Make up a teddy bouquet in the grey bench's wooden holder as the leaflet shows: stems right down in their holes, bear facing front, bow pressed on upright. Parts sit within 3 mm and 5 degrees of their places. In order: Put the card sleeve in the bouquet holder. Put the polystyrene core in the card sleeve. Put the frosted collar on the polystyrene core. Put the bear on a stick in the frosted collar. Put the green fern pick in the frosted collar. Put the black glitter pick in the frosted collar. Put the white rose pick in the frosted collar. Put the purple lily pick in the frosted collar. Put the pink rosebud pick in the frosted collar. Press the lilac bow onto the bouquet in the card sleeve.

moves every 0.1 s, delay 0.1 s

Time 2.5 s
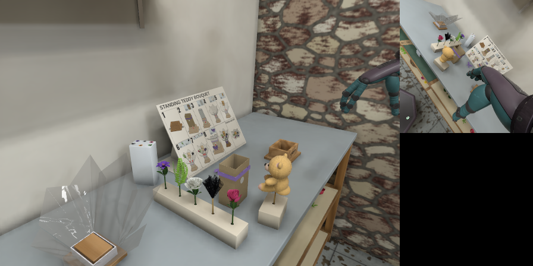C522 R614550410500600500404500529096t515488623i521606624m504606625r487607622l472604602e651416378

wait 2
Ri501500500r500489501l500498501
Ri502500500m501500500r500458494l502476507
Ri502500500m502500500r502437467l506446496
Rm502500500r503450448l507439468
Rl505462455
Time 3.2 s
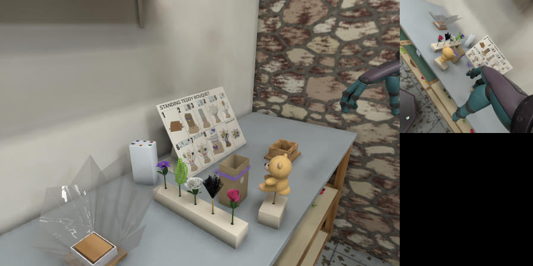C522 R614550410500600500404500529096t515488623i523605624m505606625r488561613l474576609e651416378

Rl501489465
Rl500500486
Rt500501500i500499500m500499500r500501495l500502494
R493502500499501501500t500512501i500486501m500488500
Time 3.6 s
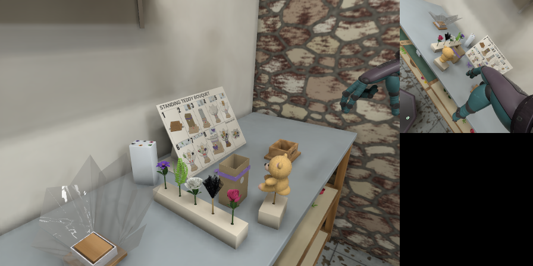C522 R614550410500600500404500529096t515488623i523606624m506606625r490539571l478538563e651416378

R483504501499502503500e494505512
R469508502498503506500t500507501i501494500m500489500e493511520
R458511503497504508500t500505500i501498500e496517527
R449514504496505510500t500505500i500497500m500498500
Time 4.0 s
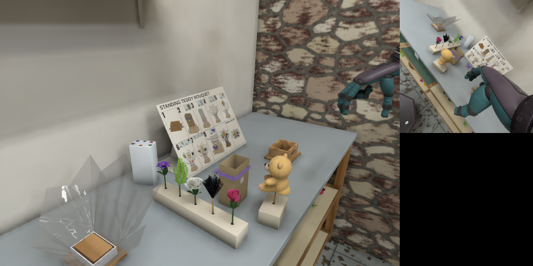C522 R609551410497600499405497531079t515499624i523593625m506594625r490540566l479539560e649417381

R443516505496506510500t500515501i499492501m500495500r500500497l500500498
R439517505497506509500t500506500i500497500m500496499r500500499l500500499
R437518505498507507500t500497500i500502500m500501500r500500501l501500500
R436519504500507505500m500503500
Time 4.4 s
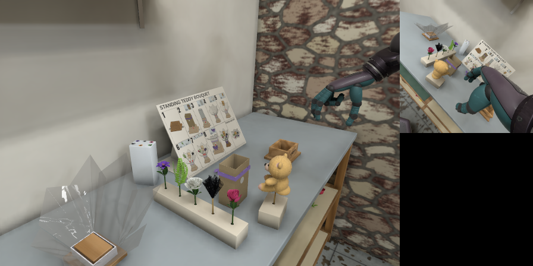C522 R589557412485599494408488538063t515510625i523587626m506589625r490540565l478539559e648427394

R436520504502507502500r500500501l500500501
R436521504504507498500
R435522504506507494500
R435523505507507491500
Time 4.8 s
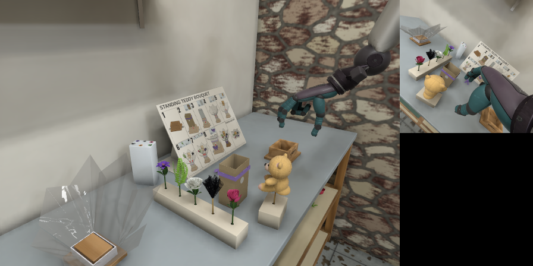C522 R566564415481598496412485545074t515503625i523591626m506592625r490540566l479539560e630435404

R435522505507507490500
R436520505505508490500
R436517506503510491500
R442518505500510493500
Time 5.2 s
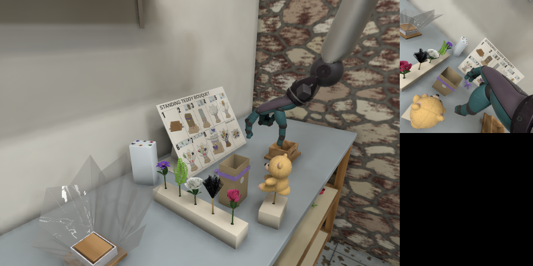C522 R544573417493600503415492552074t515502625i523591626m506592625r490540566l478539560e597439398

R453521504497510496500
R469524502497507498500
R485524501498504499500
R496519501
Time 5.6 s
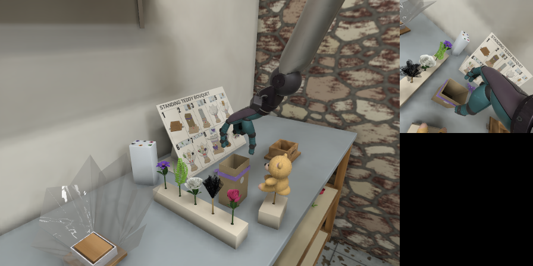C522 R526580419500600500421500562074t515502625i523591626m506592625r490540566l478539560e578447388

hold
R501503500
hold
hold
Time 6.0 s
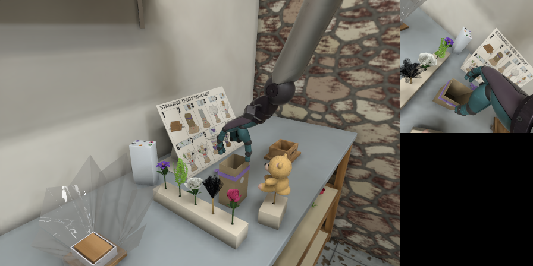C522 R525585419500600500422500563074t515502625i523591626m506592625r490540566l478539560e575451389

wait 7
R502508499
R502517499
R503522499
R502521499
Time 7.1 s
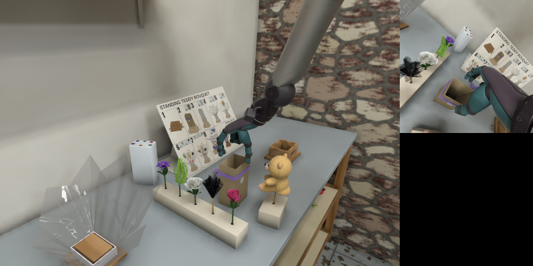C522 R525588419500600500422500562074t515502625i523591626m506592625r490540566l478539560e574453390

R502513500
hold
hold
R501500499t500503500i500496500m500495500
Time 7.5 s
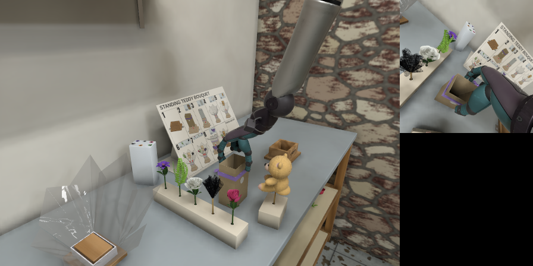C522 R526594419500600500422500562074t515502625i523591626m506592625r490540566l478539560e573458391

hold
Rt500504500i500496500m500495500
Rt500503500i500496500m500495500
Rt500503500i500496500m500495500
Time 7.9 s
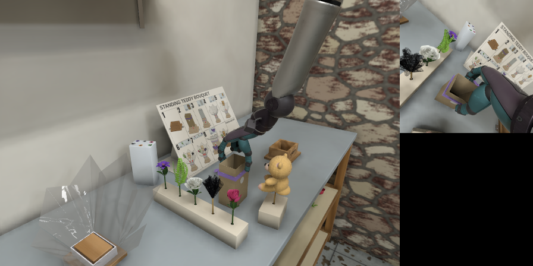C522 R526594419500600500422500563067t515505625i523587626m506587625r490540566l478539560e573458391

Rt500503500i500496500m500495500
Rt500504500i500496500m500495500
Ri500495500m500495500
Rt500504500i500495500m500495500
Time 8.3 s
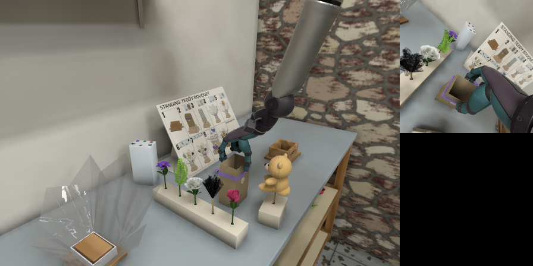C522 R526594419500600500422500562058t515509625i523582626m506581625r490540566l478539560e573458391

Rt500499500i500495500m501500500
Rt500502500i500499500m500499500
Rt500510499i500497499m500496499r500500498l501500498
Rt501517498i500494499m500492498r500500497
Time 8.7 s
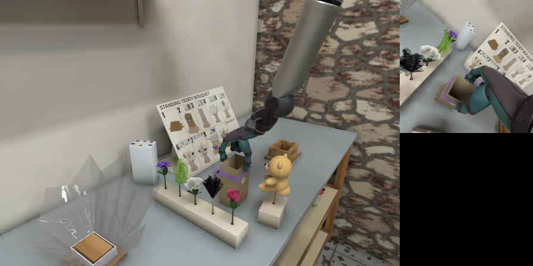C522 R526594419500600500422500562055t515508625i524578626m506579625r490540566l478539560e573458391

Rt501518498i499492499m500492498r500500497l501500497
Rt501518498i499490499m500489498r500500497
Ri499489499r500500497l500500498
Rr500500497l500500498
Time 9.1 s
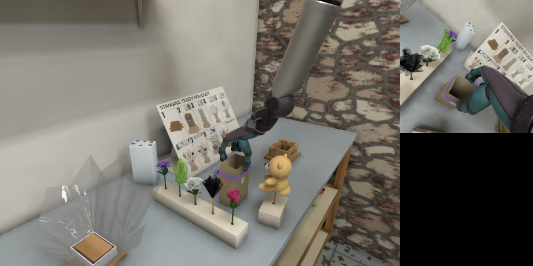C522 R526594419500600500422500562051t515511624i523578625m506578625r490540562l479539556e573458391

Rt501518498i499491499r500500497l500500498
hold
Rr500501497l500501498
R500497500
R500489500
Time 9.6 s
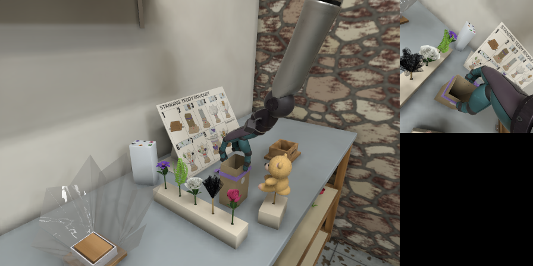C522 R526594419500600500422500562051t516511624i523577626m507577625r491540559l479540554e573458391

R501479501r499501498l500501498
R505472509499500497500
R510470520498501493500
R517476535496502488500r500502499
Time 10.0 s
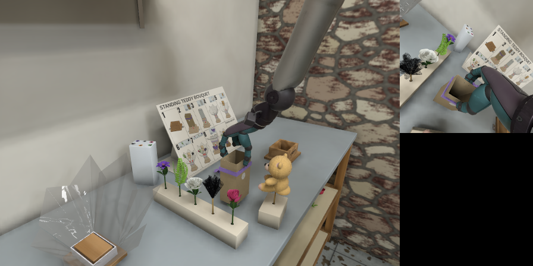C522 R526588419501600500422501562051t516511624i523577625m507577625r490541556l478541551e575453390

R522483546494503485500
R526488553493503484500
R529489555494503485500
R532490554495502488500
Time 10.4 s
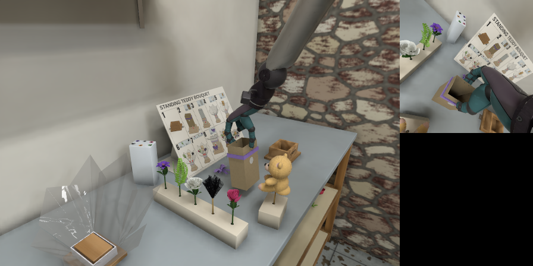C522 R533581434517598493425517564051t516511624i523577625m507577625r490543556l478541551e578449391

R533490552495501493500
R536490551496499498500
R538489550497498503500
R540489548498498507500
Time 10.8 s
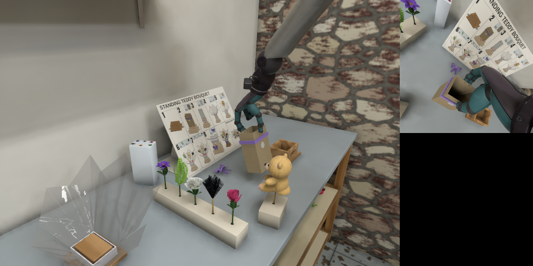C522 R545578452527595486429529563051t516511624i523577625m507577625r490543556l478541551e587452400

R542489546499498509500
R544489545501498510500
R545488543502498510500
R547489541505498510500
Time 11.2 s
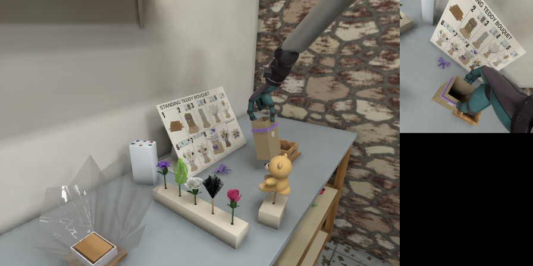C522 R559575469519597486424524561051t516511624i523577625m507577625r490543556l478541551e608454412

R548489538507499509500
R549490535508500508500
R548491533509500507500
R541499527508500506500
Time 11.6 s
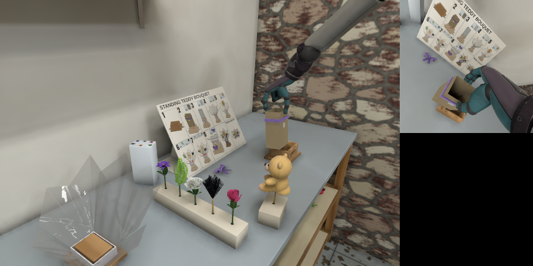C522 R576571484508599493421511561051t516511624i523577625m507577625r490543556l478541551e630458417

R532507521506500505500
R519515512504500503500
R509518505
R502513500
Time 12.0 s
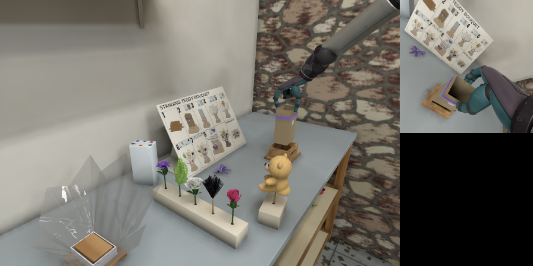C522 R588573492502600501421501561051t516511624i523577625m507577625r490543556l478541551e644464419

hold
hold
hold
hold
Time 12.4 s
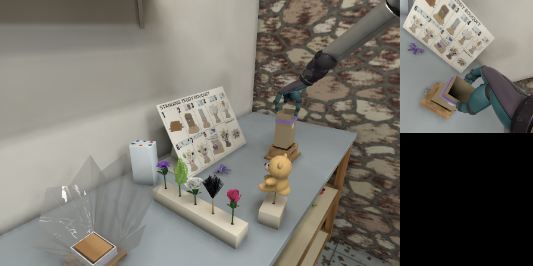C522 R588576493502600502421501561051t516511624i523577625m507577625r490543556l478541551e645467420

hold
Rt500519498i500491499
R500499498
hold
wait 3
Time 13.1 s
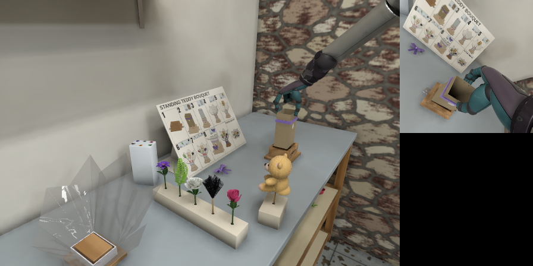C522 R588576493502600502421501561051t515511624i524577626m507577625r490543556l478541551e645467420

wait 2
R501501499502502499500
R502504498504504499500
R502511498504504499500
R502518498503502500500
R501524498
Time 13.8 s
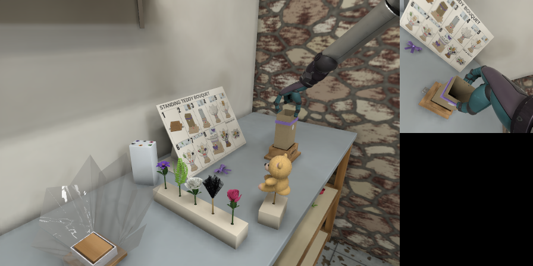C522 R588578493503600505423499564051t515511624i524577626m507577625r490543556l478541551e644467420

R501524499
R501520499
R501514499
R500508498t502519498
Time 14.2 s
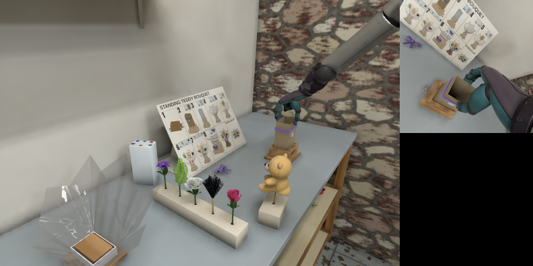C522 R589586493503600506423499564051t515511624i524577626m507577625r490543556l478541551e645474421

R500503499
hold
hold
hold
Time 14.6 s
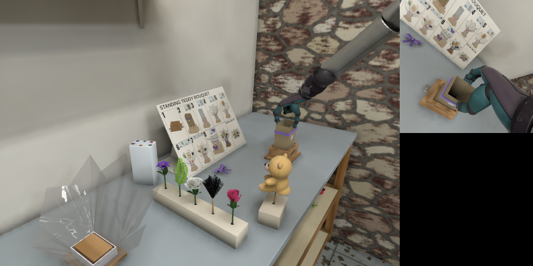C522 R589589492503600506423499564051t516511624i524577626m507577625r490543556l478541551e645476422

Rt501510499i500496499m499495499
Rt499500500i500499500m500499500
Rt500498500i500502500m500502500
Rt500496500i500504500m500504500
Rt500493500i500511500m500511500r500499502l500499501
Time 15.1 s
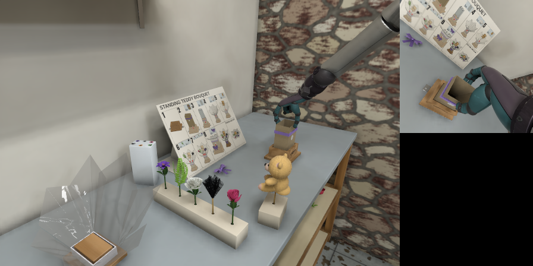C522 R589589493503600506423498564056t516508624i524579626m507579626r490543556l478541551e645476422

Ri500510500m500510500r500496503l501497503
Rt500499500i500506500m500506500r500498506l501498505
Rr500499504l500499503
Rr500500503l500500502
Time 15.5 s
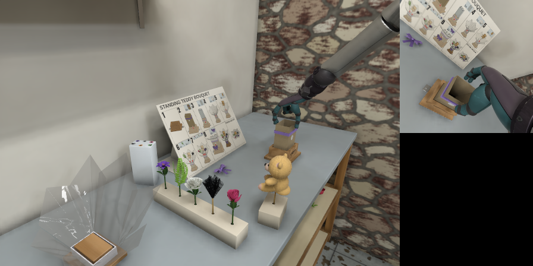C522 R589589492503600506423499564070t516503624i524589626m507589626r490540560l479539555e645476422

Rr500500502l500500502
Rr500500502
Rr500500502l501500502
Rr500500502l501500502
Rr500500502
R500493499r500500502
R500483499l500500501
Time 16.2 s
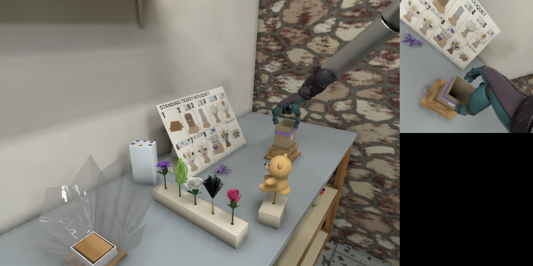C522 R589589492503600506423499564069t516505624i524589626m507589626r490540565l479539559e645476422

R497471497500499500500t499488500i500512500m500512500
R490463494499497501500t500486500i500514500m500514500
R477462489497494502500t500489499
R461468483496491502500
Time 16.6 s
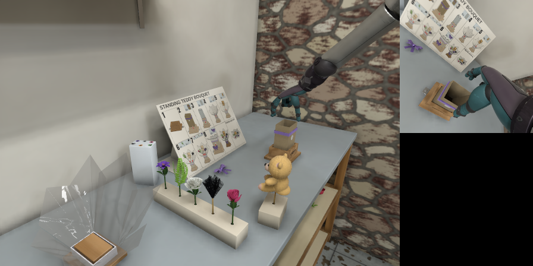C522 R586579492502600505422498563094t515492624i524602625m507601626r490540566l479539560e645469420

R450473479495490502500
R445477476496490501500
R444478474496491501500
R444479473497493500500
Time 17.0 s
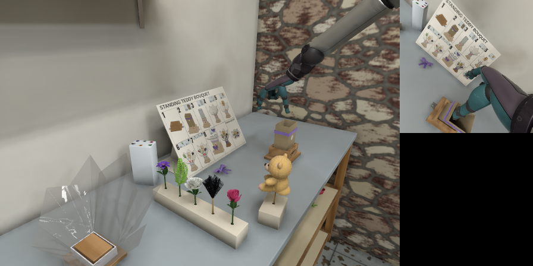C522 R569569484500600500415500553096t515491624i524603625m507603626r490540566l479539560e638462419

R445480472498494499500
R444480472499495499500
R444480471499495499500
R445479471500495500500
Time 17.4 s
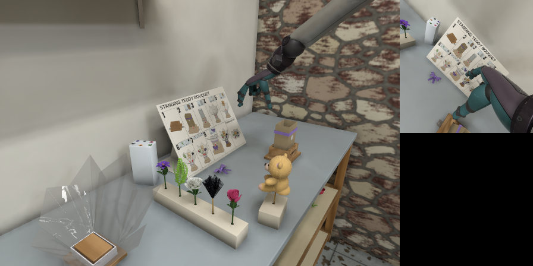C522 R549563475501600498411502546096t515491624i524603625m507603626r490540566l479539560e624457417

R446479470501495501500
R447480470503495503500
R451482471503495504500
R456484474504495505500
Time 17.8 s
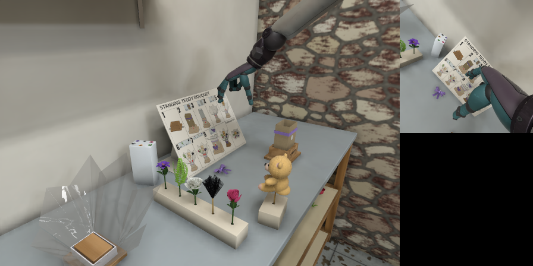C522 R529556465500600499409500541096t515491624i524603625m507603626r490540566l479539560e611452412

R464487478503496504500
R472489482503497503500
R482492487502498502500
R491495493
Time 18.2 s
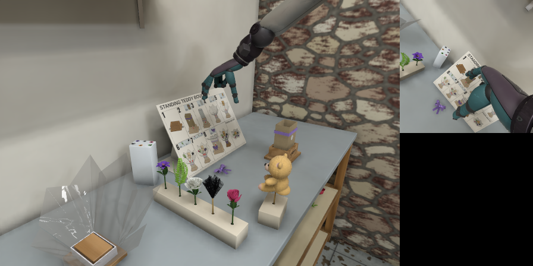C522 R516552458495600503407495536096t515491624i524603625m507603626r490540566l479539560e605450409

hold
R500499499
hold
hold
B504502500
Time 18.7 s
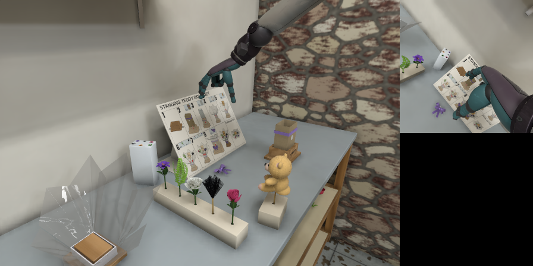C522 R515551457495600503407494536096t515491624i524603625m507603626r490540566l479539560e604450408

B515507500
B530514500
B540518500
B541519500
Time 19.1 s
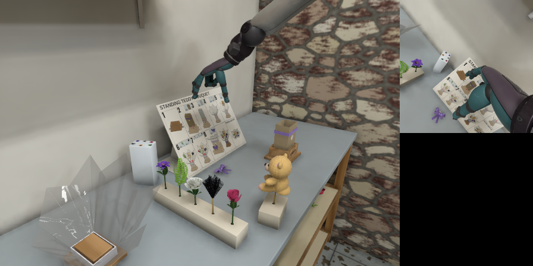C522 R506551456494600503407493536096t515491624i524603625m507603626r490540566l479539560e597450407

B533515500
B519509500
hold
hold
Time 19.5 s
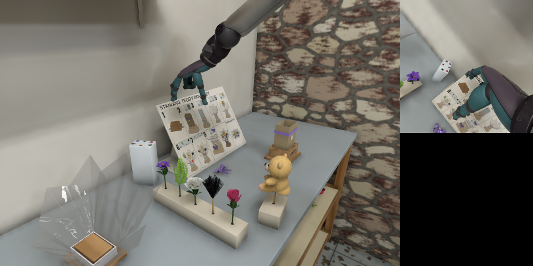C522 R491551454495600504407494536096t515491624i524603625m507603626r490540566l479539560e581450405

hold
hold
hold
hold
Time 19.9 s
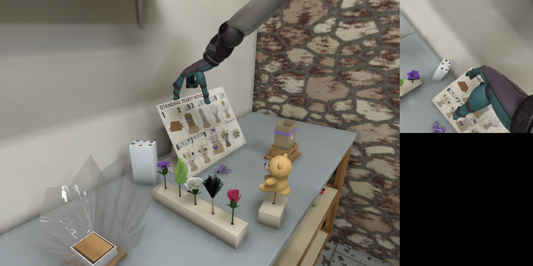C522 R493551454495600503407494536096t515491624i524603625m507603626r490540566l479539560e582450405

hold
hold
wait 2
R501501499
R501506499e499507500
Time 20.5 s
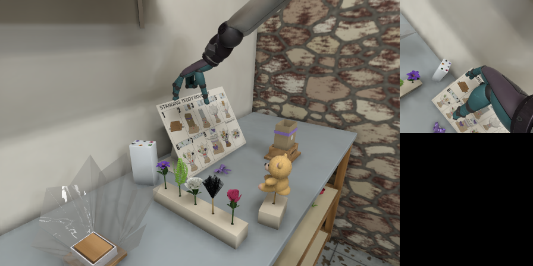C522 R492551454495600503407494536096t515491624i524603625m507603626r490540566l479539560e582450405

R501514499e499515500
R501522499e499523500
R500528499e499528501
R500529499e499529501
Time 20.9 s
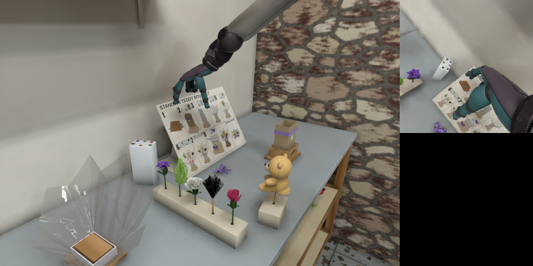C522 R492556454495600503407494536096t515491624i524603625m507603626r490540566l479539560e581454405

R501527499e499527501
R501524498e500525500
R501523498e500524500
R501522499e500524500
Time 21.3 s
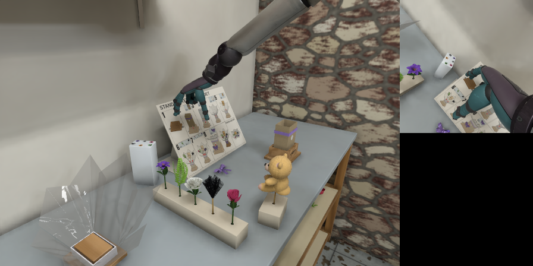C522 R492566454495600503407494536096t515491624i524603625m507603626r490540566l479539560e581464406

R501521499e499523499
R501522499e499524499
R501524499e499526500
R501522499e500525500
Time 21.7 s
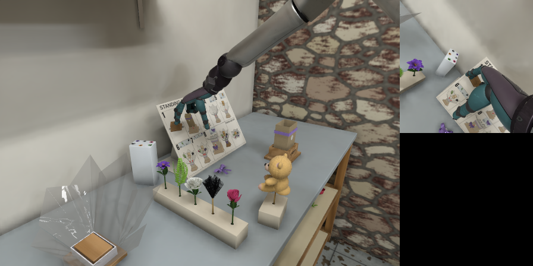C522 R492574454495600503407494536096t515491624i524603625m507603626r490540566l479539560e581472405

R500517499e500521498
hold
hold
hold
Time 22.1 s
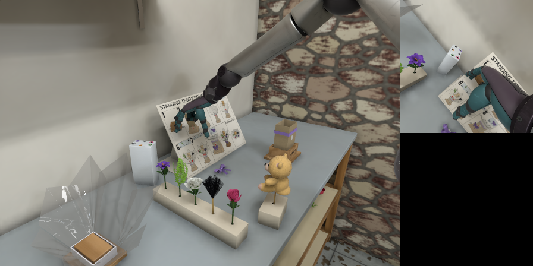C522 R492581454495600503407494536096t515491624i524603625m507603626r490540566l479539560e581480405

R501500499
hold
hold
R490497498500499500500
R478495496500498500500
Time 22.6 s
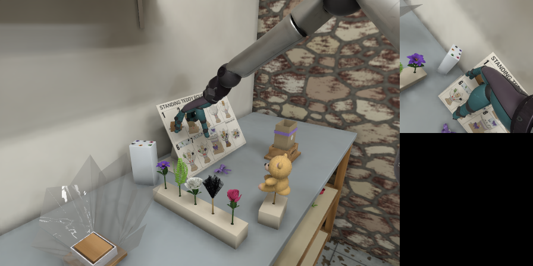C522 R492581454495600503407494536096t515491624i524603625m507603626r490540566l479539560e581480405

R463492493500497501500
R454490492500497501500
R446488491500496501500
R441488490500495501500
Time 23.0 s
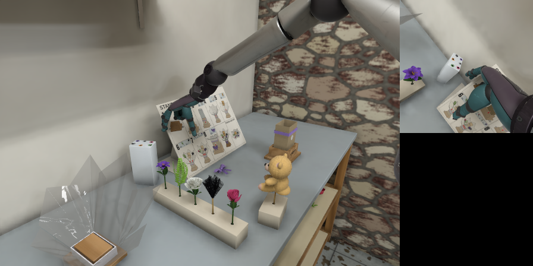C522 R479578453494600503406493532096t515491624i524603625m507603626r490540566l479539560e574483403

R438487490500495501500
R440489490500496501500
R449497491501496502500
R461507493
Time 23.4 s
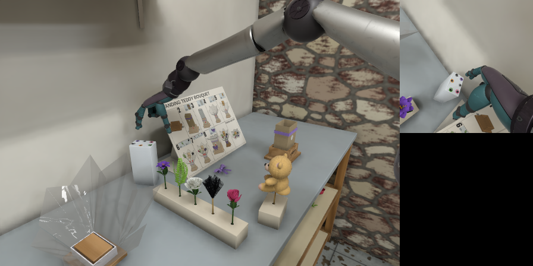C522 R457575450493600502404493527096t515491624i524603625m507603626r490540566l479539560e559493399

R477516496
R490519498
R498515499
hold
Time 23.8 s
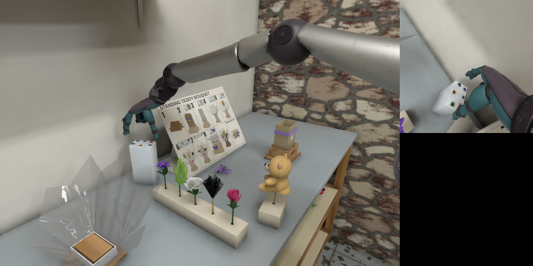C522 R449580449492600502404492525096t515491624i524603625m507603626r490540566l479539560e551505395

hold
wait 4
R502498500
hold
hold
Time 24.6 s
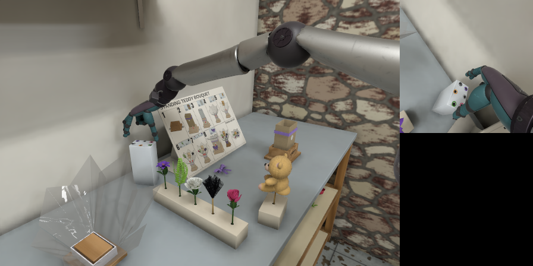C522 R449581449492600503404491525096t515491624i524603625m507603626r490540566l479539560e551507396

hold
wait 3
R502508499500498500500
R502517499500497500500
R502523499499497500500
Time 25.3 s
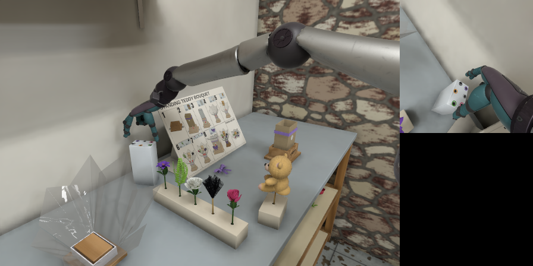C522 R449583449492600502403491524096t515491624i524603625m507603626r490540566l479539560e551507396

R501521499499497500500
R501513500
hold
hold
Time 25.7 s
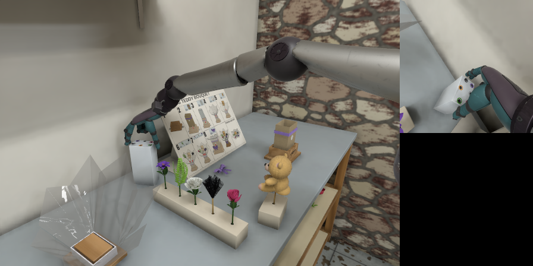C522 R449589449492600501403492521096t515491624i524603625m507603626r490540566l479539560e550514396

Rt500506501i500495500m500496500
hold
Rt500505500i500496500m500496500
Rt500503500i500496500m500496500
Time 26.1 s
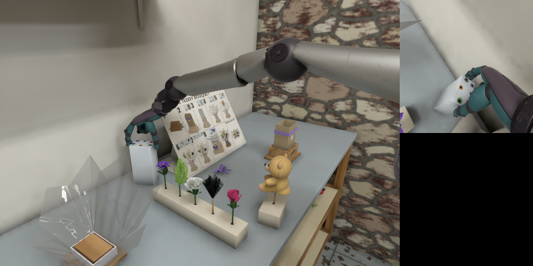C522 R449590449492600501403492521086t515497625i524598625m507599626r490540566l479539560e550515396

Rt500503500i500495500m500496500
Rt500504500m500495500
Ri500496500m500495500
Rt500501500i500499500m500495500
Rt500498500i500501500m499500500
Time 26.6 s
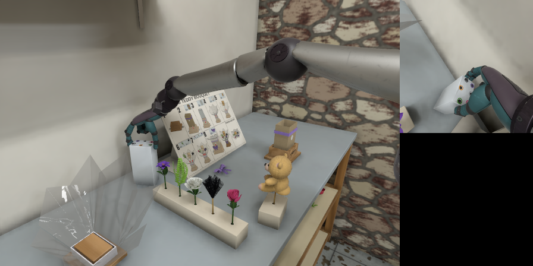C522 R449590449492600501403492521078t515500625i524593625m507593626r490540566l479539560e550515396

Rt500508501i500497501m500498500r500500499l500500499
Rt500517501i499492501m500494500r500500497l500500498
Rt500522500i499489500m500490499l501500497
Rm500489499r500500497
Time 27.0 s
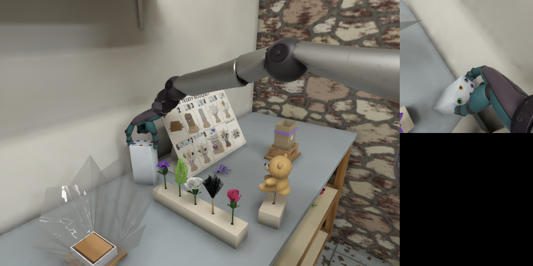C522 R449590449492600501403492521076t515501625i524592626m506592626r490540565l479539559e550515396

Rt501520500r500500497l501501497
Rr500500497
Rr500500497l500500498
Rr500500497l500500498
hold
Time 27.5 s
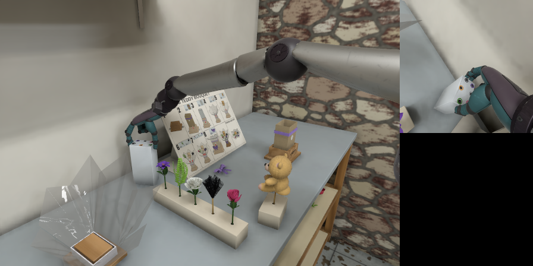C522 R449590449492600501403492521075t515501625i524591625m506592625r490540560l479539554e550515396

R501497499
R501488498r500501498l500501498
R503477499501501501500
R509466500500504501500
R518459502498508500500r499501499l500501499
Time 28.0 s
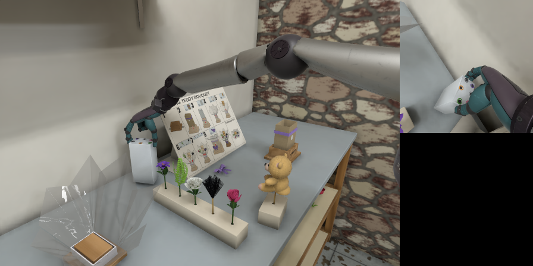C522 R449586449491600502403491521075t515501625i524591625m506592625r491541557l479540552e551512397

R531457504496513500500
R541458505494518500500
R548459507493520500500r500502500l500501500
R549460507493521499500
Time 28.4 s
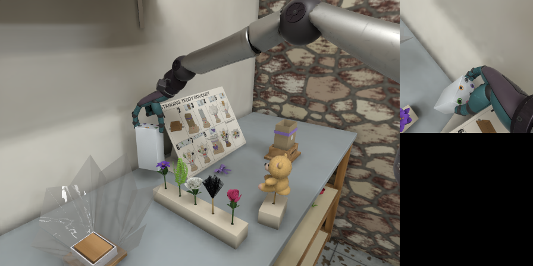C522 R458572450491600499407492535075t515501625i524591625m506592625r490542556l478541551e558491397

R550461508493521499500
R551462509493522499500
R552464510494522500500
R553466512495522499500
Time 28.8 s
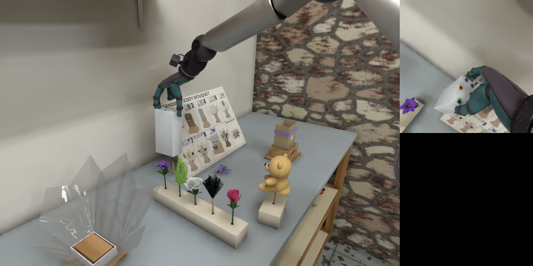C522 R475558453490599493419496559075t515501625i524591625m506592625r490543556l478542551e567472392

R554470513496522499500
R555472515497522498500
R556475516498522498500
R556477518499522498500
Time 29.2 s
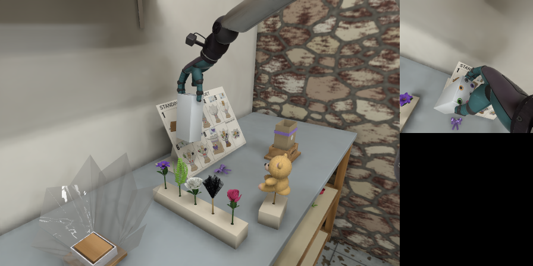C522 R494548457488599491438500579075t515501625i524591625m506592625r490543556l478542551e574459383

R557480519500522498500
R557482519501522498500
R558484520501522498500
R558485521501522497500
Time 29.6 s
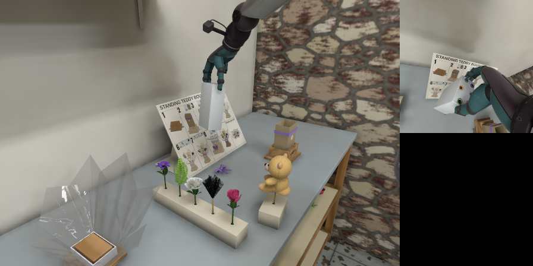C522 R514540464488599494462501592075t515501625i524591625m506592625r490543556l478542551e577451375

R557487521501522497500t502520500m499490499
R556489520502522497500
R556491520502522498500
R556493519502522498500
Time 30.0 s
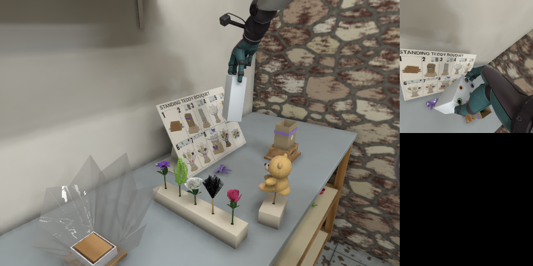C522 R534536472489599498488501599075t516501625i524591625m506591625r490543556l478542551e578449371

R557495519502522498500
R556498518502522498500
R555501517502523498500
R555503517502523498500
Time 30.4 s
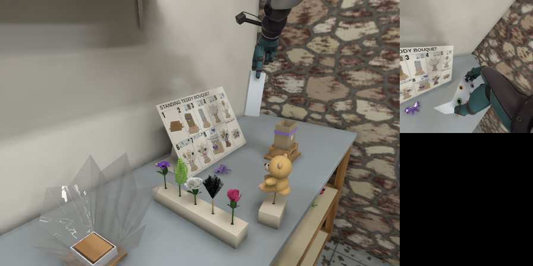C522 R554534479491600503515498599075t516501625i523591625m506591625r490543556l478542551e576449370

R554505516502522498500
R554507516503522499500t500520500i500490501
R553509515503522499500
R550510514503521499500
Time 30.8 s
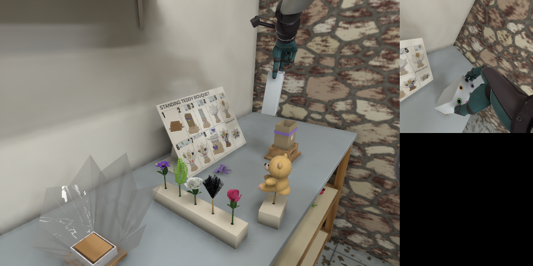C522 R574536485495600507542496591075t516501625i523591625m506591625r490543556l478542551e572452373

R543514512502518499500
R535519509502514499500
R522522505501509499500
R511521501
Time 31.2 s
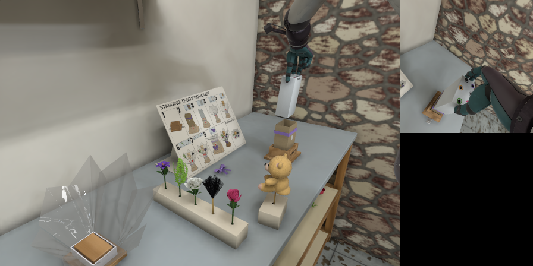C522 R589541490497599511562493579075t516501625i524591626m506591625r490543556l478542551e569458379

R503514499t499520500
hold
hold
hold
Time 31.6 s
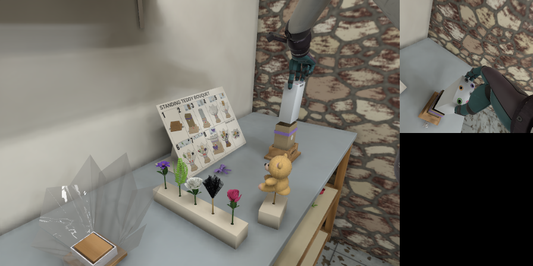C522 R592547490499599511564492576075t515501625i524591626m506591625r490543556l478542551e567462381

hold
hold
R500500499
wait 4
R501499498
hold
hold
hold
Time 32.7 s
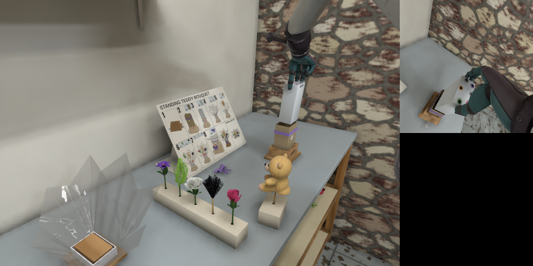C522 R592547490499599511564492576075t515501625i524591626m506591625r490543556l478542551e567462381

R500499500501501501500
R499499501502502502500
hold
hold
hold
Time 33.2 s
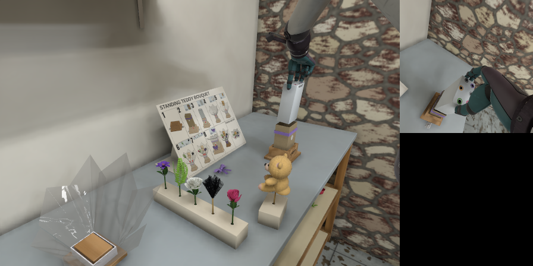C522 R591547491497599513566492575075t515501625i524591626m506591625r490543556l478542551e566462381

hold
hold
Rt501519500m500491500
R501499499
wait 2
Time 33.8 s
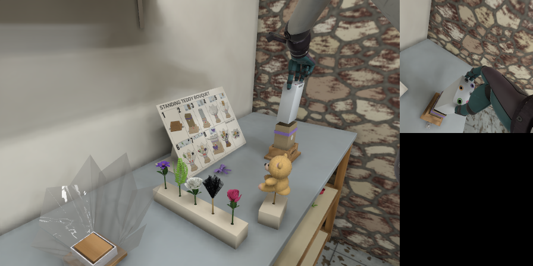C522 R591547491497599513566492575075t515501625i524591626m506592625r490543556l478542551e566462381

R501500499
R501503499
R501505500
R501506500
R501505499
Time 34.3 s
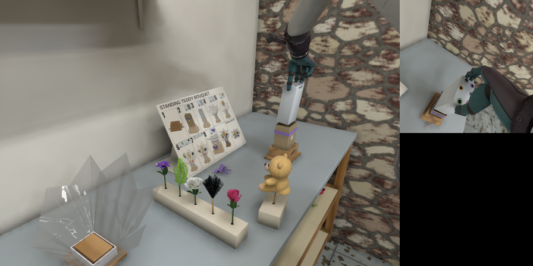C522 R591549491497599513566492575075t515501625i524591626m506592626r490543556l478542551e566463382

R502505498
R502505497
R502505498
R501504499500500499500
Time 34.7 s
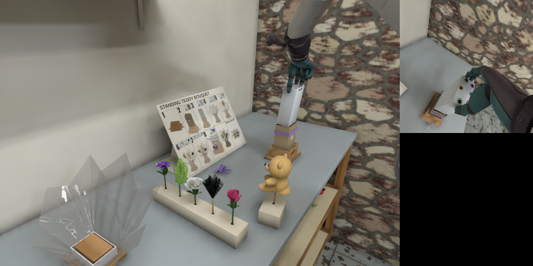C522 R592551491497599513566492575075t515501625i524591626m506592626r490543556l478542551e566463382

R499504501499500498500
R497503502
R497504502498500498500
R498504501t502519500m500490499
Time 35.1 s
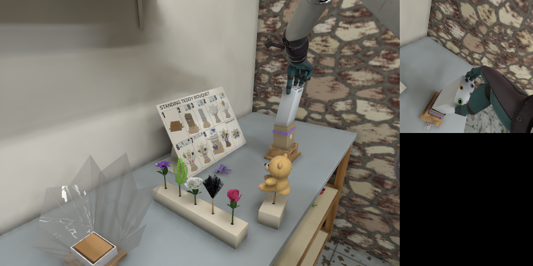C522 R591552491499599512566492575075t515501625i524591626m506592626r490543556l478542551e565465383

R501499499500500500500
R502499498
hold
hold
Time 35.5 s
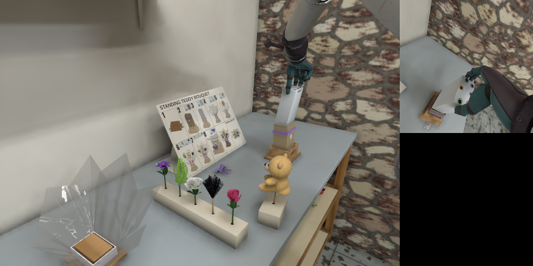C522 R591552491499599511566492575075t515501625i524591626m506591626r490543556l478542551e565465383

hold
hold
R501500498
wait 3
R502499498
R503498497
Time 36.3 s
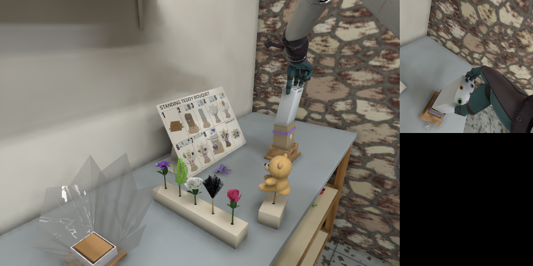C522 R591552491499599512566492575075t515501625i524591626m506591626r490543556l478542551e565465383

R504497496
R505497496
R506497496
R506498496
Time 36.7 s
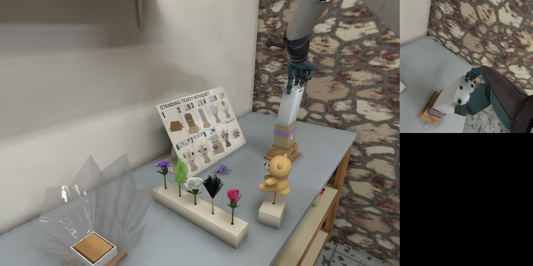C522 R592551490499599512566492575075t516501625i524591626m506591626r490543556l478542551e565464382

hold
hold
R501499498
hold
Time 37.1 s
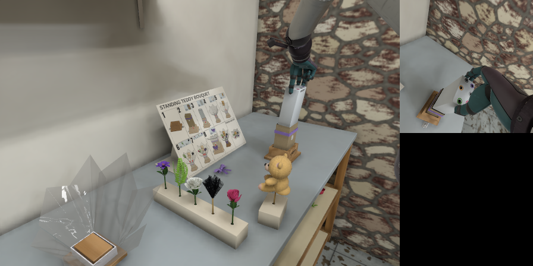C522 R593551490499599512566492575075t516501625i524591626m506591625r490543556l478542551e566463382

hold
hold
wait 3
R500500499
R499502500
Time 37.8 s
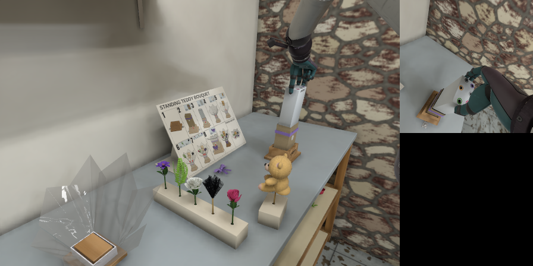C522 R593551489499599512566492575075t516501625i524591626m506591625r490543556l478542551e566463382

R498503501499499499500
R497503502499499498500
R497503502499500498500
R497503502499500498500
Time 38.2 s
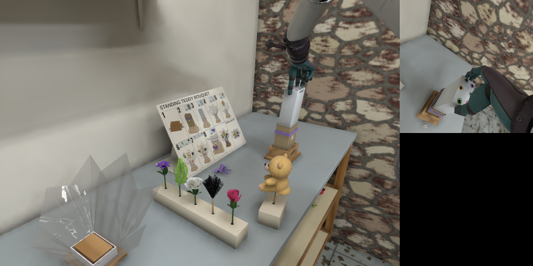C522 R592552490501599511565491576075t516501625i524591626m506591625r490543556l478542551e565465383

R497503502498500498500
R497502502498500498500
R497502502
hold
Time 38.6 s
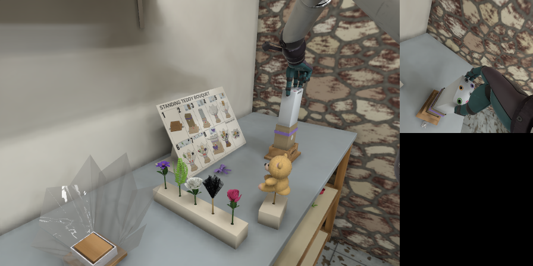C522 R591554491503600508565492576075t516501625i524591626m506591625r490543556l478542551e564467384

hold
Rt499519500
hold
hold
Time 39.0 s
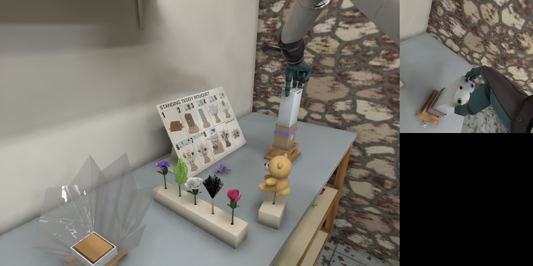C522 R591554492503600508565492576075t515501625i524591626m506591625r490543556l478542551e563468384

R497504501498500498500
R494511503496500496500
R494521503
R497529502
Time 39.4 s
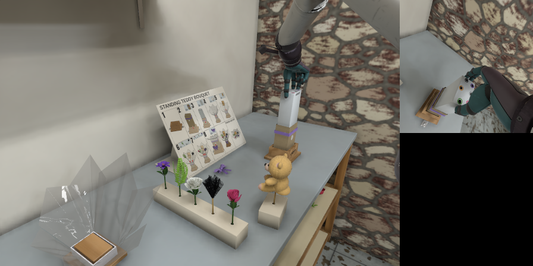C522 R589556492506600505565492576075t515501625i524591626m506591625r490543556l478542551e562470386

R500535500
R501538499
R500540499t501519500
R500540499
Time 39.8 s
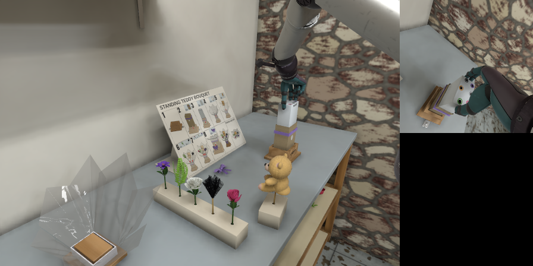C522 R589569493507600504565492576075t515501625i524591626m506591625r490543556l478542551e560477390

R500536499
R501531499
R501524498
R501518498
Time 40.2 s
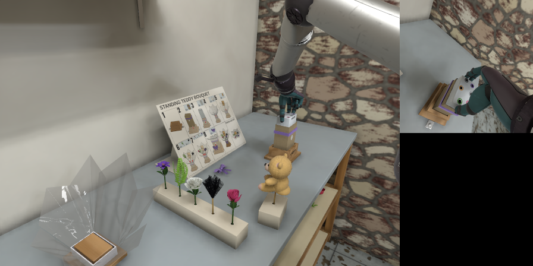C522 R589582493507600504565492576075t515501625i524591626m506591625r490543556l478542551e557485393

R501510499
hold
hold
hold
Rt501510501i500495500m500495500
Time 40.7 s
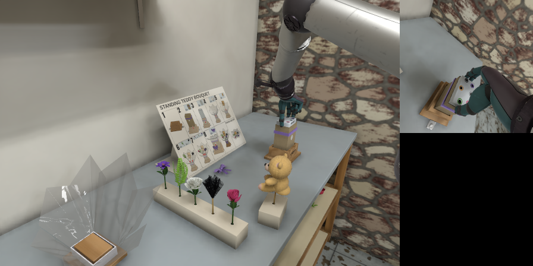C522 R589586493507600504565492576076t515500625i524591626m506591626r490543556l478542551e557488394

Rt500499500i500499500m500499500
Rt500498500i500502500m500502500
R500499499500500500500t500496500i500504500m500505500
Rt500495500i500507500m500508500r500499502l500499501
Rt500495500i500506500r500498505l501498505
R501499499t500498500r500499504l500499503
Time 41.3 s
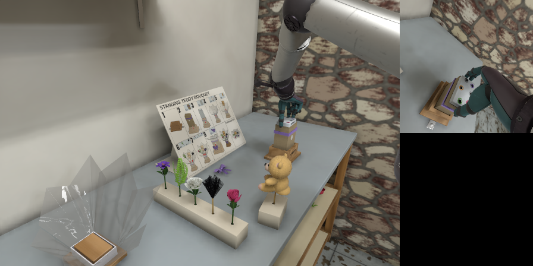C522 R589586493507600504565492576088t515495625i524598626m506598626r490542557l478541552e557488394

Rr500497504l501498505
Rr500498504l501499504
hold
Rr500500502l500500502
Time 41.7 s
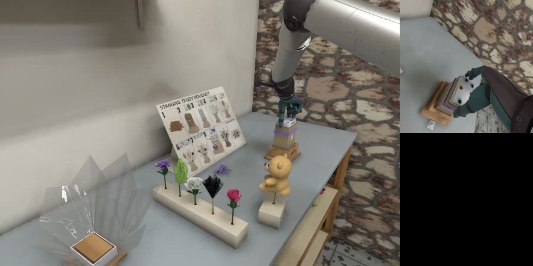C522 R589586493507600504565492576091t515494625i524600626m506600626r490539563l479539558e557488394

Rr500500502
Rl500500501
Rr500501501
R501493499
R501482499
R496472495t500511500i500489500m500489500
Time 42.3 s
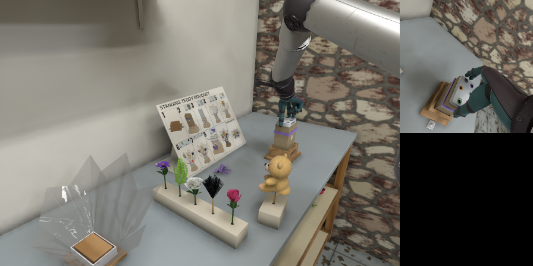C522 R589585493507600504565492576091t515494625i524600626m506600626r490540566l479539559e557488394

R486467488499500501500
R473471479497500502500t500509499i500491499m500489499
R460479470496499503500t500508499i500491499m500488499
R453487464495499504500t500511500i500489500m500488500
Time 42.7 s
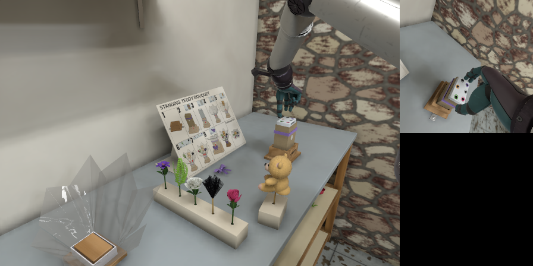C522 R583574488505600503565495576067t515505624i524588625m506588625r490540566l479539559e556480389

R449491461495499504500t500512500i500487500m500488500
R449492460495499504500t500511500i500495500m500496500
R448492460495499504500t500503500i500495500m500495500
R448492460494499504500t500502500i500497500
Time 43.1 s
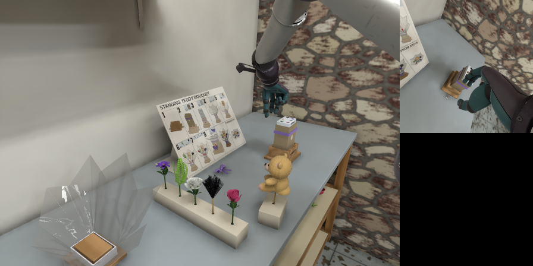C522 R564571475500600497564502577042t515519624i524576625m506576625r490540566l479539559e551474378

R448491461494499505500t501500500i500499500m501500500
R449492461494499505500t501508499i499496500m500497500r500500499l500500499
R448492461495499505500t500503500i500498500m500498500r499500500l501500500
R448492460495499504500t500510498i499494499m500494499r500500498l500500499
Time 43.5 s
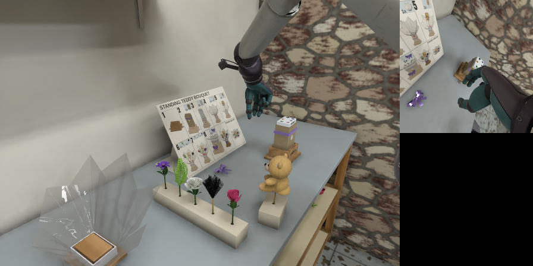C522 R545568461495599491562511577034t516522624i524572625m506572625r490540565l479539559e548470369

R448492461495499504500t499498500i500501500m500501500r500500501l500500501
R449492461495499504500
R448492461495499504500
R448492461494499504500
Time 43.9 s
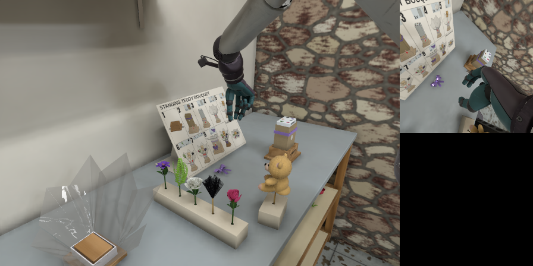C522 R526566447490598485561518577034t515523624i523571625m506572625r490540566l478539560e546468360

R448492461494499504500
R449492461495499504500
R449493461495499505500
R449492462495499505500
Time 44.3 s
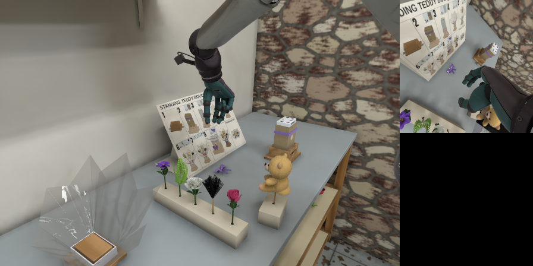C522 R507563433486597479559526577035t515522624i523572625m506572625r490540566l478539560e544468354

R449492462495499505500
R448492461495499504500
R448492461495499504500
R448493461494499504500
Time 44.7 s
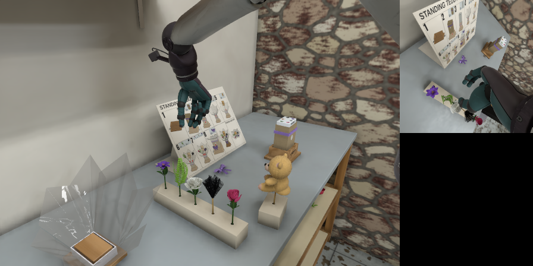C522 R488560420481594473557533575035t515522624i523572625m506572625r490540566l478539560e541470350

R449493461494499505500
R450492462495499505500
R450492462495499505500
R454497464495499504500
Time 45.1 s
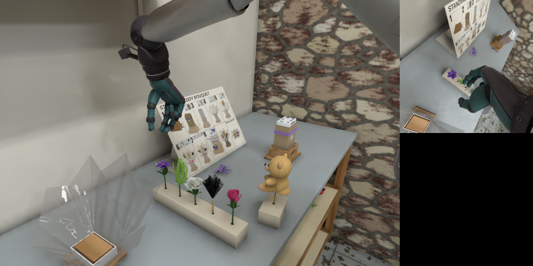C522 R469558406476591467554540574035t515522624i523572625m506572625r490540566l478539560e537475349

R462506469496499503500
R473514476
R484519483
R492516489499500501500
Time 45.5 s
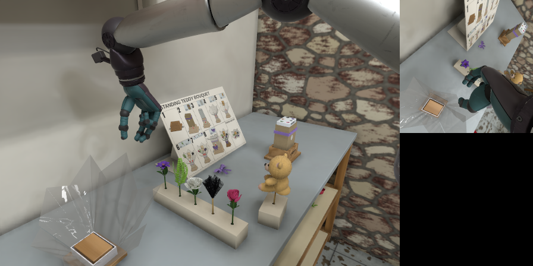C522 R456560395474589463552545573035t515522624i523572625m506572625r490540566l478539560e533483349

R498510496
hold
hold
hold
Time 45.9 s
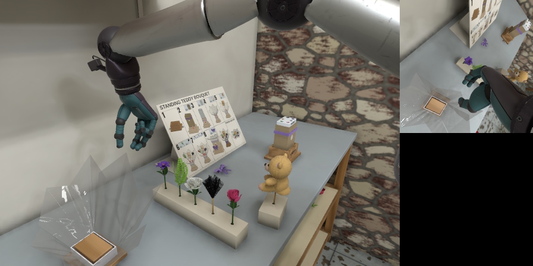C522 R454564393474589463552546572035t515522624i523572625m506572625r490540566l478539560e531486348

hold
hold
hold
R502499501
hold
R502499501
R502499501
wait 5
R499505498
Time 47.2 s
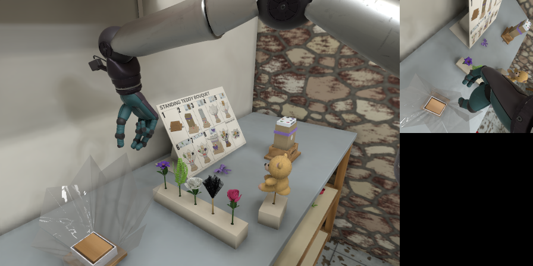C522 R454564394474589463552546572035t515522624i523572625m506572625r490540566l478539560e531486348

R497511495
R495518492
R494521491500499500500
R493523490
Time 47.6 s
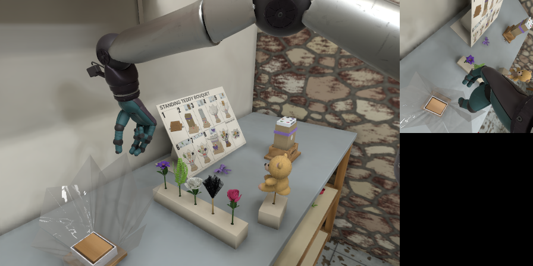C522 R453568392474589463552546572035t515522624i523572625m506572625r490540566l478539560e530488348

R493522490
R494519491500500501500
R496515493
R498508496
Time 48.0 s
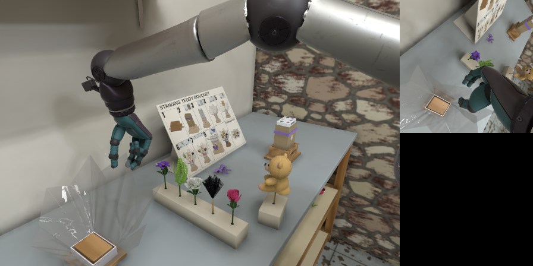C522 R450576389474589463551546573035t515522624i523572625m506572625r490540566l478539560e528494347

hold
hold
Rt500504500i500495500m500496500
hold
Rt500504500i500495500m500496500
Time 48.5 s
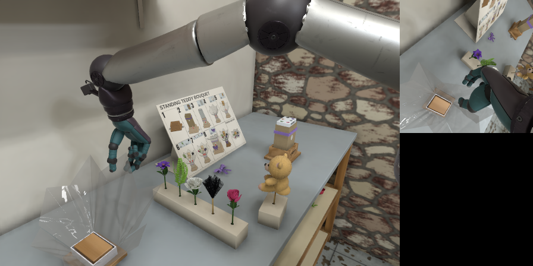C522 R449577388473589463551546573034t515522624i523571625m506572625r490540566l478539560e528495347

Rt500503500i500495500m500496500
Rt500503500i500495500m500496500
Rt500503500i500495500m500496500
Rt500503500i500495500m500496500
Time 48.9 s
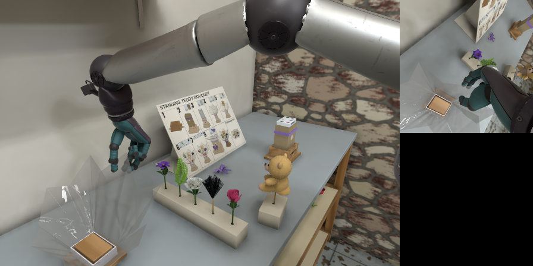C522 R449577388473589463551546573023t515527624i524564625m506566625r490540566l478539560e528495347

Rt500503500i500495500m500496500
Rt500504500i500495500m500495500
Rt500498500i500495500m500495500
Ri500494500m500495500
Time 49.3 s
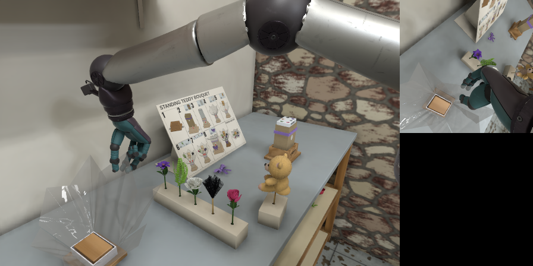C522 R449577388473589463551546573014t515531624i524558626m506561625r490540566l478539560e528495347

Ri500494500m500495500
Rm500495500
Rm500495500
Rt500505500i499497499m500499500
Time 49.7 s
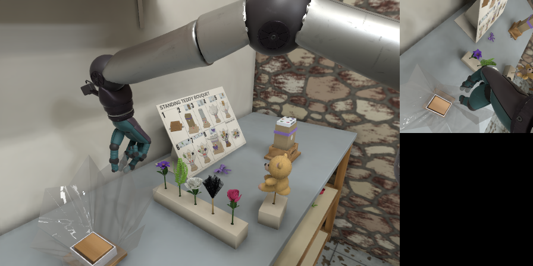C522 R449577388473589463551546573010t515528624i524551626m506554625r490540566l478539560e528495347

Rt501516496i498493497m500495497r500500498l501500498
Rt500506500i501500500m500498500r500499500l501500500
Rt500500501i501502501r500500501
Rt501508498i499494498m499497499r500500499l500500499
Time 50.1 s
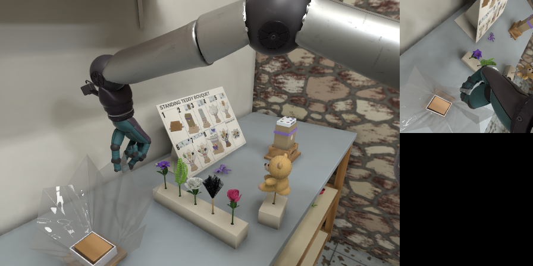C522 R449577388473589463551546573000t515536623i523548625m506550624r490540565l479539559e528495347

Rt503524490i496488494m499489493r500500497l500500497
Rt504533484i494483491m498485490
Rt504531485m498486492r500500497l501500497
Rt504529486r500500497
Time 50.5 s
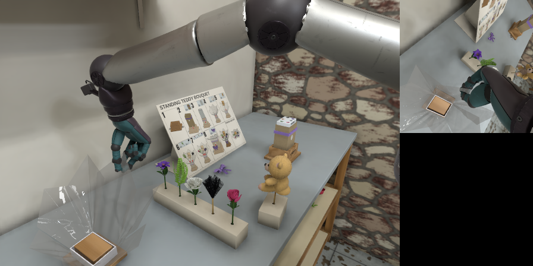C522 R449577388473589463551546573000t515538623i523547624m507548623r490540563l479539557e528495347

Ri494484492l501501498
Rr500500497l500500498
Rl500500498
hold
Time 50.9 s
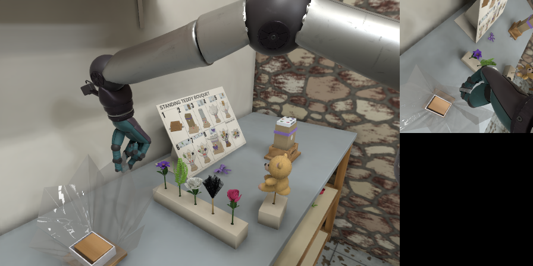C522 R449577388474589463551546573000t515538623i524547625m507548624r490540560l479540554e528495347

R501492500t505530485r500501498l500501498
R501484500
R501474501
R502469501r499501499l500501499
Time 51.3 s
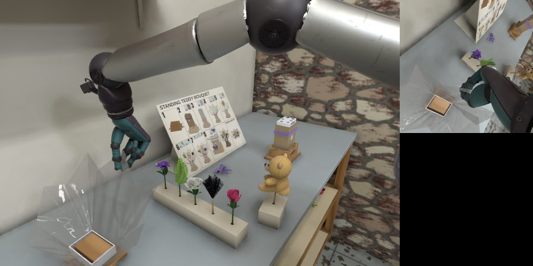C522 R449575388473589463551546573000t515538623i524547625m507548624r490540558l479540552e528494347

R502470501
R502475500
R501484500r500502499
hold
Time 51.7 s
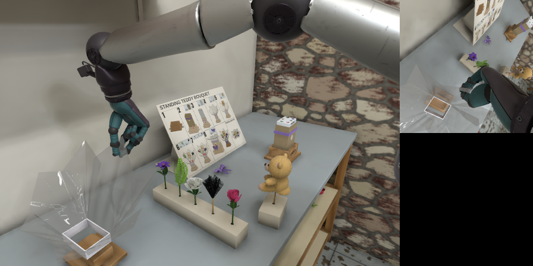C522 R449566388473589463551546573000t515538623i524547625m507548624r490541557l478541551e530490347

hold
hold
hold
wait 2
R511494502500496500500
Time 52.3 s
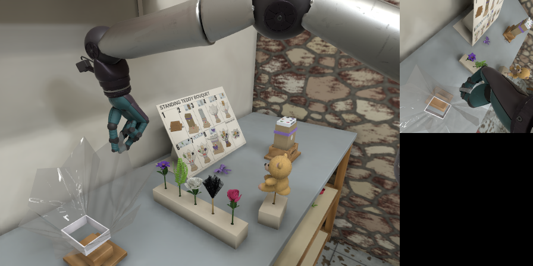C522 R449564388473589463551546573000t515538623i524547625m507548624r490543556l478541551e530489347

R522488503501492500500
R535480505501488500500
R544476506501485500500
R552473508500482500500
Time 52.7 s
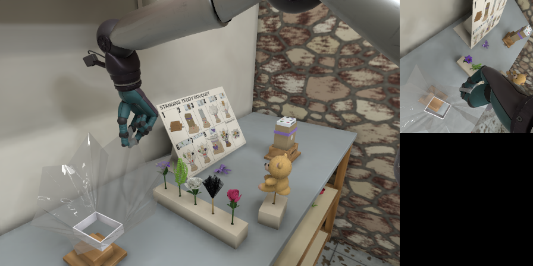C522 R457560389477589461543545578000t515538623i524547625m507548624r490543556l478541551e533481344

R556471509500480500500
R559470512500479500500
R559470515500479501500
R558470520499479501500
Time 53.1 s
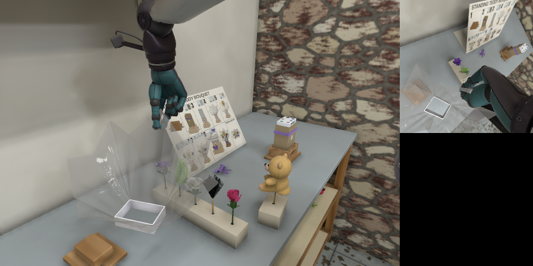C522 R477550392487589456523545586000t515538623i524547625m507548624r490543556l478541551e546462342

R557471523497479502500
R556472527496479502500
R554473530496479503500
R553474533495480504500
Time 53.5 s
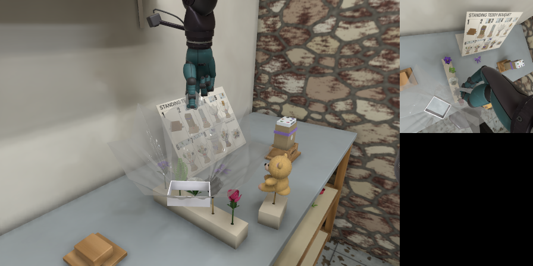C522 R497539400496587451499549587000t515538623i524547625m507548624r490543556l478541551e562449345

R552474535494480504500
R551476537494480504500
R550477540494480504500
R548479543495480503500
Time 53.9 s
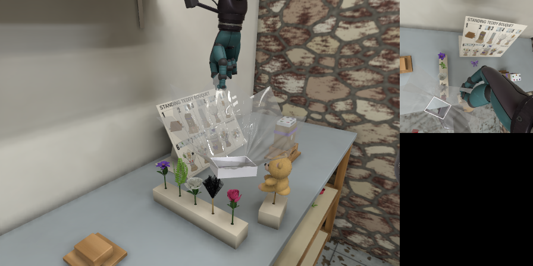C522 R516531412505584446476554581000t515538623i524547625m507548624r490543556l478541551e574443352

R546481545497480503500
R543485548499481503500
R540488551501481502500
R536493554504482501500
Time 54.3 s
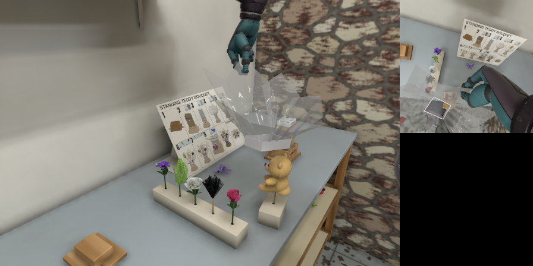C522 R532524429515582445455555571000t515538623i524547625m507548624r490543556l478541551e579444362

R532497556507483500500
R527501557509484500500
R524503557511485500500
R520505553511486500500
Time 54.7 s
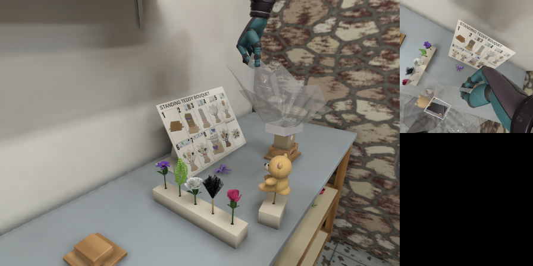C522 R543524449525586456441549564000t515538623i524547625m507548624r490543556l478541551e580449373

R517505547510488500500
R513504536508491500500
R510502526506493500500
R506501514
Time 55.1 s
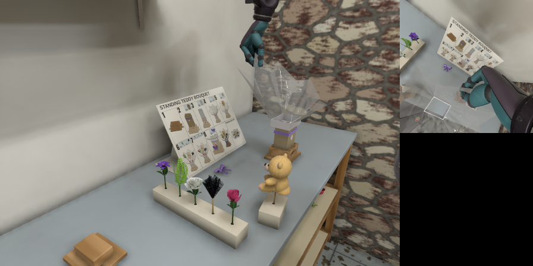C522 R549526466530590470432543560000t515538623i524547625m507548624r490543556l478541551e581455383

hold
hold
R501498499501500500500
hold
B500499500
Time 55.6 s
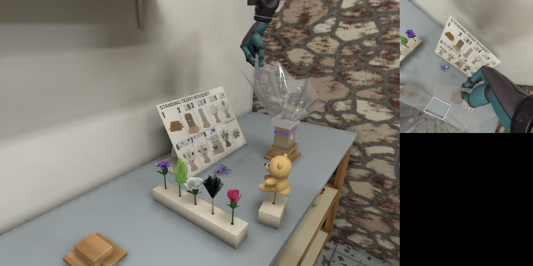C522 R550526469531591473431541559000t515538623i524547625m507548624r490543556l478541551e581457385

B497493500
B492481500
B487468500
B483457500
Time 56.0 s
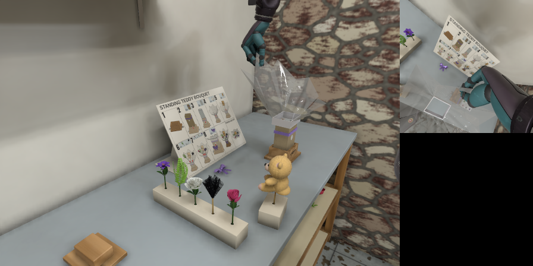C522 R552526471531591473431541560000t515538623i524547625m507548624r490543556l478541551e584456388

B480449500
B479445500
B479445500
R500500499 B480449500
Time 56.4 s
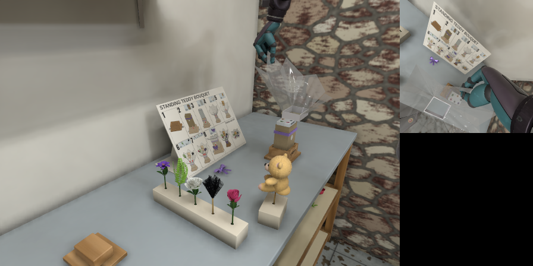C522 R567526490531591473431541560000t515538623i524547625m507548624r490543556l478541551e598456406

B482456500
B486466500
B492478500
B497491500
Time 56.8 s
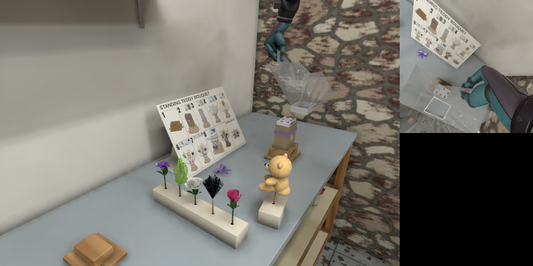C522 R580526507531591473431541559000t515538623i524547625m507548624r490543556l478541551e611456422

hold
Rt506530485i494485492
hold
hold
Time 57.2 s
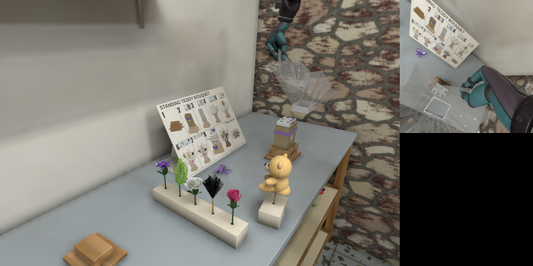C522 R581526507531591473431541559000t515538623i524547625m507548624r490543556l478541551e612456424

hold
hold
hold
R492499501
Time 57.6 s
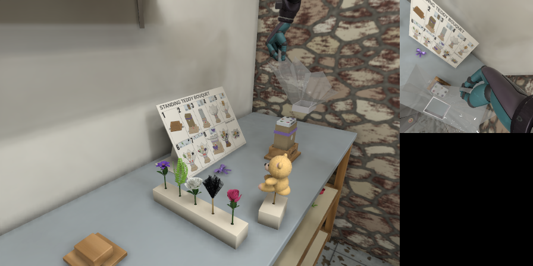C522 R581526508531591473431541559000t515538623i524547625m507548624r490543556l478541551e612456424

R483499503
R472500505
R467502506
R470507506
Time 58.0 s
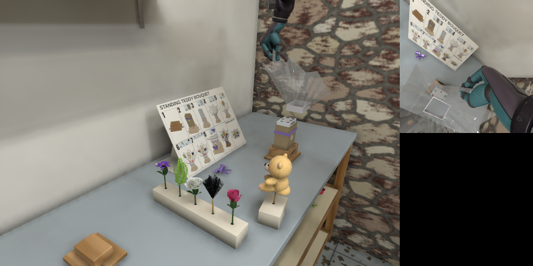C522 R574526510531591473431541559000t515538623i524547625m507548624r490543556l478541551e610459426

R476513504
R486517502
R494517500
R500512499
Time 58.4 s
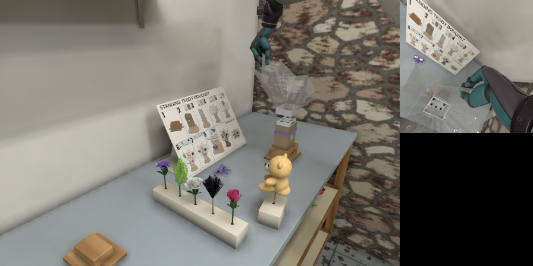C522 R566531512531591473431541559000t515538623i524547625m507548624r490543556l478541551e605465430

hold
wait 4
R501499498
R500499497
hold
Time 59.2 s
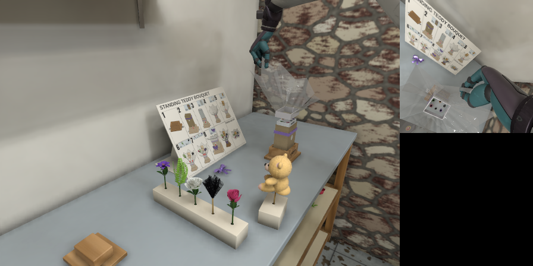C522 R566534512531591473431541559000t515538623i524547625m507548624r490543556l478541551e605466430

hold
hold
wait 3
R501501499
R501504500501500500500
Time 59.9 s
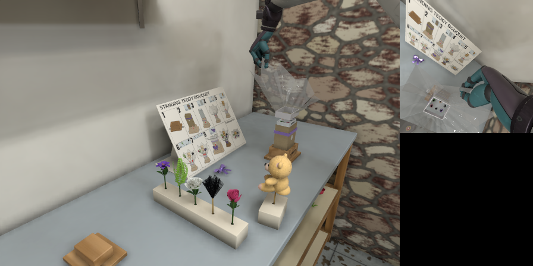C522 R566534511531591473431541559000t515538623i524547625m507548624r490543556l478541551e605466430

R501507501
R501508501
R501508500
R501508499
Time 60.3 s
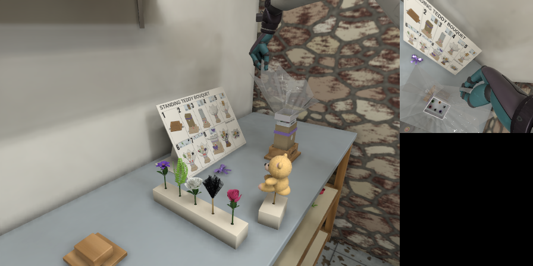C522 R566536512531591474431541560000t515538623i524547625m507548624r490543556l478541551e605466430

R501508498
R501508498
hold
hold
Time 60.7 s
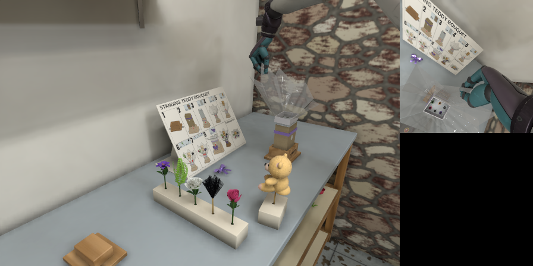C522 R566539512531591474431541560000t515538623i524547625m507548624r490543556l478541551e605467431

hold
hold
R500503499501500500500
R500507499
R501510499
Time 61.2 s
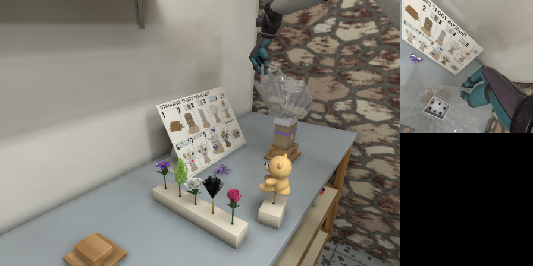C522 R566540512531591474431541560000t515538623i524547625m507548624r490543556l478541551e604467431

R501511499
R501511499
R501510499
R501510498
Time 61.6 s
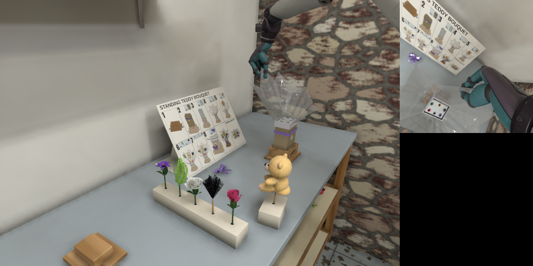C522 R566545512531591474431540560000t515538623i524547625m507548624r490543556l478541551e604467431

R501509498
R501506498
R500503499
hold
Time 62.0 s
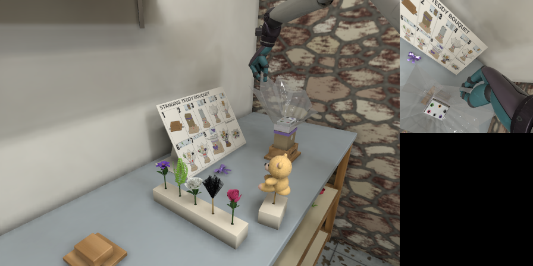C522 R566548512531591474431540560000t515538623i524547625m507548624r490543556l478541551e604468431

hold
hold
Rt505523490i496489495m498490494
Rt501508497i498496498m499496498
Rt500499500i499501500m500501500
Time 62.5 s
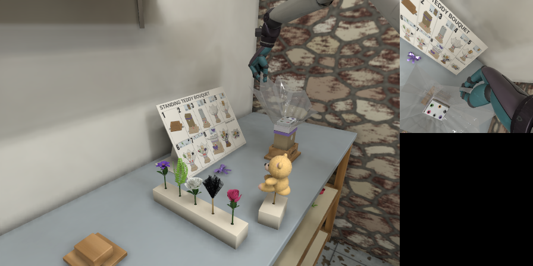C522 R566548512531591474431540560000t516538623i525547624m507548624r490543556l478541551e604468431

Rt499497500i499504500m500503500
Rt500496500i500505501m500505500
Rt500486500i501518500m501518500r500500503l500500503
Rt500489501i500517501m500516501r500499504l500499503
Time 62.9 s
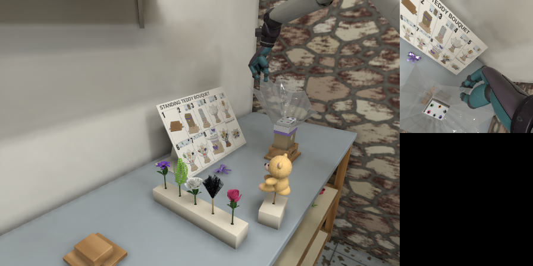C522 R566548512531591474431540560001t515534623i525550625m507551624r490543556l478541551e604468431

Rt500495501i499512500r500498507l501498506
hold
Rt500502500i499501500m499501500r500501503l500500503
Rr500500502l500500502
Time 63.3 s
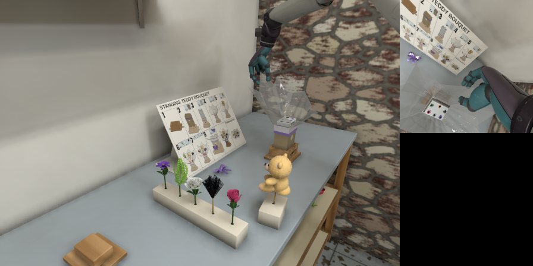C522 R566548512531591474431540560026t515525624i524567625m507567625r490541563l479539557e604468431

Rr500500502
Rr500499502
Rl500500501
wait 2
R497489502
R493478505
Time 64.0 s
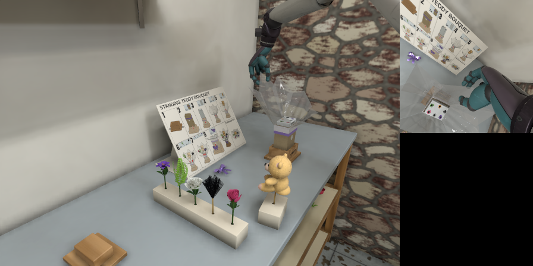C522 R566548512531591474431541560026t515526624i524567625m506567625r490541566l478539559e604468431

R488465509
R485459508501501500500t500494500i500507500m500507500
R486462496503507499500t500482500i500519500m500518500
R490470479504514498500t500471500i500529500m500529500
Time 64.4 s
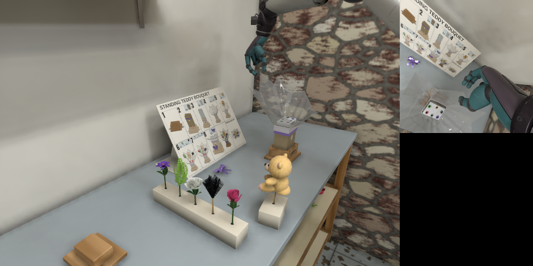C522 R562536515531592475432540561033t515523624i524571626m506571625r490541566l478540559e603471433

R494478464506519497500
R497485457506521497500
R499491455507522497500m500503500
R500494455507522497500
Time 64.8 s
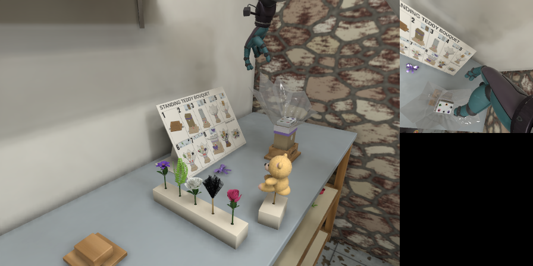C522 R559529503528592474449538577085t515497624i524597626m506597625r490541566l478540559e600461421

R499497455507522497500
R499499455506521497500
R499503456506521496500
R499506456506522496500
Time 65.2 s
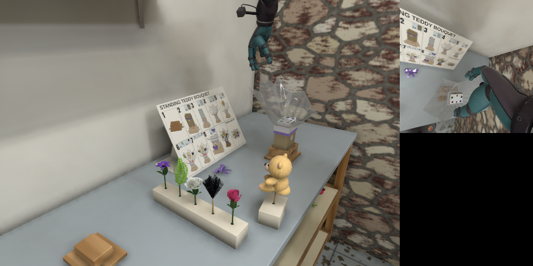C522 R558528488525593475473532591086t515496624i524597626m506597625r490541566l478540559e598451403

R499510456507522496500
R499512456507521497500e488498460
R499515456507521497500e487501462
R499518455506522496500
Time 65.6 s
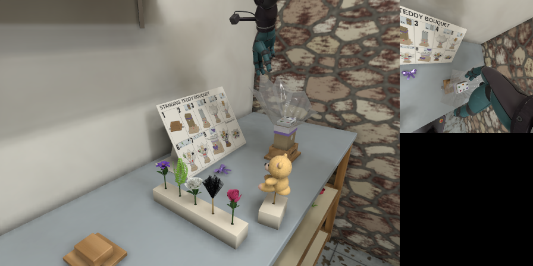C522 R557532472522595476499525597086t515496624i524597626m506597625r490541566l478540559e595448389

R499520456506522496500
R499522456506522496500
R500523457506521496500
R499523456507522497500
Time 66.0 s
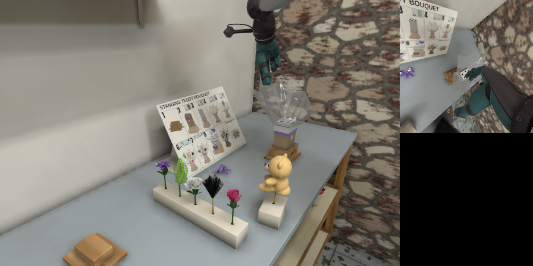C522 R556540457520595478526516595086t515496624i524597626m506597625r490541566l478540559e590450376

R499523456507522497500
R499522456506522497500
R499521456506522497500
R499519456506521496500
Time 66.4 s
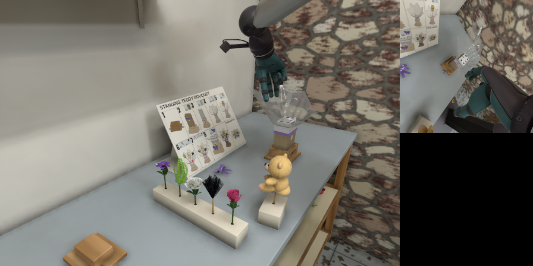C522 R555548441518597481551507586086t515496624i524597626m506597625r490541566l478540559e585454366

R499518456506521496500
R499516457506521497500
R499515457506522497500
R499514457506522497500
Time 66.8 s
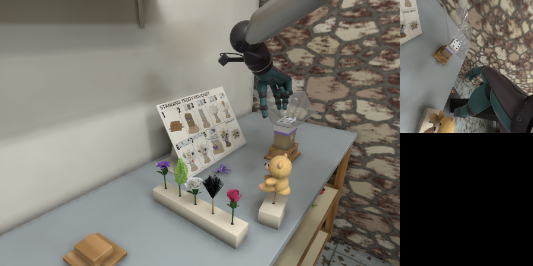C522 R554554425517597484572498569086t515496624i524597626m506597625r490541566l478540559e580460356

R499513457506522497500
R499512457506522497500
R499511457505521497500
R499512459505520497500
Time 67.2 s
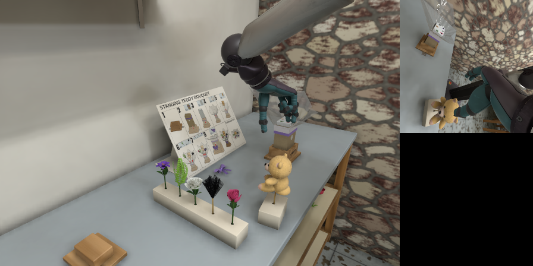C522 R553559410517598488588490547086t515496624i524597626m506597625r490541566l478540559e578466349

R500517465504517497500
R500524474503514498500
R501526485502508499500
R501524494
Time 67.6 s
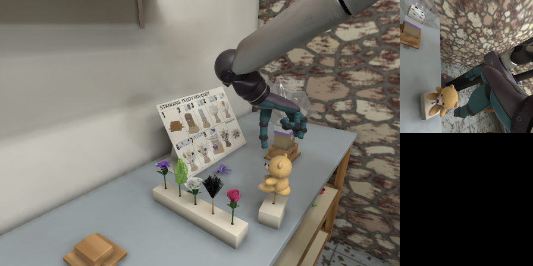C522 R553566398518598490595485528086t515496624i524597626m506597625r490541566l478540559e575472344

R501516499500501500500
hold
hold
hold
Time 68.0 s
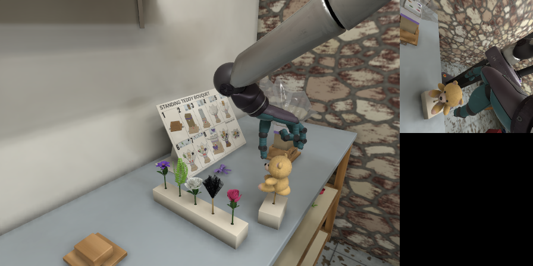C522 R553571397518598490595485526086t515496624i524597626m506597625r490541566l478540559e572476344

hold
hold
hold
R502499502
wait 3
R501500501
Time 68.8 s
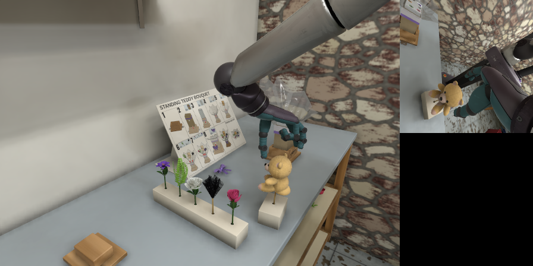C522 R553571397518598490595485526086t515496624i524597626m506597625r490541566l478540559e572476344

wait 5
R501507501
R502516501500500501500
R502525501
R502528502
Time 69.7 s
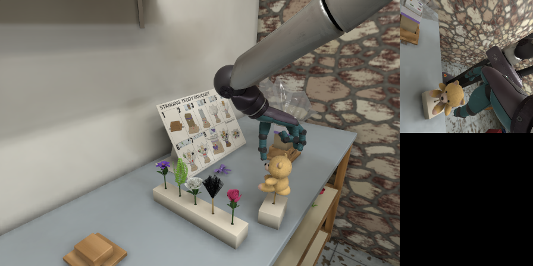C522 R553574398518598490595485526086t515496624i524597626m506597625r490541566l478540559e571477344

R502526502500500501500
R502521502
R502512501
R502505501500500501500
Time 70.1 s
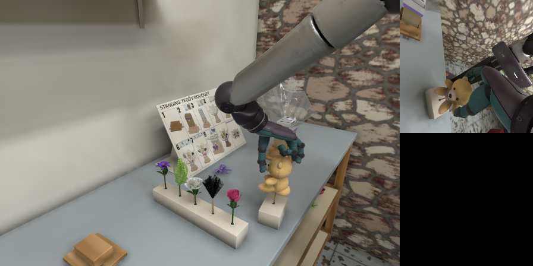C522 R553583398517598490595486526086t515496624i524597626m506597625r490541566l478540559e568482344

hold
Rt500506500i500496500m500495500
hold
Rt500506500i500496500m500495500
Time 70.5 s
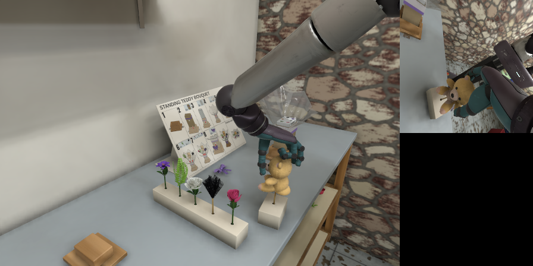C522 R553584398517598490596486526084t515497624i524596626m506596625r490541566l478540559e568483344

Rt500506500i500496500m500495500
Rt500506500i500496500m500495500
Rt500506500i500496500m500495500
Rt500505500i500496500m500495500
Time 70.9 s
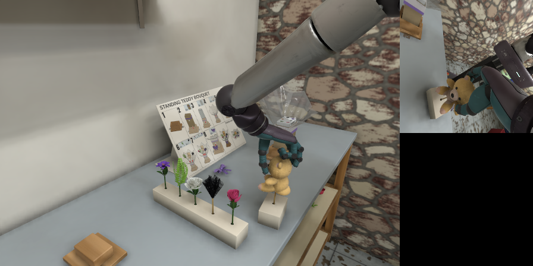C522 R553584398517598490596486526069t515506624i524590626m506589625r490541566l478540559e568483344

Rt500505500i500496500m500495500
Rt500505500i500496500m500495500
Rt499500500i500501500m501500500
Rt500508500i500497500m500497499r500500499l501500499
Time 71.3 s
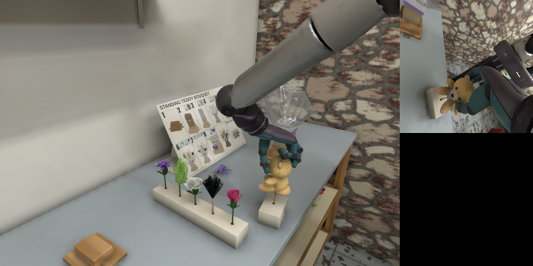C522 R553584398517598490596486526061t515510624i524586626m506584625r490541566l478540559e568483344

Rt501517499i499493500m500493499r500500497l501500497
Rt502523497i499489499m499489498
Rr500500497l500500497
Rt502523497i499488499m500488498r500500497l500500498
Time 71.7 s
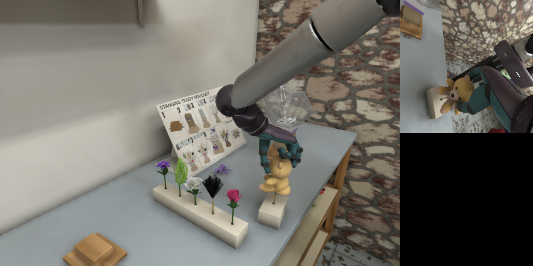C522 R553584398517598490596487526058t515512624i524586625m506583625r490540563l479540557e568483344

Rl500500498
Rm500489498r500500497l501501498
Rl501501498
R501498500r500501497l500501498
R501490500
R501480501
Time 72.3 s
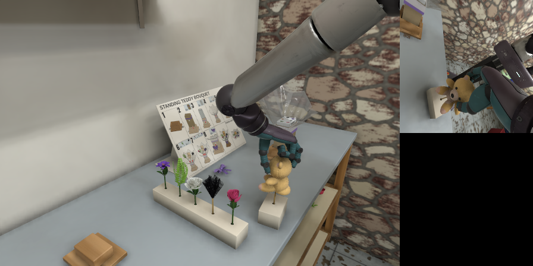C522 R553584398516598490596487526057t515512624i524585625m506583625r490541558l479541553e568482344

R502470501r500501498l500501498
R502464501
R502466501
R501471500r499501499
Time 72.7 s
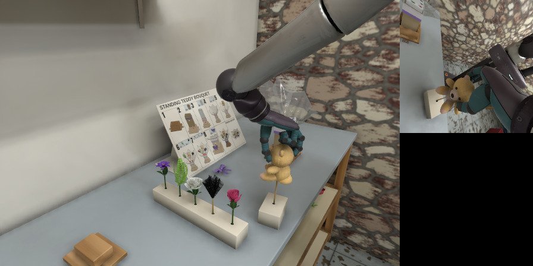C522 R553574398516598490596487526057t515512625i524585625m506583625r490542556l478542551e571477344

R501482500
hold
hold
hold
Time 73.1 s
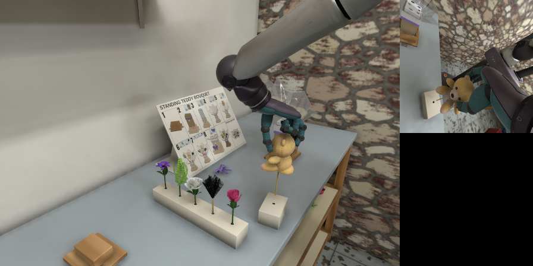C522 R553568398517598490596487526057t515512625i524585625m506583625r490543556l478542551e574473344

R502495508500496500500
R504490515499492501500
R506485523498487501500
R507482528498484502500
R508479533497481502500
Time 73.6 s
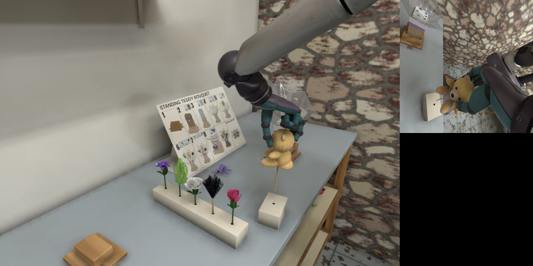C522 R554565402517598490593488534057t515512625i524585625m506583625r490543556l478542551e576470345

R509476536497479502500
R510475539497478502500
R509475538497478502500
R509476538497478502500
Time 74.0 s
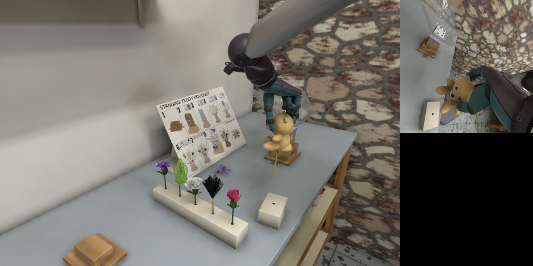C522 R557557414517598490582492556057t515512625i524585625m506583625r490543556l478542551e581463348

R509477537497477501500
R508478536497477501500
R508479534497477501500
R508479533497477501500
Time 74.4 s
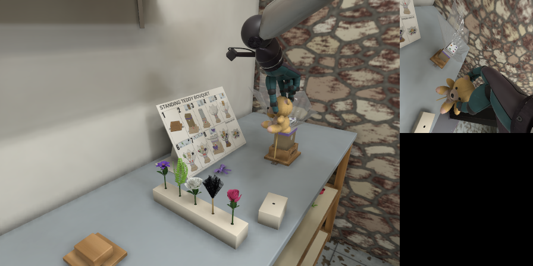C522 R559549427518598490564496577057t515512625i524585625m506583625r490543556l478542551e587455353

R508480532496478501500
R507481531496478501500
R507482530496478501500
R507482530496477500500
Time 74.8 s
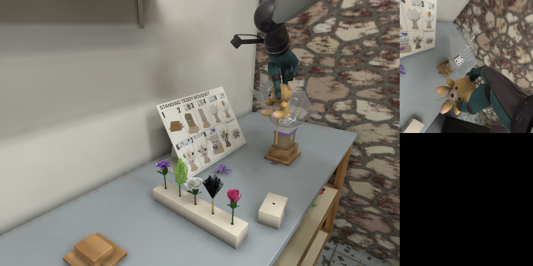C522 R562542439519598491540501592057t515512625i524585625m506583625r490543556l478542551e595448359

R507482529496477500500
R507483528496477500500
R507484527496478500500
R507484527496478500500
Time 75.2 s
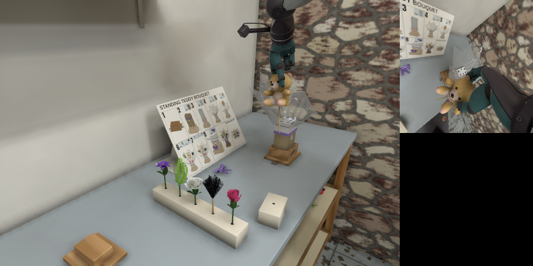C522 R564536449522597491513506599057t515512625i524585625m506583625r490543556l478542551e603443365

R506484527496478500500
R506485526496478500500
R506486525496478501500
R506487525496477501500
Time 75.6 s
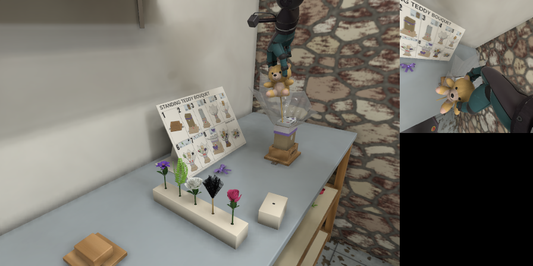C522 R566531458525597492486512598057t515512625i524585625m506583625r490543556l478542551e609439372

R507487525496477501500
R507488525496477501500
R507490525496477501500
R507492525497478501500
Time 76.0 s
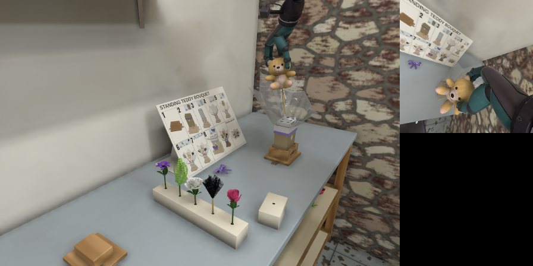C522 R568527467526596494459517590057t515512625i524585625m506583625r490543556l478542551e614438379

R507494525497478502500
R506495525497478503500
R507496525497477503500
R507498525498477504500
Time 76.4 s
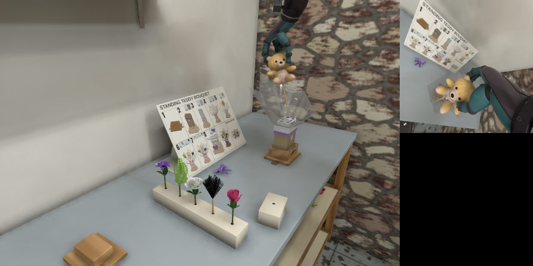C522 R570524476525597496436520575057t515512625i524585625m506583625r490543556l478542551e617438387

R507500525498477505500
R507502525498477505500
R507504524498477506500
R507507524498478506500
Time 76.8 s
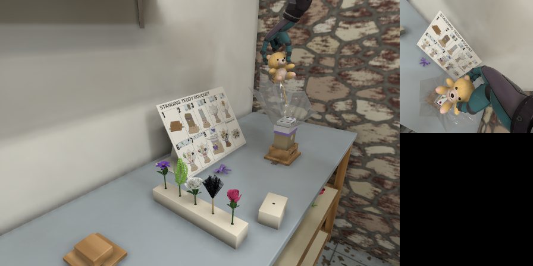C522 R572524485521598500417518553057t515512625i524585625m506583625r490543556l478542551e618440397

R507509524498478507500
R507510524498478507500
R508510524498478508500
R508510523498479508500
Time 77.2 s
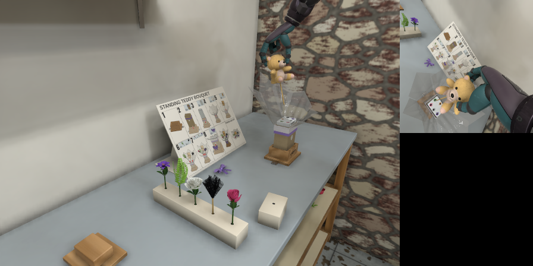C522 R573527494514599502405512528057t515512625i524585625m506583625r490543556l478542551e620444410

R507511522498480507500
R507515519499482506500
R507520515499484505500
R507522507
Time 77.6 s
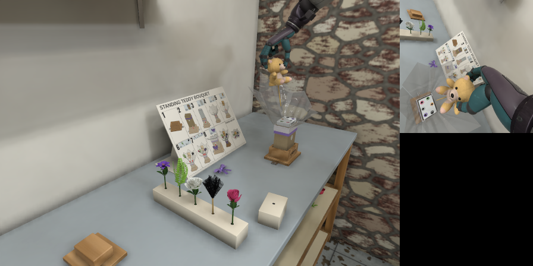C522 R575532503504600502400504503057t515512625i524585625m506583625r490543556l478542551e623452423

R505522501499495502500
R504514498
R502507497
hold
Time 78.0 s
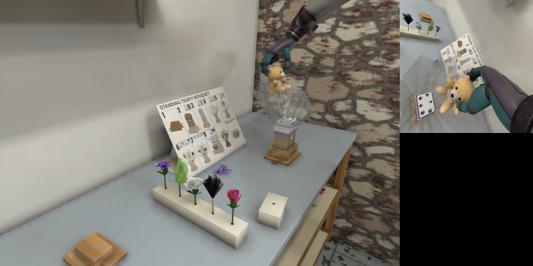C522 R577539505501600501400501494057t515512625i524585625m506583625r490543556l478542551e624456429

hold
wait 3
R500498497
hold
hold
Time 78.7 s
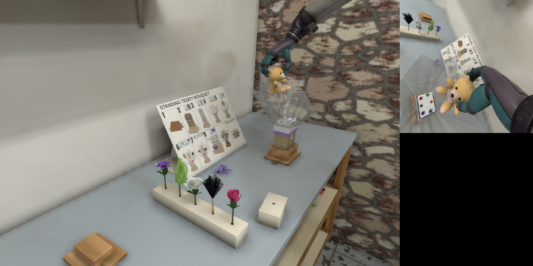C522 R577540504501600501400501494057t515512625i524585625m506583625r490543556l478542551e624456429

R501499498
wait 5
R502500498
R503502497
R504503495
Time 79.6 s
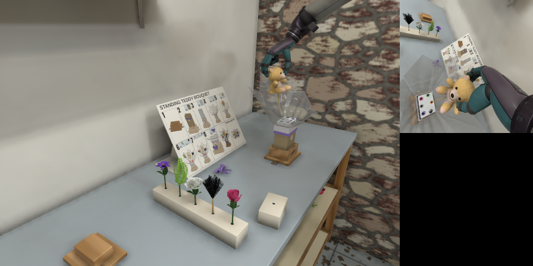C522 R577540504501600501400501494057t515512625i524585625m506583625r490543556l478542551e624456429

R504503495501500500500
R504503495
R504503495
R505504495500499499500
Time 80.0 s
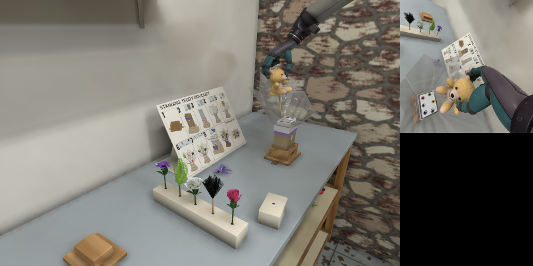C522 R578541503501600502400501494057t515512625i524585625m506583625r490543556l478542551e625455428

R505503495
R504504495
R503504496
R502505497
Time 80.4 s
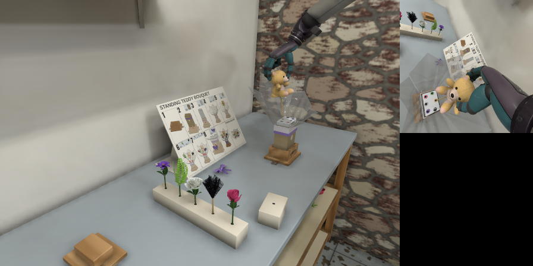C522 R579543501502600502400502493057t515512625i524585625m506583625r490543556l478542551e625455428

R502505498
R501506499
R502506498
R502506498
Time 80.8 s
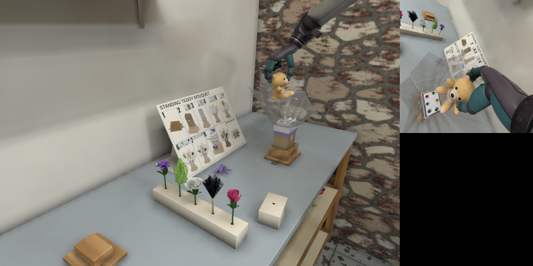C522 R580545501502600502400502493057t515512625i524585625m506583625r490543556l478542551e625455428

R502504498
R502502498
hold
hold
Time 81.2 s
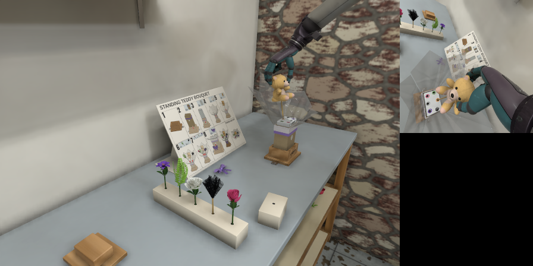C522 R580547501502600502400502493057t515512625i524585625m506583625r490543556l478542551e626456429

hold
hold
hold
Rt501523496i498488500m501490499
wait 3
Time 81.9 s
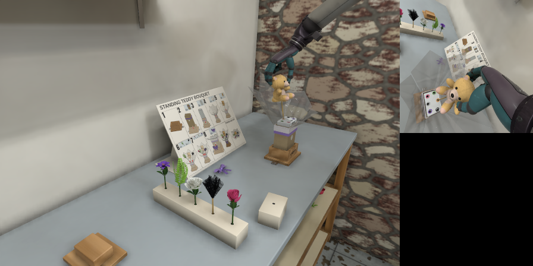C522 R580547501502600502400502493057t515512624i524586626m506583626r490543556l478542551e626456429

R501500499
R501505498e496501500
R501510498
R499512499499500498500
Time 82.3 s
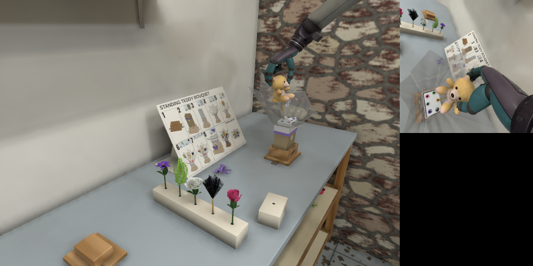C522 R580548501502600502400502493057t515512624i524586626m506583626r490543556l478542551e625456429

R497511501498500497500
R497507501498500497500
hold
hold
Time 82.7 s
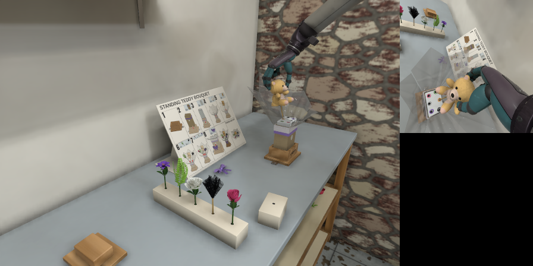C522 R579552501505600500400505493057t515512624i524586626m506583626r490543556l478542551e623458431

hold
R501500499t502517498i499491500m500491499
Rt500506500i500497500m500497500
Rt500499500i500501500m500501500
Rt500497500i500503500m500503500
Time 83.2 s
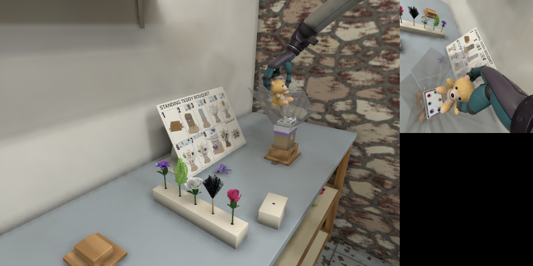C522 R579552501505600500400505493059t515511625i524586626m506584626r490543556l478542551e623458431

Rt500496500i500505500m500505500
Rt500493500i500506500m500506500r500500503l500498504
Rt500495500i500502500m500503500r500499503l500499503
Ri500498500r500498507l501498506
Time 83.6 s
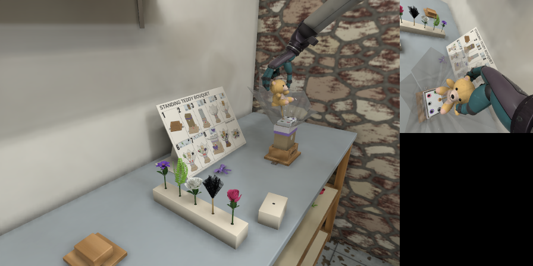C522 R579552501505600500400505493070t515505625i524592626m506590626r490542557l478541553e623458431

Rr500499503l501499503
Rr500500502l500500503
Rr500500502l500500502
Rr500500503l501499502
Rr500500502l501499502
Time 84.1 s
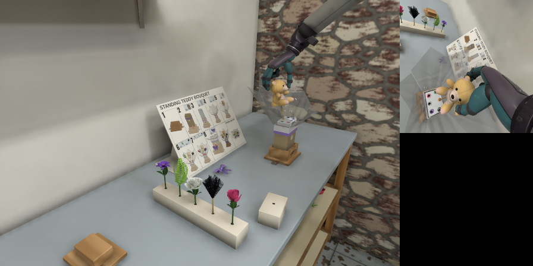C522 R579552501505600500400505493071t515504624i524590626m506590626r490541563l478540558e623458431

Rr500500502
R501497499
R499488500
R497477502r500499501
R494463502500501500500
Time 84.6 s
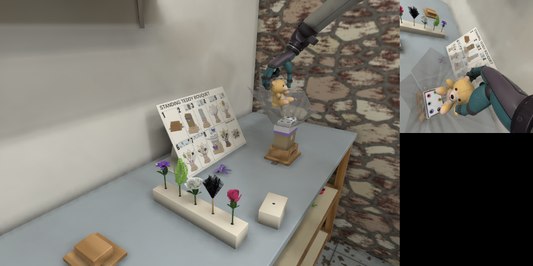C522 R579551501505600500400505493071t515504624i524590626m506590626r490541565l479539559e623458431

R490456499500503500500t500504500i500496500m500496500
R479456486500509498500
R468463471500515496500t500504500
R460470460501520495500t500505500m500497499
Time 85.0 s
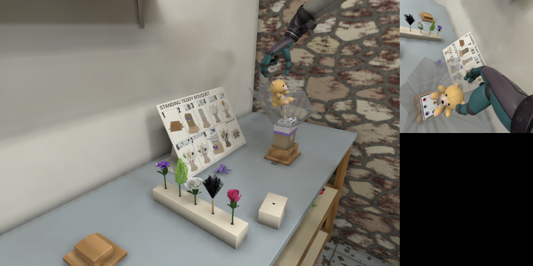C522 R575537501506600499400506497065t515506624i524586626m506587626r490540566l479539559e622454426

R458474456501521495500t501500500i500501500m500499500
R458478456501522495500t500507500i500497500m500496499r500500499
R458482456500523496500t500499500i500499500m500501500r500501500
R459487456500523497500
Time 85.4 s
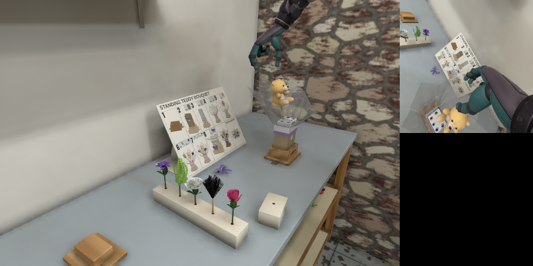C522 R561528487512599498403512522060t515510625i524586626m506584625r490540566l479539559e617445409

R460492457500523498500r500500501
R461498458501523499500
R461503460501523500500
R462509460501523501500
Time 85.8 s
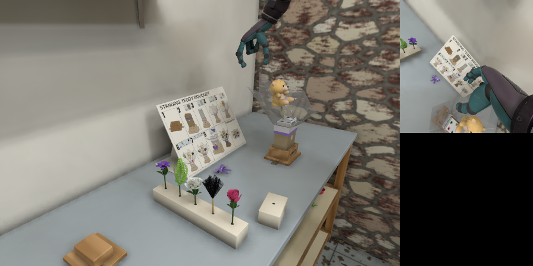C522 R546525472514599494414515548061t515509624i524585626m506585625r490540566l479539559e612442396

R463512461500523502500
R464516462500523503500e473507468
R464520463501523503500e470510467
R465523463501523503500e467514465
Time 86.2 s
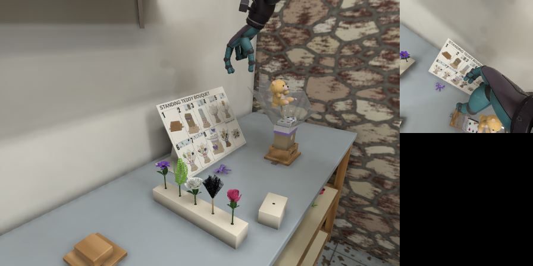C522 R532529458510599491431514571061t515509624i524585626m506585625r490540566l479539559e605442385

R465524463502523504500
R465525463502523504500
R464526462503523503500
R463528462504523502500
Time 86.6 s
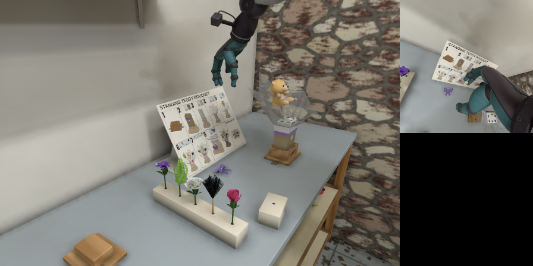C522 R519538445504600491453510587061t515509624i524585626m506585625r490540566l479539559e593448372

R463530461505522502500
R463532461506522502500
R464533461506522501500
R464535460506522500500
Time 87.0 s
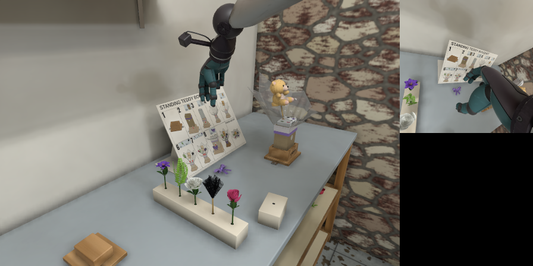C522 R505548432500600496478504597061t515509624i524585626m506585625r490540566l479539559e579462356

R463536461507522499500
R463536461507521499500
R465537462507520499500
R473537469506516500500
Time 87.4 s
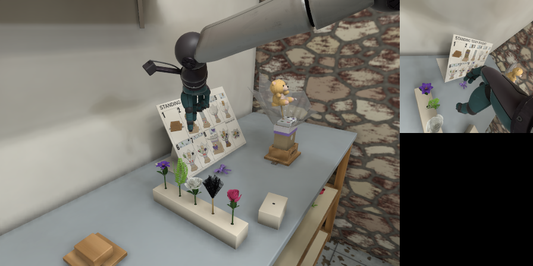C522 R491561418501600505505495600061t515509624i524585626m506585625r490540566l479539559e567484347

R481538478504512500500
R491533489502507500500
R497527496
R500516500
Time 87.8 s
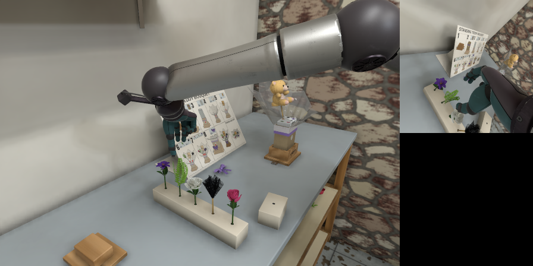C522 R483574409503599511522489597061t515509624i524585626m506585625r490540566l479539559e560502348

R501507501
hold
hold
hold
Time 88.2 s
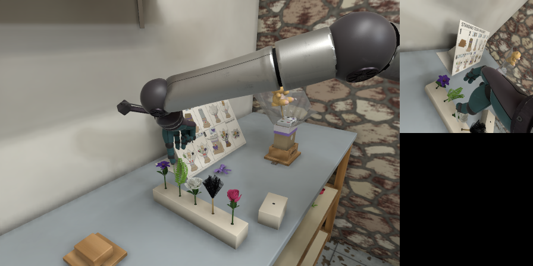C522 R483578409503599511522489597061t515509624i524585626m506585625r490540566l479539559e559505349

hold
hold
hold
R502499502
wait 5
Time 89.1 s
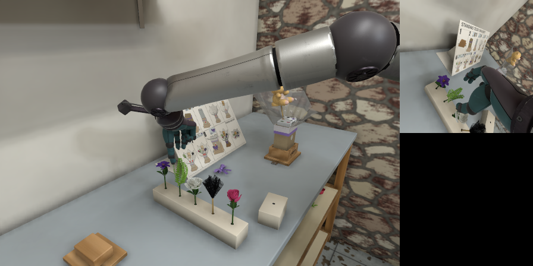C522 R483578410503599511522489597061t515509624i524585626m506585625r490540566l479539559e559505349

hold
R501507501
R501514502
R501522502
R501525502
R501527501
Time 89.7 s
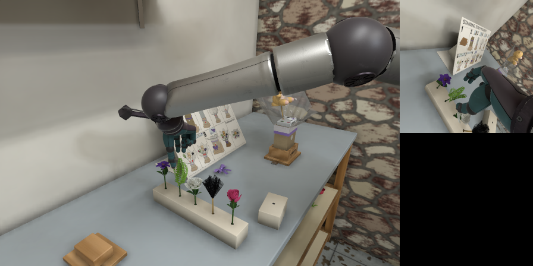C522 R483583410503599511522489597061t515509624i524585626m506585625r490540566l479539559e558508349

R501526501
R501522501
R501518501
R501510500
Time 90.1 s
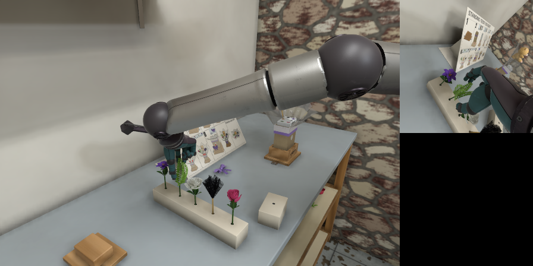C522 R482592410503599511522489597061t515509624i524585626m506585625r490540566l479539559e557513351

R502505500
hold
Rt500505500i500496500m500495500
hold
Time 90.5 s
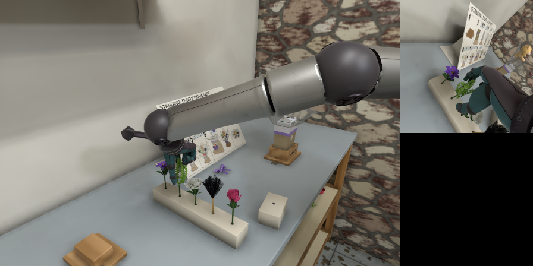C522 R483595410503599511522489597061t515509624i524585626m506585625r490540566l479539559e557515351

Rt500505500i500496500m500495500
Rt500504500i500495500m500495500
Rt500504500i500495500m500495500
Rt500504500i500495500m500495500
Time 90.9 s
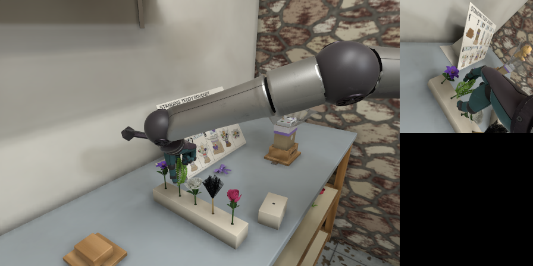C522 R483595410503599511522489597050t515514625i524580626m506579625r490540566l479539559e557515351

R501499501t500504500i500494500m500495500
Rt500504500i500494500m500495500
Rt500504500i500494500m500495500
Rt500504500i500494500m500495500
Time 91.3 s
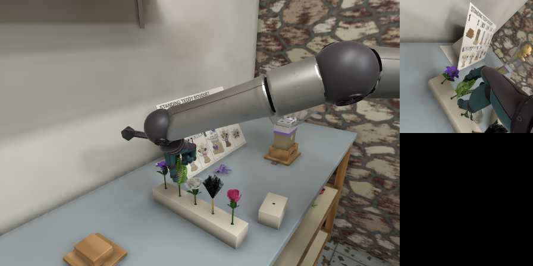C522 R482595410503599511522489597038t515519625i524572626m506573625r490540566l479539559e557515351

Rt500505500i500494500m500495500
Rt500505500i500493500m500495500
Rt500505500i500493500m500495500
Rt500505500i500493500m500495500
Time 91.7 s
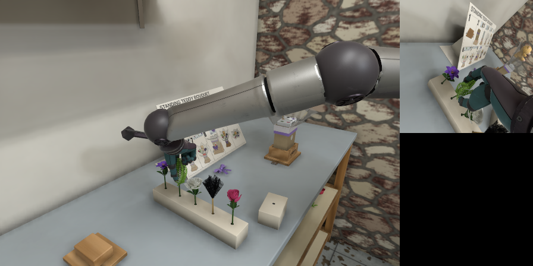C522 R482595410503599511522489597026t515524625i524565626m506566625r490540566l479539559e557515351

Rt500500499i500499499m500495500
Rt500506498i499496498m500499499r500500499
Rt501511497i499495498m500498498r500500497l500501498
Rt501511498m500499499l501500497
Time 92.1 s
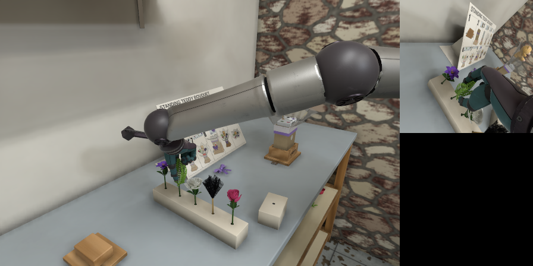C522 R482595410503599511522489597023t515524624i524562626m506563626r490540566l479539559e557515351

Rt501509499m500498499r500500497l501500497
Rr500500497l501501498
Rr500500497l500500498
Ri499494498r500500497l500500498
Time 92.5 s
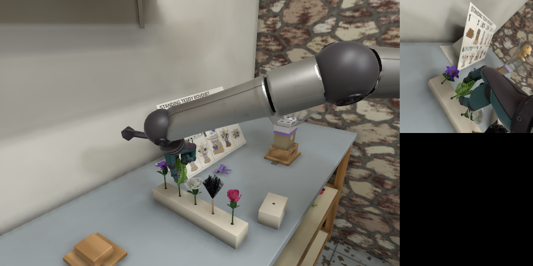C522 R482595410503599511522489597022t515526624i524562626m506564625r490540562l479539556e557515351

hold
Rr500501498l500501498
R502497501
R501490501
R501480501r500501499l500501499
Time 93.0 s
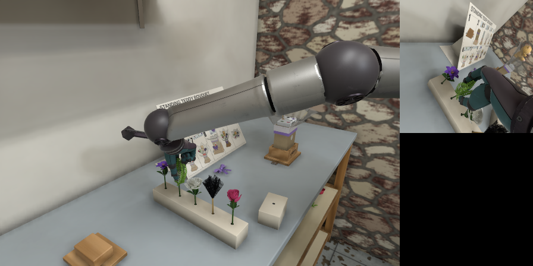C522 R483595410503599510522489597022t515526625i524562626m506563625r490541559l479540553e557515351

R501469501
R502463500
R502464500
R502471500
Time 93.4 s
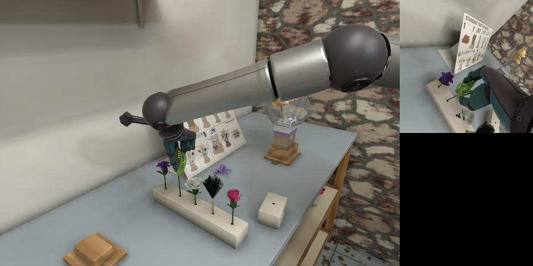C522 R483584410502599510522489597022t515526625i524562626m506563625r490542558l478541552e558509350

R501482501t502506499i499496499m500499500
Rl500500501
Rr500500501
hold
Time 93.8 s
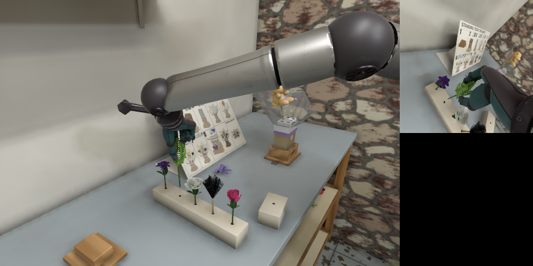C522 R482578410503599511522489597022t515525625i524562626m506563625r490542558l478541553e559505349

hold
R509494506500497499500e503493494
R517488513500495498500e507484489
R527480520501492496500t500507498l501499501e511473486
R534476525501490494500e513469487
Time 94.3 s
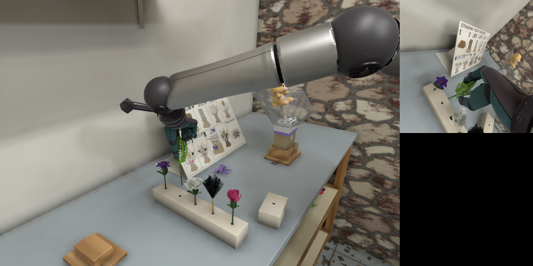C522 R485577412503599511519489598022t516525625i524562626m506563625r490541559l478541553e560502348

R539471530501488493500t500508498i499495499
R543468533501487492500t501508498m500498499
R544464534501486491500i499494499r499501499l500501499
R544463534501486490500
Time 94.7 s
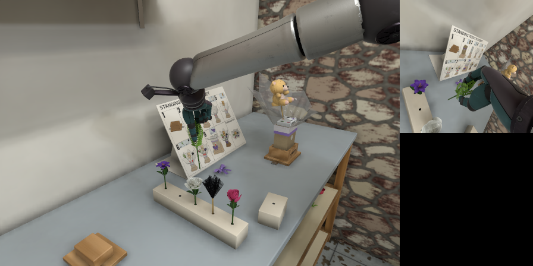C522 R498567422510599512505487599022t515526624i524562626m506563625r490541559l479540554e565489344

R543461533501486490500i499494498
R543460533501485489500r500500499l500500499
R542459532500485489500
R542459532500485488500
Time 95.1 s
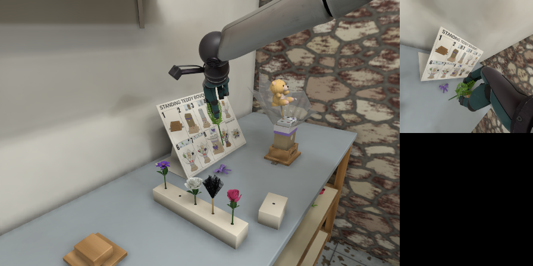C522 R513554433519597516485487598022t515526624i524562626m506563625r490542558l478541553e573474345

R541459532499485488500
R541460532499485488500
R543463533500485488500
R546468535500485488500
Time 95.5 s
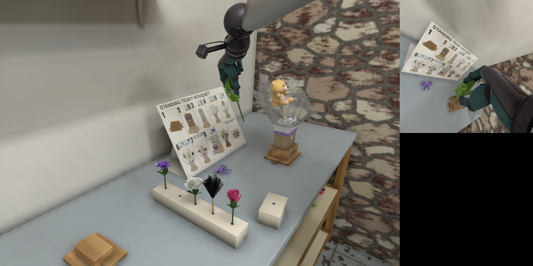C522 R528539444530594519465492593022t515526624i524562626m506563625r490542558l478541552e583459351

R549478537501485490500
R550489538501485492500
R550505538502487495500
R548519537502489498500
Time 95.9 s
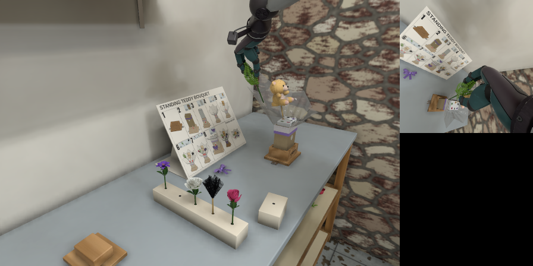C522 R544531457537589526448497585022t515526624i524562626m506563625r490542558l478541552e594449359

R545530535503491500500
R542535532503492502500
R536535527502493502500
R530533523501495502500
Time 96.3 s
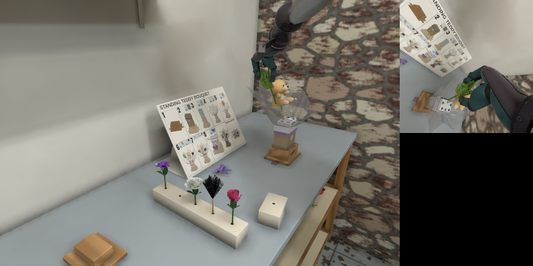C522 R560539470535588533438495578022t515526624i524562626m506563625r490542558l478541552e596447366

R521529517
R515524512501499501500
R508515506
hold
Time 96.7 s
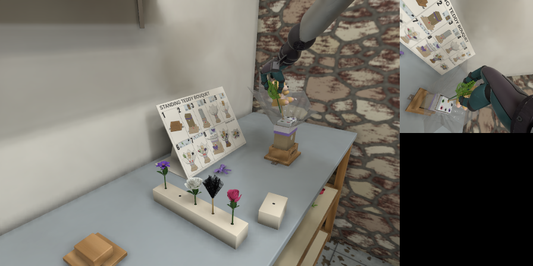C522 R569550477532588536434494575022t515526624i524562626m506563625r490542558l478541552e591449374

hold
hold
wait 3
R501500499t502509499
hold
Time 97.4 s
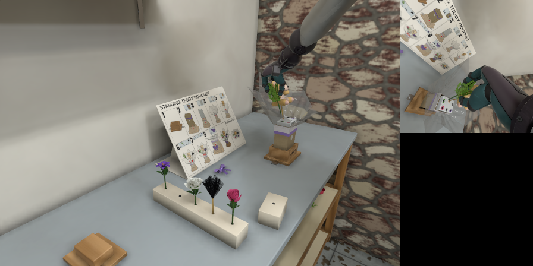C522 R569552477532588536434493575022t515526624i524562626m506563625r490542558l478541552e590450374

hold
hold
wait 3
R502503499499500500500
R503506497498500501500
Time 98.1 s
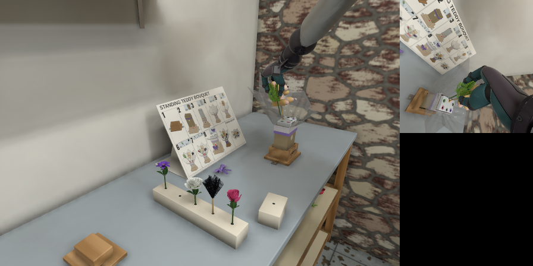C522 R569552477532588536434493575021t515526625i524562626m506563625r490542558l478541552e590450374

R504509496
R504509496498500501500
R504509497
R504507499499500501500
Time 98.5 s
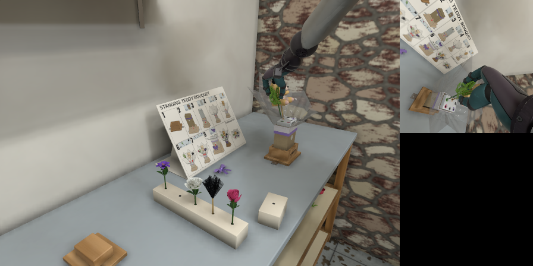C522 R570555476531589534434494575021t515526625i524562626m506563625r490542558l478541552e589450375

R504506502
R504505504
R504505505
R503505504
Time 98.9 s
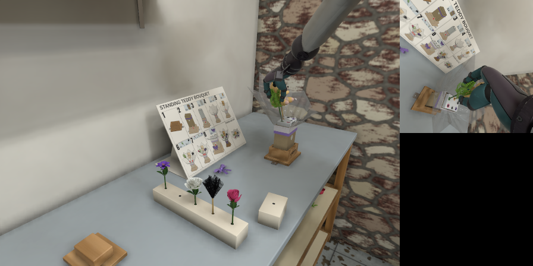C522 R571557476531589533434494575021t515526625i524562626m506563625r490542558l478541552e589451377

R503505504
R504505503
R504505502
R504505501
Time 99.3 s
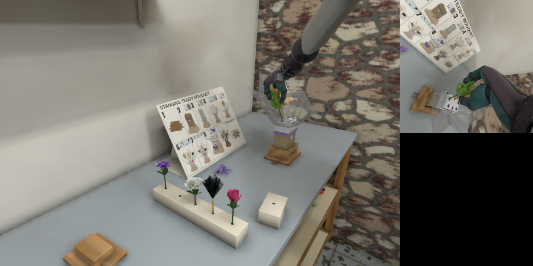C522 R572559478531589533434494575021t515526625i524562626m506563625r490542558l478541552e587452379

R503504501
hold
hold
hold
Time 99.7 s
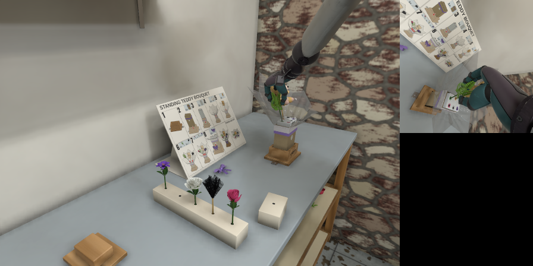C522 R573561478530589533434494575021t515526625i524562626m506563625r490542558l478541552e586453380

R502503501
R504507502500501500500
R505509503
R505509503
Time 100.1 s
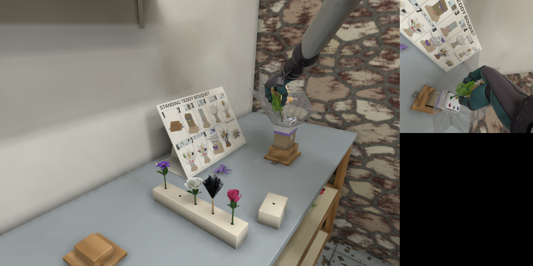C522 R573562479531589533435494576021t515526625i524562626m506563625r490542558l478541552e586454380

R504506502
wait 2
R501500500
hold
Rt500506498i500496499m500499500
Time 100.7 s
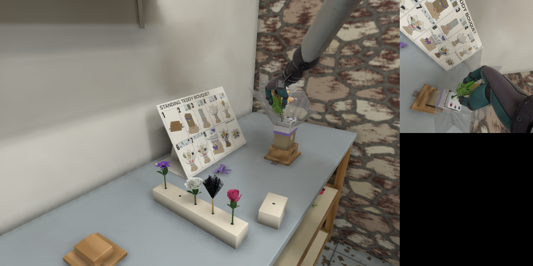C522 R574565479531589533435494576021t515526625i524562626m506563625r490542558l478541552e584456382

Rt500502500i500499500
Rt500499500i500501500m500501500
Rt500497500i500503500m500503500
Rt501495500i500505500m500506500
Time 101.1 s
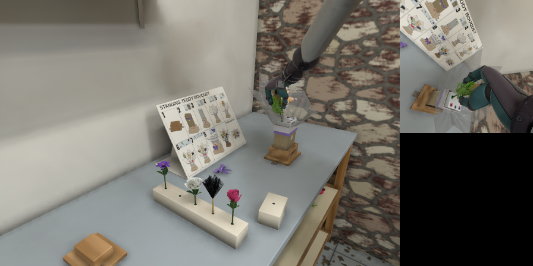C522 R574565479531589533435494576023t515525625i524563626m506563625r490542558l478541552e584456382

Rt500485499i499519499m500516500r500498503l501498502
Rt500489499i499517499m500515500r500497504l501498503
Rr500499506l501499505
Rt500499500i500503500l500500504
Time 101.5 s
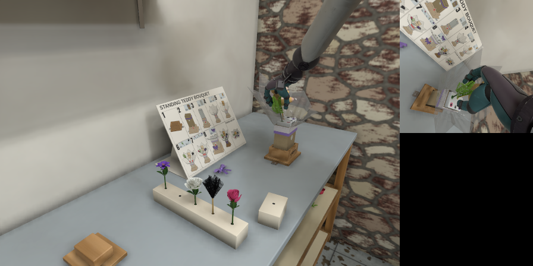C522 R574565479531589533435494576050t515513624i524578625m506578625r490540560l479539554e584456382

Rr500501503
Rr500500502l500500502
Rr500500502
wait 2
R497490496
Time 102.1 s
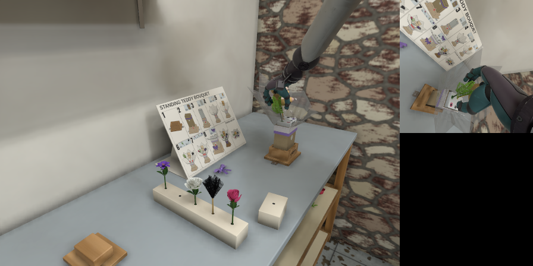C522 R574565479531589533435494576054t515512624i523582625m506581625r490540566l479539559e584456382

R493479492
R488466487
R484461482500499501500t500494500i500506500m500506500
R478469472500494503500m500507500
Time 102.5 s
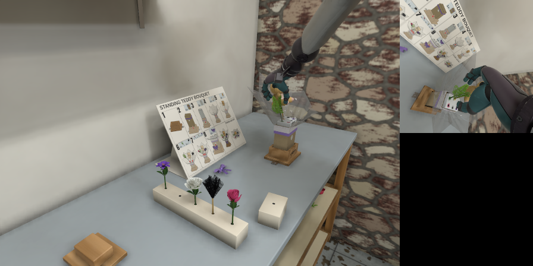C522 R571557476531589533435494576054t515512624i523582625m506581625r490540566l479539559e588452378

R474483463500488505500
R472500456501483506500
R472511455502480507500
R471518454501479508500
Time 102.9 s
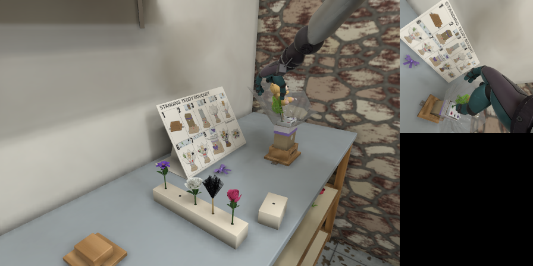C522 R561552464520590538425489565066t515506624i524587625m506588625r490540566l479539559e595446369

R470520454500478508500
R469521455499478507500
R468521456497478505500e491505500
R466521456496478504500e491506506
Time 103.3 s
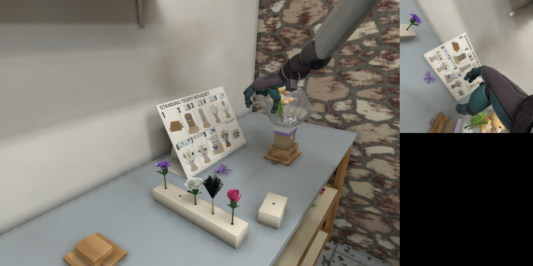C522 R549559448502591541412482543066t515506624i524587625m506588625r490540566l479539559e594448364

R464521457494477503500e490506510
R463521458493477502500e490506514
R463520458493478500500e490506517
R464517458492478499500e492505519
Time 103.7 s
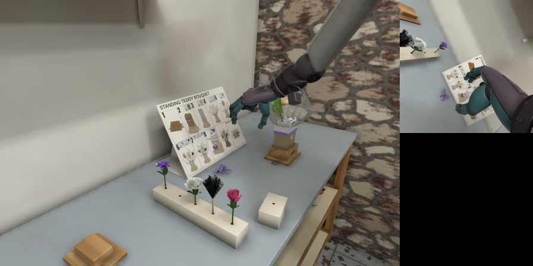C522 R535567432488593534403481518066t515506624i524587625m506588625r490540566l479539559e590450366

R465514457491478499500
R467509457491478499500
R469505456490479498500
R471501455490480497500
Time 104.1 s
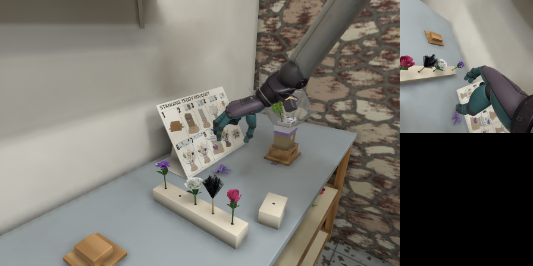C522 R522572416483596521402484494066t515506624i523587625m506588625r490540566l479539559e588452373

R473497454489480496500e498502515
R474495454489480496500
R476495455490481496500
R480503462491484496500
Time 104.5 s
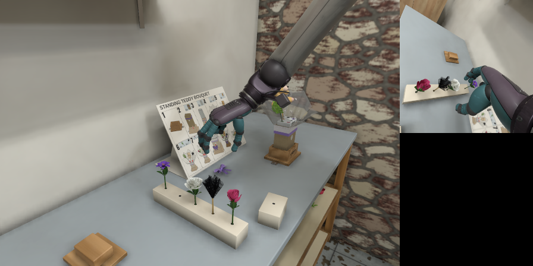C522 R512571399484599504405486472066t515506624i523587625m506588625r490540566l479539559e587452378

R485511470493487497500
R491519483
R496521492
R500515498499499500500
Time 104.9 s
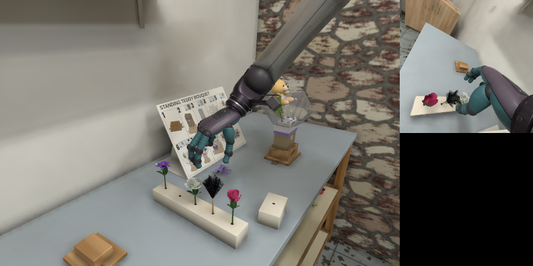C522 R506576389488599495410487459066t515506624i523587625m506588625r490540566l479539559e582457379

hold
hold
hold
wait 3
R502507501
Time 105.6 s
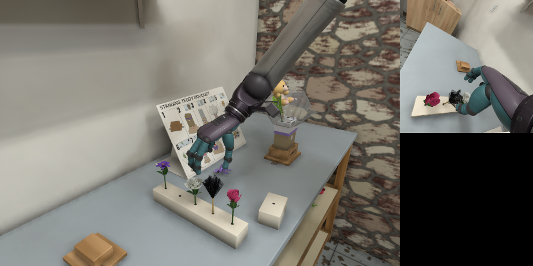C522 R506579388488599494410487459066t515506624i523587625m506588625r490540566l479539559e580459380

R502515501
R502523501500500501500
R502526501
R503528501
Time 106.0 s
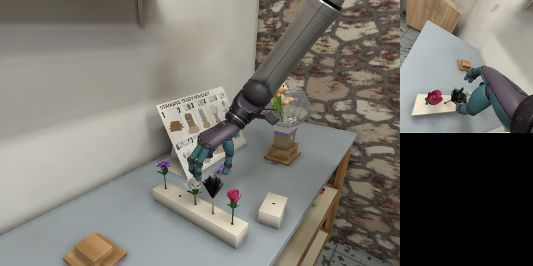C522 R506584389488599494410486459066t515506624i523587625m506588625r490540566l479539559e577462381

R503527501
R502523500500499501500
R502518500
R502510500
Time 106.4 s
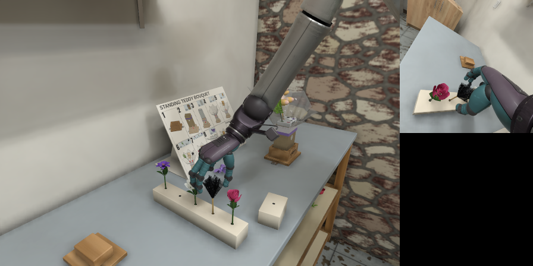C522 R507594389487599494410486458066t515506624i523587625m506588625r490540566l479539559e572468383

R501504501500500500500
hold
Rt500506500i500495500m500495500
hold
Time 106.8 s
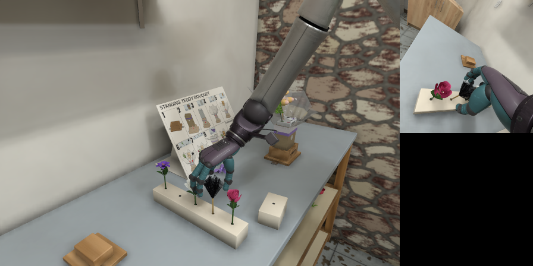C522 R507596389487599494410486458066t515506624i523587625m506588625r490540566l479539559e571471383

Rt500506500i500495500m500495500
Rt500505500i500495500m500495500
Rt500504500i500495500m500495500
Rt500504500i500495500m500495500
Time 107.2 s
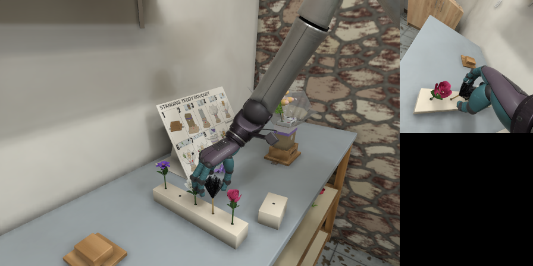C522 R507596389487599494410486458051t515514624i523580625m506581625r490540566l479539559e571471383

Rt500504500i500495500m500495500
Rt500504500i500495500m500495500
Rt500504500i500495500m500496500
Rt500504500i500495500m500496500
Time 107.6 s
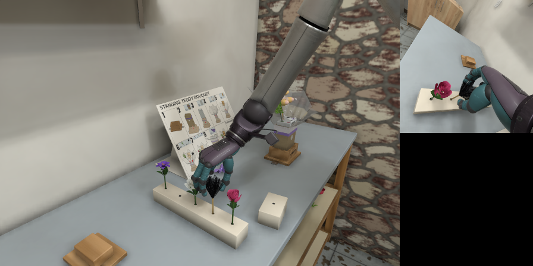C522 R507596389487599494410486458040t515519624i523574625m506574625r490540566l479539559e571471383

Rt500504500i500495500m500496500
Rt500504500i500495500m500496500
Rt500504500i500495500m500496500
Rt500499500i501500500m500496500
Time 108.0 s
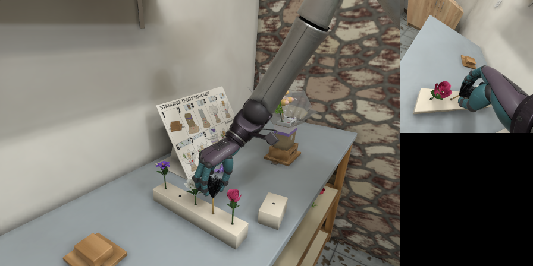C522 R507596389487599494410486458032t515522624i524569626m506570625r490540566l479539559e571471383

Ri500501500m500496501
Rm500496501
Rm500495500
hold
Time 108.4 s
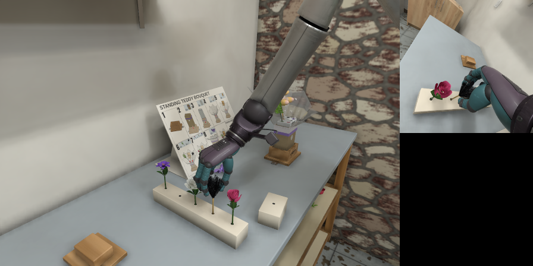C522 R507596389487599494410486458031t515521624i524569626m506565626r490540566l479539559e571471383

Rt500506499i500497499r500500499
Rt500508499i500496499m500498499r500500497l500500498
hold
Rm500497498r500500497l501500497
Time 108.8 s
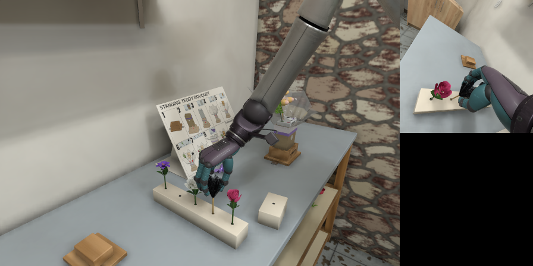C522 R507596389487599494410486458028t515523624i524567625m506565626r490540564l478539558e571471383

Rt500504499m500496498r500500497
Rl501501498
hold
Rr500501499l500501499
R502498500
R502490500
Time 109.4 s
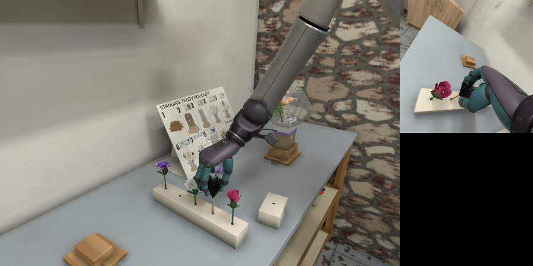C522 R507596389487599494410486458028t515523624i524567625m507564625r490541561l479540555e571471383

R501480500
R501470501
R501464501
R501465501
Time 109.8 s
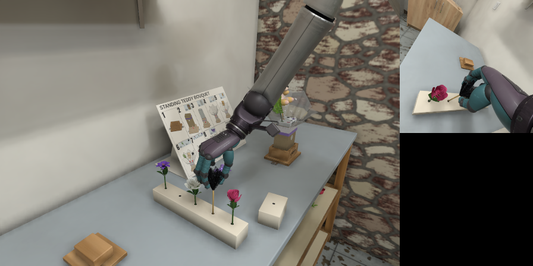C522 R507588389487599494410486458026t515523624i524567625m507563625r490541560l479540555e574466383

R501470500
R501481500
hold
hold
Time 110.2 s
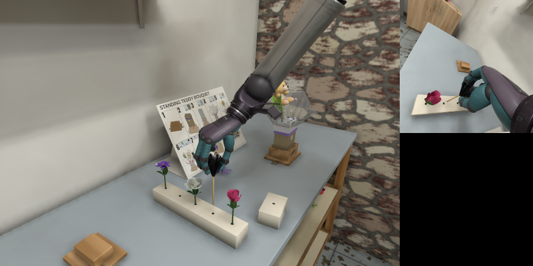C522 R507579389487599494410486458026t515523624i524567625m507563625r490541560l479540555e580459381

hold
R508495508499501500500
R516490517498503501500
R525484527498505502500
R531481533497506502500
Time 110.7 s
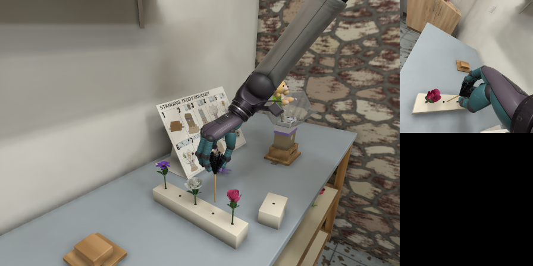C522 R509578391487599494410485460026t515523624i524567625m507563625r490541560l479540555e581458382

R536478539497506502500e522484510
R540476544497507502500e524483511
R543475545496507501500t501505500r500501499
R545475545496508501500i499498500l500500499
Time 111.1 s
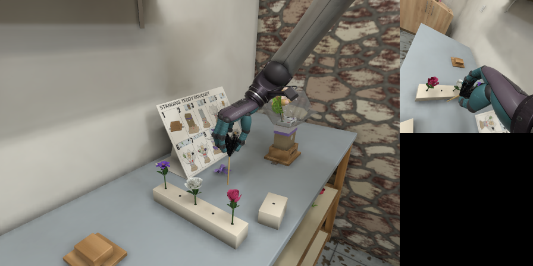C522 R521570404483598492407482467026t515523624i524567625m507563625r490541560l479540555e589452386

R546477544496507500500t501506499r500501498
R547479543497507499500t501506499i499496499m500496499l500500499
R549481542496507498500t500506499i500496499l500501499
R550483541496507497500r500500499
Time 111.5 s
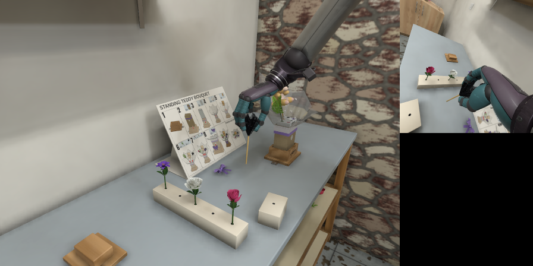C522 R537562419482598489405479477026t516524624i523567625m507563625r490542559l478540554e598447391

R551484540496507497500
R552485539496507496500
R553486538496507495500
R553486538496506495500
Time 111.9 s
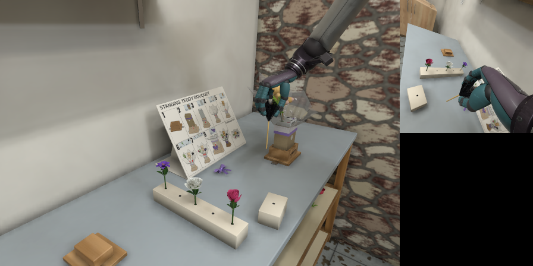C522 R555556433484598486403482486025t515524624i524566625m507563625r490542558l478541553e605444394

R553487537497506495500
R554488537496506494500
R555489537496506494500
R556490537496506493500i500498500m499497499
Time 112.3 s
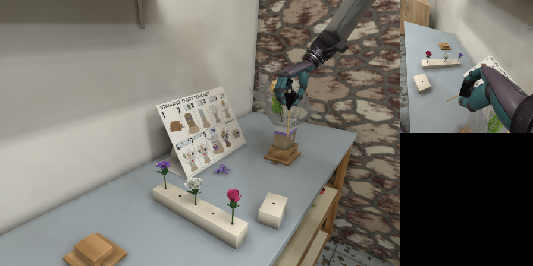C522 R573552447488598482401487495025t515524624i524566625m507563625r490542558l478541553e609444399

R555491537496507494500t500505499
R553491537496507494500t500504499m500498499r500500501l501499500
R551491540496508495500l501499501
R550491542495508495500
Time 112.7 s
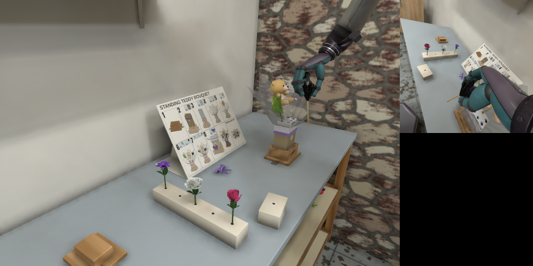C522 R593548460494597478400494503026t515524624i524566625m506563625r490542558l478541553e611446406

R547492546495509496500t500504500
R543493550494511498500
R534494555494513500500
R524496559494515503500
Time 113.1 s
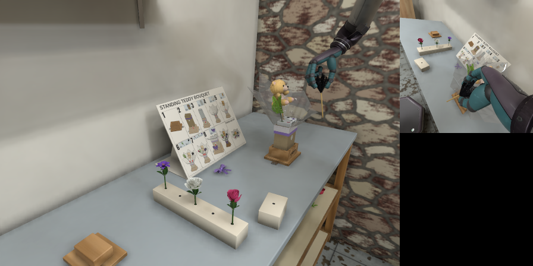C522 R610545476495596472401500515026t515523624i524566625m507563625r490542559l479540554e612453419

R507500560494517506500t501505499
R492503559494518509500t501506499
R479505556495519511500t501507499i499497499m499497499l500500499
R473506552496518512500r499500499
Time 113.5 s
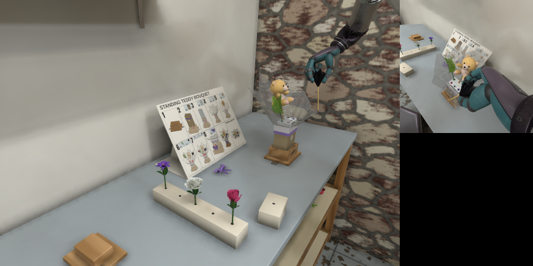C522 R614545497484593466406496534026t515524624i524566625m507563625r490542559l479540554e617464434

R472510542497516511500l500501499
R475514531498513509500m500497499
R481518514499509506500
R488518501
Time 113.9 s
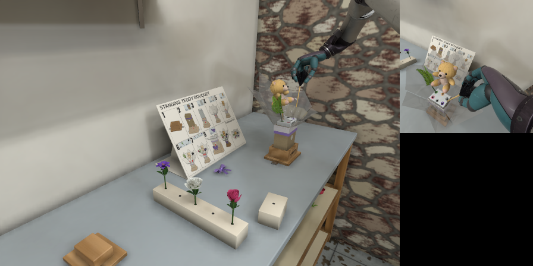C522 R605548513466588467415487552025t515524624i524566625m506563625r490542558l478541553e620473443

R493513495
Rt500503500i500498500m500498500
hold
Rt500504499r500500501l501499501
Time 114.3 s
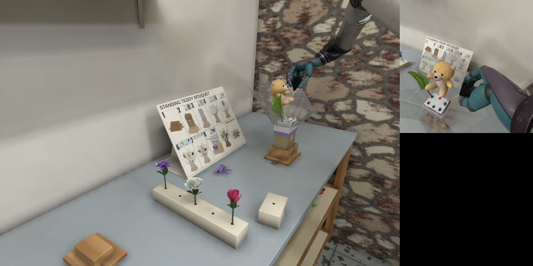C522 R601553514462587468418485555026t515524624i524566625m506564625r490542558l478541553e618475444

hold
hold
hold
R501499498
hold
hold
R500499498
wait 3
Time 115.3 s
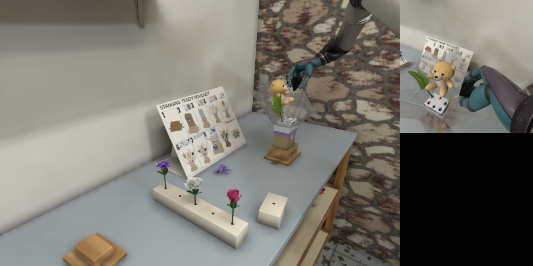C522 R601553513462587468418485555026t515524624i524567625m506563626r490542559l479540553e618475443

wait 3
R501502497
R502505495
R502508494
R502509495
R500508496
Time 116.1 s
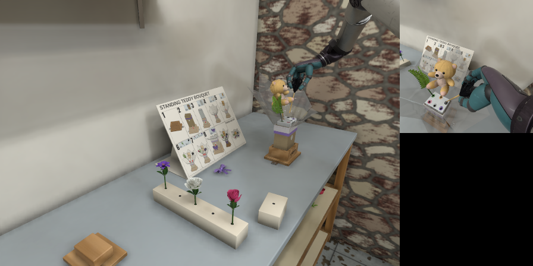C522 R601555512462587468418485555026t515524624i524567625m506563626r490542559l479540553e618475443

R499507497
R498505498
R498505499
R498505499
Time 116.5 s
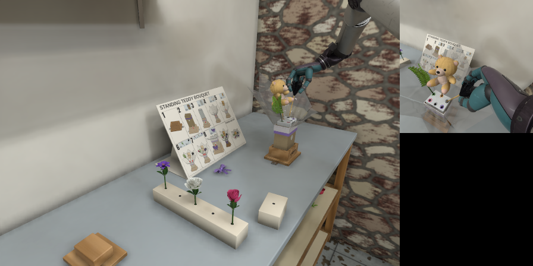C522 R601558512462587468418485555026t515524624i524567625m506563626r490542559l479540553e618476444

R498505499
R498505498
R498505496
R499505495
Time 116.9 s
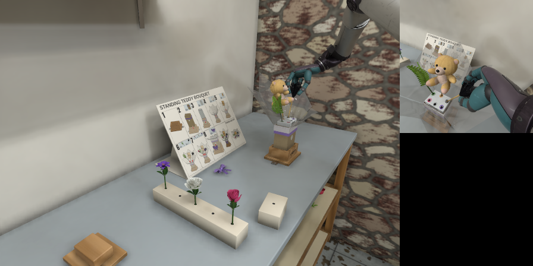C522 R600560512462587468418485555026t515524624i524567625m506563626r490542559l479540553e617477444

R499504494
hold
hold
hold
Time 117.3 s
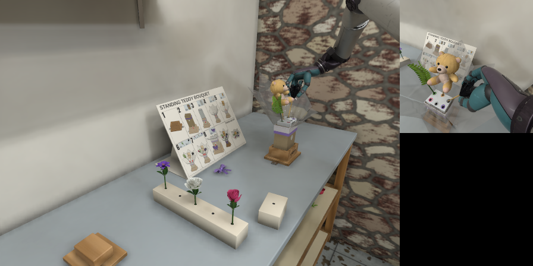C522 R599562510462587468418485555026t515524624i524567625m506563626r490542559l479540553e617477444

hold
R500503497
R499507495
R498509494
R498509494
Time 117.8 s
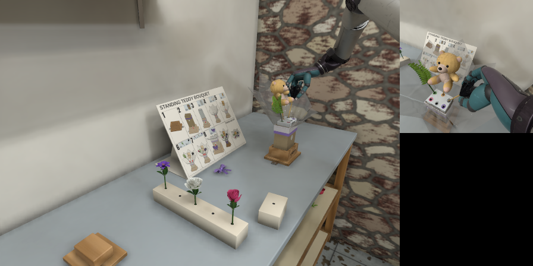C522 R599563510462587468418485555026t515524624i524567625m506563626r490542559l479540553e616477444

hold
R499502497
hold
Rt499503500
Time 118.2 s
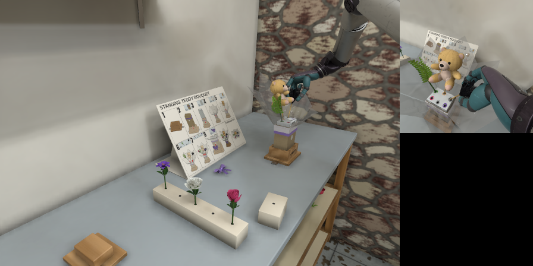C522 R598566509462587468418485555025t515524624i524566625m506563626r490542559l479540553e616478444

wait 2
Rt500501500i500499500m500499500
Rt501499500i500501500m500501500
Rt501497500i500504500m500504500
Rt500495500i500505500m500506500
Rt500484500i500517500m500520500r500499503l500500502
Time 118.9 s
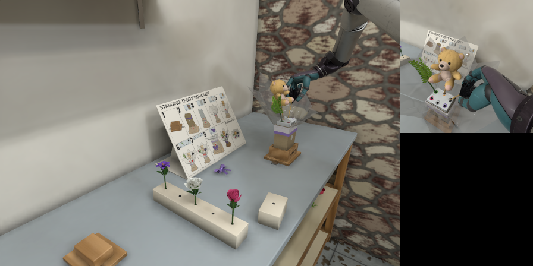C522 R598565509462587468418485555029t515522624i524568625m506565626r490542559l479540553e616478444

Rt500487500m500519499r500499505
hold
R501499499t500498500r500499503l500500502
Rm500501500r500500502
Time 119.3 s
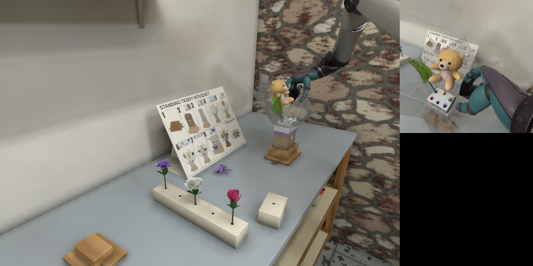C522 R598566509462587468418485555060t515509624i524584625m506584625r490541563l478540555e616478444

Rr500500502l500500502
hold
Rl500500501
hold
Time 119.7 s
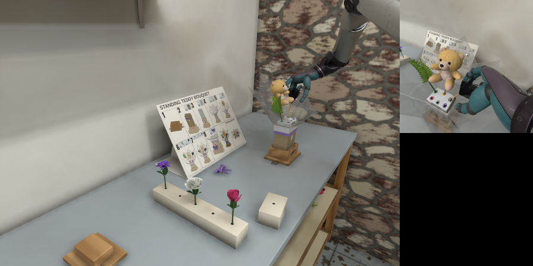C522 R598566509462587468418485555062t515508625i524585625m506586625r490541566l478540558e616478444

hold
R504489503l501500501
R507478508
R511465515l501499501
R511457516501500500500t500495500i500505500m500505500
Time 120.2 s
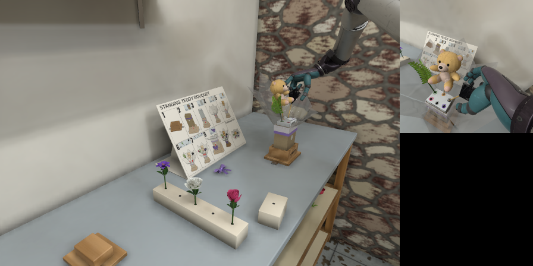C522 R599563510462587468418485555062t515508625i524585625m506586625r490541566l478540559e616477444

R498453508503497500500
R482452495505493500500
R464457481507489500500
R455464471508488500500
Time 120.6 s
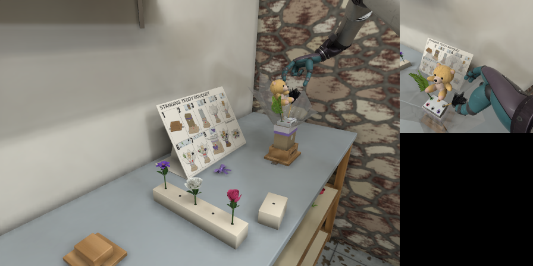C522 R599547514463588469416483552071t515504625i524589625m506590625r490541566l479539559e617472441

R451477463508488501500
R452488457508489501500e483474466
R453498453507490501500
R455505450506491501500
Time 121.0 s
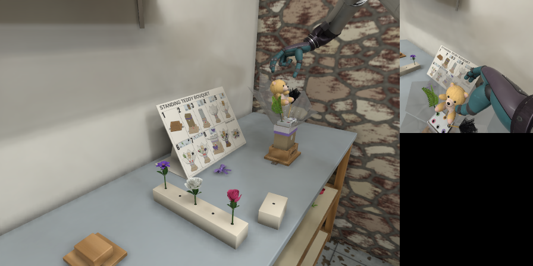C522 R583538502467591473410479538071t515504625i524590625m506590625r490541566l479539559e610463430

R457511448506491500500
R459514447505492500500
R460517447505492501500
R461519448505493501500
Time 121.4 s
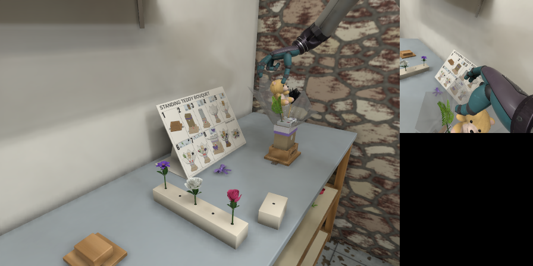C522 R567541485470592477407476526071t515504625i524590625m506590625r490541566l479539559e605456418

R462521449505494501500
R463522449504494500500
R464522448504494500500
R463522448505493501500
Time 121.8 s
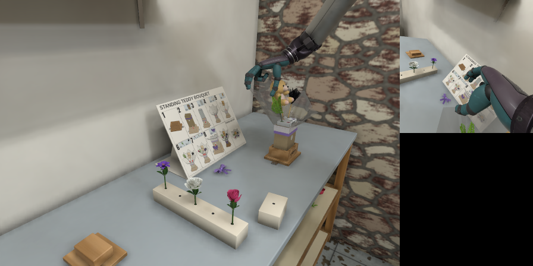C522 R552549467471593480405474517071t515504625i524590625m506590625r490541566l479539559e601453409

R463522448505493501500
R462522448505494501500
R462522449505494500500
R462522449505493500500
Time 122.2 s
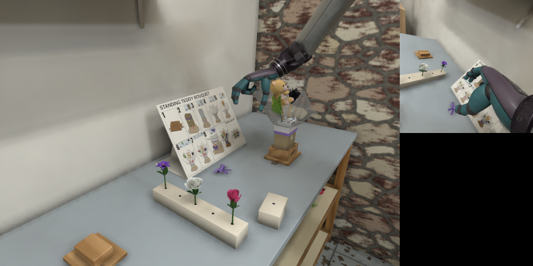C522 R539557449472594483404472508071t515504625i524590625m506590625r490541566l479539559e597452403

R462521449505493500500
R461520450505493500500
R460519450505493500500
R459518450505492500500
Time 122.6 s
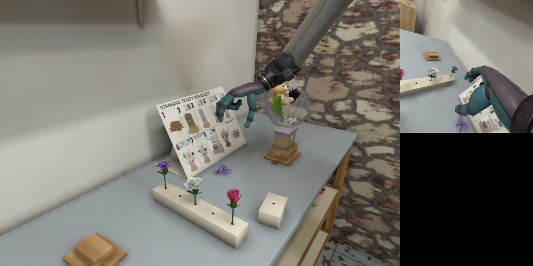C522 R524565432473595486404473498071t515504625i524590625m506590625r490541566l479539559e591454397

R458517450505492500500
R458516451506492500500
R457516452506491500500
R459516454506491500500
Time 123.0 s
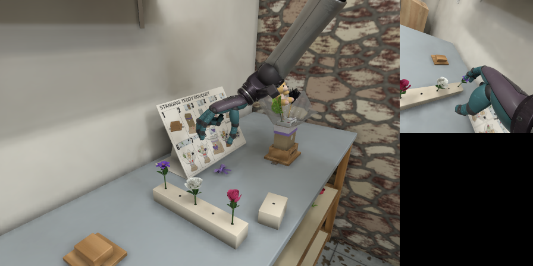C522 R509572414475596490404474487071t515504625i524590625m506590625r490541566l479539559e584458390

R466520462505493500500
R475525471503495500500
R487527484
R495525494501499501500
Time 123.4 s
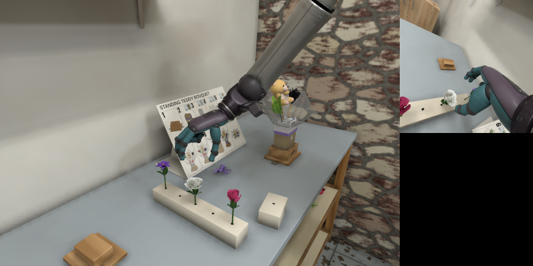C522 R496579400477597493406476476071t515504625i524590625m506590625r490541566l479539559e576464385

R500516499
hold
hold
hold
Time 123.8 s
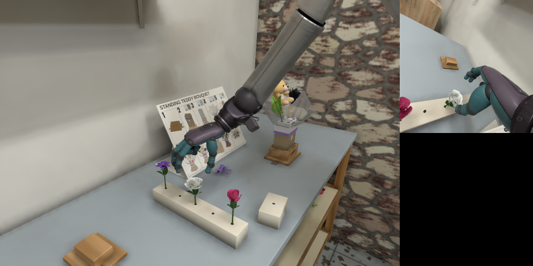C522 R494586399476597494406475475071t515504625i524590625m506590625r490541566l479539559e572469385

hold
hold
R501499501
R501499502
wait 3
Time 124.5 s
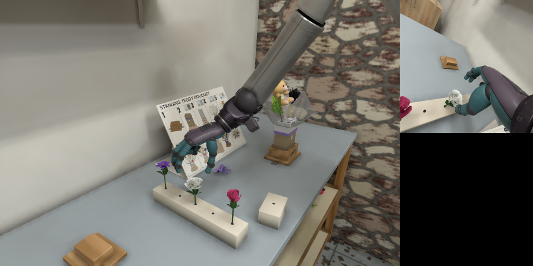C522 R494586399476597494406475475071t515504625i524590625m506590625r490541566l479539559e572469385

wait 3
R501508501
R502517501e490513499
R502525501500500499500e486520499
R501528501
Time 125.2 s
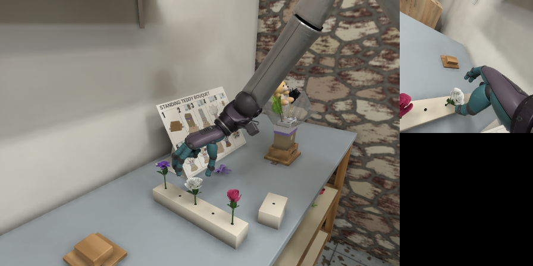C522 R495589399476597494406475475071t515504625i524590625m506590625r490541566l479539559e571471385

R501526501
R502521501500501500500
R501513501
R501506500
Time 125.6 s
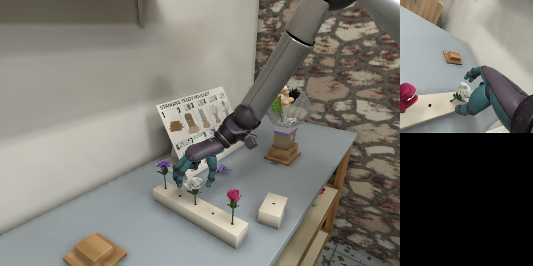C522 R495598399477597494406476476071t515504625i524590625m506590625r490541566l479539559e566478385

R501501500
Rt500504500i500494500m500495500
hold
Rt500504500i500494500m500495500
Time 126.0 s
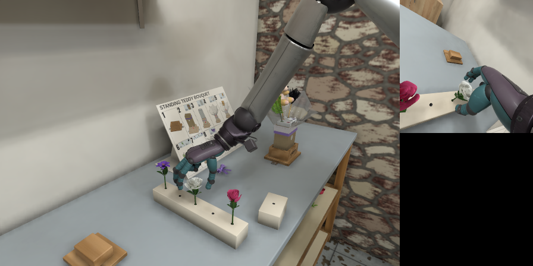C522 R495599399477597494406476476067t515505625i524586625m506588625r490541566l479539559e566479385

Rt500504500i500495500m500495500
Rt500504500i500495500m500495500
Rt500504500i500495500m500495500
Rt500504500i500495500m500495500
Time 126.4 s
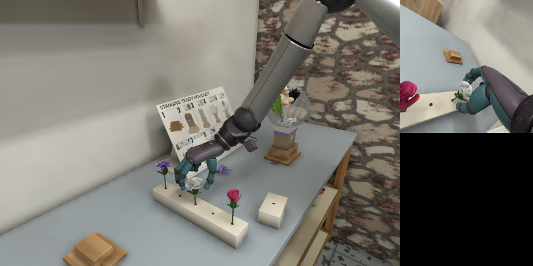C522 R495599399477597494406476476055t515510625i524580625m506582625r490541566l479539559e566479385

Rt500504500i500495500m500495500
Rt500504500i500495500m500495500
Rt500504500i500495500m500495500
Rt500504500i500498500m500495500
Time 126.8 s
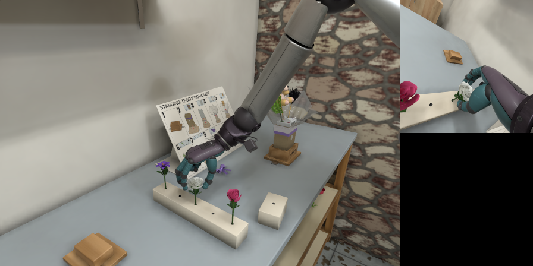C522 R495599399477597494406476476045t515515625i524574625m506575625r490541566l479539559e566479385

Rt500505500i500501500m500495500
Rt500505500m500501500
Rt500505500
Rt500503499i499497500m500497499
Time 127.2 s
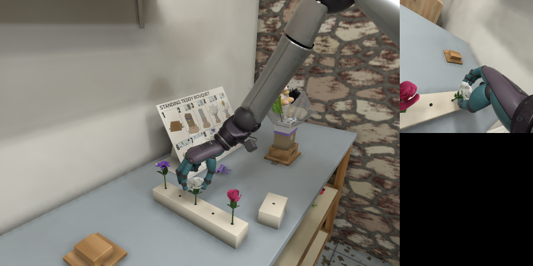C522 R495599399477597494406476476040t515519625i524575625m506574626r490541566l479539559e566479385

Rt500506499i499494500m500494499r500500497l500500498
Rt500505499i499495499m500494499
Rt500506499i500496499r500500497l501500497
Rt500507499m500496499r500500497
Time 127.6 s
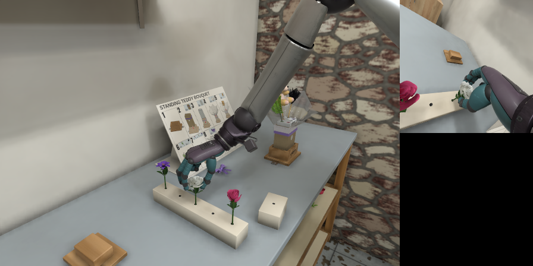C522 R495599399477597494406476476033t515522624i523571625m506570625r490540564l479539557e566479385

Rl501501498
Rr500500497l500500498
Rl500500498
R501497500
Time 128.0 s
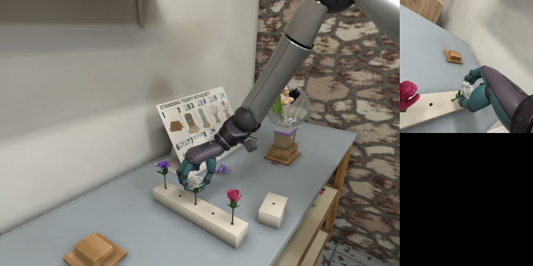C522 R495599399477597494406476476032t515523624i524571625m506569625r490540560l479540555e566479385

R501489500i499496500r500501498l500501498
R501480500m500497500
R501469500t501505499l500501499
R501464501i500496499r500501499
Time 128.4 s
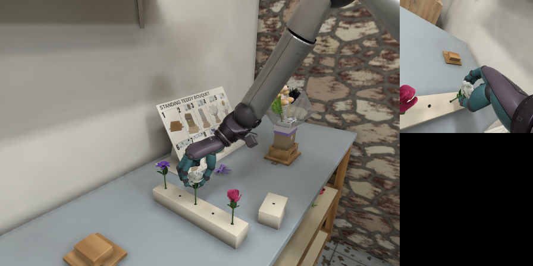C522 R495595399477597494406476476029t515525624i523570625m506568625r490541558l478541552e567477385

R501465501t501506499
R501471501
R501482500
R501491500
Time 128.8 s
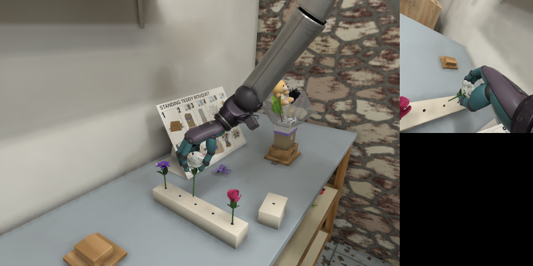C522 R495584399477597494406476476026t515526624i524568625m506566625r490542558l478541552e572468385

hold
hold
hold
R510496506500499501500
R520492512501498501500
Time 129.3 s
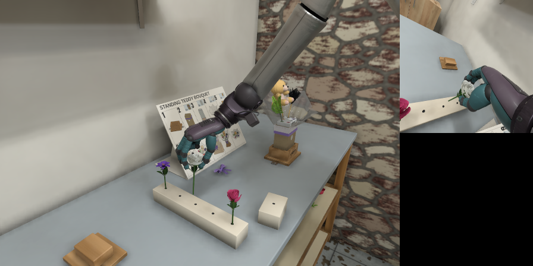C522 R495583399477597494406476476026t515526624i524568625m506566625r490542558l478541552e574467384

R532488519503498502500
R539486523504497502500
R546484527504496503500
R550482530504496503500
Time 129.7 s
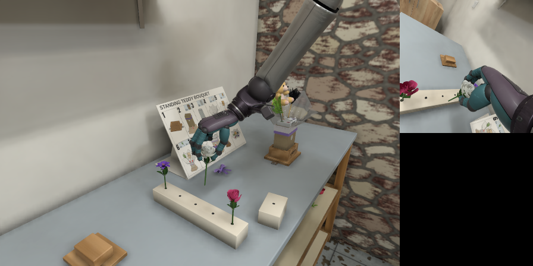C522 R506579406475597497407475472026t515526624i524568625m506566625r490542558l478541552e578462386

R553480531504496503500e522481509
R554479530505495502500
R554479529505495502500
R555478529505495501500
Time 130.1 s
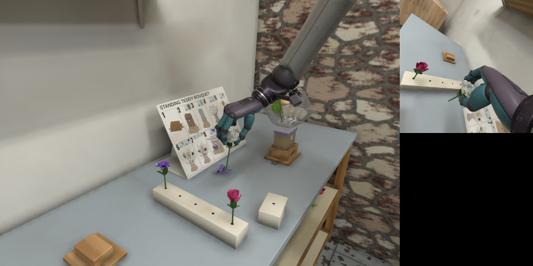C522 R526571418471596502410473465026t515526624i524568625m506566625r490542558l478541552e588454390

R555477529504495501500
R555476528504495501500m500498499
R555476527504495501500
R554476526504495500500
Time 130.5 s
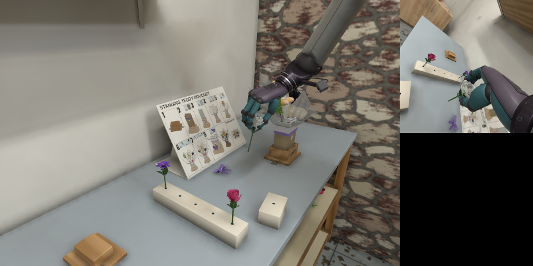C522 R543563426469595505413474459026t515526624i524568625m506566625r490542558l478541552e596449393

R554475526504495500500
R554475526504495500500
R555475527504495500500
R555477528505495500500
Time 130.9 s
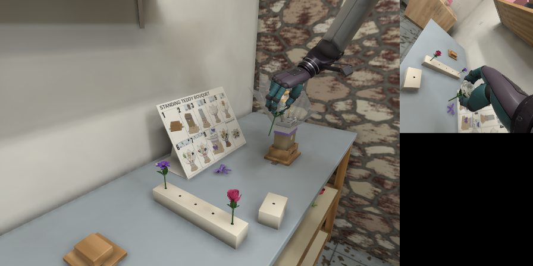C522 R562555435468594508416475452026t515526624i524568625m506566625r490542558l478541552e606444394

R555479530505495501500
R554482532506494501500
R553486535506494502500
R551490538507494503500
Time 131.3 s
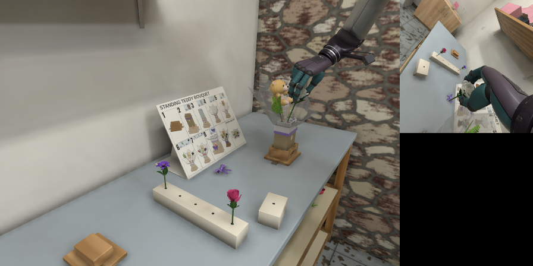C522 R581547446465593513419477445026t515526624i524568625m506566625r490542558l478541552e612442397

R548497543507494504500
R545504547508493505500
R541511548509493506500
R536515548509493507500
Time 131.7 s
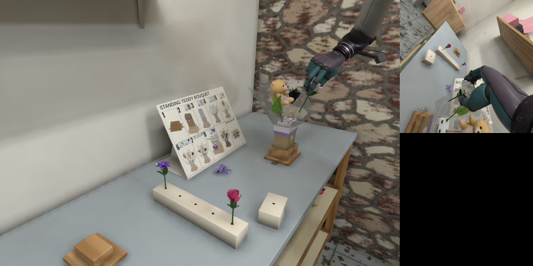C522 R597547461459590518425479437026t515526624i524568625m506566625r490542558l478541552e614446409

R527519542508495507500
R517522534506496505500
R505522523
R498520514502499501500
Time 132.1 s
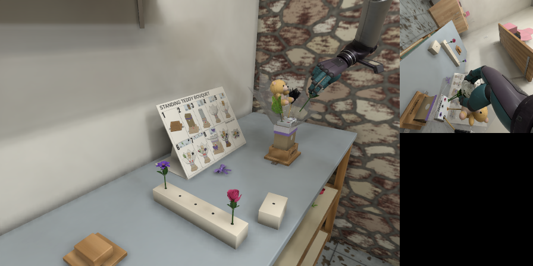C522 R606553476451584523431479431026t515526624i524568625m506566625r490542558l478541552e616457426

R496513506
R498506501
hold
hold
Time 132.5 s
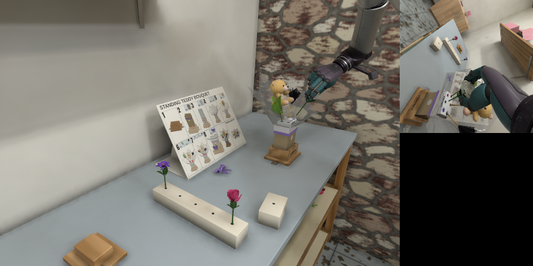C522 R605558479451584523432479430026t515526624i524568625m506566625r490542558l478541552e616461431

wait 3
R500499498
hold
hold
R500500498
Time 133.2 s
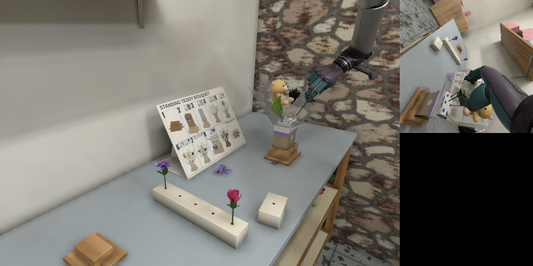C522 R605558479451584523431479430026t515526624i524568625m506566625r490542558l478541552e615461431

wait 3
R501499499
hold
hold
R500503500
R500507501
R500509501
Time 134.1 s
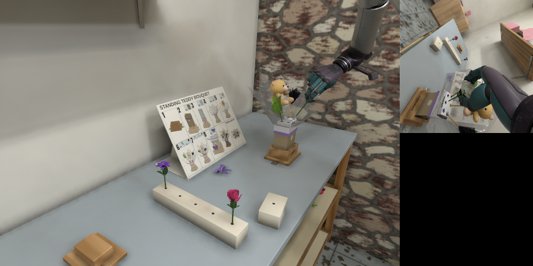C522 R605559479451584523431479430026t515526624i524568625m506566625r490542558l478541552e615461431

R500509501501501499500
R499508501
R497506501
R496504501500500500500
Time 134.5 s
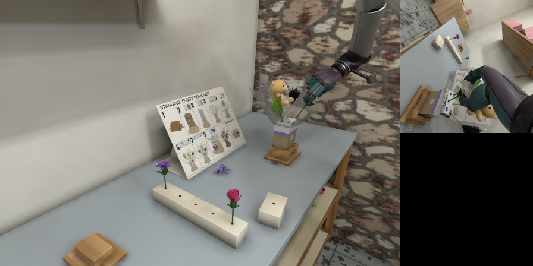C522 R604562479452584524431480431026t515526624i524568625m506566625r490542558l478541552e615463433

R495503501
R495503501
R495504500
R496504500
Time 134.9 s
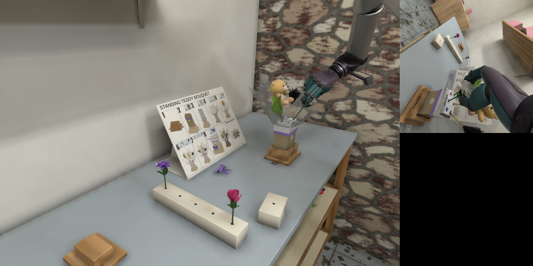C522 R602563480452584524431480431026t515526624i524568625m506566625r490542558l478541552e614464433

R497505501
R499505502
R500505502
hold
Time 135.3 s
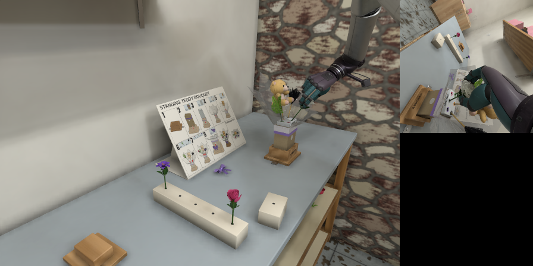C522 R601565481452584524431480431026t515526624i524568625m506566625r490542558l478541552e613465434

hold
hold
R499504500
R497508501
R496510502
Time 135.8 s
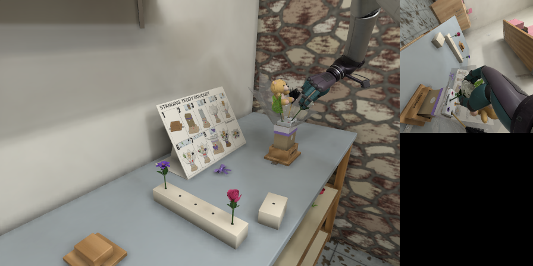C522 R601566481452584524431480431026t515526624i524568625m506566625r490542558l478541552e613466435

R496509503
R497506501
R499503500
hold
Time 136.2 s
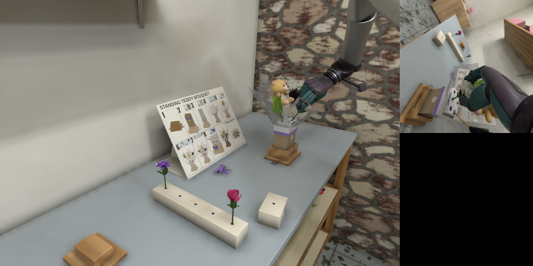C522 R600570483452584524431480431026t515526624i524568625m506566625r490542558l478541552e613469437

hold
Rt501504500
Rt500501500i500499500m500499500
Rt500499500i500501500m500501500
Rt500497500i500503500m500503500
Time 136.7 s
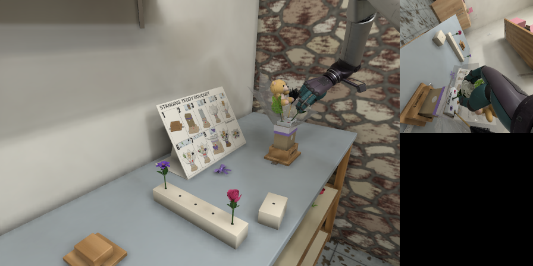C522 R599570483452584524431480431027t515525624i524569625m506566625r490542558l478541552e613469437

Rt500495500i500505500m500506500
Rt500482500i500517500m500519500r500500502l500499502
Rt500484500l501498503
Rm500512500r500499506l501499505
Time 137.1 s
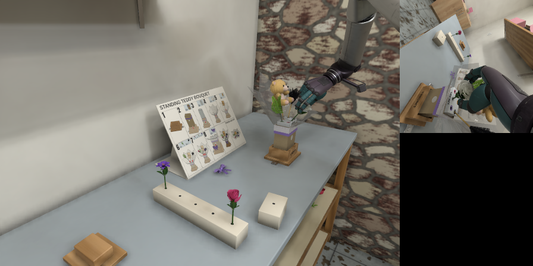C522 R599570483452584524431480431051t515514624i524580625m506579625r490542559l478540553e613469437

Rt500496500i500503500
Rr500499505l500500503
Rr500500502
Rr500500502l500500502
hold
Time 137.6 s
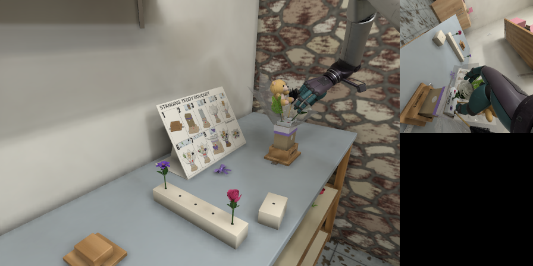C522 R599570483452584524431480431065t515507624i524587625m506586625r490541566l479539559e613469437

hold
R505490495
R509480492
R513468487
R512462482t500501500i500499500m500499500
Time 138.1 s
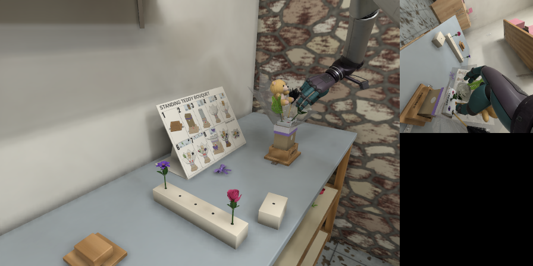C522 R601566481452584524431480431065t515507624i524587625m506586625r490541566l479539560e613467435

R495463476498501499500
R475469470496502499500
R458476467495503498500
R451481466494504498500
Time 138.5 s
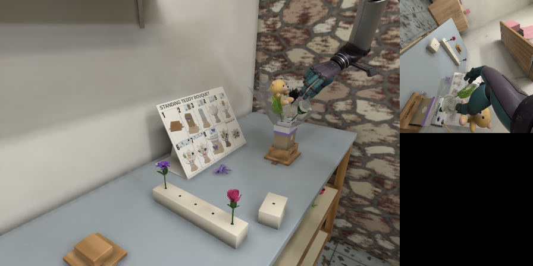C522 R598554473453585523429479432063t515507624i524586625m506586625r490541566l479539560e613457425

R448486468494504498500
R446490469494504498500
R444496471494504498500
R443500472494504498500
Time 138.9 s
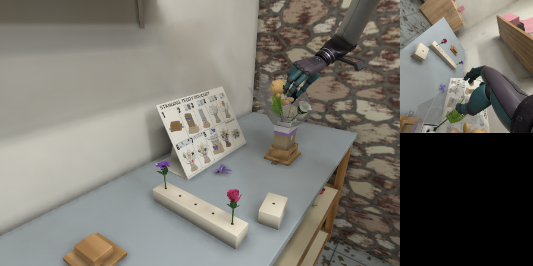C522 R579550462457588519425477437063t515507624i524586625m506586625r490541566l479539560e609449412

R442505473493504498500
R442508475493504498500
R442511477494504498500
R443513478494504498500
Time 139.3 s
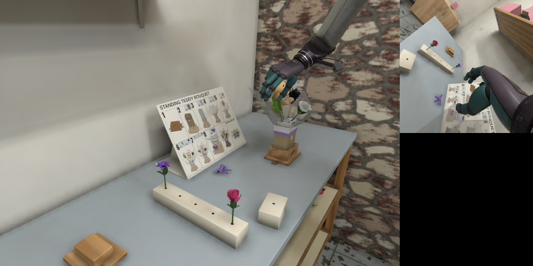C522 R558552453460591513422474443063t515507624i524586625m506586625r490541566l479539560e604448404

R444515479494503498500
R444516479494503499500
R444516480494503499500
R443516480494504499500
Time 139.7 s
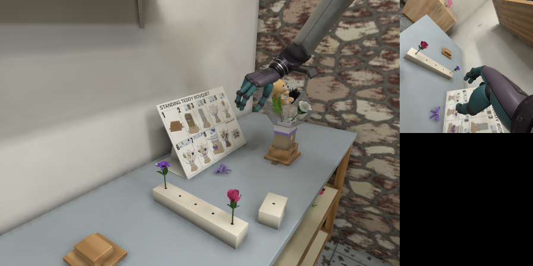C522 R538557445463593508419472449063t515507624i524586625m506586625r490541566l479539560e596452402

R443516479494504499500
R443516479495504499500
R444516479495504498500
R443515478495503498500
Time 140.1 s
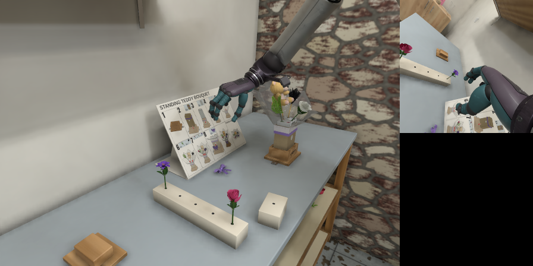C522 R517564438466594502416470455063t515507624i524586625m506586625r490541566l479539560e587458400

R443515478494503498500
R444514478494504499500
R444514478494504499500
R444513477495504499500
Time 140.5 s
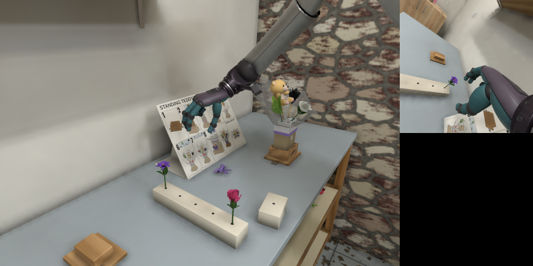C522 R496569430468595496413470461063t515507624i524586625m506586625r490541566l479539560e578466398

R444513477495504498500
R447514478495504498500
R458519482496503499500
R471524488
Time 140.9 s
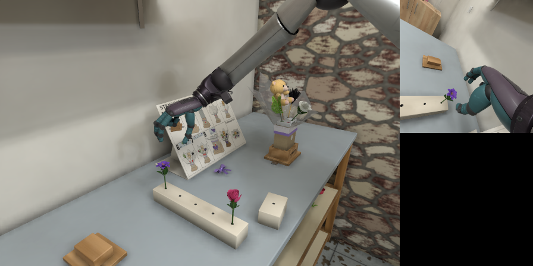C522 R477574422471595491411470467063t515507624i524586625m506586625r490541566l479539560e569477396

R485526494499501501500
R494523498
R499515500
hold
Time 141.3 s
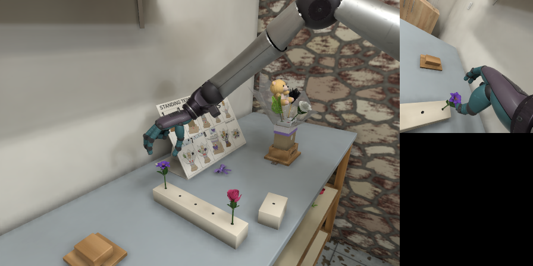C522 R471583420471595490410469468063t515507624i524586625m506586625r490541566l479539560e565486396

R502501500500500500500
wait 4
R501499501
hold
hold
R502500501
hold
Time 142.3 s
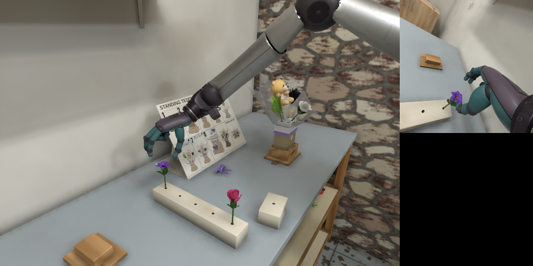C522 R471584420471595490410469468063t515507624i524586625m506586625r490541566l479539560e564488396

hold
R501499500
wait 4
R501508500
R501518500
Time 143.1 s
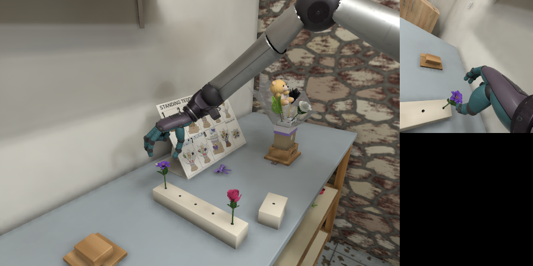C522 R471584420471595490410469468063t515507624i524586625m506586625r490541566l479539560e564488397

R500527500
R500529500
R501528500
R501523500
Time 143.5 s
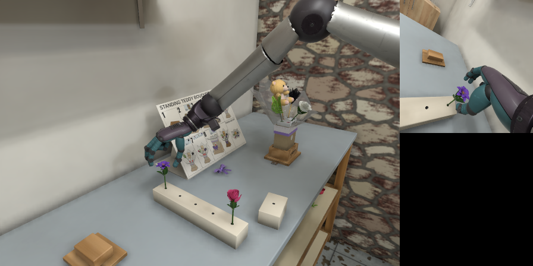C522 R471595420471595490410469468063t515507624i524586625m506586625r490541566l479539560e562495398

R501514501499500500500
hold
hold
Rt500506500i500494500m500495500
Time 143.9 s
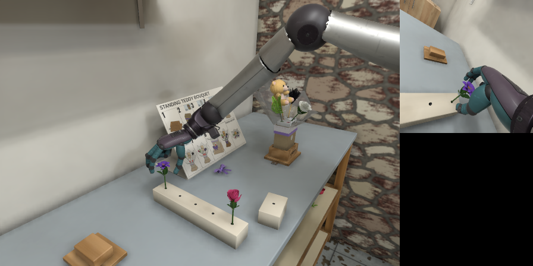C522 R471599420471595489410469468063t515507624i524586625m506586625r490541566l479539560e561498399

hold
Rt500505500i500494500m500495500
Rt500504500i500495500m500495500
Rt500504500i500495500m500495500
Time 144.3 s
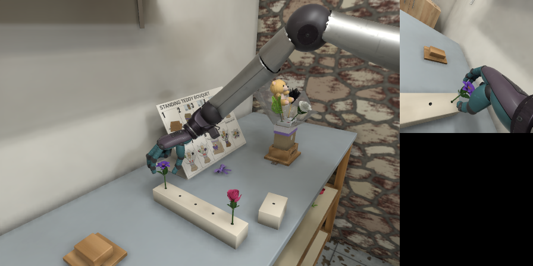C522 R471599420471595489410469468052t515513624i524579625m506580625r490541566l479539560e561498400

Rt500504500i500495500m500495500
Rt500504500i500496500m500496500
Rt500504500i500496500m500496500
Rt500504500i500496500m500496500
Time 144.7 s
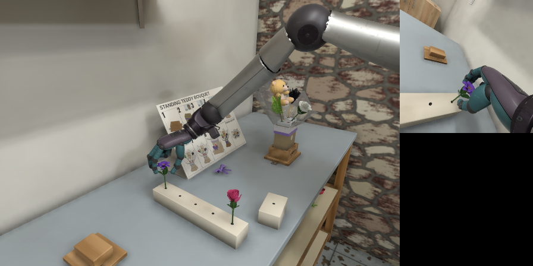C522 R471599420471595489410469468041t515518624i524573625m506574625r490541566l479539560e561498400

Rt500504500i500496500m500496500
Rt500504500i500496500m500496500
Rt500504500i500496500m500496500
Rt500504500i500496500m500496500
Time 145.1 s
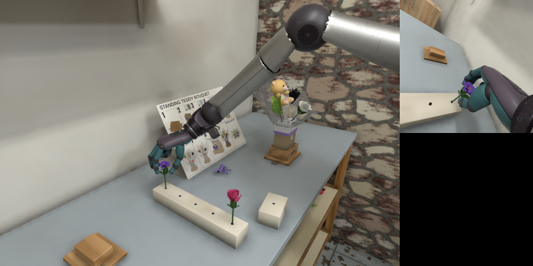C522 R471599420471595489410469468031t515522624i524568625m506569625r490541566l479539560e561498400

Rt500504500i500496500m500496500
Rt500501500i499500500m501500500
Rt500505499i499499500m500499500r500500499l500500499
Rt500508498i499498499m500498499r500500497l500500497
Rt500507498l501500497
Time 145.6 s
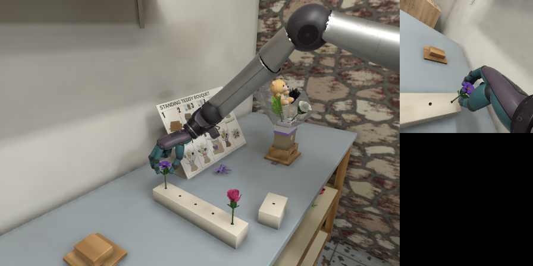C522 R471599420471595489410469468027t515524624i524567625m506567625r490541566l479539559e561498399

Rt501507499i500495499m500496499r500500497
Rr500500497l501501498
Rl500500498
Rm500499500r500500497l500500498
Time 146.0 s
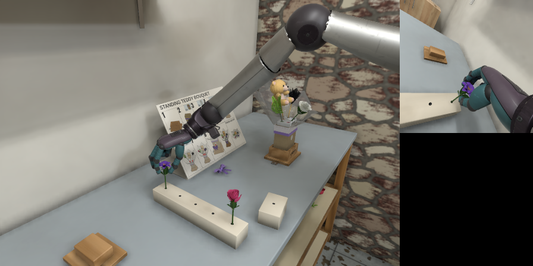C522 R471599420471595489410469468025t515525624i524566625m506565625r490541562l479540556e561498399

R501498499r500500497l500500498
R501490499
R501480500
R501469500t501505499i499498500r499501499l500501499
R501463500l500501500
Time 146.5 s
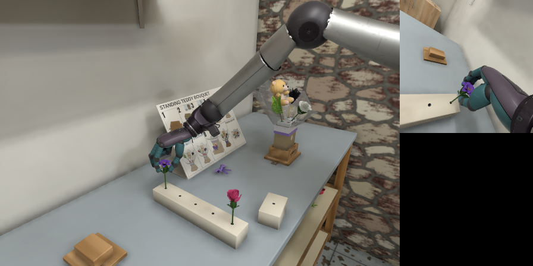C522 R471596420471595490410469468025t515525624i524566625m506565625r491540559l479540553e562496399

R501465500r500501500
R501470500i499496499m500501500r500501501
R501482500t500503500m500498500l500500501
Rr500500501
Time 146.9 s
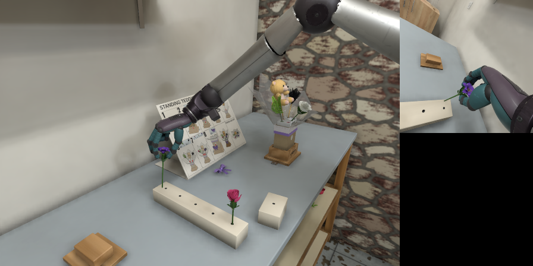C522 R471584420471595489410469468022t515528624i524565625m506565625r490542559l478541553e564488397

hold
Rt500504499i500497500m500498499
hold
Rt500505499m500498499 B499501500
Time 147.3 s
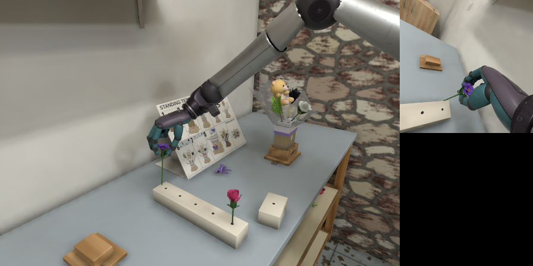C522 R471582420471595489410469468021t515528624i524564625m506564625r490541560l478541554e564487396

B492503500
B479508500
R503497499 B465514500
B455519500
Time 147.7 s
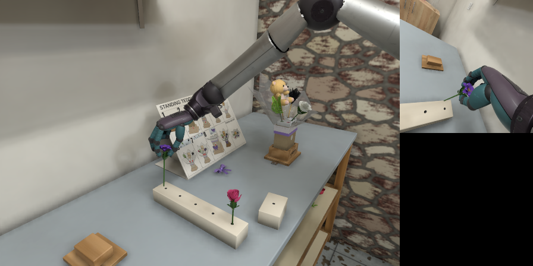C522 R473583418471595489410469468021t515528624i524564626m506564625r490541560l478541554e568486394

B449521500
B449520500
B454518500
B463515500
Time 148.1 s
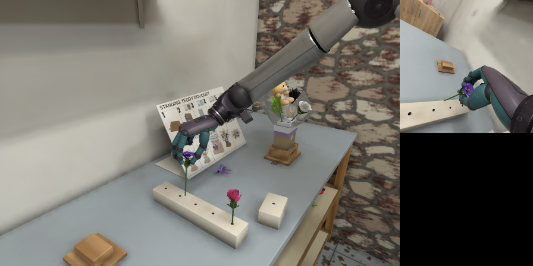C522 R492582403471595489410469468021t515528624i524564626m506564625r490541560l478541554e586486379

B476510500
B490504500
hold
hold
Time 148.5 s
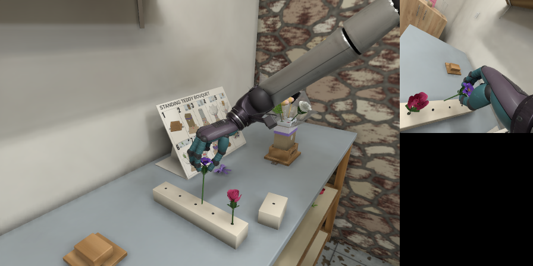C522 R502582395471595490410469468021t515528624i524564626m506564625r490541560l478541554e595487371

hold
hold
hold
hold
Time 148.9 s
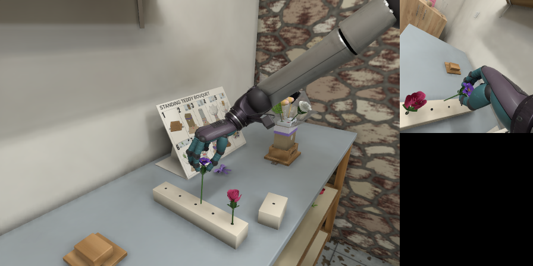C522 R501582396471595489410469468021t515528624i524564626m506564625r490541560l478541554e595487372

hold
R508495508500501501500
R517490516499502503500
R526483525499504505500
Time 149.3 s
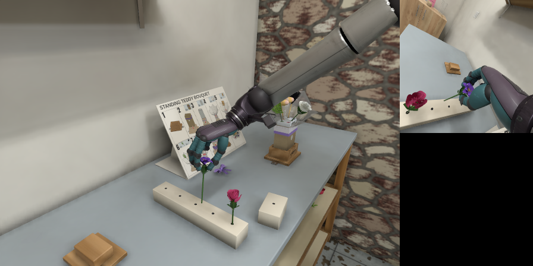C522 R502581397470595489410469469021t515528624i524564626m506564625r490541560l478541554e595486372

R532480531498504506500
R537477537498505507500
R541476541498506507500
R542474543498506508500
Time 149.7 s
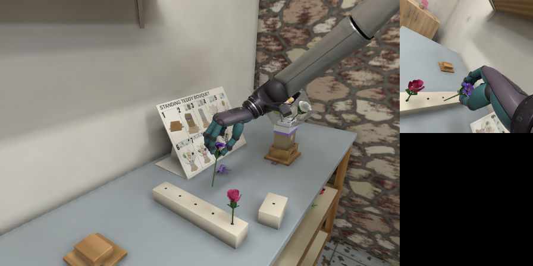C522 R513574408463592490411461475020t515528624i524564626m506564625r490541560l478541554e601479377

R543473543498506507500
R542472542499505506500t500505499i499497499m500497499
R542470542499505505500r500500499
R542469541499505504500t500504499
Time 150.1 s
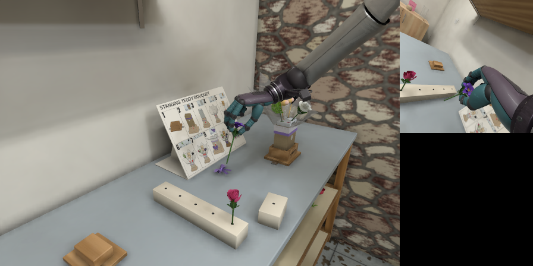C522 R528565423454588491413453482020t515528624i524564625m506564625r490541560l478541554e609471384

R542469541499505503500
R540468540499505503500
R539467540499505502500
R540466540499504502500
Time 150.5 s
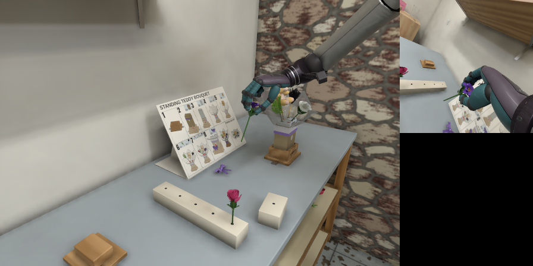C522 R542554437450586493415449488020t515528624i523563625m506564625r490541559l478541554e618465388

R540465540499504502500
R540465540500504501500
R540464540500504500500
R539464539500504500500
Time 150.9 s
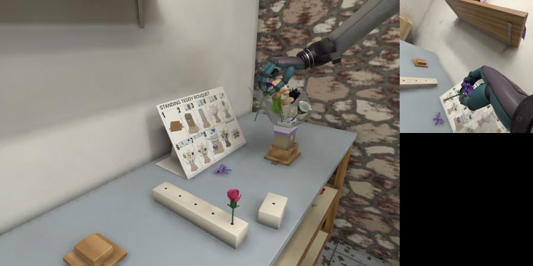C522 R556541452448585495415448492020t515528624i523563625m506564625r490541559l478541554e626461392

R539464538499504500500
R538465537499504500500
R538464537500504500500
R539465538500504500500
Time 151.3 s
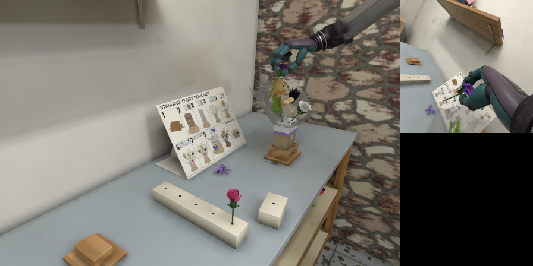C522 R570529466448585497415448497020t515528624i523563625m506564625r490541559l478541554e632458395

R540465538500505499500
R541467539500505500500
R543469539500505500500
R545474539499505501500
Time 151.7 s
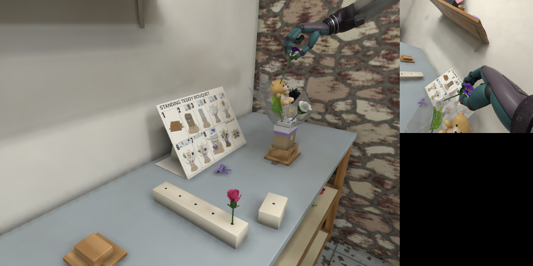C522 R584517480448585500415448502020t515528624i523563625m506564625r490541559l478541554e638458399

R546479539499505501500
R548491538500506502500
R548505534500507503500
R543526523500507505500
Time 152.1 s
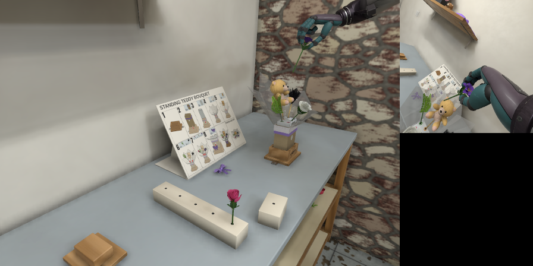C522 R600511494447585503416447508020t515528624i523563625m506564625r490541559l478541554e645462407

R535543512500506506500
R526555501500505507500
R520560495500504506500
R516561492500504506500
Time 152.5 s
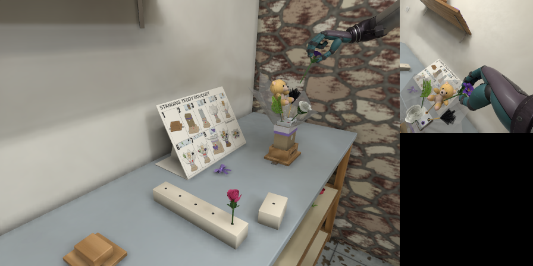C522 R612526499441581507420441514020t515528624i523563625m506564625r490541559l478541554e650468414

R514561491500503506500
R509555492500503505500
R502548493500502503500
R496536495
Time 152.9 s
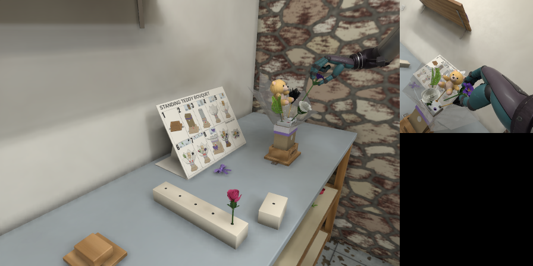C522 R616547496436577509425436517020t515528624i523563625m506564625r490541559l478541554e652475420

R492526496
R493514497
hold
hold
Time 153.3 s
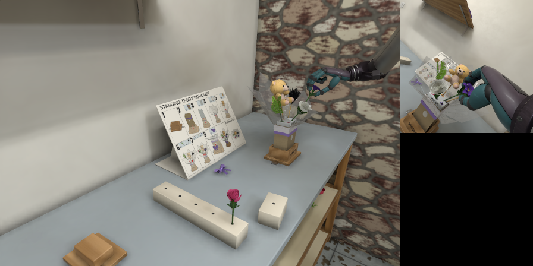C522 R613556495436576509426436518020t515528624i523563625m506564625r490541559l478541554e650480422

hold
hold
hold
R500499498500500501500
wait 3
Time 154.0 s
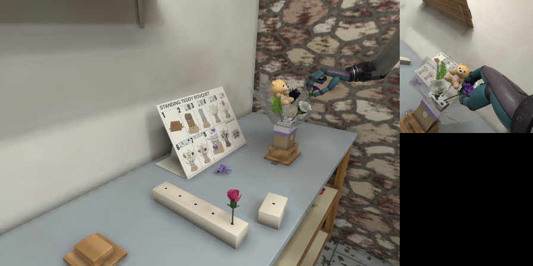C522 R613556495436576509426435518020t515528624i523563625m506564625r490541559l478541554e650480423

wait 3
R501503499
R500507499501501500500t500505499i500498500r500500501
R500510499
R499510499
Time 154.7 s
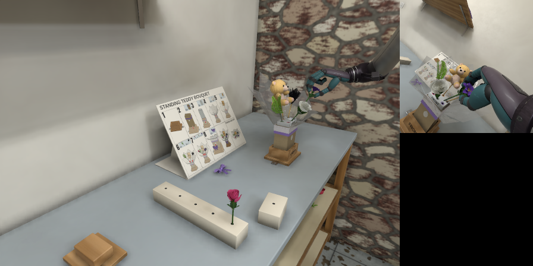C522 R613557495436576510426435518020t515528624i523564625m506564625r490541559l478541554e650481423

R498508499501500500500
R497506500
R496504501
R495503502
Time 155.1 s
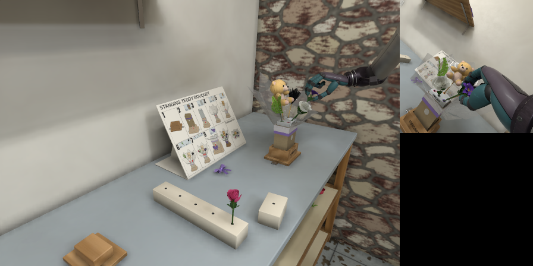C522 R612561495436576511426435518020t515528624i524564626m506564625r490541560l478541554e650483424

R495503502
R495503501
R496504500
R497504498
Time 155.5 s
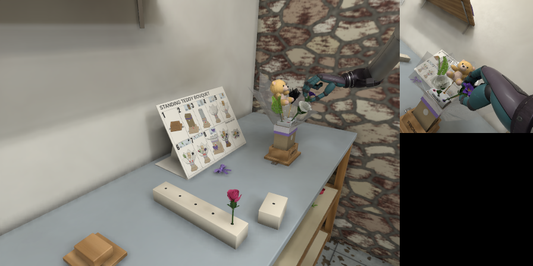C522 R610562497436576511426435518020t515528624i524564626m506564625r490541560l478541554e649485424

R498505497
R498504496
R499503497
hold
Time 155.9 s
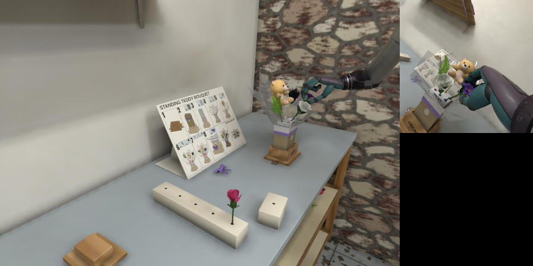C522 R609564496436576511426435518020t515528624i524564626m506564625r490541560l478541554e649486425

hold
hold
R498502498
R496506498
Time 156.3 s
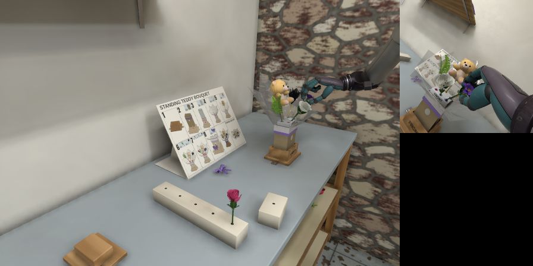C522 R609565496436576511426435518020t515528624i524564626m506564625r490541560l478541554e649486425

R495509498
R495509498
hold
hold
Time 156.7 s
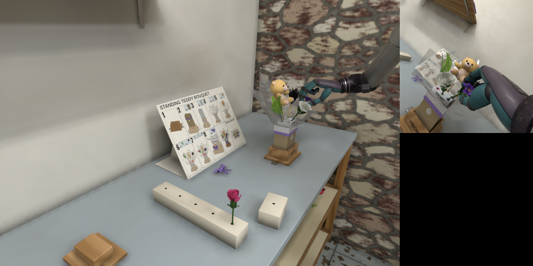C522 R607567496436576511426435517020t515528624i524564626m506564625r490541560l478541554e648488425

hold
R500499499500500500500t501505499i499497499m500497499r500500499
Rl501500499
Rr500501499
hold
hold
R501499499
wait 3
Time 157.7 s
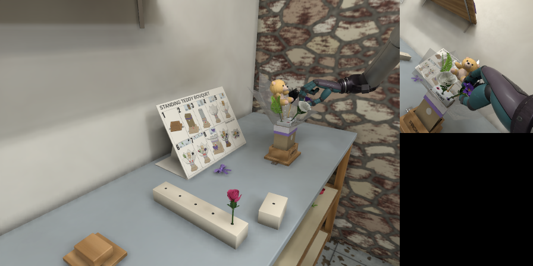C522 R607567496436576511426435517019t515529624i524563625m506563625r490542559l479541553e648488425

Rt500502500i500499500m500499500
Rt500499500i500501500m500501500
Rt500498500i500502500m500503500
Rt500496500i500504500m500505500
Rt500488500i500514500m500513500r500500502l500500502
Rt500484500i500521499m500521500r500500503l500499502
Ri500515499m501515500r499501503
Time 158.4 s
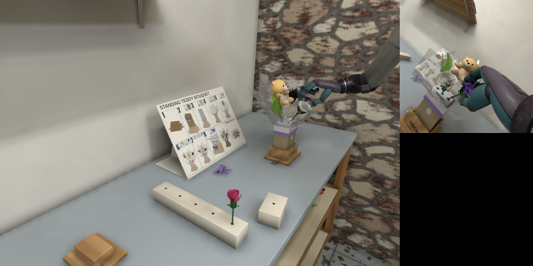C522 R607567496436576511426435517031t515523624i524570626m506570625r490542559l479541554e648488425

Ri500506500m501506500r500500502l500500502
Ri500499500r500500502l500500502
Rr500500502
Ri500499500r500500502l500500502
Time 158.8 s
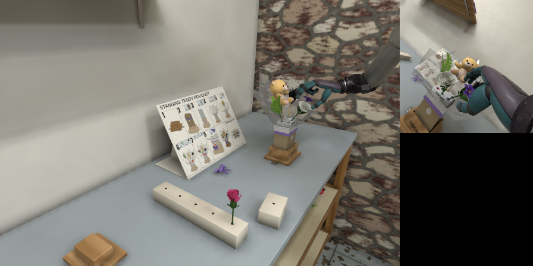C522 R607567496436576511426435517058t515511624i524583625m507583625r490542563l478540557e648488425

Rr500499501
Rr500499501
Rl500499501
Rr500499501
hold
R503494499r500499501l501500501
R508487499
R514476500
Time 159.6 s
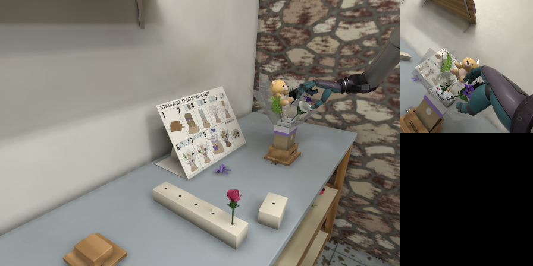C522 R607567496436576511426435517058t515510624i524583625m507583625r490541565l478539559e648488425

R521466500500501500500t500502500i500498500m500499500
R513466489500505501500t500504500
R497476470500511502500t501508500i500496500m500497500r500500498l500500498
R480490452499515504500t500503500i500499500m500499500r499500500l500500499
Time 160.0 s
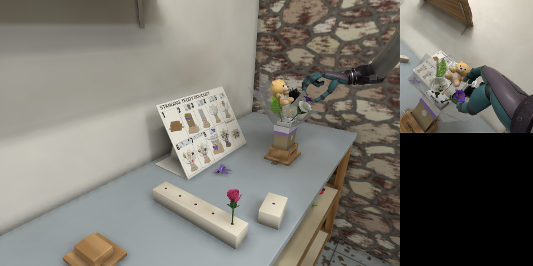C522 R613557496436575513427434519055t515512624i524582625m507583625r490540566l479539560e650480422

R470500443499518504500t500499500m500498500r500500501l500499500
R467505442499518504500l500500501
R465508443499517503500
R464508444498516502500
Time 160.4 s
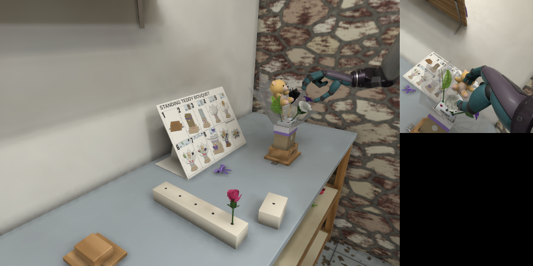C522 R603555479436572525436431534051t515514624i524580625m506581625r490540566l479539559e644466410

R462509446497515501500
R461509447497515500500
R460510448496514500500
R459509449496513499500
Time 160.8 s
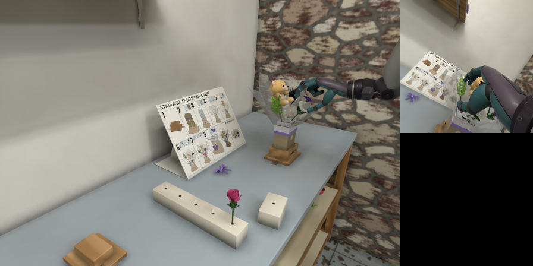C522 R590559460440572535445431547052t515513624i524580625m506580625r490540566l479539560e636460400

R458509450496513499500
R458509451496512499500
R457510452495512498500
R457510453495512498500
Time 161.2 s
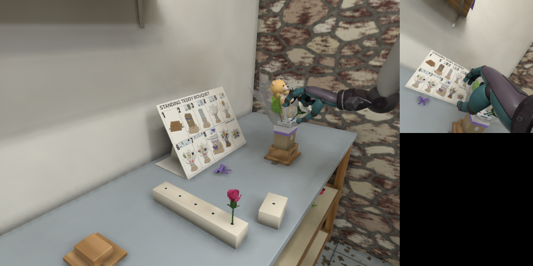C522 R574562443447574541453434559052t515513624i524580625m506580625r490540566l479539560e627458389

R457510453494511497500
R458510452494511496500
R458509453493511495500
R458509452492510494500
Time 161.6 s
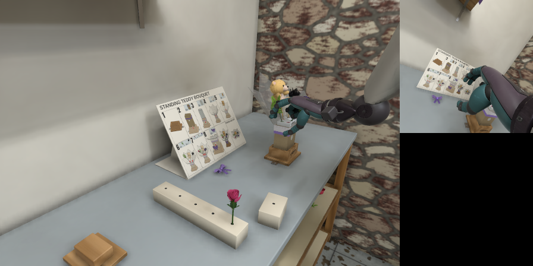C522 R559566426455579542460440569052t515513624i524580625m506580625r490540566l479539560e617458377

R458509452490509493500
R458508452489508491500
R458508452488508490500
R459508451487507488500
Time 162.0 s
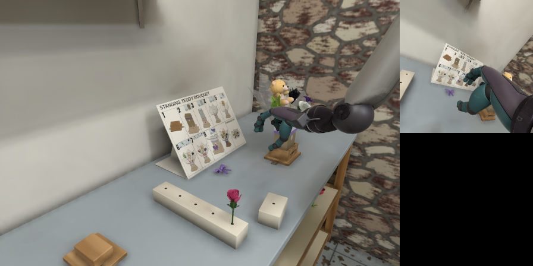C522 R544570410467586538464451579052t515513624i524580625m506580625r490540566l479539560e612460366

R459508452485507487500
R460507452484506486500
R461507452484506486500
R467512458486504488500
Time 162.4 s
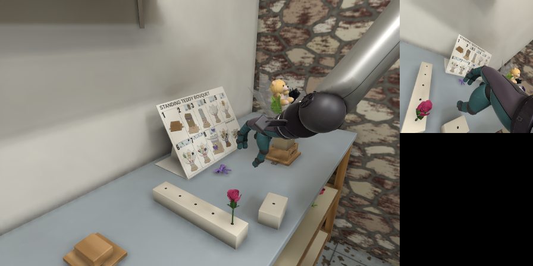C522 R529573392483595524465471589052t515513624i524580625m506580625r490540566l479539560e607464361

R474520468489503491500
R485525481493502494500
R493525491
R499518498
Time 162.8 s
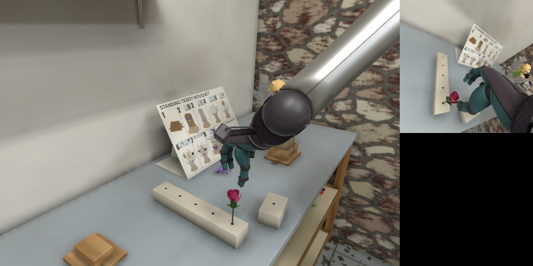C522 R519580379496599511467488594052t515513624i524580625m506580625r490540566l479539560e599474362

hold
hold
hold
hold
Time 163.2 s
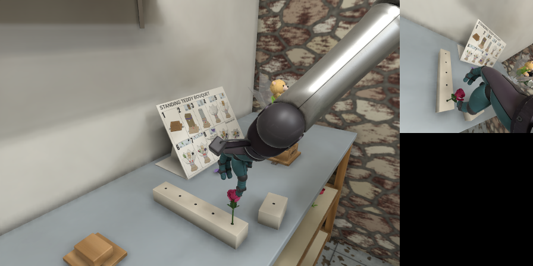C522 R518584378497599510467489594052t515513624i524580625m506580625r490540566l479539560e597477362

hold
hold
R502500503
hold
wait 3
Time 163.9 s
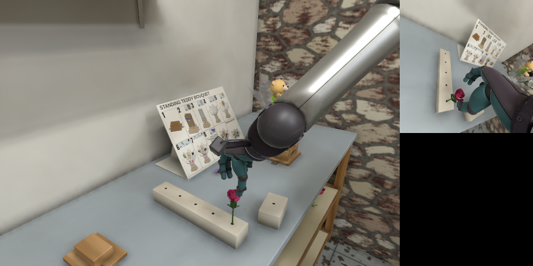C522 R519585379497599510467489594052t515513624i524580625m506580625r490540566l479539560e597477362

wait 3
R502507500
R502515500
R502523500499500500500
R501525501
R501523501
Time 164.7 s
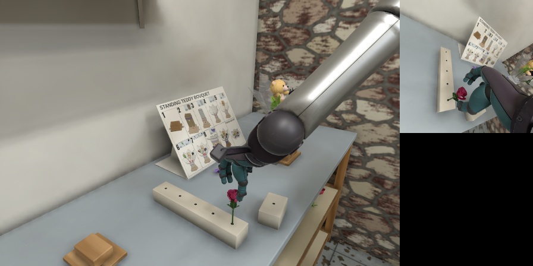C522 R519589379497599510467490594052t515513624i524580625m506580625r490540566l479539560e596480362

R501518501
R502511500
hold
hold
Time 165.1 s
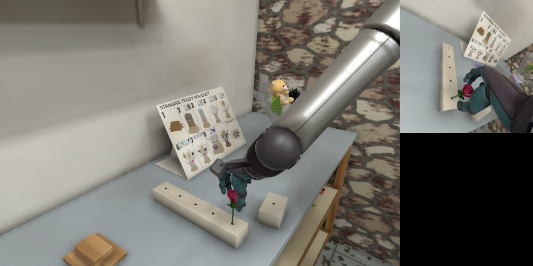C522 R519596379497600509467490594052t515513624i524580625m506580625r490540566l479539560e594485362

Rt500505500i500495500m500495500
hold
Rt500505500i500495500m500495500
Rt500504500i500496500m500495500
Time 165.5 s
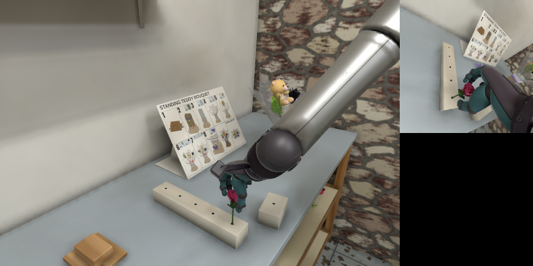C522 R519597379497600509467490594045t515517624i524577625m506576625r490540566l479539560e593485362

Rt500503500i500496500m500496500
Rt500503500i500496500m500496500
Rt500503500i500496500m500496500
Rt500504500i500496500m500496500
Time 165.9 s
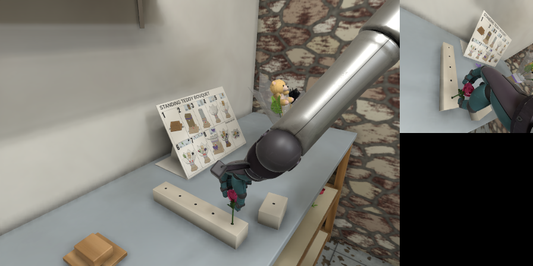C522 R519597379497600509467490594036t515521624i524572625m506571625r490540566l479539560e593485362

Ri500496500m500496500
Rt500504500i500496500m500496500
Ri500496500m500496500
Rt500504500i500496500m500496500
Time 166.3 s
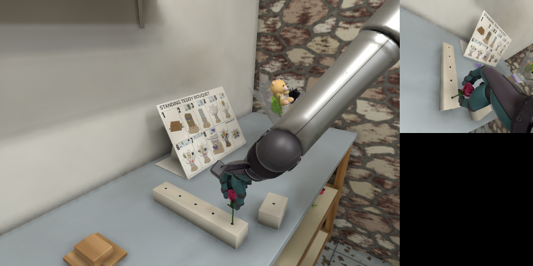C522 R519597379497600509467490594027t515525624i524567625m506566625r490540566l479539560e593485362

Rt500504500i500496500m500496500
Ri500496500m500495500
Rt499499500i500496500m500501500
Ri500495500m500501500
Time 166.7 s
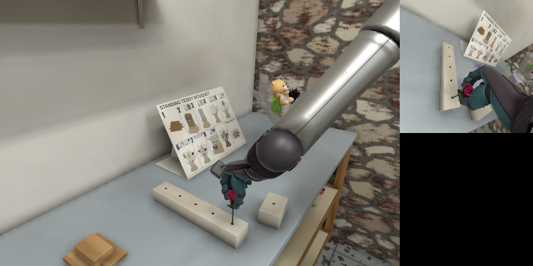C522 R519597379497600509467490594019t516528624i524562625m506562626r490540566l479539560e593485362

Ri500497500
Rt500506499i499499499m500496499r500500499l500500499
Rr500500497l500500498
Rl501500497
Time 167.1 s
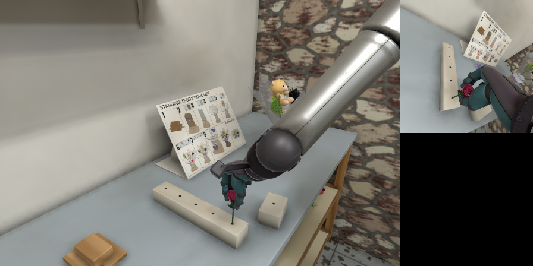C522 R519597379497600509467490594019t515527624i524559625m506563625r490540566l478539559e593485362

Ri500498499r500500497
Rr500500497l500501498
Rl500501498
Rr500501498
R501498500
R501490500t500505499l500500499
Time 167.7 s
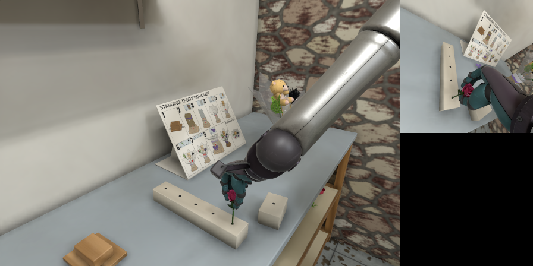C522 R519597379497600509467490594018t515528624i524560625m507562625r490540561l479540555e593485362

R501480501
R501469501
R501463501m500496499r499501499
R501465501
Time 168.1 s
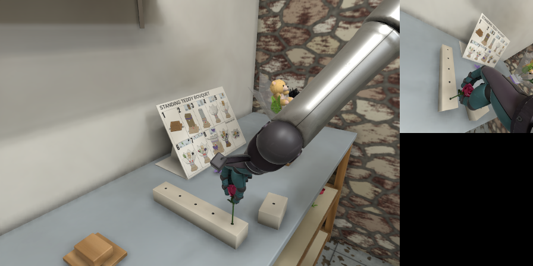C522 R519591379497600509467490594018t515528624i524560625m507562625r490541560l478540554e595481362

R501471501t500506499l500500499
R501482501r500500499
hold
hold
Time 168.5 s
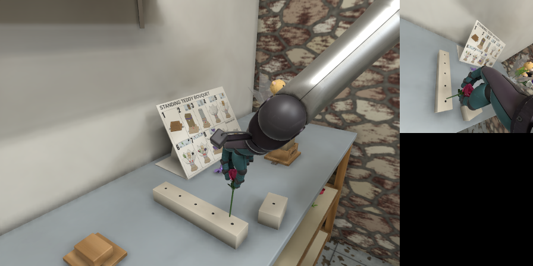C522 R519581379497600509467490594017t515528624i524560625m507562626r490542559l478540554e599475363

hold
R508494507501500500500
R514489515502501500500
R522483525504502500500
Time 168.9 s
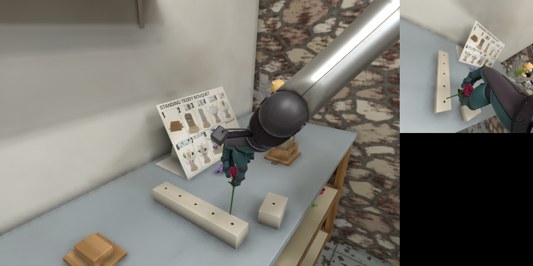C522 R520579380497599510467490594017t515528624i524560625m507562626r490542559l478540553e599474363

R526479531505502500500
R531476536506502499500
R534473540506502499500
R537472542507503498500
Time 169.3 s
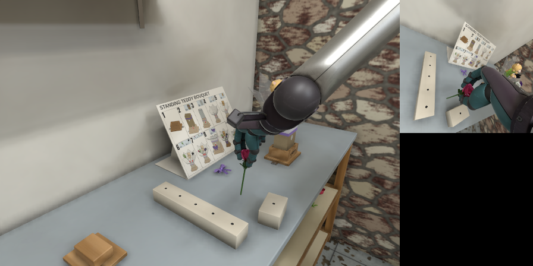C522 R529572391498599516469484594017t515528624i524560625m507562626r490542559l478540553e605467366

R538471542507503498500
R538471541508503497500
R539471541508502497500
R540472539508502496500
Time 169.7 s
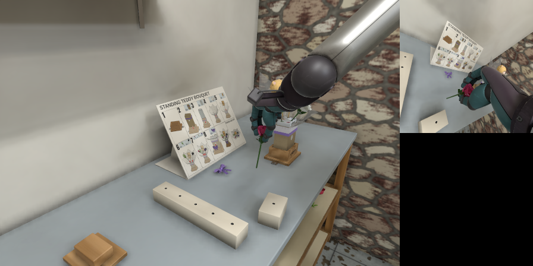C522 R542562406501597525472476593017t515528624i524560625m507562626r490542559l478540553e615457368

R541472539509502495500i500499500m499495498
R541473538509502495500
R541473538509502494500
R542475539509502495500t499505499m500496498
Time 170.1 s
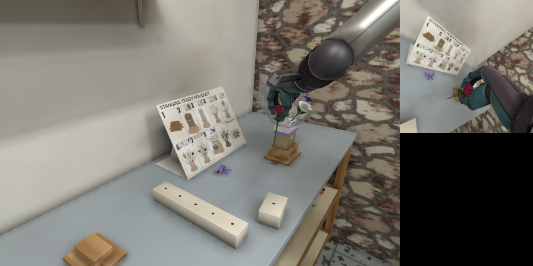C522 R557552420507593535472468591017t515528624i524560625m506562626r490542559l478540553e625450368

R541477541510502495500
R541481543510502497500
R539486545510502499500
R537493548509502502500
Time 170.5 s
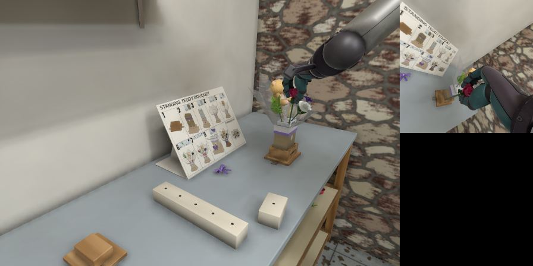C522 R571544435512588545472459587017t515528624i524560625m506562625r490542559l478540553e632445368

R534501551509503505500
R531508553508503507500
R527514551507502509500
R521518545506502508500
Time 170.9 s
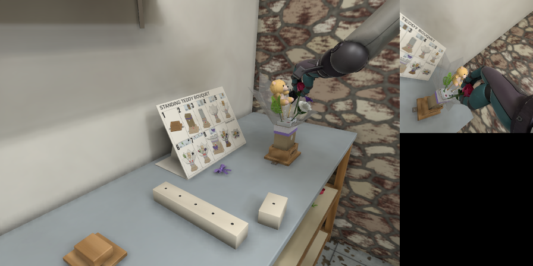C522 R583545453509584554478449583017t515528624i524560625m506562625r490542559l478540553e634446372

R515521537505501507500
R508521526
R504519517l501500501
R501512508
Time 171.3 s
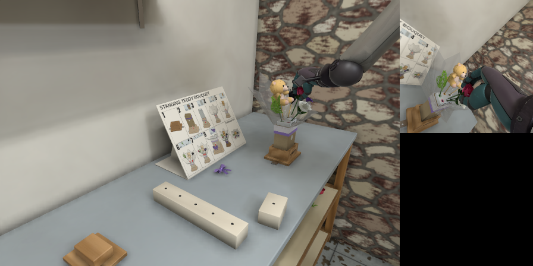C522 R587552466504581558483443581017t515528624i524560625m506562625r490542559l478540553e630451380

Rr500500501
hold
hold
R501500500
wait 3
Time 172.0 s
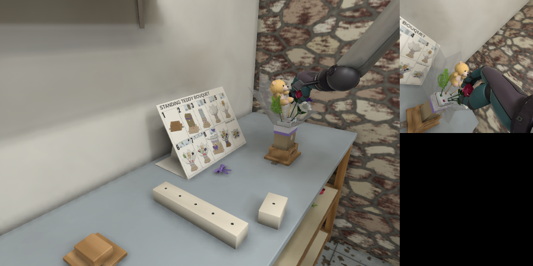C522 R587555467504581558483443580017t515528624i524560625m506562625r490542560l479540554e628454383

hold
hold
hold
R501499499
R501499498
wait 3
R500500499499500501500
R500500499498499502500
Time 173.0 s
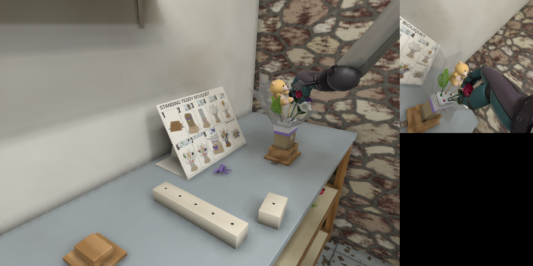C522 R587554467504581558483443580017t515528624i524560625m506562625r490542560l479540554e628454383

R500499499497499502500
R500499499497499502500
R500499499498499502500
hold
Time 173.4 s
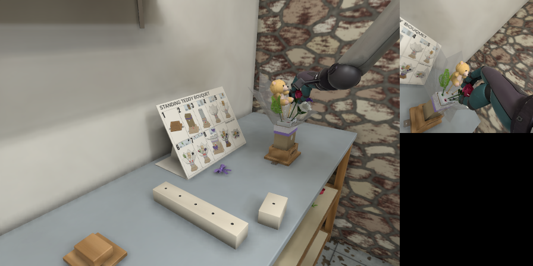C522 R587555467501583556483445582017t515528624i524560625m506562625r490542560l479540554e629453383

hold
hold
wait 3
R501503501
R501507502
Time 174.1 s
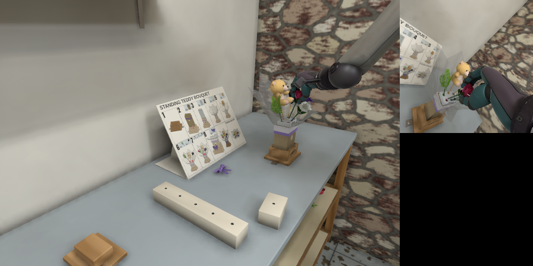C522 R587555467500583555483446582017t515528624i524560625m506562625r490542560l479540554e629453383

R502509503500500499500t501505499
R502509503
R503508503
R502506504
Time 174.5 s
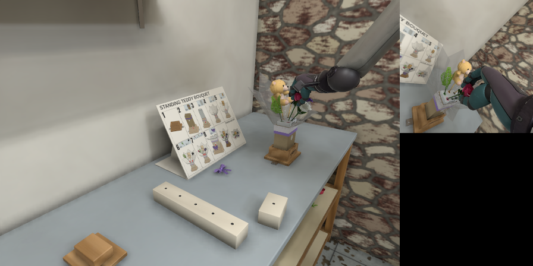C522 R587558468501583555483446582017t515528624i524560625m506561625r490542560l479540554e628454384

R502504505
R502504505
R503504504
R503504504
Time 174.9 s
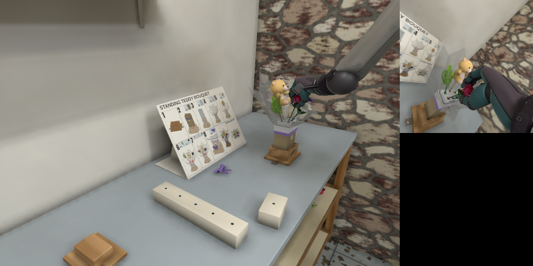C522 R587560469501583555483446582017t515528625i524560625m506561625r490542560l479540554e627456386

R502504504
R501504504
R500504503
R500505502
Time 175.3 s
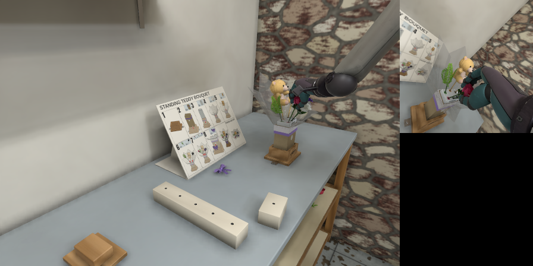C522 R588561471501583555483446582017t515528625i524560625m506561625r490542560l479540554e626457387

hold
hold
hold
hold
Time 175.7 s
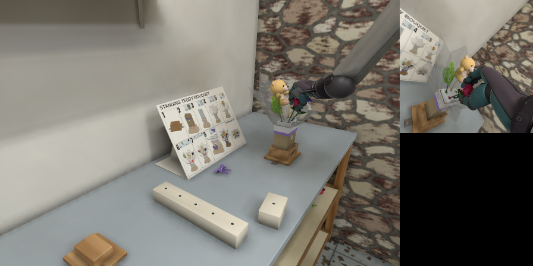C522 R588563471501583555483446582017t515528625i524560625m506561625r490542560l479540554e625458388

R500503502
R500507504
R500509505501501501500
R501508505
R501506503t499505499m500497499
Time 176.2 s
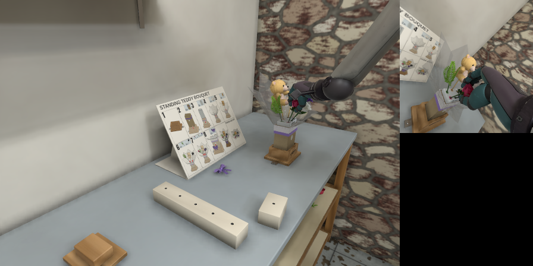C522 R587565473501583555483445582017t515528625i524560625m506561625r490542560l479540554e624460390

hold
hold
hold
hold
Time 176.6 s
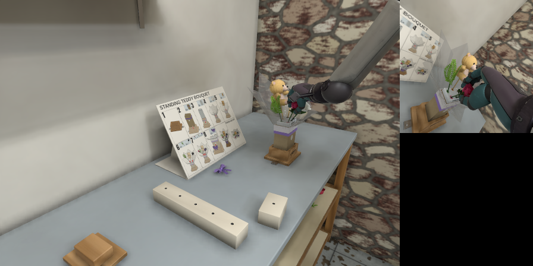C522 R587566474501583556484445582017t515528624i524560625m506561625r490542560l479540554e623462391

Rt500504499m500498499
Rt500501500m500499500
Rt500499500i500501500m500501500
Rt500497500i500504500m500503500
Rt500495500i500506500m500506500
Rt500487499i500515500m500517500r500500502l500500502
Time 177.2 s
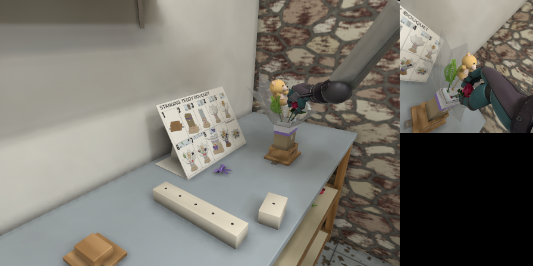C522 R587566474501583556484445582021t515526625i524562625m506563625r490542560l479540554e623462391

Rt500491499i500514500m500518500r500498503l500500503
Rt500494500m500514500r500498503
Rm500502500r500499503
Rm500497501l500500502
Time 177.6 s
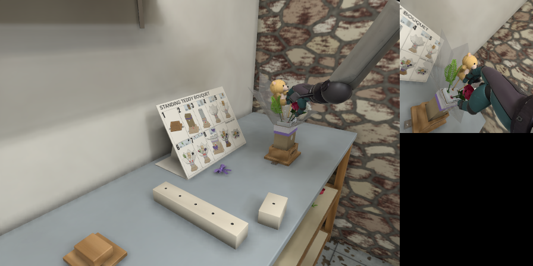C522 R587567474501583556484445582048t514516624i524577625m506582625r490540563l478540557e623462391

Rt501501500r500500502
Rm500498500r500500502
Rl500499501
hold
hold
Rl501500500
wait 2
R501490494
R502481489
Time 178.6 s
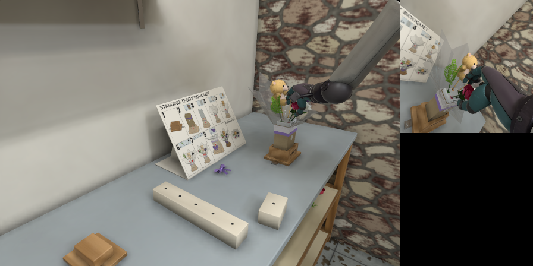C522 R587566474501583556484445582046t515516624i524577625m506578625r490540566l479539559e623462391

R502472483
R502469481
R501471482
R501476486
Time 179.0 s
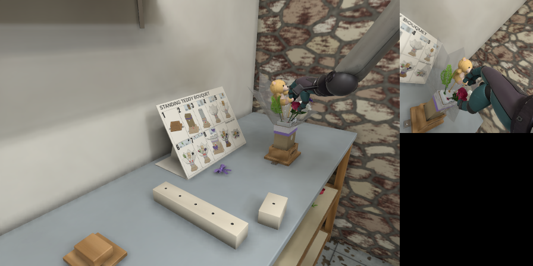C522 R588558469500583556484445582046t515516624i524577625m506578625r490540566l479539559e627455385

R501486491
hold
R501498499
hold
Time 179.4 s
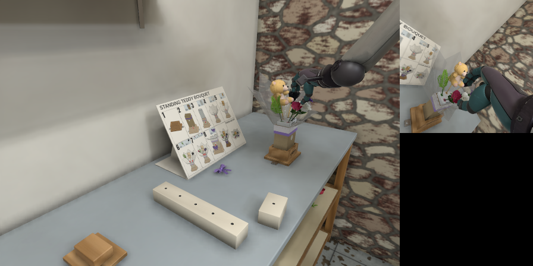C522 R588552465501583556484445582046t515516624i524577625m506578625r490540566l479539559e630451381

hold
B502502500
B507506500
B515513500
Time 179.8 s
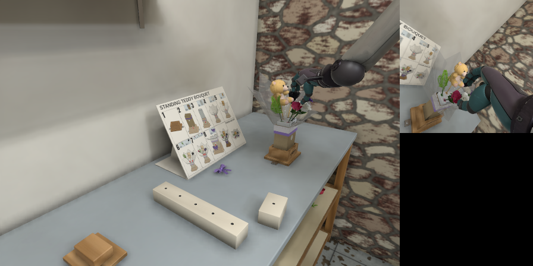C522 R587552465501583556484445582046t515516624i524577625m506578625r490540566l479539559e630451380

B522521500
B529528500
B536533500
B541538500
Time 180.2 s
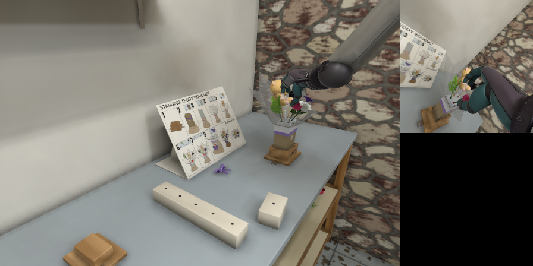C522 R574552459500583556484445582046t515516624i524577625m506578625r490540566l479539559e619451375

B544541500
B547543500
B549545500
B549545500
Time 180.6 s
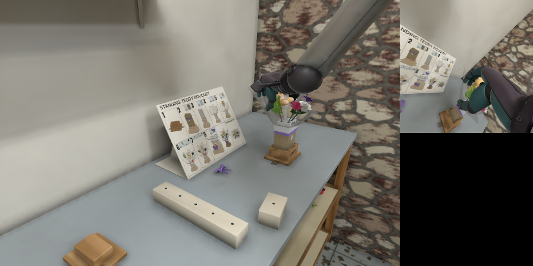C522 R550552447501583556484445582046t515516624i524577625m506578625r490540566l479539559e595451364

B547544500
B545542500
B542539500
B537534500
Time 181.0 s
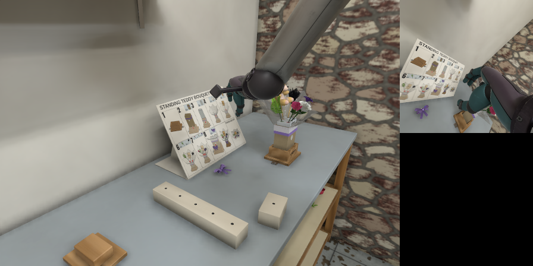C522 R524552434501583556484445582046t515516624i524577625m506578625r490540566l479539559e570451351

B531529500
B525523500
B518516500
B510509500
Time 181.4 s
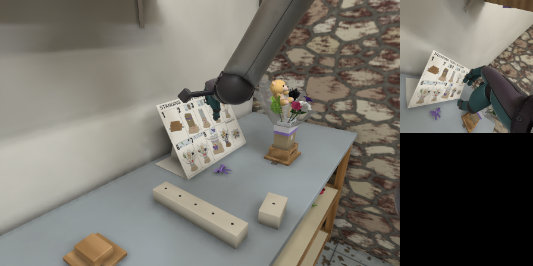C522 R508552427501583556484445582046t515516624i524577625m506578625r490540566l479539559e552451343

hold
hold
hold
hold
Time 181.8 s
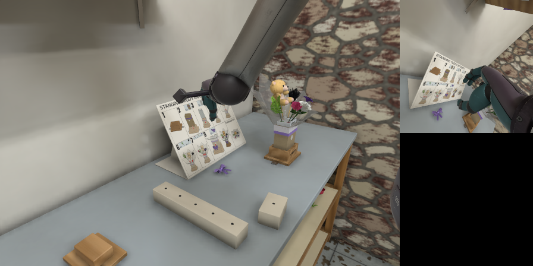C522 R507552426501583556484445582046t515516624i524577625m506578625r490540566l479539559e549451341

hold
hold
hold
R502506506498497499500t500503500i500497500m500497500
R502513512495494497500t500505500i500496500m500495500
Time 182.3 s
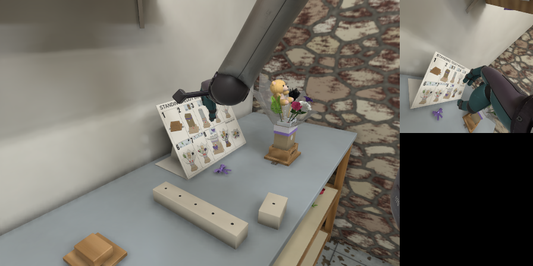C522 R507552426501583556484445582046t515516624i524577625m506578625r490540566l479539559e549451342

R503521520492491496500
R503525526490489495500t500504500i500496500m500495500
R503531532487488494500t500504500i500496500m500496500
R502534537486487493500t500499500i500501500m500501500
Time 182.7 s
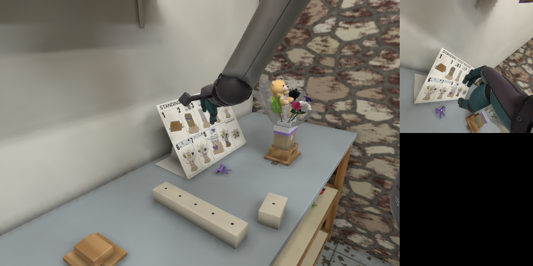C522 R507559432500587549474453584036t515521624i524573625m506572625r490540566l479539559e550454347

R500536540485486493500t500504499i499499500m500498499r500501499l500500499
R498537543484486492500t500501500i500498500m500499500r500501500l500499500
R496537545484486492500t500504500i500498500m500498500r500500499
R495538545484486492500t500505499i500498500m500497500r500500497l500500498
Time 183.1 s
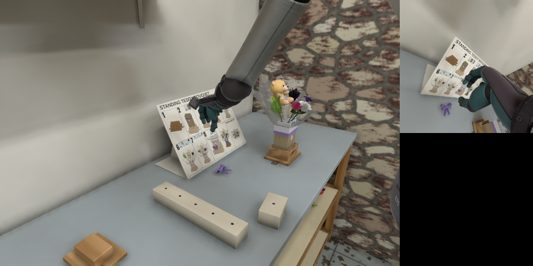C522 R507572445501595532457472585031t515524624i523571625m506570625r490540566l479539559e550462359

R497539543484486493500t500499500i500501500m500501500r500500501l500501500
R501540541485485494500t500498500i500500501m500500501r500500501l500500501
R508541534486484495500
R516543527487482498500i500499500e526553543
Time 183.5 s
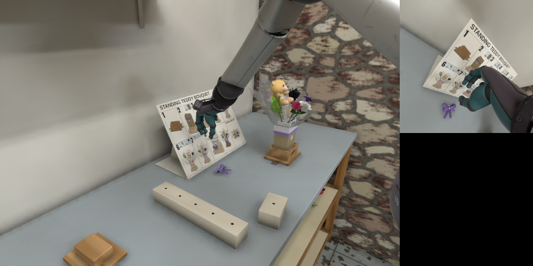C522 R506587460507599513440493580029t515525624i524570625m506569625r490540566l478539559e548478372

R526543515489481501500e540545541
R532542505492481504500
R530539499495485505500
R522538498497489505500
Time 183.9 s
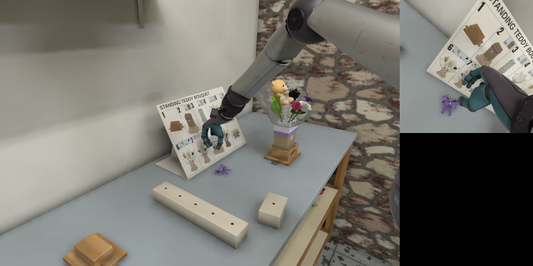C522 R514602467507600500424505565029t515525624i524569625m506569626r490540566l478539560e559495386

R511533498
R505527499
R501516499
hold
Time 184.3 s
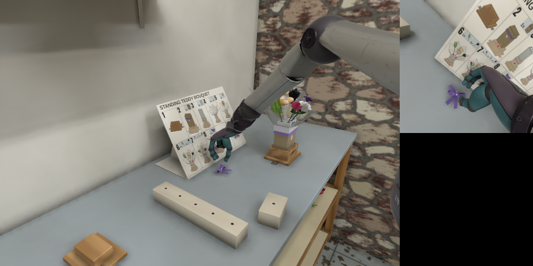C522 R519615466503600498418504557029t515525624i524569625m506569626r490540566l478539560e568505392

hold
R501498499
hold
hold
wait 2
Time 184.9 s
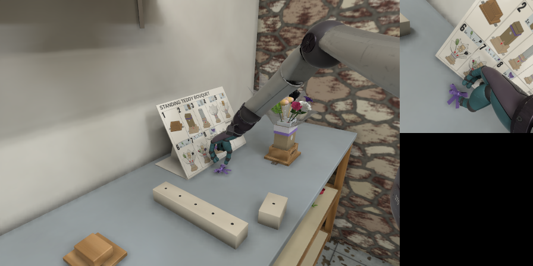C522 R519617466503600498418503557029t515525624i524569625m506569626r490540566l478539560e569507392

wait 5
R500507498
R501514498
R501519497500499500500
R502518498
R501512498
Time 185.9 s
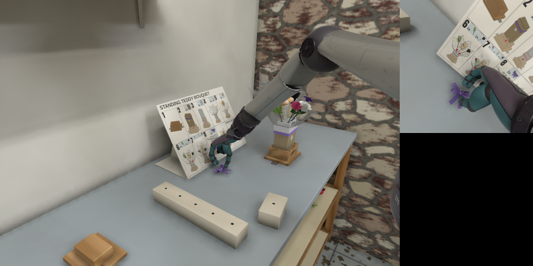C522 R519621466503600498418504557029t515525624i524569625m506569626r490540566l478539560e569510393

hold
hold
Rt500504500i500496500m500494499
hold
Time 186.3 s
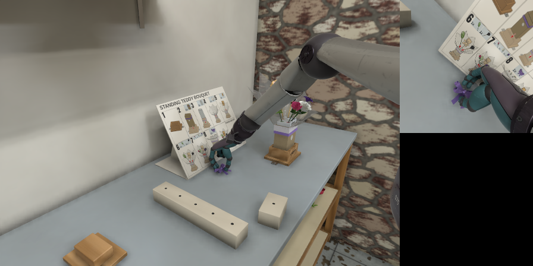C522 R519624466503600498417504556029t515525624i524569625m506569626r490540566l478539560e569513393

Ri500496500m500494499
Rt500503500i500496500m500496500
Rt500503500i500496500m500496500
Rt500504500i500495500m500496500
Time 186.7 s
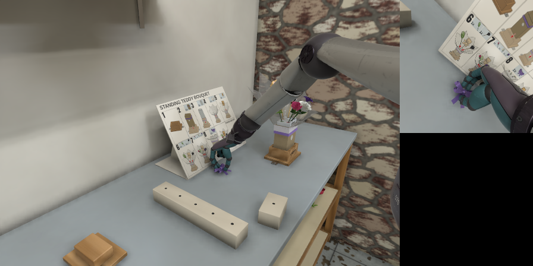C522 R520624466503600498418504556020t515528624i524564625m506562625r490540566l478539560e569513393

Rt500504500i500495500m500501500
Rt500504500i500495500
Rt500504500i499500500
Rt500505500i500500499
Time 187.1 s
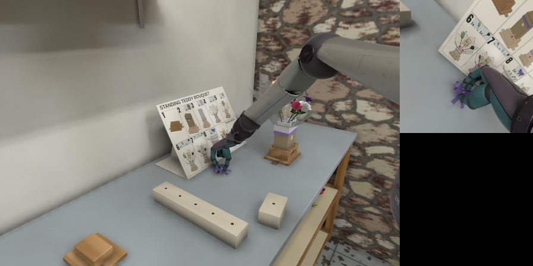C522 R519624466503600498417504556015t515531624i524560626m506561625r490540566l478539560e569513393

Rt500505500
R501500499t500505500
Rt500504499i499497500m500498500
Rt500507497i499494499m500496499r500500498l501501498
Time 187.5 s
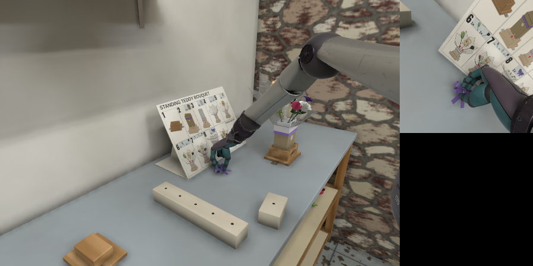C522 R520624466503600498418504556013t516534625i524561625m506562625r490540566l478539560e569513393

Rr500500497
Rt500508497i499494498m500496498r500500497l501500497
Rr500500497l500500498
Rt501508498m500497499r500500497l500500498
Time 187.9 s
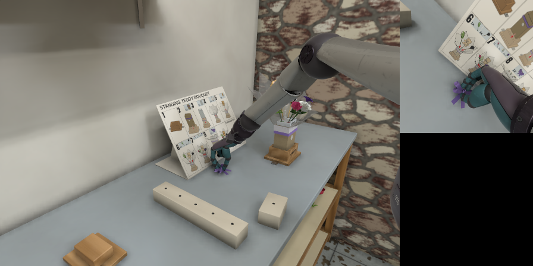C522 R519624466503600498417504556010t515535624i524559626m506560625r490540563l479540557e569513393

Rt501507498l500501498
hold
R501498499r500501499
R501490498
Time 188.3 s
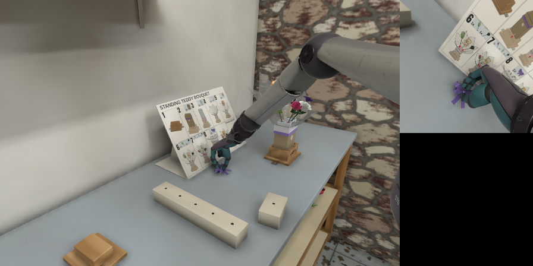C522 R519624466503600498417504556010t515535624i524559625m506561625r490540561l479540555e569513393

R501481497500499500500l500500499
R501477490501494500500i500497499r500501499
R502482480502489499500t500503499i500499500r500501498l500500499
R506490469502484499500t500503500m500499500l500501498
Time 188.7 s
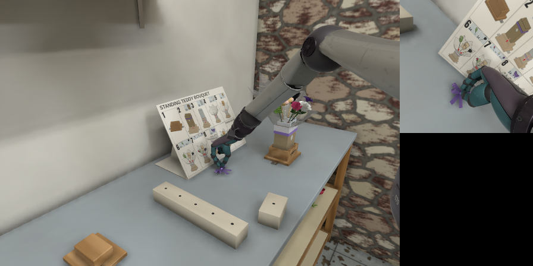C522 R520619465503600498416504555001t516541622i523555624m506558624r490541560l478540554e570508393

R508496468501484499500t499497502i501499501m500497501r500499507l500499506
R507499478t499497502i501499501
R503500490500495500500t499499502i500498501m500497501
Rt500502501i500496500m500496500
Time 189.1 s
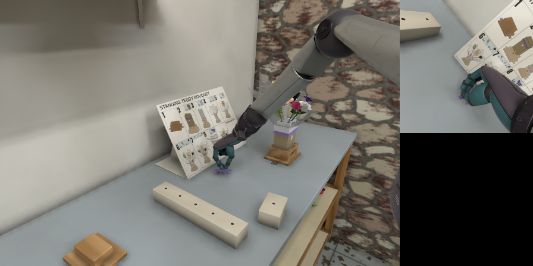C522 R522617455505600501408504540000t515540624i524554625m506555625r490541564l478539558e577501393

Rt500504500m500496500
Rt500504499i499497499m500498499l501500500
Rt500504498m500499499r500500499l501500499
Rt500497499i500504500m500505499
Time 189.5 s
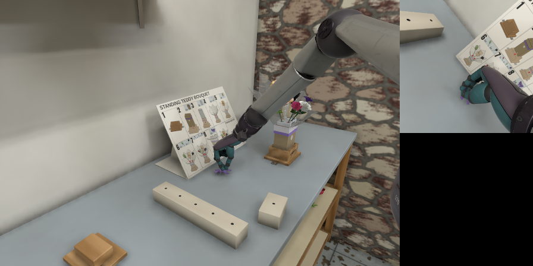C522 R522617455504600501408504538000t515542624i524551625m506552625r490541566l479539560e577501393

Rt500488501i501513501m500513501r500499500l500499500
Rt500483501i501515501m500516501l500500501
Ri500513500
Rm500506500
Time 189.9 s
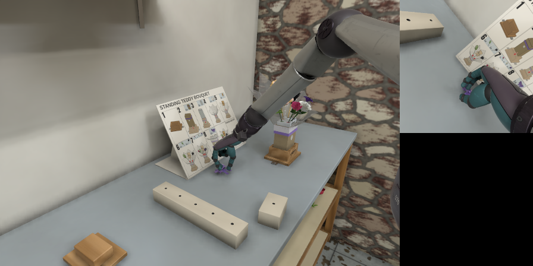C522 R522617455504600501408504538021t515529625i524564626m506566625r490540566l479539560e577501393

hold
hold
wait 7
R499501505500503500500
R498503512500506500500
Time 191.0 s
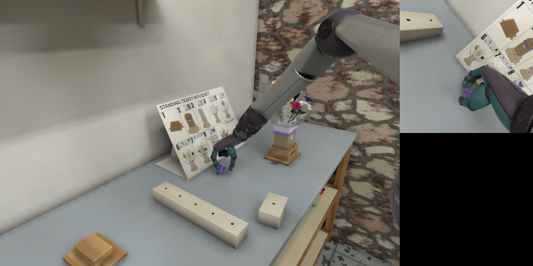C522 R522617455504600501408504538029t515525625i524569625m506569625r490540566l479539560e577501393

R496505518499509501500
R496507520499511501500
R497508521499511501500
R497510519500510501500
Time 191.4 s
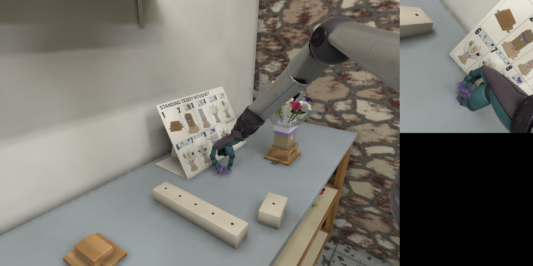C522 R521619460504600499412504547029t515525625i524569625m506569625r490540566l479539560e573506393

R498511513500507501500
R499512506
R500508501
hold
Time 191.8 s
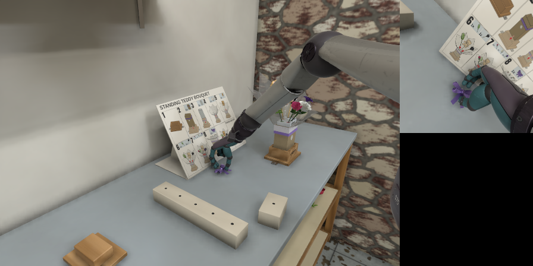C522 R520623466503600498416503555029t515525625i524569625m506569625r490540566l479539560e570513393

hold
R500502498498499496500
R500502497495498492500t500507500i500495500m500495500
R500502497496498492500t500506500
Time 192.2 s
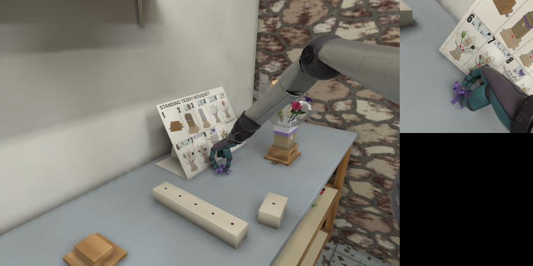C522 R520624466504600498417504555029t515525625i524569625m506569625r490540566l479539560e569514393

Rt500506500i500495500m500495500
Rt500505500i500495500m500495500
Rt500505500i500495500m500495500
Rt500505500i500499500m500494500
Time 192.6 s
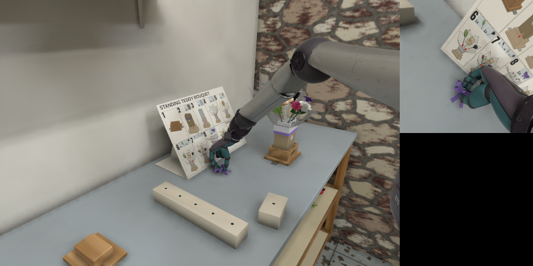C522 R519624465510599494416512553017t515531625i524563625m506563626r490540566l479539560e564515392

Rt500507500m500494500
Rt500508499m500500499
Rt500509499
Rt500508497i499497499m500495498l500500499
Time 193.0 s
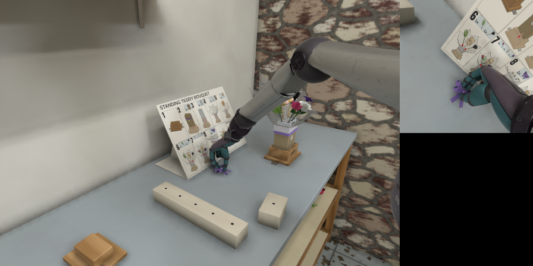C522 R520624465510599494416512553013t515533626i524563626m507560626r490540566l479539560e564515392

Rt501511496i499494499m499492498r500501498l500500498
Rt501515495i499492498m499490497r500500497l500500497
Rr500500497l501500497
Ri499495498r500500497
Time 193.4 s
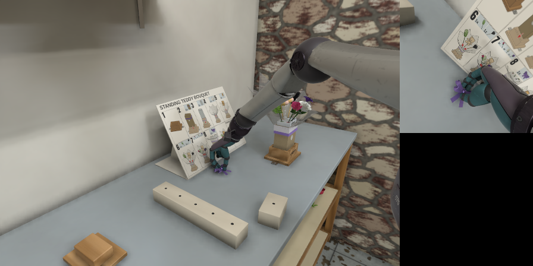C522 R520624465511599494416512553011t515534625i524561626m506560626r490540564l479539558e564515392

Rt502515495r500500497l501501498
hold
Rr500500497l500500498
hold
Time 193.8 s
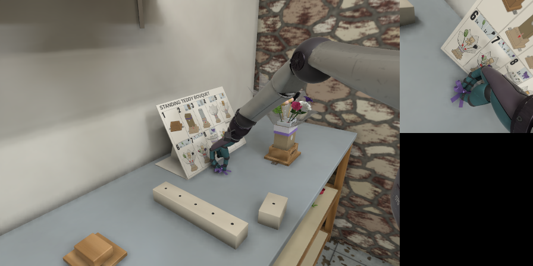C522 R520624465511599494416512553011t515535625i523561625m506560626r491540561l479540555e564515392

R501501497r500501497l500500498
R501497497
R501493498
R501488498m500492497r499501499l500501498
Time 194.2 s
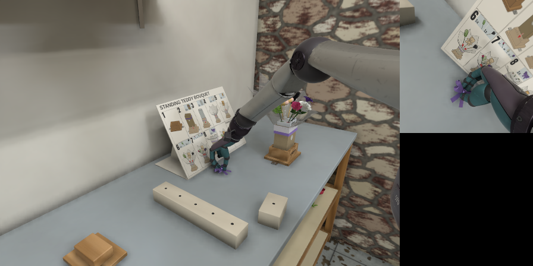C522 R520624465511599494416512553010t514535625i523561625m506560626r491541558l479540553e564514392

R501485499
R501489499
Ri500494499r500501499l500501499
hold
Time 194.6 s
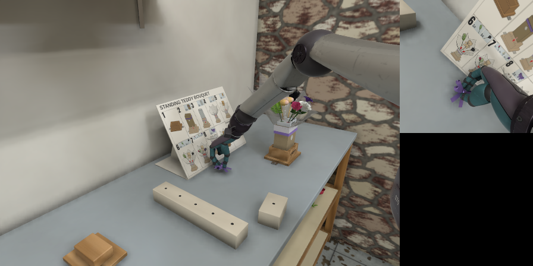C522 R520620465511599494416512553010t515535625i523561625m507560626r490541557l479541551e564511391

hold
R502493494500498500500
R503488488500495500500
R506487478500491501500
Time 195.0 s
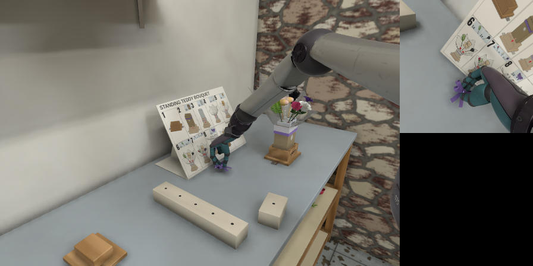C522 R520620465511599494416512553010t515535625i524561626m507560626r490542556l478542551e564510391

R510492470500488501500
R515498463500484500500
R519501459500482500500
R522502458500480500500
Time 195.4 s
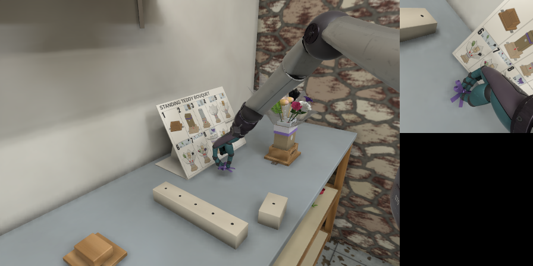C522 R523617456511599496410512541010t515535625i524561626m507560626r490542556l478542551e570501392

R524501460499480500500
R524499465499480500500
R521500470499482500500
R516506478500486500500
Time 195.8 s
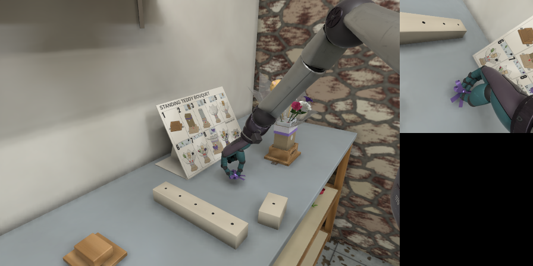C522 R531617442512599499402512518010t515535625i524561626m507560626r490542556l478542551e581496392

R510514484500491500500
R506517491
R503515496
R501509499
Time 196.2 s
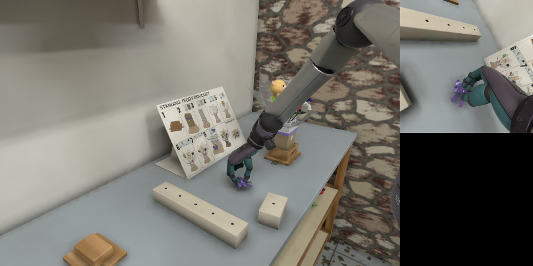C522 R535621436512599500401512505010t515535625i524561626m507560626r490542556l478542551e586497393

hold
hold
hold
R501499499t501510497i499495498m499494497r500501500
Rt500504499i500498499m500498499
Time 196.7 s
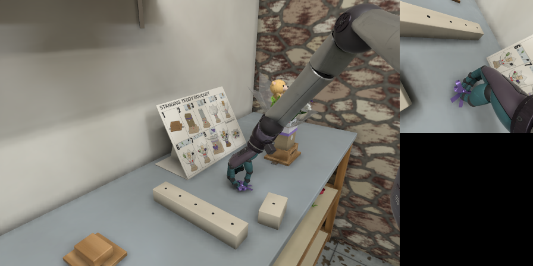C522 R535624436512599500401512505010t515535625i524561626m507560626r490542556l478542551e586499393

Rt500499500i500501500m500501500r500499500
Rt500497500i500504500m500504500r500499500
Rt500495500i500506500m500506500
Rt500489499i500510500m500509499r500499504l500498503
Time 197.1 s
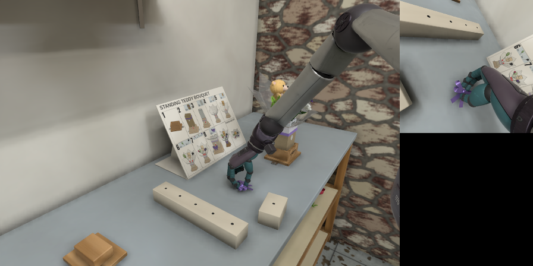C522 R535624436512599500401512505014t514533625i524563625m507561626r490542556l478542550e586499393

Rt501492499i500504500m500506499l500499503
Rt501496499r500499507l501498506
Rm499500500l501499503
Rt500501500m500499500r500500504l500500502
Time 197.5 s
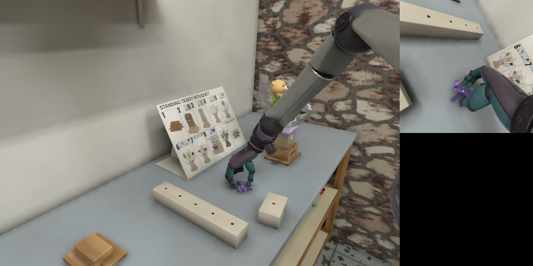C522 R535624436512599500401512505030t515524624i524569625m507569625r490541561l478540554e586499393

Rl500500502
Rr500500502
hold
Rl500500502
R500498499
R500489499e496490497
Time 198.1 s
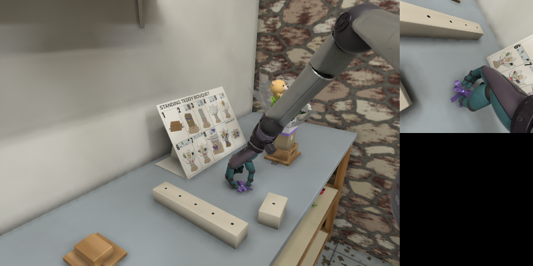C522 R535624436512599500401512505028t515525624i524569625m507568625r490540566l479539558e586499393

R501481499501502500500t500499500i500501500m500501500
R501479499502508500500
R502484498503514501500
R502488498504518502500
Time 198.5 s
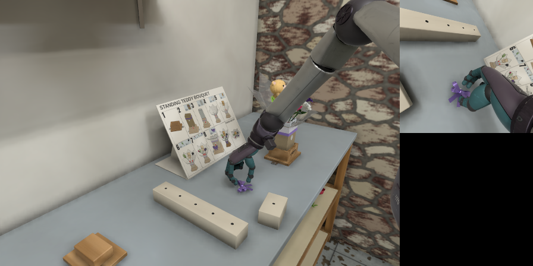C522 R535619436512599501401512508029t515525624i524569625m507569625r490540566l478539559e586494392

R503491498505521502500
R502494498506522502500
R502495498506522502500
R502496498506522502500
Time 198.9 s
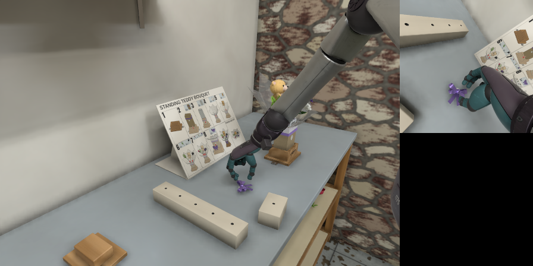C522 R536616436510599504406509532030t515524624i524570625m507569625r490540566l478539559e591489391

R502496498505522501500
R502497498505522501500
R501497498504522501500
R501497498504523502500
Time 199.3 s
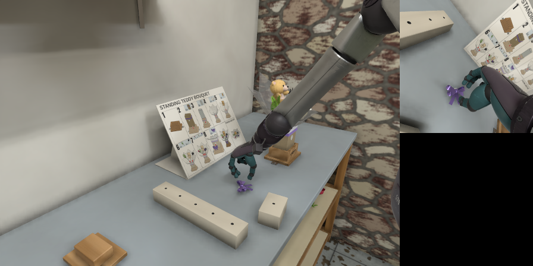C522 R536615435510599507418504557030t515524624i524570625m507569625r490540566l478539559e598490390

R501496498503523502500e512510502
R500497498503523501500e506508502
R500497499502523501500
R500497499501523500500
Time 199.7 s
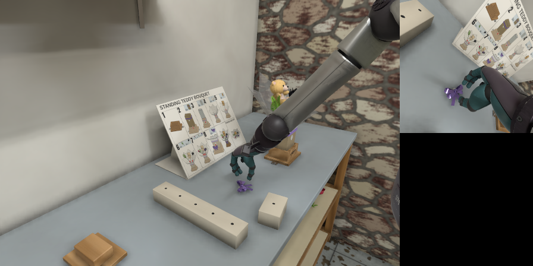C522 R536614435510599508437500578030t515524624i524570625m507569625r490540566l478539559e602493391

R500496500501523500500e490503502
R500496499500522500500
R499496499500523501500
R500496500499523501500
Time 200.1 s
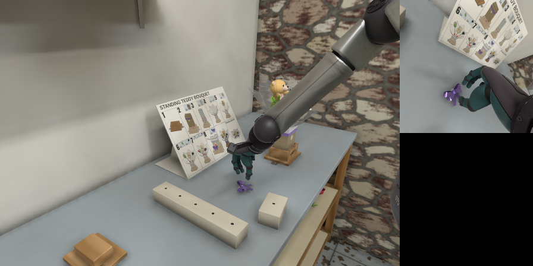C522 R536613435512599506461499592030t515524624i524570625m507569625r490540566l478539559e599494392

R499496500499523501500
R499496499499522500500e487504502
R499497499499522500500
R500497499499523500500
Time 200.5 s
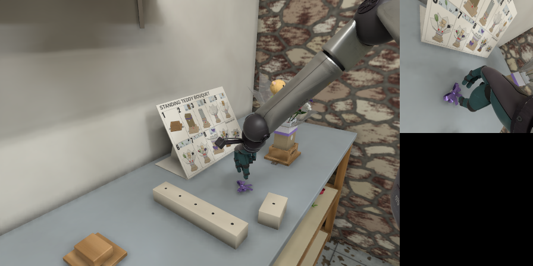C522 R536612435511599501489500599030t515524624i524570625m507569625r490540566l478539559e594495392

R500497500499522500500
R500497499500515500500
hold
hold
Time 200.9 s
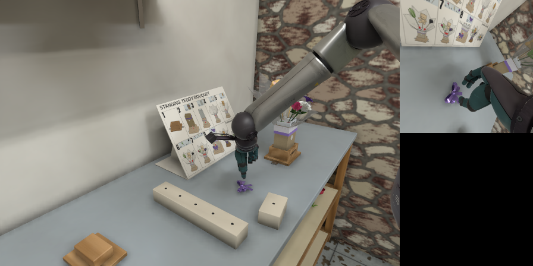C522 R536611435511599497514501599030t515524624i524570625m507569625r490540566l478539559e590497393

hold
R500498500500508500500
R500497500500516501500
R500497499501522501500
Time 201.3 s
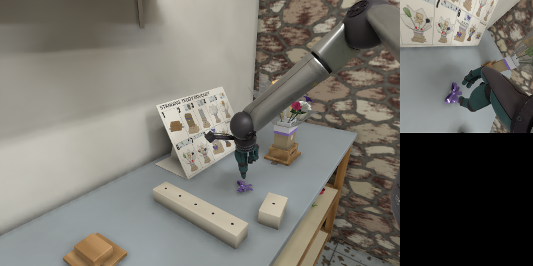C522 R536611435511599497518501598030t515524624i524570625m507569625r490540566l478539559e589497393

R500497499501523500500e488511502
R500497498502523500500
R500497499502522500500
R501497499502522500500
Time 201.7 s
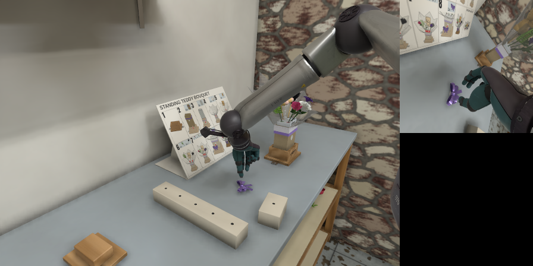C522 R535610435509599495544500590030t515524624i524570625m507569625r490540566l478539559e585500394

R500497499502523499500
R500497499502523499500
R500498499502523499500
R501498499503523500500
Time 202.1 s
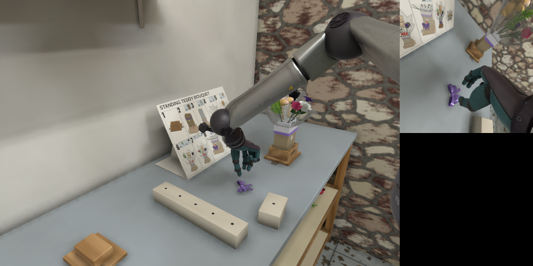C522 R535609436508600495567498574030t515524624i524570625m507569625r490540566l478539559e580503394

R501498499503523499500
R500498498503523499500
R500498498503522499500
R500498499503523499500
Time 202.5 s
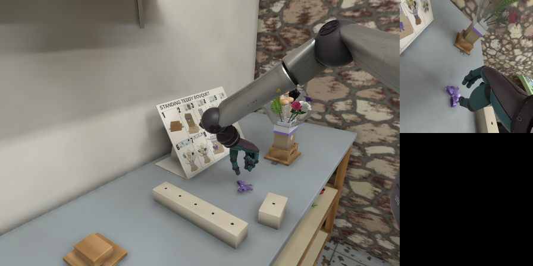C522 R535609436508600496585495552030t515524624i524570625m507569625r490540566l478539559e575507394

R501499499503523499500
R500500499502523499500
R500500499503522500500
R500501498503522500500
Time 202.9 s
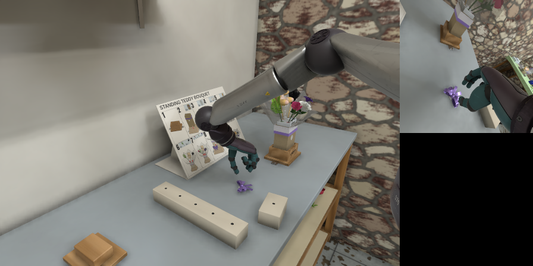C522 R535609436508600498596493526030t515524624i524570625m507569625r490540566l478539559e571511393

R501502498503522499500
R501506499502520499500
R500511499502516500500
R500516499501510500500
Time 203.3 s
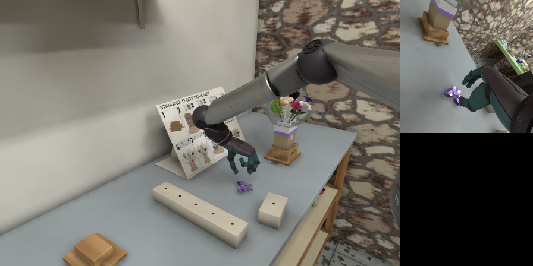C522 R535610436508600499600492499030t515524624i524570625m507569625r490540566l478539559e567517393

R501518499
R501514499
hold
hold
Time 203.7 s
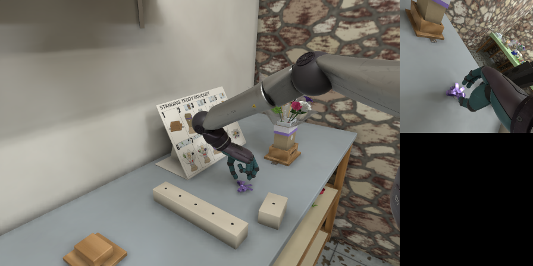C522 R535616435509600498599491490030t515524624i524570625m507569625r490540566l478539559e565523392

hold
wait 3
R500507499501500500500
R500515499501501500500
R500520499
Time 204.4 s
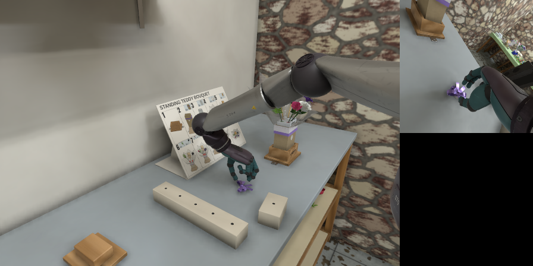C522 R535617436508600499599492490030t515524624i524570625m507569625r490540566l478539559e565523392

R501519499
R501512499
hold
hold
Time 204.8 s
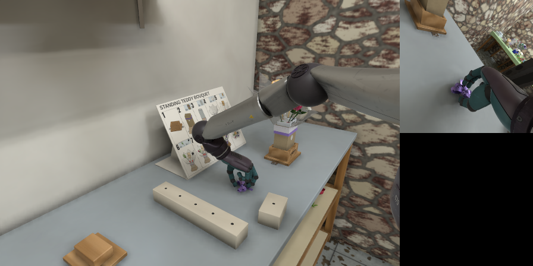C522 R535624436509600499599491489030t515524624i524570625m507569625r490540566l478539559e563529391

Rt500505500i500495500m500495500
hold
Ri500495500m500495500
Rt500504500i500494500m500495500
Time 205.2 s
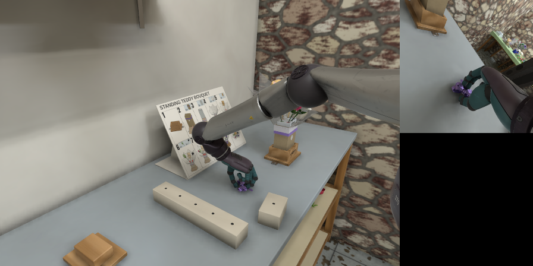C522 R535624436509600499599491489023t515528624i524566625m507566625r490540566l478539559e563529391

Ri500494500m500495500
Rt500503500i500494500m500495500
Rt500504500i499499499m500501500
Rt500499500i499498499m500499500
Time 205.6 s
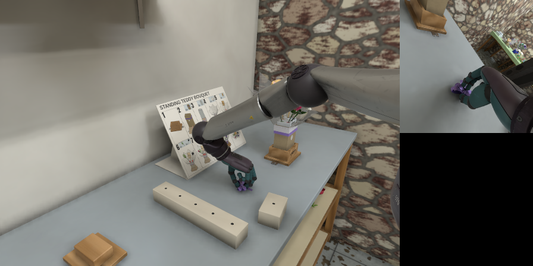C522 R535624436509600499599491489015t515531624i524562626m507561626r490540566l478539559e563529391

Rt500504499i499496499m500497499
Rt501508497i499493498m499494498r500500497l501500498
Rt501511497i499492498m499494498
Rl501500497
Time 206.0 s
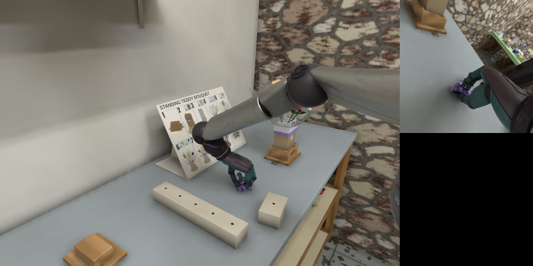C522 R535624436509600499599491489013t515532624i524560625m507560625r490540565l479539559e563529391

Rr500500497
Rl500500498
Ri499494498r500500497l500500498
Rr499500497l500500498
R500498499
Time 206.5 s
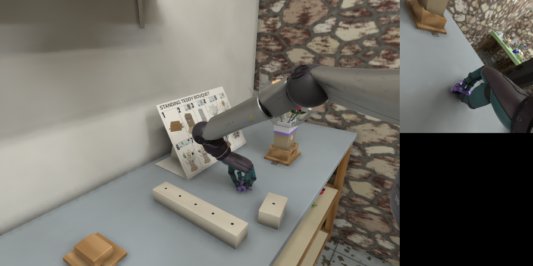C522 R535624436509600499599491489012t515532624i524560625m506560625r491540561l479540555e563529391

R500489498r500501497l500501498
R499479498501501500500
R499472498505502502500
R497473497510503505500r499501499l500501498
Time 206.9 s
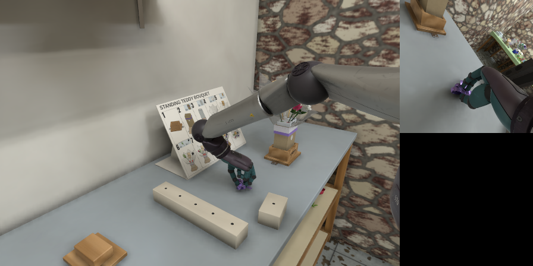C522 R535621435509600500599492489012t515532624i524559625m506559625r490541557l479540553e564526392

R496477496515504507500e522471506
R495482495518505508500
R495486494519506508500t500511497r500502499
R495489494520506509500
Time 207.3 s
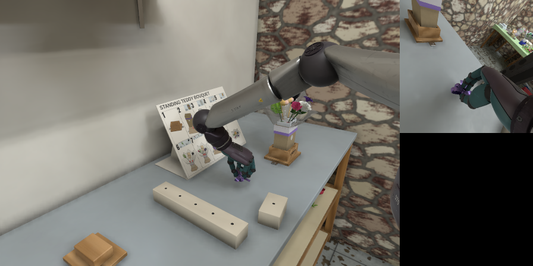C522 R533613435502599515599500484012t515532624i524559625m506559625r490542556l478541551e570516394

R496491495520506509500
R499492496520506509500
R503493498519505510500
R509493500519504510500
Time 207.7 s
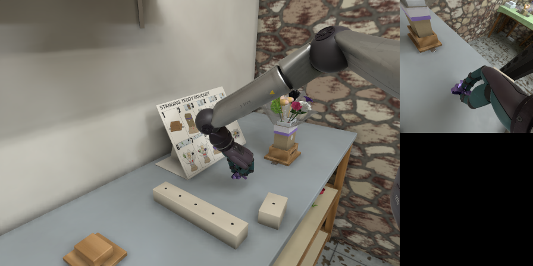C522 R531609435494592539597515479012t514532624i524559625m506560625r490543556l478541551e574509394

R519495503519503511500
R529496506519503512500
R542498510517501513500
R553499513515500513500
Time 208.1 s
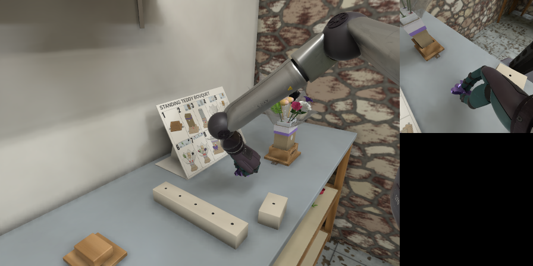C522 R536607437485578560592533480012t514532624i524559625m506560625r490543556l478541551e581502394

R559500517512499514500e558485496
R561501519509498516500e564490493
R561501523506498518500e570492488
R559500525505498520500e572495483
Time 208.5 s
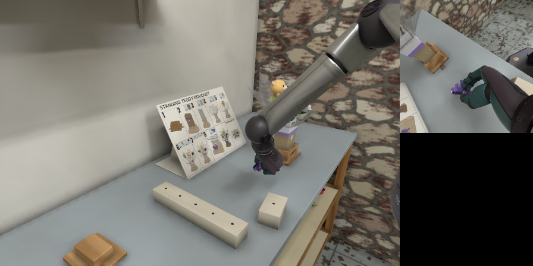C522 R555607443473564572585551487012t514532624i524559625m506560625r490543556l478541551e600496392

R555499527503498521500
R551499528502498522500e559498478
R546499528500498522500e549500479
R543499528499498522500t502511497i500496499e539500481
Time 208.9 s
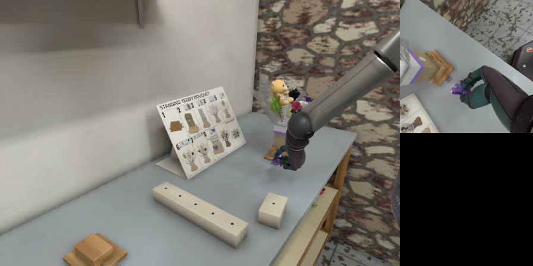C522 R574606453456552574570571492012t514532624i524559625m506560625r490543556l478541551e624495386

R539499527498498522500e523497487
R536500526498498522500e494487498
R532498526499498521500e463480511
R529495526500498519500e453486517
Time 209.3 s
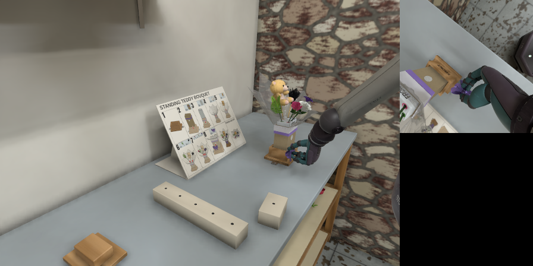C522 R588607462443539572549587491012t515532624i524559626m506560625r490543556l478541551e633494381

R528493527500498519500e465500515
R529495526498498519500
R527497525497498519500
R519499525498498517500
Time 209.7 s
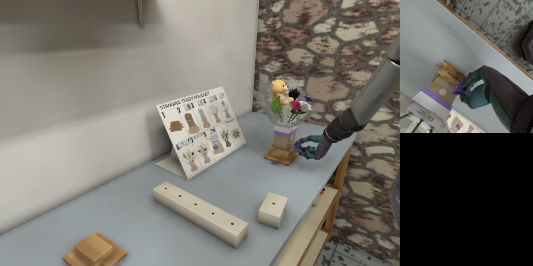C522 R599605472434525571527596491012t515532624i524560626m506560625r490543556l478541551e620492386

R507499524499498513500
R495500520
R488499514
R490499507
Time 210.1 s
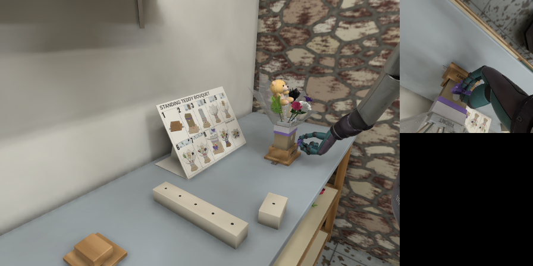C522 R603604481429515568511599490012t515532624i524560626m506560625r490543556l478541551e621502389

hold
hold
hold
hold
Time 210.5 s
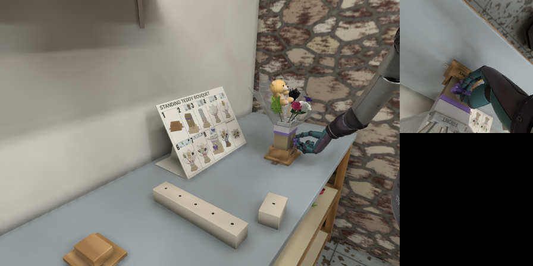C522 R600604483429514568510599490012t515532624i524560626m506560625r490543556l478541551e619503390

hold
hold
R499500499
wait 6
R498498502
R497498504
R495498506499501500500
R496498505
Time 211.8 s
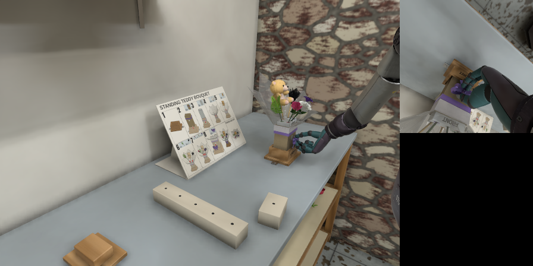C522 R600604483429514568510599490012t515532624i524560626m506560625r490543556l478541551e619504390

R496497504
R497498502
R497498502
hold
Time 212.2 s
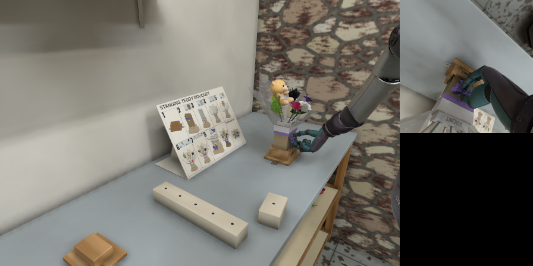C522 R598604485429515569510599489012t515532624i524560626m506560625r490543556l478541551e617504391

hold
R499499500
hold
hold
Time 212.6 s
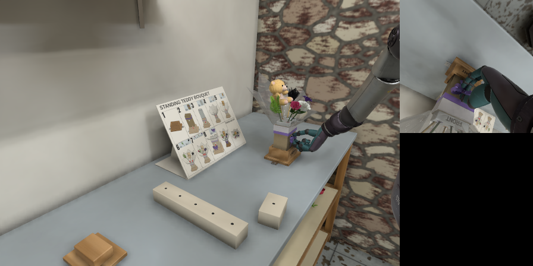C522 R598604486429515569510599489012t515532624i524560626m506560625r490543556l478541551e616504391

hold
Rt500506498i499497499m500498499
Rt500501500i500499500m500499500
Rt500498500i500502500m500502500
Rt500498500i500503500m500503500
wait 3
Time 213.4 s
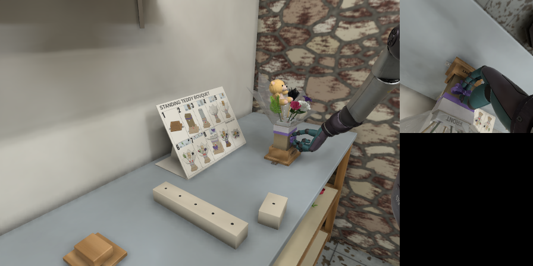C522 R598604486429515569510599489017t515530624i524562626m506562625r490543556l478541551e616504391

hold
R500500498
R502500497
R503500496
R505500495t500495500i500507500m500506500r500499501l500499501
R510500491t500489500i500512500m500512500r500499502l501497503
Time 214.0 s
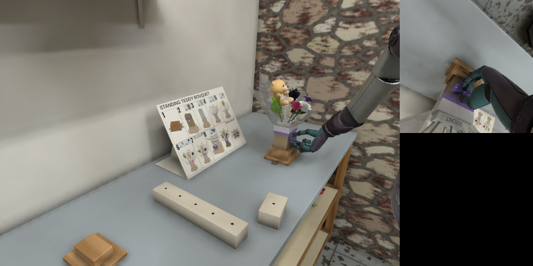C522 R598604485429515569510599489018t515530624i524563626m506563625r490543556l478541551e617504391

R515500486r500498506l500499504
R523500480r500499504l501499503
R528500475r500499507l500501504
R532501472r500499505
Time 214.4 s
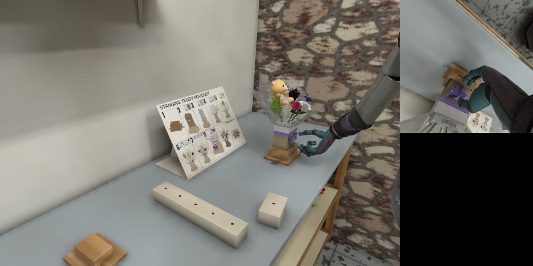C522 R604604480429515569510599489040t515519624i524574626m506574625r490541561l478539555e621502389

R532501472r500499503l500500503
R527501476r500500502
R520501481r500500501
R512500489l501500501
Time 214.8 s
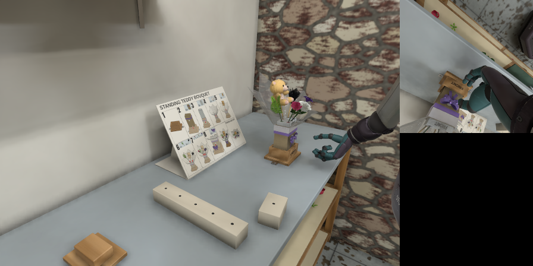C522 R615605471429515569510599489040t515519624i524574626m506574625r490540566l478539558e629499385

hold
hold
Rl500500501
hold
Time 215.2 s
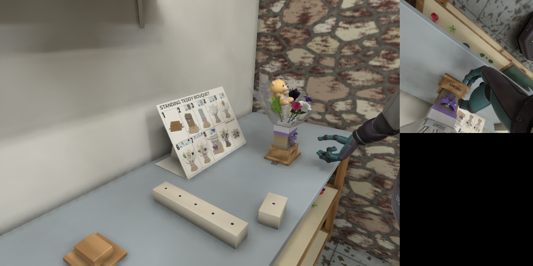C522 R617605469429515569510599489040t515519624i524574626m506574625r490540566l479539559e631499384

R499499499
hold
hold
hold
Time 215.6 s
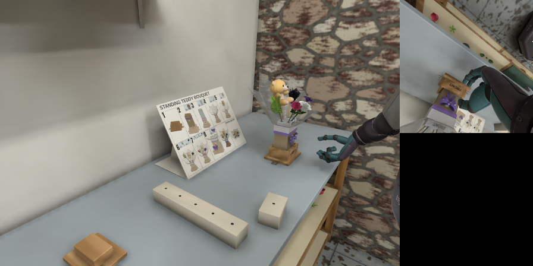C522 R617605469429515569510599489040t515519624i524574626m506574625r490540566l479539560e631499384

hold
hold
hold
hold
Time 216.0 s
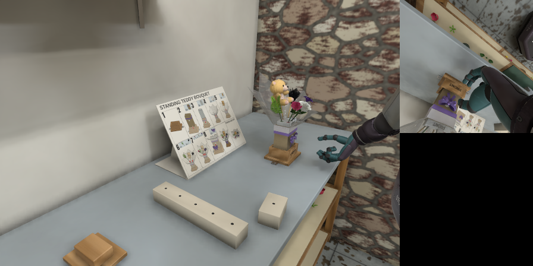C522 R617605469429515569510599489040t515519624i524574626m506574625r490540566l479539560e631499384

done
